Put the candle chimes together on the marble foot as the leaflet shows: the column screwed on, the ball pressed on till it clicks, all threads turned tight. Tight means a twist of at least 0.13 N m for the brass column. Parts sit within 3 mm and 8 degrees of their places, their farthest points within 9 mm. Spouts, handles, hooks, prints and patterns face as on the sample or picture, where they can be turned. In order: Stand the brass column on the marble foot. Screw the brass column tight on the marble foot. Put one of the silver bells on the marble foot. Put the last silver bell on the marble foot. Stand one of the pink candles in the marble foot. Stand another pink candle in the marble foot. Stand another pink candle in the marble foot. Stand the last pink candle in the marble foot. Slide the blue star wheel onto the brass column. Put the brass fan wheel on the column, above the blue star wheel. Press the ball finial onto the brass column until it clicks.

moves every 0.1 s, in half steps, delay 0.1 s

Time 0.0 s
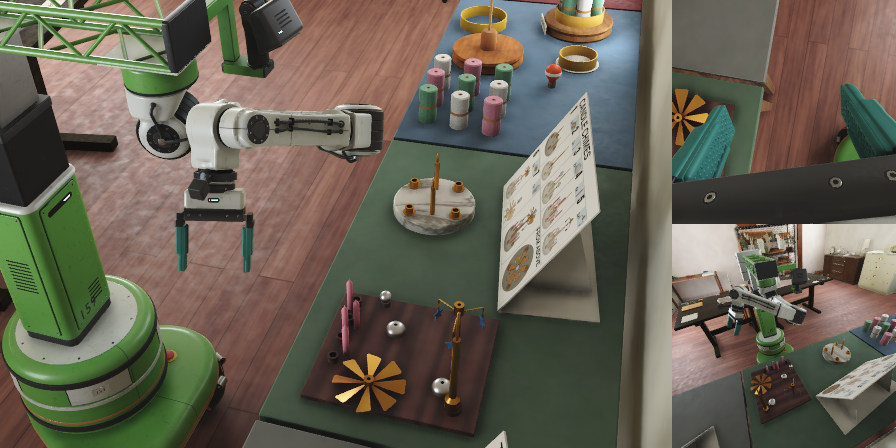C538 R443715498493587450400491498094e504698576

hold
R500494500
R500480500e500480500
R500464500e500464500
R499456501e500456500
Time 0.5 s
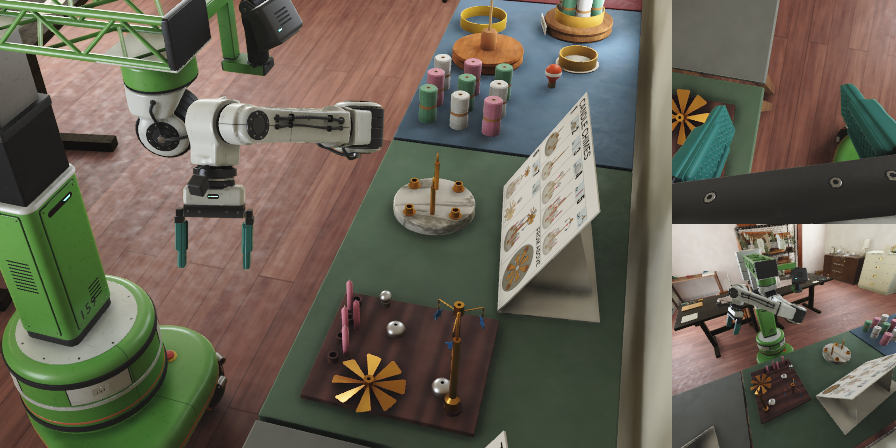C538 R443711498493587450400491498094e504694576

R499462501e500462500
R500474500e503472500
hold
hold
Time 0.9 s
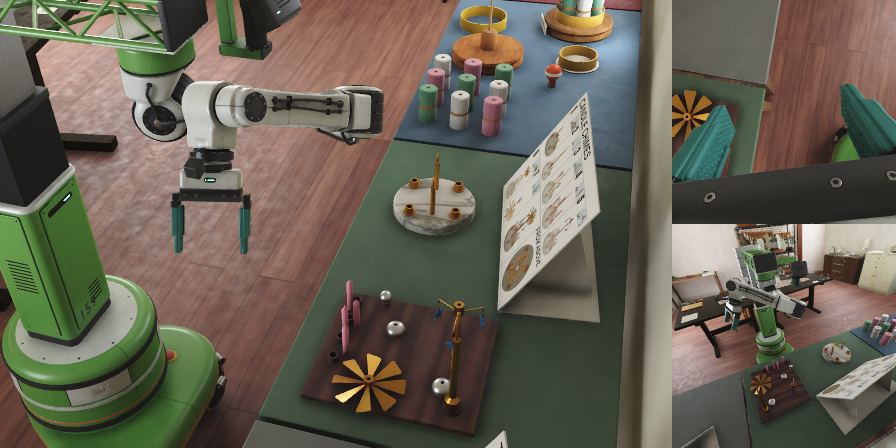C538 R443705498493587450400491498094e504688576

R500498500
hold
hold
B502501500
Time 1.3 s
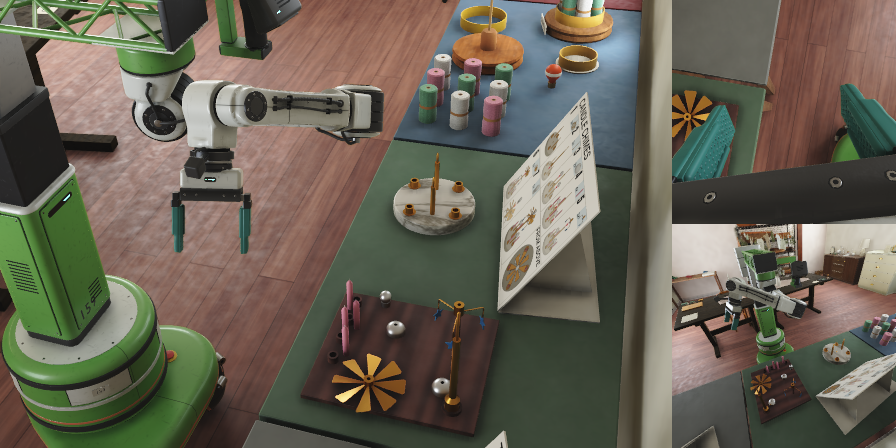C538 R443705498493587450400491498094e504688576

B508505500
B516511500
B523515500
B526517500
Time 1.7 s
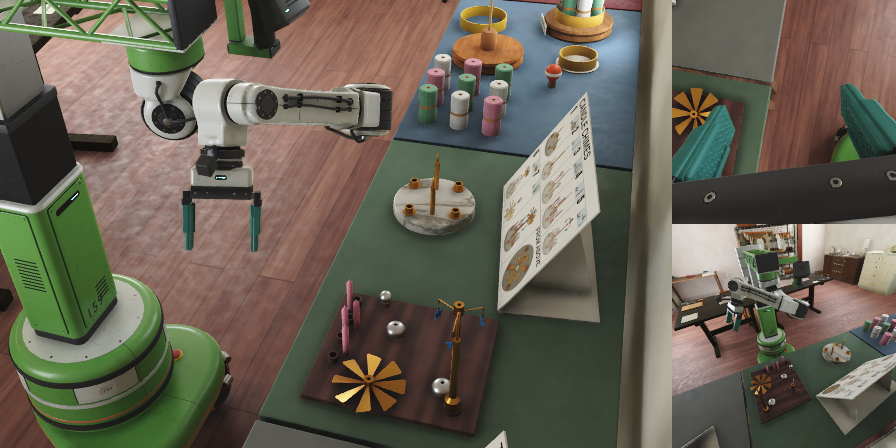C538 R450705500493587450400492498094e511688578

B525516500
B520513500
B511508500
hold
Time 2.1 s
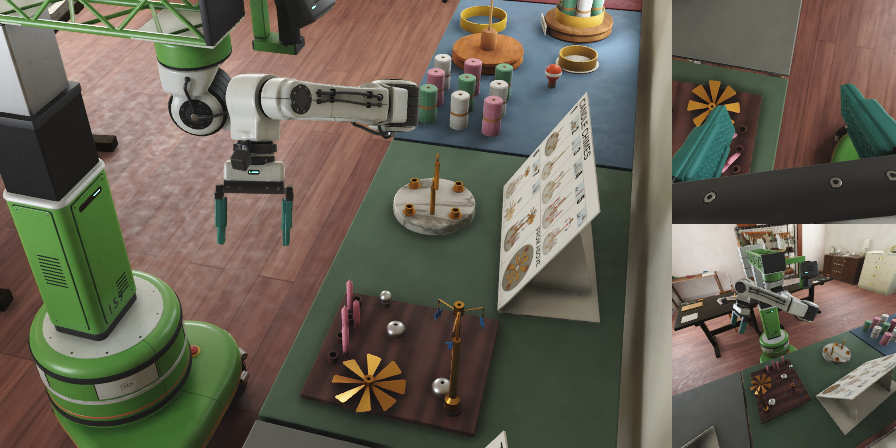C538 R461705503493587450400491498094e521688580

hold
hold
hold
hold
R499496499503502505500
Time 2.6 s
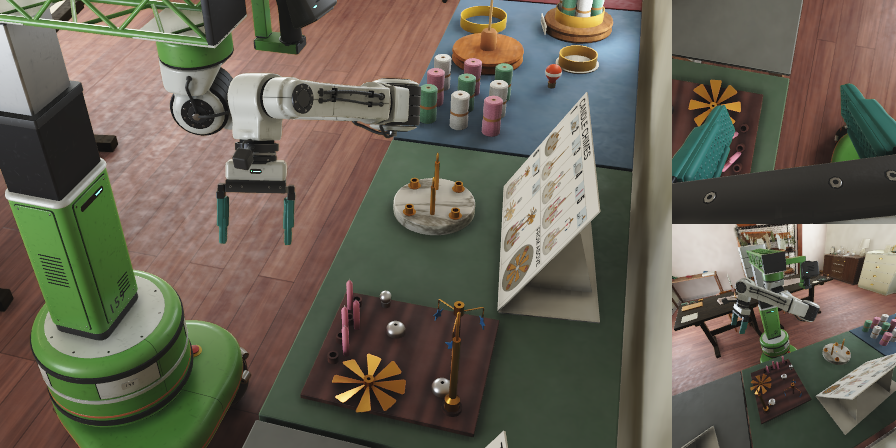C538 R460705503493587450400491498094e521688581

R498492496506504514500
R497484492513508528500
R494478489521512540500
R492474485527516548500
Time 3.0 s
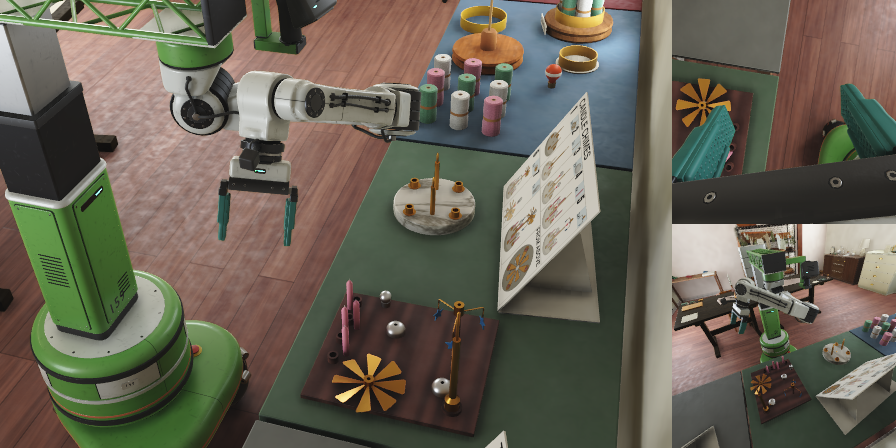C538 R460703501479588457403477501094e521693578

R493468483529518555500
R495466485529520558500e485540454
R496466486530520556500e483536456
R498466485530518556500e479538452
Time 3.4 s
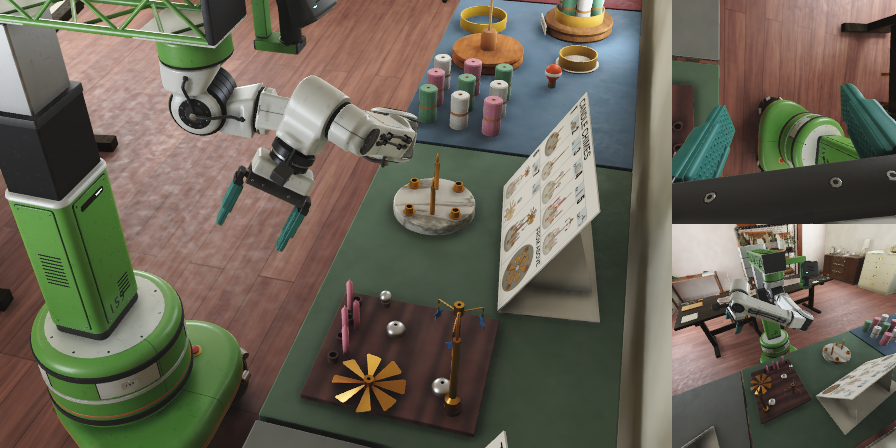C538 R459696498440578481420440505094e518702568

R499464486532518558500e476536449
R503466487532518558500
R505466488530518556500
R508466488530518556500
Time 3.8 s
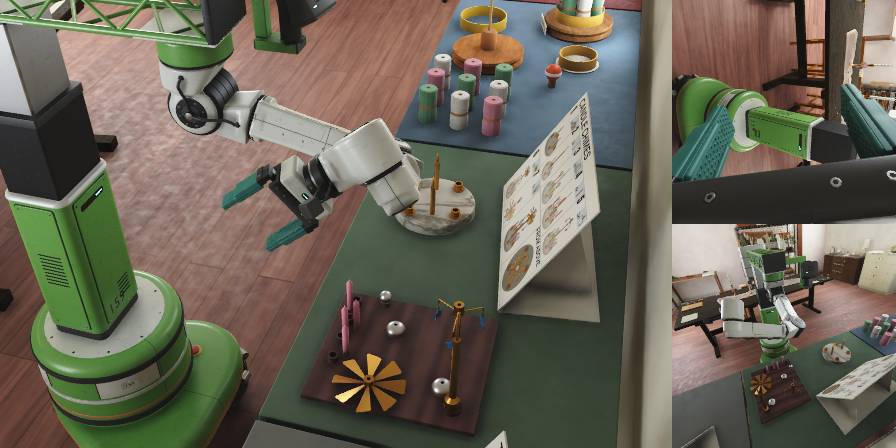C538 R459689495412547507453412496094e512710558

R509464487533518556500e468538458
R512466487533518556500e467542465
R515466486532516558500e458556463
R518468486532516558500e441574458
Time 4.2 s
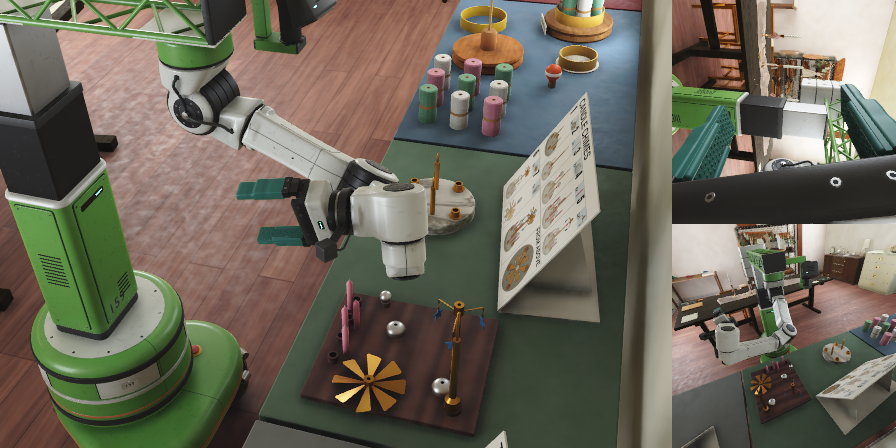C538 R462681492403503525491403477094e504720549

R520472486533518556500e427582456
R523474486533518556500e420584464
R526474486532516558500e409586467
R528476487532516558500e393586469
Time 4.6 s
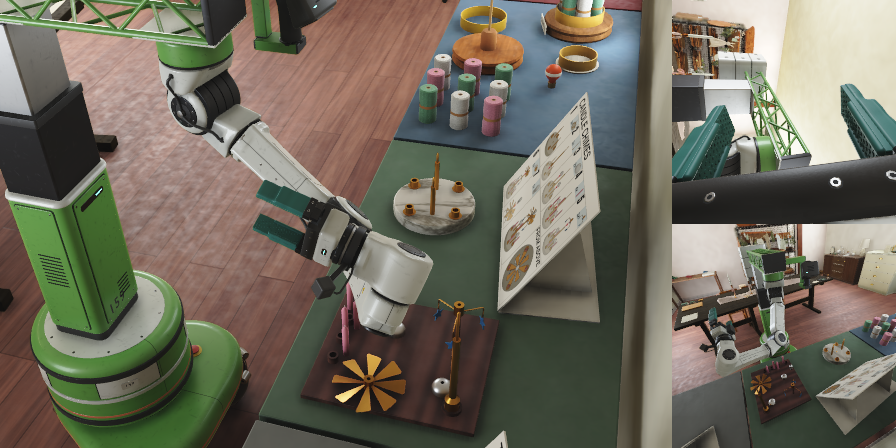C538 R467675489415457531526415453094e487738541

R532480485533516556500e385580473
R536484484535516557500e384572483
R537488482533516559500e386566492
R539490484533514559500e387558501
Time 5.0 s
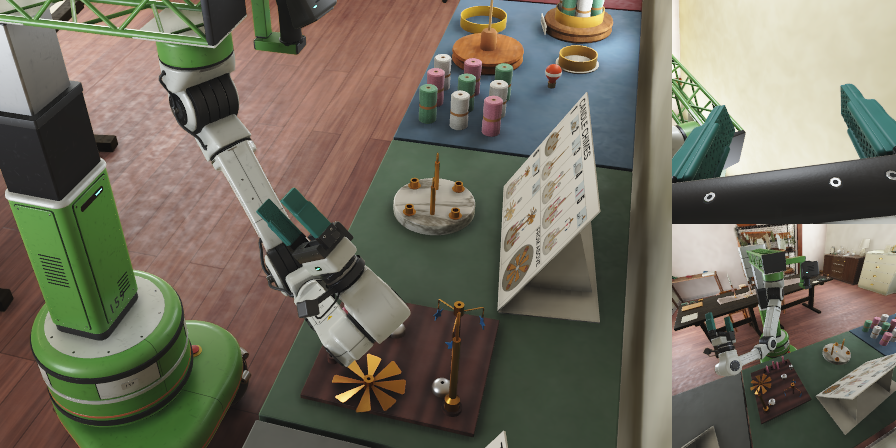C538 R474671486445420524549446431094e463753537

R540492485535514557500e387550507
R543496485533514559500e390542512
R544500483533512559500e395534513
R546502485532510558500e396526515
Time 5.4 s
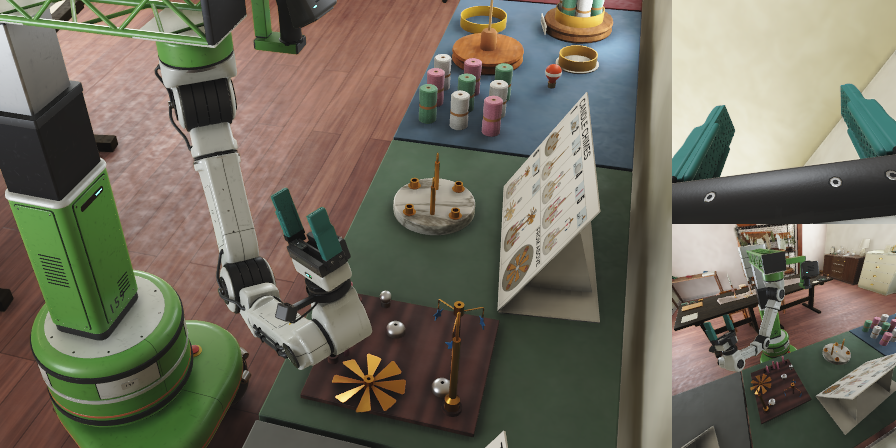C538 R483671482486401505555488417094e440763539

R547506486532510558500e399516514
R547510486533510559500e402506511
R546512487532510560500e401494503
R548514489532510560500e400476489
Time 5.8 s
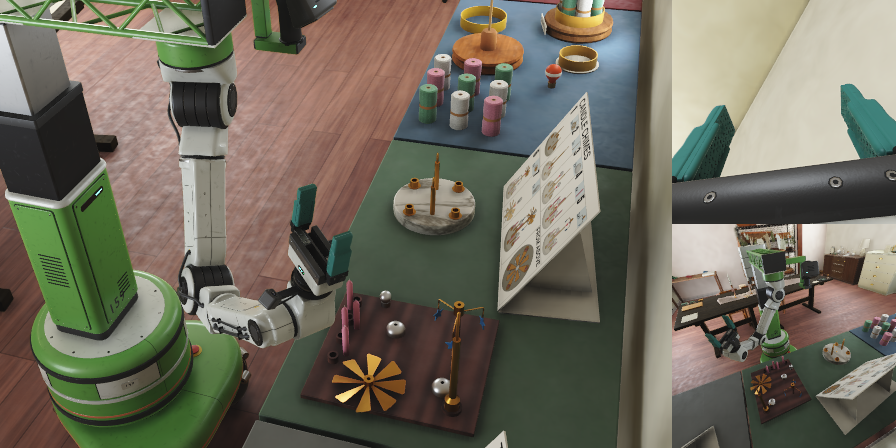C538 R493673479527406480544531416094e419765542

R548518489532508560500e402460475
R550524491532506560500e416452471
R550528491531506562500
R551530494531506562500
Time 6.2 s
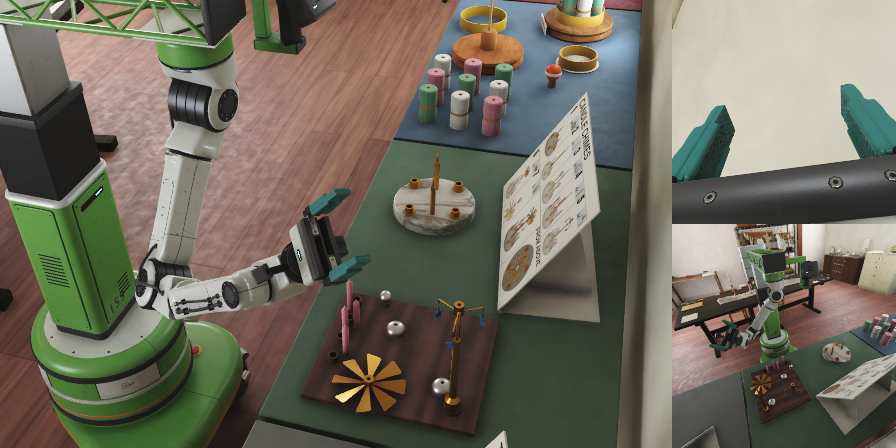C538 R503678476561433458517564425094e402756537

R548534494531504562500e459426444
R548536497529502563500e465404431
R545538497528502562500e479388425
R545540500528502562500e494372422
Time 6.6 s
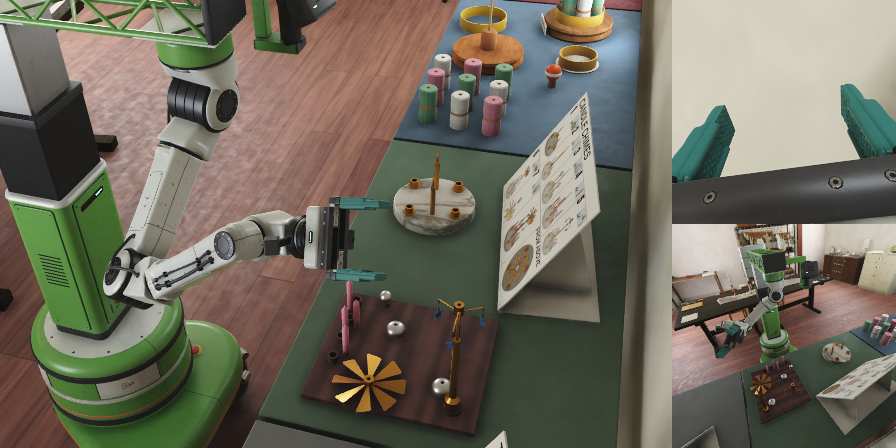C538 R513686475581477446482578440094e396738524

R543540500528500562500
R541538502526498564500
R543540503526496564500
R540538506526494564500e562364454
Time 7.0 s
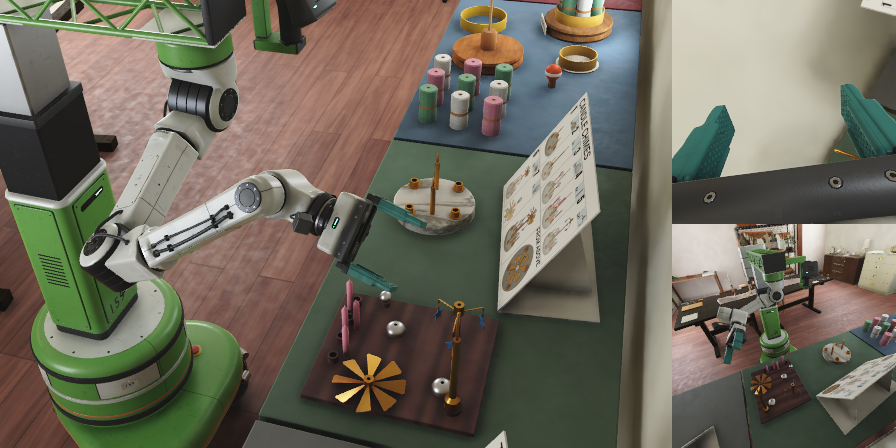C538 R523694475580526446447572455094e401709509

R539536508526492564500
R536534508528490562500
R536534508528488562500
R535528509528486559500
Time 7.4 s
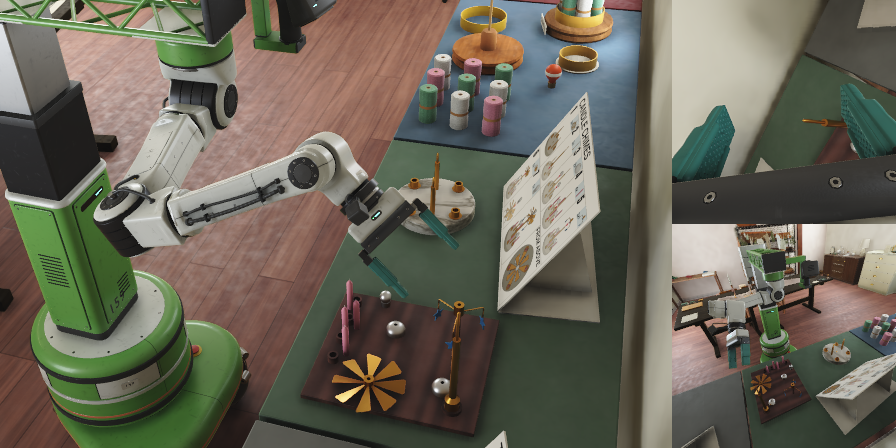C538 R531703477561569461421549463094e420686503

R533524511528484559500
R529524510528484559500
R527520508527484556500
R523514507526486550500
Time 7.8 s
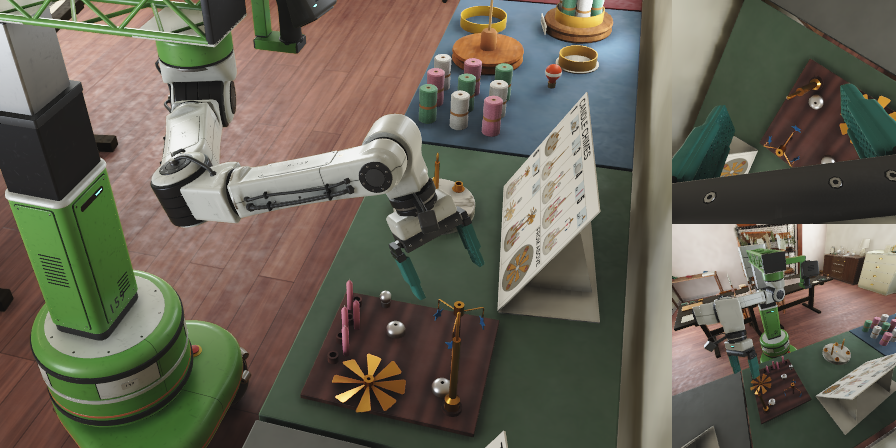C538 R538708479527595484410518460094e448675506

R519510506521490540500
R511506502516494527500
R504502501509496516500
R500500500
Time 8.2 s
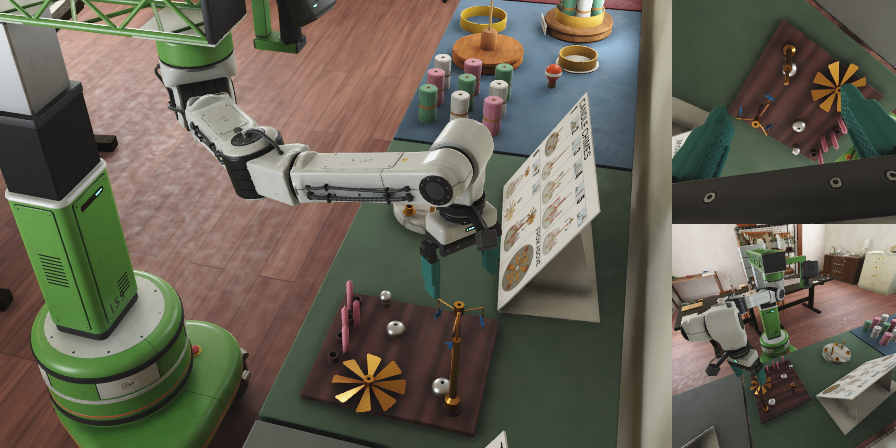C538 R542710480502600500411502455094e468671513

R501500499500500503500
hold
hold
hold
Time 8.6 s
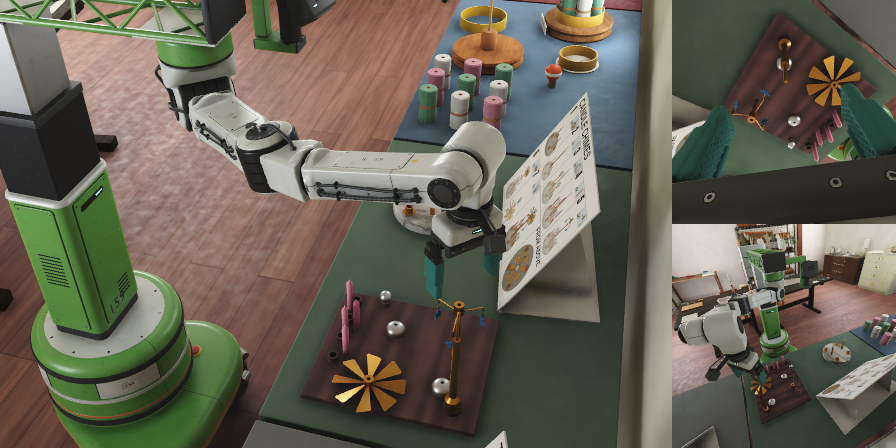C538 R542710480500600500411500454094e469671514

R499510501499500499460
R499526501499500499460
R497552500500500500460
R497572500
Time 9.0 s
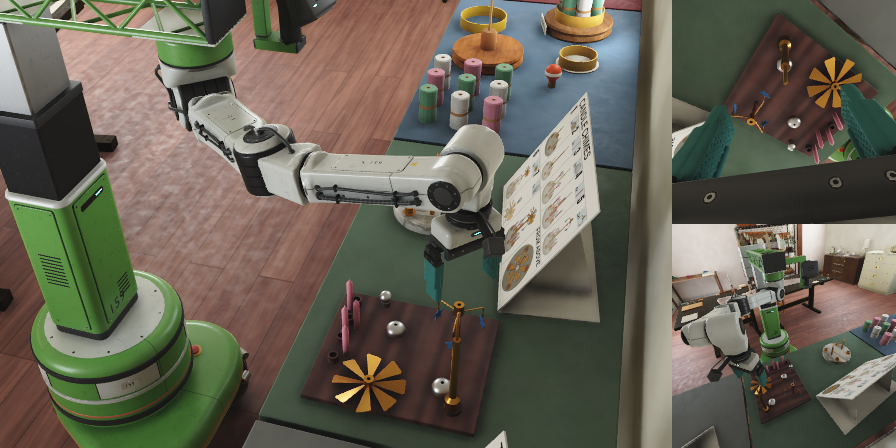C538 R542714480500600500411500454094e467674512

R497590500
R499598501500500500460
R499596501500500500461
R499582501
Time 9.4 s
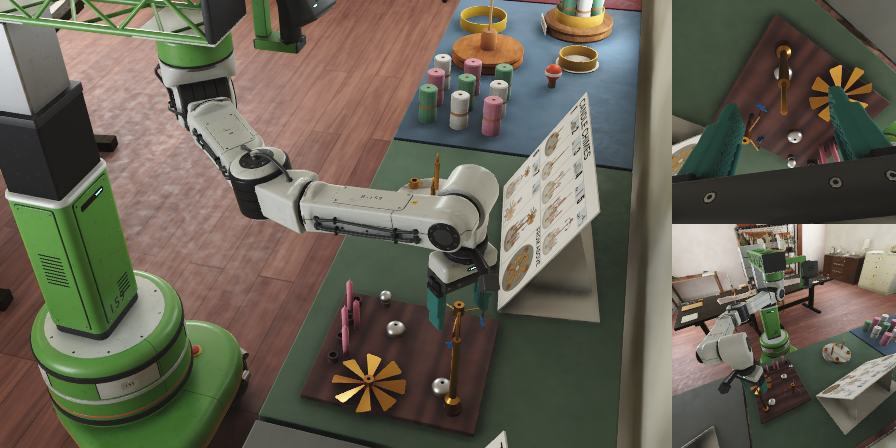C538 R541733480500600500411500454066e465685510

R500556500
R500532500
R500516500
hold
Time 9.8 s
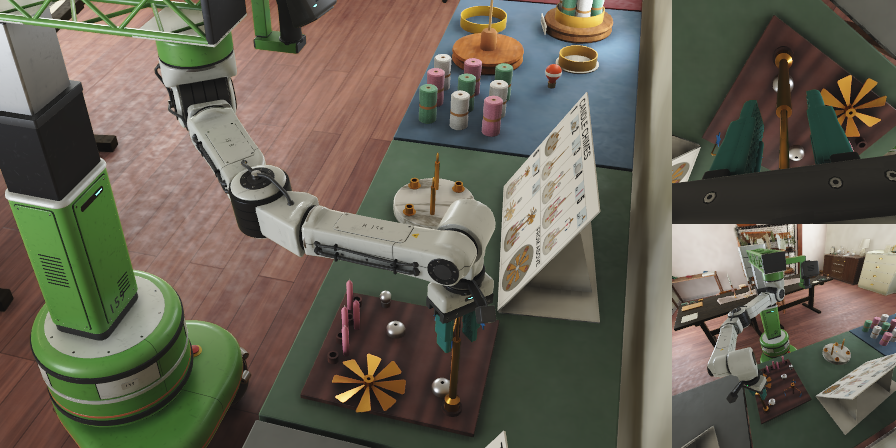C538 R541744481500600500411500454040e464690510

hold
hold
hold
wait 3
R500504500500500500490
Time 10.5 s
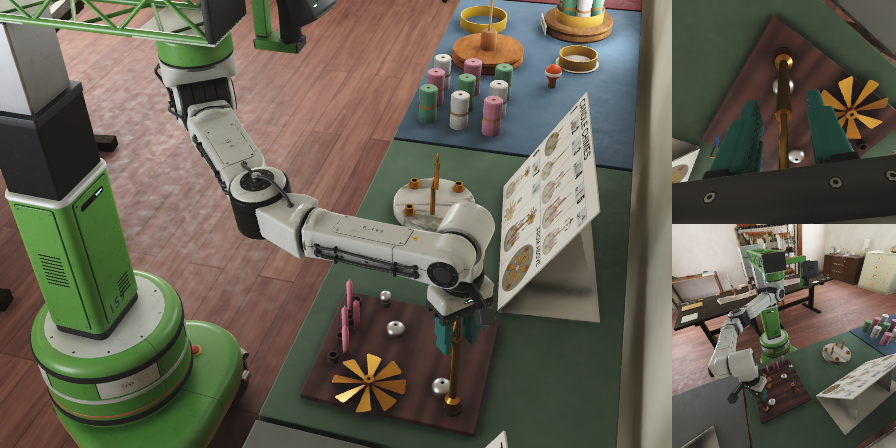C538 R541745480500600500411500454040e464690510

R500508500500500500460
hold
R499502501
hold
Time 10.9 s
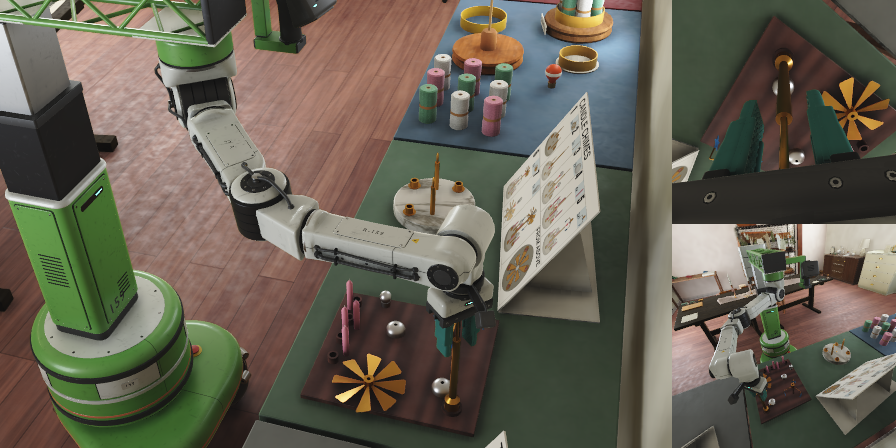C538 R541746481500600500411500454034e464691510

hold
hold
hold
hold
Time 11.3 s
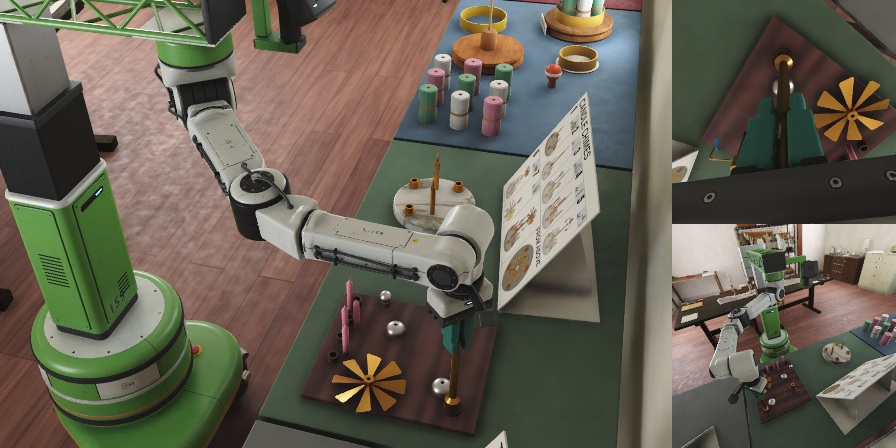C538 R541746481500600500411500454013e464691510

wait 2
R500486500
R500472500500498500500
R498452506500486500500
R491444516500470500500
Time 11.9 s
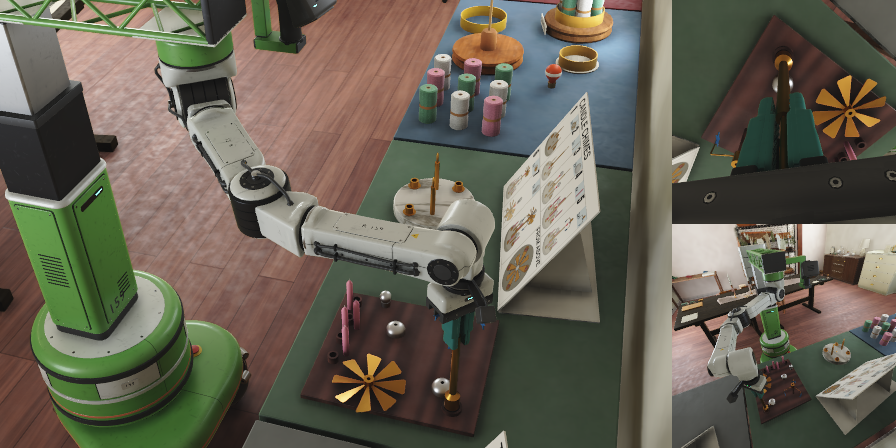C538 R541741481500600500413500450013e464688510

R476460545501452499500e457494486
R460486575501438499500
R452498593500432500500
R452496602500430500500
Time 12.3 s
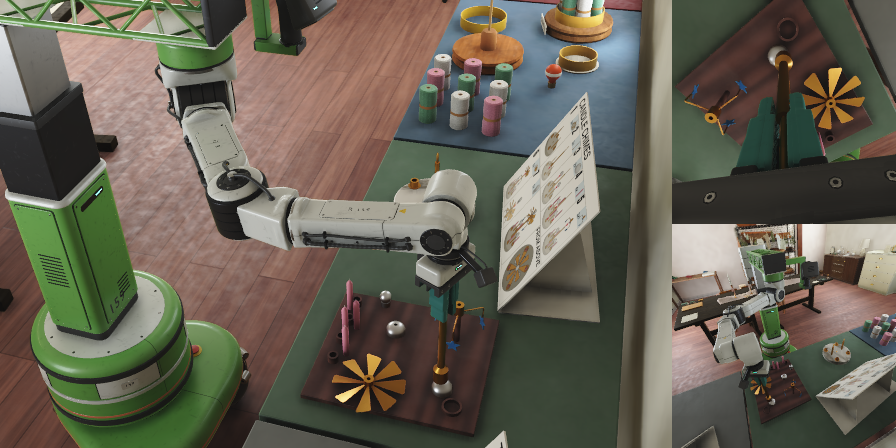C538 R534736495501600499441500419013e452688506

R459498606501426501500
R468498608501420501500
R477496610501410501500
R484496611501402501500
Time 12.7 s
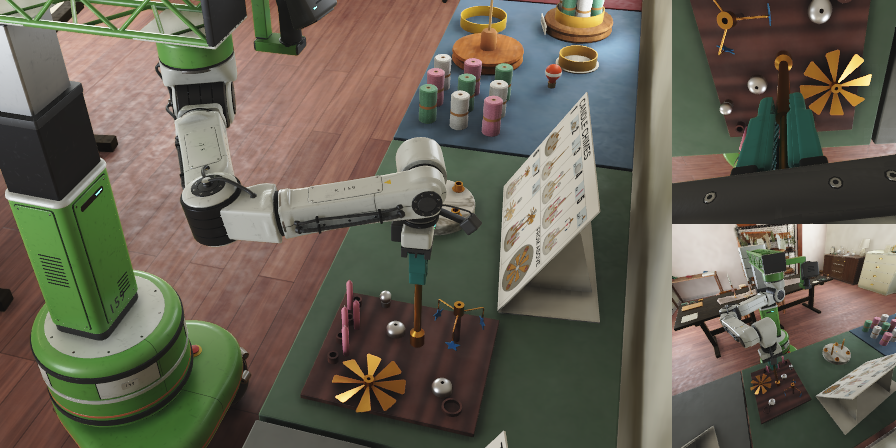C538 R527735517500600499496499400013e446688504

R492494614501398501500
R497494615500398500500
R497494615500398500500e542508507
R497494612501398501500
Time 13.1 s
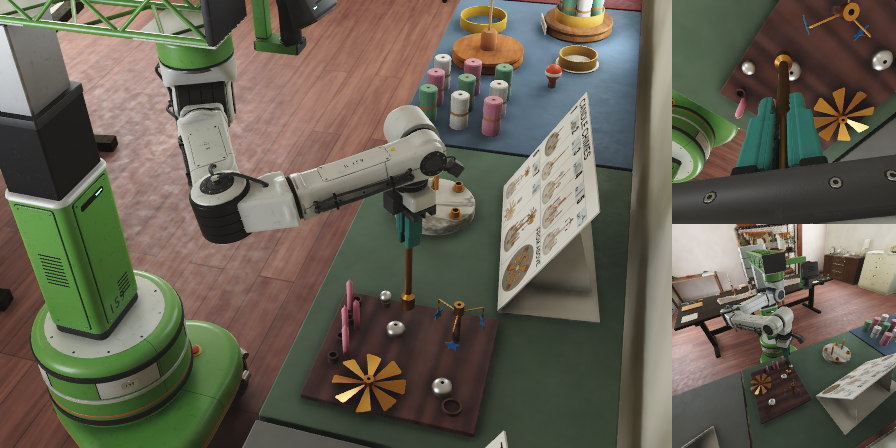C538 R525734542500600499566499425013e452689506

R497494612501400501500e550470515
R497494612500400500500
R497492612500400500500
R497494612501400501500
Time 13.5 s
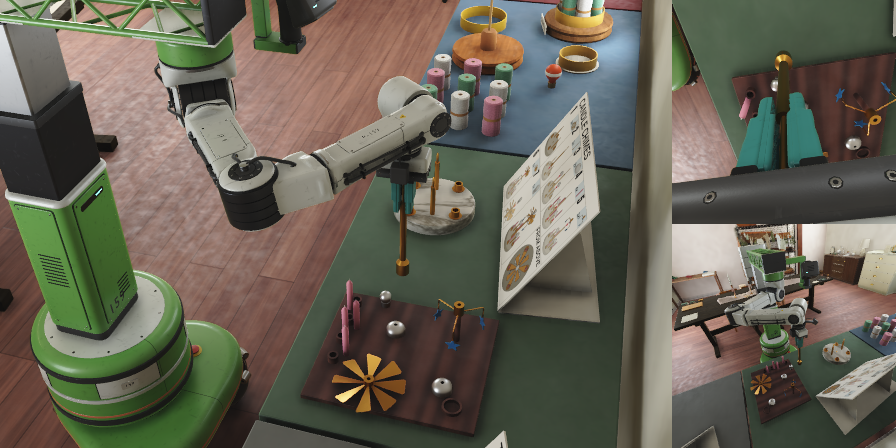C538 R525734565500600499600500490013e465685510

R497494612501400501500
R497494612500398500500
R497492612500398500500
R498492611500400500500
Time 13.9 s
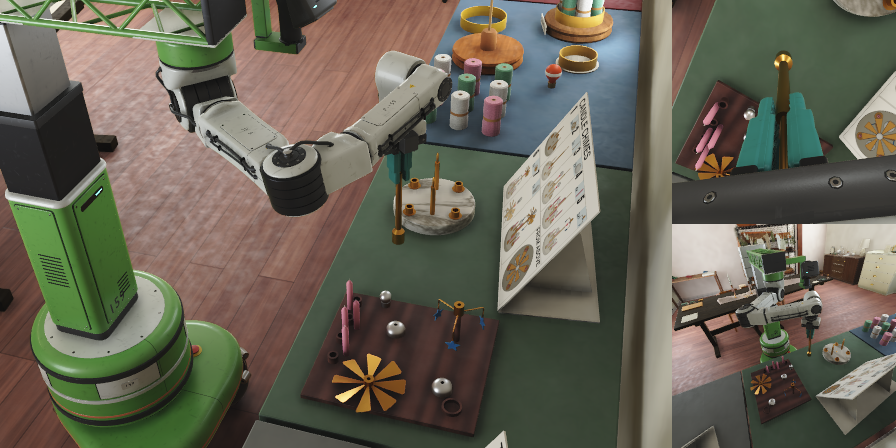C538 R524732590500600499579500561013e482684519

R499494609500398500500
R505494609500398500500
R523494603501404501500
R542496597501410501500
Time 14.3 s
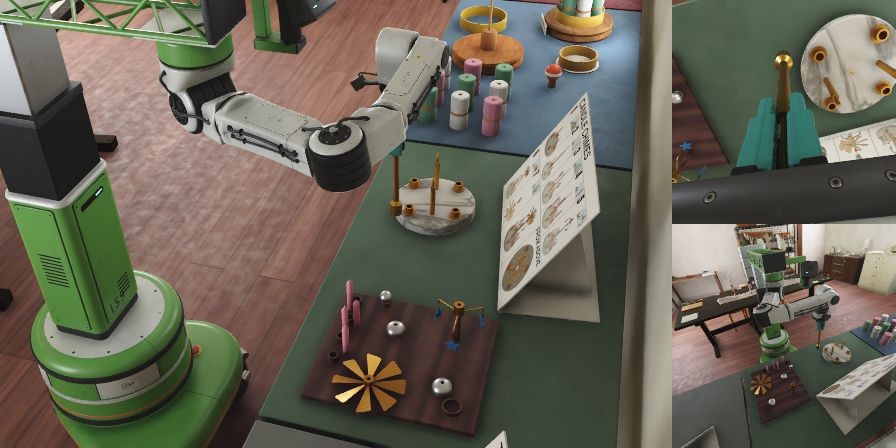C538 R526731613500600500517501599013e500683535

R566498580501418499500
R582498565501426499500
R585504552501430499500
R577512539501434499500
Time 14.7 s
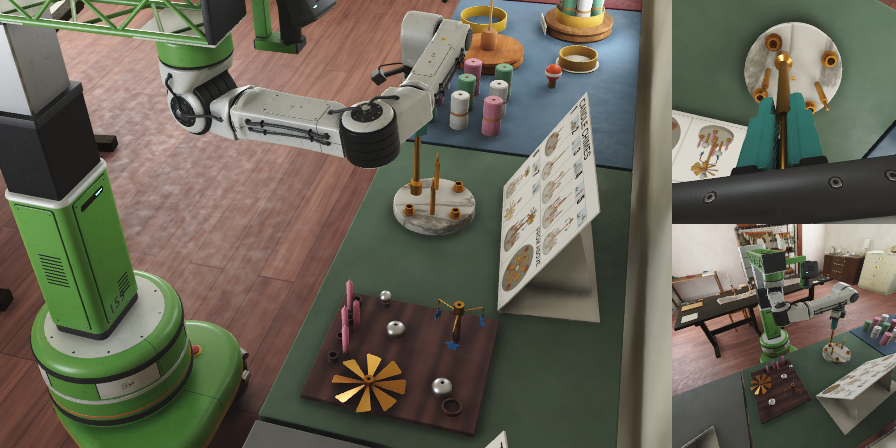C538 R542732628499600500461500592013e511684552

R548518521500446497500
R519522506499460499500
R504516498500478500500
R501506499
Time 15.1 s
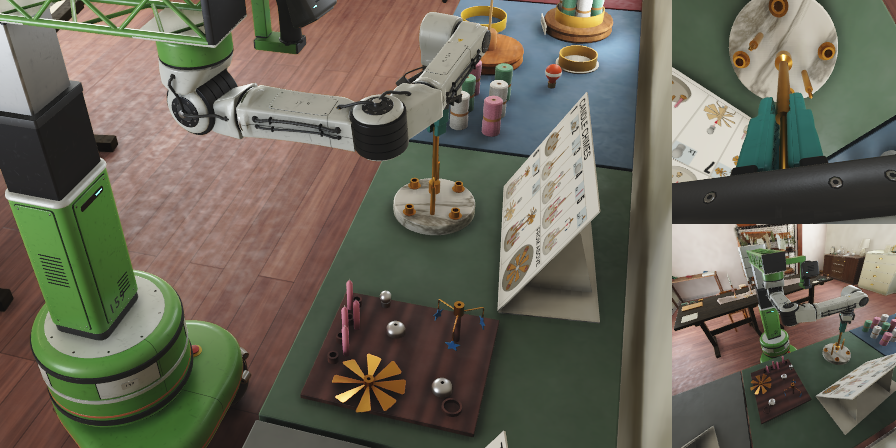C538 R548736631500600500435500576013e514686556

hold
hold
R500502500
R500504500
R500508500e500510500
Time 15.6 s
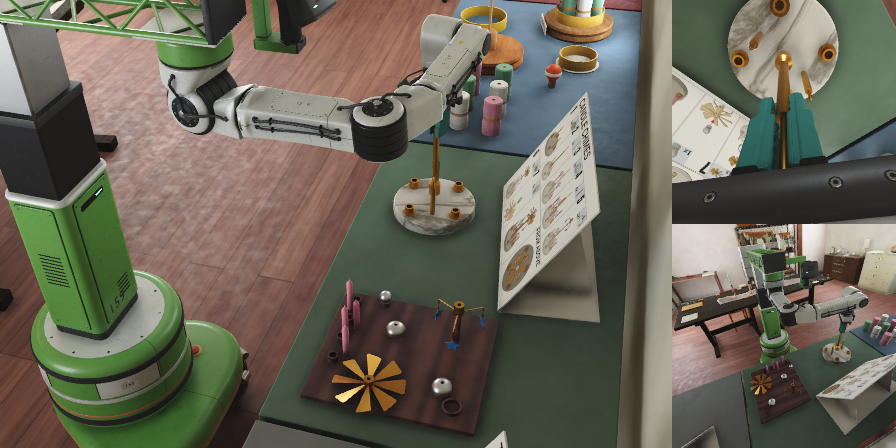C538 R548737631500600500435500576013e514687556

R501508499e500510500
R501508499e501512501
R500506500e500508500
R499510501e500506500
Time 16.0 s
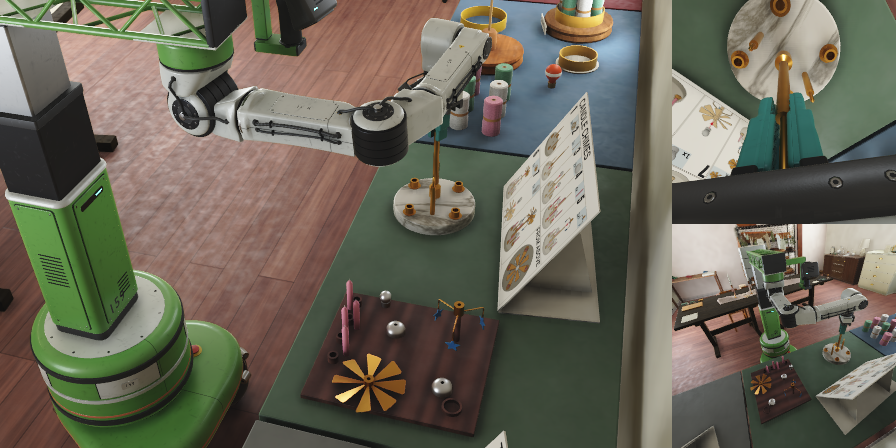C538 R549738630500600500435500576013e514689556

R499512499
R499508499
R500508500
R500508500
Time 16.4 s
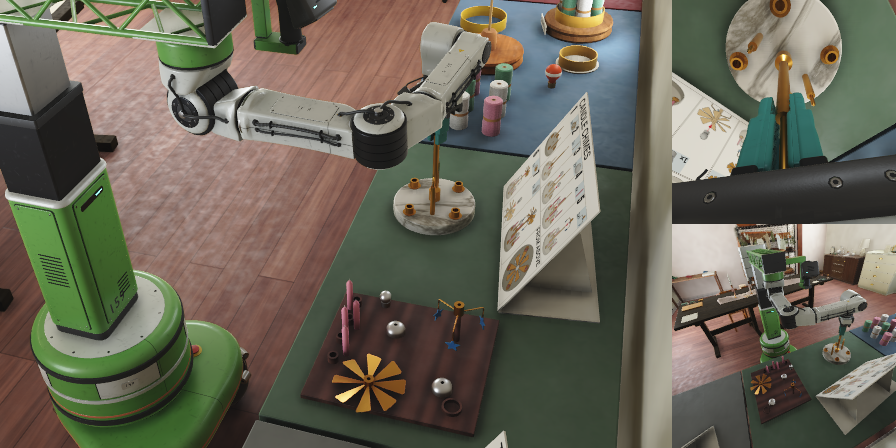C538 R548741630500600500435500576013e514690556

R499508499
R500498500
hold
hold
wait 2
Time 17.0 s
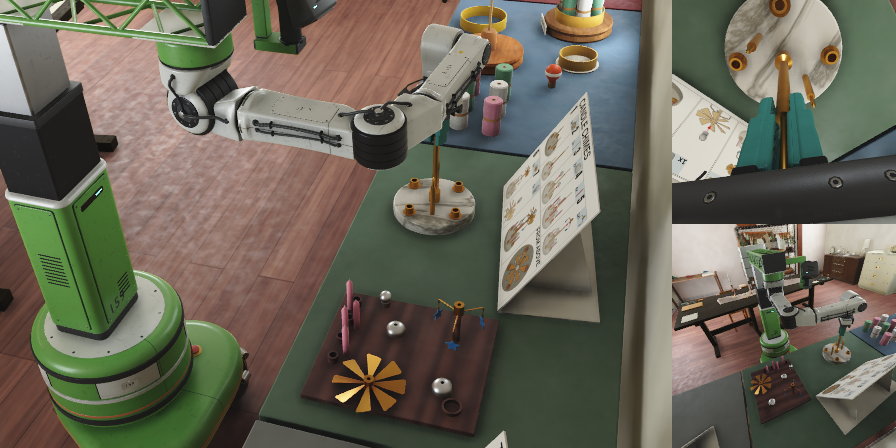C538 R549741631500600500435500576013e514690556

hold
R499498499500546500500
R499498499500590500500
R499498499500608500500
R500498500500610500500
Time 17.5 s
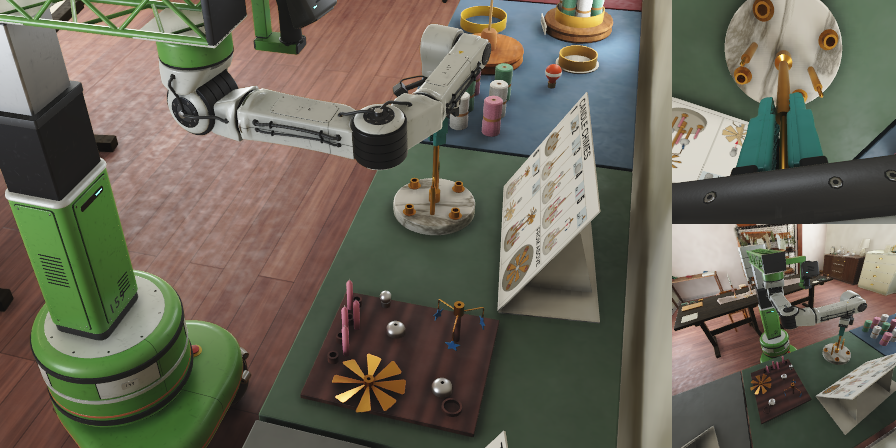C538 R549741630500600500481500598013e513690556

R499498501500610500500e501502501
R499498501500610500500
R499498501500610500500
R499498501500610500500
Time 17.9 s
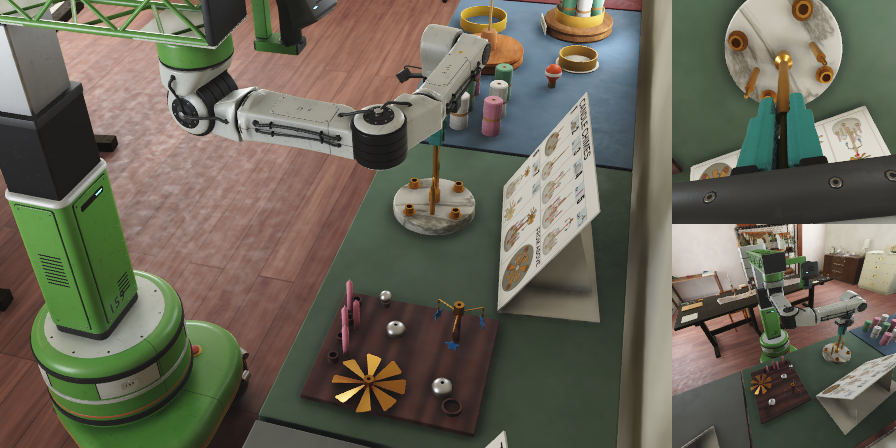C538 R549741630500600500559500581013e514690556

R499498501500610500500e501504501
R499498501500610500500
R499498501500610500500
R499498501500610500500
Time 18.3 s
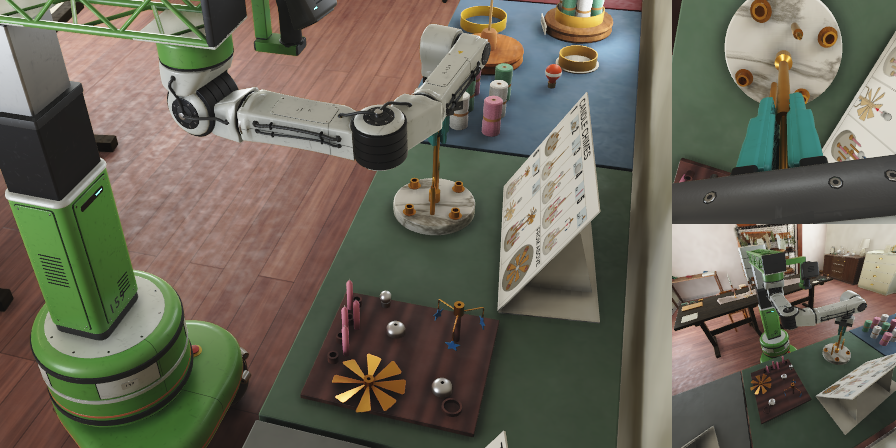C538 R548741630500600500599500513013e514690556

R499498501500610500500
R500500500500610500500
R500500500500612500500
R500500500500612500500
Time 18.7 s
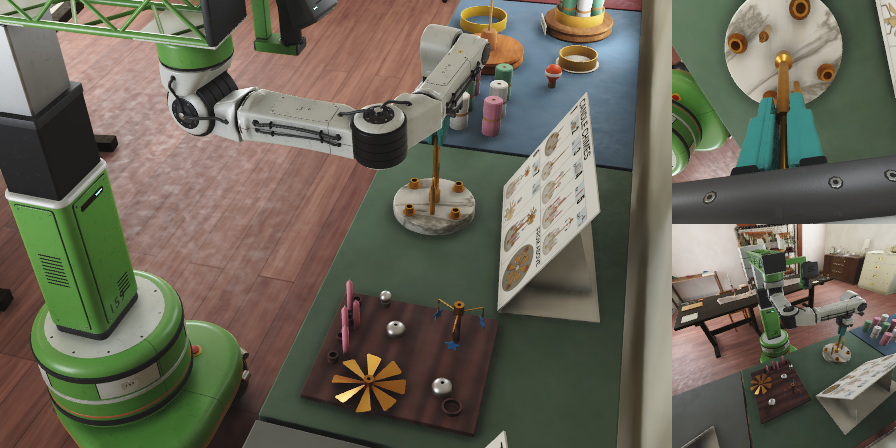C538 R548741630500600500577500437013e514690556

R501500501501610499500
R501500501501610499500
R501500501501610499500
R501500501501610499500
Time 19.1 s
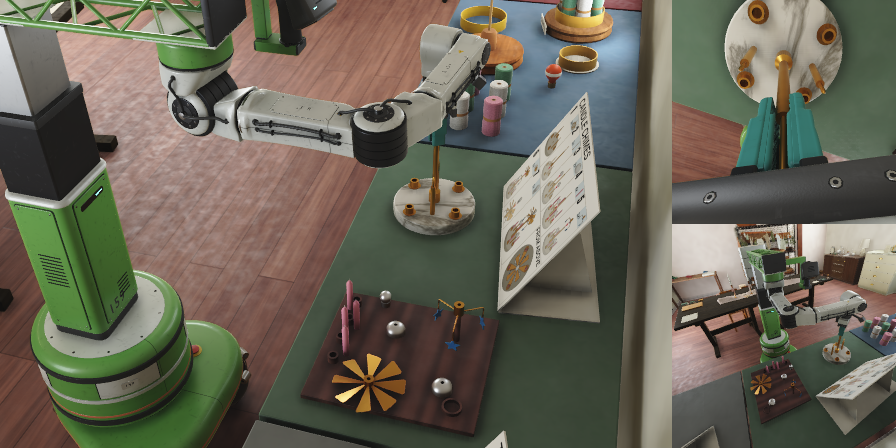C538 R548741630500600500507500400013e514689556

R501500501501610499500
R500500500501610499500
R500500500501612499500
R500500500500612500500
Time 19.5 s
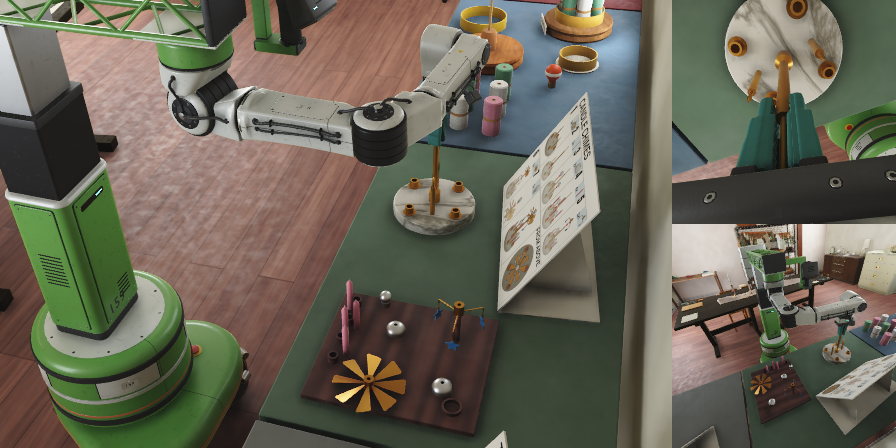C538 R548742631500600500432500427013e513688556

R500500500500610500500
R500500500500610500500
R500500500500610500500
R500500500500602500500
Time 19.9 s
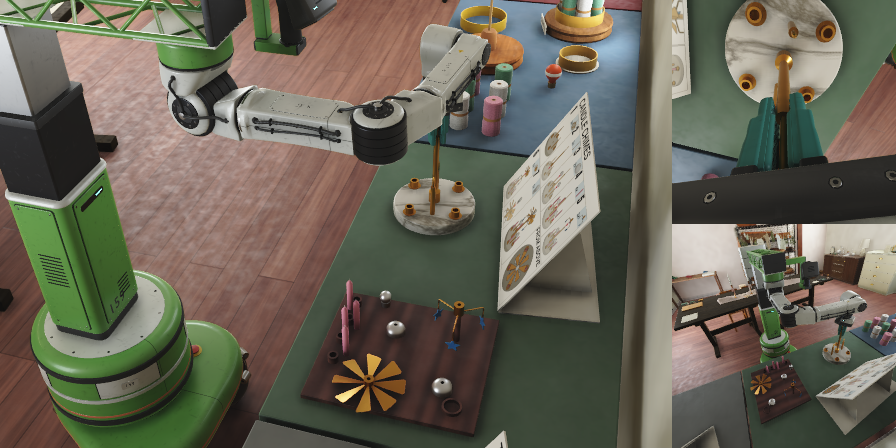C538 R548742631500600500400500499013e513687556

R500500500500566500500
hold
hold
hold
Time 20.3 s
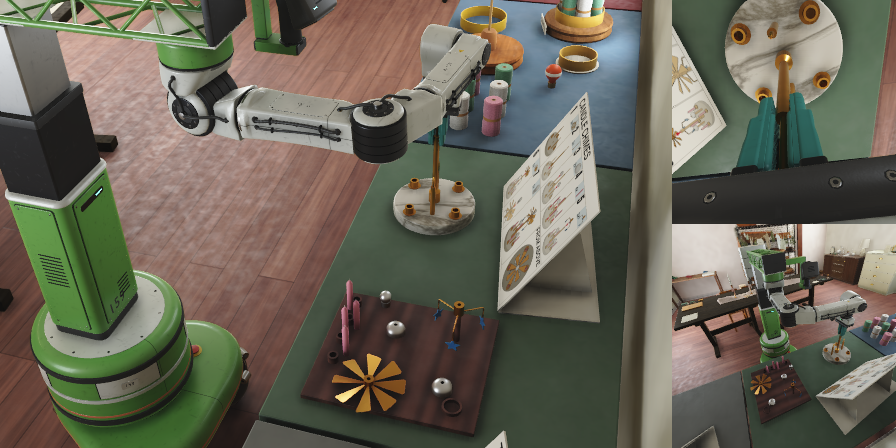C538 R548742631500600500404500528013e513687556

R500500500500500500512
hold
hold
hold
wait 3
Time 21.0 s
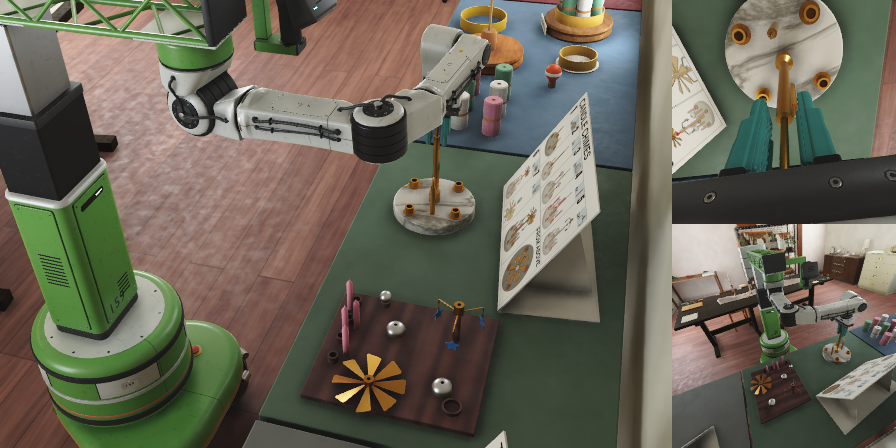C538 R549742631500600500404500528025e513687556

hold
R499500499500476500500
R499500499500432500500
R500500500500400500500
R500498500500390500500
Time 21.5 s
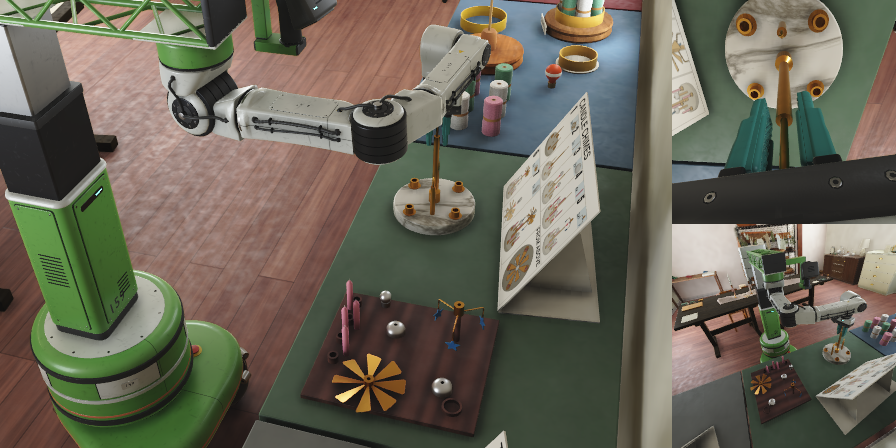C538 R548742630500600500401500486025e513687556

R499498501500388500500
R500498500500388500500
R500500500500388500500
R500500500501388499500
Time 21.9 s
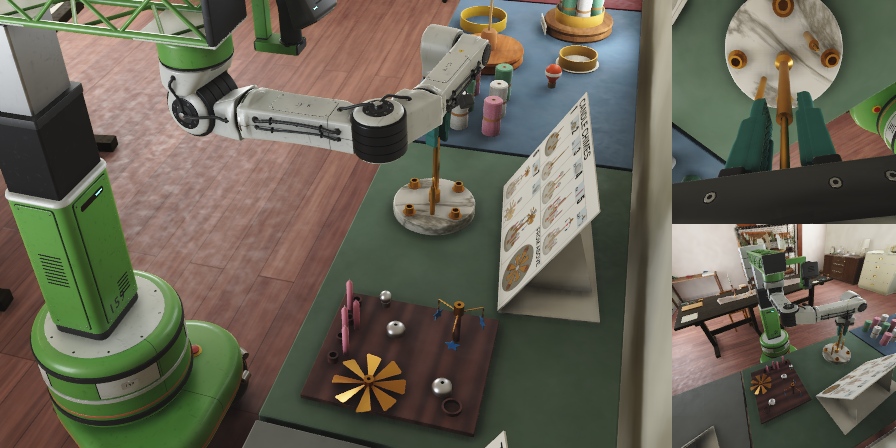C538 R549742630500600500444500417025e513687556

R500500500501388499500
R500498500500388500500
R499498501500390500500
R499500501500390500500
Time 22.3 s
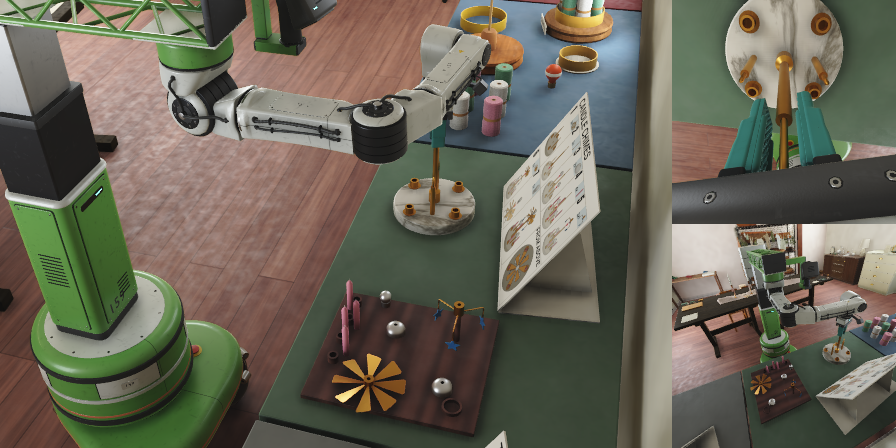C538 R548742631500600500522500402025e513687556

R499500499500388500500
R500500500500388500500
R500498500500388500500
R500498500500388500500
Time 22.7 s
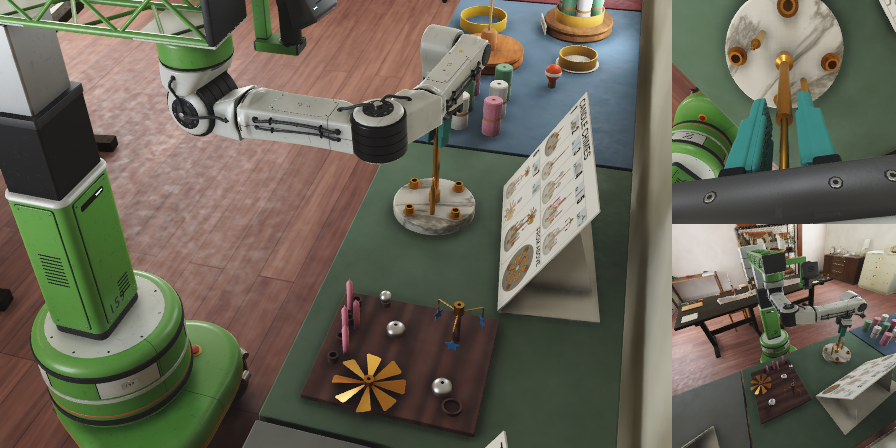C538 R548742631500600500587500450025e513687556

R500500500501388499500
R500500500501388499500
R499500499500388500500
R500498500500388500500e503528503
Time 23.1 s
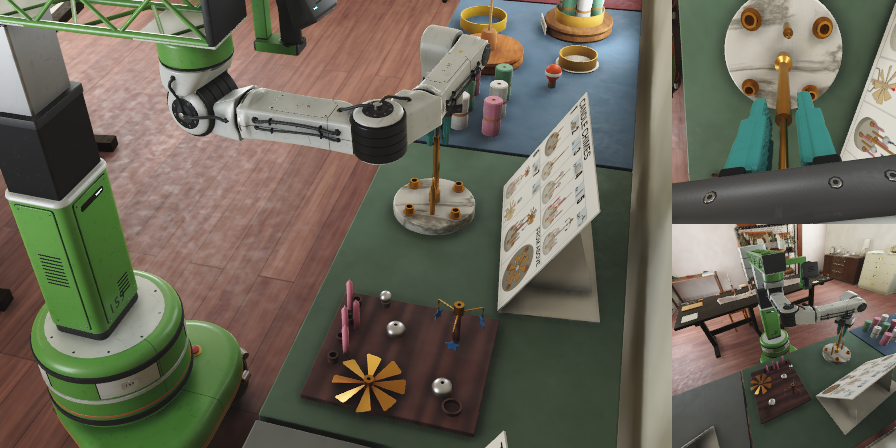C538 R548742630500600500595500530025e513687556

R500498500500390500500
R500500500499390499500
R499498499499388499500
R500500500500388500500
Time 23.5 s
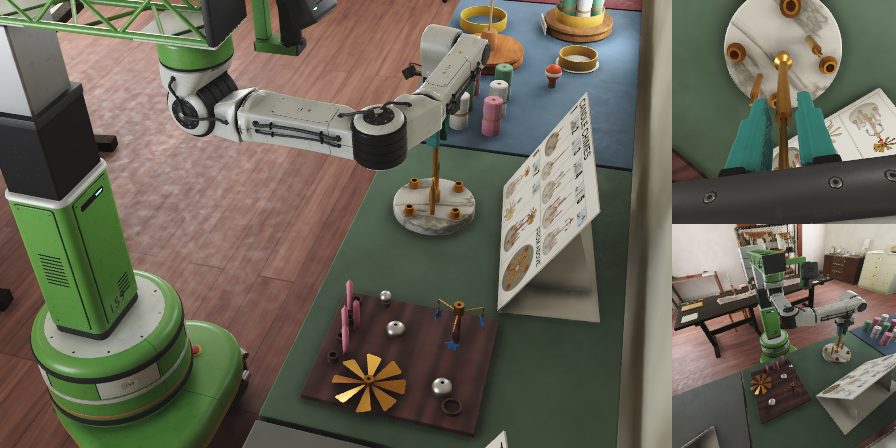C538 R548742631500600500543500590025e514690556

R500500500500388500500
R499500501500388500500
R499500501500388500500
R500500500500388500500
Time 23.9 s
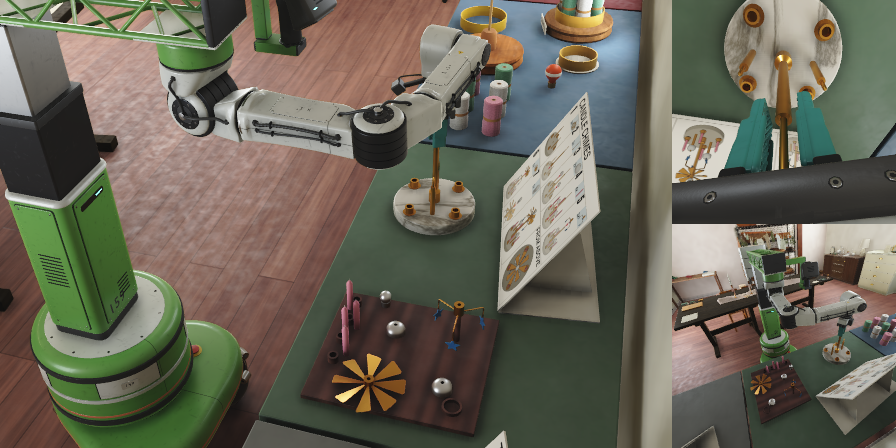C538 R548742631500600500463500593025e513690556

R500498500499414499500
R500498500499458499500
R500498500500488500500
hold
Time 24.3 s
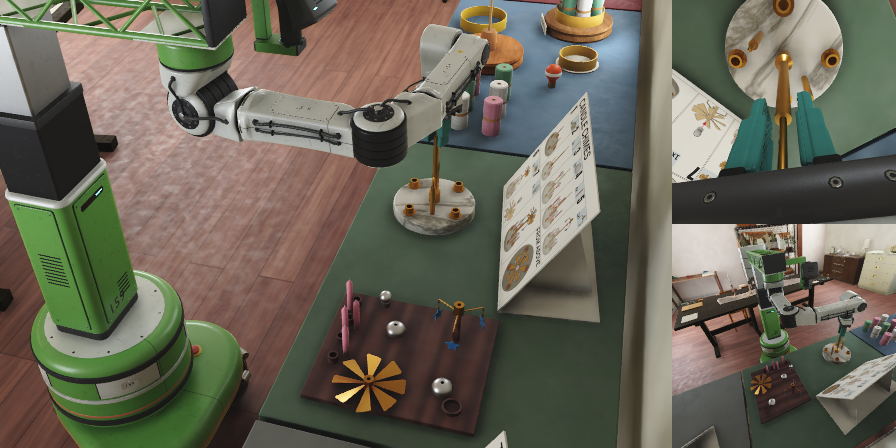C538 R548742631500600500430500571025e514689556

R499500499500500500476
Re501508501
R500500500
hold
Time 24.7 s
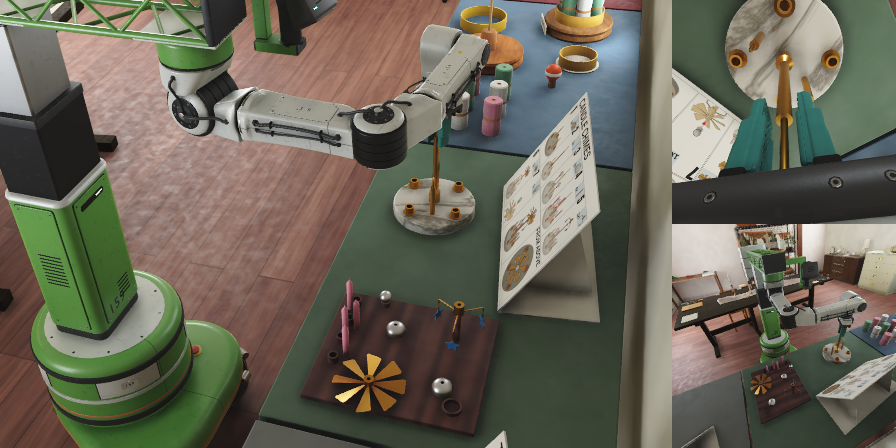C538 R548742631500600500430500571022e514690556

hold
hold
hold
hold
R500500500500526500500
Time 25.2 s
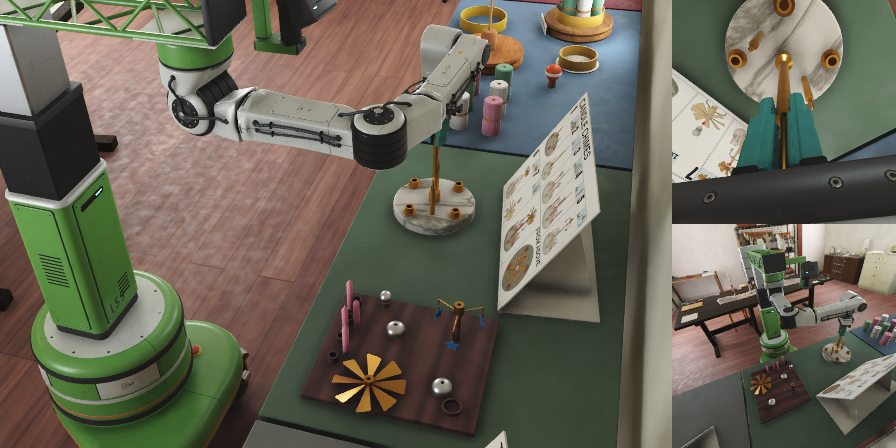C538 R548742631500600500430500571013e514690556

R500500500500568500500
R500500500500598500500
R500500500500610500500
R500500500500612500500
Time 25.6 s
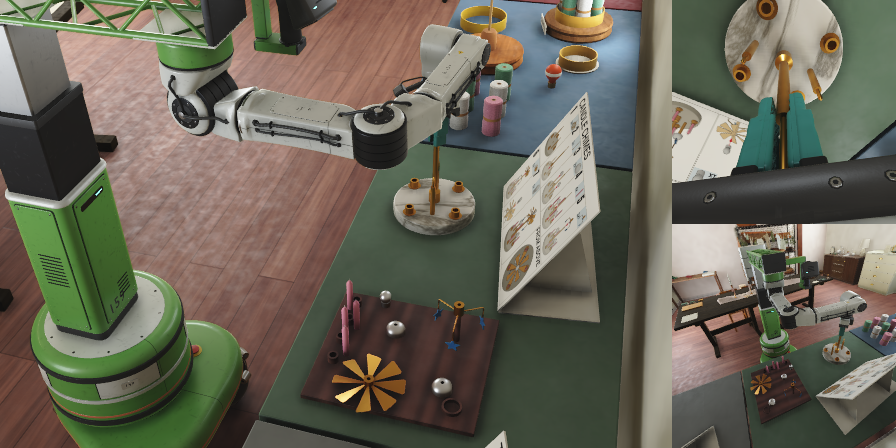C538 R549742631500600500475500597013e514690556

R500500500500610500500
R499500501500610500500e500508497
R499500501500610500500
R500500500500610500500
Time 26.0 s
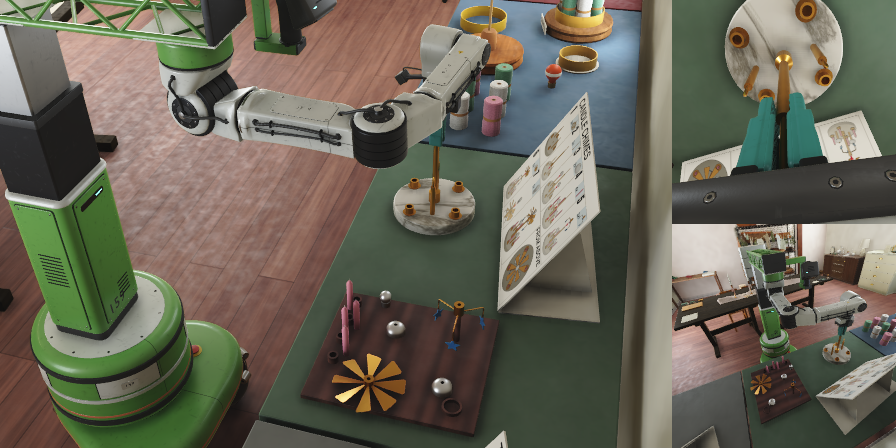C538 R548742630500600500554500584013e514690556

R500500500500610500500
R500500500500612500500
R499500501501612499500
R499500501501610499500
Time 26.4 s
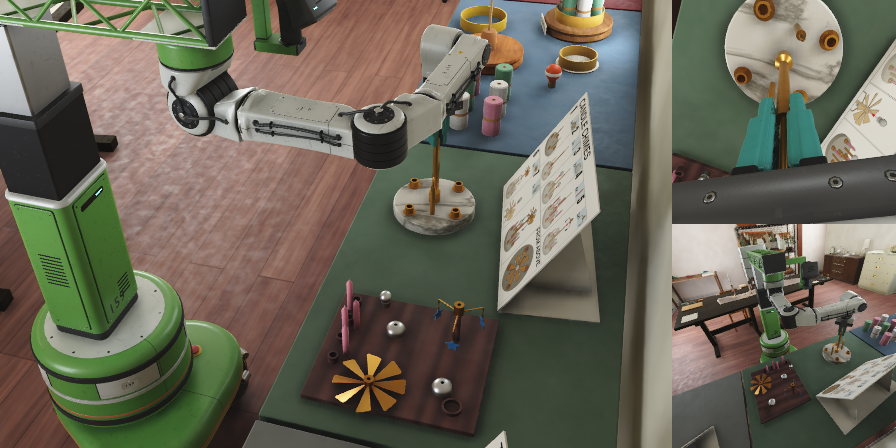C538 R548742630500600500598500519013e514690556

R500500500501610499500
R500500500501610499500
R500500500501612499500
R501500501501612499500
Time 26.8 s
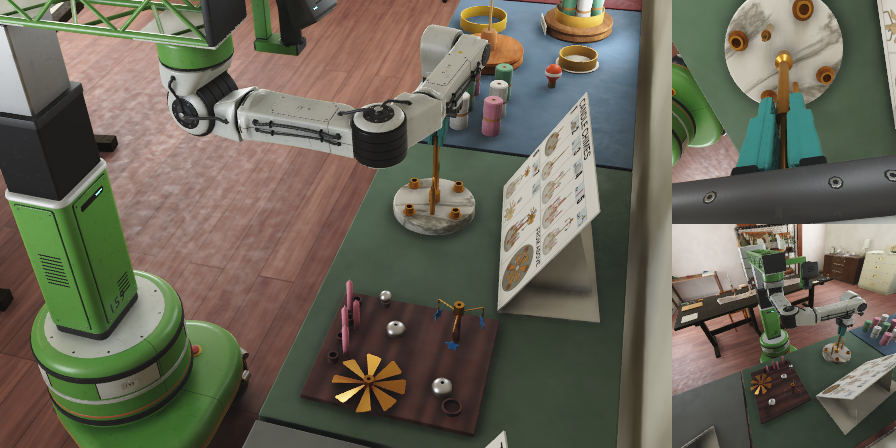C538 R548742630500600500581500441013e514689556

R501500501501610499500
R501500501501610499500
R500500500501610499500
R500500500501610499500
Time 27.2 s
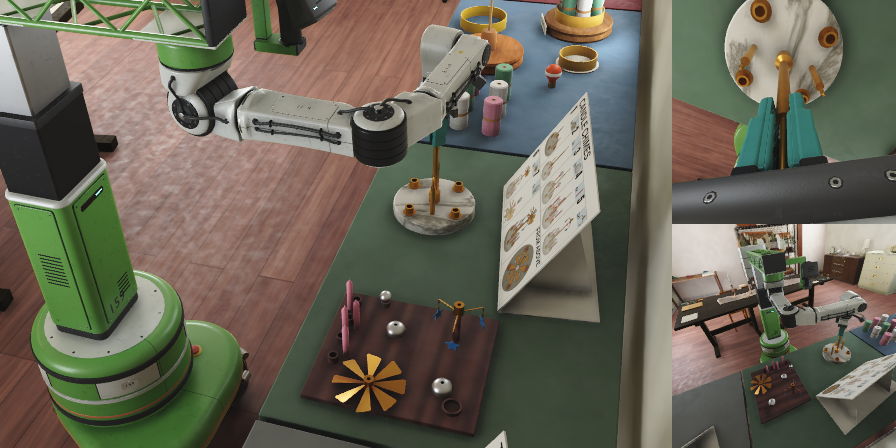C538 R548742630500600500513500401013e513688556

R500500500500612500500
R500500500500612500500
R500500500500610500500
R500500500500610500500
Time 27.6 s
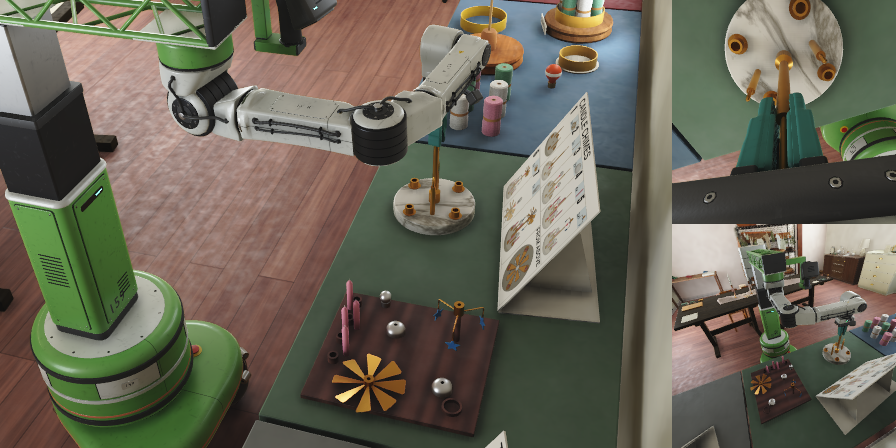C538 R548742631500600500436500423013e513688556

R500500500500610500500
R500500500500612500500
R500500500500612500500
R500500500500586500500
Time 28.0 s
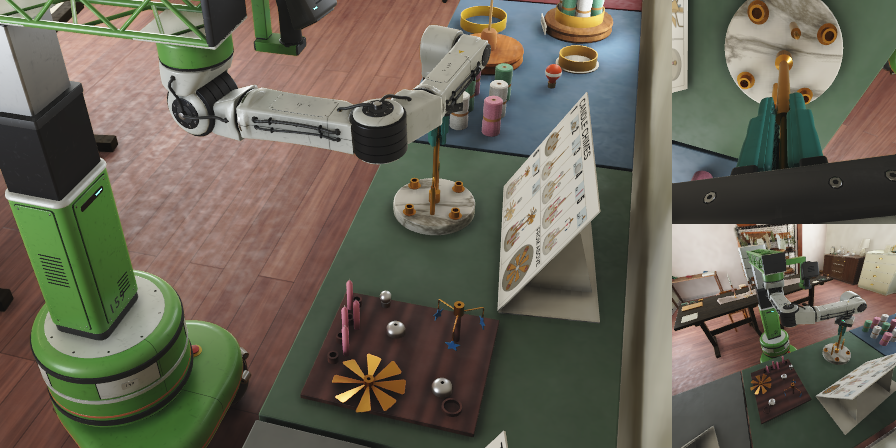C538 R548742631500600500400500494013e513686556

R500500500500542500500
hold
hold
hold
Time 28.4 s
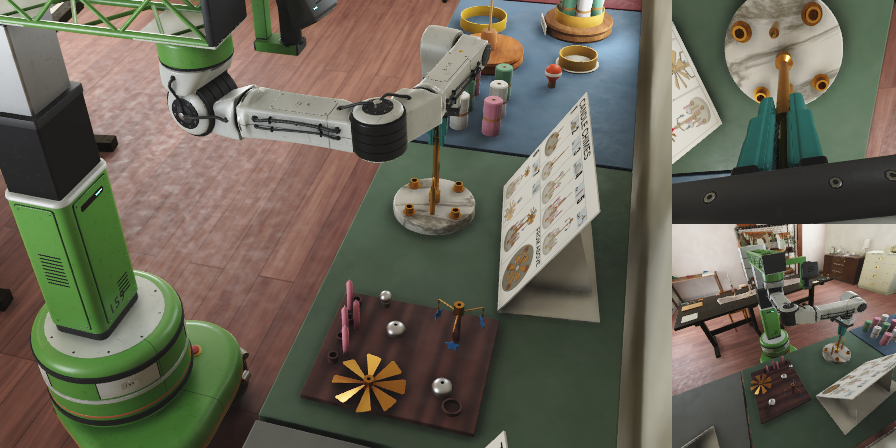C538 R548742631500600500403500523013e513686556

hold
hold
R500502500
hold
hold
R500502500500500500512
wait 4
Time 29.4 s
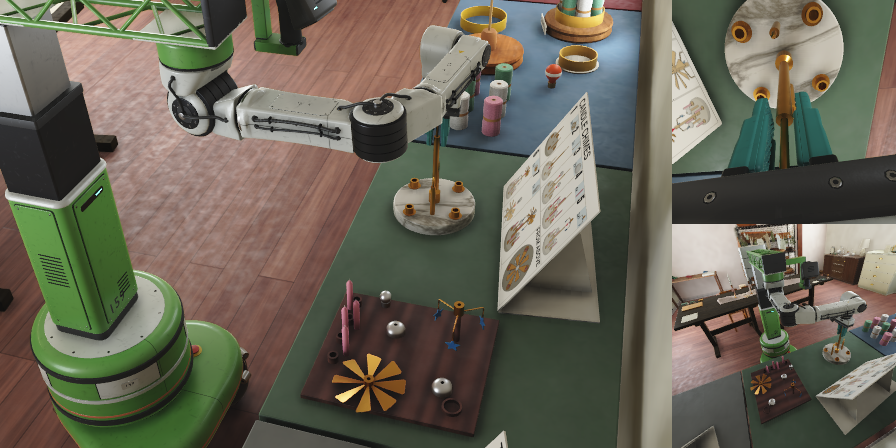C538 R549742631500600500403500523025e513686556

hold
R499498499500476500500
R499498499500432500500
R500500500500402500500
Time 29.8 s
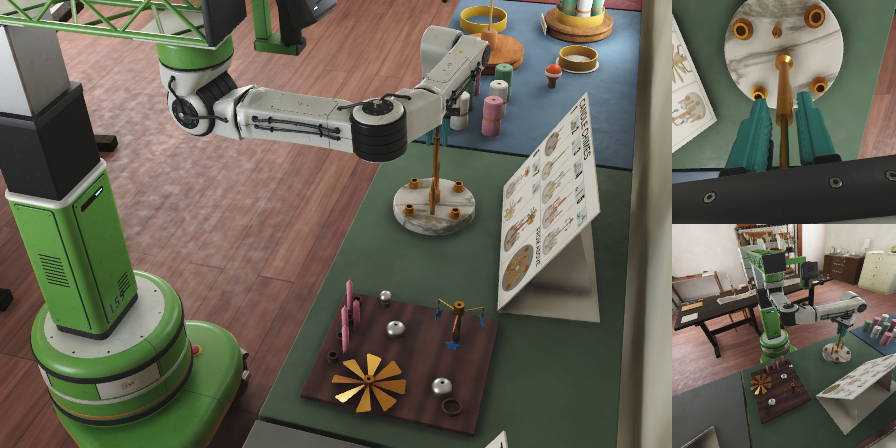C538 R548742630500600500400500500025e513686556

R500500500500392500500
R500500500500390500500
R500498500500388500500
R499498501500388500500
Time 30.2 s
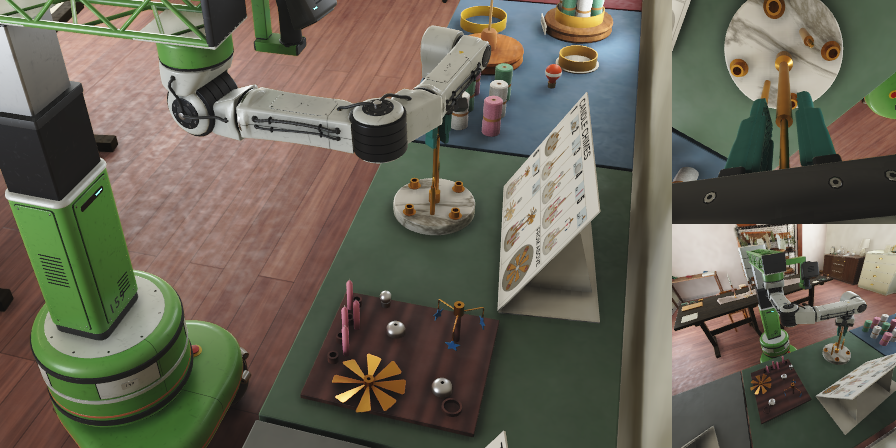C538 R549742630499600500431500428025e513686556

R499500501501390499500
R500500500501390499500
R500500500499390499500
R500498500499390499500
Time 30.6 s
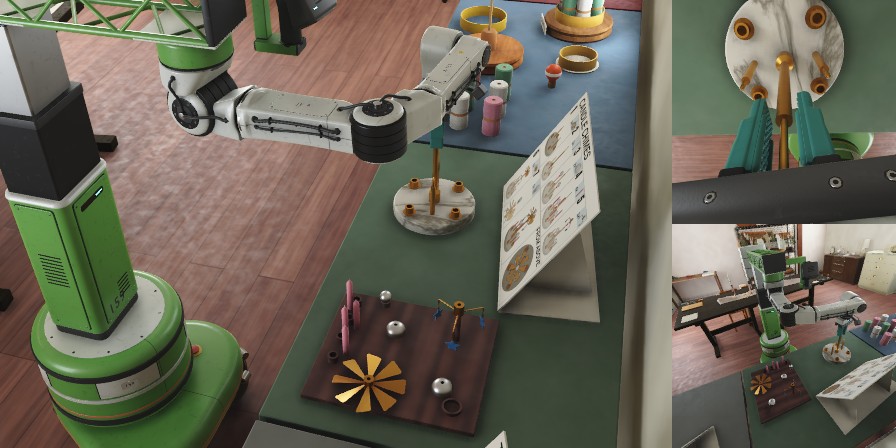C538 R549742630500600500505500400025e513686556

R500498500500390500500
R499498499500390500500
R500500500500388500500
R500500500500388500500
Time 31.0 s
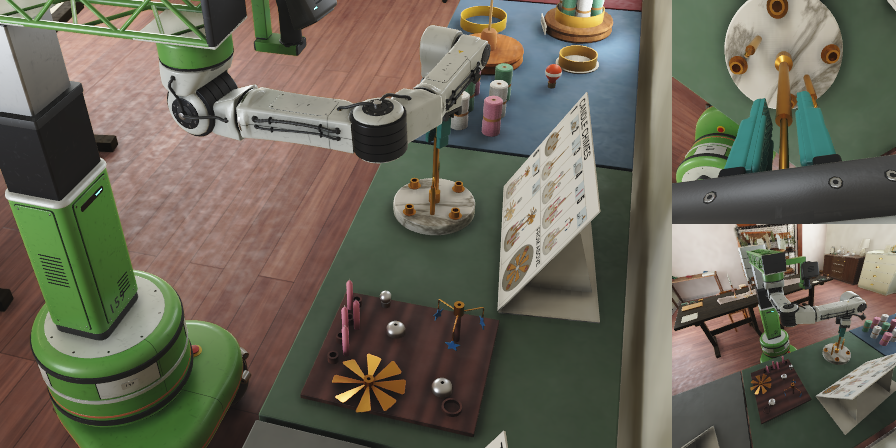C538 R548742630500600500576500435025e513686556

R500500500500390500500
R499500501500390500500
R500500500500390500500
R500498500500390500500
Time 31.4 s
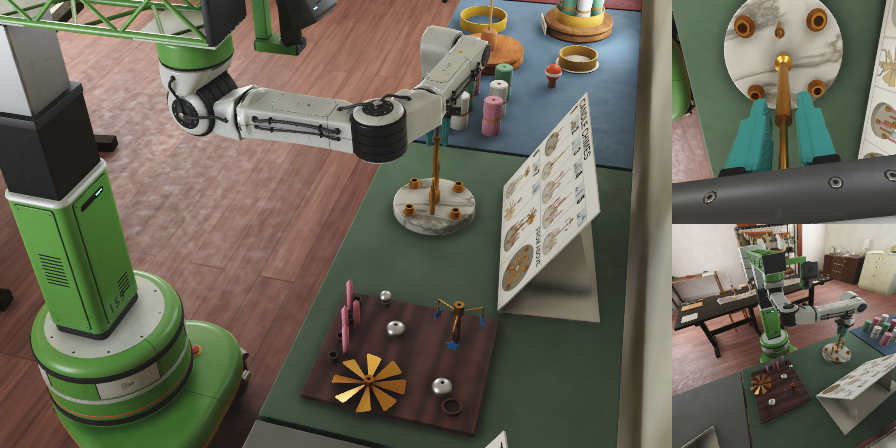C538 R549742631500600500599500511025e513687556

R499498499500390500500
R499500499500388500500
R500500500500388500500
R499498501500390500500
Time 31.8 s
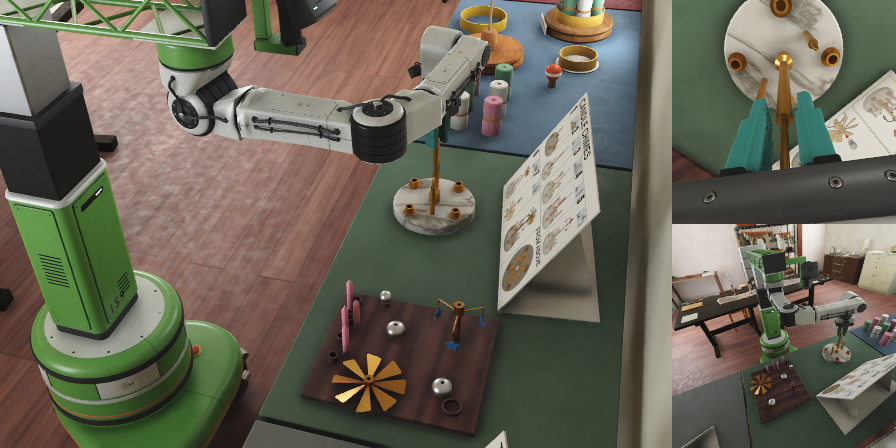C538 R549742630500600500560500580025e513687556

R499498501500390500500e503528503
R500500500500390500500
R500502500499390499500
R500498500499390499500
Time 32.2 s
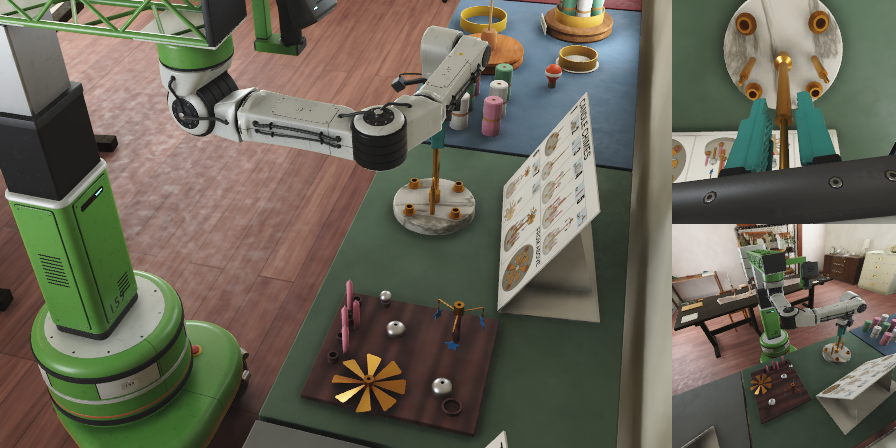C538 R548742630500600500483500598025e513690556

R500498500500388500500
R500500500500414500500
R500500500500458500500
R500500500500488500500
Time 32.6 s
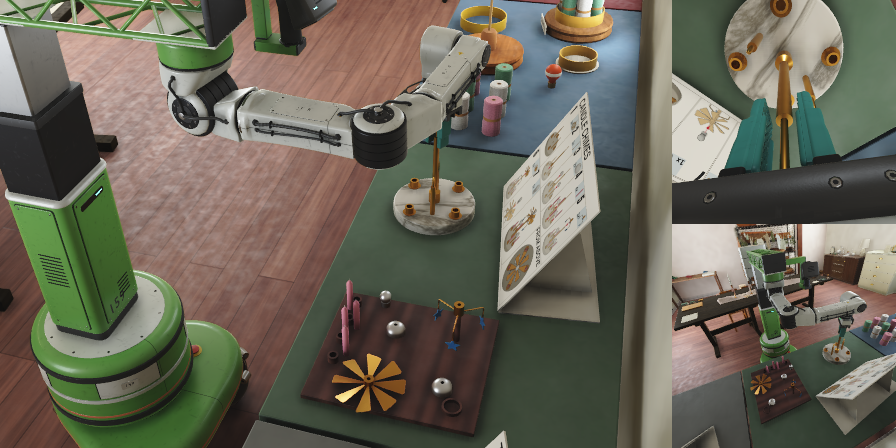C538 R549742630500600500430500572025e513690556

hold
R500498500500500500476
hold
hold
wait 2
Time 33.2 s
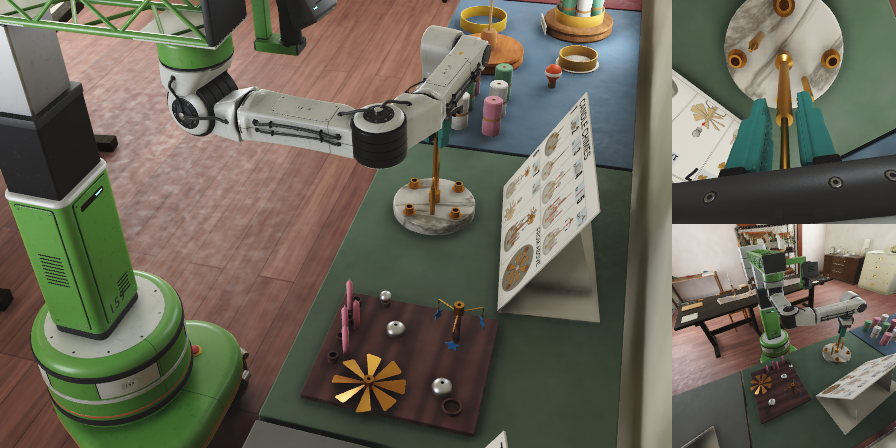C538 R549742630500600500430500571018e513689556

hold
R499500499
hold
R500500500500526500500
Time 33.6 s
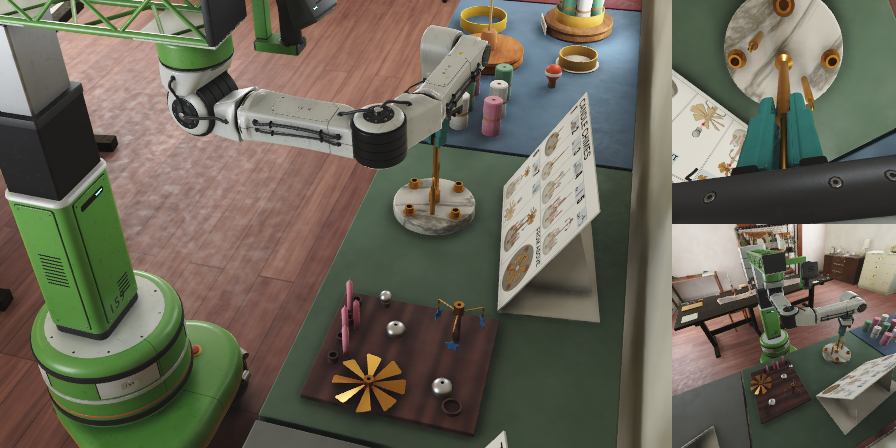C538 R549742631500600500430500571013e513689556

R500500500500568500500e501506501
R500500500500598500500
R499500499500608500500
R499500499500612500500
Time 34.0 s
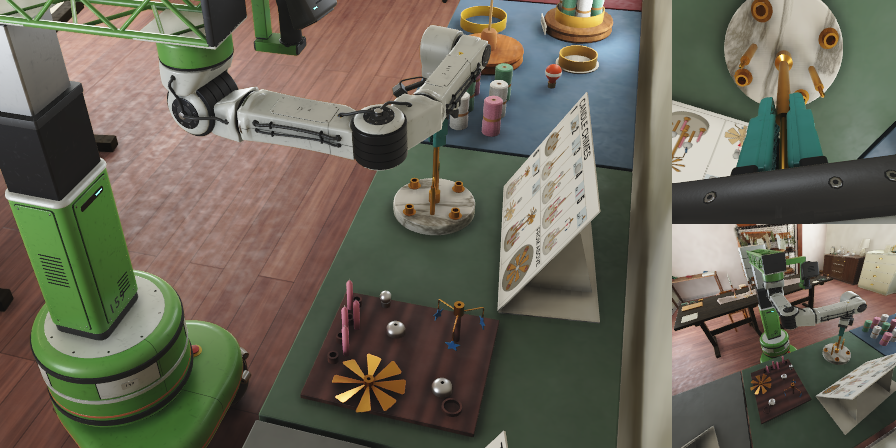C538 R549742630500600500485500599013e513690556

R500500500500612500500
R500500500500610500500
R499500501500610500500
R499500501500610500500
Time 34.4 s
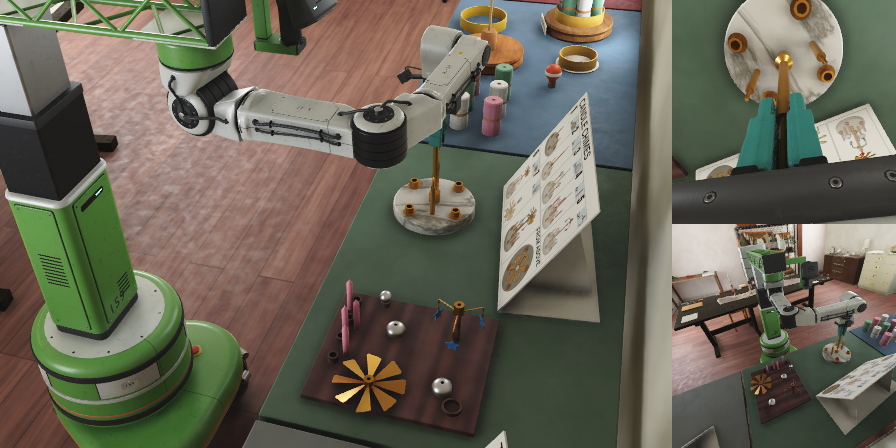C538 R549742630500600500562500578013e514689556

R499500501500610500500
R500500500500594500500
R500500500500566500500
R500500500500546500500
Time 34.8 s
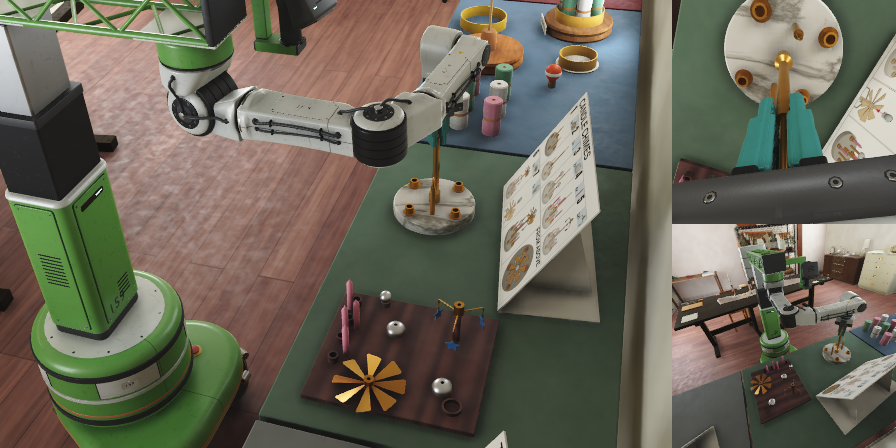C538 R548742630500600500597500523013e514689556

R500500500500538500500
R500500500500536500500
R500500500500536500500
R499500501500552500500
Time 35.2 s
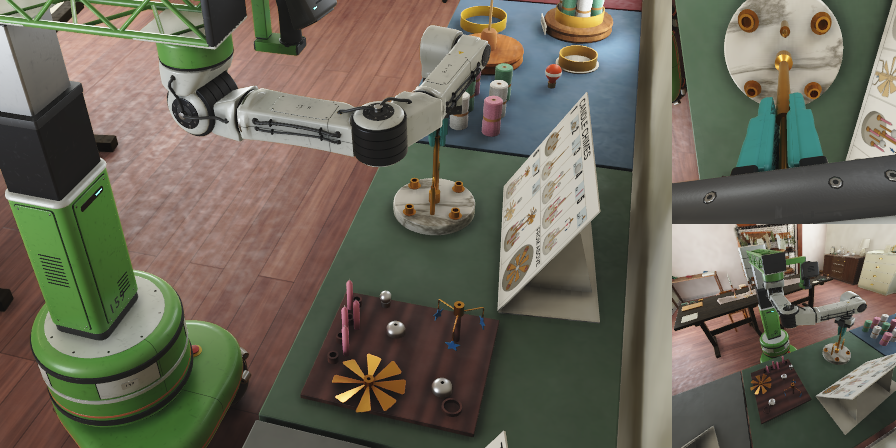C538 R548742630500600500600500495013e513688556

R499500501500582500500
R500500500501602499500
R500500500501610499500
R501500501500610500500
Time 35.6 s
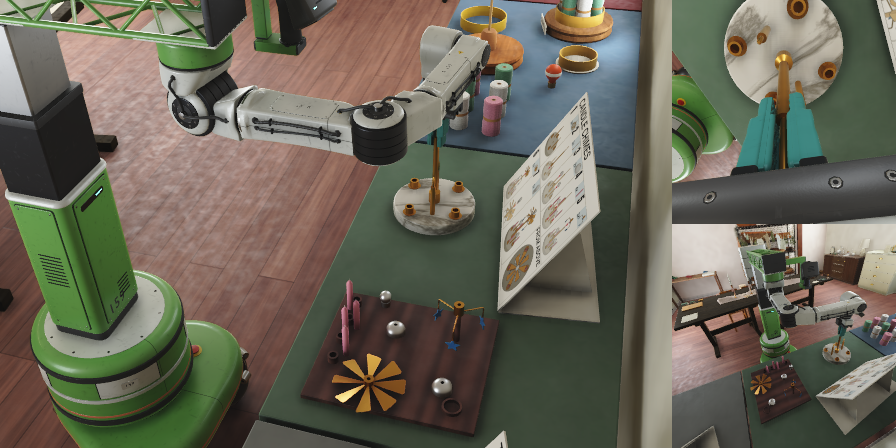C538 R548742630500600500574500433013e513688556

R501500501500610500500
R501500501501610499500
R500500500501612499500
R500500500501612499500
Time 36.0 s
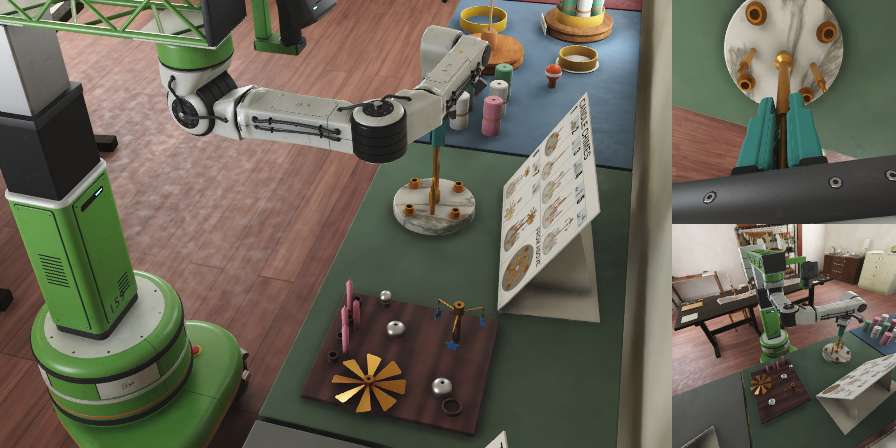C538 R548742630500600500502500400013e513687556

R501500501500610500500
R501500501500610500500
R500502500501610499500
R501502499500610500500
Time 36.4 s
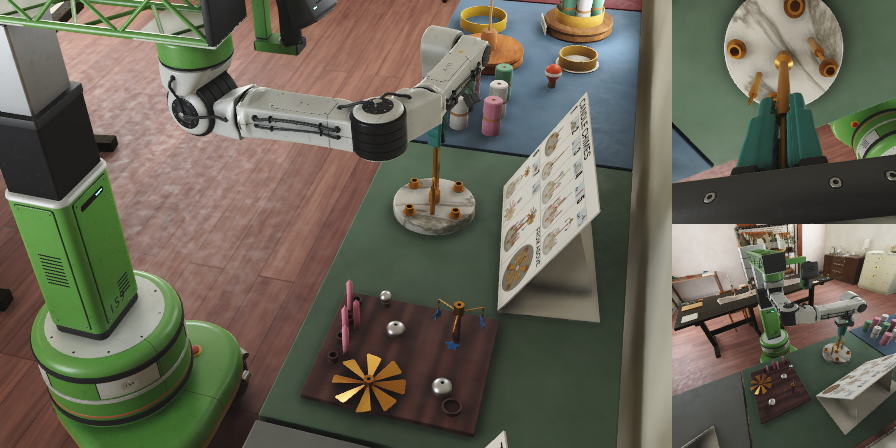C538 R548742631500600500429500430013e513686556

R501502499500612500500
R500502500500612500500
R500502500500610500500
R500502500500586500500
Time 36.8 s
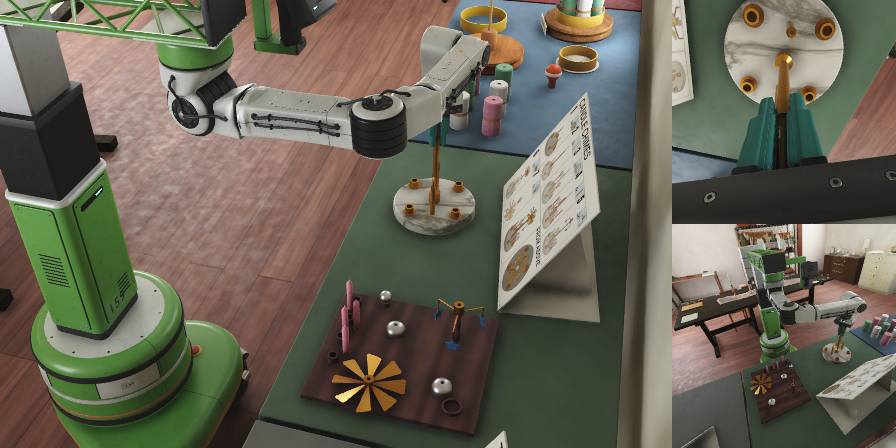C538 R548742631500600500400500504013e513684556

R500502500500544500500
hold
hold
R499502499500498500512
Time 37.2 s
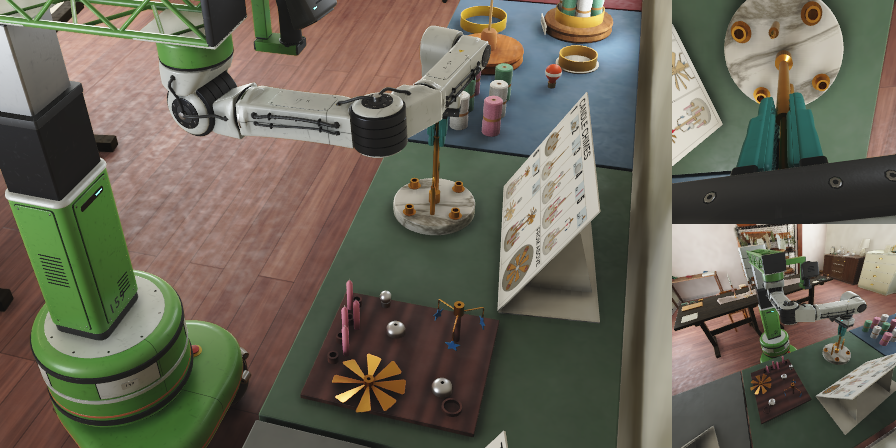C538 R548742631500600500403500524013e513684556

hold
hold
R500500500
R500498500500492500500
R500498500500454500500
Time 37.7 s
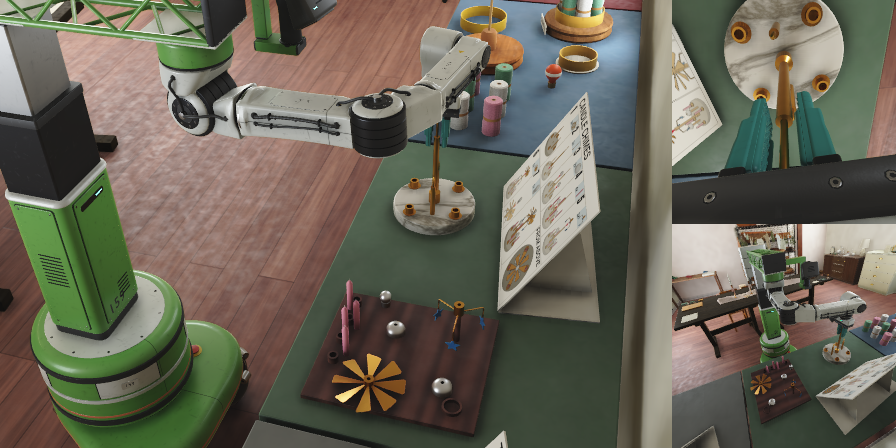C538 R549743631500600500403500523025e513684556

R500500500500414500500
R500500500500394500500
R500500500500390500500
R499498499500388500500
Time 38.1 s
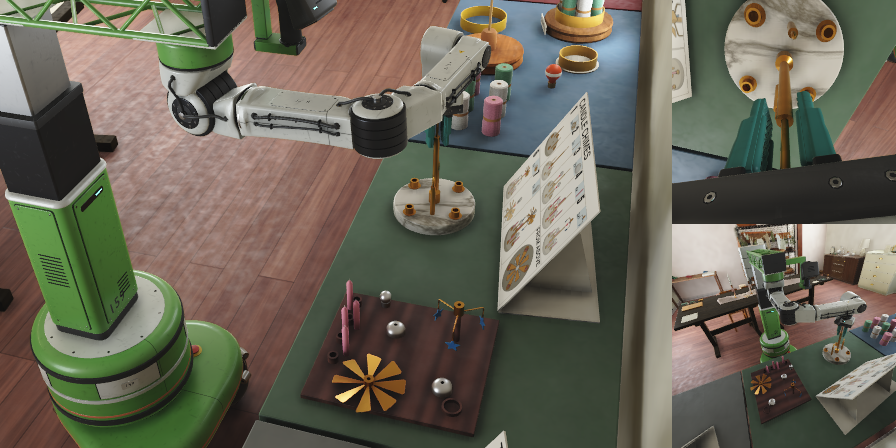C538 R549743630500600500408500462025e513684556

R497498500500388500500
R499500501501390499500
R500500500501390499500
R500500500499390499500
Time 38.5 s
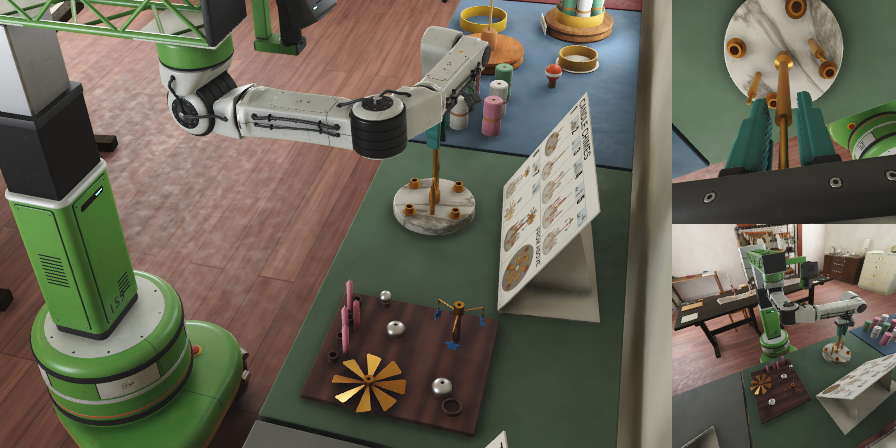C538 R548743631500600500465500406025e513685555

R500498500499390499500e501510501
R500498500500388500500
R500500500500388500500
R499500501500390500500
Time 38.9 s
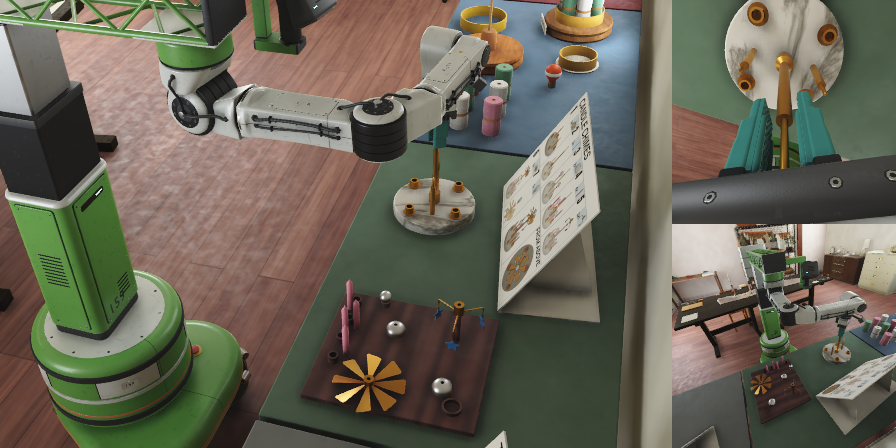C538 R549742630500600500545500410025e513686556

R499500501500390500500
R499500499500390500500
R500500500500390500500
R500498500500388500500
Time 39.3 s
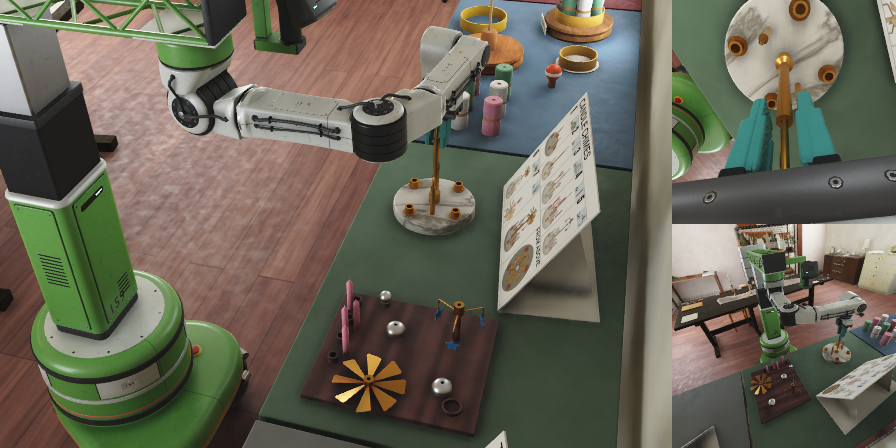C538 R548743630500600500596500471025e513686556

R500498500500388500500
R499500499500390500500
R500500500500390500500e500506500
R500500500500390500500
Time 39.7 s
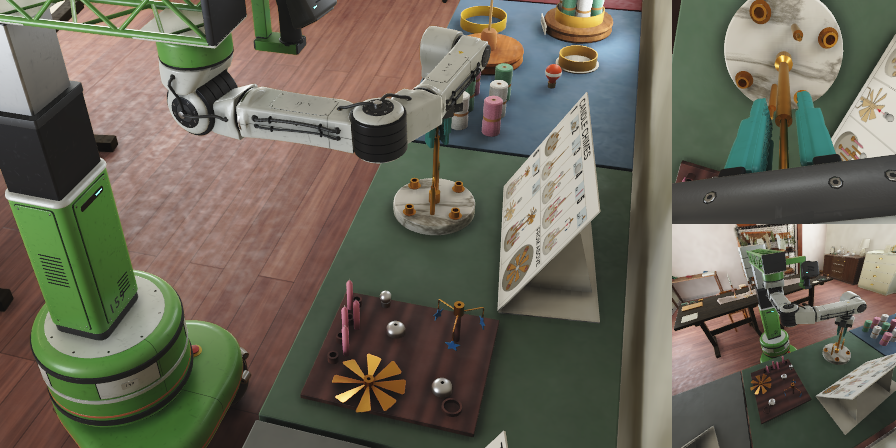C538 R548743630500600500587500550025e513687556

R500498500500390500500
R500498500500388500500
R500500500500388500500
R500500500500390500500
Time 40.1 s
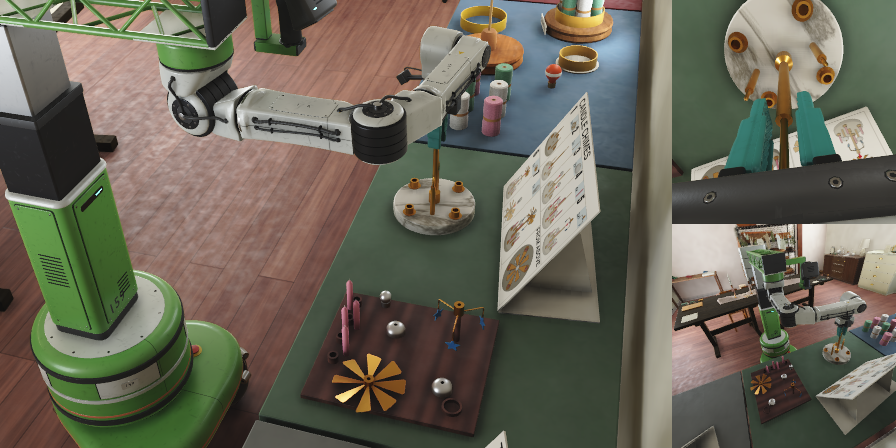C538 R548743630500600500522500597025e513687556

R500498500500390500500
R500498500500390500500
R499500501500396500500
R499500501500434500500
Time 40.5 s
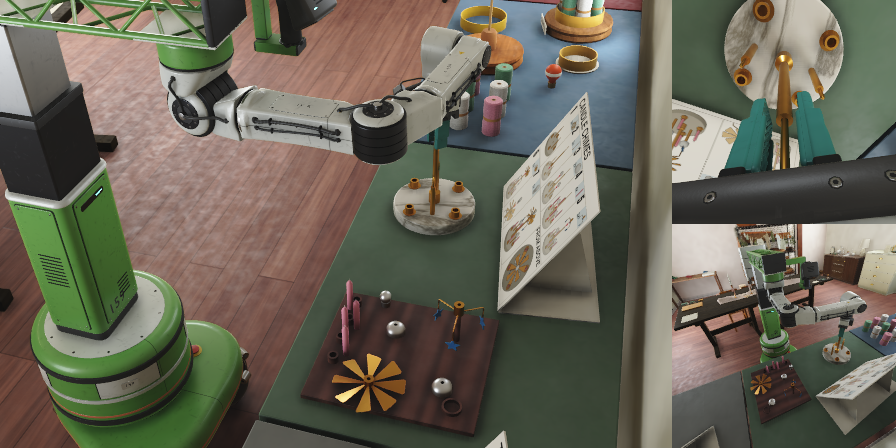C538 R549743630500600500445500584025e513687556

hold
hold
R500498500500500500476
hold
hold
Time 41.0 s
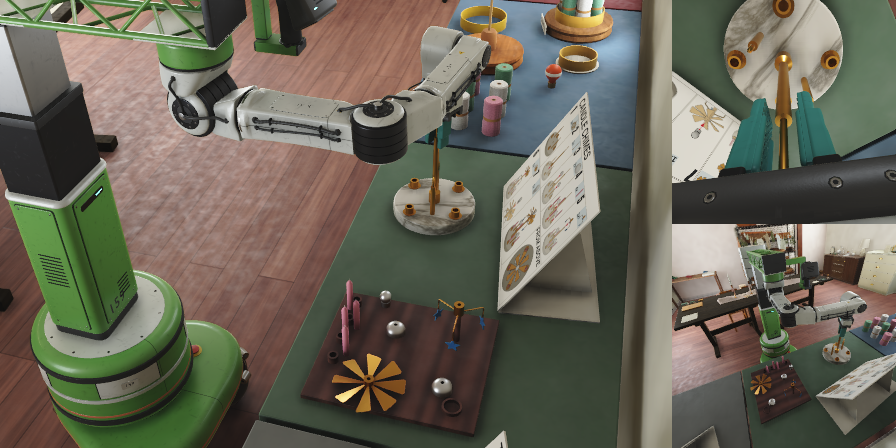C538 R548742631499600500430500571025e513687556

hold
hold
hold
R499500499501508499500e498508496
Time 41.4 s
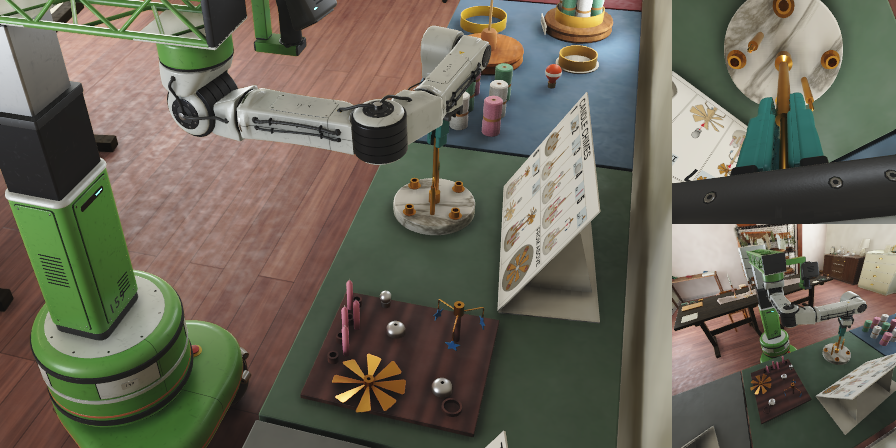C538 R548742631499600500430500571013e513687556

R500500500500546500500e500506500
R500500500500586500500
R499500499500606500500
R500500500500610500500
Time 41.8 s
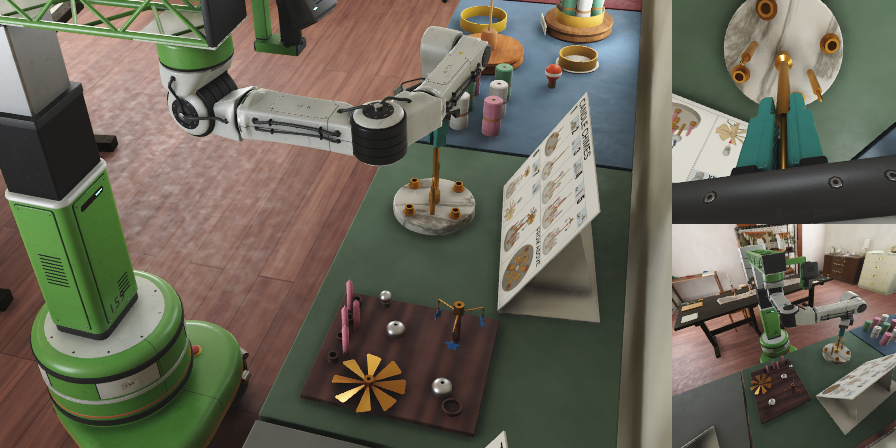C538 R549743630500600500475500597013e513688556

R500500500500610500500
R500500500500606500500e500502500
R500500500500580500500
R500500500500552500500
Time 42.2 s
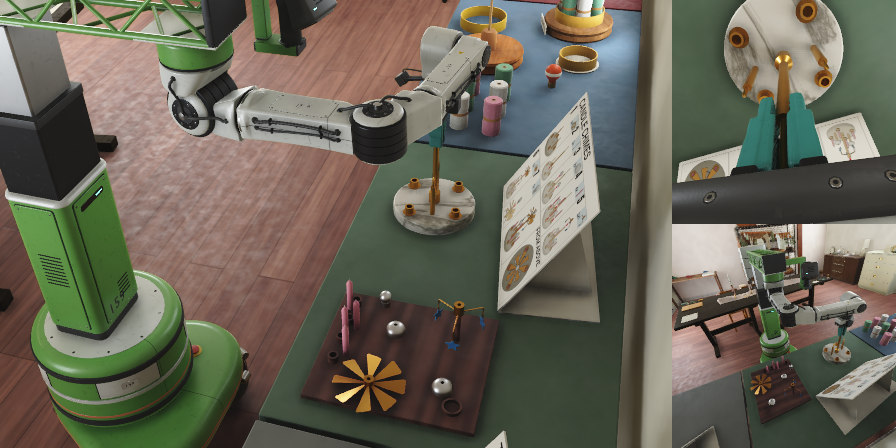C538 R549743630500600500546500589013e513687556

R499500501500540500500
R499500501500538500500
R500500500500536500500
R500500500500540500500
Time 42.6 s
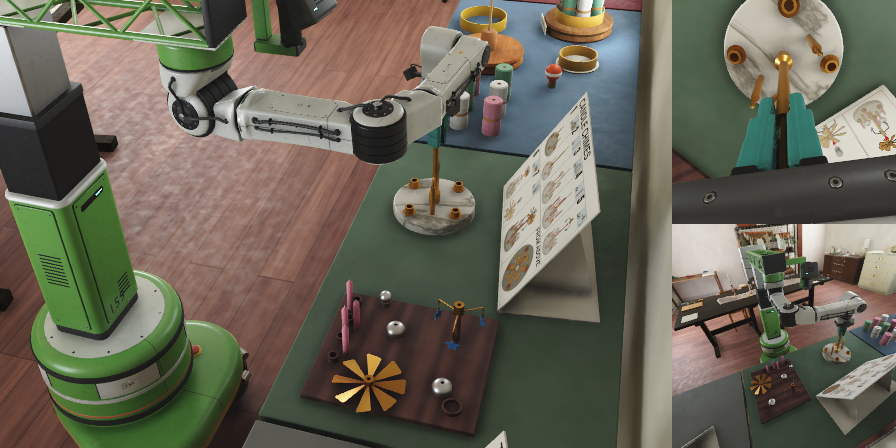C538 R549743630500600500569500572013e513687556

R500500500500566500500
R499500501500594500500
R499500501500608500500e500502500
R500500500500610500500
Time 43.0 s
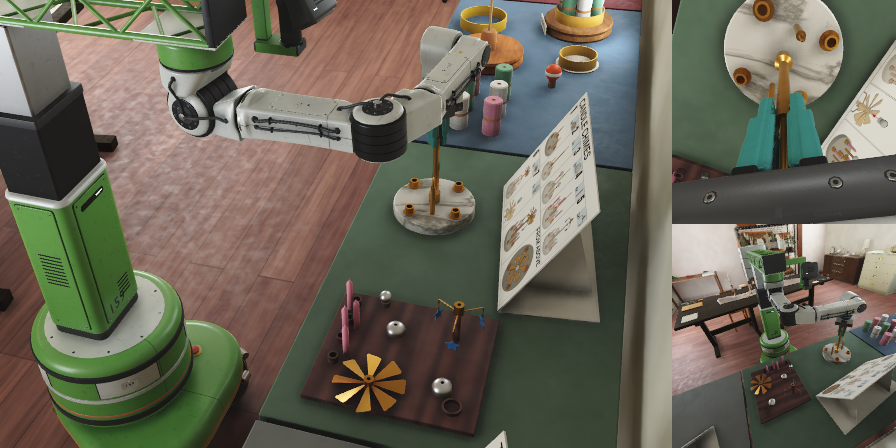C538 R548743630500600500598500519013e513687556

R500500500500610500500
R500500500500606500500
R500500500500580500500
R500500500500554500500
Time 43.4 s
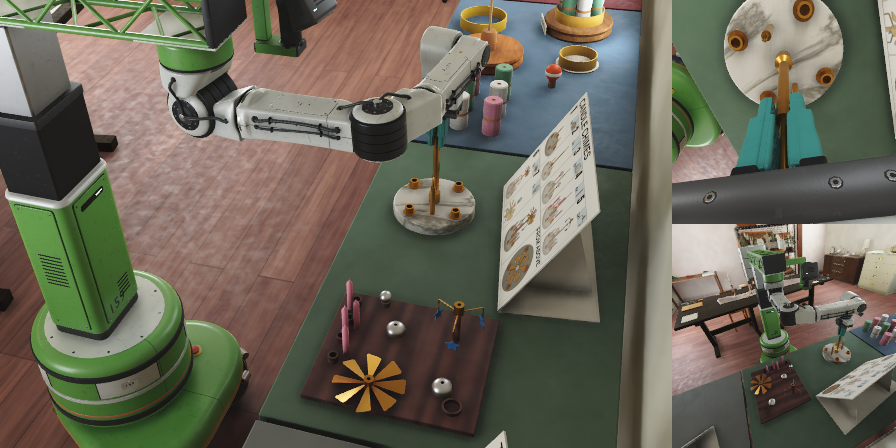C538 R548743630500600500586500449013e513686556

R500500500500540500500e501510501
R500500500500536500500
R500500500500536500500
R501500501500542500500
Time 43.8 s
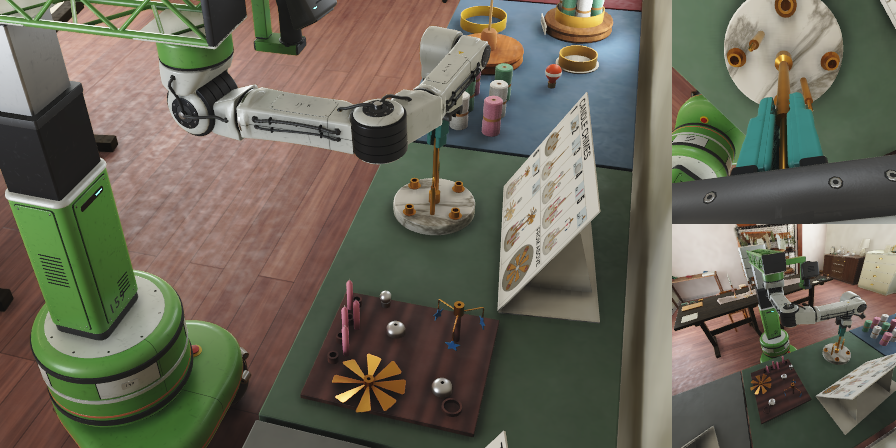C538 R548743630500600500568500427013e513687556

R501500501500566500500
R500500500501594499500
R500502500501608499500
R500502500500606500500
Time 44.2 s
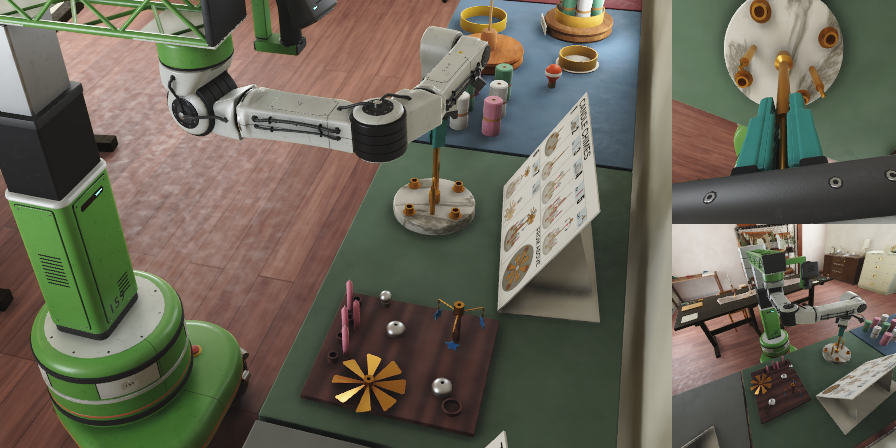C538 R548743630500600500513500401013e513686556

R500502500500580500500
R500500500500466500500
hold
hold
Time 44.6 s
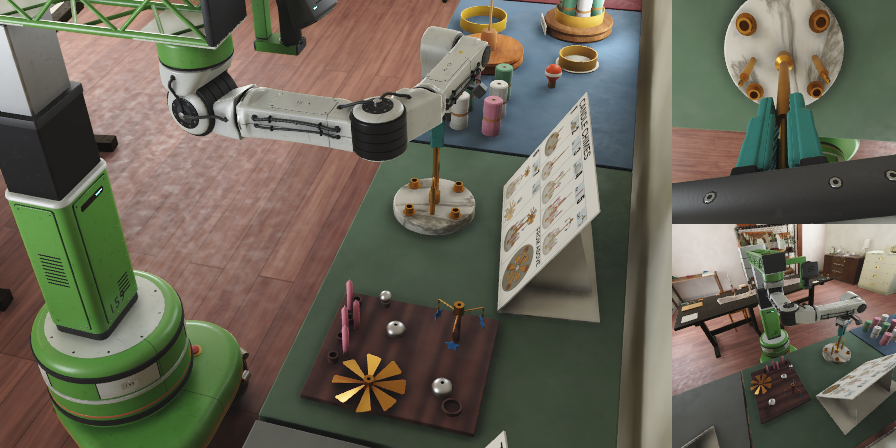C538 R548743630500600500507500400013e513686556

hold
hold
R500500500500532500500
R500500500500560500500
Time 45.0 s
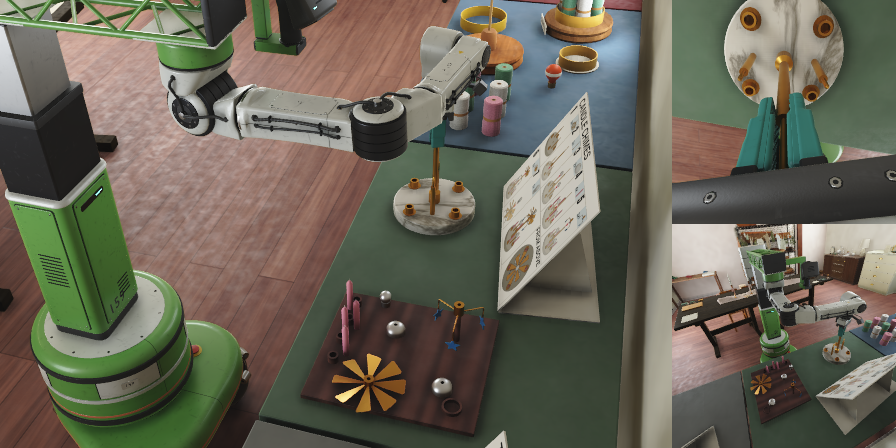C538 R548743630500600500500500400013e513686556

R500500500500562500500
R500500500500548500500
R500500500500526500500
R500500500500510500500
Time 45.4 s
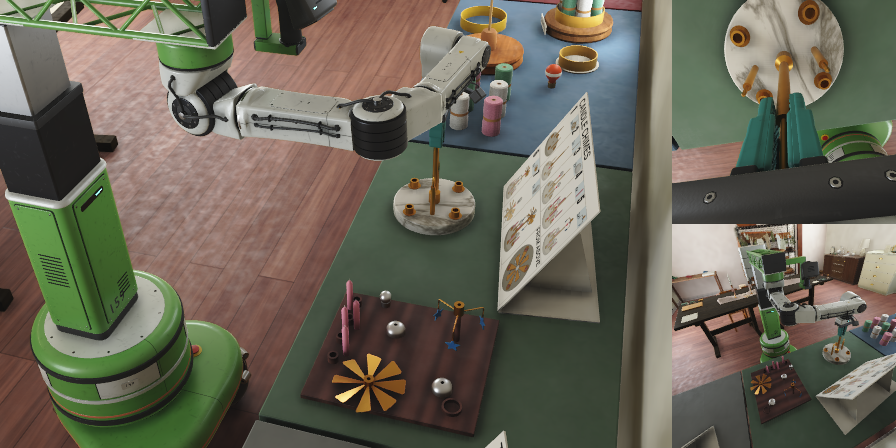C538 R548743630500600500467500406013e513685556

hold
hold
R499500501500512500500
R499500501500522500500
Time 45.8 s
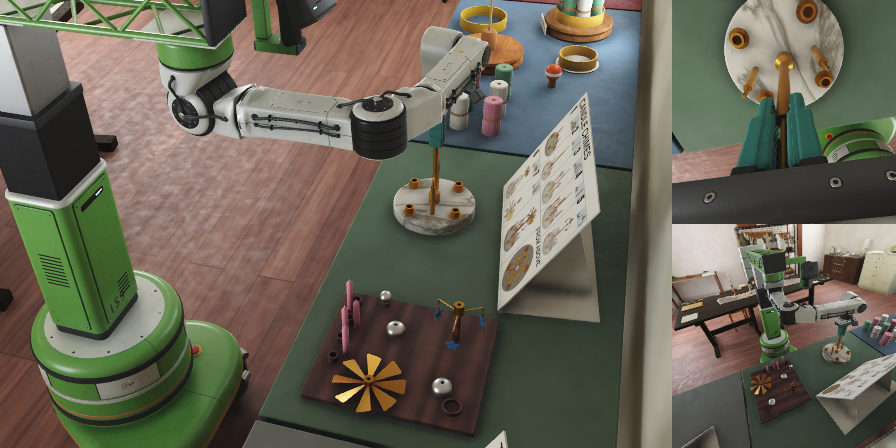C538 R548743630500600500463500407013e513685556

R500500500500522500500
R500500500500518500500
hold
hold
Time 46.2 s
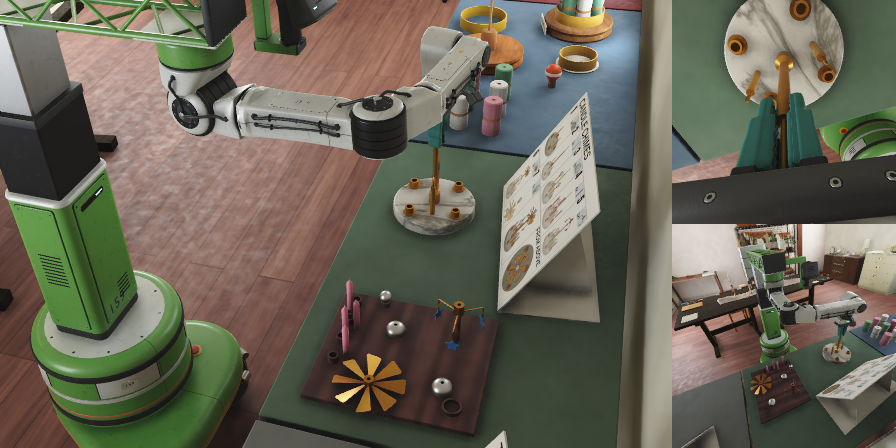C538 R548743630500600500453500412013e513685556

hold
R500500500500502500527
hold
hold
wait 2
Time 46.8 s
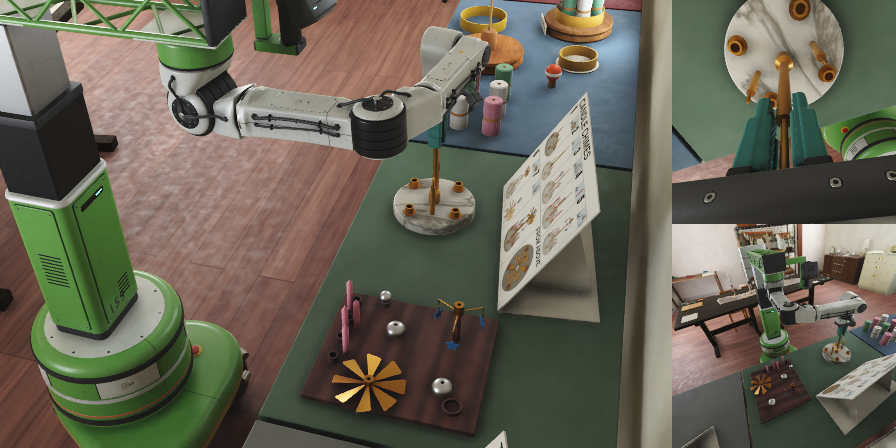C538 R549743630500600500452500412026e513685556

R497498500
hold
R500498500
hold
hold
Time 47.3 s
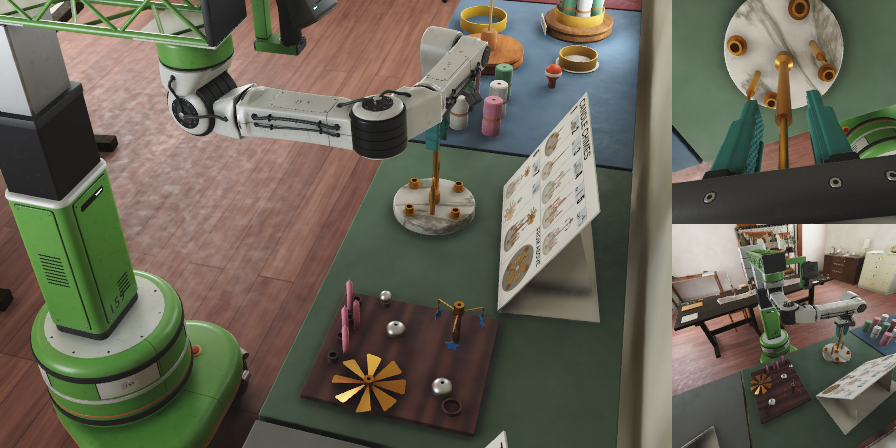C538 R548743630500600500452500412040e513685556

hold
R500486500500510500500
R500472500500524500500
R500452500500538500500
R500438500500548500500e499470504
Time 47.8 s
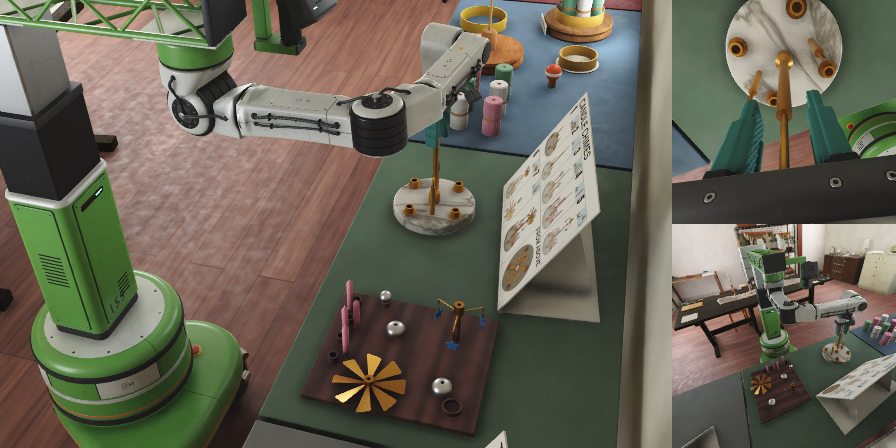C538 R548739631500600500442500419040e513681556

R497432500500552500500
R497432500500550500500
R488434495500542500500
R478442486500530500513
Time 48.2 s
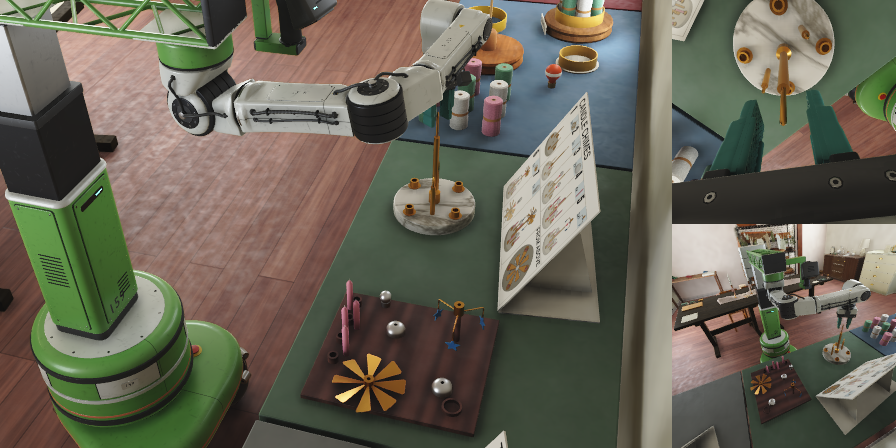C538 R548724630500600500416500445040e512673556

R457472464496516499500
R441504442493508496500
R450534421486506495500
R469550408480506493500e464506444
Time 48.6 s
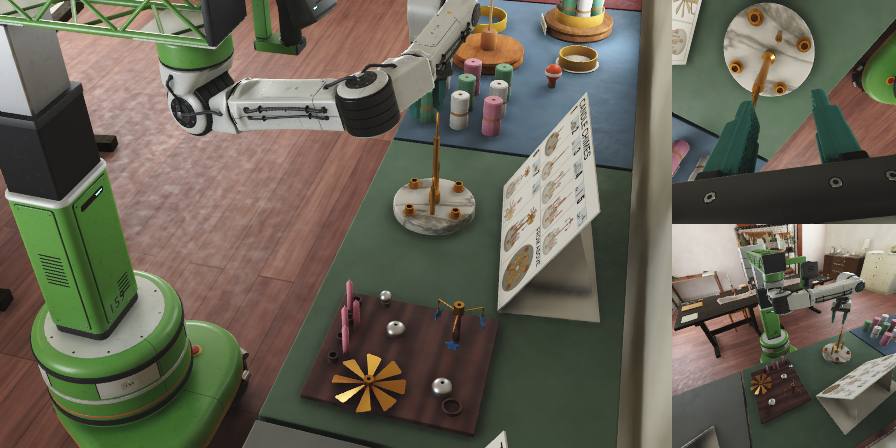C538 R538721621502600496410500456053e505670546

R480560405475506492500
R483560402475506492500
R483558402475508492500
R483558402474508490500
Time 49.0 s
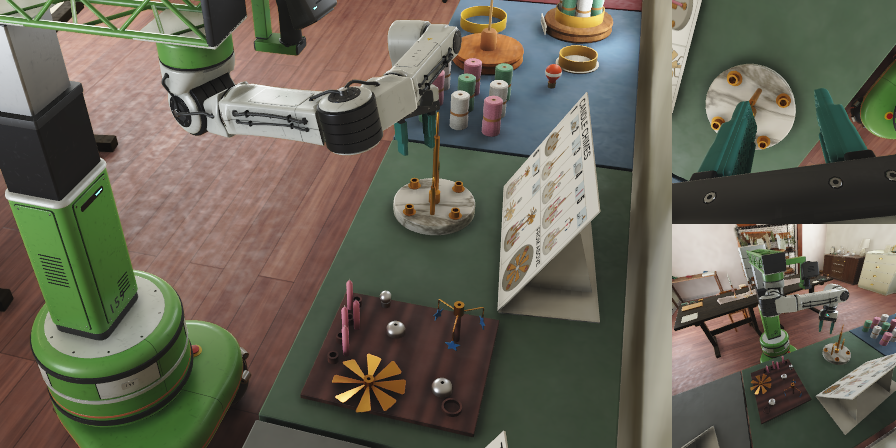C538 R534733600508597479408499460053e498671535

R482558403474508490500
R482558403475508492500
R482558403477508490500
R482558403477508490500
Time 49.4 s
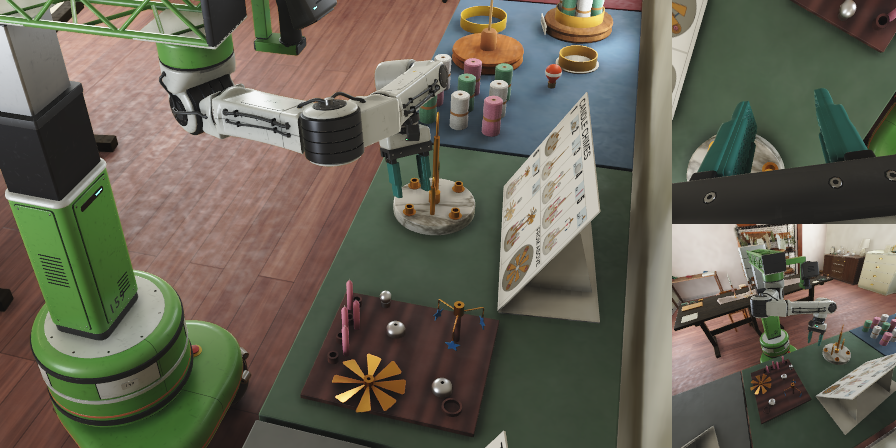C538 R530746579513591461406498466053e491672528

R482556403475506492500
R482554403475506492500
R482554403480506493500
R482552403484504494500
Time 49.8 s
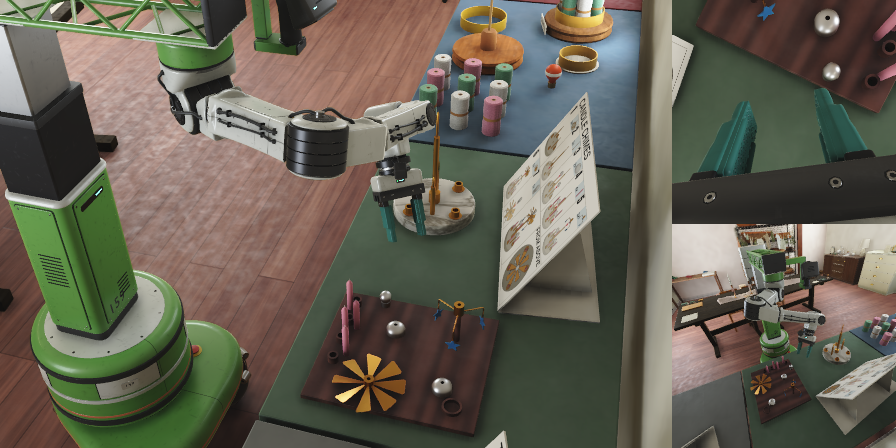C538 R526759559516582445404499471053e484675522

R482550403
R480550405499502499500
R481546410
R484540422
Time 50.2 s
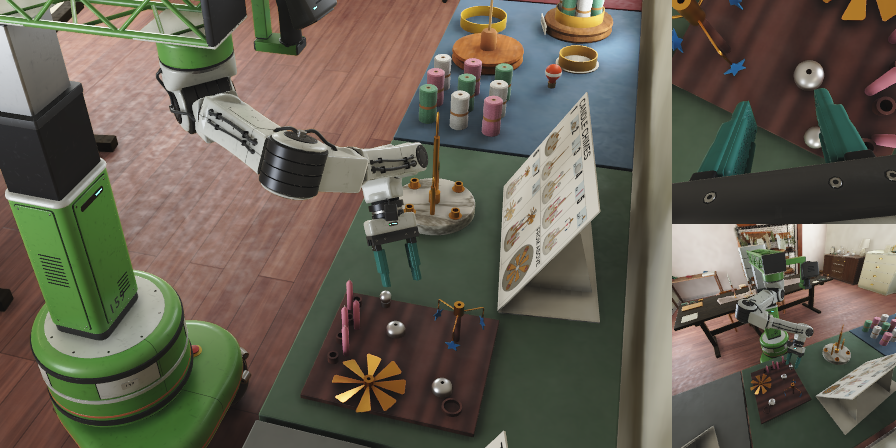C538 R522770538517579441404500473053e472679514

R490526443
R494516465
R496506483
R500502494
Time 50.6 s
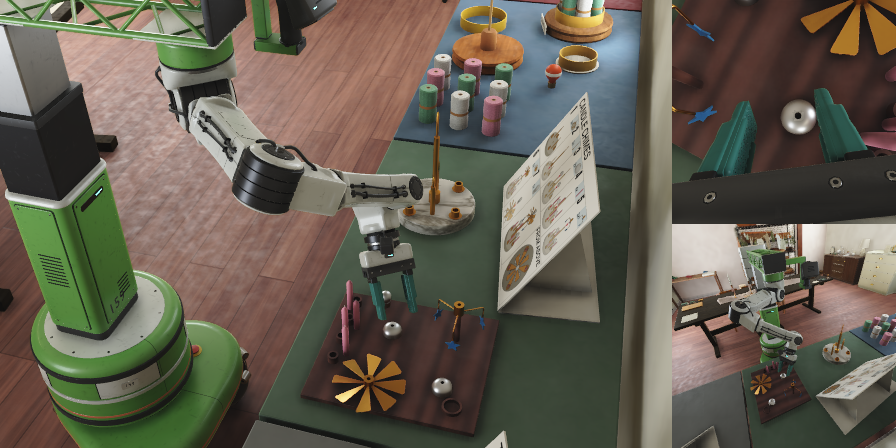C538 R520775527517579441404500473053e466680511

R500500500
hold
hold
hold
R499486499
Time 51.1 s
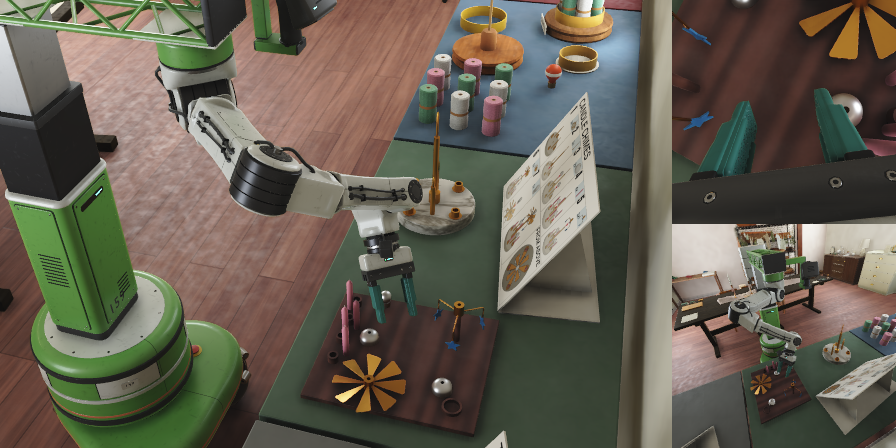C538 R520775527517579441404500473053e466680511

R496472499500498500500
R490468496507494504500
R484470497515488508500
R481476497522484511500
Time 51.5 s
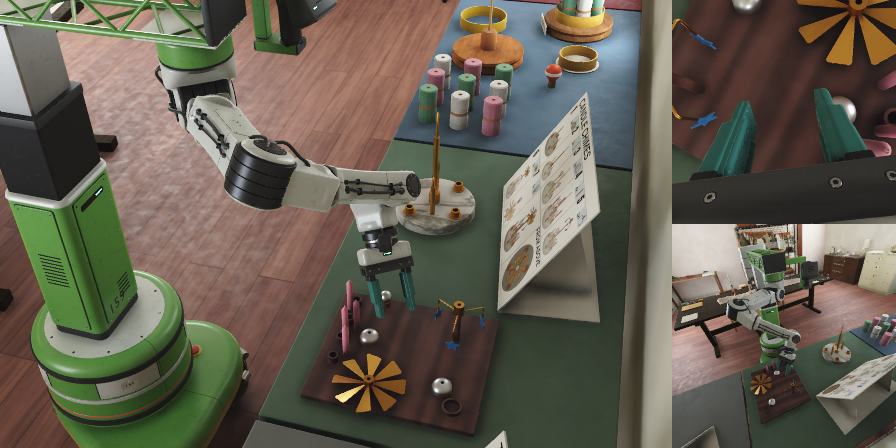C538 R519770526517581444405499470053e460674510

R480484498526480513500
R477488496528478514500
R476490497528478514500
R476492497529478515500
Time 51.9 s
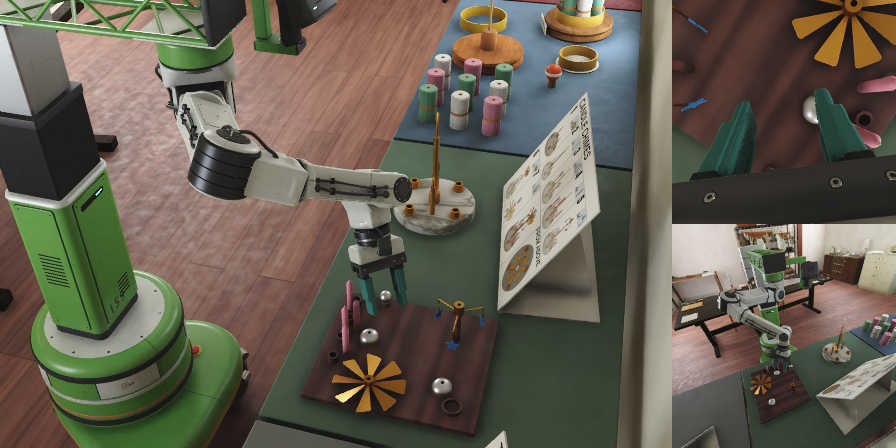C538 R514767526515592463410497456053e446668507

R476496497529478515500
R479502497528478514500
R480510498526478513500
R480532498520484510500
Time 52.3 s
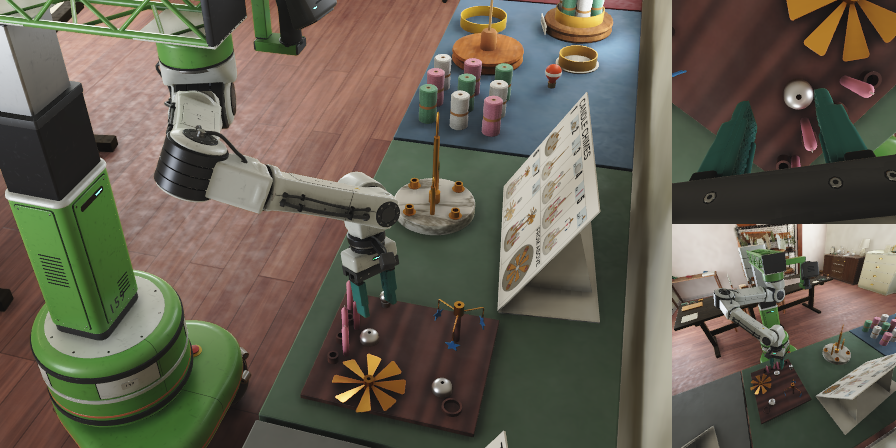C538 R509767525509598485419499442053e436670505

R480550496512490508500
R489548498
R496532499
R500518500500500500500
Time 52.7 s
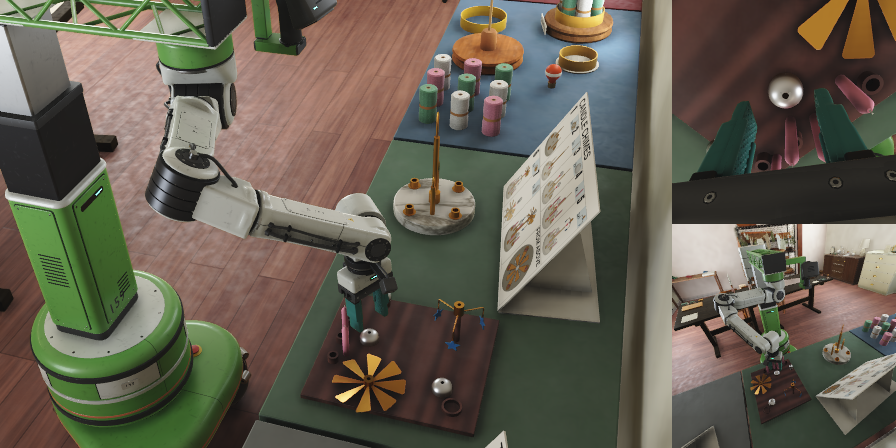C538 R506775525506600493423500436053e435677504

R500508500
hold
hold
R500508500
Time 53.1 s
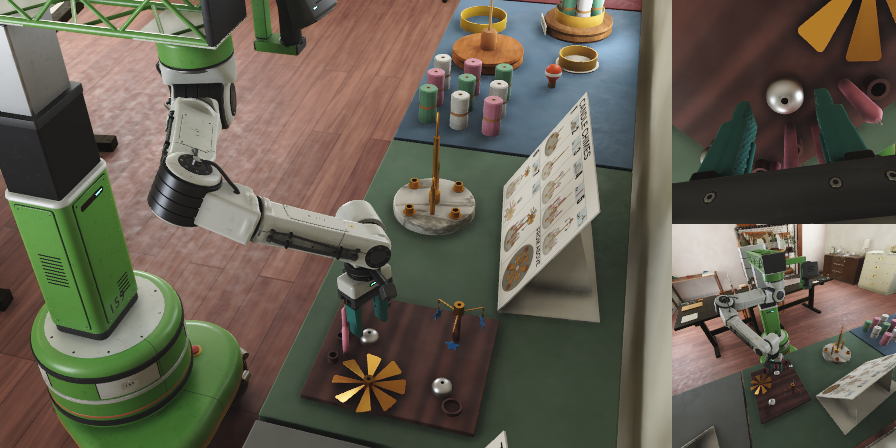C538 R506777524506600493423500436053e435678504

R500520500
R500532500
R499536499
R500528500
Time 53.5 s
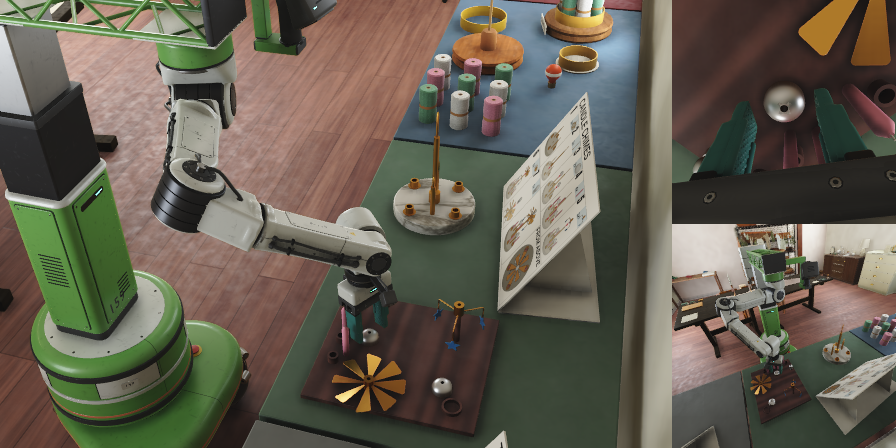C538 R506783524505600493423500436053e437682504

R500518500
hold
hold
hold
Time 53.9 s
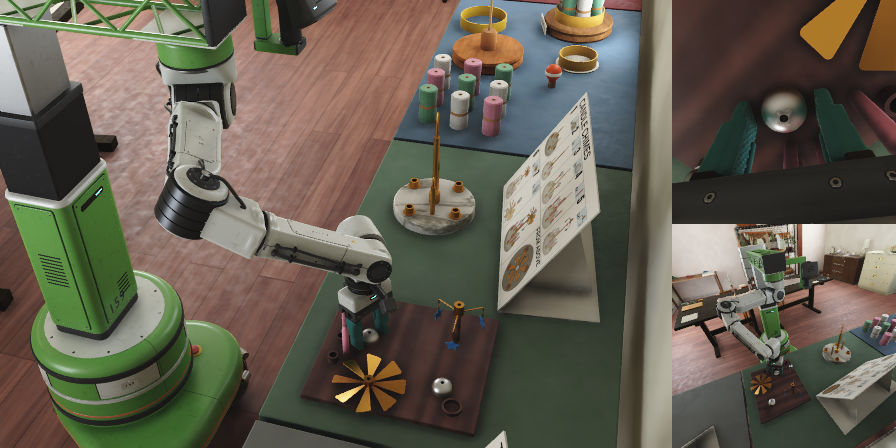C538 R506786524505600493423500437053e437684503

R500500500500500500481
hold
hold
hold
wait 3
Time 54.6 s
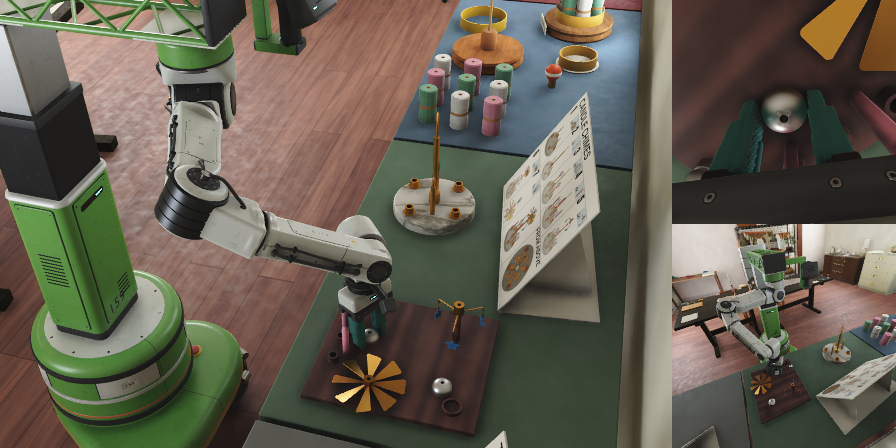C538 R506786524505600493423500436038e437684503

hold
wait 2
R500486500
R500472500
R504454504
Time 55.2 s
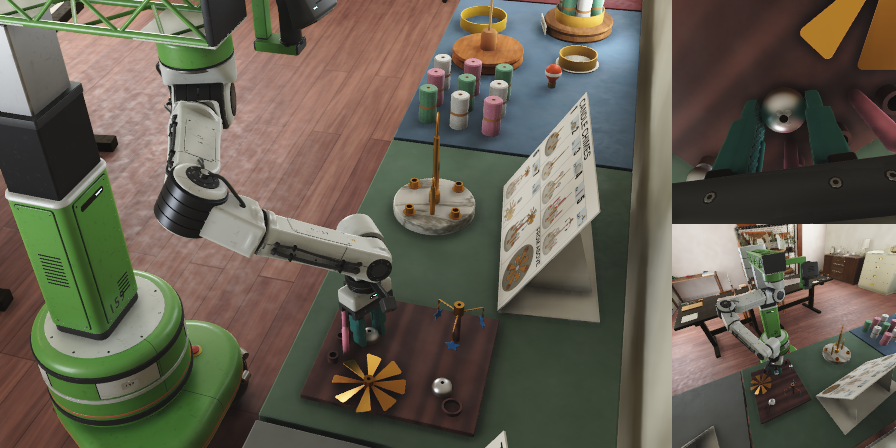C538 R506783524506600493423500436038e437682504

R513444512
R533444535
R550452555500498500500
R549464562500486500500
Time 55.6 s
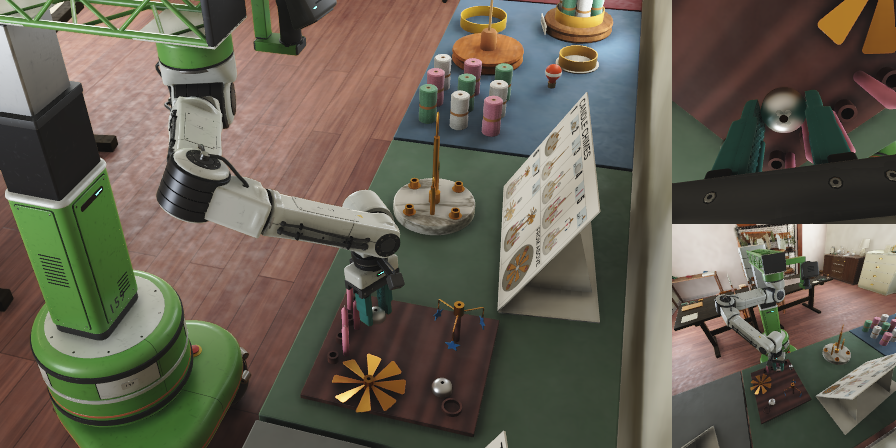C538 R513772531506600493423500436038e443675505

R535472560500472500500
R528478562500466500500
R527480566500464500500
R527480569500462500500
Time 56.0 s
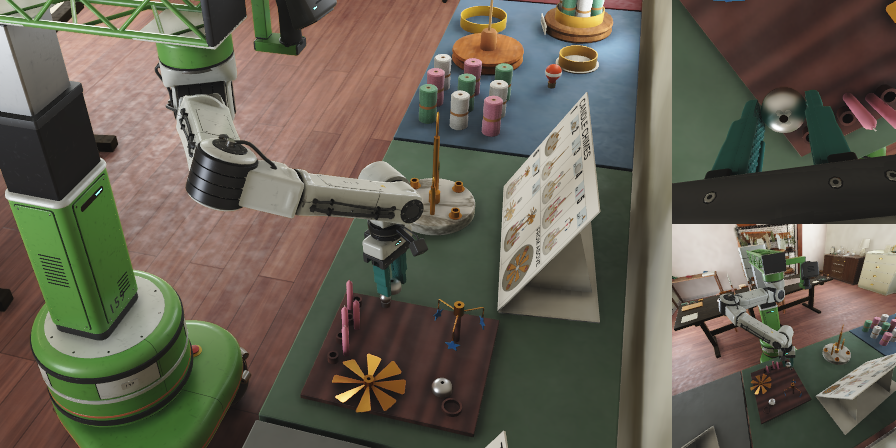C538 R520767545507600494440500420038e453673508

R525480571500462500500
R525480571501462499500
R524480569501464499500
R524480569500464500500
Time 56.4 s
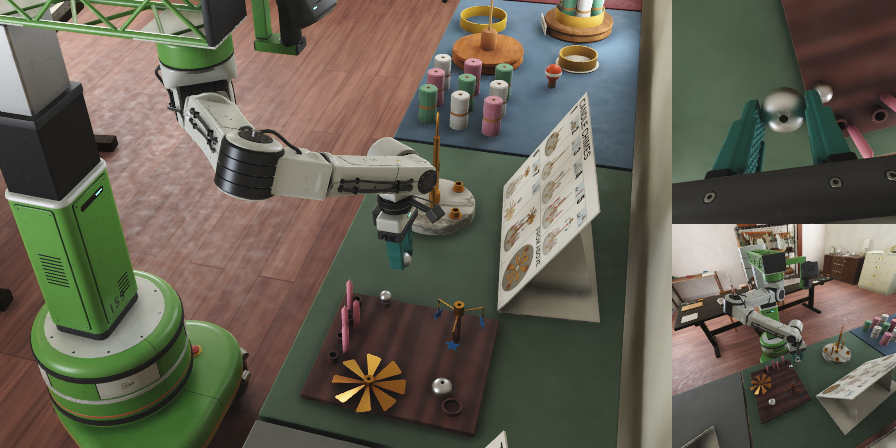C538 R525763560509600497464500407038e463672511

R524480572500462500500
R525480571500462500500
R525478571500464500500
R525478571500464500500
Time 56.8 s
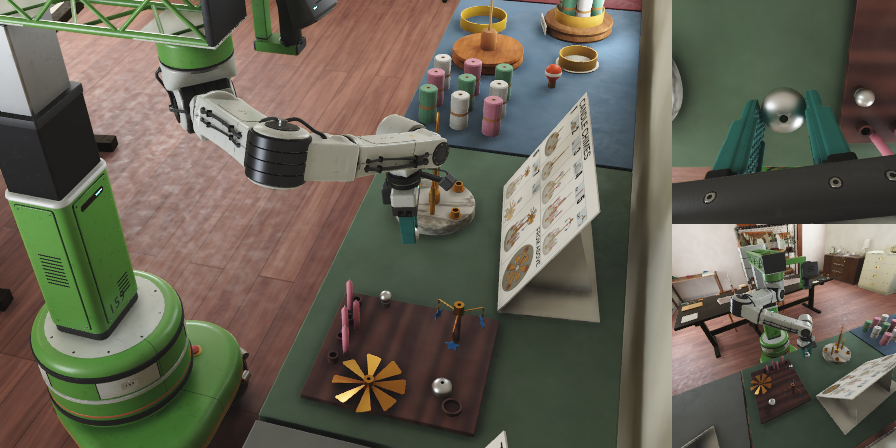C538 R531758575509600499491500400038e475671517

R524480569500462500500
R525480571500462500500
R525480571500464500500
R525480571500464500500
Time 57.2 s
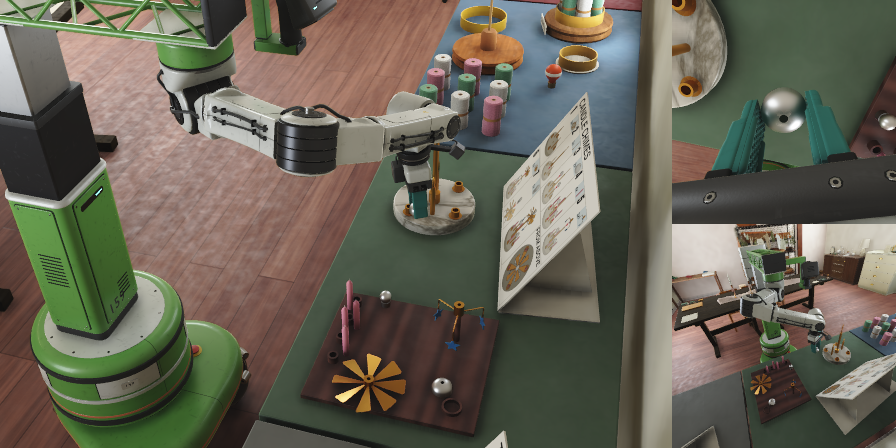C538 R536754590509600501519500402038e486671525

R524480569500464500500
R524480572500462500500
R524480569501462499500
R524480569501464499500
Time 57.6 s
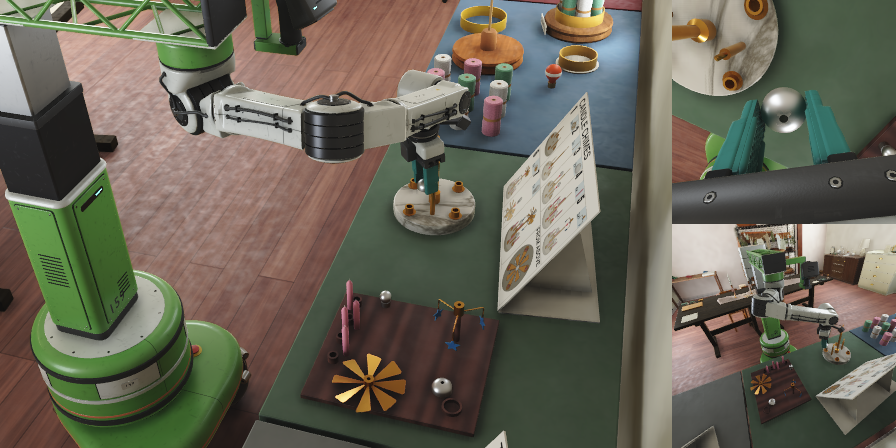C538 R541750605508600504546500411038e496671534

R524484567500466500500
R519504557500470500500
R514524542500478500500
R507530522500488500500
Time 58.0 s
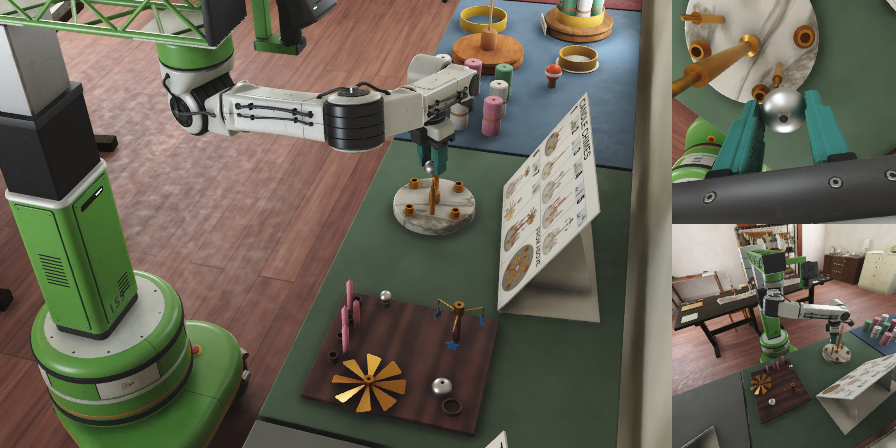C538 R546751617507600505564500423038e504674543

R503526508
R501516501
hold
R499500499
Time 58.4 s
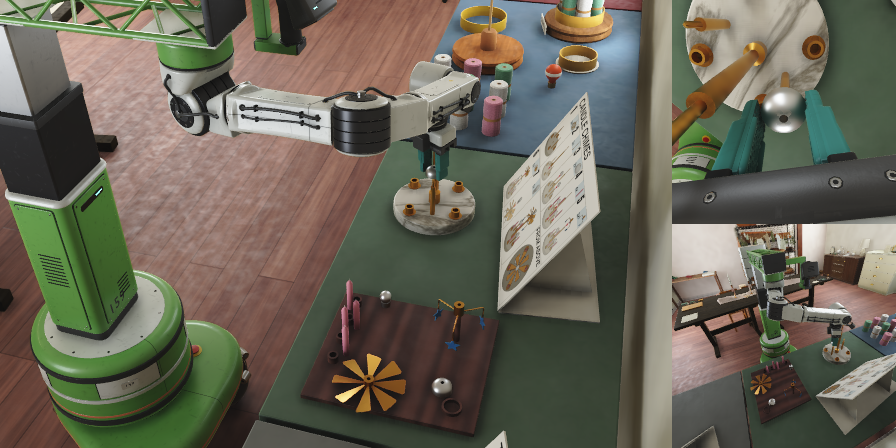C538 R546754618507600505565500424038e505676544

R499500499
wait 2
R500502500
R500506500
R500510500
R500512500
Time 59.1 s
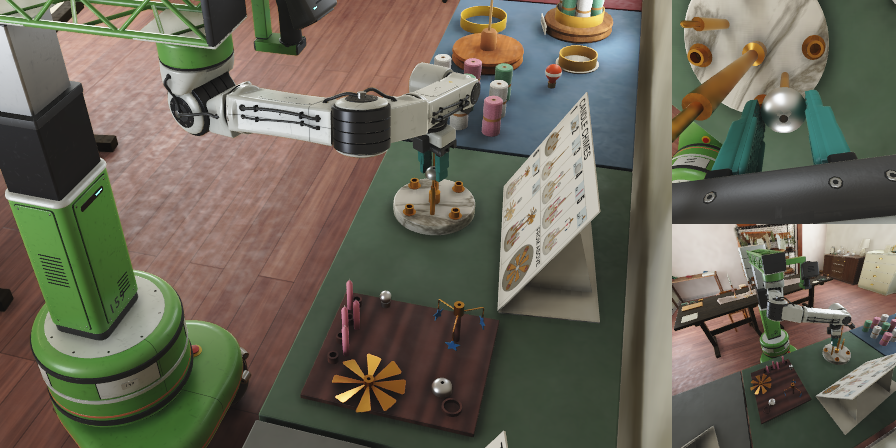C538 R546756618507600505565500424038e505677544

R500516500
R500520500
R500522500
R500522500
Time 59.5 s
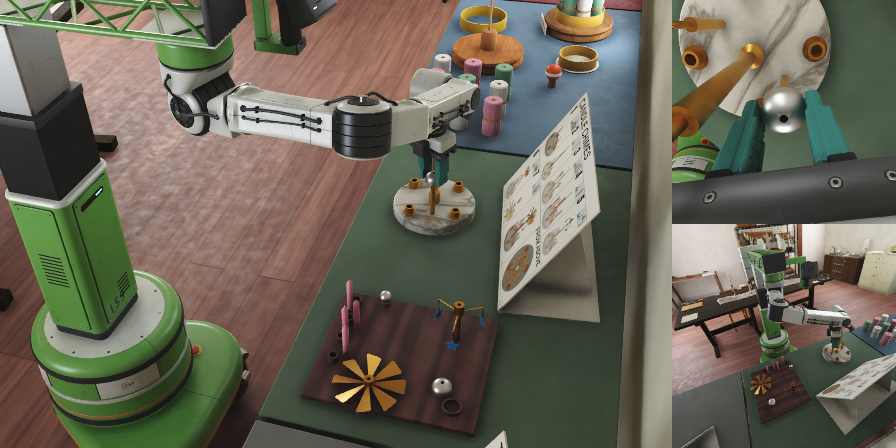C538 R546759618507600505565500424038e506679544

R499516501
R499510501
hold
hold
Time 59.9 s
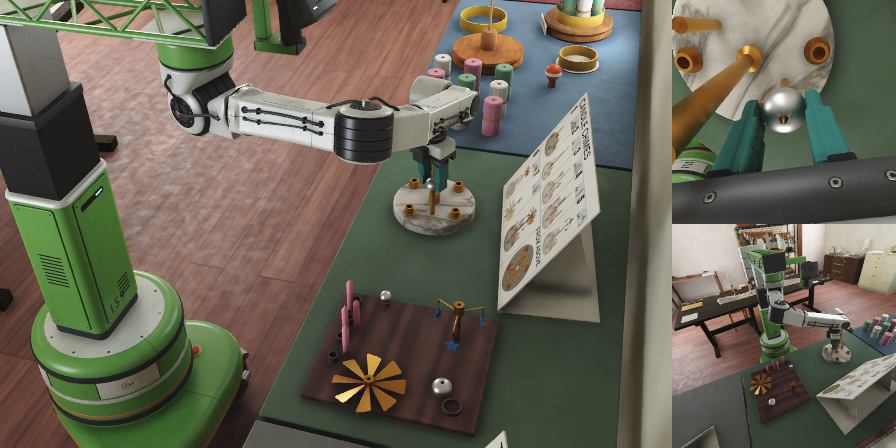C538 R546763618507600505565500424038e506681544

hold
R500500500500500500511
hold
hold
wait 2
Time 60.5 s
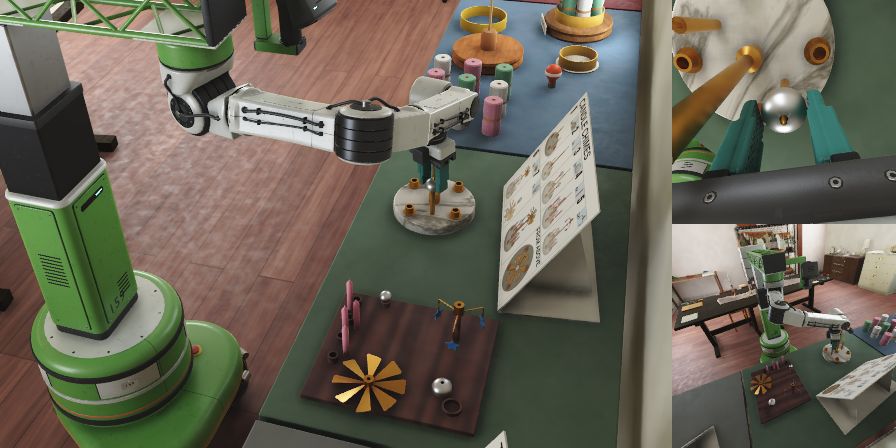C538 R546763618507600505565500424049e506681544

hold
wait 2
R497486497
R491478492500500500504
R474482469
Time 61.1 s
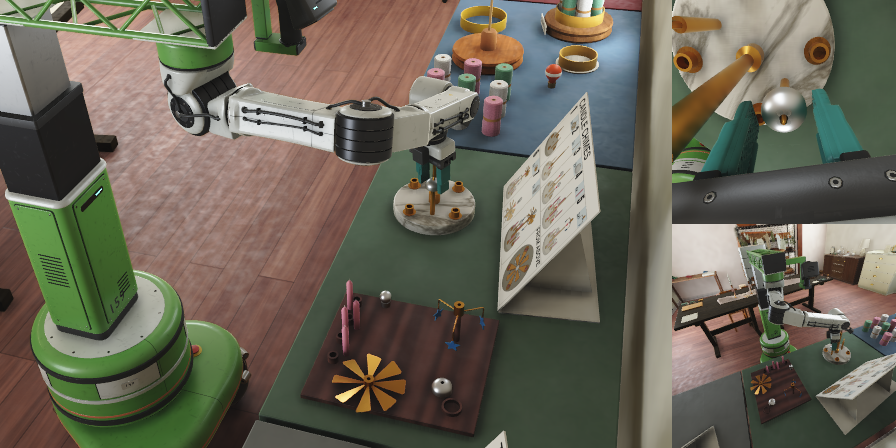C538 R546761618507600505565500424049e506680544

R460494443500506497500
R463500424500518492500
R478502416499530489500
R489502410499534486500
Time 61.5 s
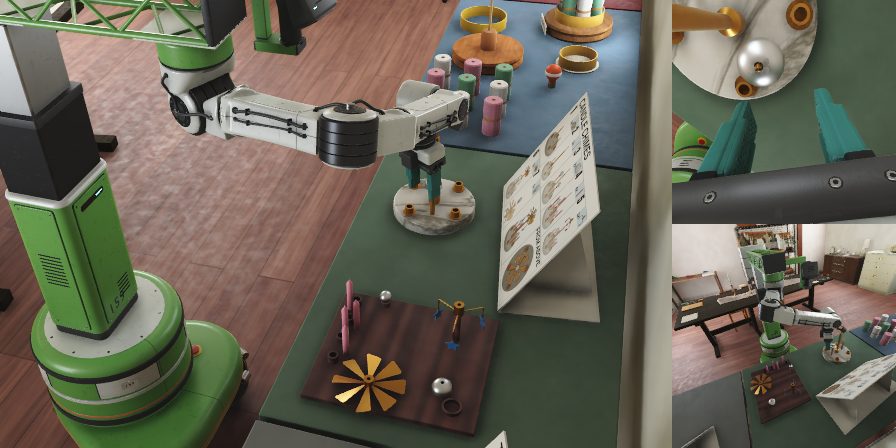C538 R539760605511599504558497419053e495676531

R492500407498534485500
R490500406498534485500
R490500406499536486500
R490502406499536486500
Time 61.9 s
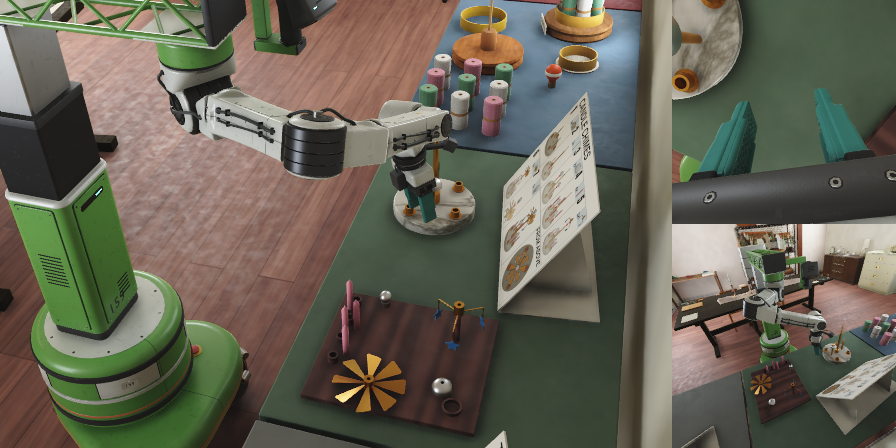C538 R537760585523597499535491407053e480672520

R490502406498534485500
R490502406498534485500
R490500406498536485500
R490500406498536485500
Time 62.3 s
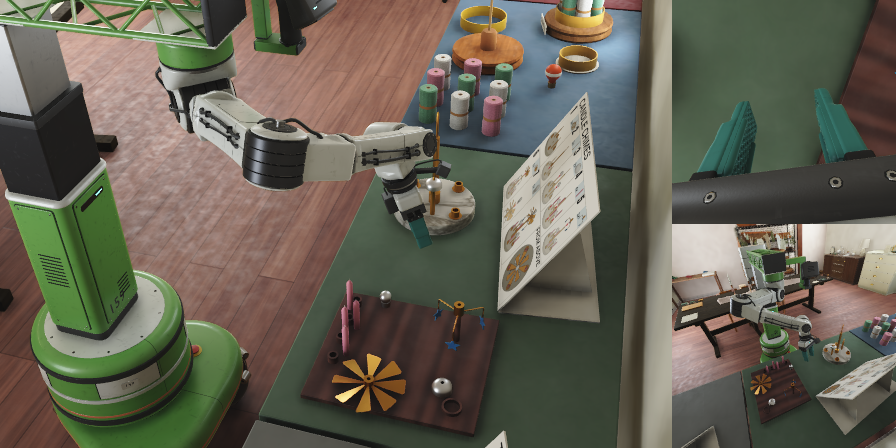C538 R535761565532594491508488401053e465671512

R490500406498534485500
R489500404499534486500e439500481
R489500404499534486500e438500482
R490500403498536485500e444506485
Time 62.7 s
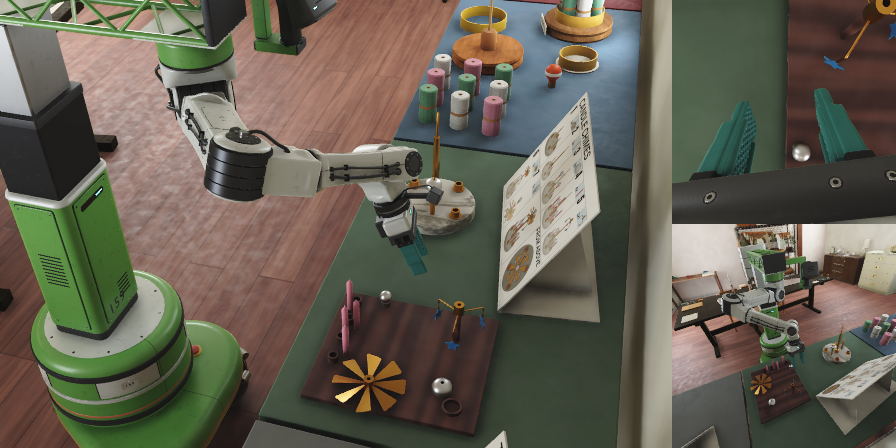C538 R533761545539590481481488403053e452671508

R489500404498536485500
R487500406498534485500
R487500406498534485500
R489500404498536485500
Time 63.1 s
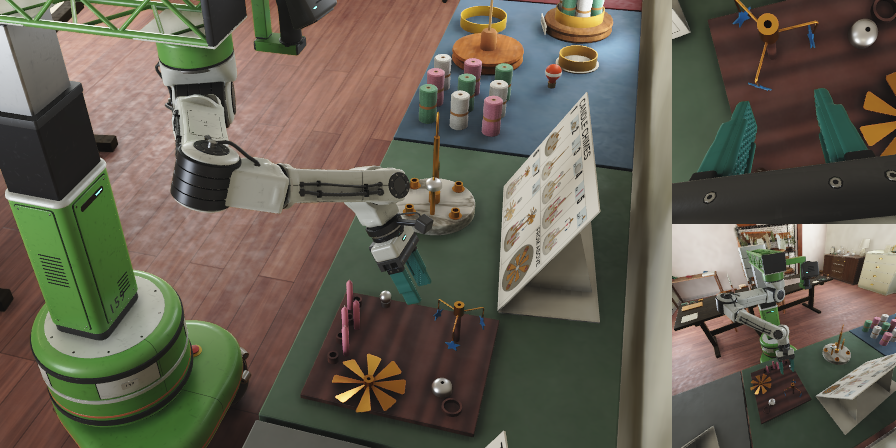C538 R530761524542585469455490411053e440675505

R489500404498536485500e460516494
R490504408498534485500e467520495
R497508417498534485500e480524496
R508518424499532486500
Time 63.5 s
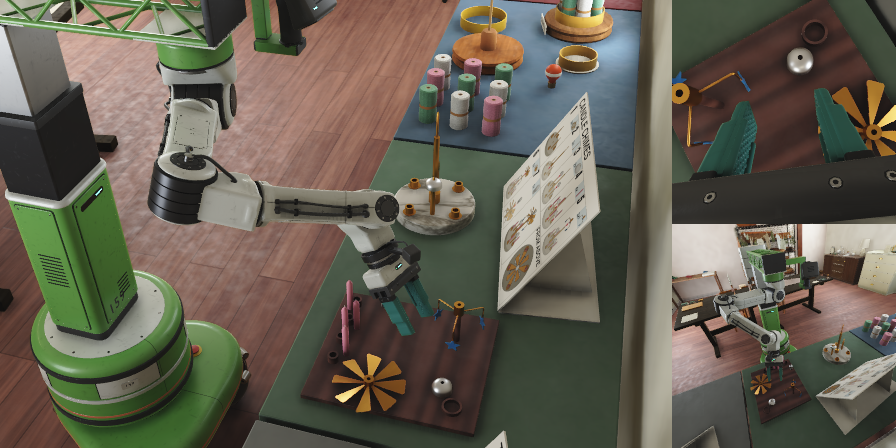C538 R528762504542580457433496426053e433679504

R523530435499526489500
R540546450498516493500
R550554464
R543544482
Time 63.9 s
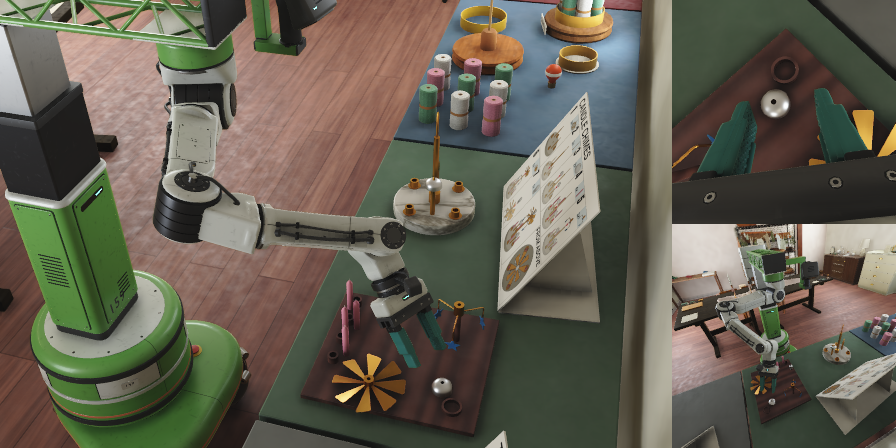C538 R534770491540577450421500438053e439690503

R528526493
R514512499
R507504501
hold
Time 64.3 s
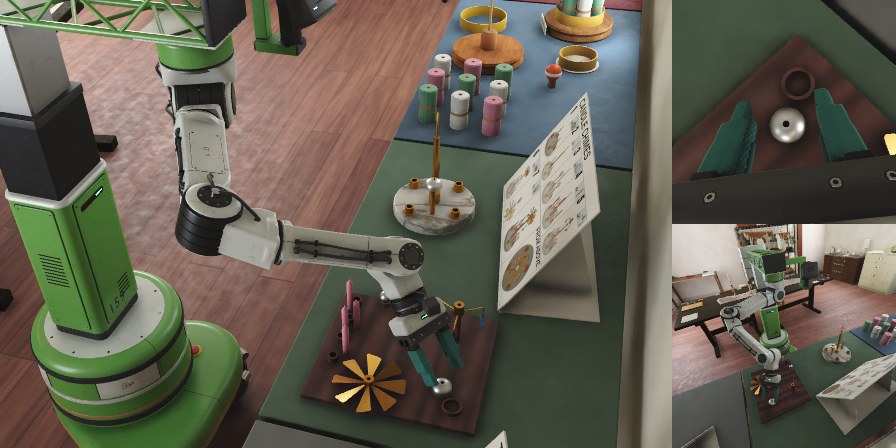C538 R540775489540576450422500438053e443693504

hold
hold
R499510501
R499520501
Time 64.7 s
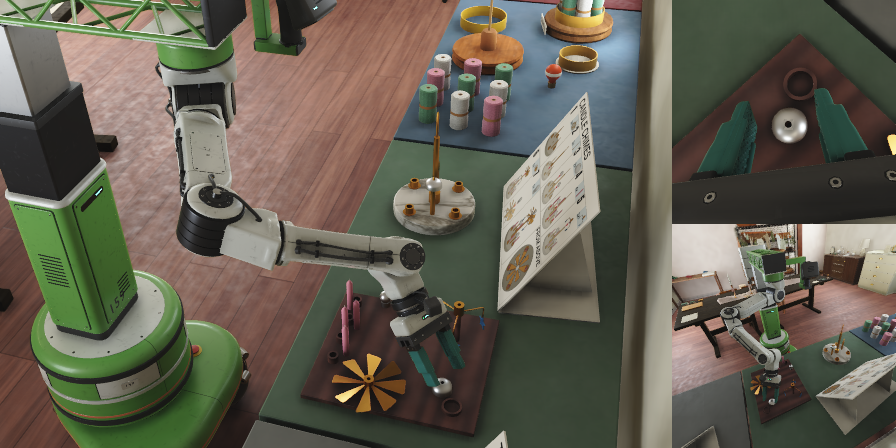C538 R540776489540576449422500438053e443694504

R500530500
R500534500
R501530501
R500520503
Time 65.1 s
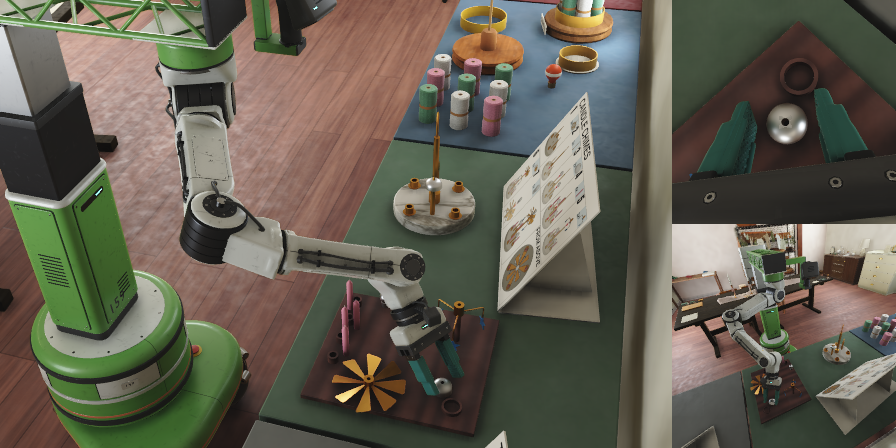C538 R540783489540576450422500438053e444699504

hold
hold
R500500500
R500500500500500500481
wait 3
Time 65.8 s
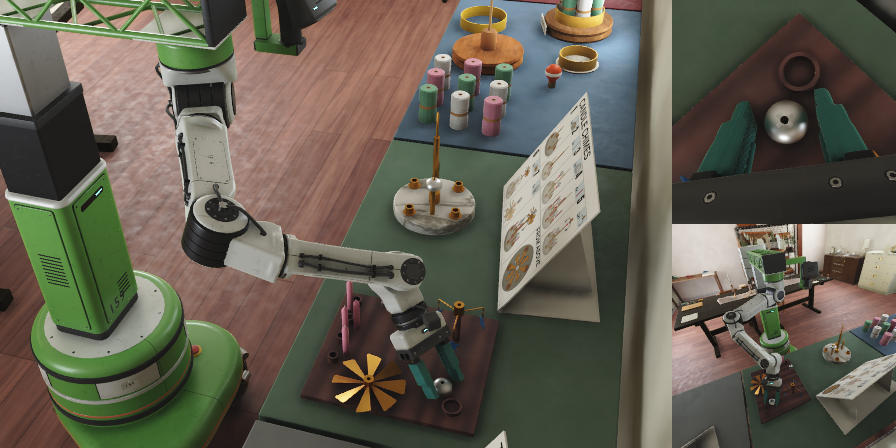C538 R540784490540576449422500438053e444700505

hold
hold
hold
hold
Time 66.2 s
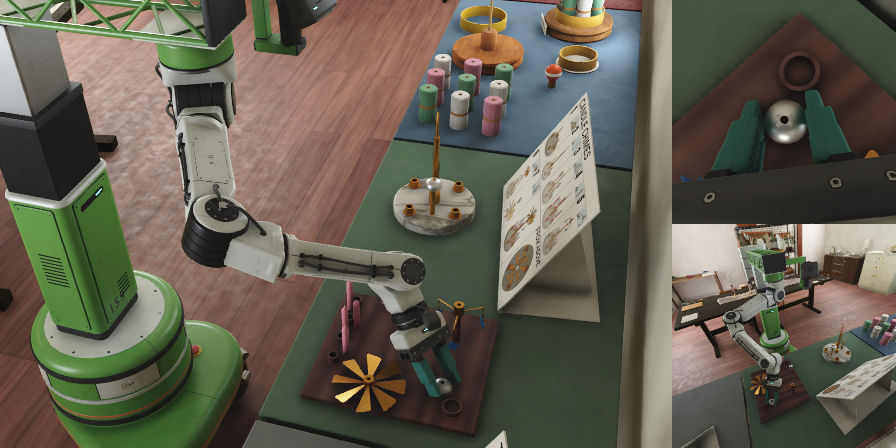C538 R540784490540576449422500438038e444700505

R500498500500500500496
Re503492500
hold
hold
hold
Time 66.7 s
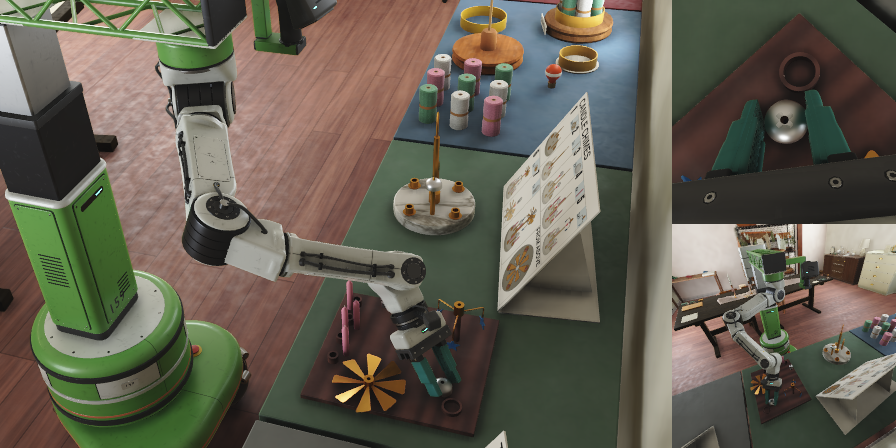C538 R540784490540576450422500438038e445699505

R500486500
R499472501
R493456507
R484450518
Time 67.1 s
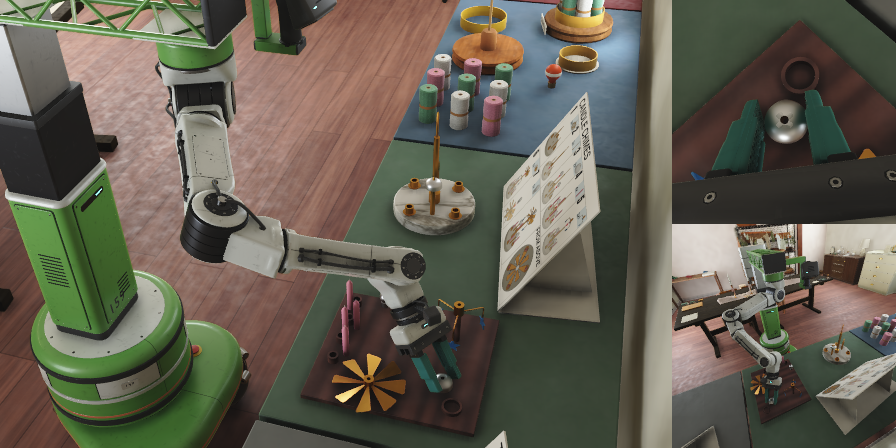C538 R539778490540576449422500438038e443695504

R464458543
R446472567e467474495
R438480582e471480496
R440480588e481486497
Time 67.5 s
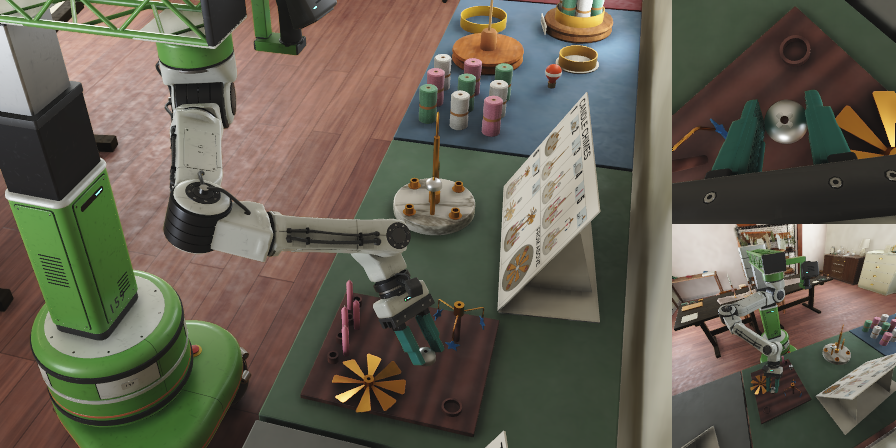C538 R529771503541576450422500438038e437690503

R452480596501498501500
R465480603501496501500
R482482607500492500500
R495484611500490500500e557508505
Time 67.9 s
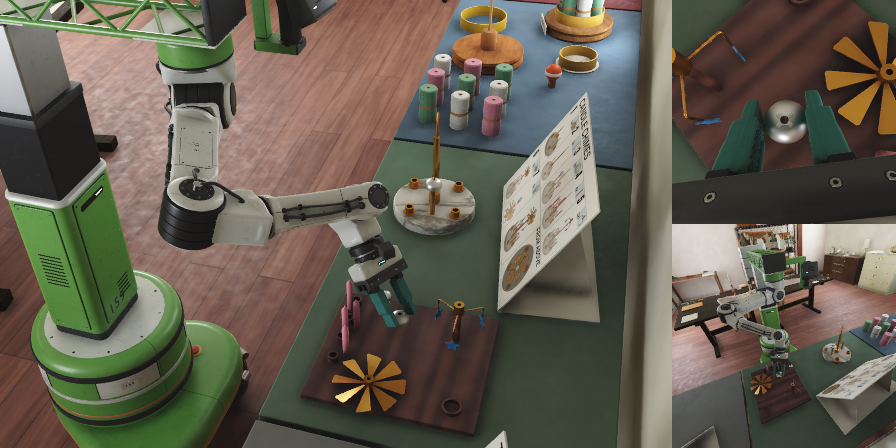C538 R522767524542576451424500435038e438690503

R505486612500488500500e574508510
R511486611499488501500
R514484611500490500500
R514484611500490500500
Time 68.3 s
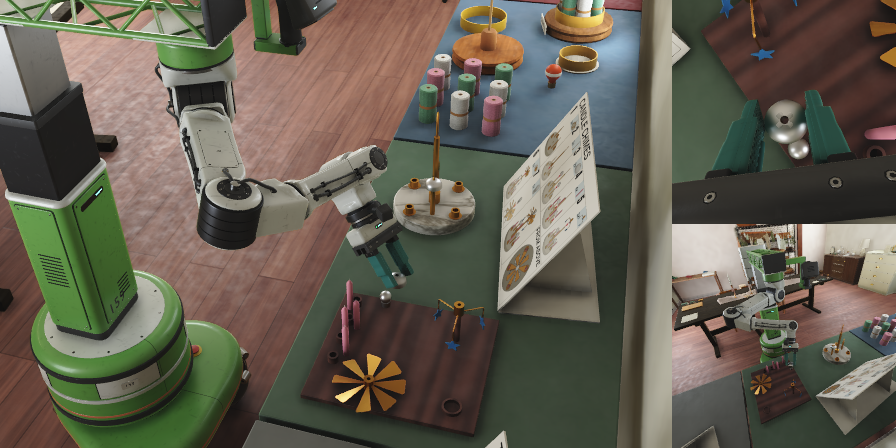C538 R523764548546576455429500429038e456693507

R512486610500488500500e601520539
R512486610500488500500e612500552
R512486610501488501500e624462568
R514484611500488500500
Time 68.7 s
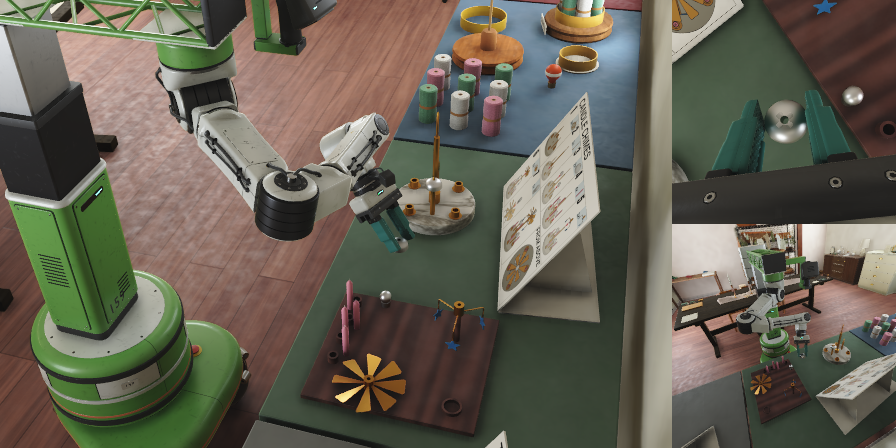C538 R526761572550577459436500423038e480692518

R512484610500490500500e621448599
R512486610500490500500e614434615
R514484611500488500500e598438622
R511486611501488501500e576464610
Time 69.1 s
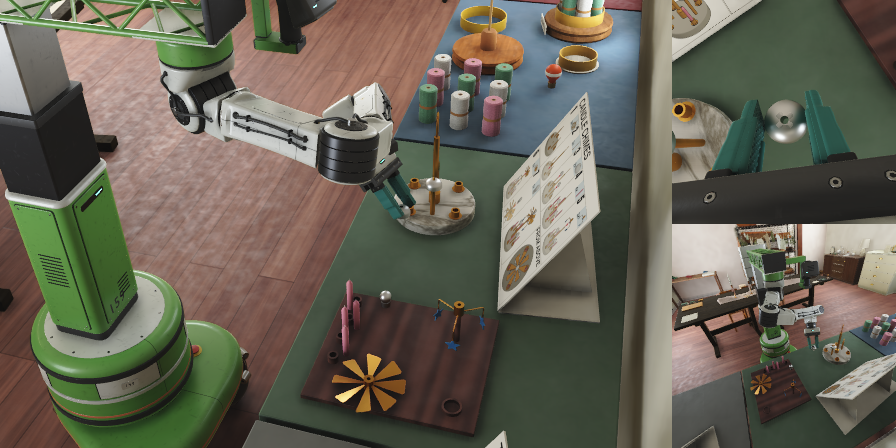C538 R529758596553576463442500418038e504682541

R514482611501488501500e561480606
R512484610500488500500e553474612
R512484610500488500500e543476611
R511484611500488500500e534492603
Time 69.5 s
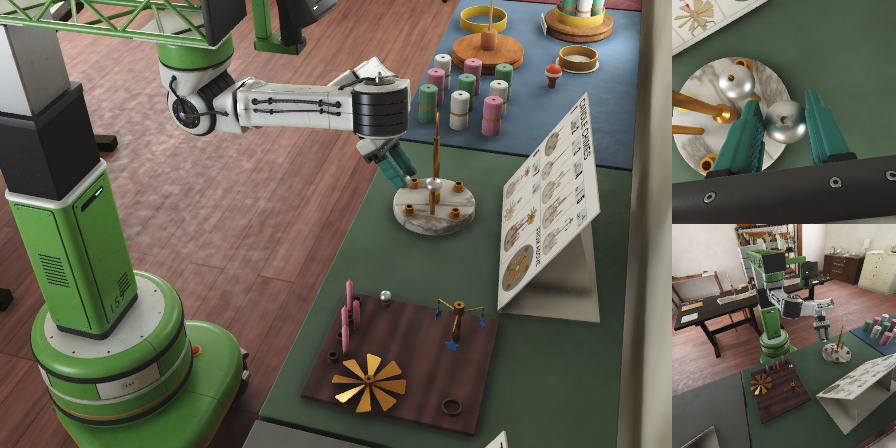C538 R532754619556576467450500414038e516676565

R515486610500488500500e527504596
R520484606500488500500
R542484591501490501500
R565486566503490500500
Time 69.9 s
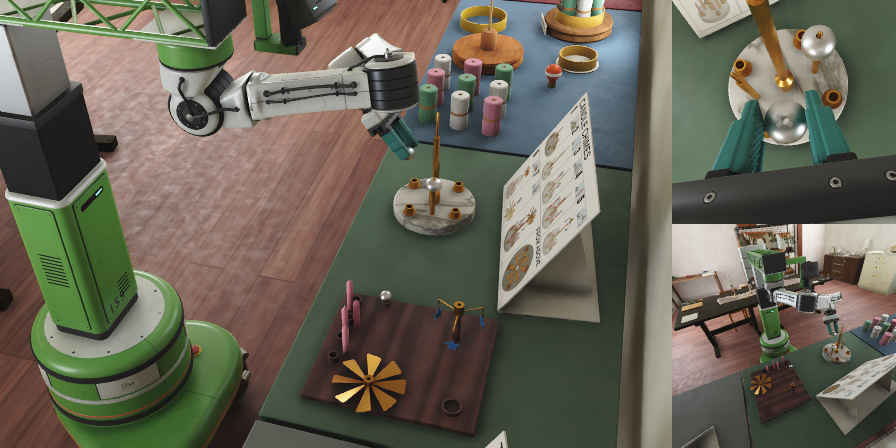C538 R537751642558577472457499410038e521677583

R578492521501494499500
R578498484
R557506475
R529510486
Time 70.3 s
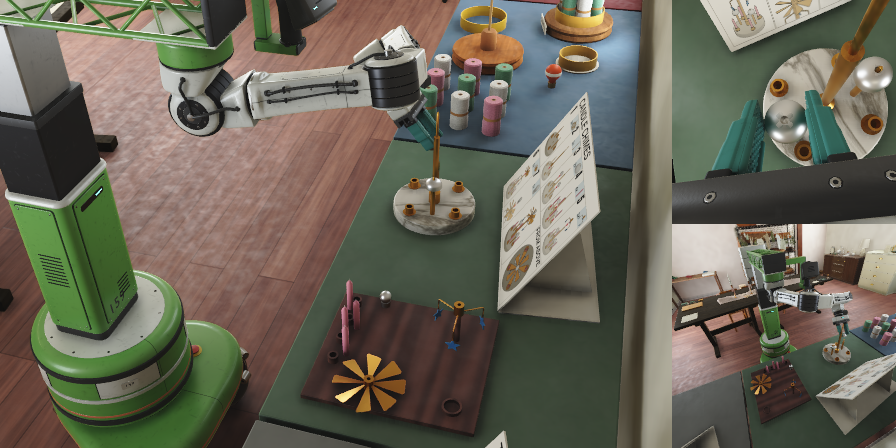C538 R552751642558577474459500409038e520677581

R511508494
R503504497
hold
R500500500
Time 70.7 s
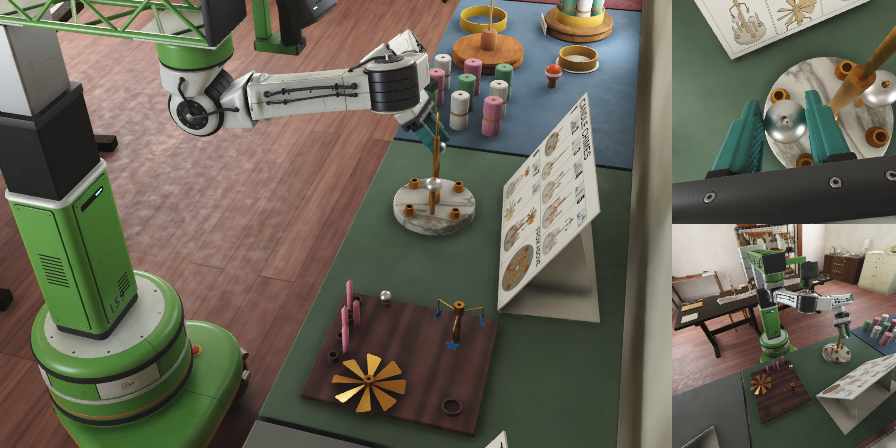C538 R553752642559577474459500409038e520677580

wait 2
R499504499
R497508500
R497510500
R500510500
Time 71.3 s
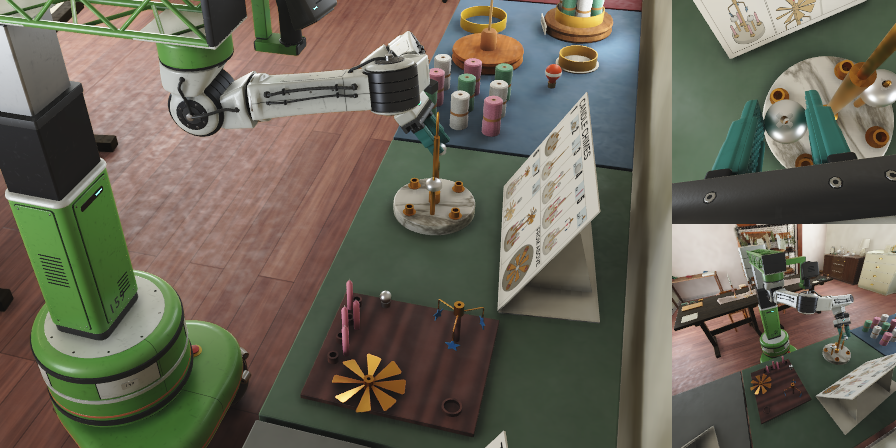C538 R553753642559577474459500409038e520678580

R500516500
R500520500
R500522500
R500522500
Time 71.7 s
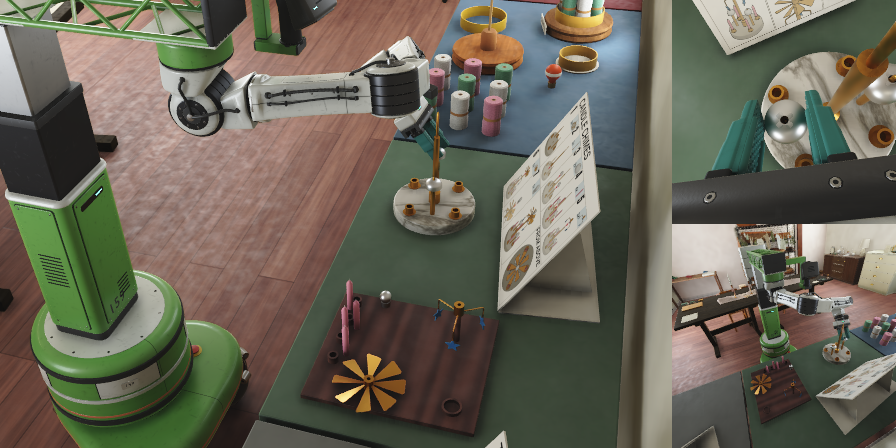C538 R553757642559577474459500409038e521681581

R500518500
R499510499
hold
R500500500
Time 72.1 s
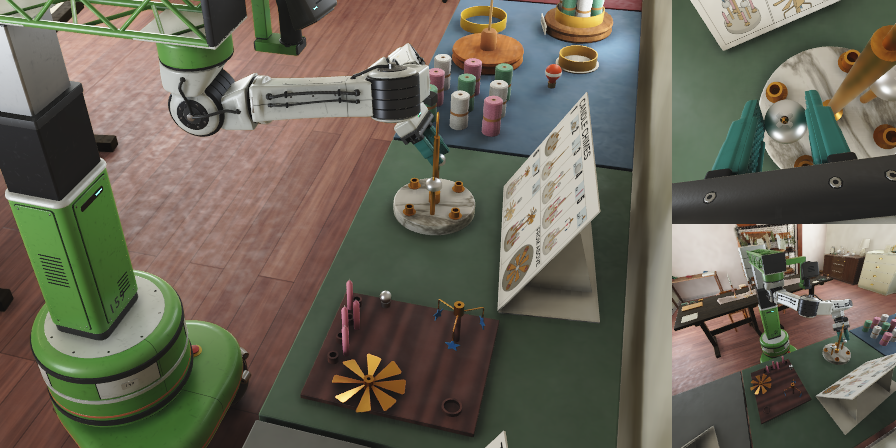C538 R553761642559577474459500409038e521683581

hold
hold
R500500500500500500511
hold
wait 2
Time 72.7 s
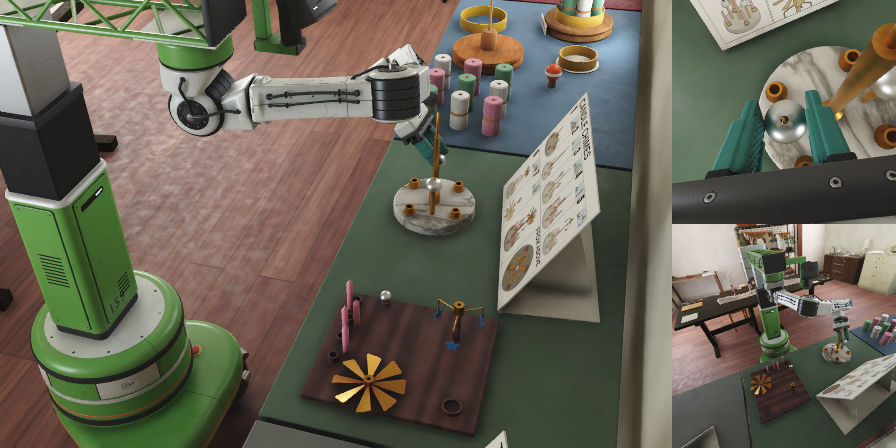C538 R553761642559577474459500409044e521683581

hold
hold
R496486502
R489474503
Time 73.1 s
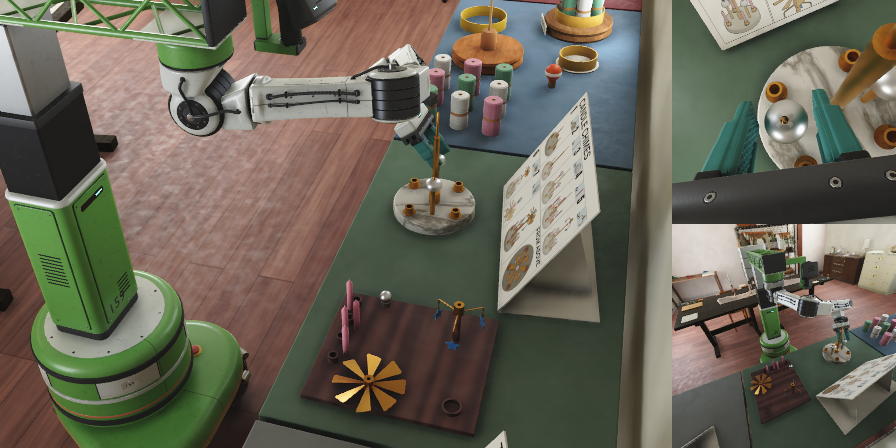C538 R553760642559577474459500409049e521682581

R461468516
R433472524500500500480
R422474500
R428478460e493476478
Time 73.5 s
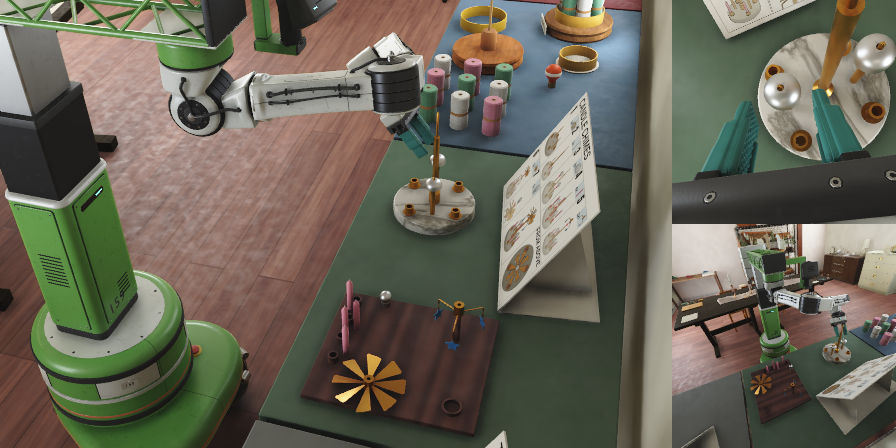C538 R541754644559577474459500409049e521679583

R456490420500502503500
R481502398502504504500
R498506385502504504500
R500506385
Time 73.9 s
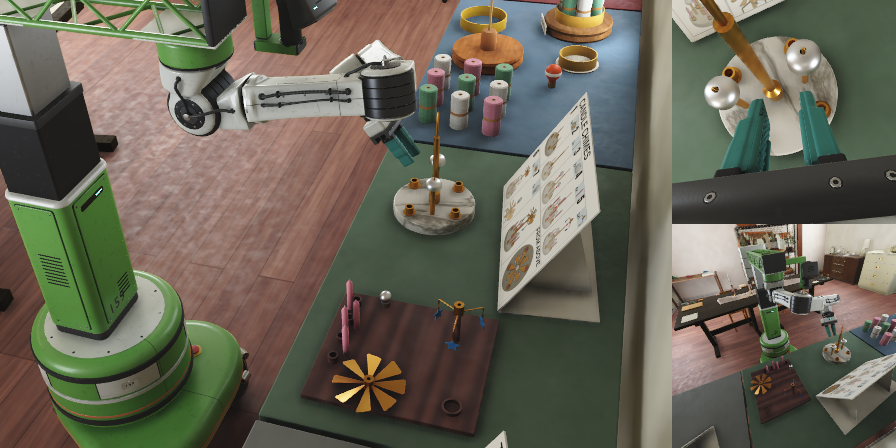C538 R535753624557578474458501409029e516675565

R499508387500502503500
R496508387502502504500e436476395
R492506386502502504500
R488506387500502503500
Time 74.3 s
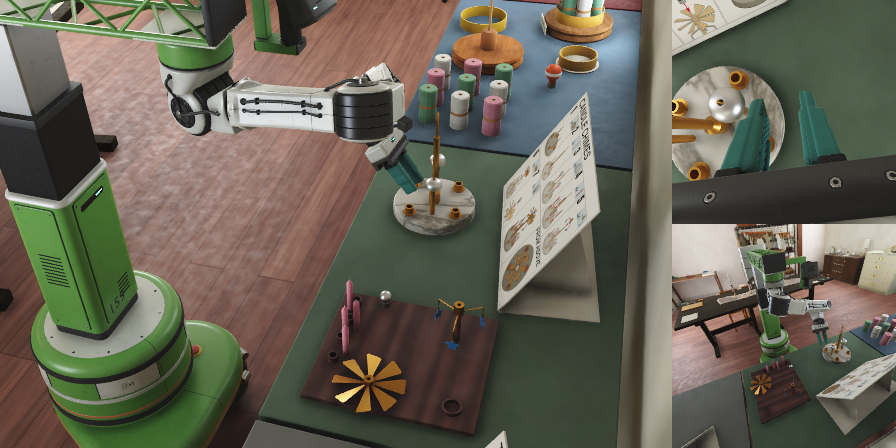C538 R534755600555579474457500410029e502670541

R481506389500502503500
R475506390500502503500e405472418
R468506391501502501500e398468428
R463506395501502501500e391470433
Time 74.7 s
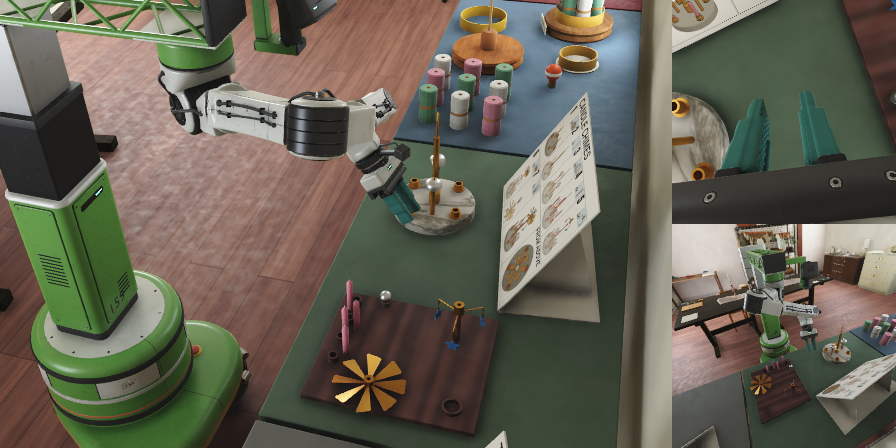C538 R529756576553580474455500411029e482665523

R457508395502502504500e378490432
R453508396502502504500e367502435
R447506400e357512445
R445506403501502501500e356508460
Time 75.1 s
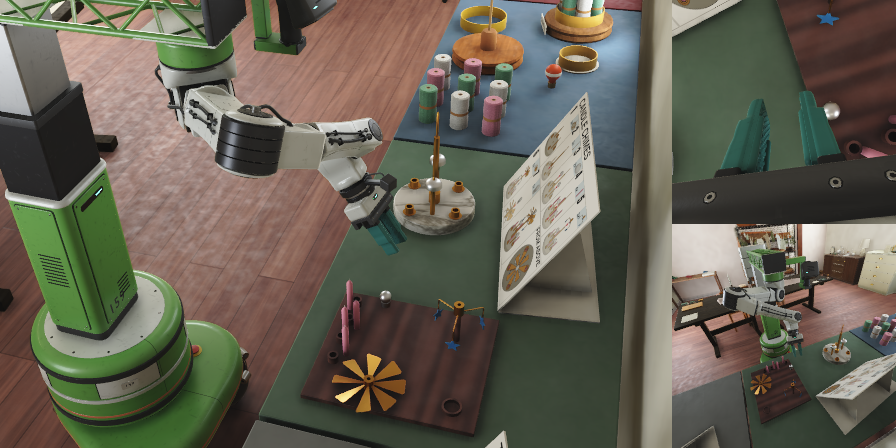C538 R519758554551582474454500411029e454664510

R442506403501504501500e353508473
R443506401500504503500e359502487
R442506403500502503500e360502498
R442506403500502503500e373498510
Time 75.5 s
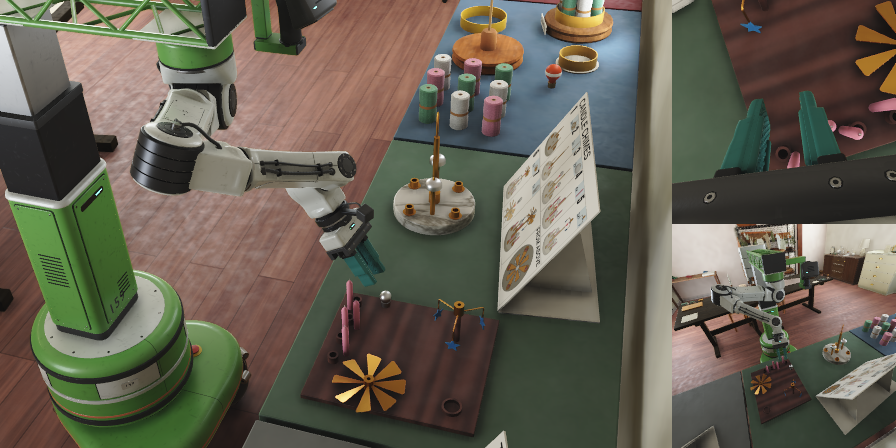C538 R507759533549583473452500412029e423665507

R446504407e398488519
R454502416e410496519
R467500441e436502515
R480500466e467498510
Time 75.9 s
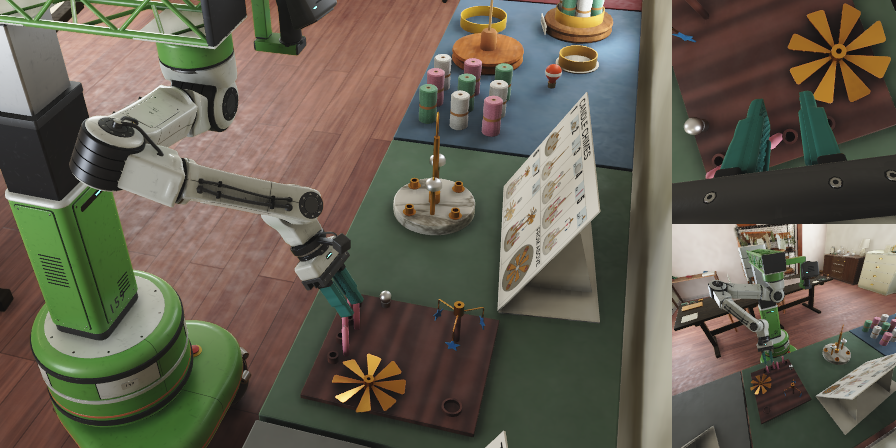C538 R497760516548583473452500412029e404664510

R492500485e488494505
R497500492e496496502
Re500498500
hold
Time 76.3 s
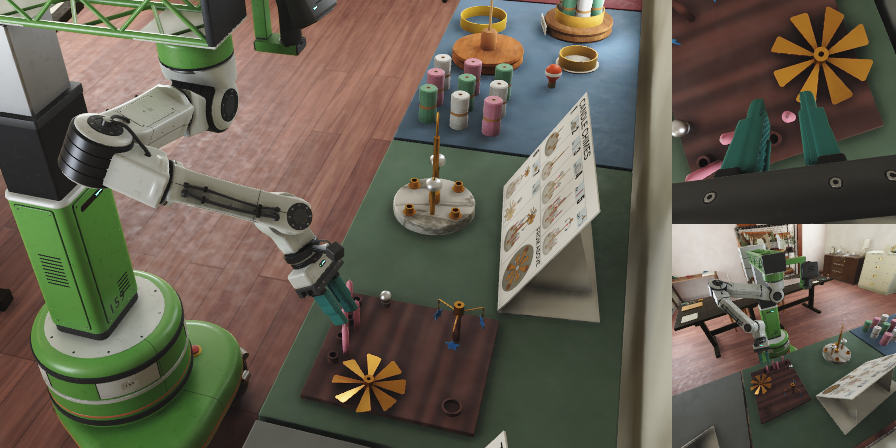C538 R496760514548583473452500412029e402663511

hold
R501506501501500501500
R501518501
R501534501
R500544500
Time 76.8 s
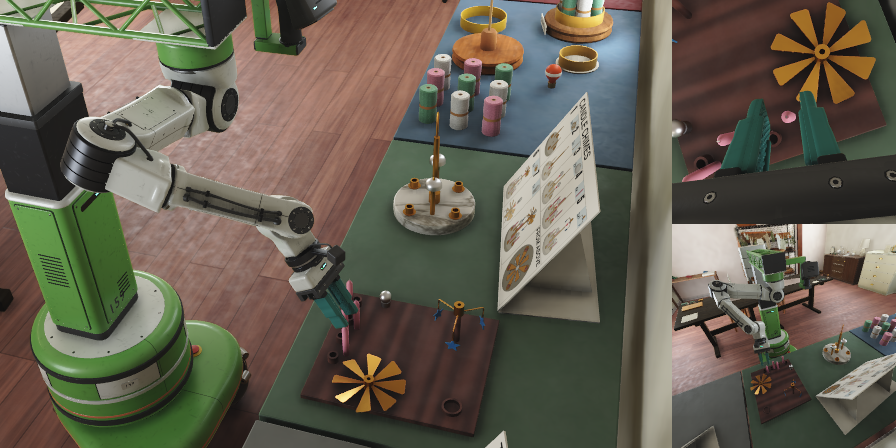C538 R496764514548584474452500412029e403667510

R500544500
R500536500
R499524501
R499516501
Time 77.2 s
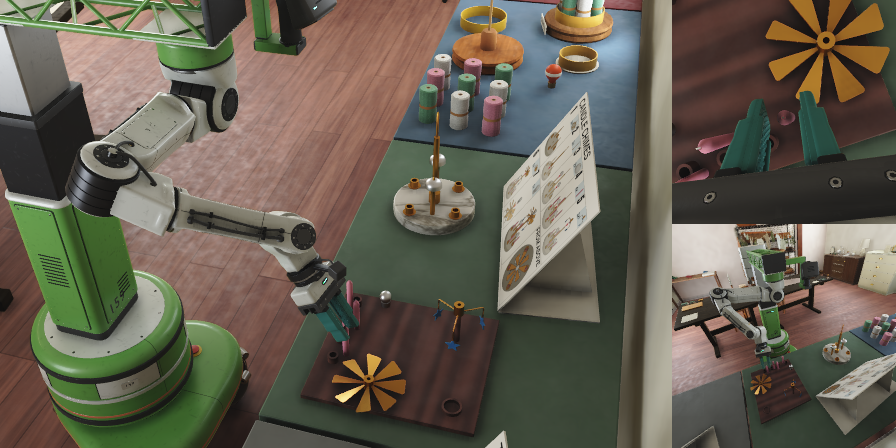C538 R496772514548584474452500412029e403676508

hold
hold
hold
R500500500500500500471
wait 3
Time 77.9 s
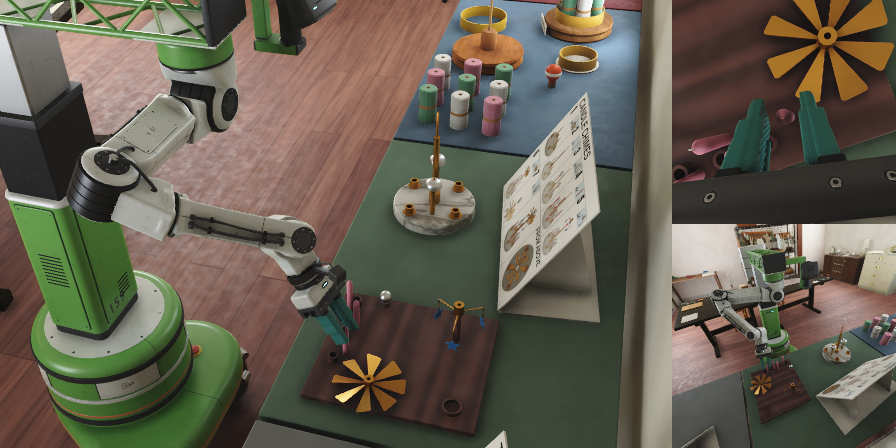C538 R496773514548584474452500412029e403677508

hold
hold
hold
hold
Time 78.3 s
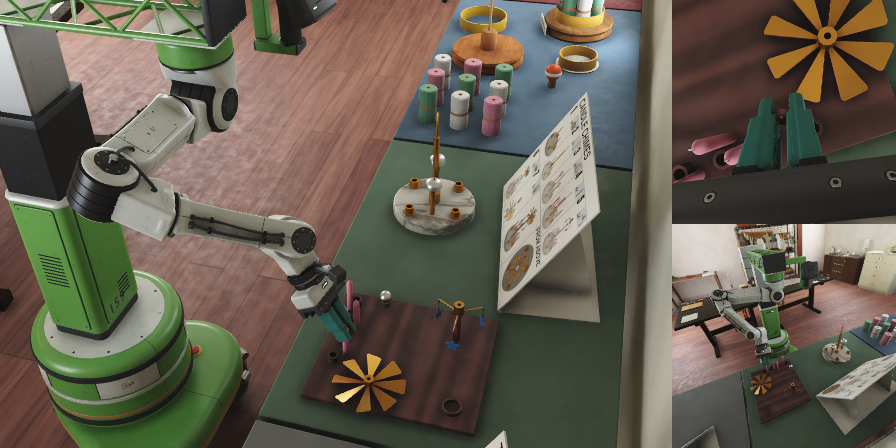C538 R496773514548584474452500412011e403677508

hold
hold
R500486500e499482501
R500468500e500464506
R500440500e499436513
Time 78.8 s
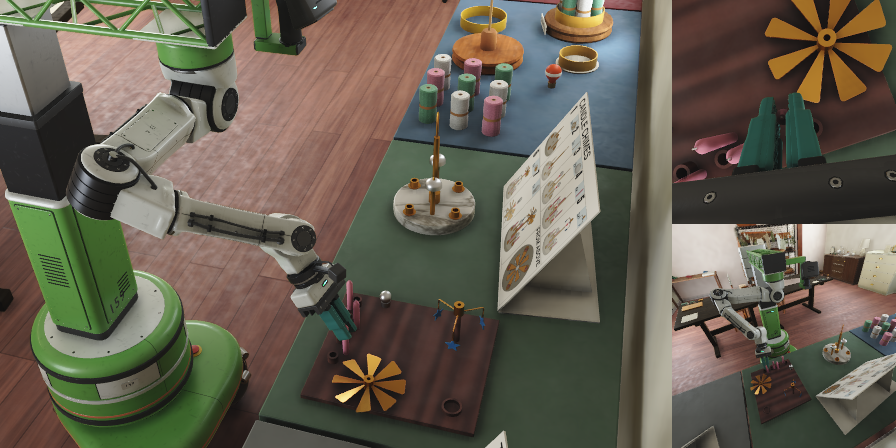C538 R496770514548584474452500412011e403673508

R500416503
R508400509e479436524
R515400522500498500500e470476519
R523424534500486500500e475508507
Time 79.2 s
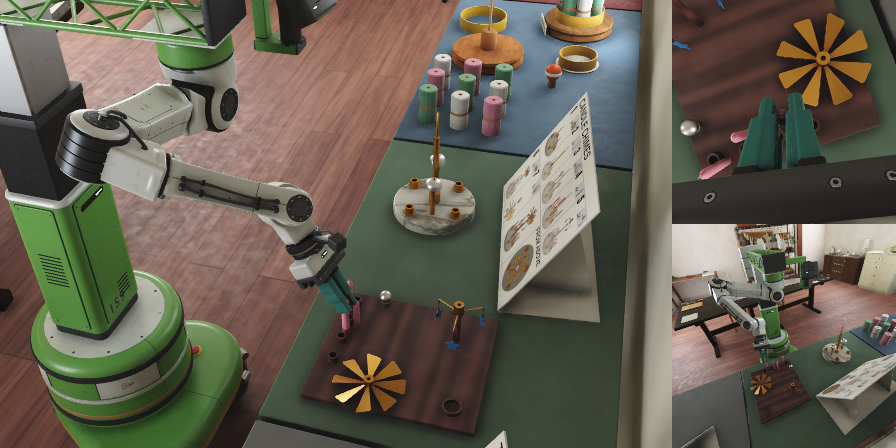C538 R498750516548584474452500412011e399661513

R532452545500474500500e493516496
R540478554501466499500e516510491
R545492561500462497500
R546502568500460500500
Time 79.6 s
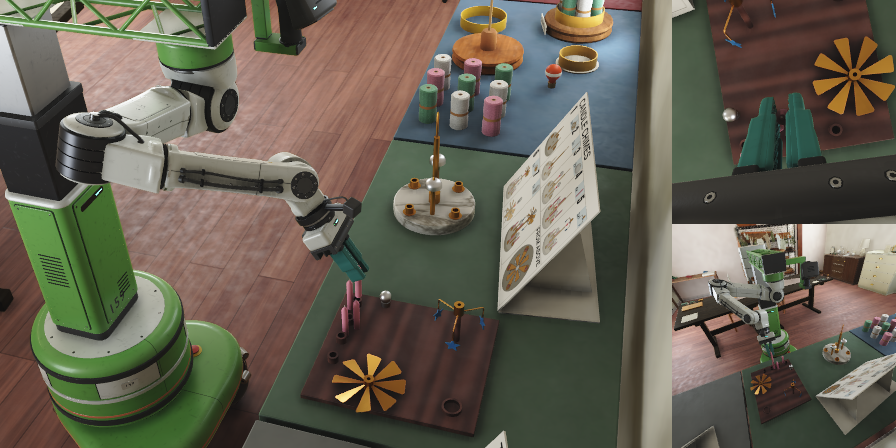C538 R506744527553584485473500404011e402663511

R548508572500460500500
R550512574500462500500
R550512574501462499500
R550510574501462499500e573514487
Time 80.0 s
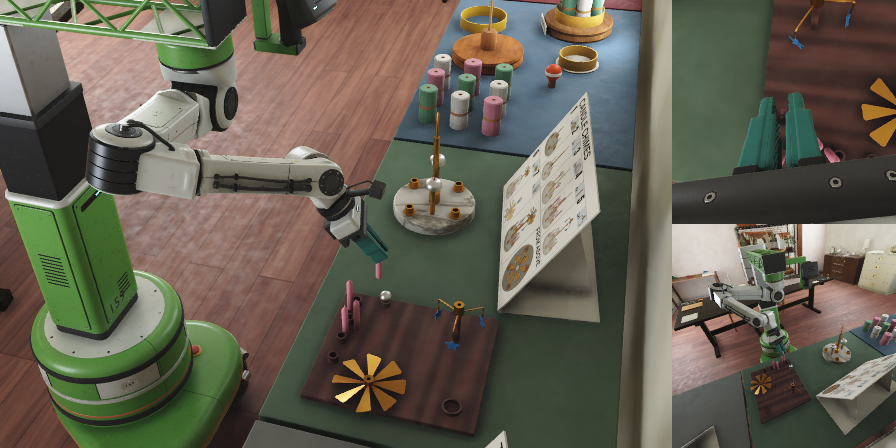C538 R516746543555584501502500400011e416667507

R548510572500462500500
R548510572500462500500
R547512574500462500500
R545512572500462500500
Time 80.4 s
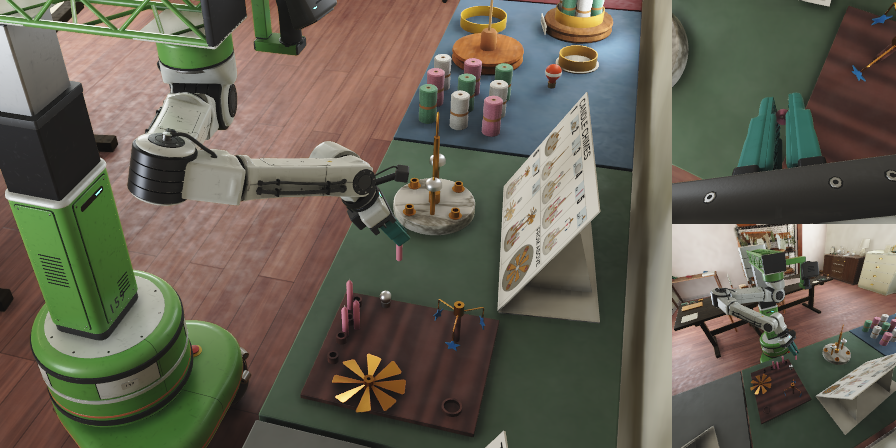C538 R527748558552584516530500405011e432670505

R547510574500460500500
R545510572501460499500
R545510572501462499500
R545510572500462500500
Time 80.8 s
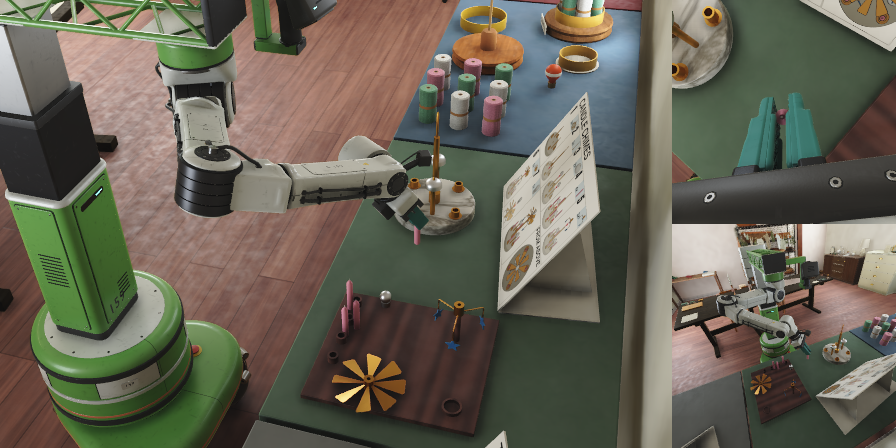C538 R537751574545583531556500417011e449678506

R545510572500462500500
R547512571500462500500
R545512570500462500500
R544510571501462499500
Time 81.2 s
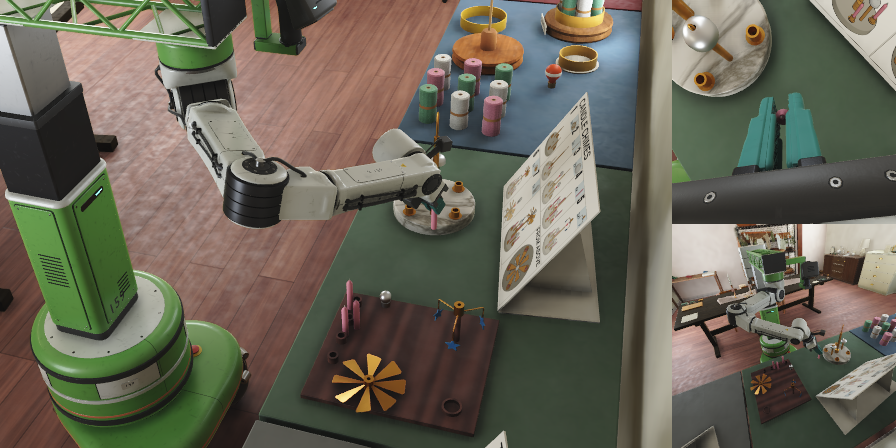C538 R547754589534584543578500437011e466687511

R544508571501462499500
R544510571499462499500
R544512571499462499500
R544510568500462500500
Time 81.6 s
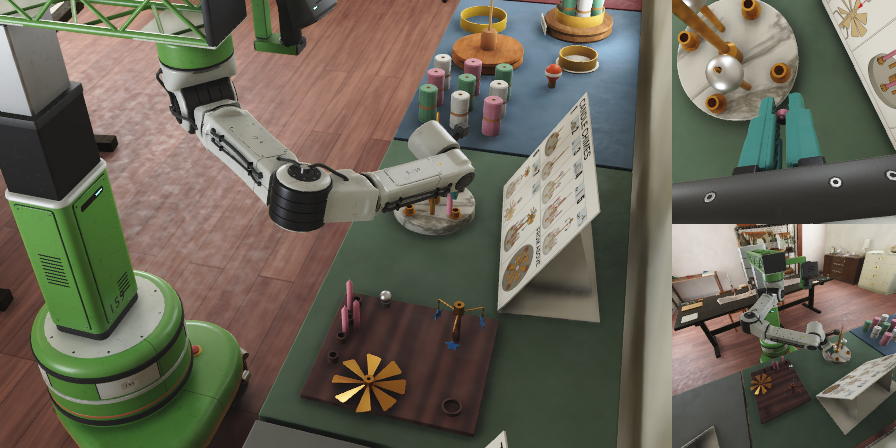C538 R556756605521584551592500462011e483695520

R544510568500462500500
R544510568500462500500
R542512570501462499500
R542510567501462499500
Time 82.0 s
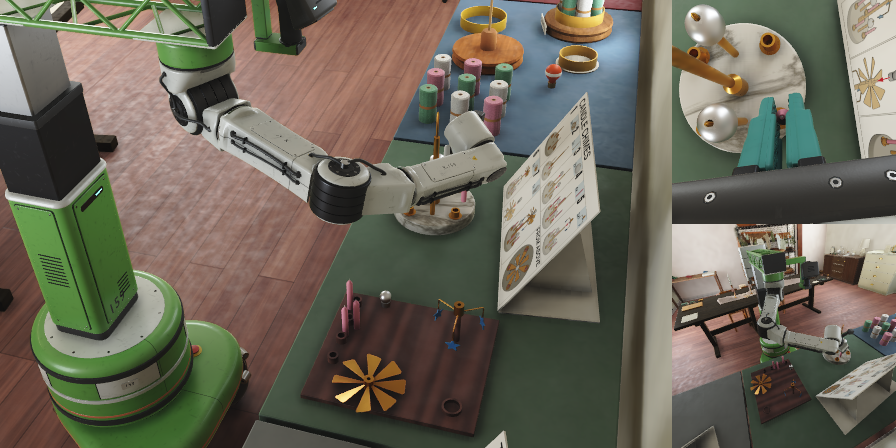C538 R566758619505583555599501489011e499702535

R538510566499464499500
R529508563499464499500
R513508560499468499500
R481506561500480500500
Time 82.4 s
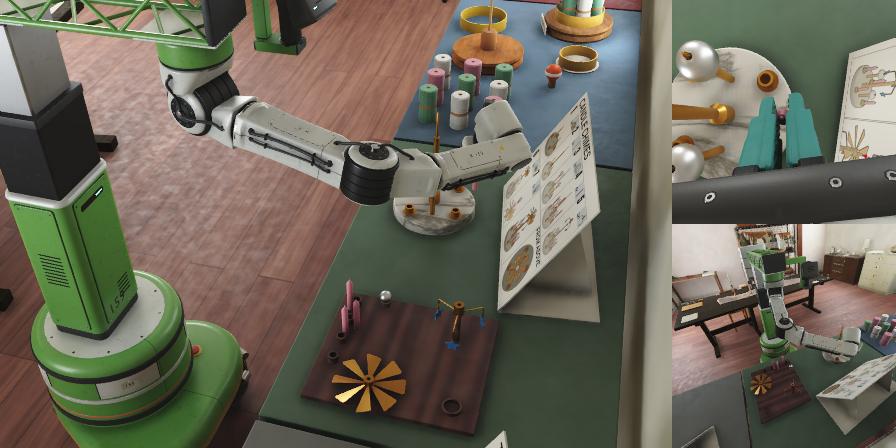C538 R572761633491584554599500516011e510705552

R457504561
R460506542
R474510520
R488510505
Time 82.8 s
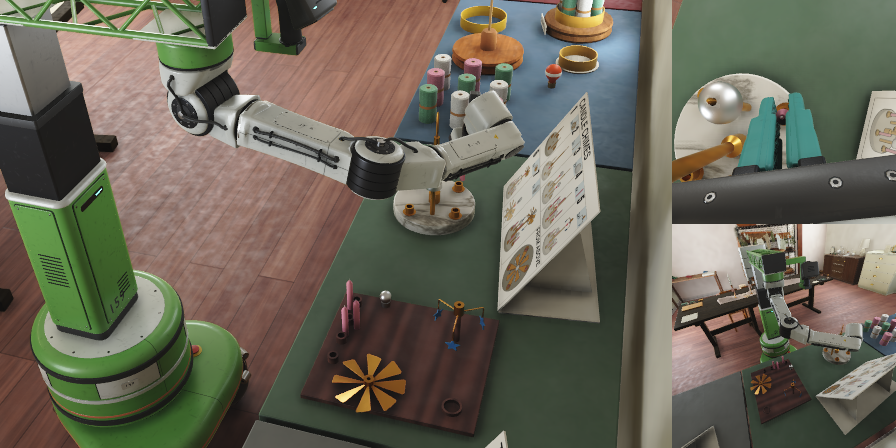C538 R564762642489584554598500519011e511706554

hold
R499500501
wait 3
R500502500
R501506499
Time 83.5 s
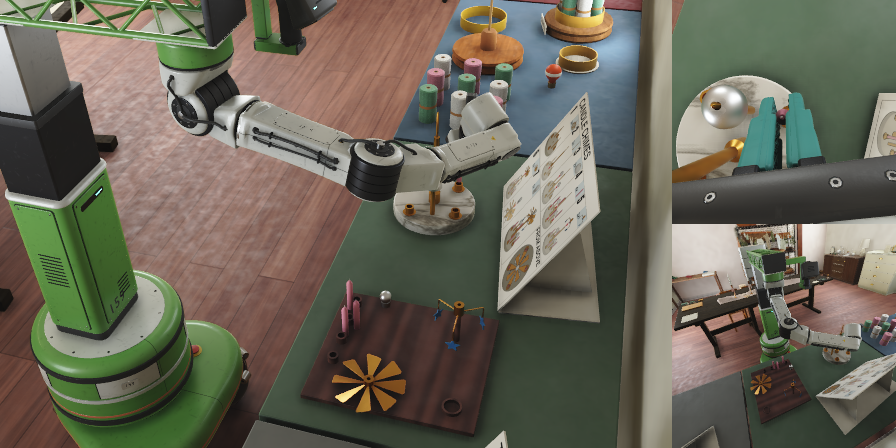C538 R564763643489584554598500519011e511706554

R501508499
R500508500
R499510501
R500510500
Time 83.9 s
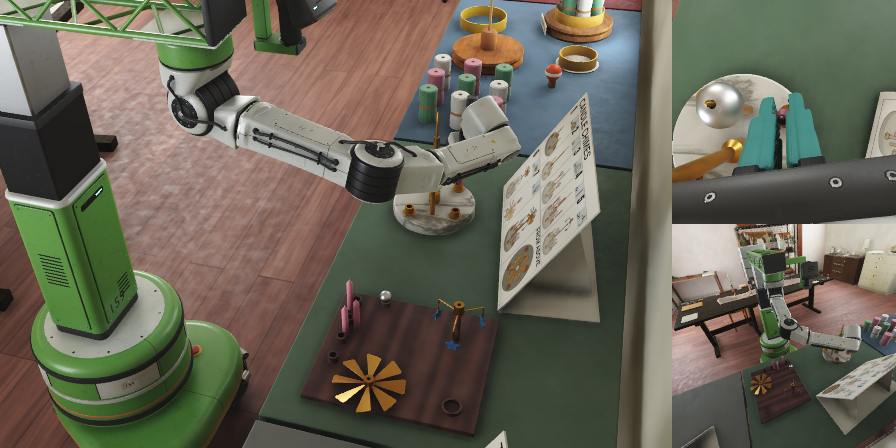C538 R564765643489584554598500519011e511707554

R500510500
R500510500
R499512499
R499512499
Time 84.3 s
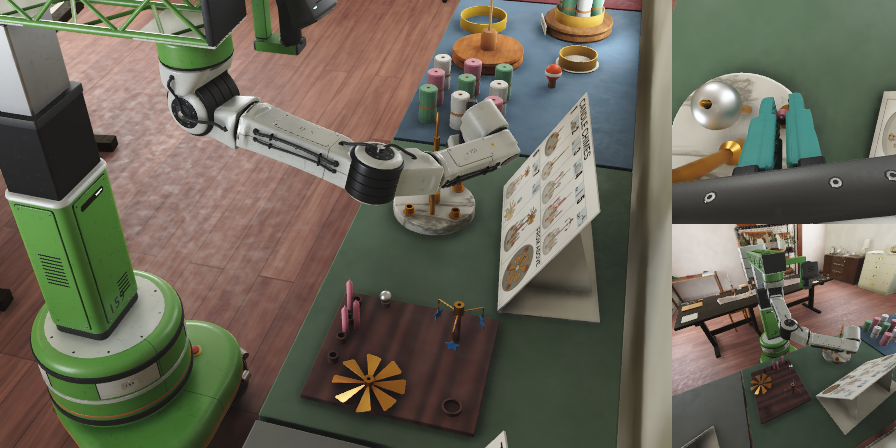C538 R564767642489583554598501519011e511709554

R499514499
R499514499
R497514500
R497516500
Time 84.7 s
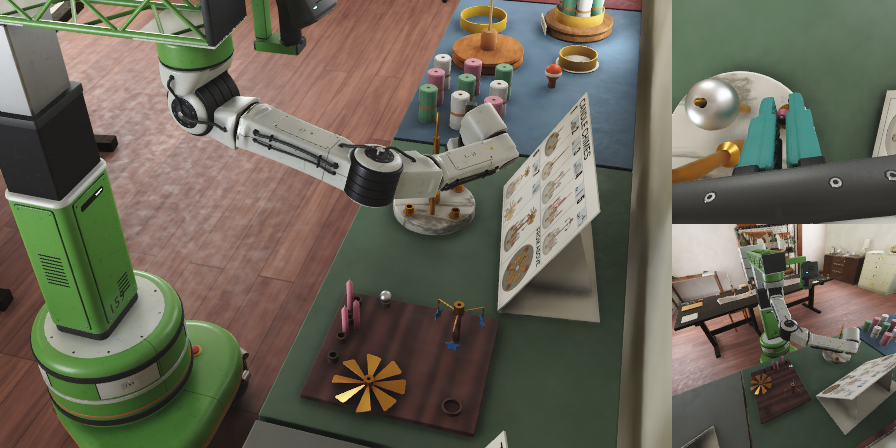C538 R564768642489583554598500519011e510710554

R497520500
R496524499
R494530500
R494534500
R493538502
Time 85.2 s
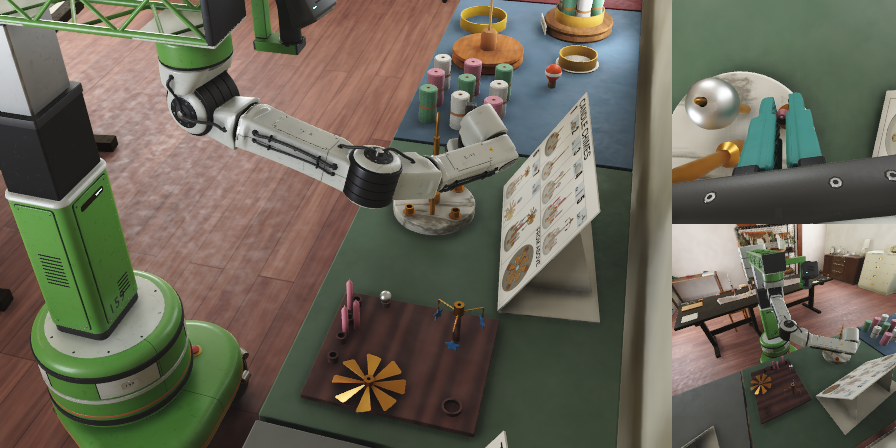C538 R564768642490583555598500519011e510710554

R500500500497500500500
hold
hold
hold
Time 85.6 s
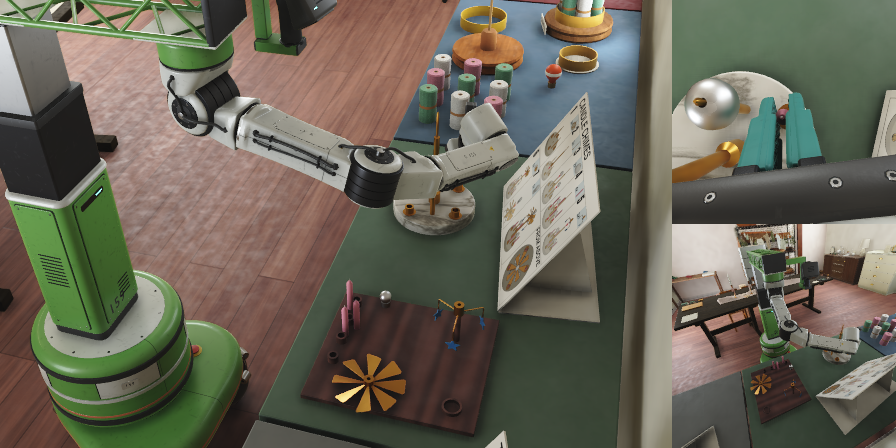C538 R564768642490583554598500519011e510710554

hold
R500500500
R500500500500500500512
hold
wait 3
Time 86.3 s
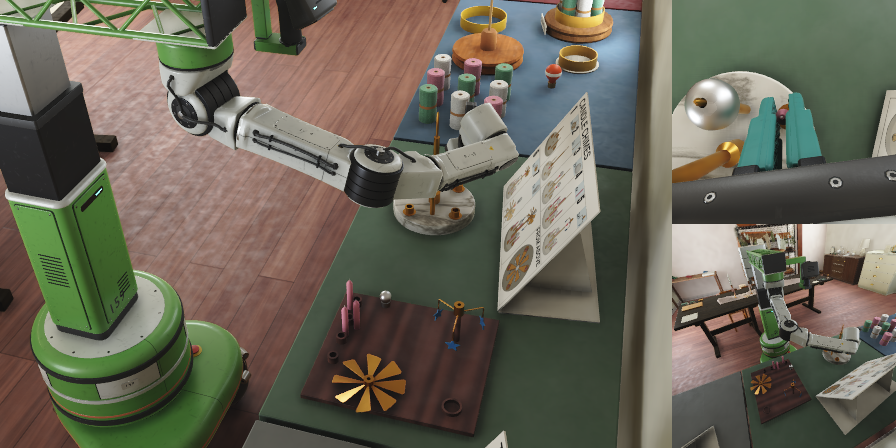C538 R564768642490583554598500519016e510710554

hold
hold
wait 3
R499488499
R501474493
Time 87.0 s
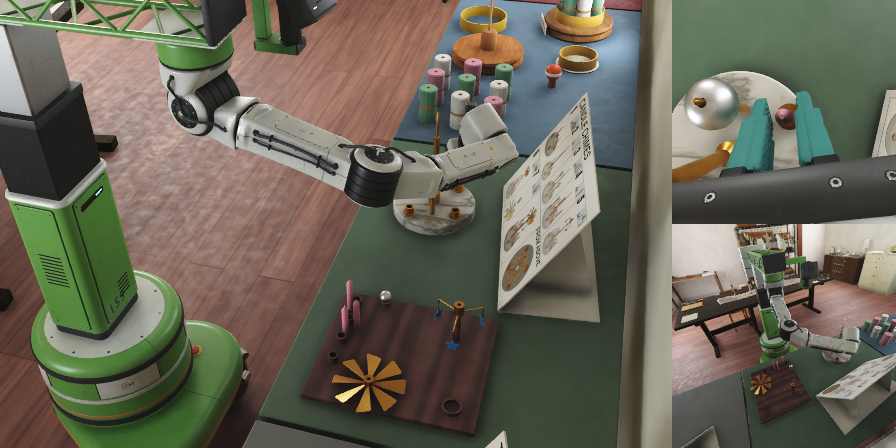C538 R564768642490583554598500519023e510709554

R507460468
R509450439
R505446416
R495450410500502500506
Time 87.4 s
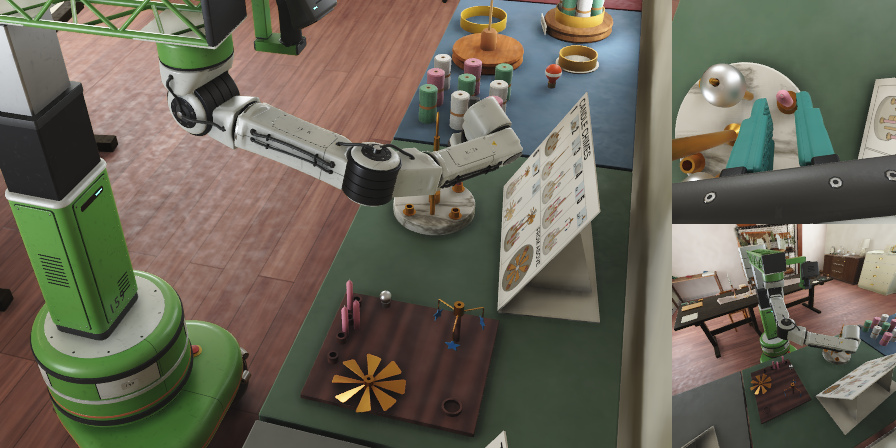C538 R565759633490583554598500518023e507704546

R482464417500512500500
R472478429500524500500
R461488436500532500500
R452494436501536499500
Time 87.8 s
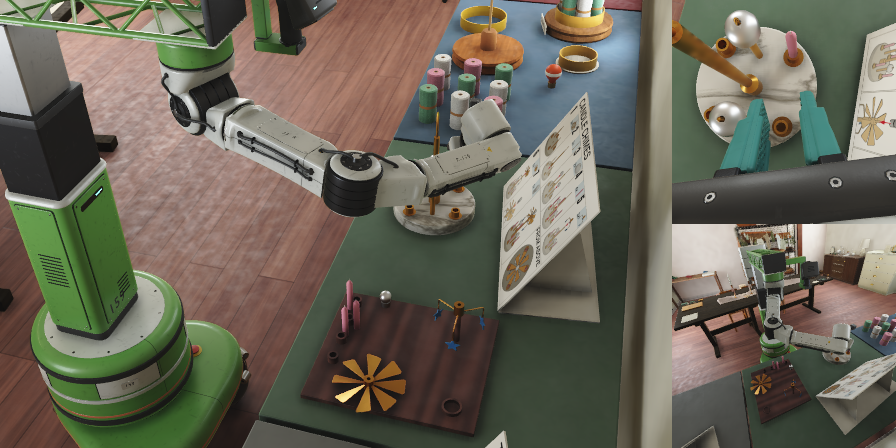C538 R561753617497583555600499506029e495701531

R445498435503538500500
R442500435503538500500
R441502437503538500500
R440502436501536501500e403478443
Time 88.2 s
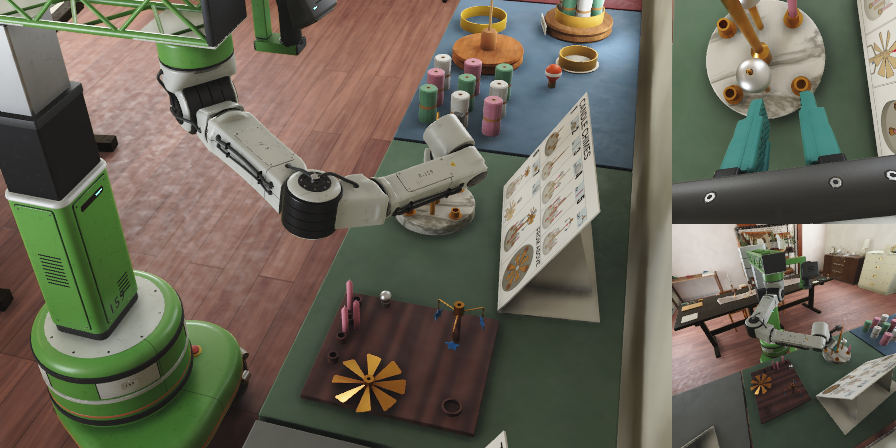C538 R549752603514583555598499478029e475699515

R441500434500536500500
R439502433501538499500
R439502433503538500500
R439502433503536500500
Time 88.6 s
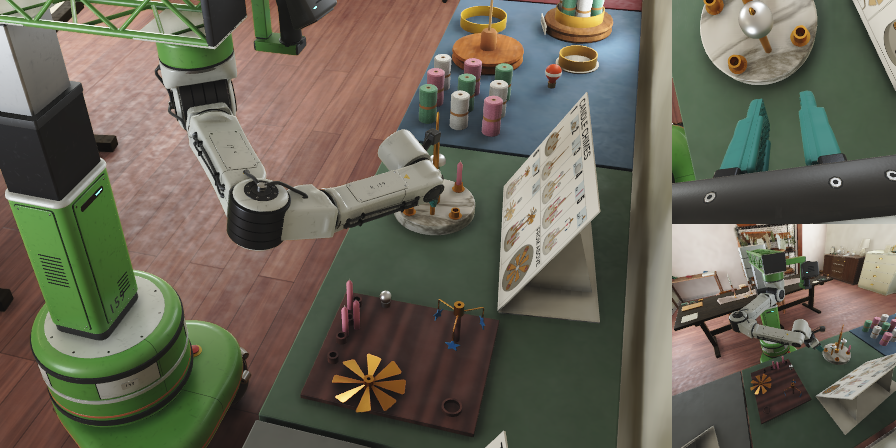C538 R536753588529582550587498452029e453694506

R441500431500536500500
R441500431500536500500
R439502433503536500500
R439502433503538500500
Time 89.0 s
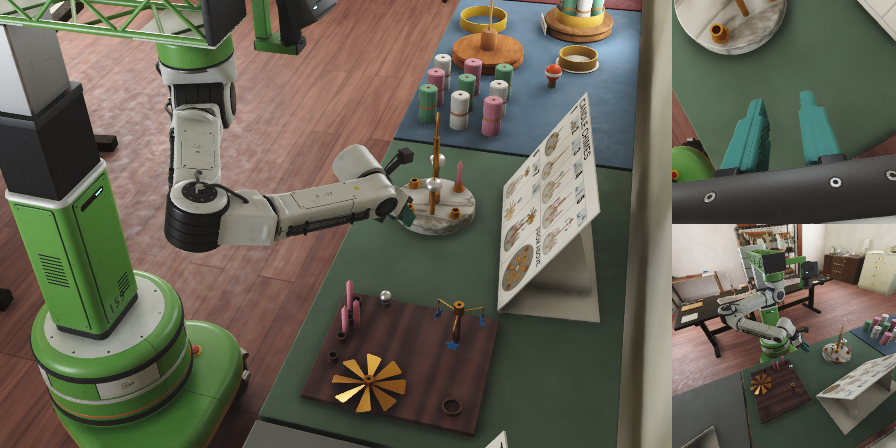C538 R523753574542581541571499430029e429689503

R439502430500538500500
R439502430500536500500
R438502431501536499500
R439502433501536499500
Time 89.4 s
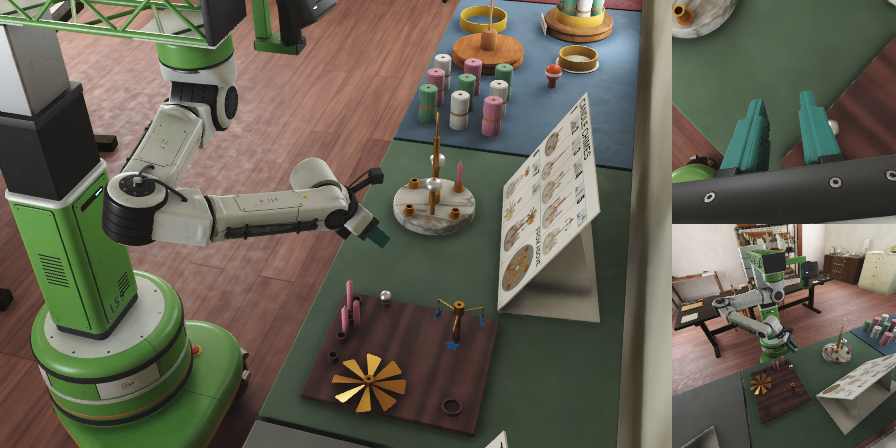C538 R510753559552580529549499413029e405686506

R448512441503532500500
R460522454501526501500
R476528473500516500500
R490526491
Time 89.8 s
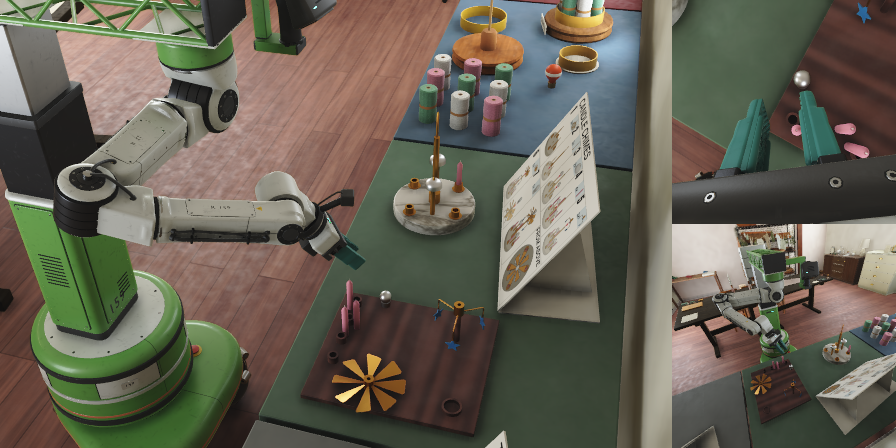C538 R500757548558580518529500404029e390687512

R499518499
R500508500
hold
hold
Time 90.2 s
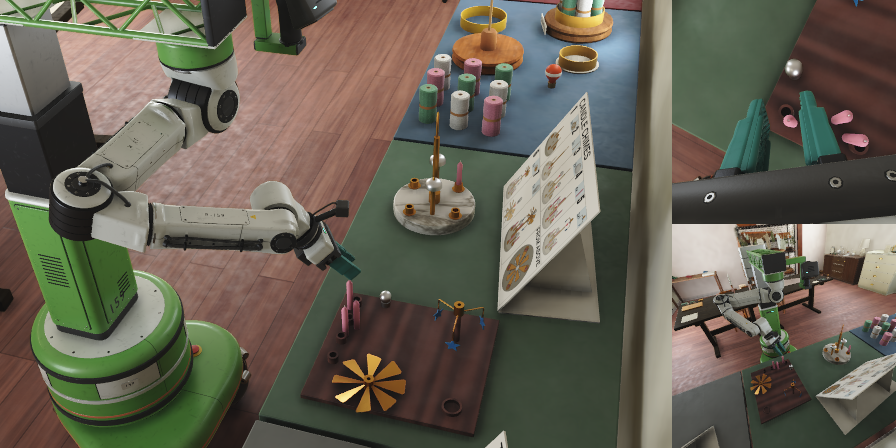C538 R499760547558580517528500404029e390689512

hold
R500506500
R500518500
R501534501
R501544501
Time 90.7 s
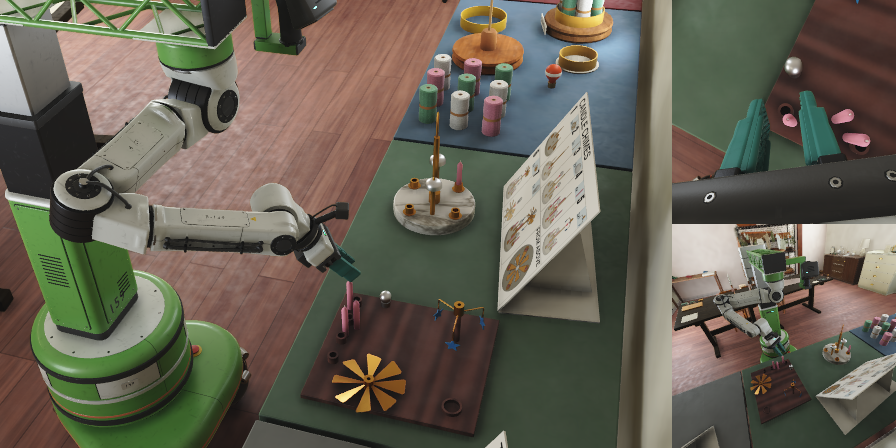C538 R499763547558580517528500404029e391692511

R500542500
R500534500
R500524500
R500516500
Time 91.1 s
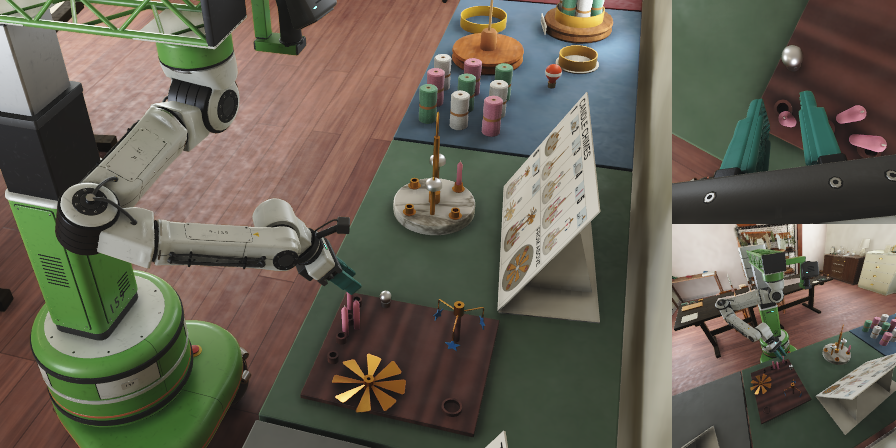C538 R499771547558580517528500404029e391698511

R500508500
hold
hold
R499498499499500501471
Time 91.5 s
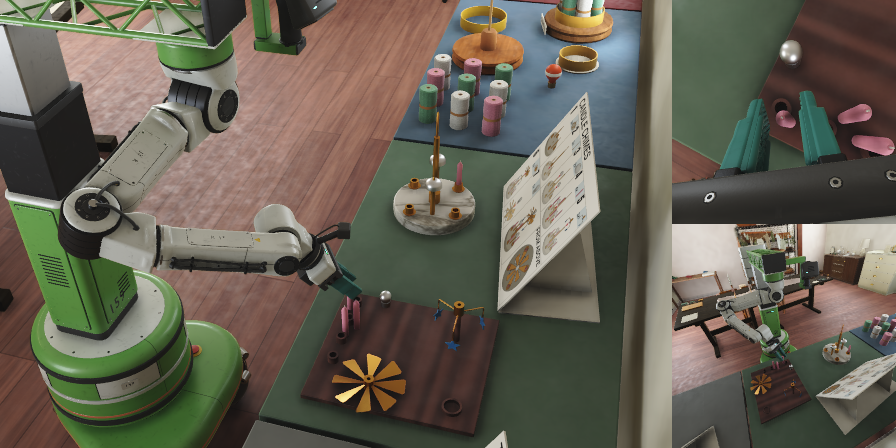C538 R499773547558580517528500404029e392699511

hold
hold
hold
hold
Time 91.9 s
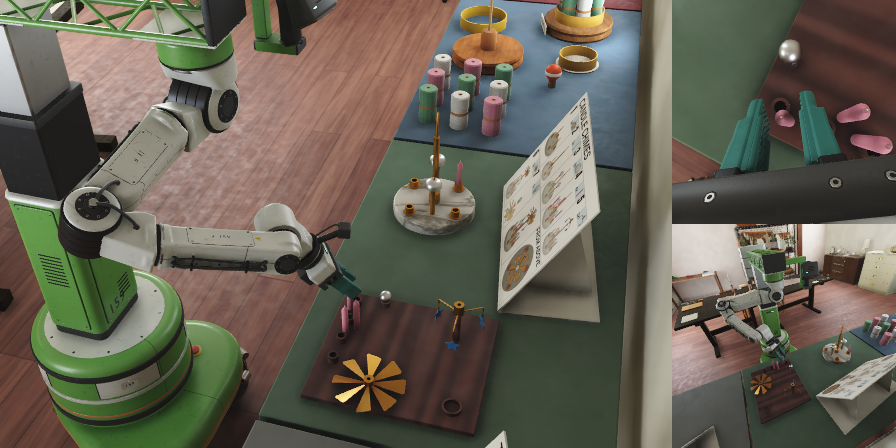C538 R499773547558580516528500404025e392698511

hold
hold
hold
hold
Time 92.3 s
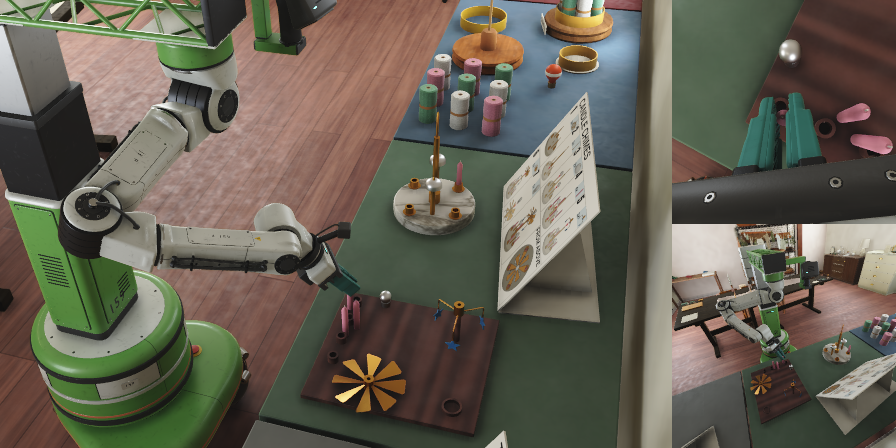C538 R499773547558580516528500404011e392698511

hold
R500488500
R500474503
R496460510
R496454523
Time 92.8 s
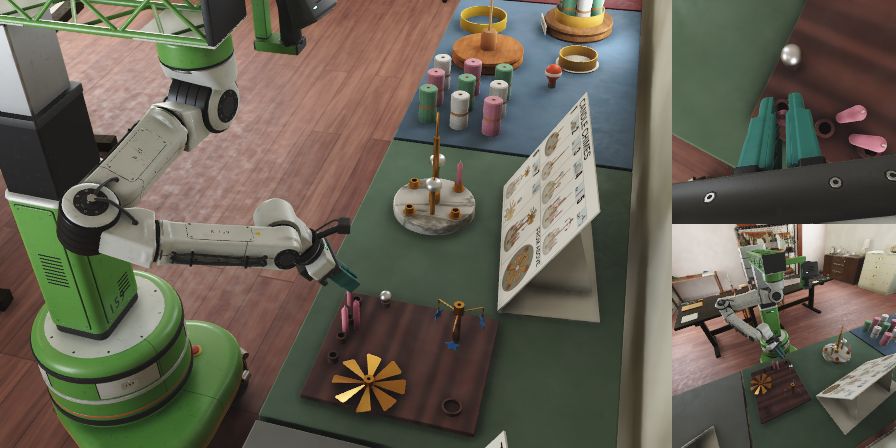C538 R499768548558580516528500404011e391695511

R499468552501496499500
R506486578501490499500
R533496580500478500500
R558496573500468500500
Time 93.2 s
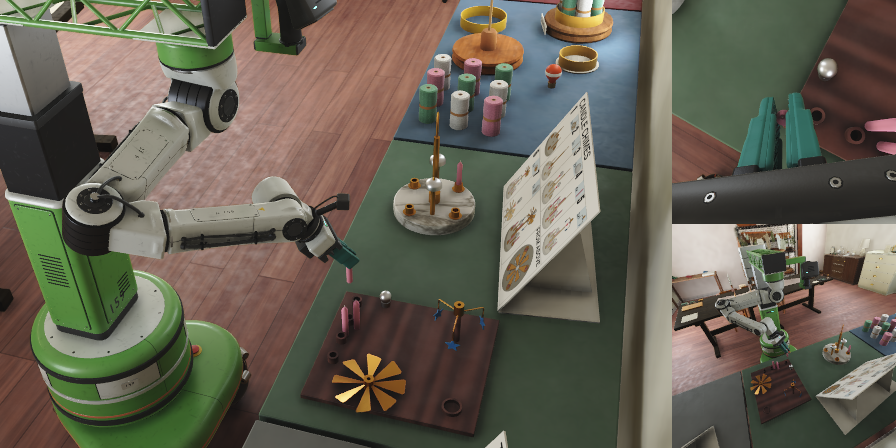C538 R501763561557580521536500407011e399697508

R573496568501464501500
R576496565500462500500
R577496563500462500500
R576496565501462499500
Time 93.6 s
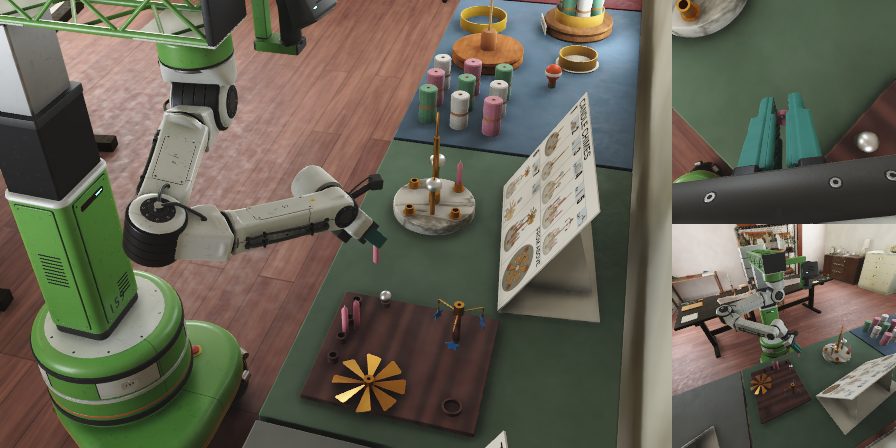C538 R518763575548580536560500420011e427698503

R576494565501462499500
R577494563500464500500
R575496564500464500500
R575496564500464497500
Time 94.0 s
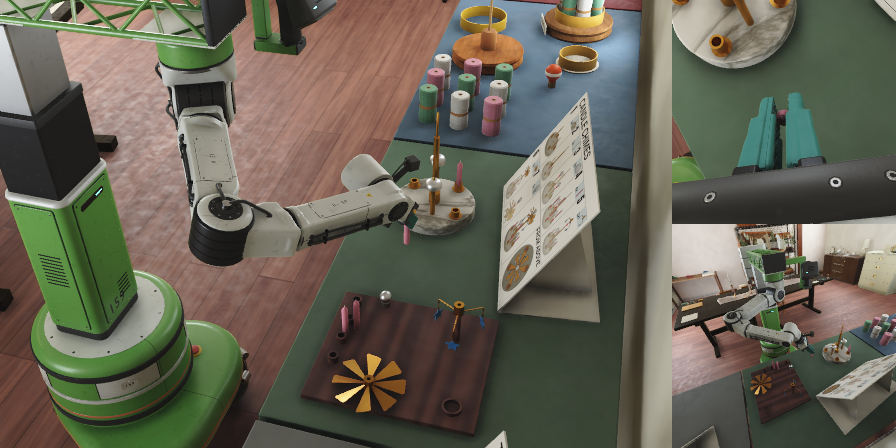C538 R534762589536580548580501440011e453701506

R576496562500464497500
R573496562500462500500
R572496561500462500500
R567496563500466500500
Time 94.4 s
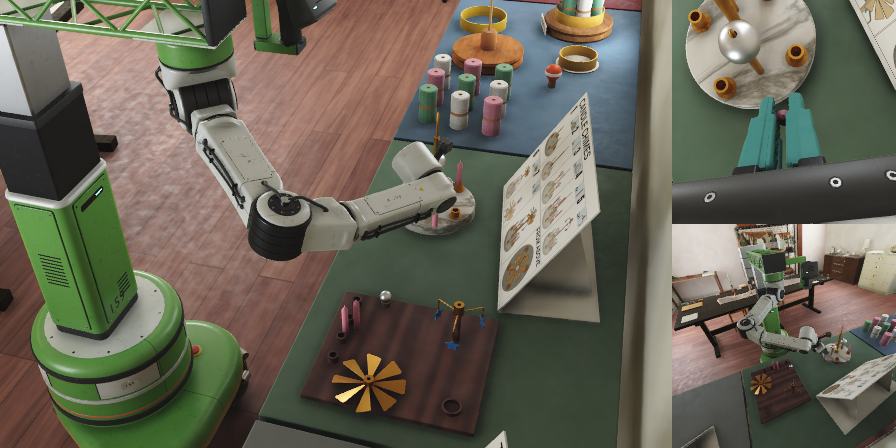C538 R550761603521580556593501464011e475706516

R555496568501476499500
R539498567500488497500
R523506547499496499500
R510510525
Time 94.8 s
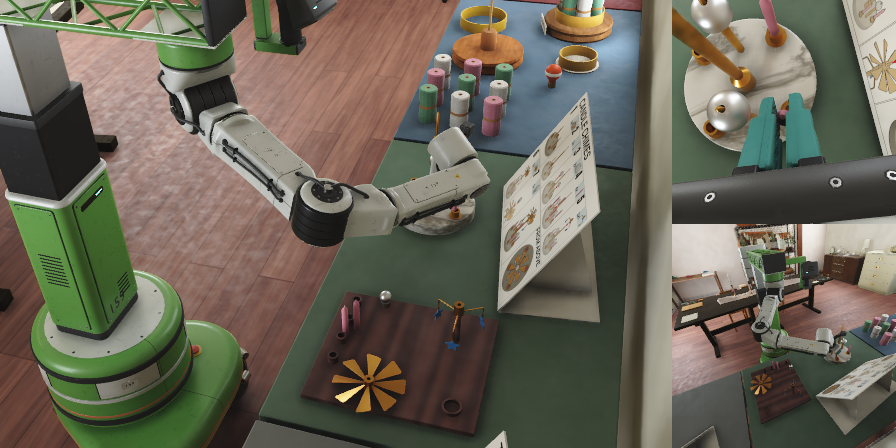C538 R559761616514580558597500476011e489708527

R502510510
hold
R500502500
R500500500
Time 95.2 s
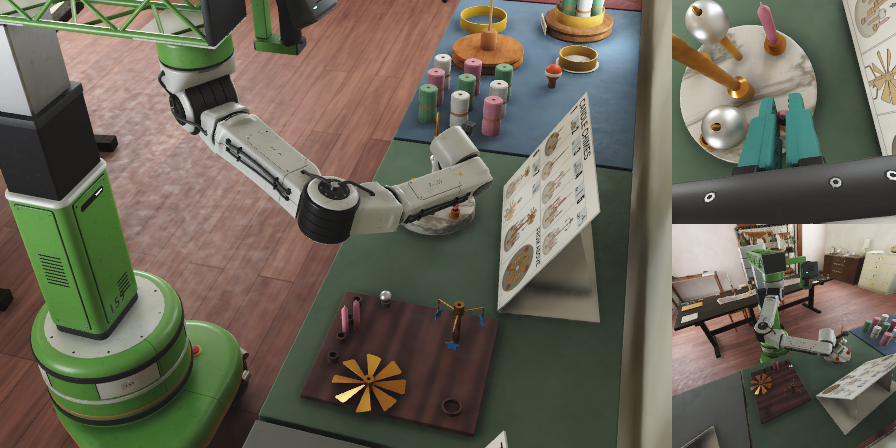C538 R560763617514580558597500476011e490708528

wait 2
R500500500
R499506501
R499510501
R500510500
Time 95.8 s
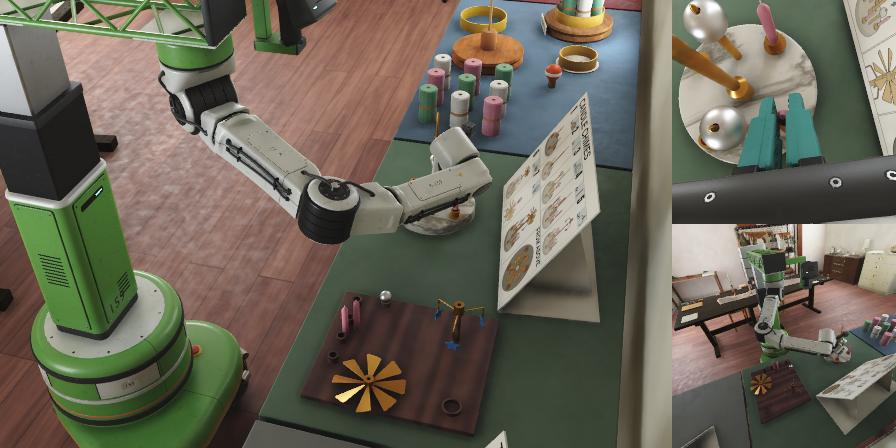C538 R559764617514580558597500476011e490709528

R500510500
R500510500
R499512499
R497512500
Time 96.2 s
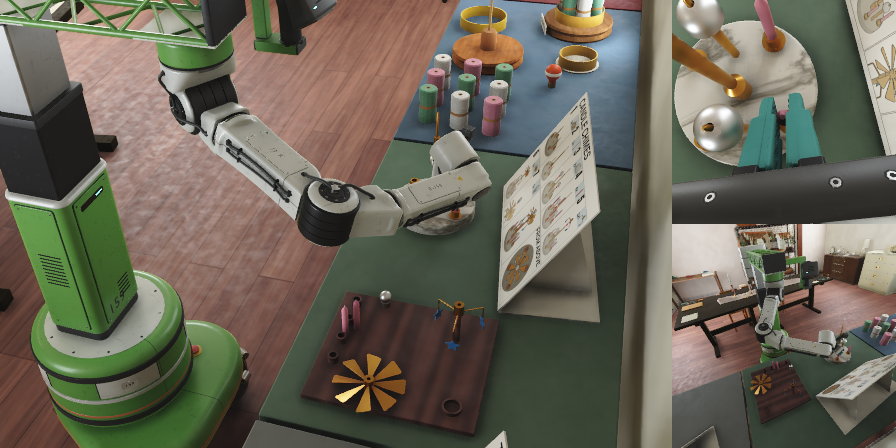C538 R559766617515580558597500476011e490710528

R499514501
R499516501
R496516502
R496516502
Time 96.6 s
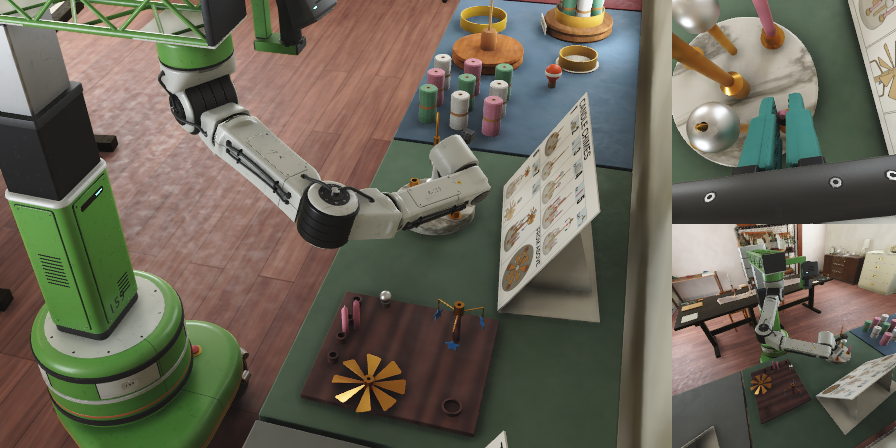C538 R559768617515580559597500475011e489712528

R496516502
R496522502
R495526503
R495532503
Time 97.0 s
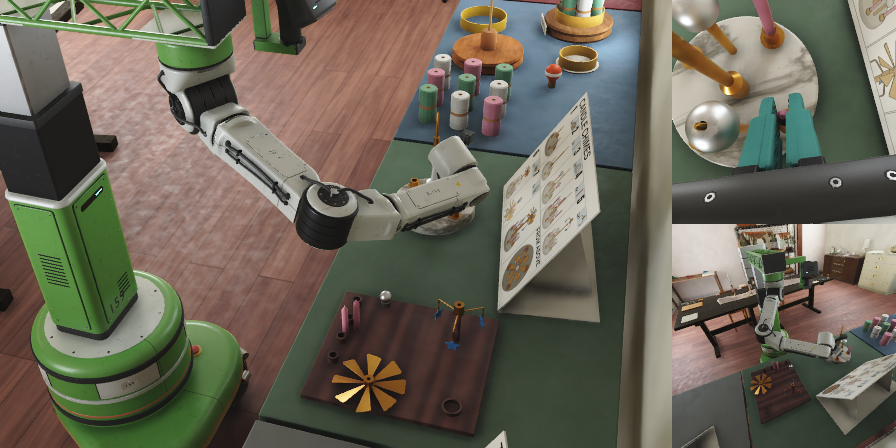C538 R559768617516579559597499475011e489712528

R495536503
R500500500500500500500
R500500500499500501500
R500500503
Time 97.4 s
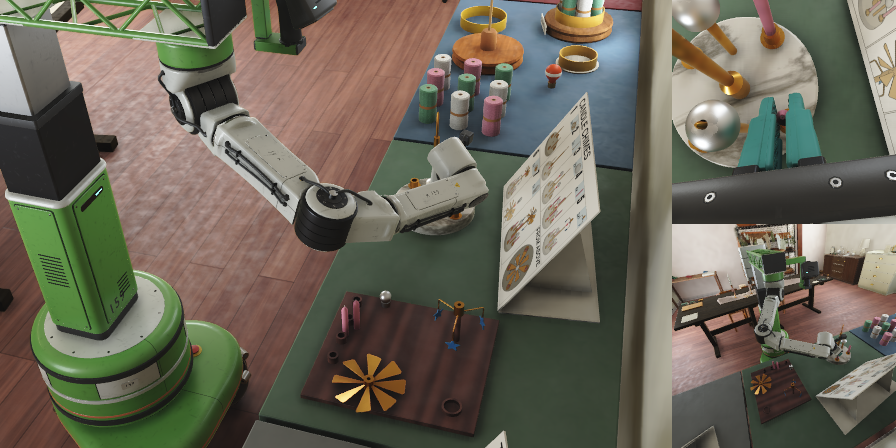C538 R559768617515579559597500475011e489712528

hold
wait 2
R499500501500500500512
hold
hold
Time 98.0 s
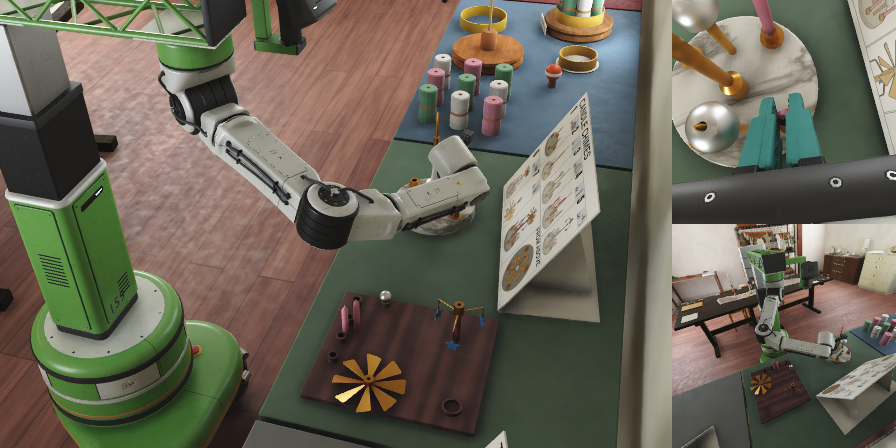C538 R559768617515580558597500475011e489711528

hold
hold
hold
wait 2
R499488499
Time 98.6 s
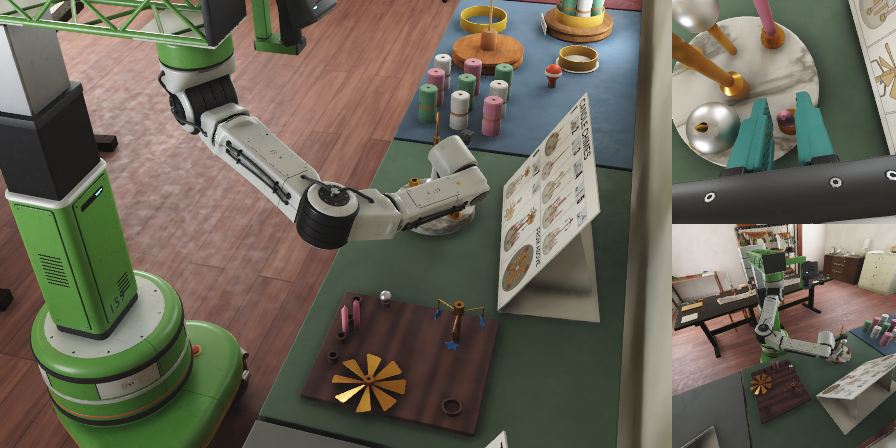C538 R559768617515580559597500475023e489712528

R497480492499500501506
R488482465
R476490436500502500500
R460492419501508499500
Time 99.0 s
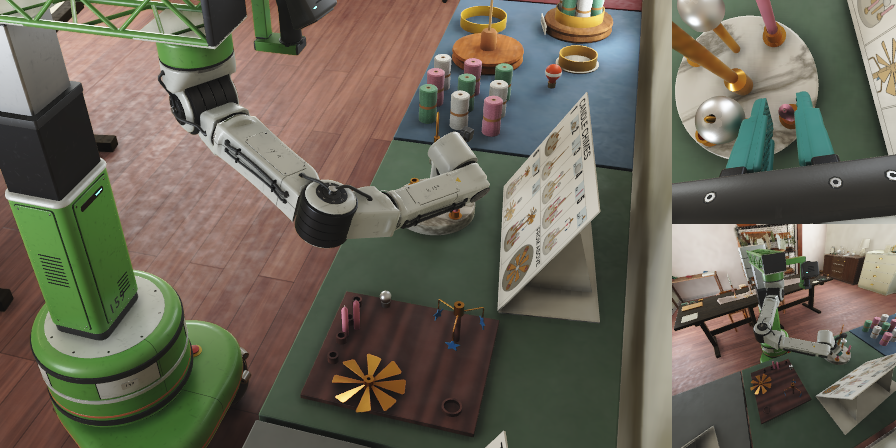C538 R557765612515580558597500475027e484710523

R445490414500516500500
R438488416500520500500
R437488417500522500500
R436488416501522501500
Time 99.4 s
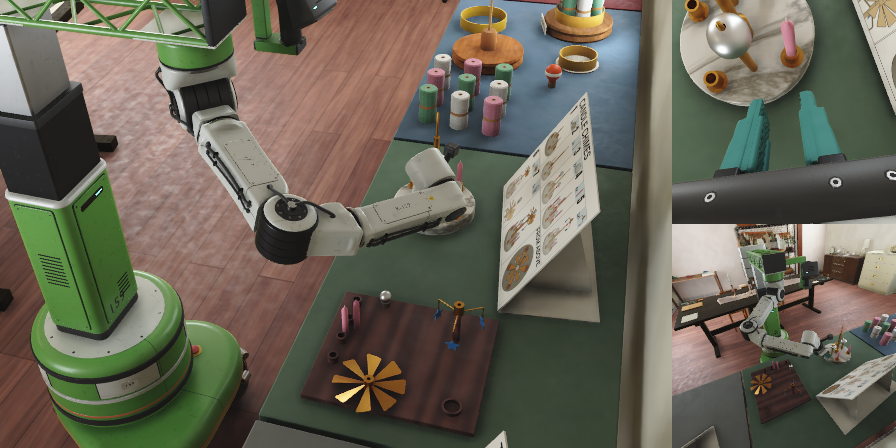C538 R546763594523580556593499463029e464707511

R436488416500520503500
R437488417499520501500
R437488417499520501500
R436488416500520500500
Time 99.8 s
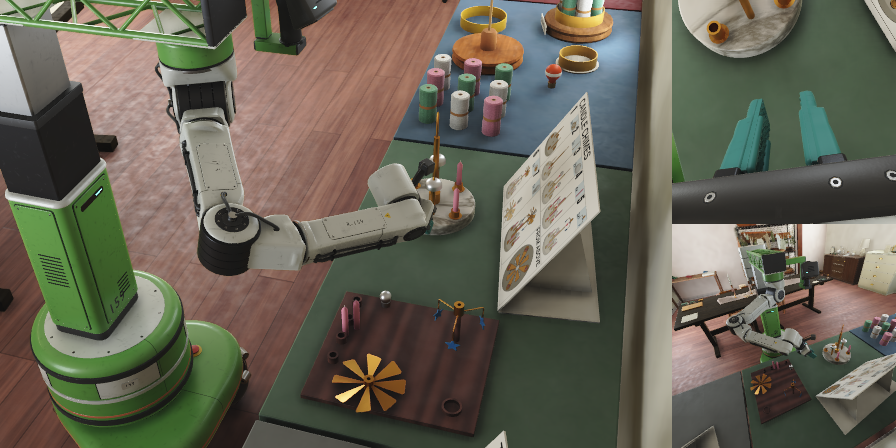C538 R532760576531580551586500449029e440704505

R436488416500520500500
R436488416500520500500
R436488416500520500500
R436488416499520501500
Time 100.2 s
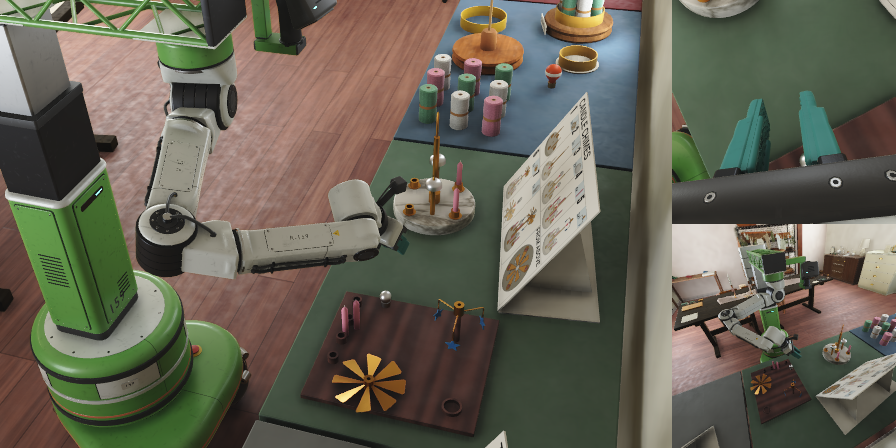C538 R518758558539580546577500436029e415703505

R436488416500522503500
R436488416500522500500
R437490417500520500500
R445502427500518500500
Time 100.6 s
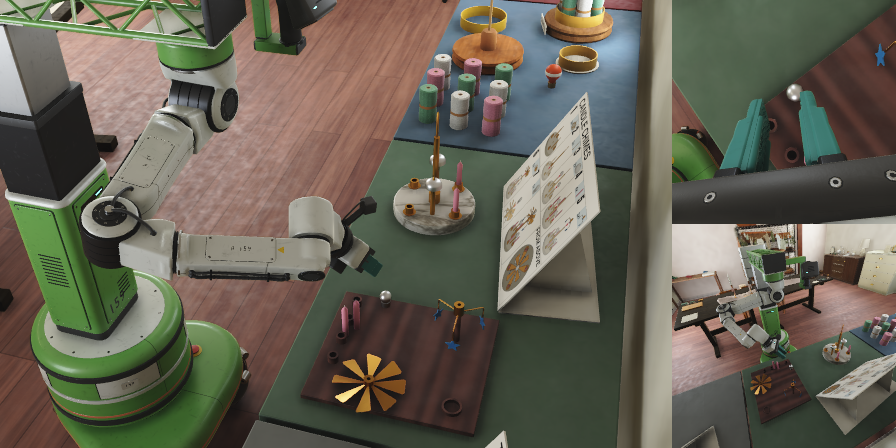C538 R504755540545580539566500425029e393701511

R455514439500516500500
R472522465
R488522487
R500516497
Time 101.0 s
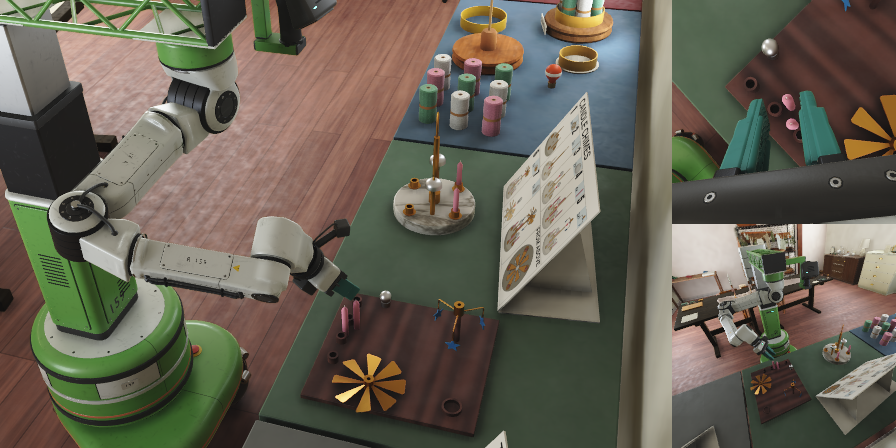C538 R496758529549580535559500419029e386704515

R500508500
hold
hold
hold
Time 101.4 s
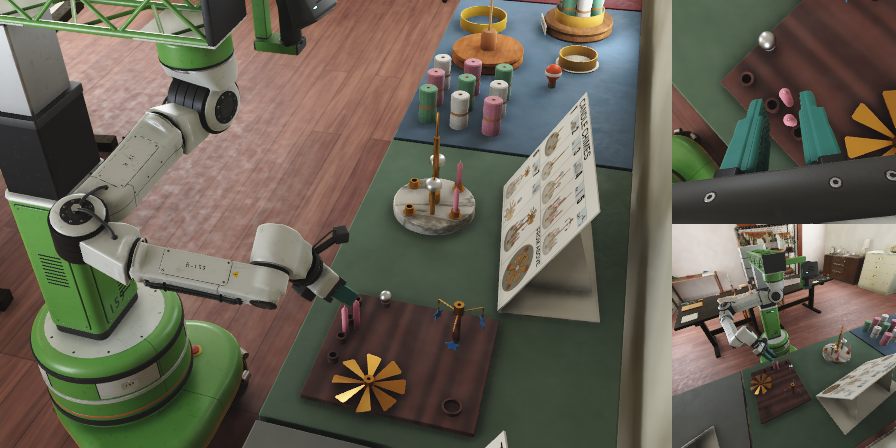C538 R496760529548580535559500419029e386704515

R500506500
R500518500
R500534500
R503544500
R501542499
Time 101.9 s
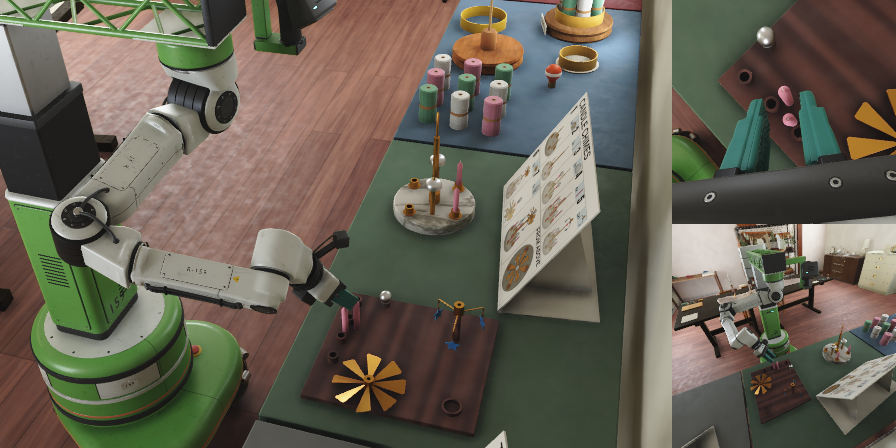C538 R496765529548580535559500419029e386708515

R500536500
R500526500
R500516500
R500506500
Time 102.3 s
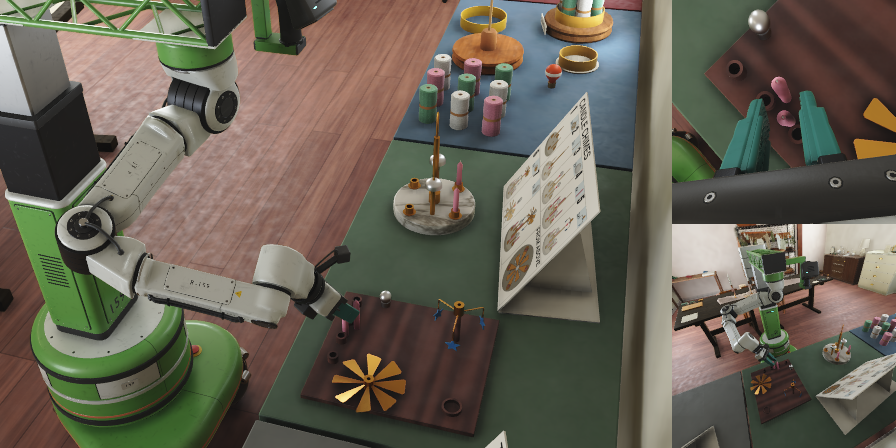C538 R496772529548580535559500419029e387712516

hold
hold
R500500500500500500471
hold
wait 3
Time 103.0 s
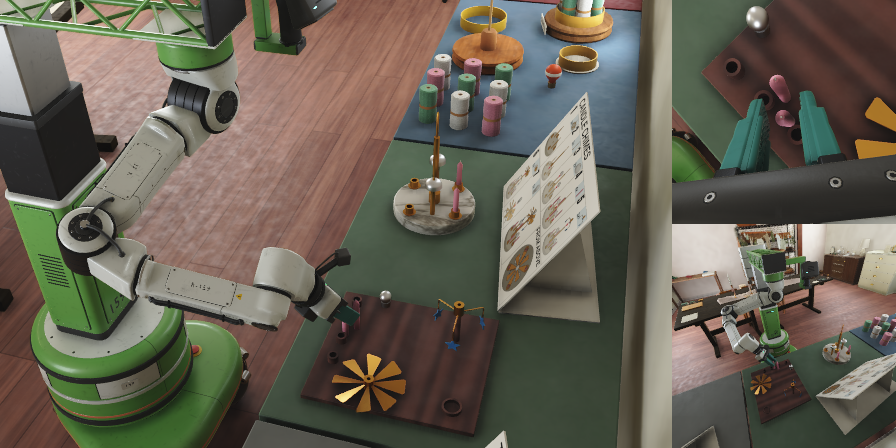C538 R496773529548580535559500419026e387712516

hold
hold
hold
hold
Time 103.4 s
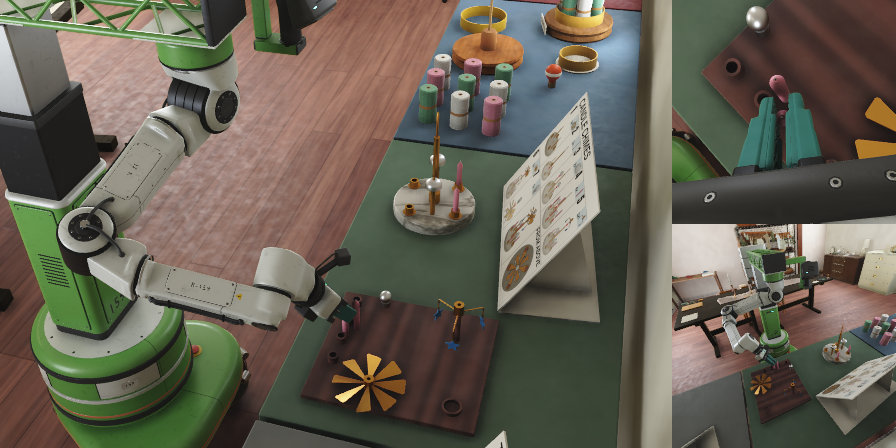C538 R496773529548580535559500419011e387712516

hold
R500486500
R499470501
R493452507
R488444519
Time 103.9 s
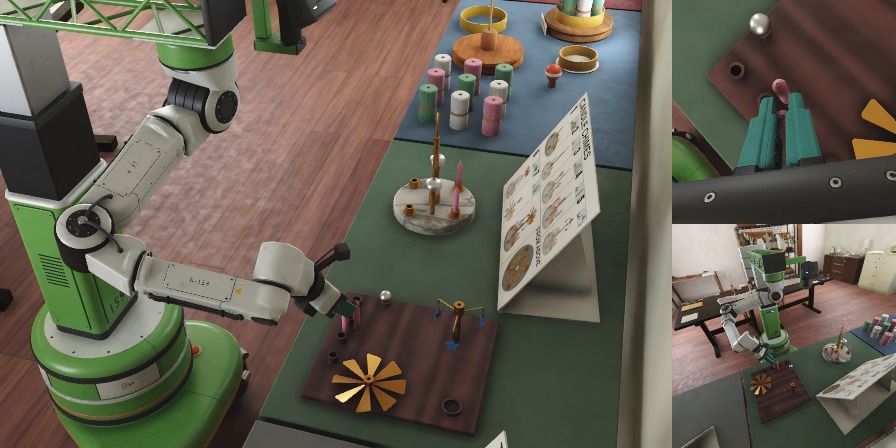C538 R496767529548580535559500419011e386708516

R484446548500502500500
R489456576
R518470588500508500500
R552484589501512501500
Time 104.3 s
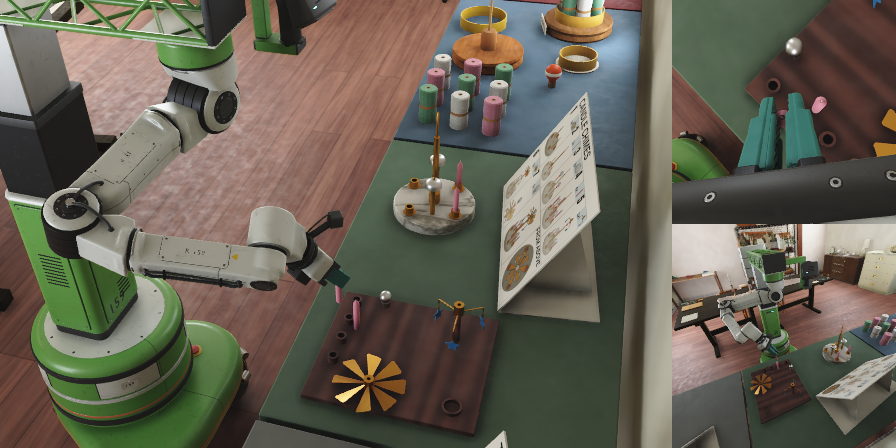C538 R495758543549580533556499417011e385700515

R570494587501514501500
R574496585500514500500
R573496586501514499500
R570496589501514499500e633508474
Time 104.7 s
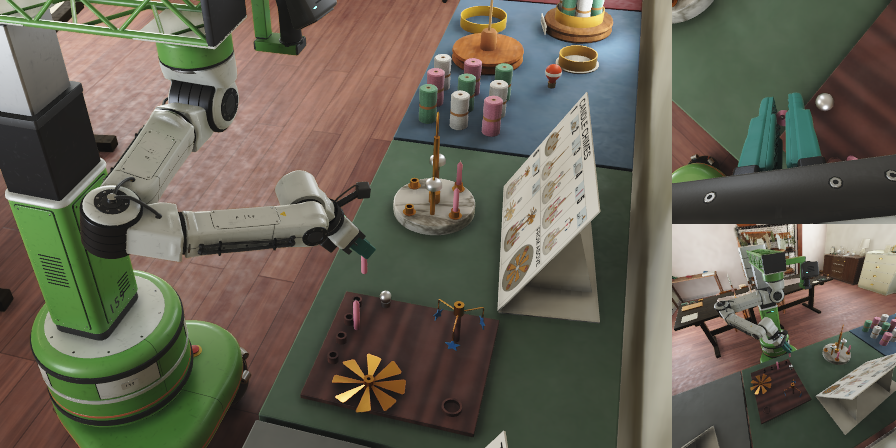C538 R511757562552580529548500412011e409694505

R563496591500514500500e635524484
R558494594500516500500
R550494601500516500500
R541496604500516500500
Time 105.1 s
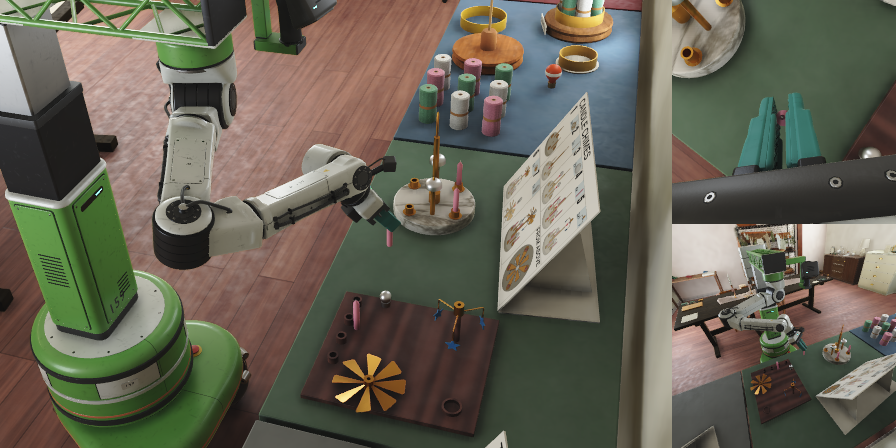C538 R524756582555580523539500408011e440701504

R532496606500514500500
R526496606500514500500
R519496611500514500500
R512498613500514500500
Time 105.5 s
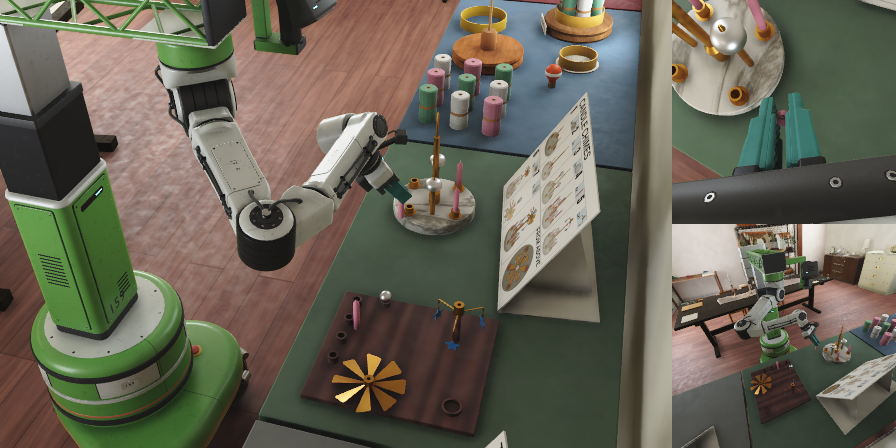C538 R530755605557580517529500404011e472710516

R508498611500514500500
R511498611500514500500e626522615
R516504611500512500500e610516620
R523510606500510500500e589516619
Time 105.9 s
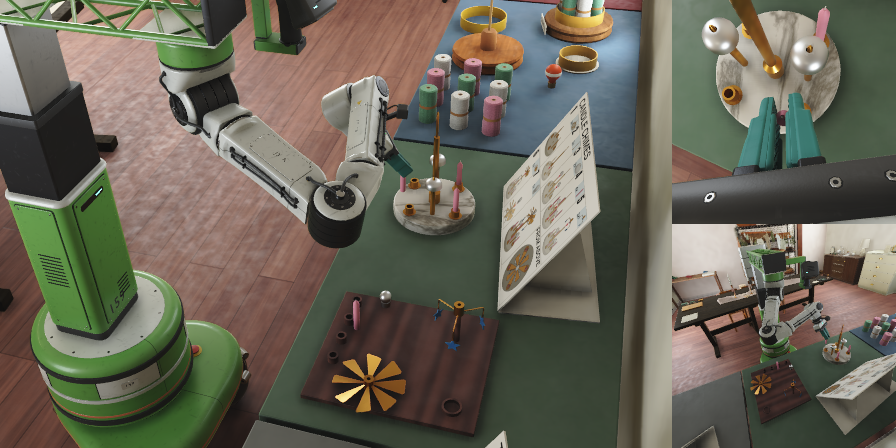C538 R532756629558581512520500402011e499716539

R534522594501506499500e563518601
R538530577
R528528549
R514522523
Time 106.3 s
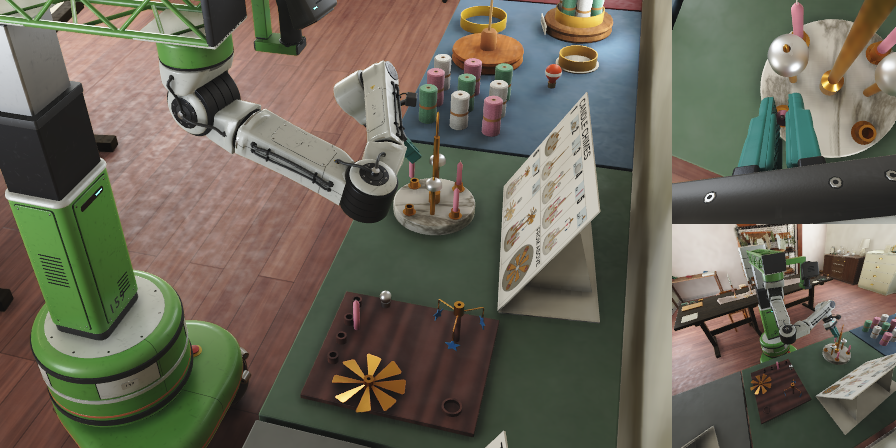C538 R539761645559580510517500401011e509719557

R505514507
R503506503
hold
hold
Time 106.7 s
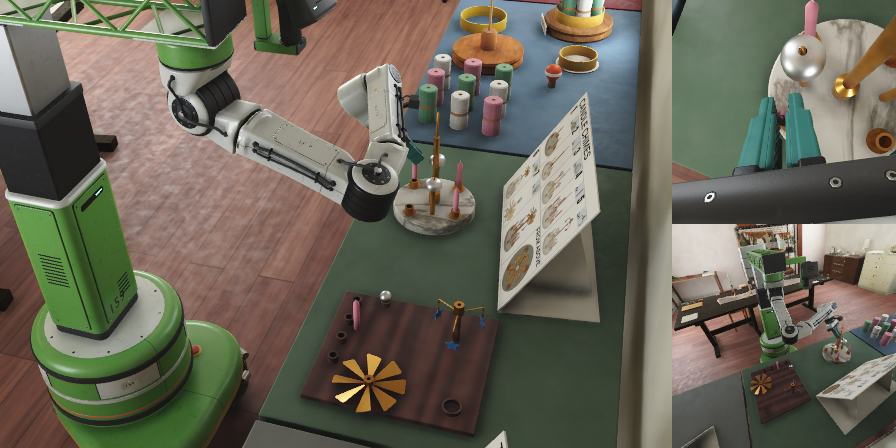C538 R540763647559580510517500401011e509720557

hold
R499502499
R500506497
R500508497
R499508499
R497508500
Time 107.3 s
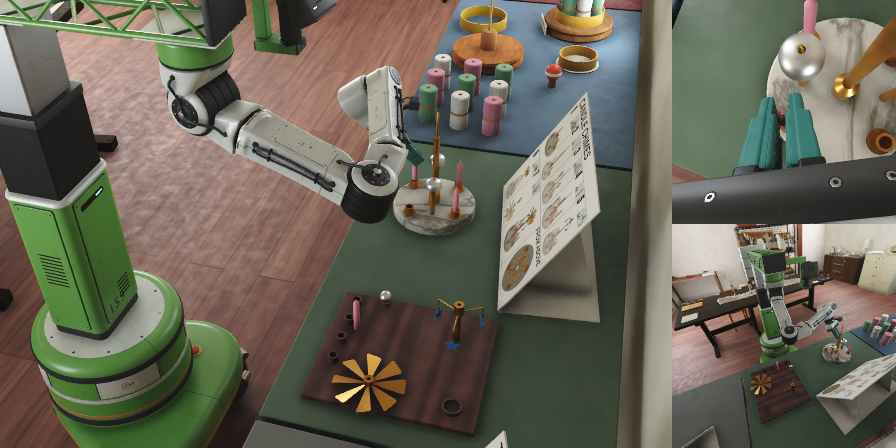C538 R540764646559580510517500401011e508721557

R500510500
R500510500
R500512500
R500512500
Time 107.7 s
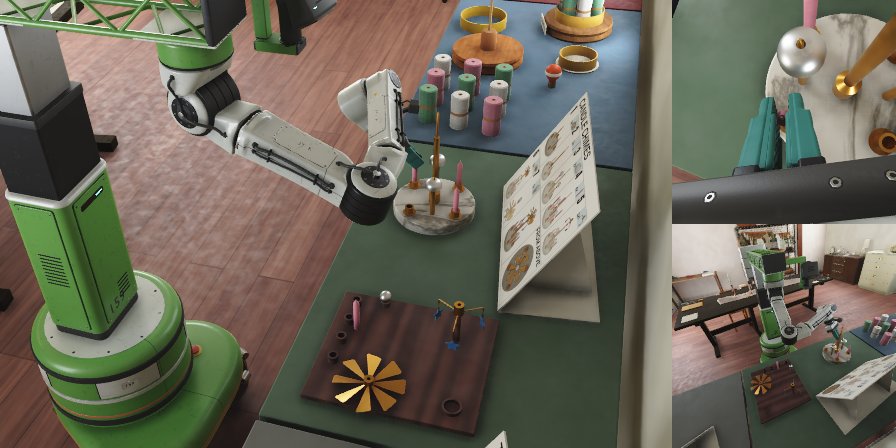C538 R540766646559580511517500401011e508722557

R499512499
R499512499
R499512499
R499512499499500501500
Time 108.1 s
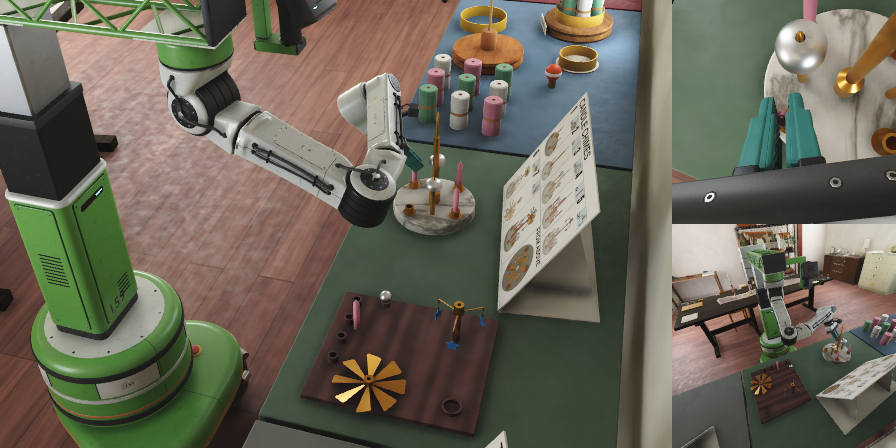C538 R540768646559580511517501401011e507723557

R499516499
R499522499
R499526499
R499530499
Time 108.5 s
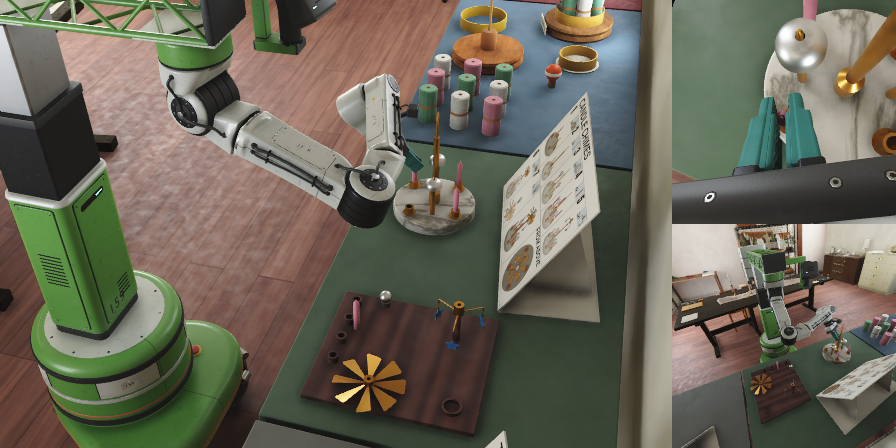C538 R540768646560579511517501401011e507723556

R500500500499500501500
hold
hold
hold
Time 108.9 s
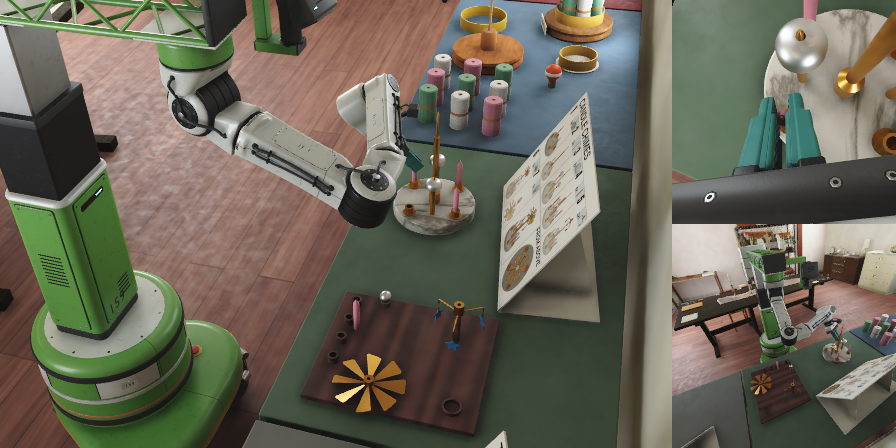C538 R540768646560579511517500401011e507723557

hold
hold
R500500500499500501512
hold
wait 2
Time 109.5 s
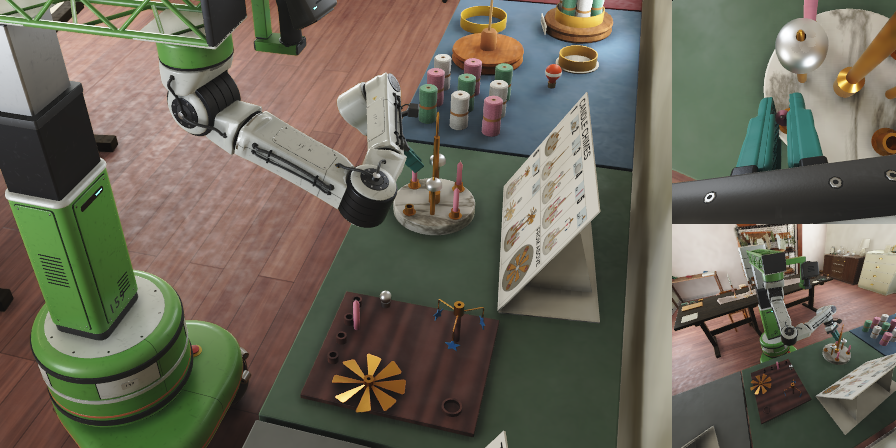C538 R540768646559580510517500401022e507723557

hold
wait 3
R497488497
R487480497
R457484491
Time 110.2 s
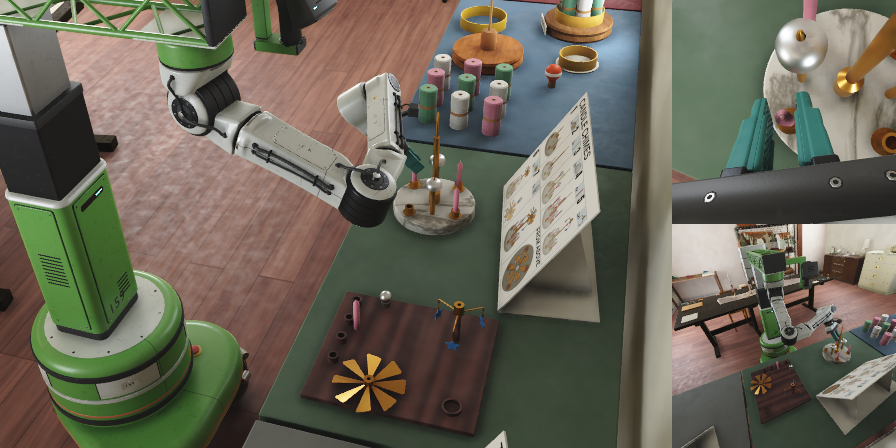C538 R539767646559580510517500401023e508722557

R428494484500500503506
R425496455499502501500
R443496425500504500500e471476434
R479496403500506500500e461446406
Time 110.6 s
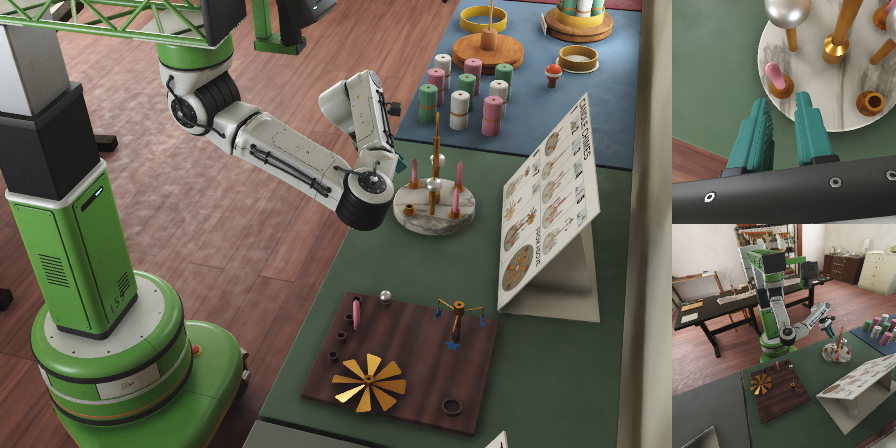C538 R526765639559580510516500401023e503722549

R509496393499508501500e443446393
R525496388499508501500e423458394
R529494389500508500500e412464400
R525492388500508500500e407458409
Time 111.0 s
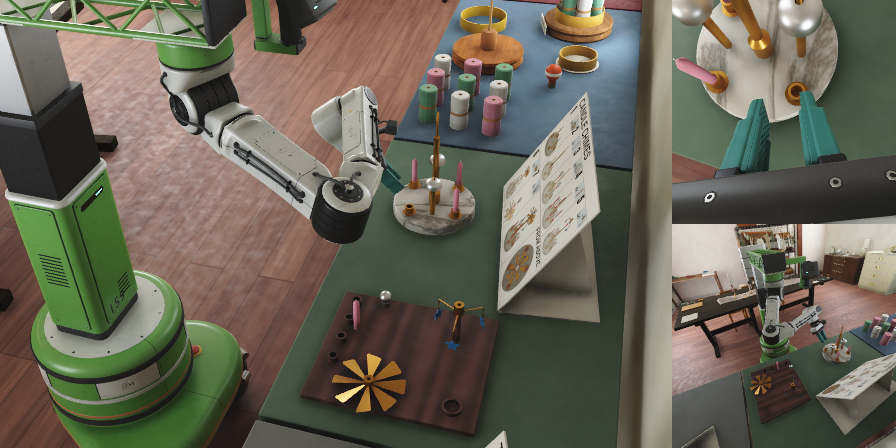C538 R528764616559580506511500401029e488712527

R518494387500508500500
R505494386500508500500
R491494387499508501500e378478432
R475492390499508501500e372480445
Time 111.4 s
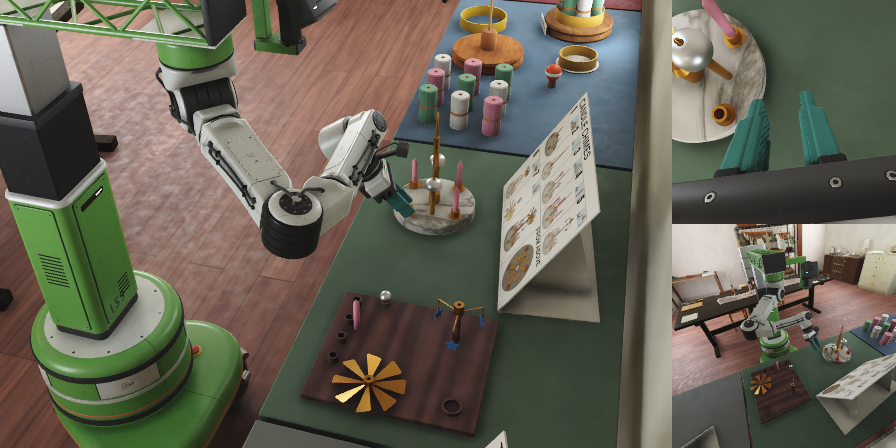C538 R530763592560580503505500400029e465705511

R467492393500508500500e368472455
R454494398500508500500e366460464
R443494401500508500500
R436494406500508500500
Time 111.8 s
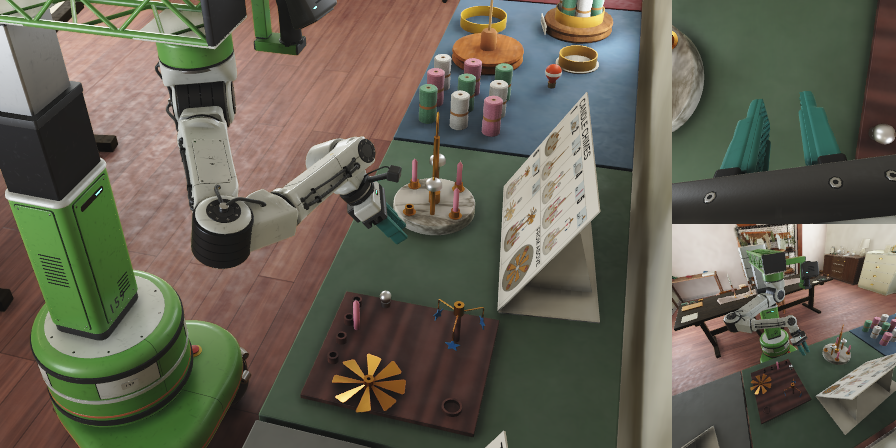C538 R522762569559581499499500400029e435697503

R435496407501508501500
R438494407500506500500e370440513
R441494404499506501500e387432522
R452496406e409436527
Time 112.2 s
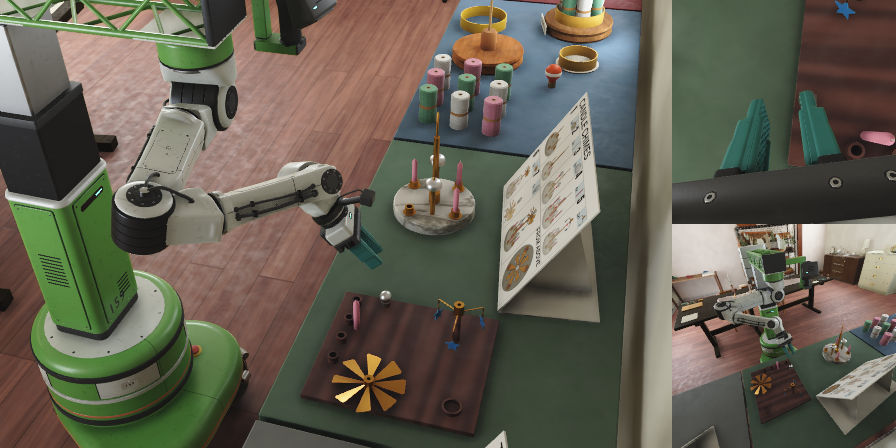C538 R508760549559581496494500400029e407685506

R468498413500504500500e436440524
R482498436e468458517
R492498461
R499500480
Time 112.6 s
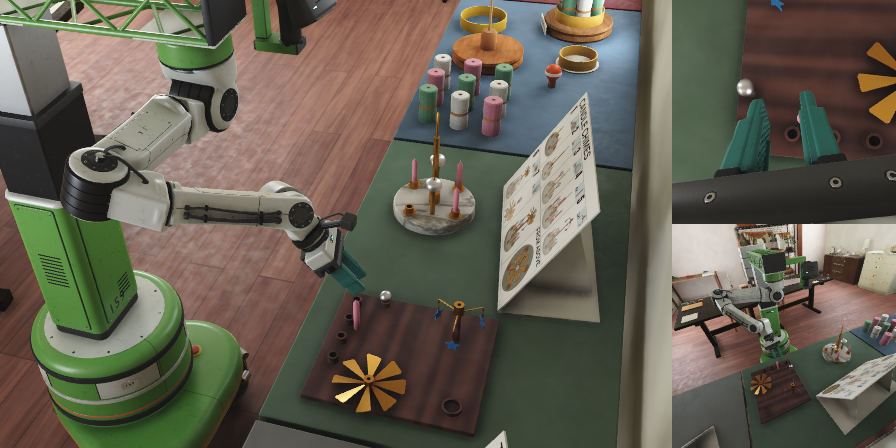C538 R502760533559581495491500400029e398676510

hold
hold
R500500500
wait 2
R499508501
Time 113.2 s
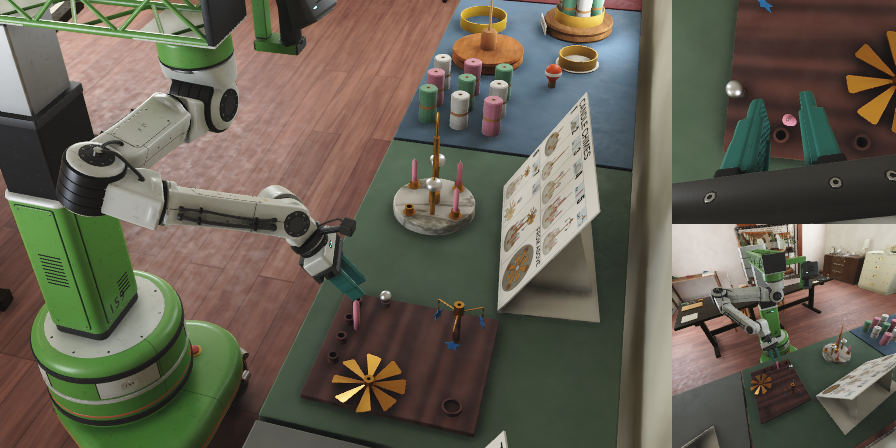C538 R502760532559581495492500400029e398675510

R499518501
R500534500
R500544500
R500544500
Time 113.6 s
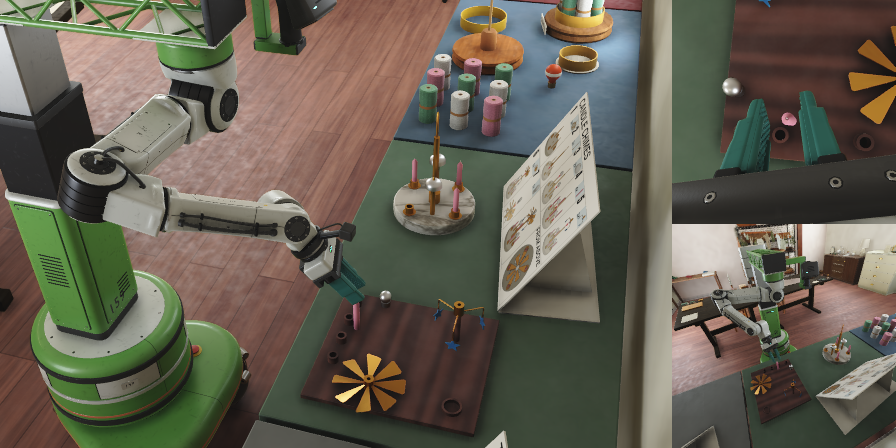C538 R502765532559581495492500400029e398682509

R500536500
R500524500
R499516501
hold
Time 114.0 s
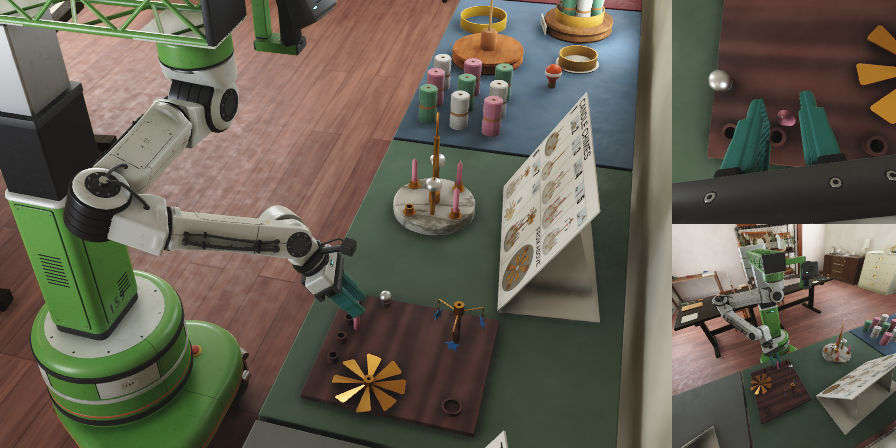C538 R502772532559581495492500400029e398688508

R500502500
hold
R501500501500500500471
hold
R500498500
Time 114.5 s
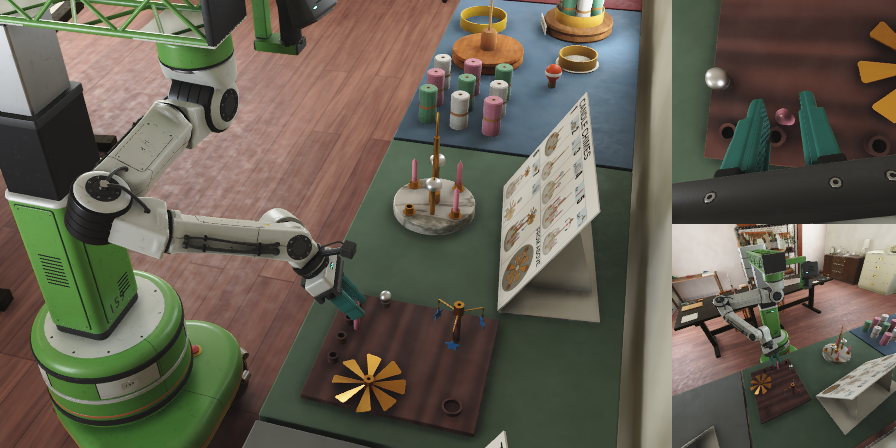C538 R502773532559581495491500400029e398689508

hold
hold
hold
hold
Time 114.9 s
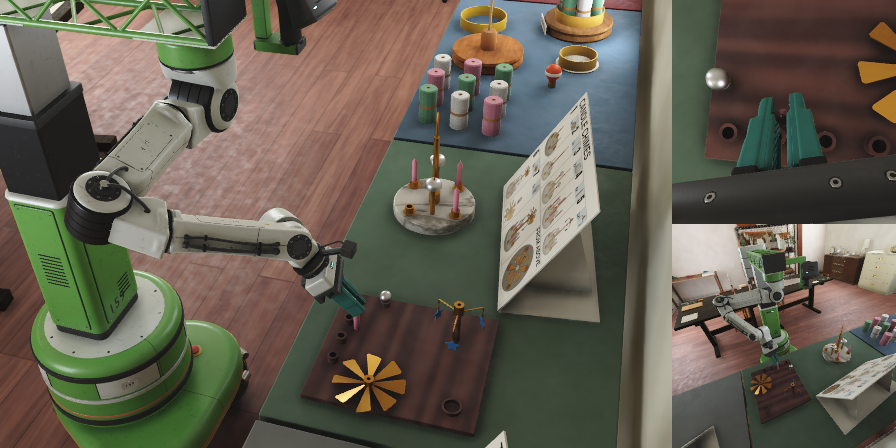C538 R502773532559581495491500400012e398689508

hold
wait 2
R500486500e507476498
R500470503e506464500
R500454508e503460503
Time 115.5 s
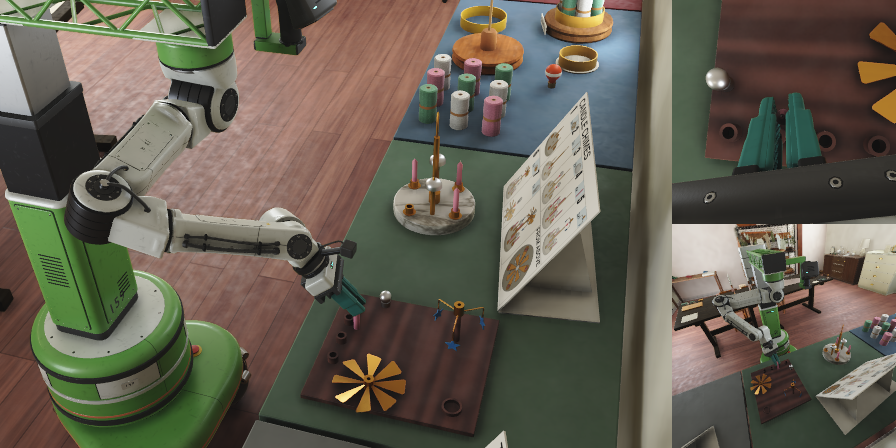C538 R502771532559581495492500400011e399685508

R503446521e500464503
R511446550
R526458579500498500500
R548476588500492500500e585532477
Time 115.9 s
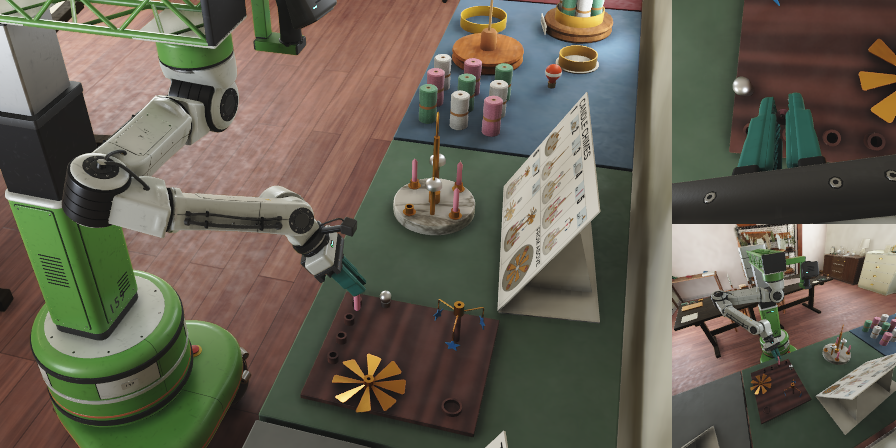C538 R504760540559581495492500400011e403682507

R565492587500488500500e616534475
R573500586500486500500e628534480
R575502588500486500500
R566504594500486500500
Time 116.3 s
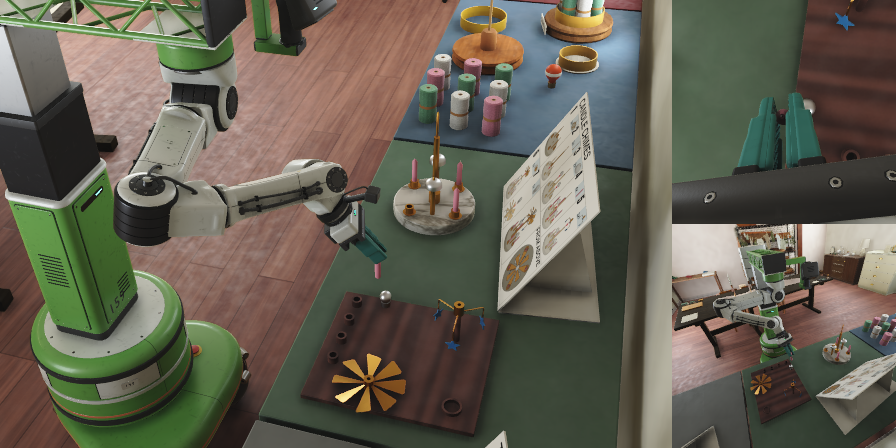C538 R518758558559581500500500400011e429689503

R554506599500486500500e627536511
R537504605501486499500e619530520
R522504611501486499500
R505504614500486500500
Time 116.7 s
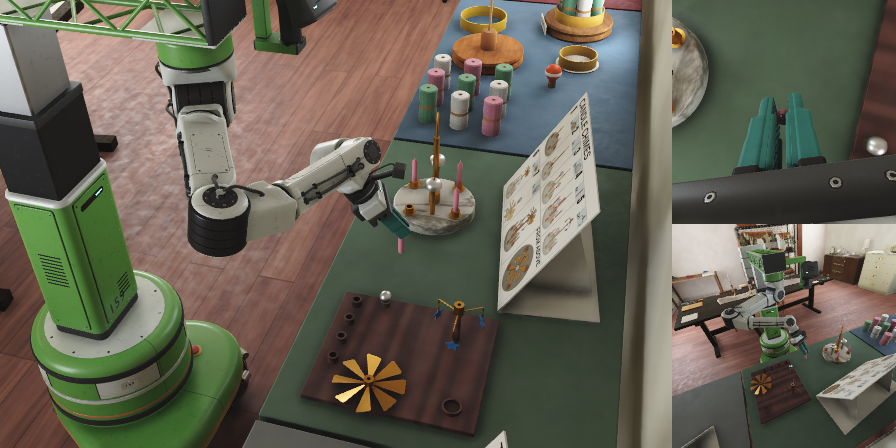C538 R528760580558581506511500401011e455697507

R497504615500486500500
R501504613500486500500e611530556
R508504611500488500500e613526568
R523502601e605526575
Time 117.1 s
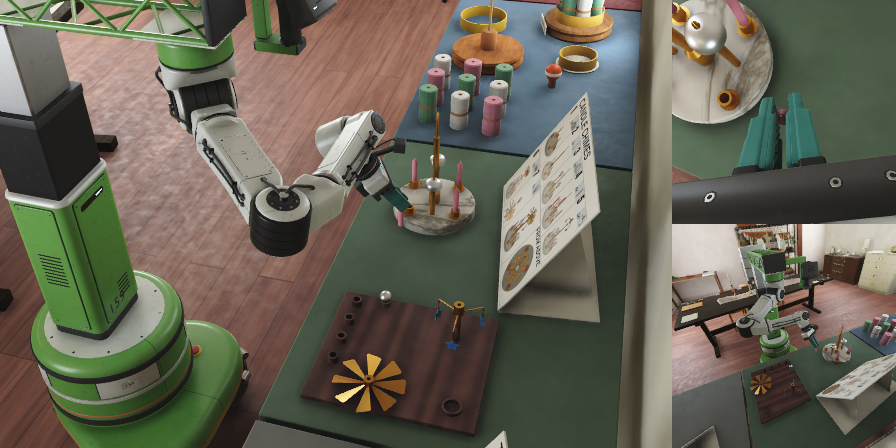C538 R529761604557581512521500402011e480704519

R532502585e588524573
R526506555
R514512526
R506510508
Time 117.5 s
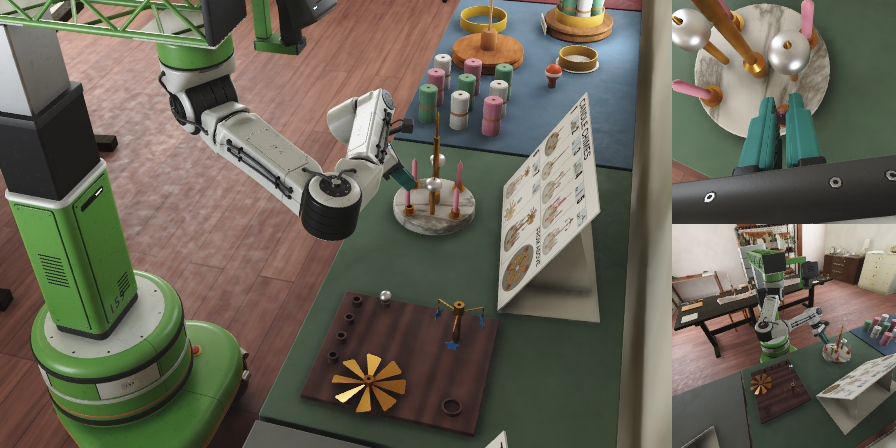C538 R534762620557581513522500402011e492708530

R502504504
hold
hold
hold
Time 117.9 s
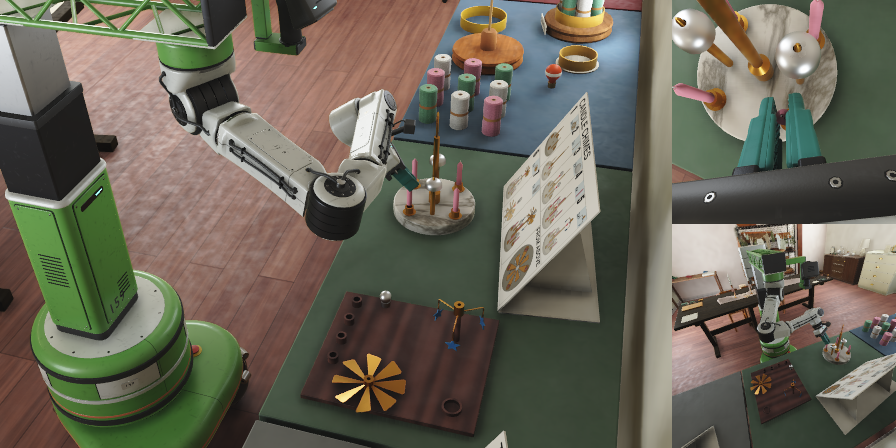C538 R535763621557581513522500403011e493709530

R500502500
R501506499
R501508499
R500508500
R500510500
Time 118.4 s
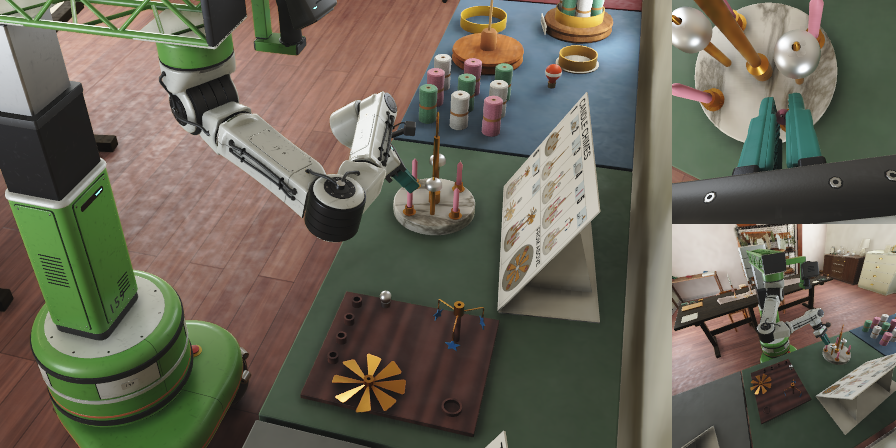C538 R535765620557581513522500403011e492710530

R500510500
R500510500
R500510500
R500510500
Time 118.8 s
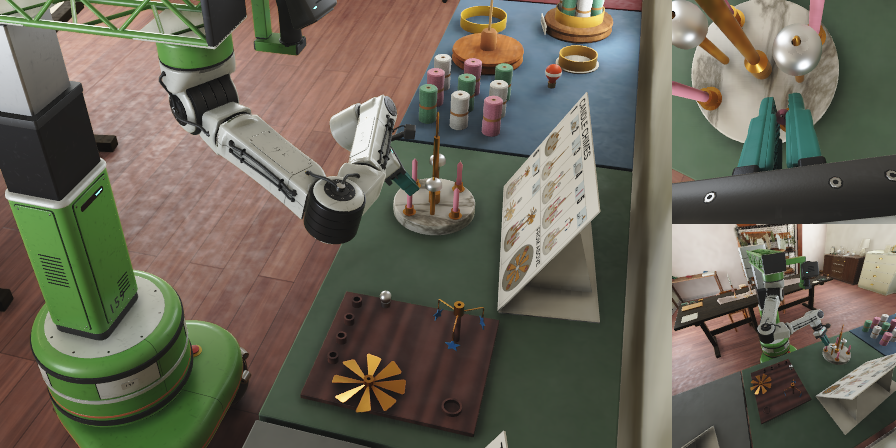C538 R535767620557581513522500403011e492711530

R500512500
R500512500
R499512499
R499512499
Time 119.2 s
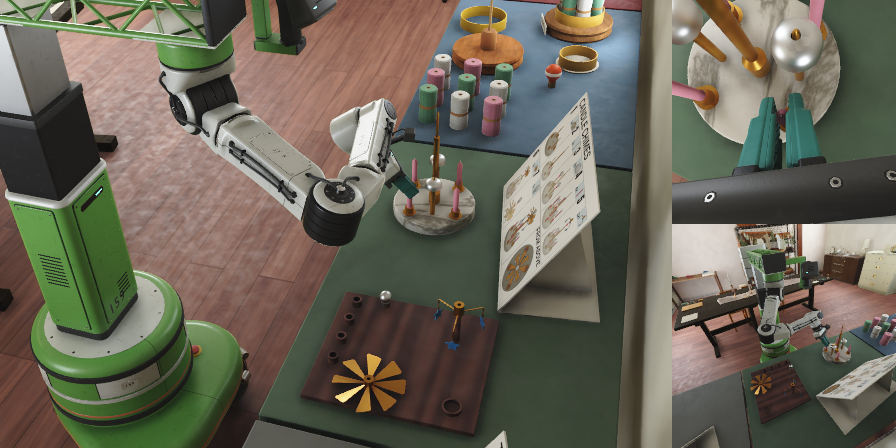C538 R535768620558581513522500403011e492712530

R499516499
R499520499
R499526499
R499530499
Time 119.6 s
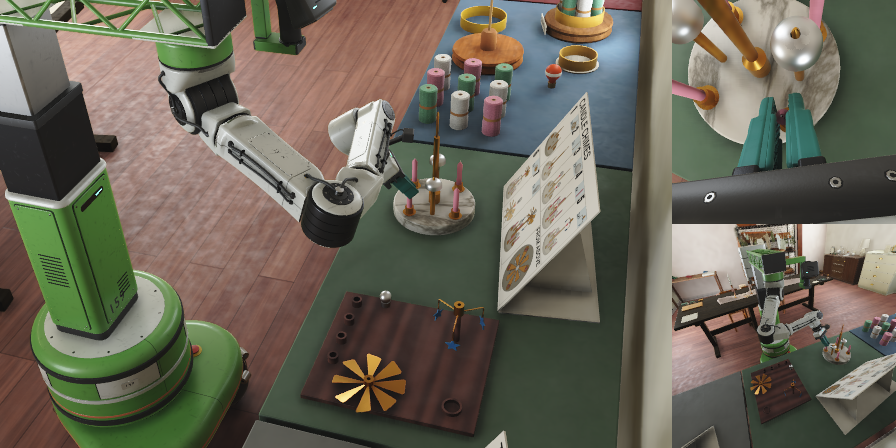C538 R535768620559580514522500403011e491713530

R500500500500500500500
R501500501500500503500
hold
R500500500499500501500
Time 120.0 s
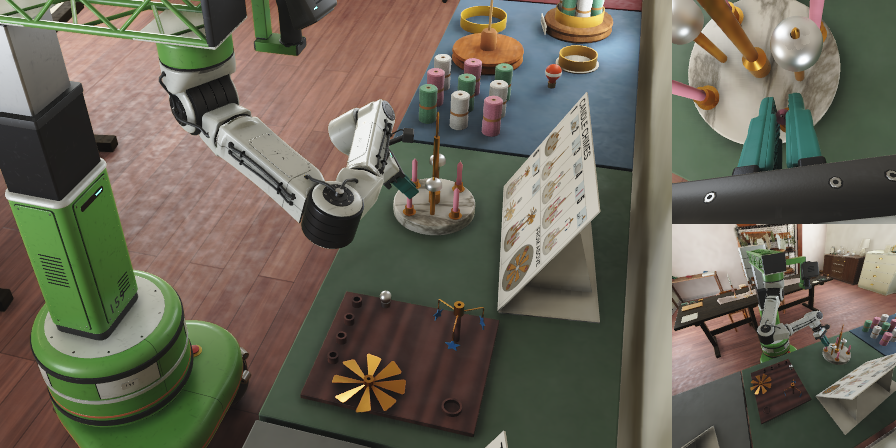C538 R535768620558580514522500403011e491713530

hold
hold
R500500500500500500512
R500500500499500501500
hold
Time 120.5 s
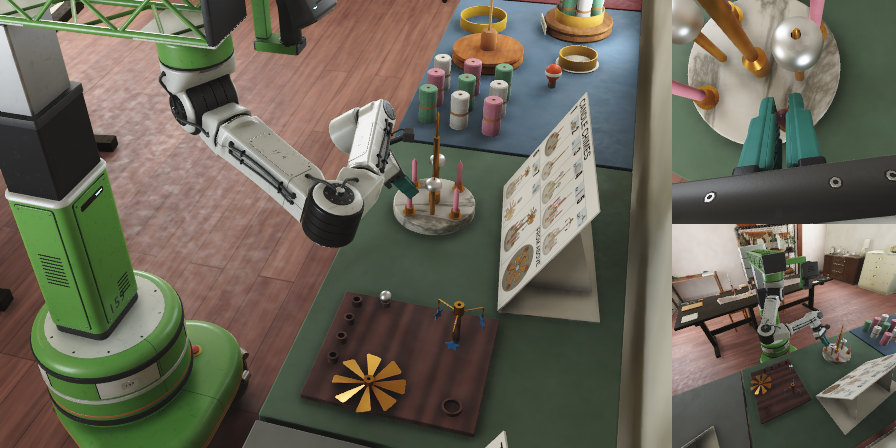C538 R535768620558581513522500403011e492713530

hold
R500500500
hold
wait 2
R497486500
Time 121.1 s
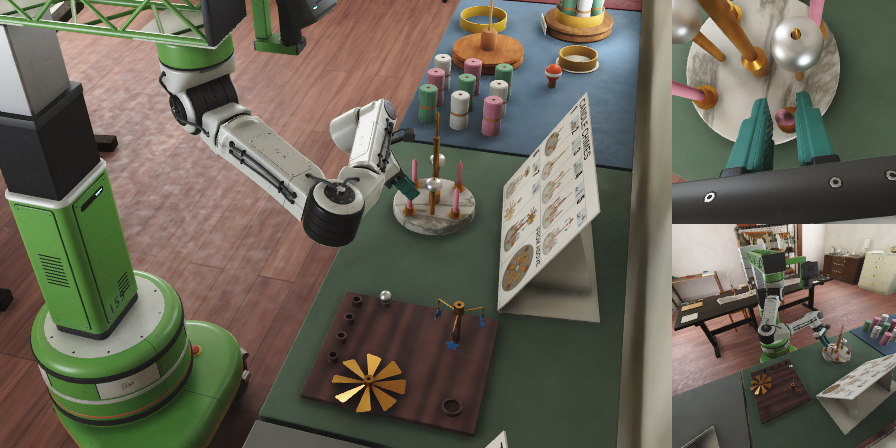C538 R535768620557581513522500403023e492712531

R493472496500500500510
R474460485
R460456464
R478462432501508499500
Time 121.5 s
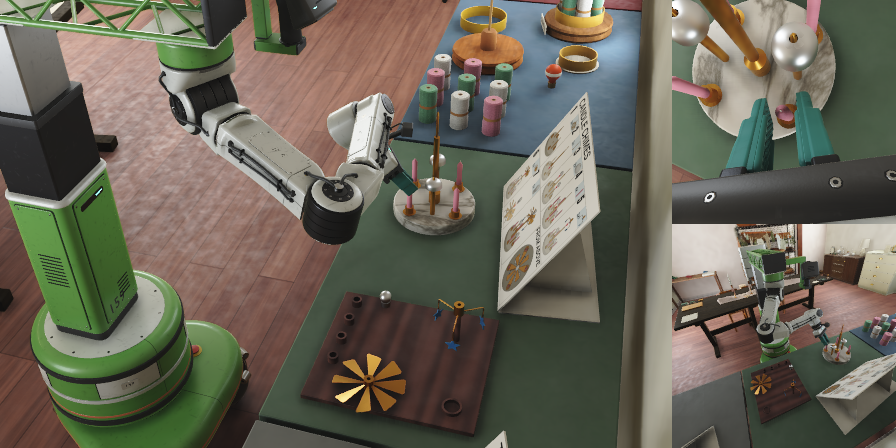C538 R531762618557581513522500403026e489708526

R507474405501514499500e420464434
R526484392501516499500e411462437
R532486392500514497500
R533488390500514497500
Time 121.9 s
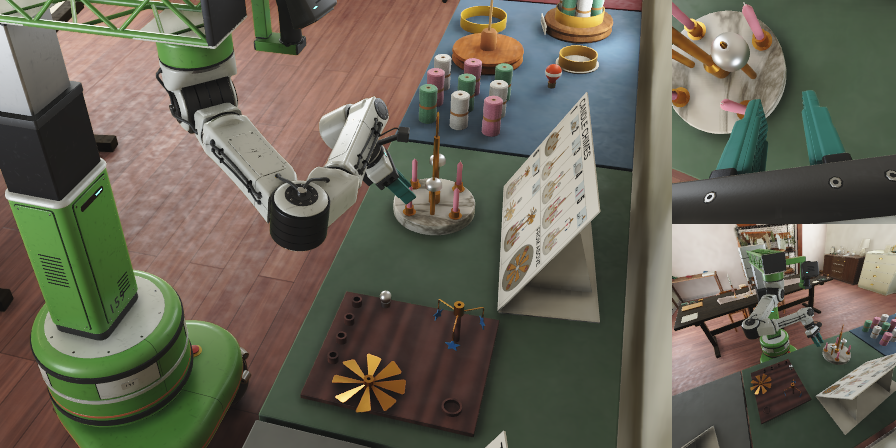C538 R533757598559580508513500401033e471701513

R533488390499514499500
R535488392499514499500
R535486392500514497500
R535486392501514499500e442480484
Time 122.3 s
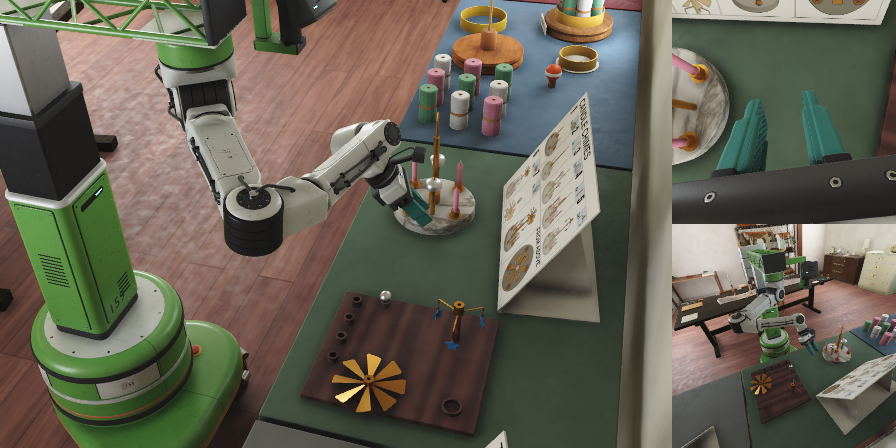C538 R540754575561579501503499400033e454696507

R535488392501514499500e450480487
R533488390500514497500e457484491
R530488391500516497500e464486492
R529494392500516497500
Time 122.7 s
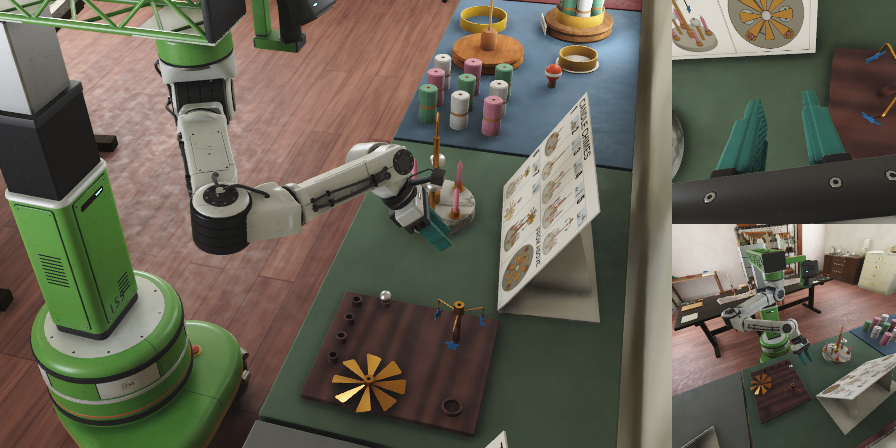C538 R547752551562579495492500400033e445693504

R526498392500514497500
R514512397499510499500
R503522412
R498520439
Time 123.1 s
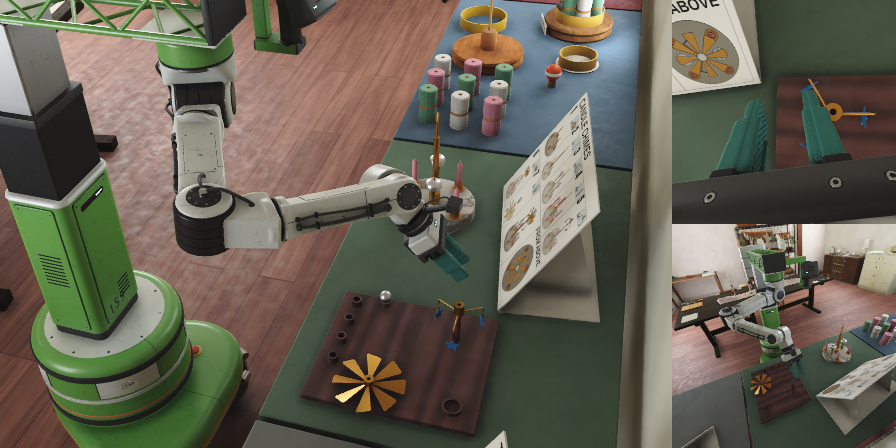C538 R551753529562578490484500401033e439694503

R497516465
R498508485
R500502494
hold
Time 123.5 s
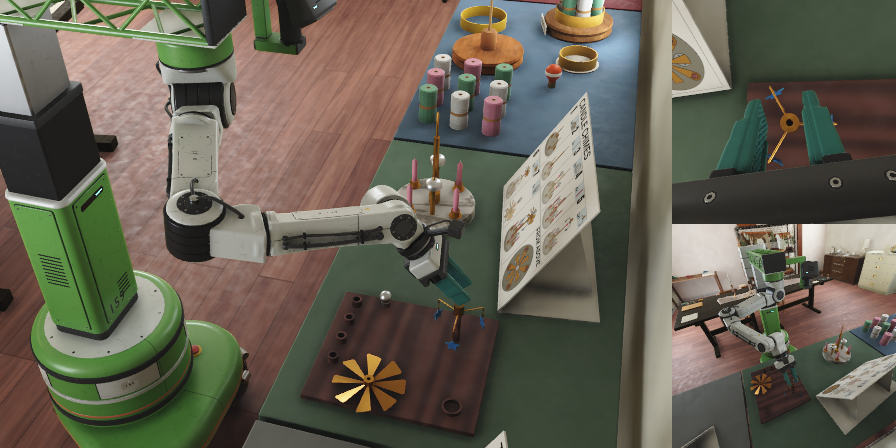C538 R551756522562578490484500401033e437695503

R500500500
hold
hold
R499508501
R499520501
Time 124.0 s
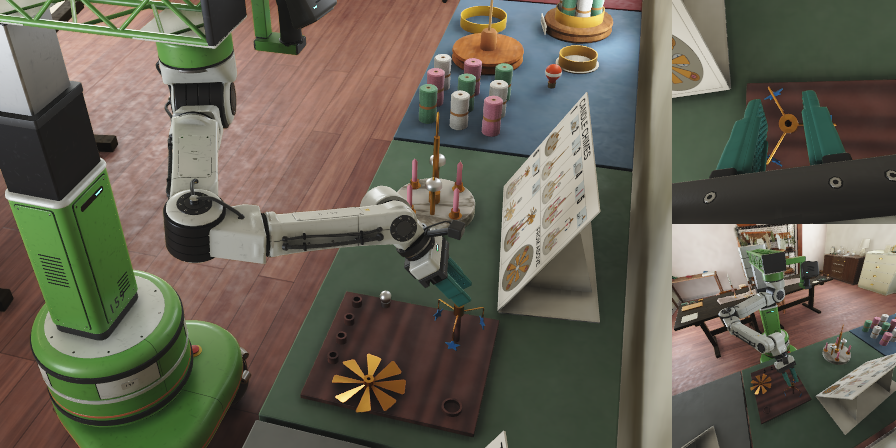C538 R551757522562578489484500401033e437696503

R500530500
R500534500
R499528501
R500518500
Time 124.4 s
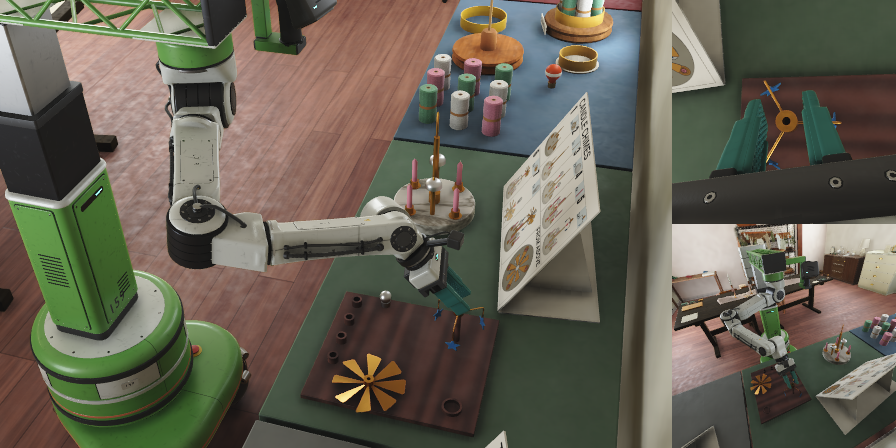C538 R551763522562578489484500401033e437700504

R500510500
hold
hold
R497498500500500500479
hold
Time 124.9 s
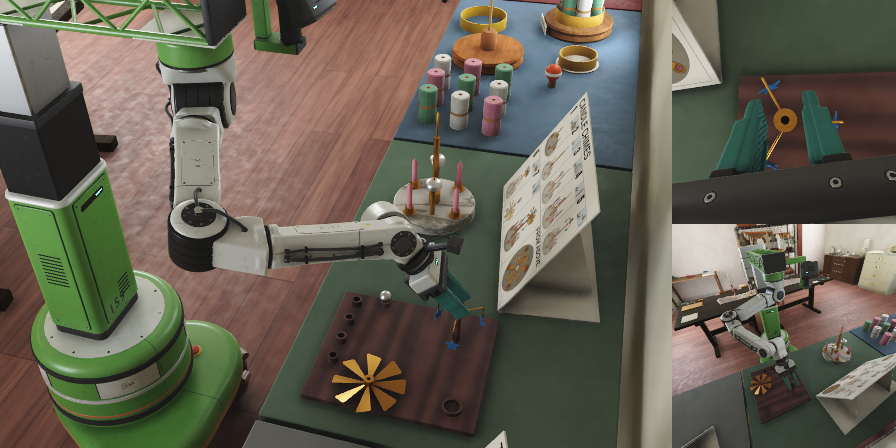C538 R551764522562578489484500401033e437701504

hold
hold
hold
hold
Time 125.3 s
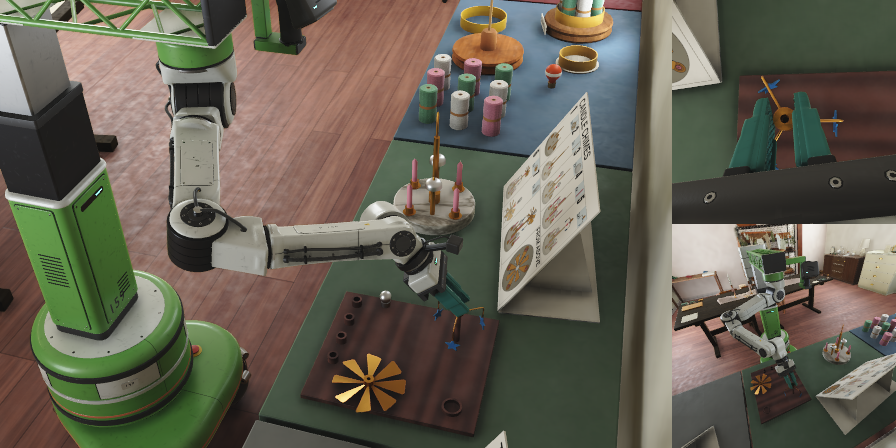C538 R551764522562578489484500401018e437701504

hold
hold
R500488500
R500472500
R500452500
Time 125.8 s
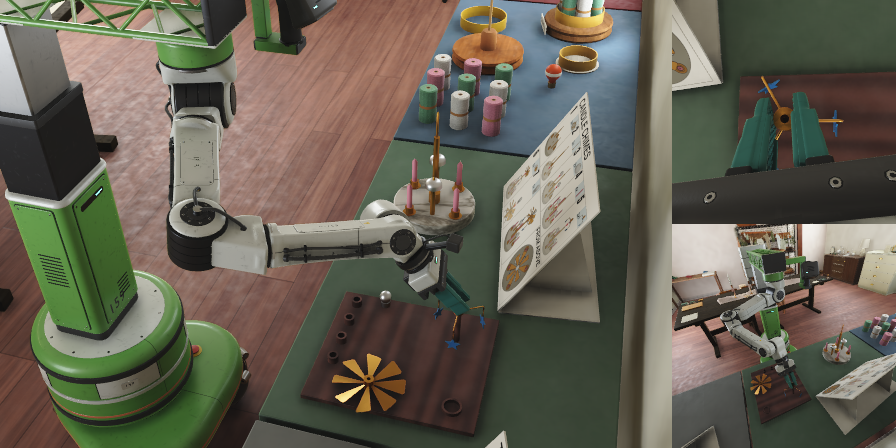C538 R551762522562578489484500401018e437699504

R501440501
R501432501
R500434506e500454497
R503446527
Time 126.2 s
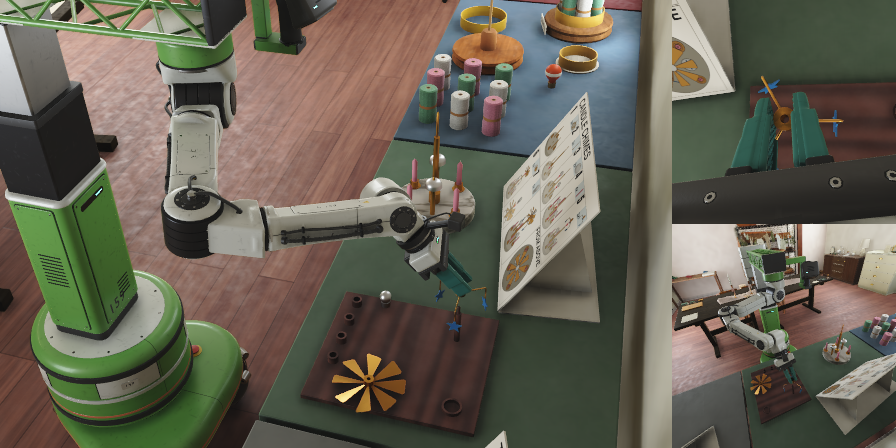C538 R551748522562578489484500401018e437691503

R507460555
R509472583
R506474599500498500500
R502472606500496500500
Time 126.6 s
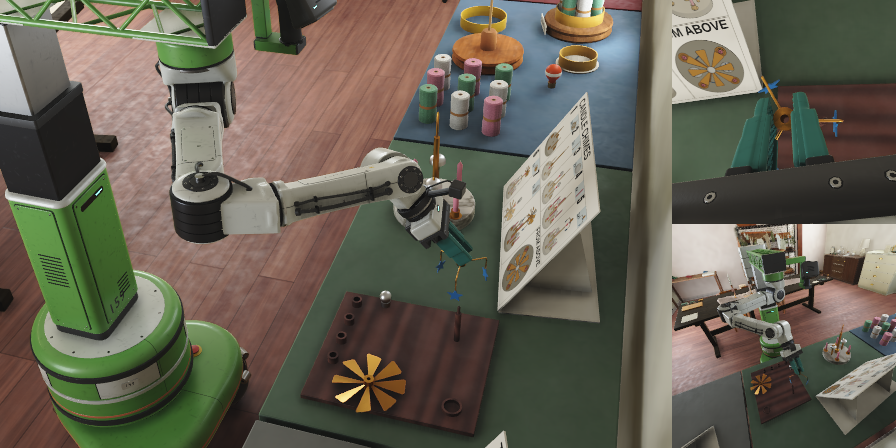C538 R552741538562578490484500401018e444685504

R498466605500496500500
R496464604500496500500
R498464605500496500500e566468522
R498464605500496500500e570464527
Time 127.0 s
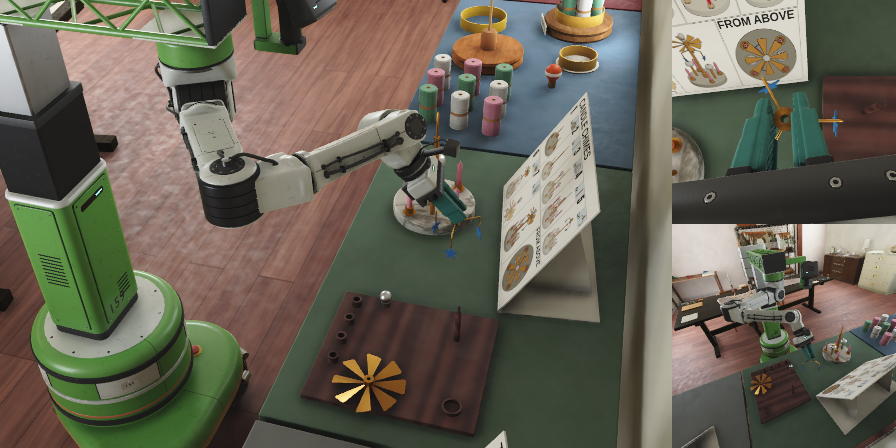C538 R552734561563577491487500401018e457680508

R496464604501496501500
R496466604501496501500
R498464605500496500500
R498464605500494500500
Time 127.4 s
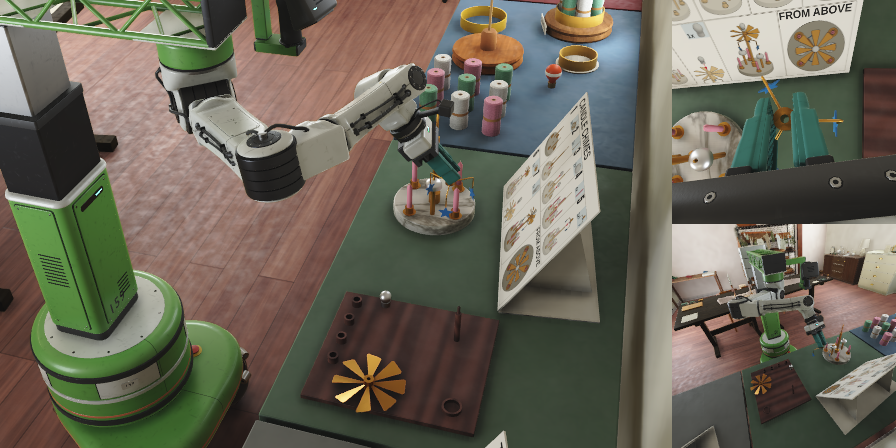C538 R551726583563578493490500401018e473673516

R496464604
R496464604500496500500
R498464605500496500500
R498466605500496500500
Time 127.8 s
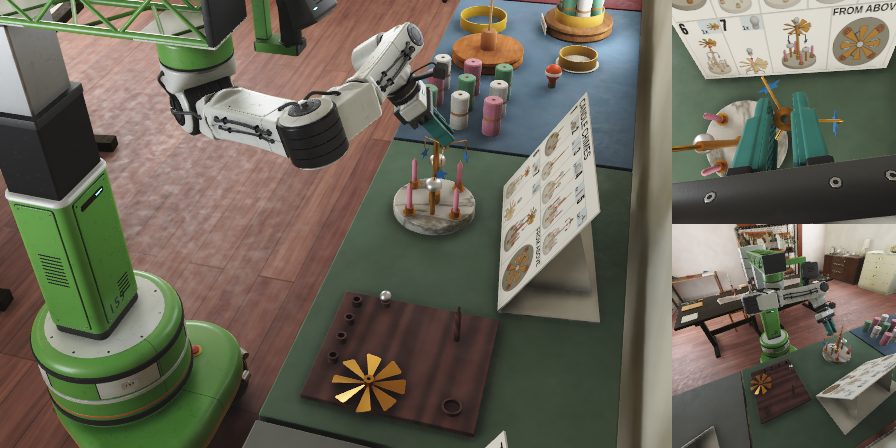C538 R551719605563578495493500400018e490666529

R498470605501496499500
R500480599
R501490586
R502502558
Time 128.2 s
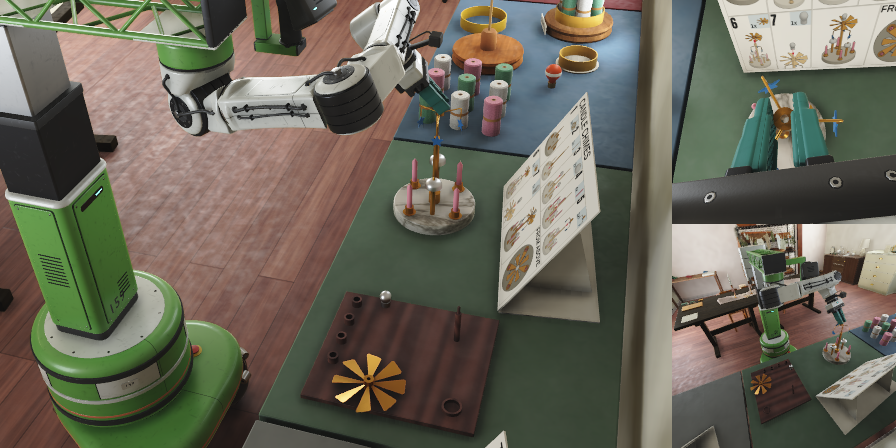C538 R551714626563578497495500400018e503662546

R500510530
R499510510
hold
R500500500
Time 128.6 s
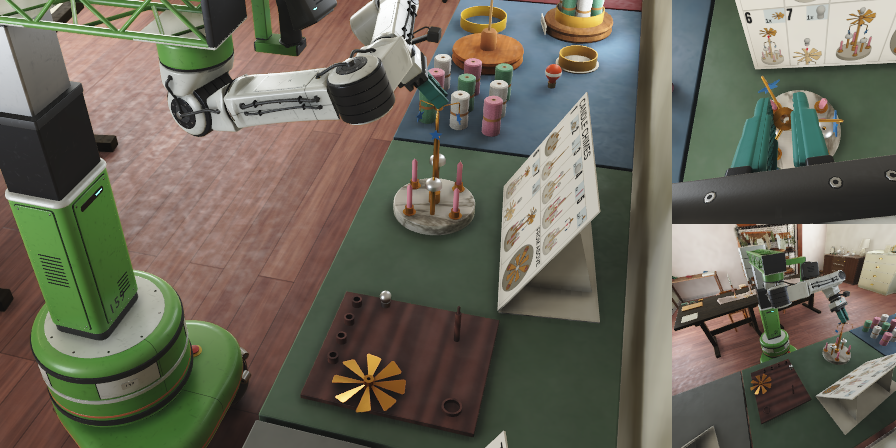C538 R551716630563577497495500400018e506663550

hold
R500500500
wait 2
R500504500
R499508501
R499512501
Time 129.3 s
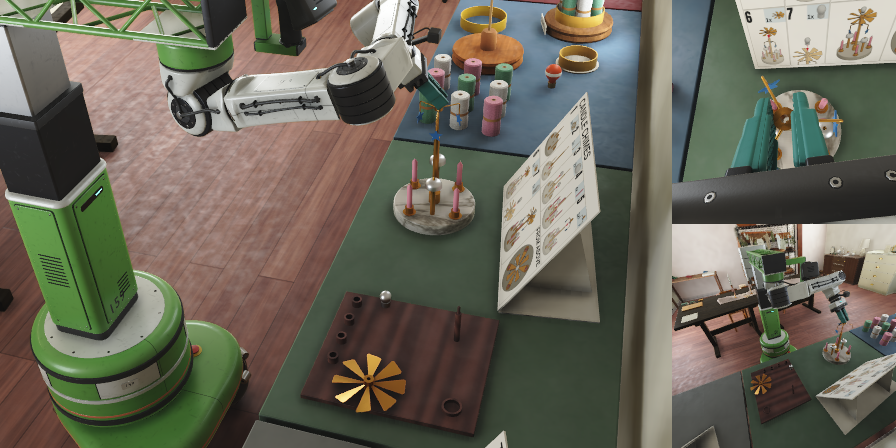C538 R551717630563577497495500400018e506663550

R497514500
R499524499
R500532500
R500542500
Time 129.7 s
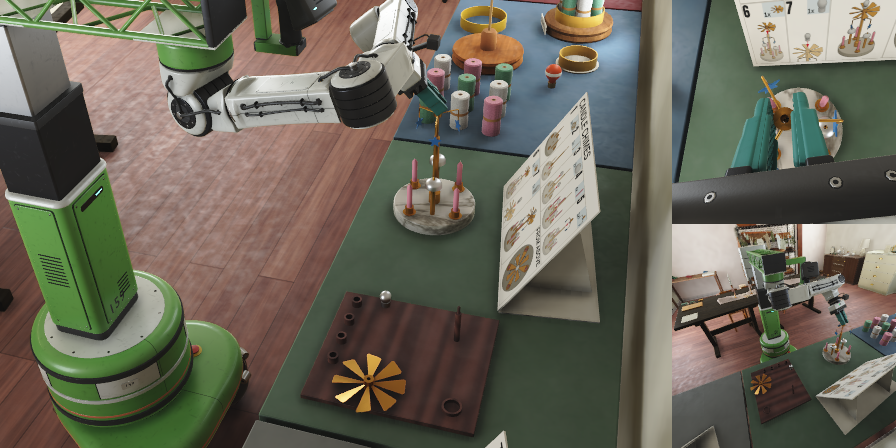C538 R551722630563577497495500400018e507666550

R499546501
R500546500
R500542500
R499530499
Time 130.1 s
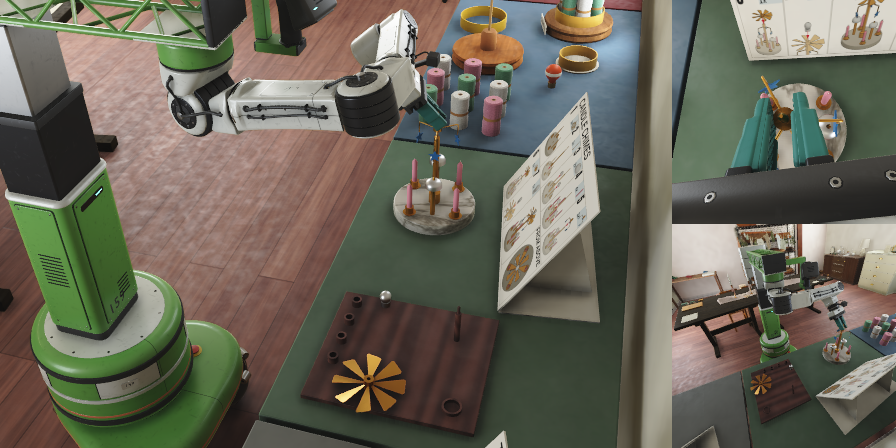C538 R551732630563577497495500400018e509672551

R500516500
hold
hold
R500500500500500500511
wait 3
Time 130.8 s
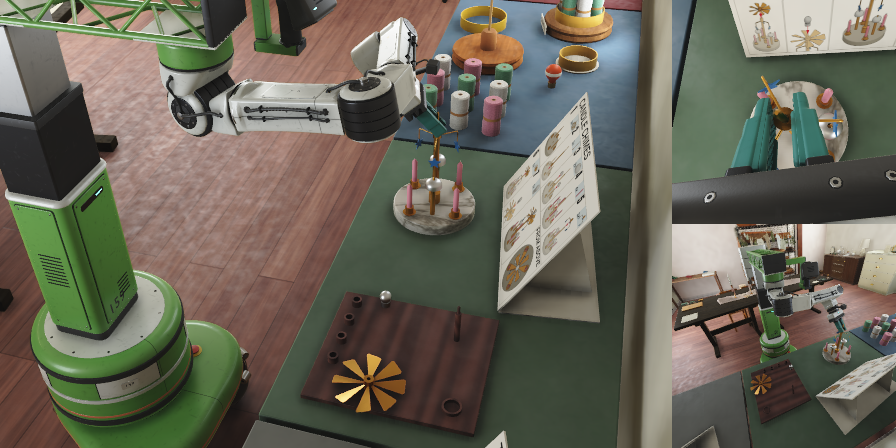C538 R551734630563577497495500400018e509673551

hold
hold
hold
hold
R497488500
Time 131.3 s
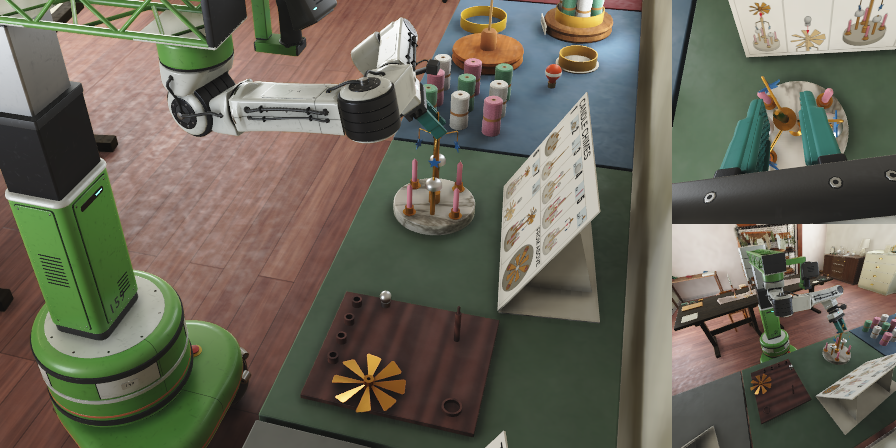C538 R551734630563577497495500400029e509673551

R489478501e496476502
R460482502e497476503
R431494500499500501503
R418506478500502500500
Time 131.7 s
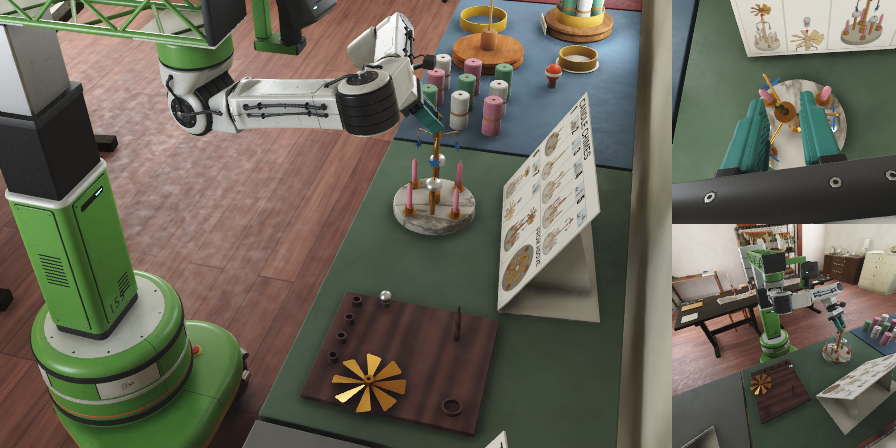C538 R545731631563577497495500400029e508669551

R426514450500506500500
R456522420500510500500
R483526402499514501500
R499528392499516501500
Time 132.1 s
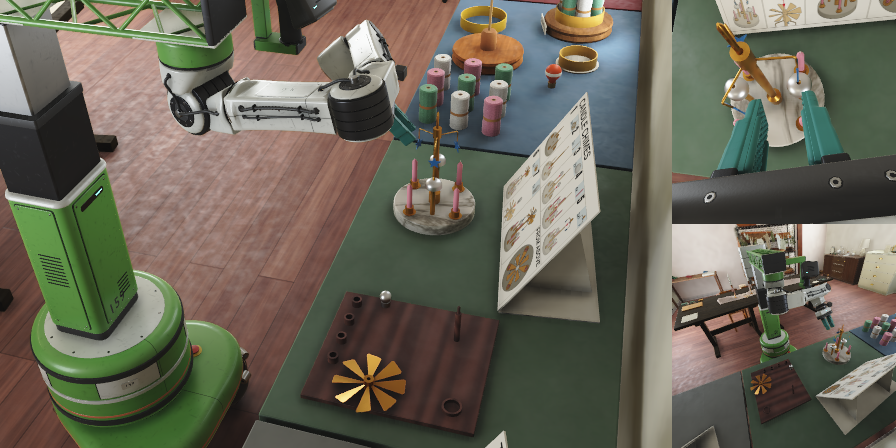C538 R533735618563577494490500401032e501670539

R507528393500516500500
R508528395501516501500e420508421
R507526393500514500500e415502430
R504526394500514500500
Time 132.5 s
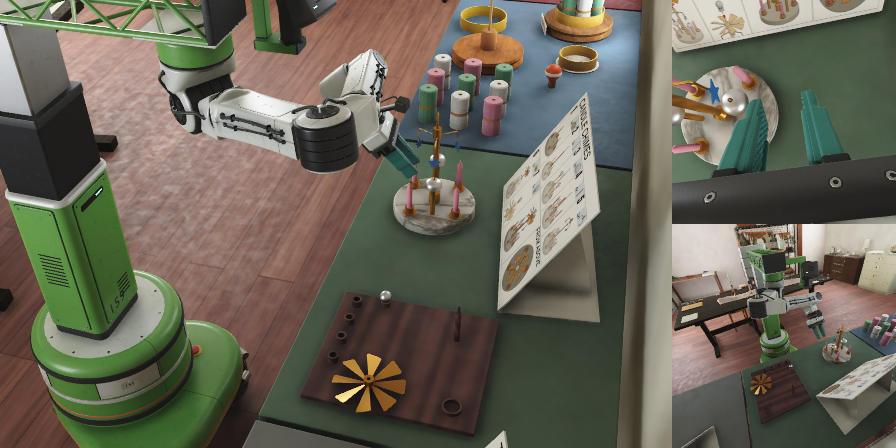C538 R534741595561578487478500402032e484673523

R498528394500514500500
R492528394500516500500
R487528395499516501500e411504456
R481528395499516501500e410500463
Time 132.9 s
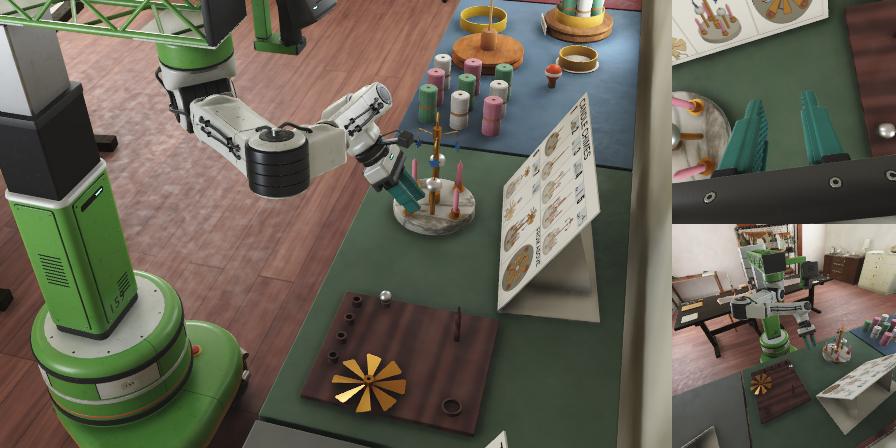C538 R533747572560578480467500405032e464675511

R474528397500514500500e405502469
R469528400500514500500e402504472
R465526401500516500500e407502479
R460526400500516500500e408502485
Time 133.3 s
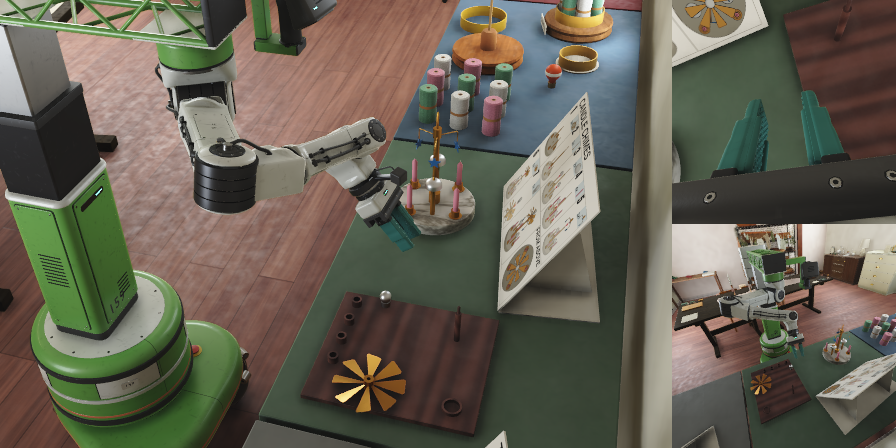C538 R527753550557578473457500410032e444676505

R455528403500514500500e407502490
R451528405500514500500e408502495
R449526407500514500500e415502502
R451526405499514501500e424498504
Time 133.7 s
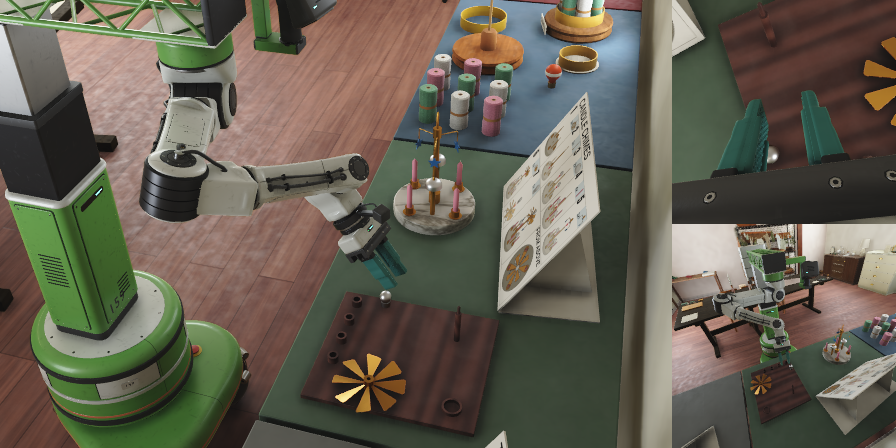C538 R517759530553578468448500415032e424676504

R453528405499516501500e431502505
R459530405500514500500e442506508
R468534404500512500500e459504507
R480534408
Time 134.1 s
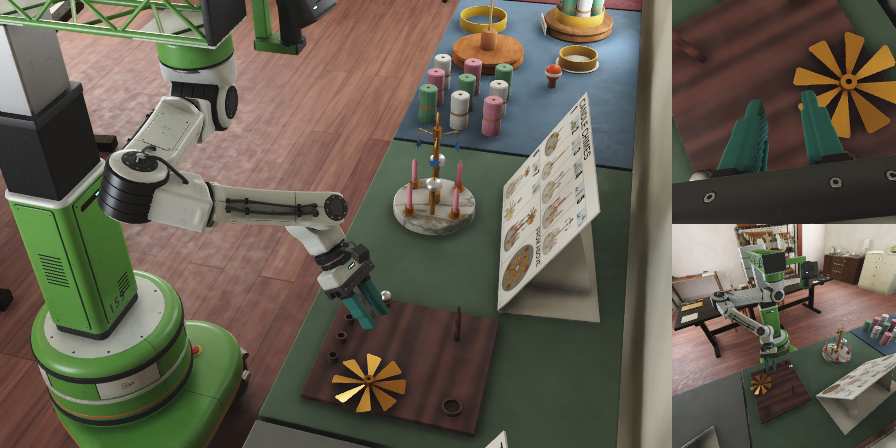C538 R508766509549578462439500421032e412676506

R494530420
R500520443
R501514469
R501506484
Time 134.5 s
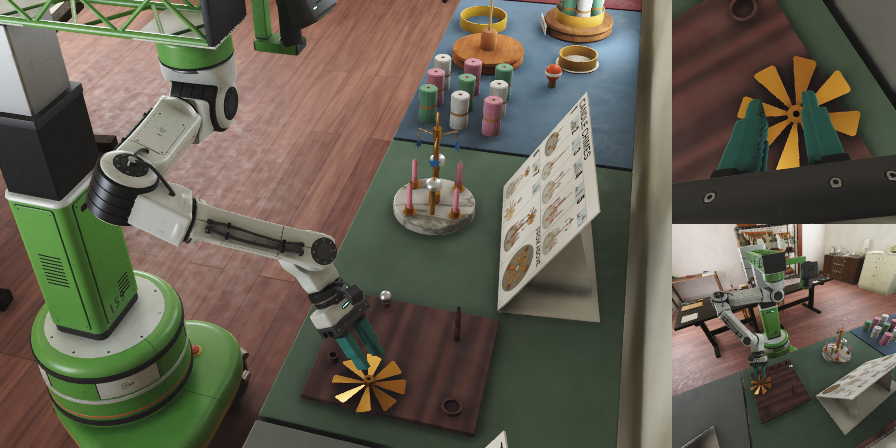C538 R506771494549578461438500422032e411678506

R501502493
hold
hold
hold
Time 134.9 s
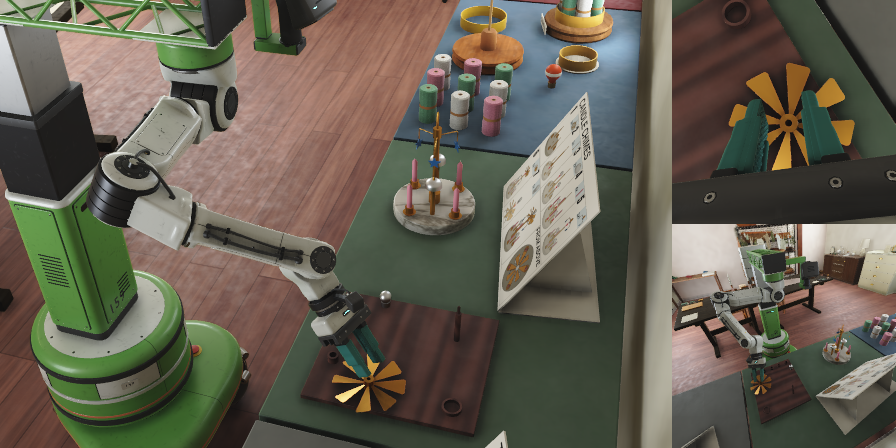C538 R507772493549578461438500422032e411678506

R500508500e504504498
R500520500e505514497
R500530500e505526497
R499536501e500532497
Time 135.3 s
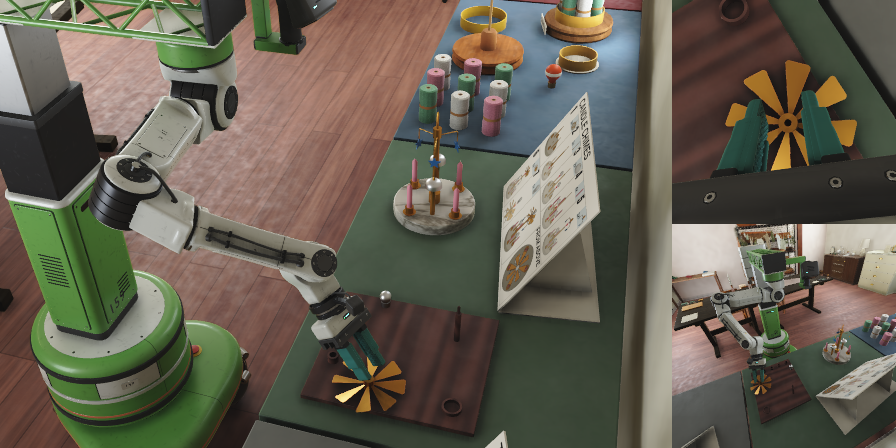C538 R507776493549578461438500422032e412681505

R499530501
R500518500
hold
hold
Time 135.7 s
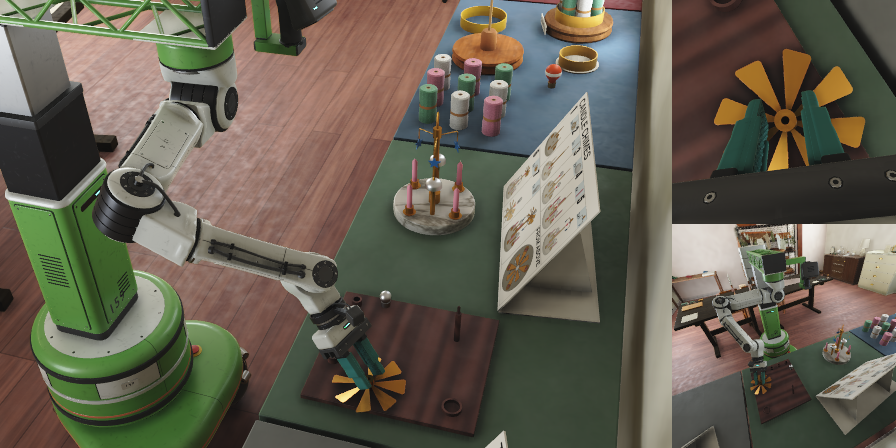C538 R507781493549578461438500422032e412685505

R500500500500500500479
hold
hold
hold
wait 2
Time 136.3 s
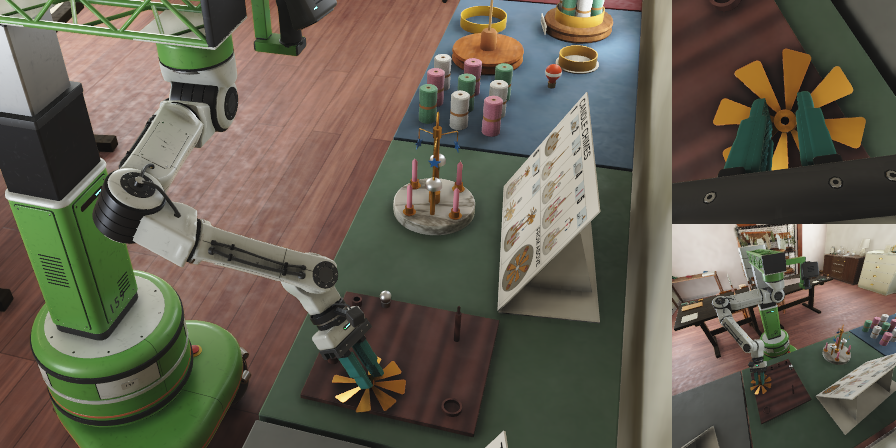C538 R507781493549578461438500422018e412685505

hold
hold
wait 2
R500486500
R500470503
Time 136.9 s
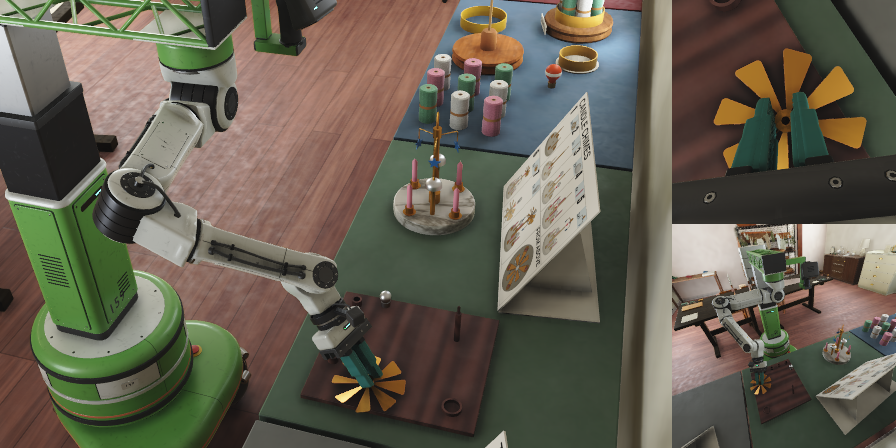C538 R507780493549578461438500422018e412685505

R508456509
R517454523e513464501
R534462549500498500500e532480497
R547472577500496500500e546498493
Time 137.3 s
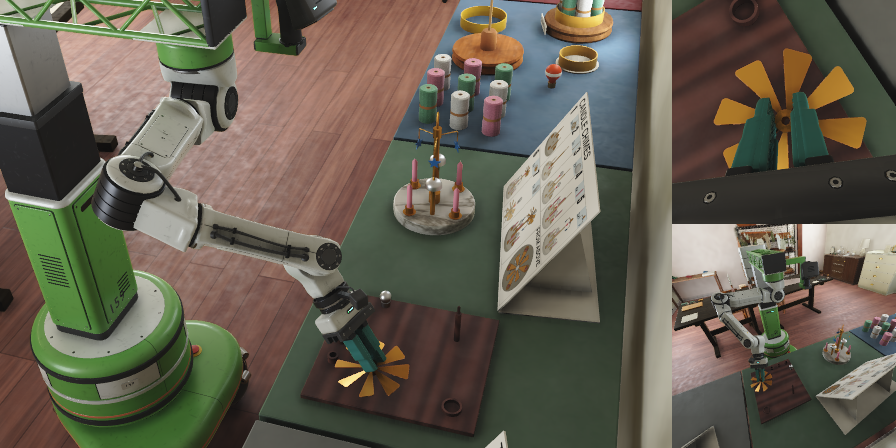C538 R510771498549578461438500421018e415679505

R546468592500490500500e548496494
R538454596500484500500e540480498
R532446596500480500500e537470501
R534446597500480500500e546468503
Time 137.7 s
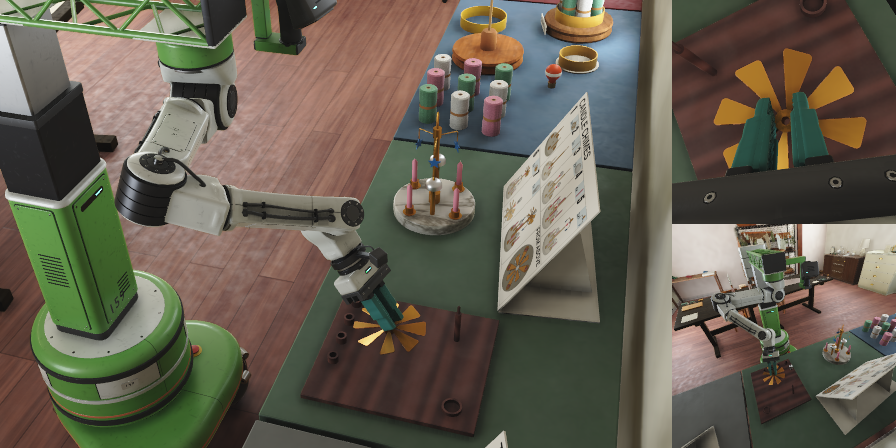C538 R519762518552578466447500415018e424675504

R533448599500482500500e553468504
R531446597500482500500e556468507
R531446597500480500500e559468509
R532446596501480499500e562468515
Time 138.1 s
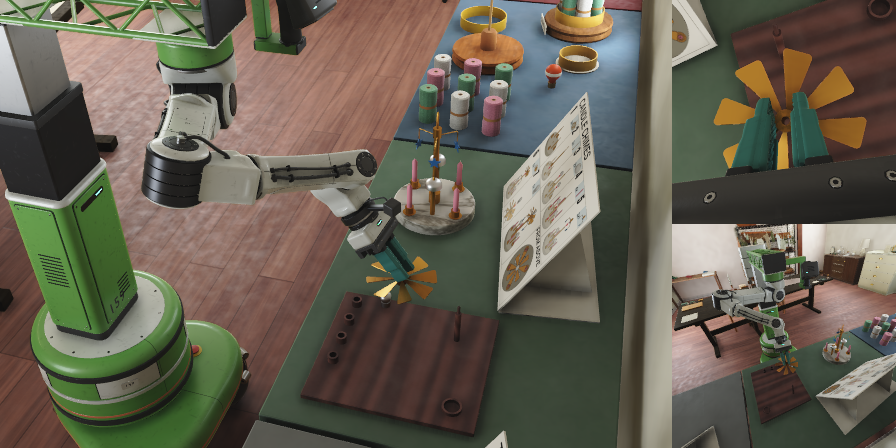C538 R526751539557578474459499409018e436669506

R532446596501482499500e565468517
R532446596500482500500e568468520
R533448599500480500500e569468524
R531446597500480500500e566486522
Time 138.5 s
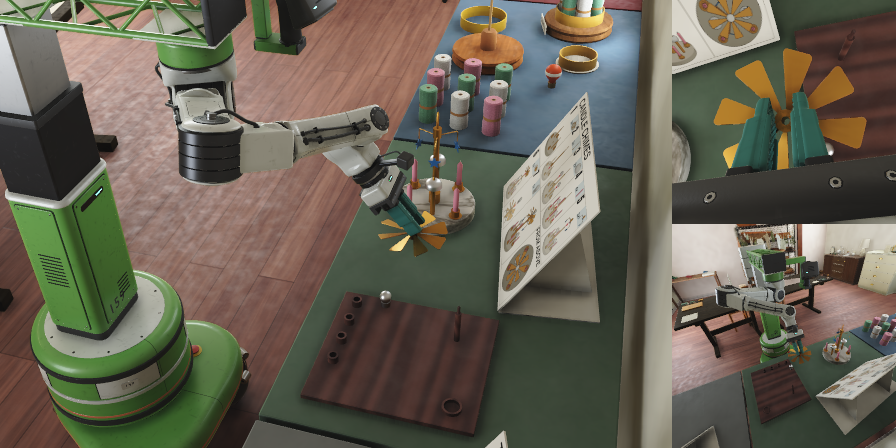C538 R533739560560578482472500404018e451662510

R531446597500482500500e568506517
R531446597501482501500
R531446597500480500500
R531446597501480499500e570492536
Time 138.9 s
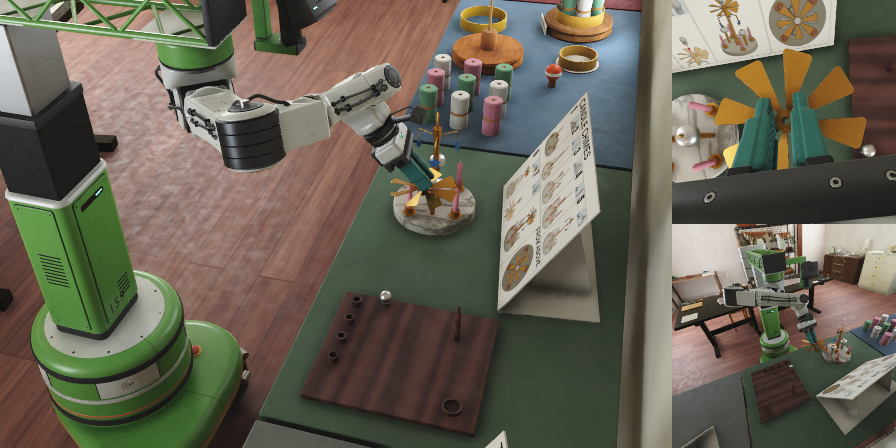C538 R540728581561579491486500401018e466660516

R531446597501482499500e574510537
R532446596500482500500
R531446597500480500500
R530446599501480499500
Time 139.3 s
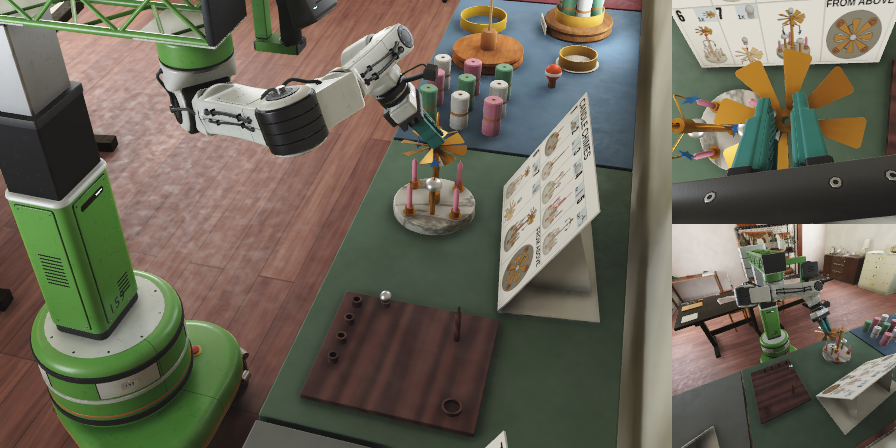C538 R547716602562579500500500400018e481659525

R529454600501480499500e570510554
R524464602500482500500e574522558
R513492597500490500500e569510567
R501516586
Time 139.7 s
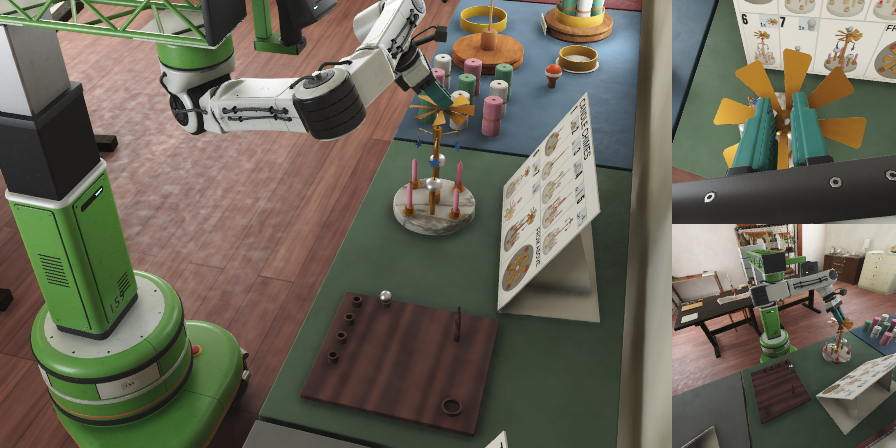C538 R552710623561579507512500401018e496660539

R496526555
R497522524
R498514506
R499506504
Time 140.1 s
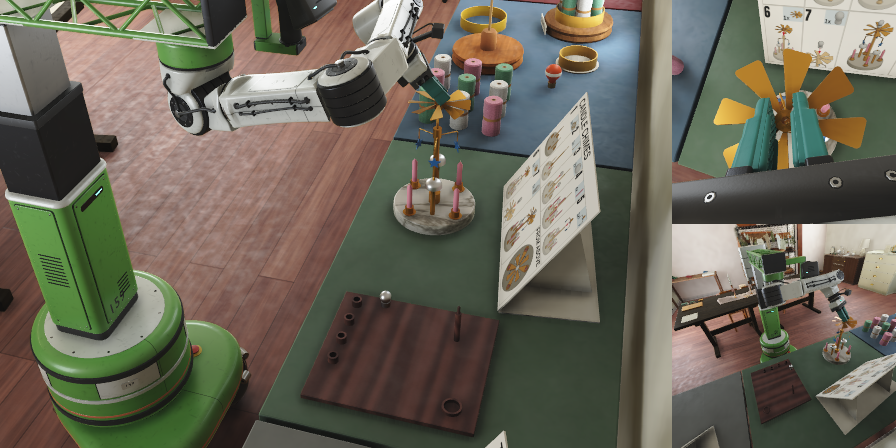C538 R551714631562578507512500401018e502661545

hold
hold
hold
R499504499
R497508497
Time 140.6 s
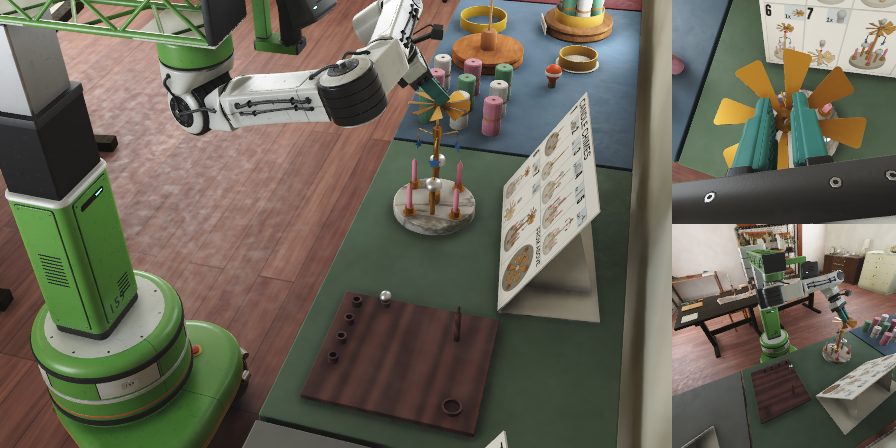C538 R551715631562578507512500401018e502661545

R497512497
R499514499
R500520500
R500528500
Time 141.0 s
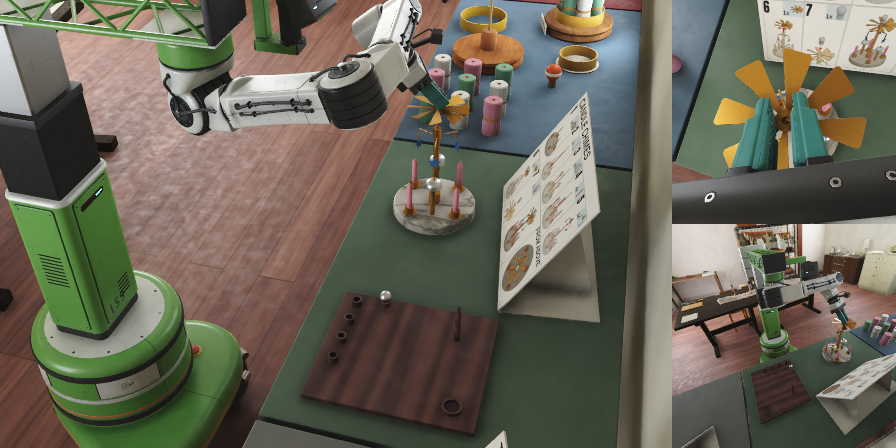C538 R551718631562578507512500401018e503663545

R500536500
R500538500
R499528501
R499516499
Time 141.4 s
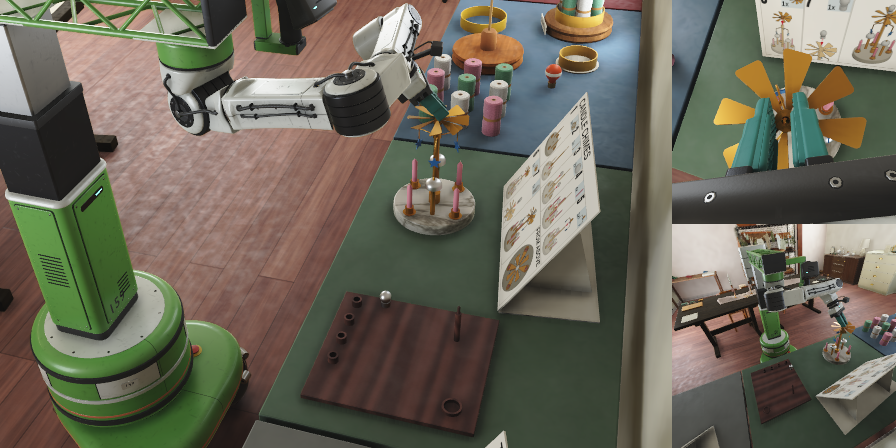C538 R551725631562578507512500401018e504667545

hold
hold
hold
R500500500500500500512
hold
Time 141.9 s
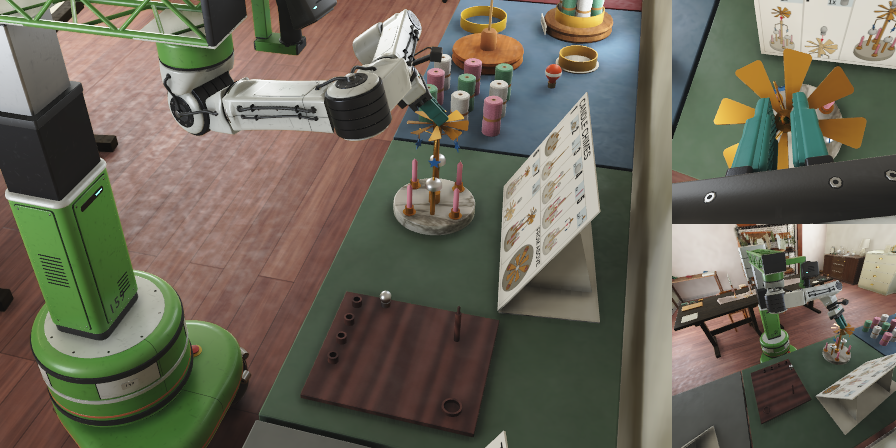C538 R551727631562578507512500401018e504668545

hold
hold
hold
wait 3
R499486499
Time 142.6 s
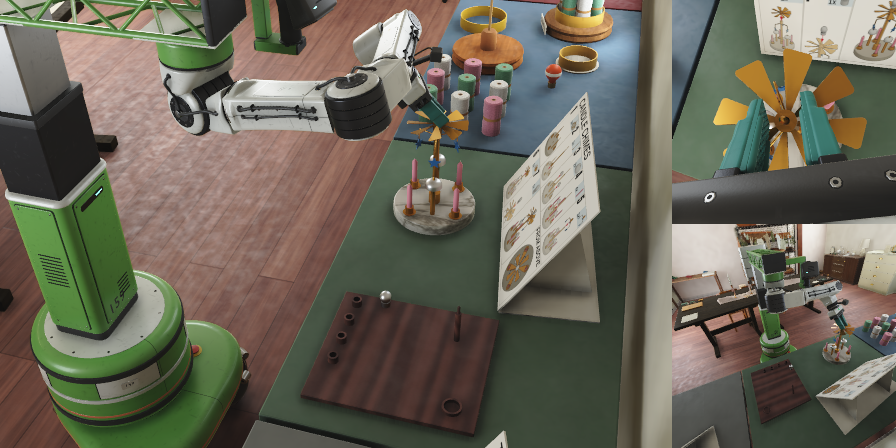C538 R551727631562578507512500401030e504668545

R493476496
R469474481
R441478461
R426480445
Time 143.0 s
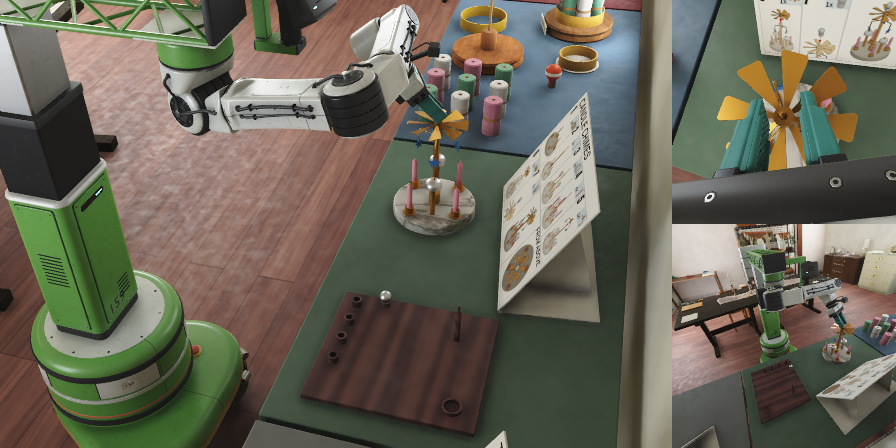C538 R547723628562578507512500401030e500664540

R424486435500500500512
R442506421
R468526410499502501500e419518423
R499546408500504503500e421530430
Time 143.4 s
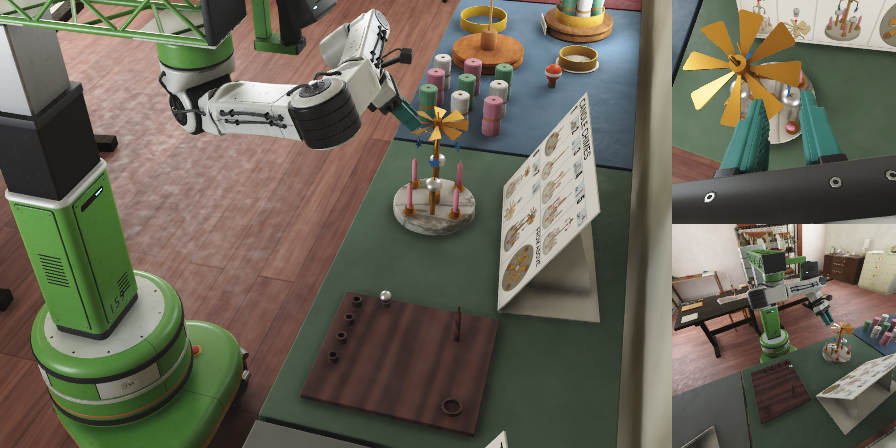C538 R533722612562578507512500401030e484665525

R519556412e429542442
R526562416500504500500
R521564417500506500500
R507568417
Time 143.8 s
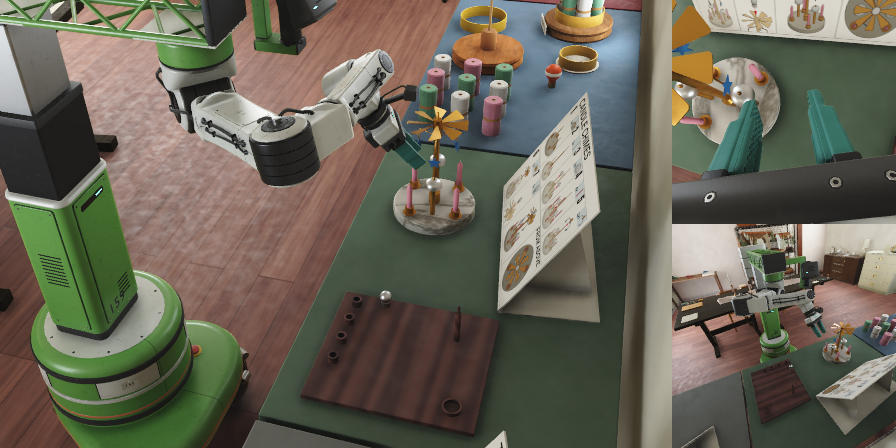C538 R536734594561579505509500400042e470675513

R492568418499504501500
R476568422499506501500
R462566426e413532471
R446564431500504500500e407524476
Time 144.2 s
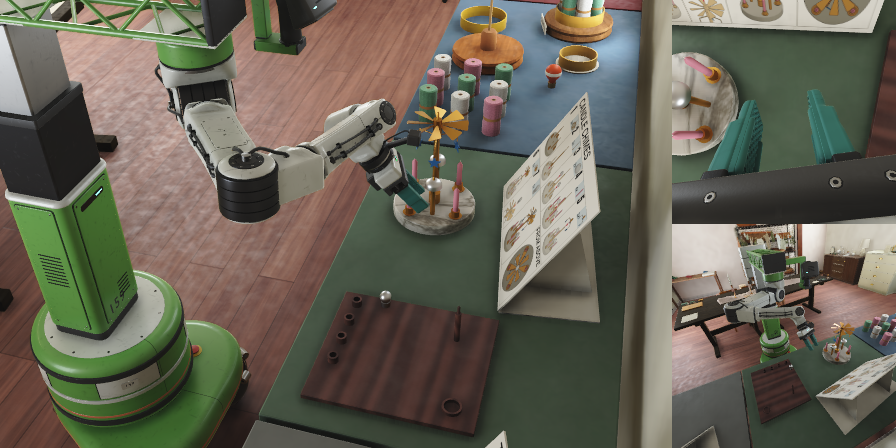C538 R534749577561579503505500400042e452684506

R441562434500504500500e404528482
R444562434500504503500e400526486
R451560429500504503500e407518493
R463554427e425504497
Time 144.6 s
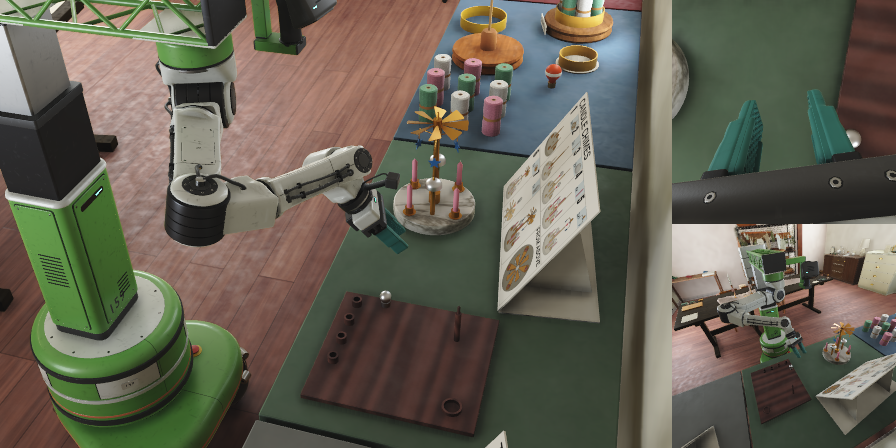C538 R522763562560580502502500400042e431689503

R476546431e443496500
R490532448e467494498
R497518468e486494501
R501508484e497498500
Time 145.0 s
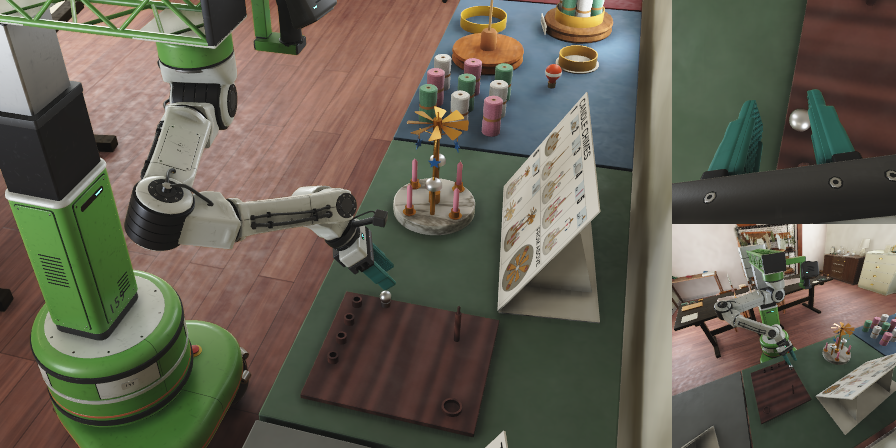C538 R517771550560580501502500400042e423688503

R501502493e500498500
hold
hold
hold
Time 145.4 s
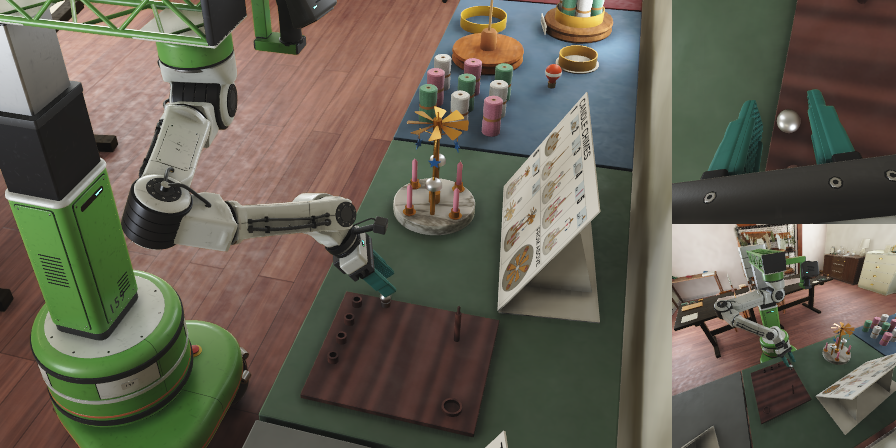C538 R518772548560580501502500400042e423688503

R500508500
R500520500
R500530500
R499534501
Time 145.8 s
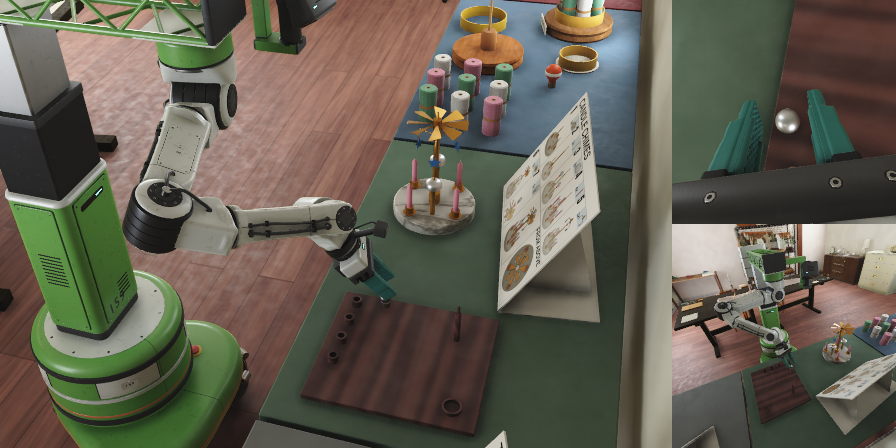C538 R518776548560580501502500400042e423692503

R499528501e501526501
R500520500e504516501
Re503506500
R500502500
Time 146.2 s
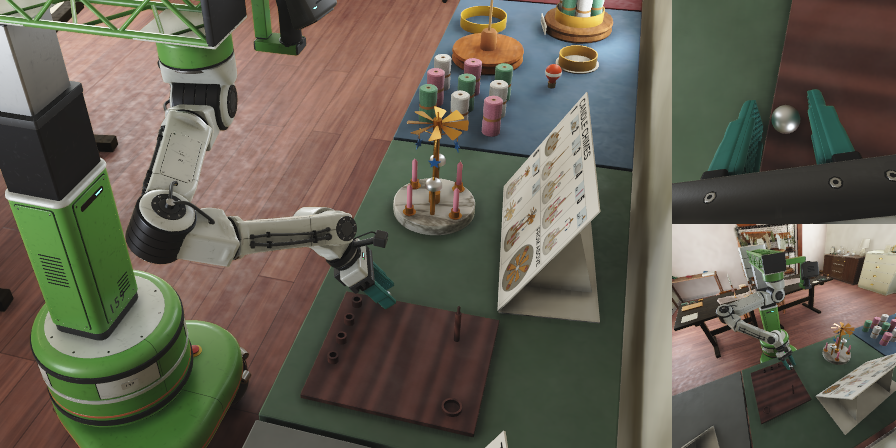C538 R518781548560580501502500400042e423696503

R500500500500500500472
R500500500
hold
hold
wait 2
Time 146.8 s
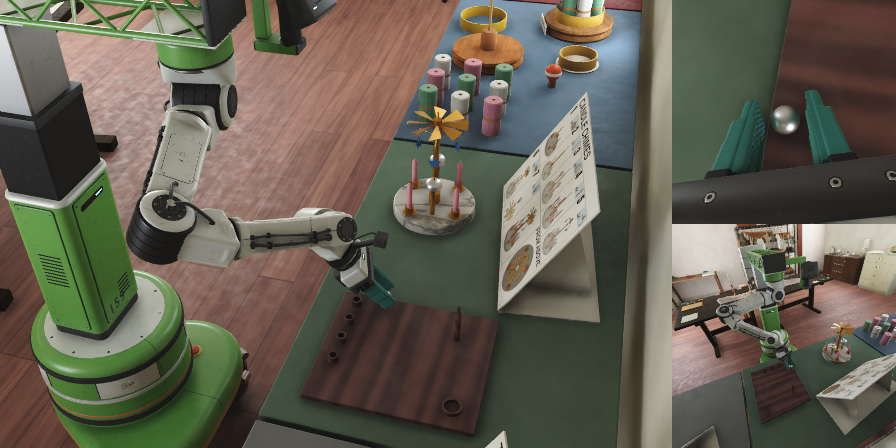C538 R518781548560580501502500400029e423696503

hold
hold
hold
hold
R500486500
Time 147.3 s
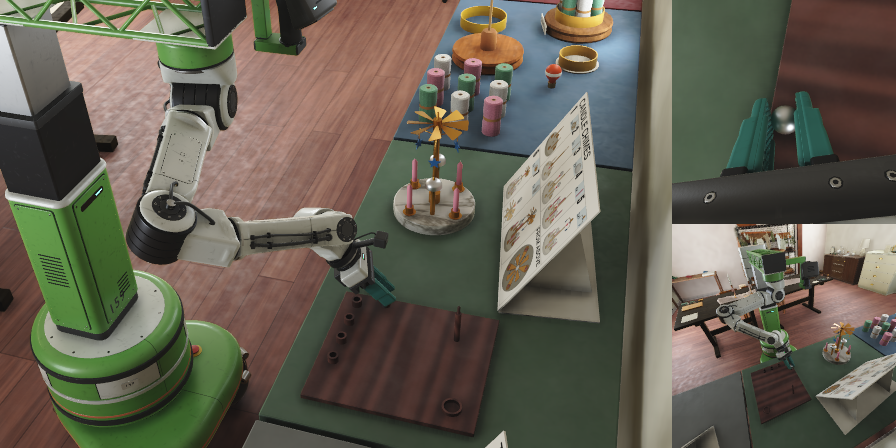C538 R518781548560580501502500400023e423696503

R499470501
R499450504e500458497
R501438514e506452500
R502426537e516456501
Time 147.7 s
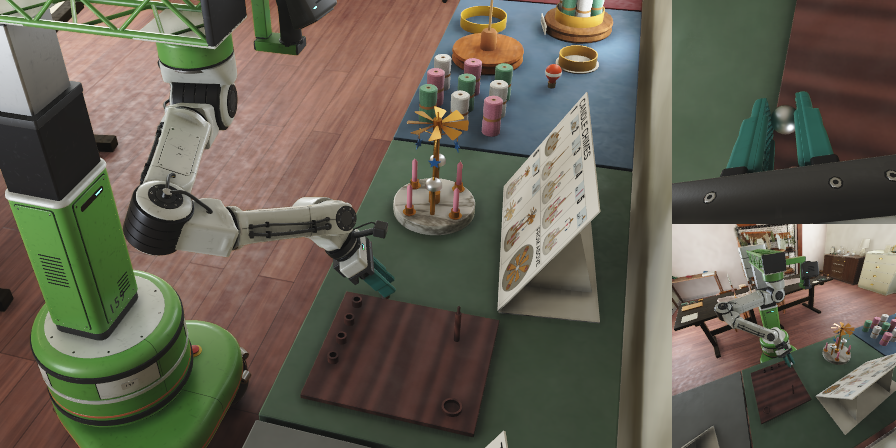C538 R518771549560580501502500400023e423688503

R506422559e534464501
R523420571e562470502
R538424574500498500500e582472504
R550430574500496500500e594472509
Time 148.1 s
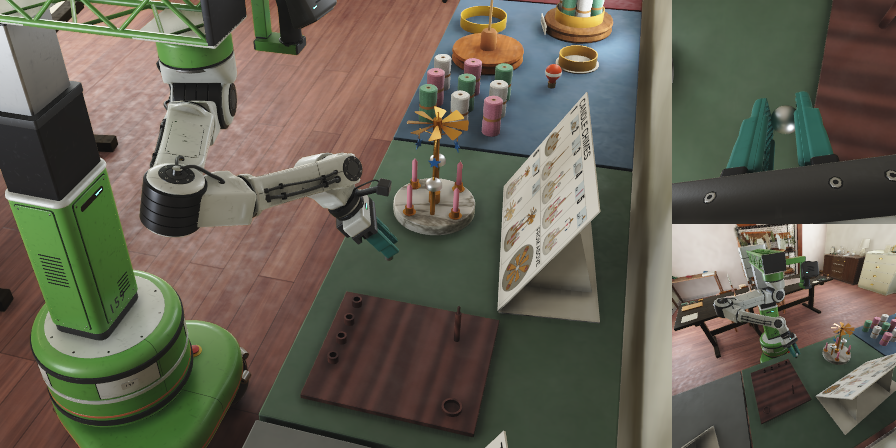C538 R522755563560580501502500400023e435681504

R558434573500494500500e603468517
R561438573500494500500e605464526
R557436575501494499500
R549436581501494499500
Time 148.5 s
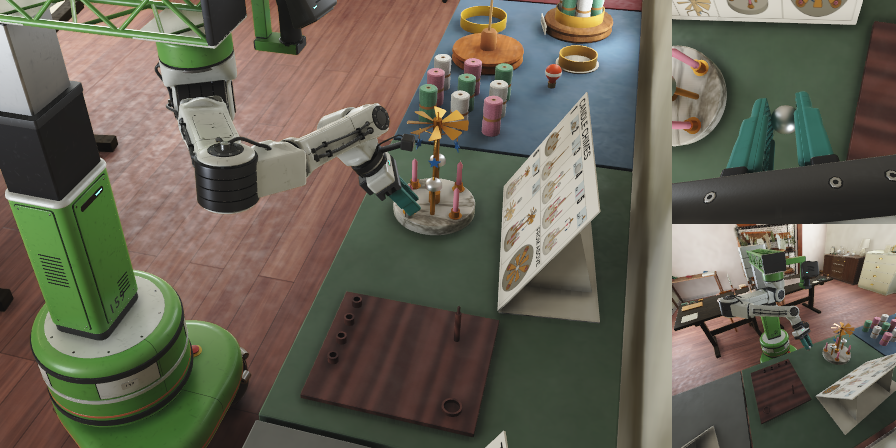C538 R534741579560580504506500400023e457673509

R540434584500494500500
R531436589499494499500
R521436591500494497500e577454552
R511436593501494499500
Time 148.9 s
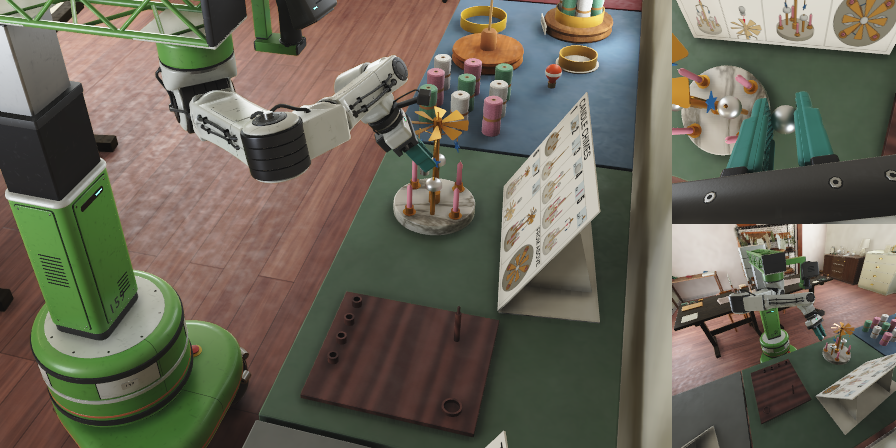C538 R541727598560580506511500401023e475665519

R507438595500494500500
R511444598500494500500e575480566
R519450599500496500500e581500572
R532468590
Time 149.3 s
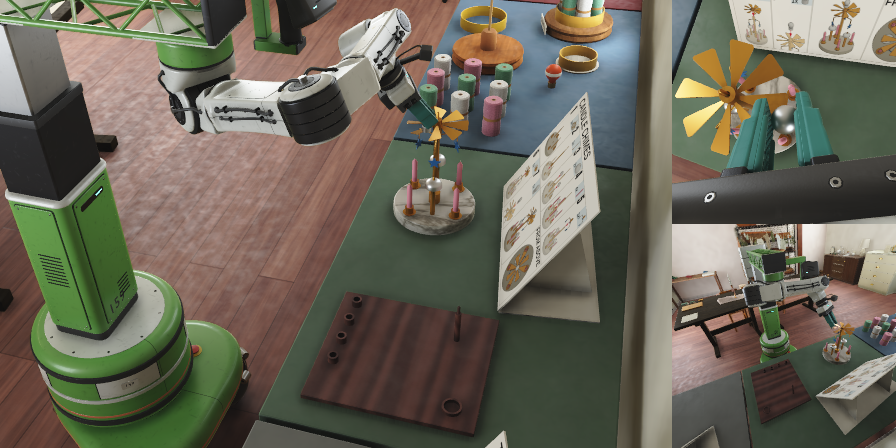C538 R544715619560580509514500401023e491660533

R540486578
R531502552
R517510526
R508508509
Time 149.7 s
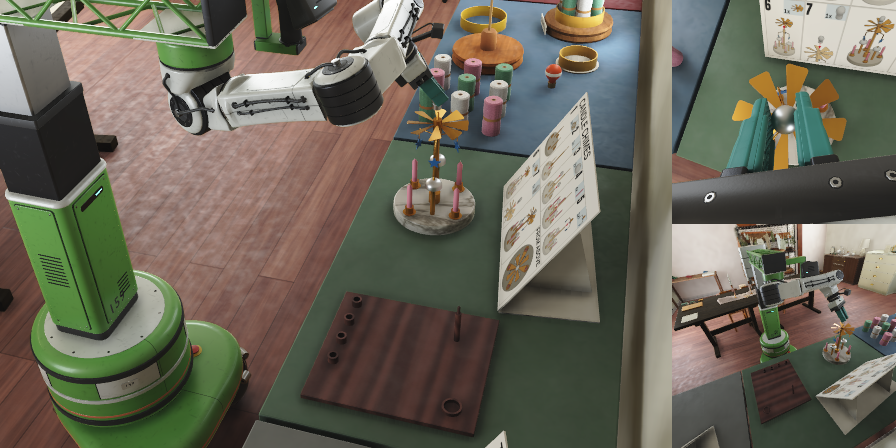C538 R550714630560580508514500401023e501660544

R503504503
hold
hold
R500502500
R499506499
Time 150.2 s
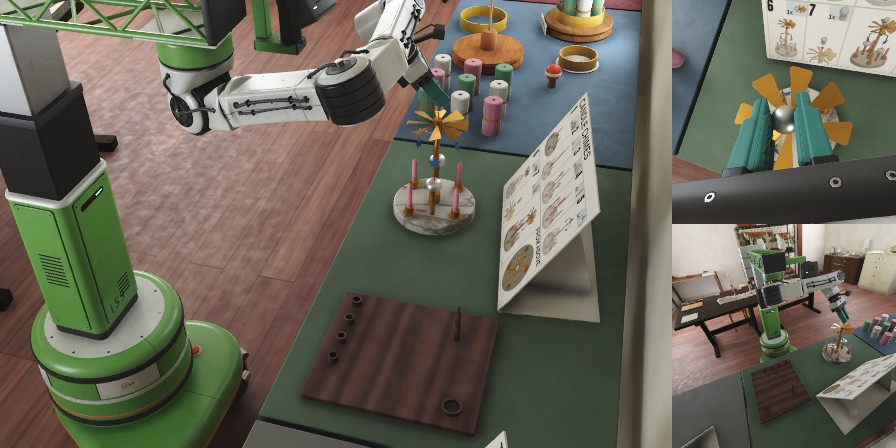C538 R551715631560580509514500401023e501660545

R499508499
R497510500
R499510501
R500510500
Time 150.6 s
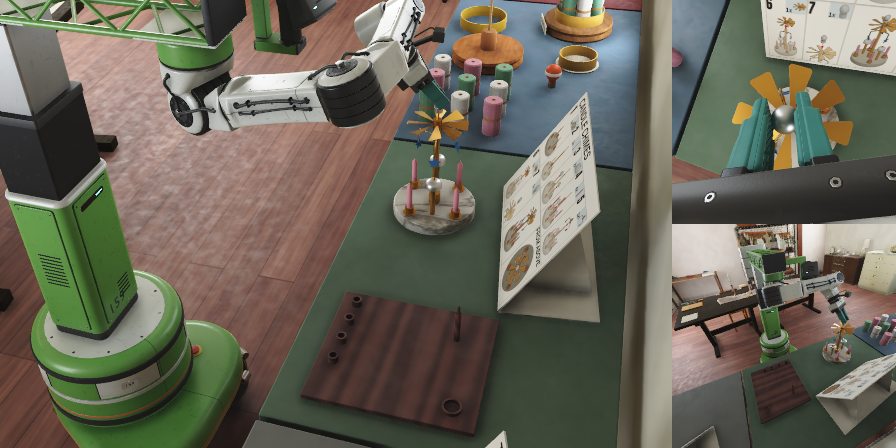C538 R551717631560580509514500401023e502662545

R500508500
R500510500
R500510500
R499510499
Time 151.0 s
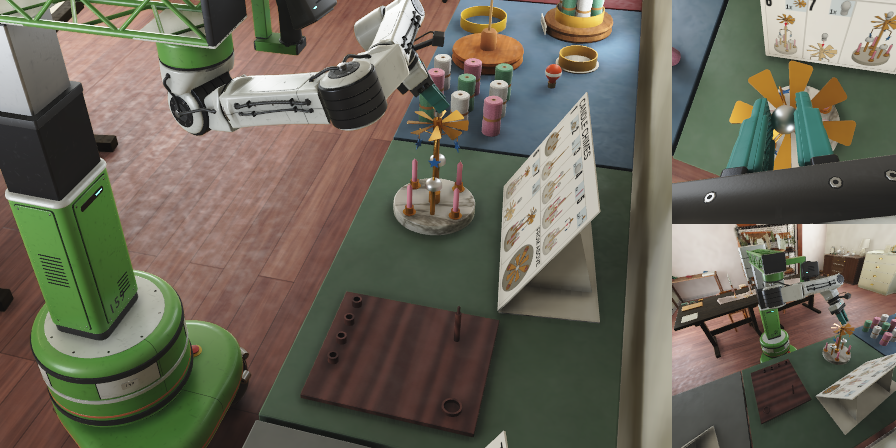C538 R551719631560580509514500401023e502663545

R499514499
R499518499
R499522499
R499526499
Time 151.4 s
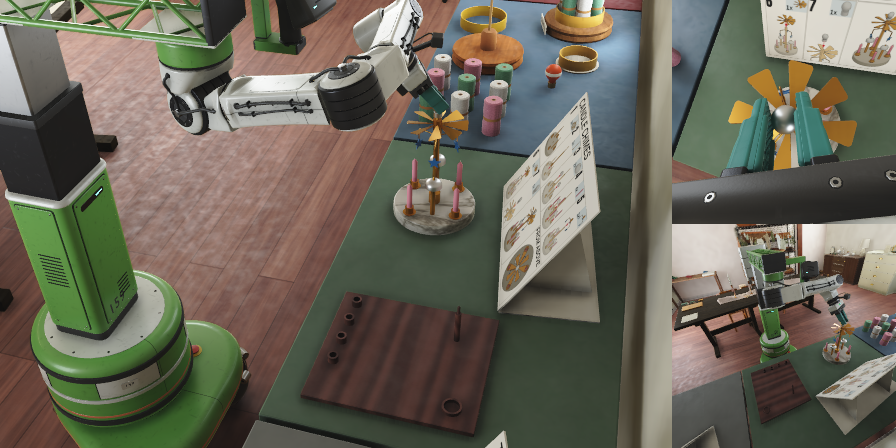C538 R551719631561579509514500401023e502663545

R497532497
R497536497
R503500500499500504500
R503498500
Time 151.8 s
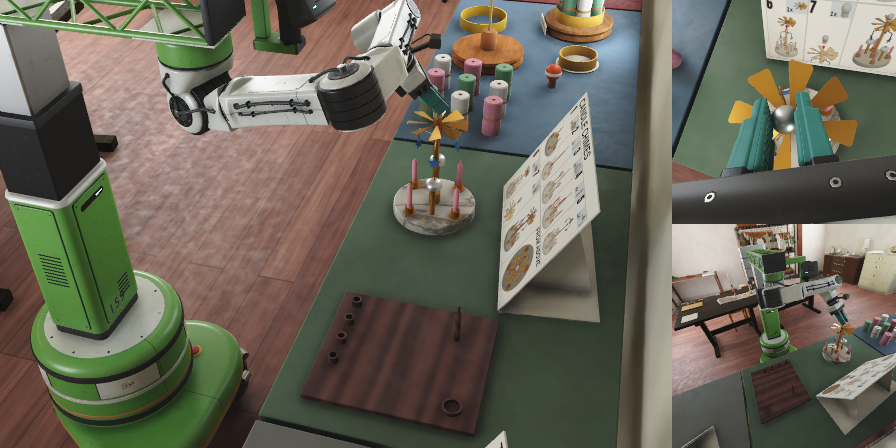C538 R550720631562578509514500401023e502663544

hold
hold
hold
hold
R500496500500500500500
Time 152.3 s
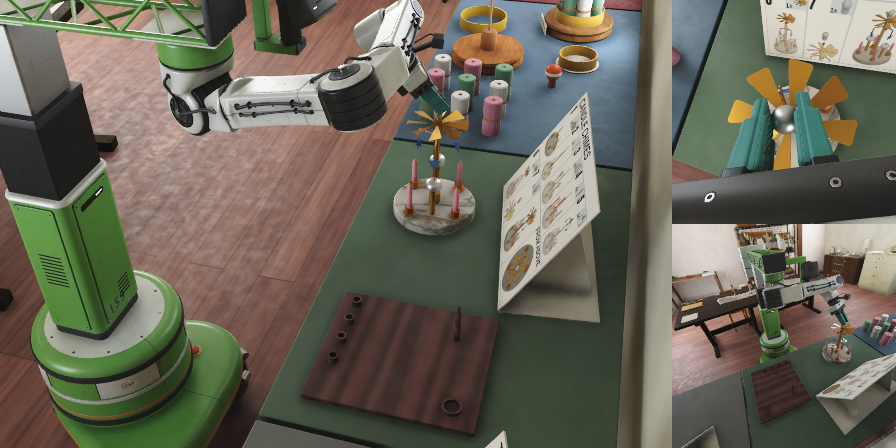C538 R551720631560580509514500401023e502663545

R500494500
hold
hold
R500498500500500500500
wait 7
R500500500500500500513
hold
hold
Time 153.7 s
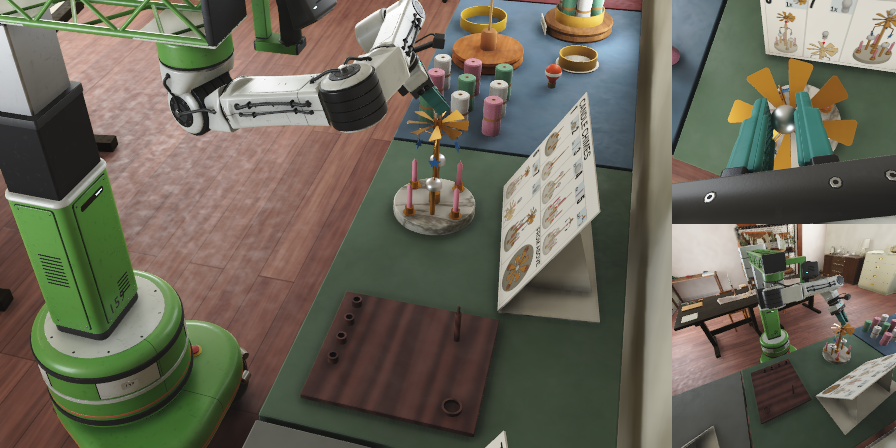C538 R551720631559580509514500401023e502663545

hold
hold
hold
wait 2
R496484499500500500535
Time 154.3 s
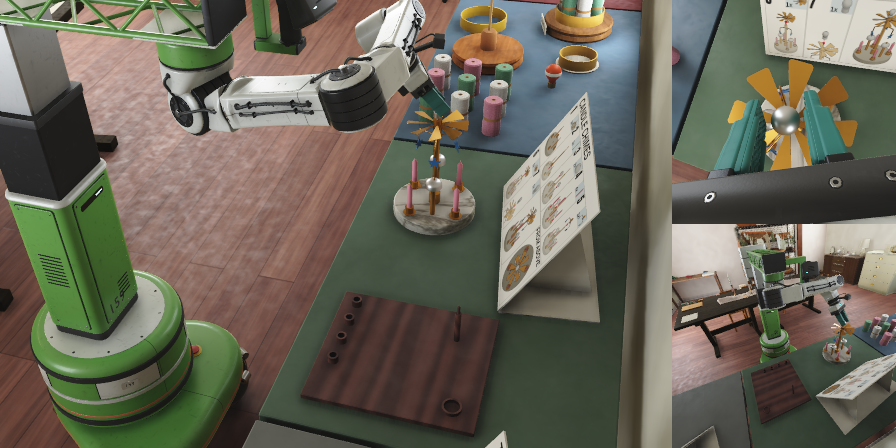C538 R551720631559580509514500401036e502663545

R493468499
R483444498
R474426496e485478492
R460414494e485486490
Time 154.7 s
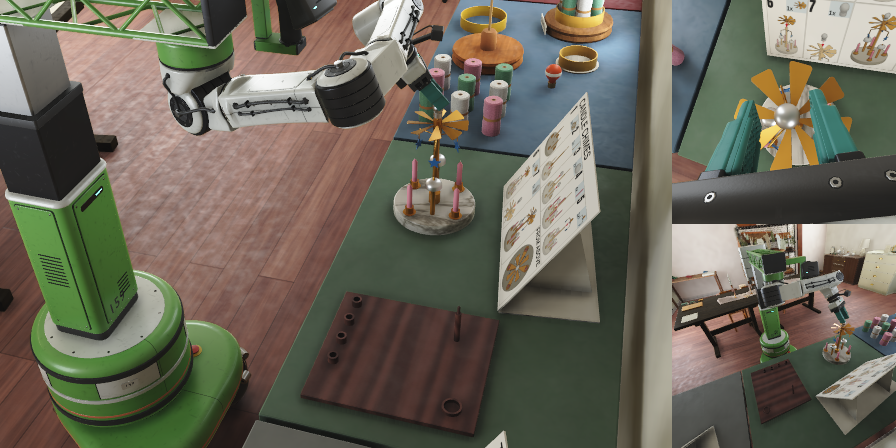C538 R548711630559580509514500401053e500659543

R453412493e482478490
R450416493e487484494
R453428493499500499500e493490496
R464450495
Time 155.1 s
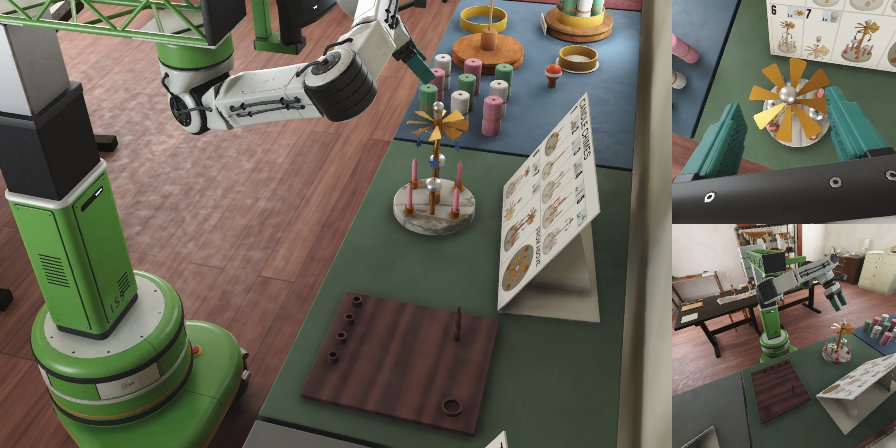C538 R538693629559580509515500401071e497656542

R479468497
R490486499
R497496500
hold
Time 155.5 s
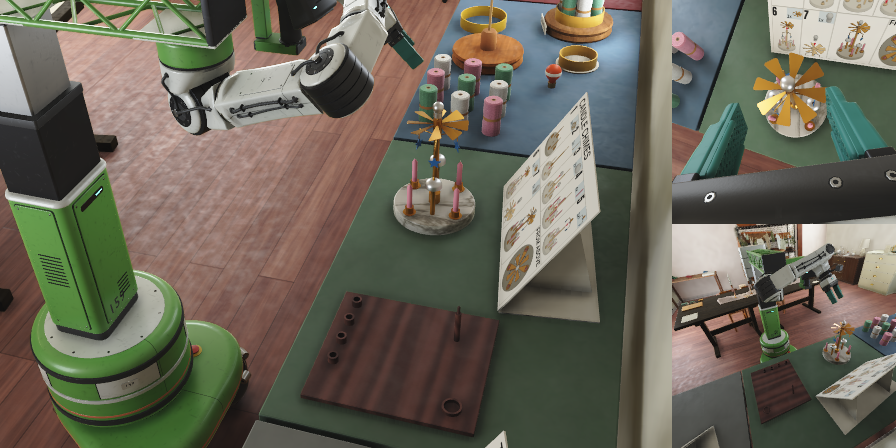C538 R534687628560580509515500401071e496653542

hold
hold
hold
hold
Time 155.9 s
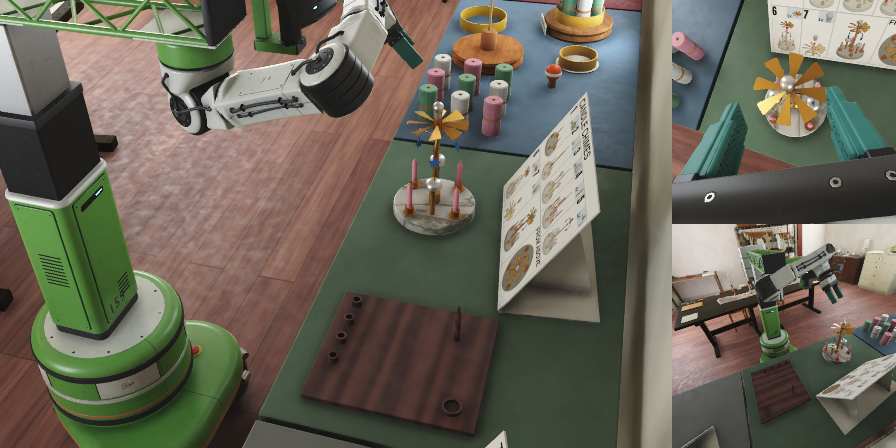C538 R534687628560580509515500401071e496653542

hold
hold
hold
hold
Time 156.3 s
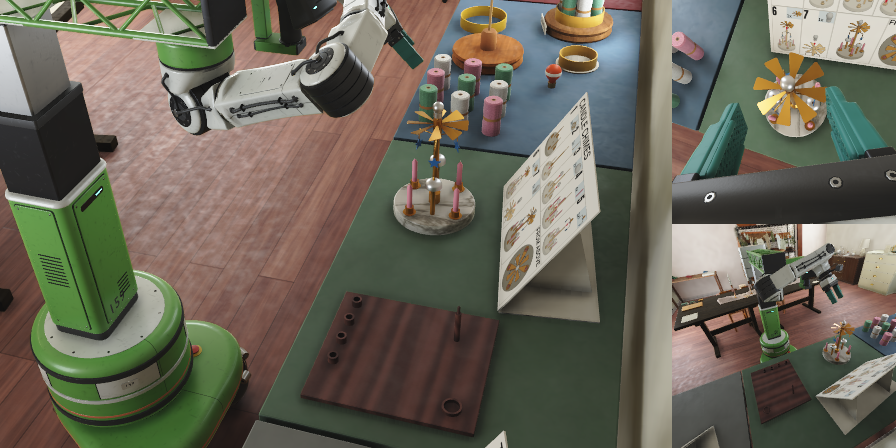C538 R534687628560580509515500401071e496653542

done
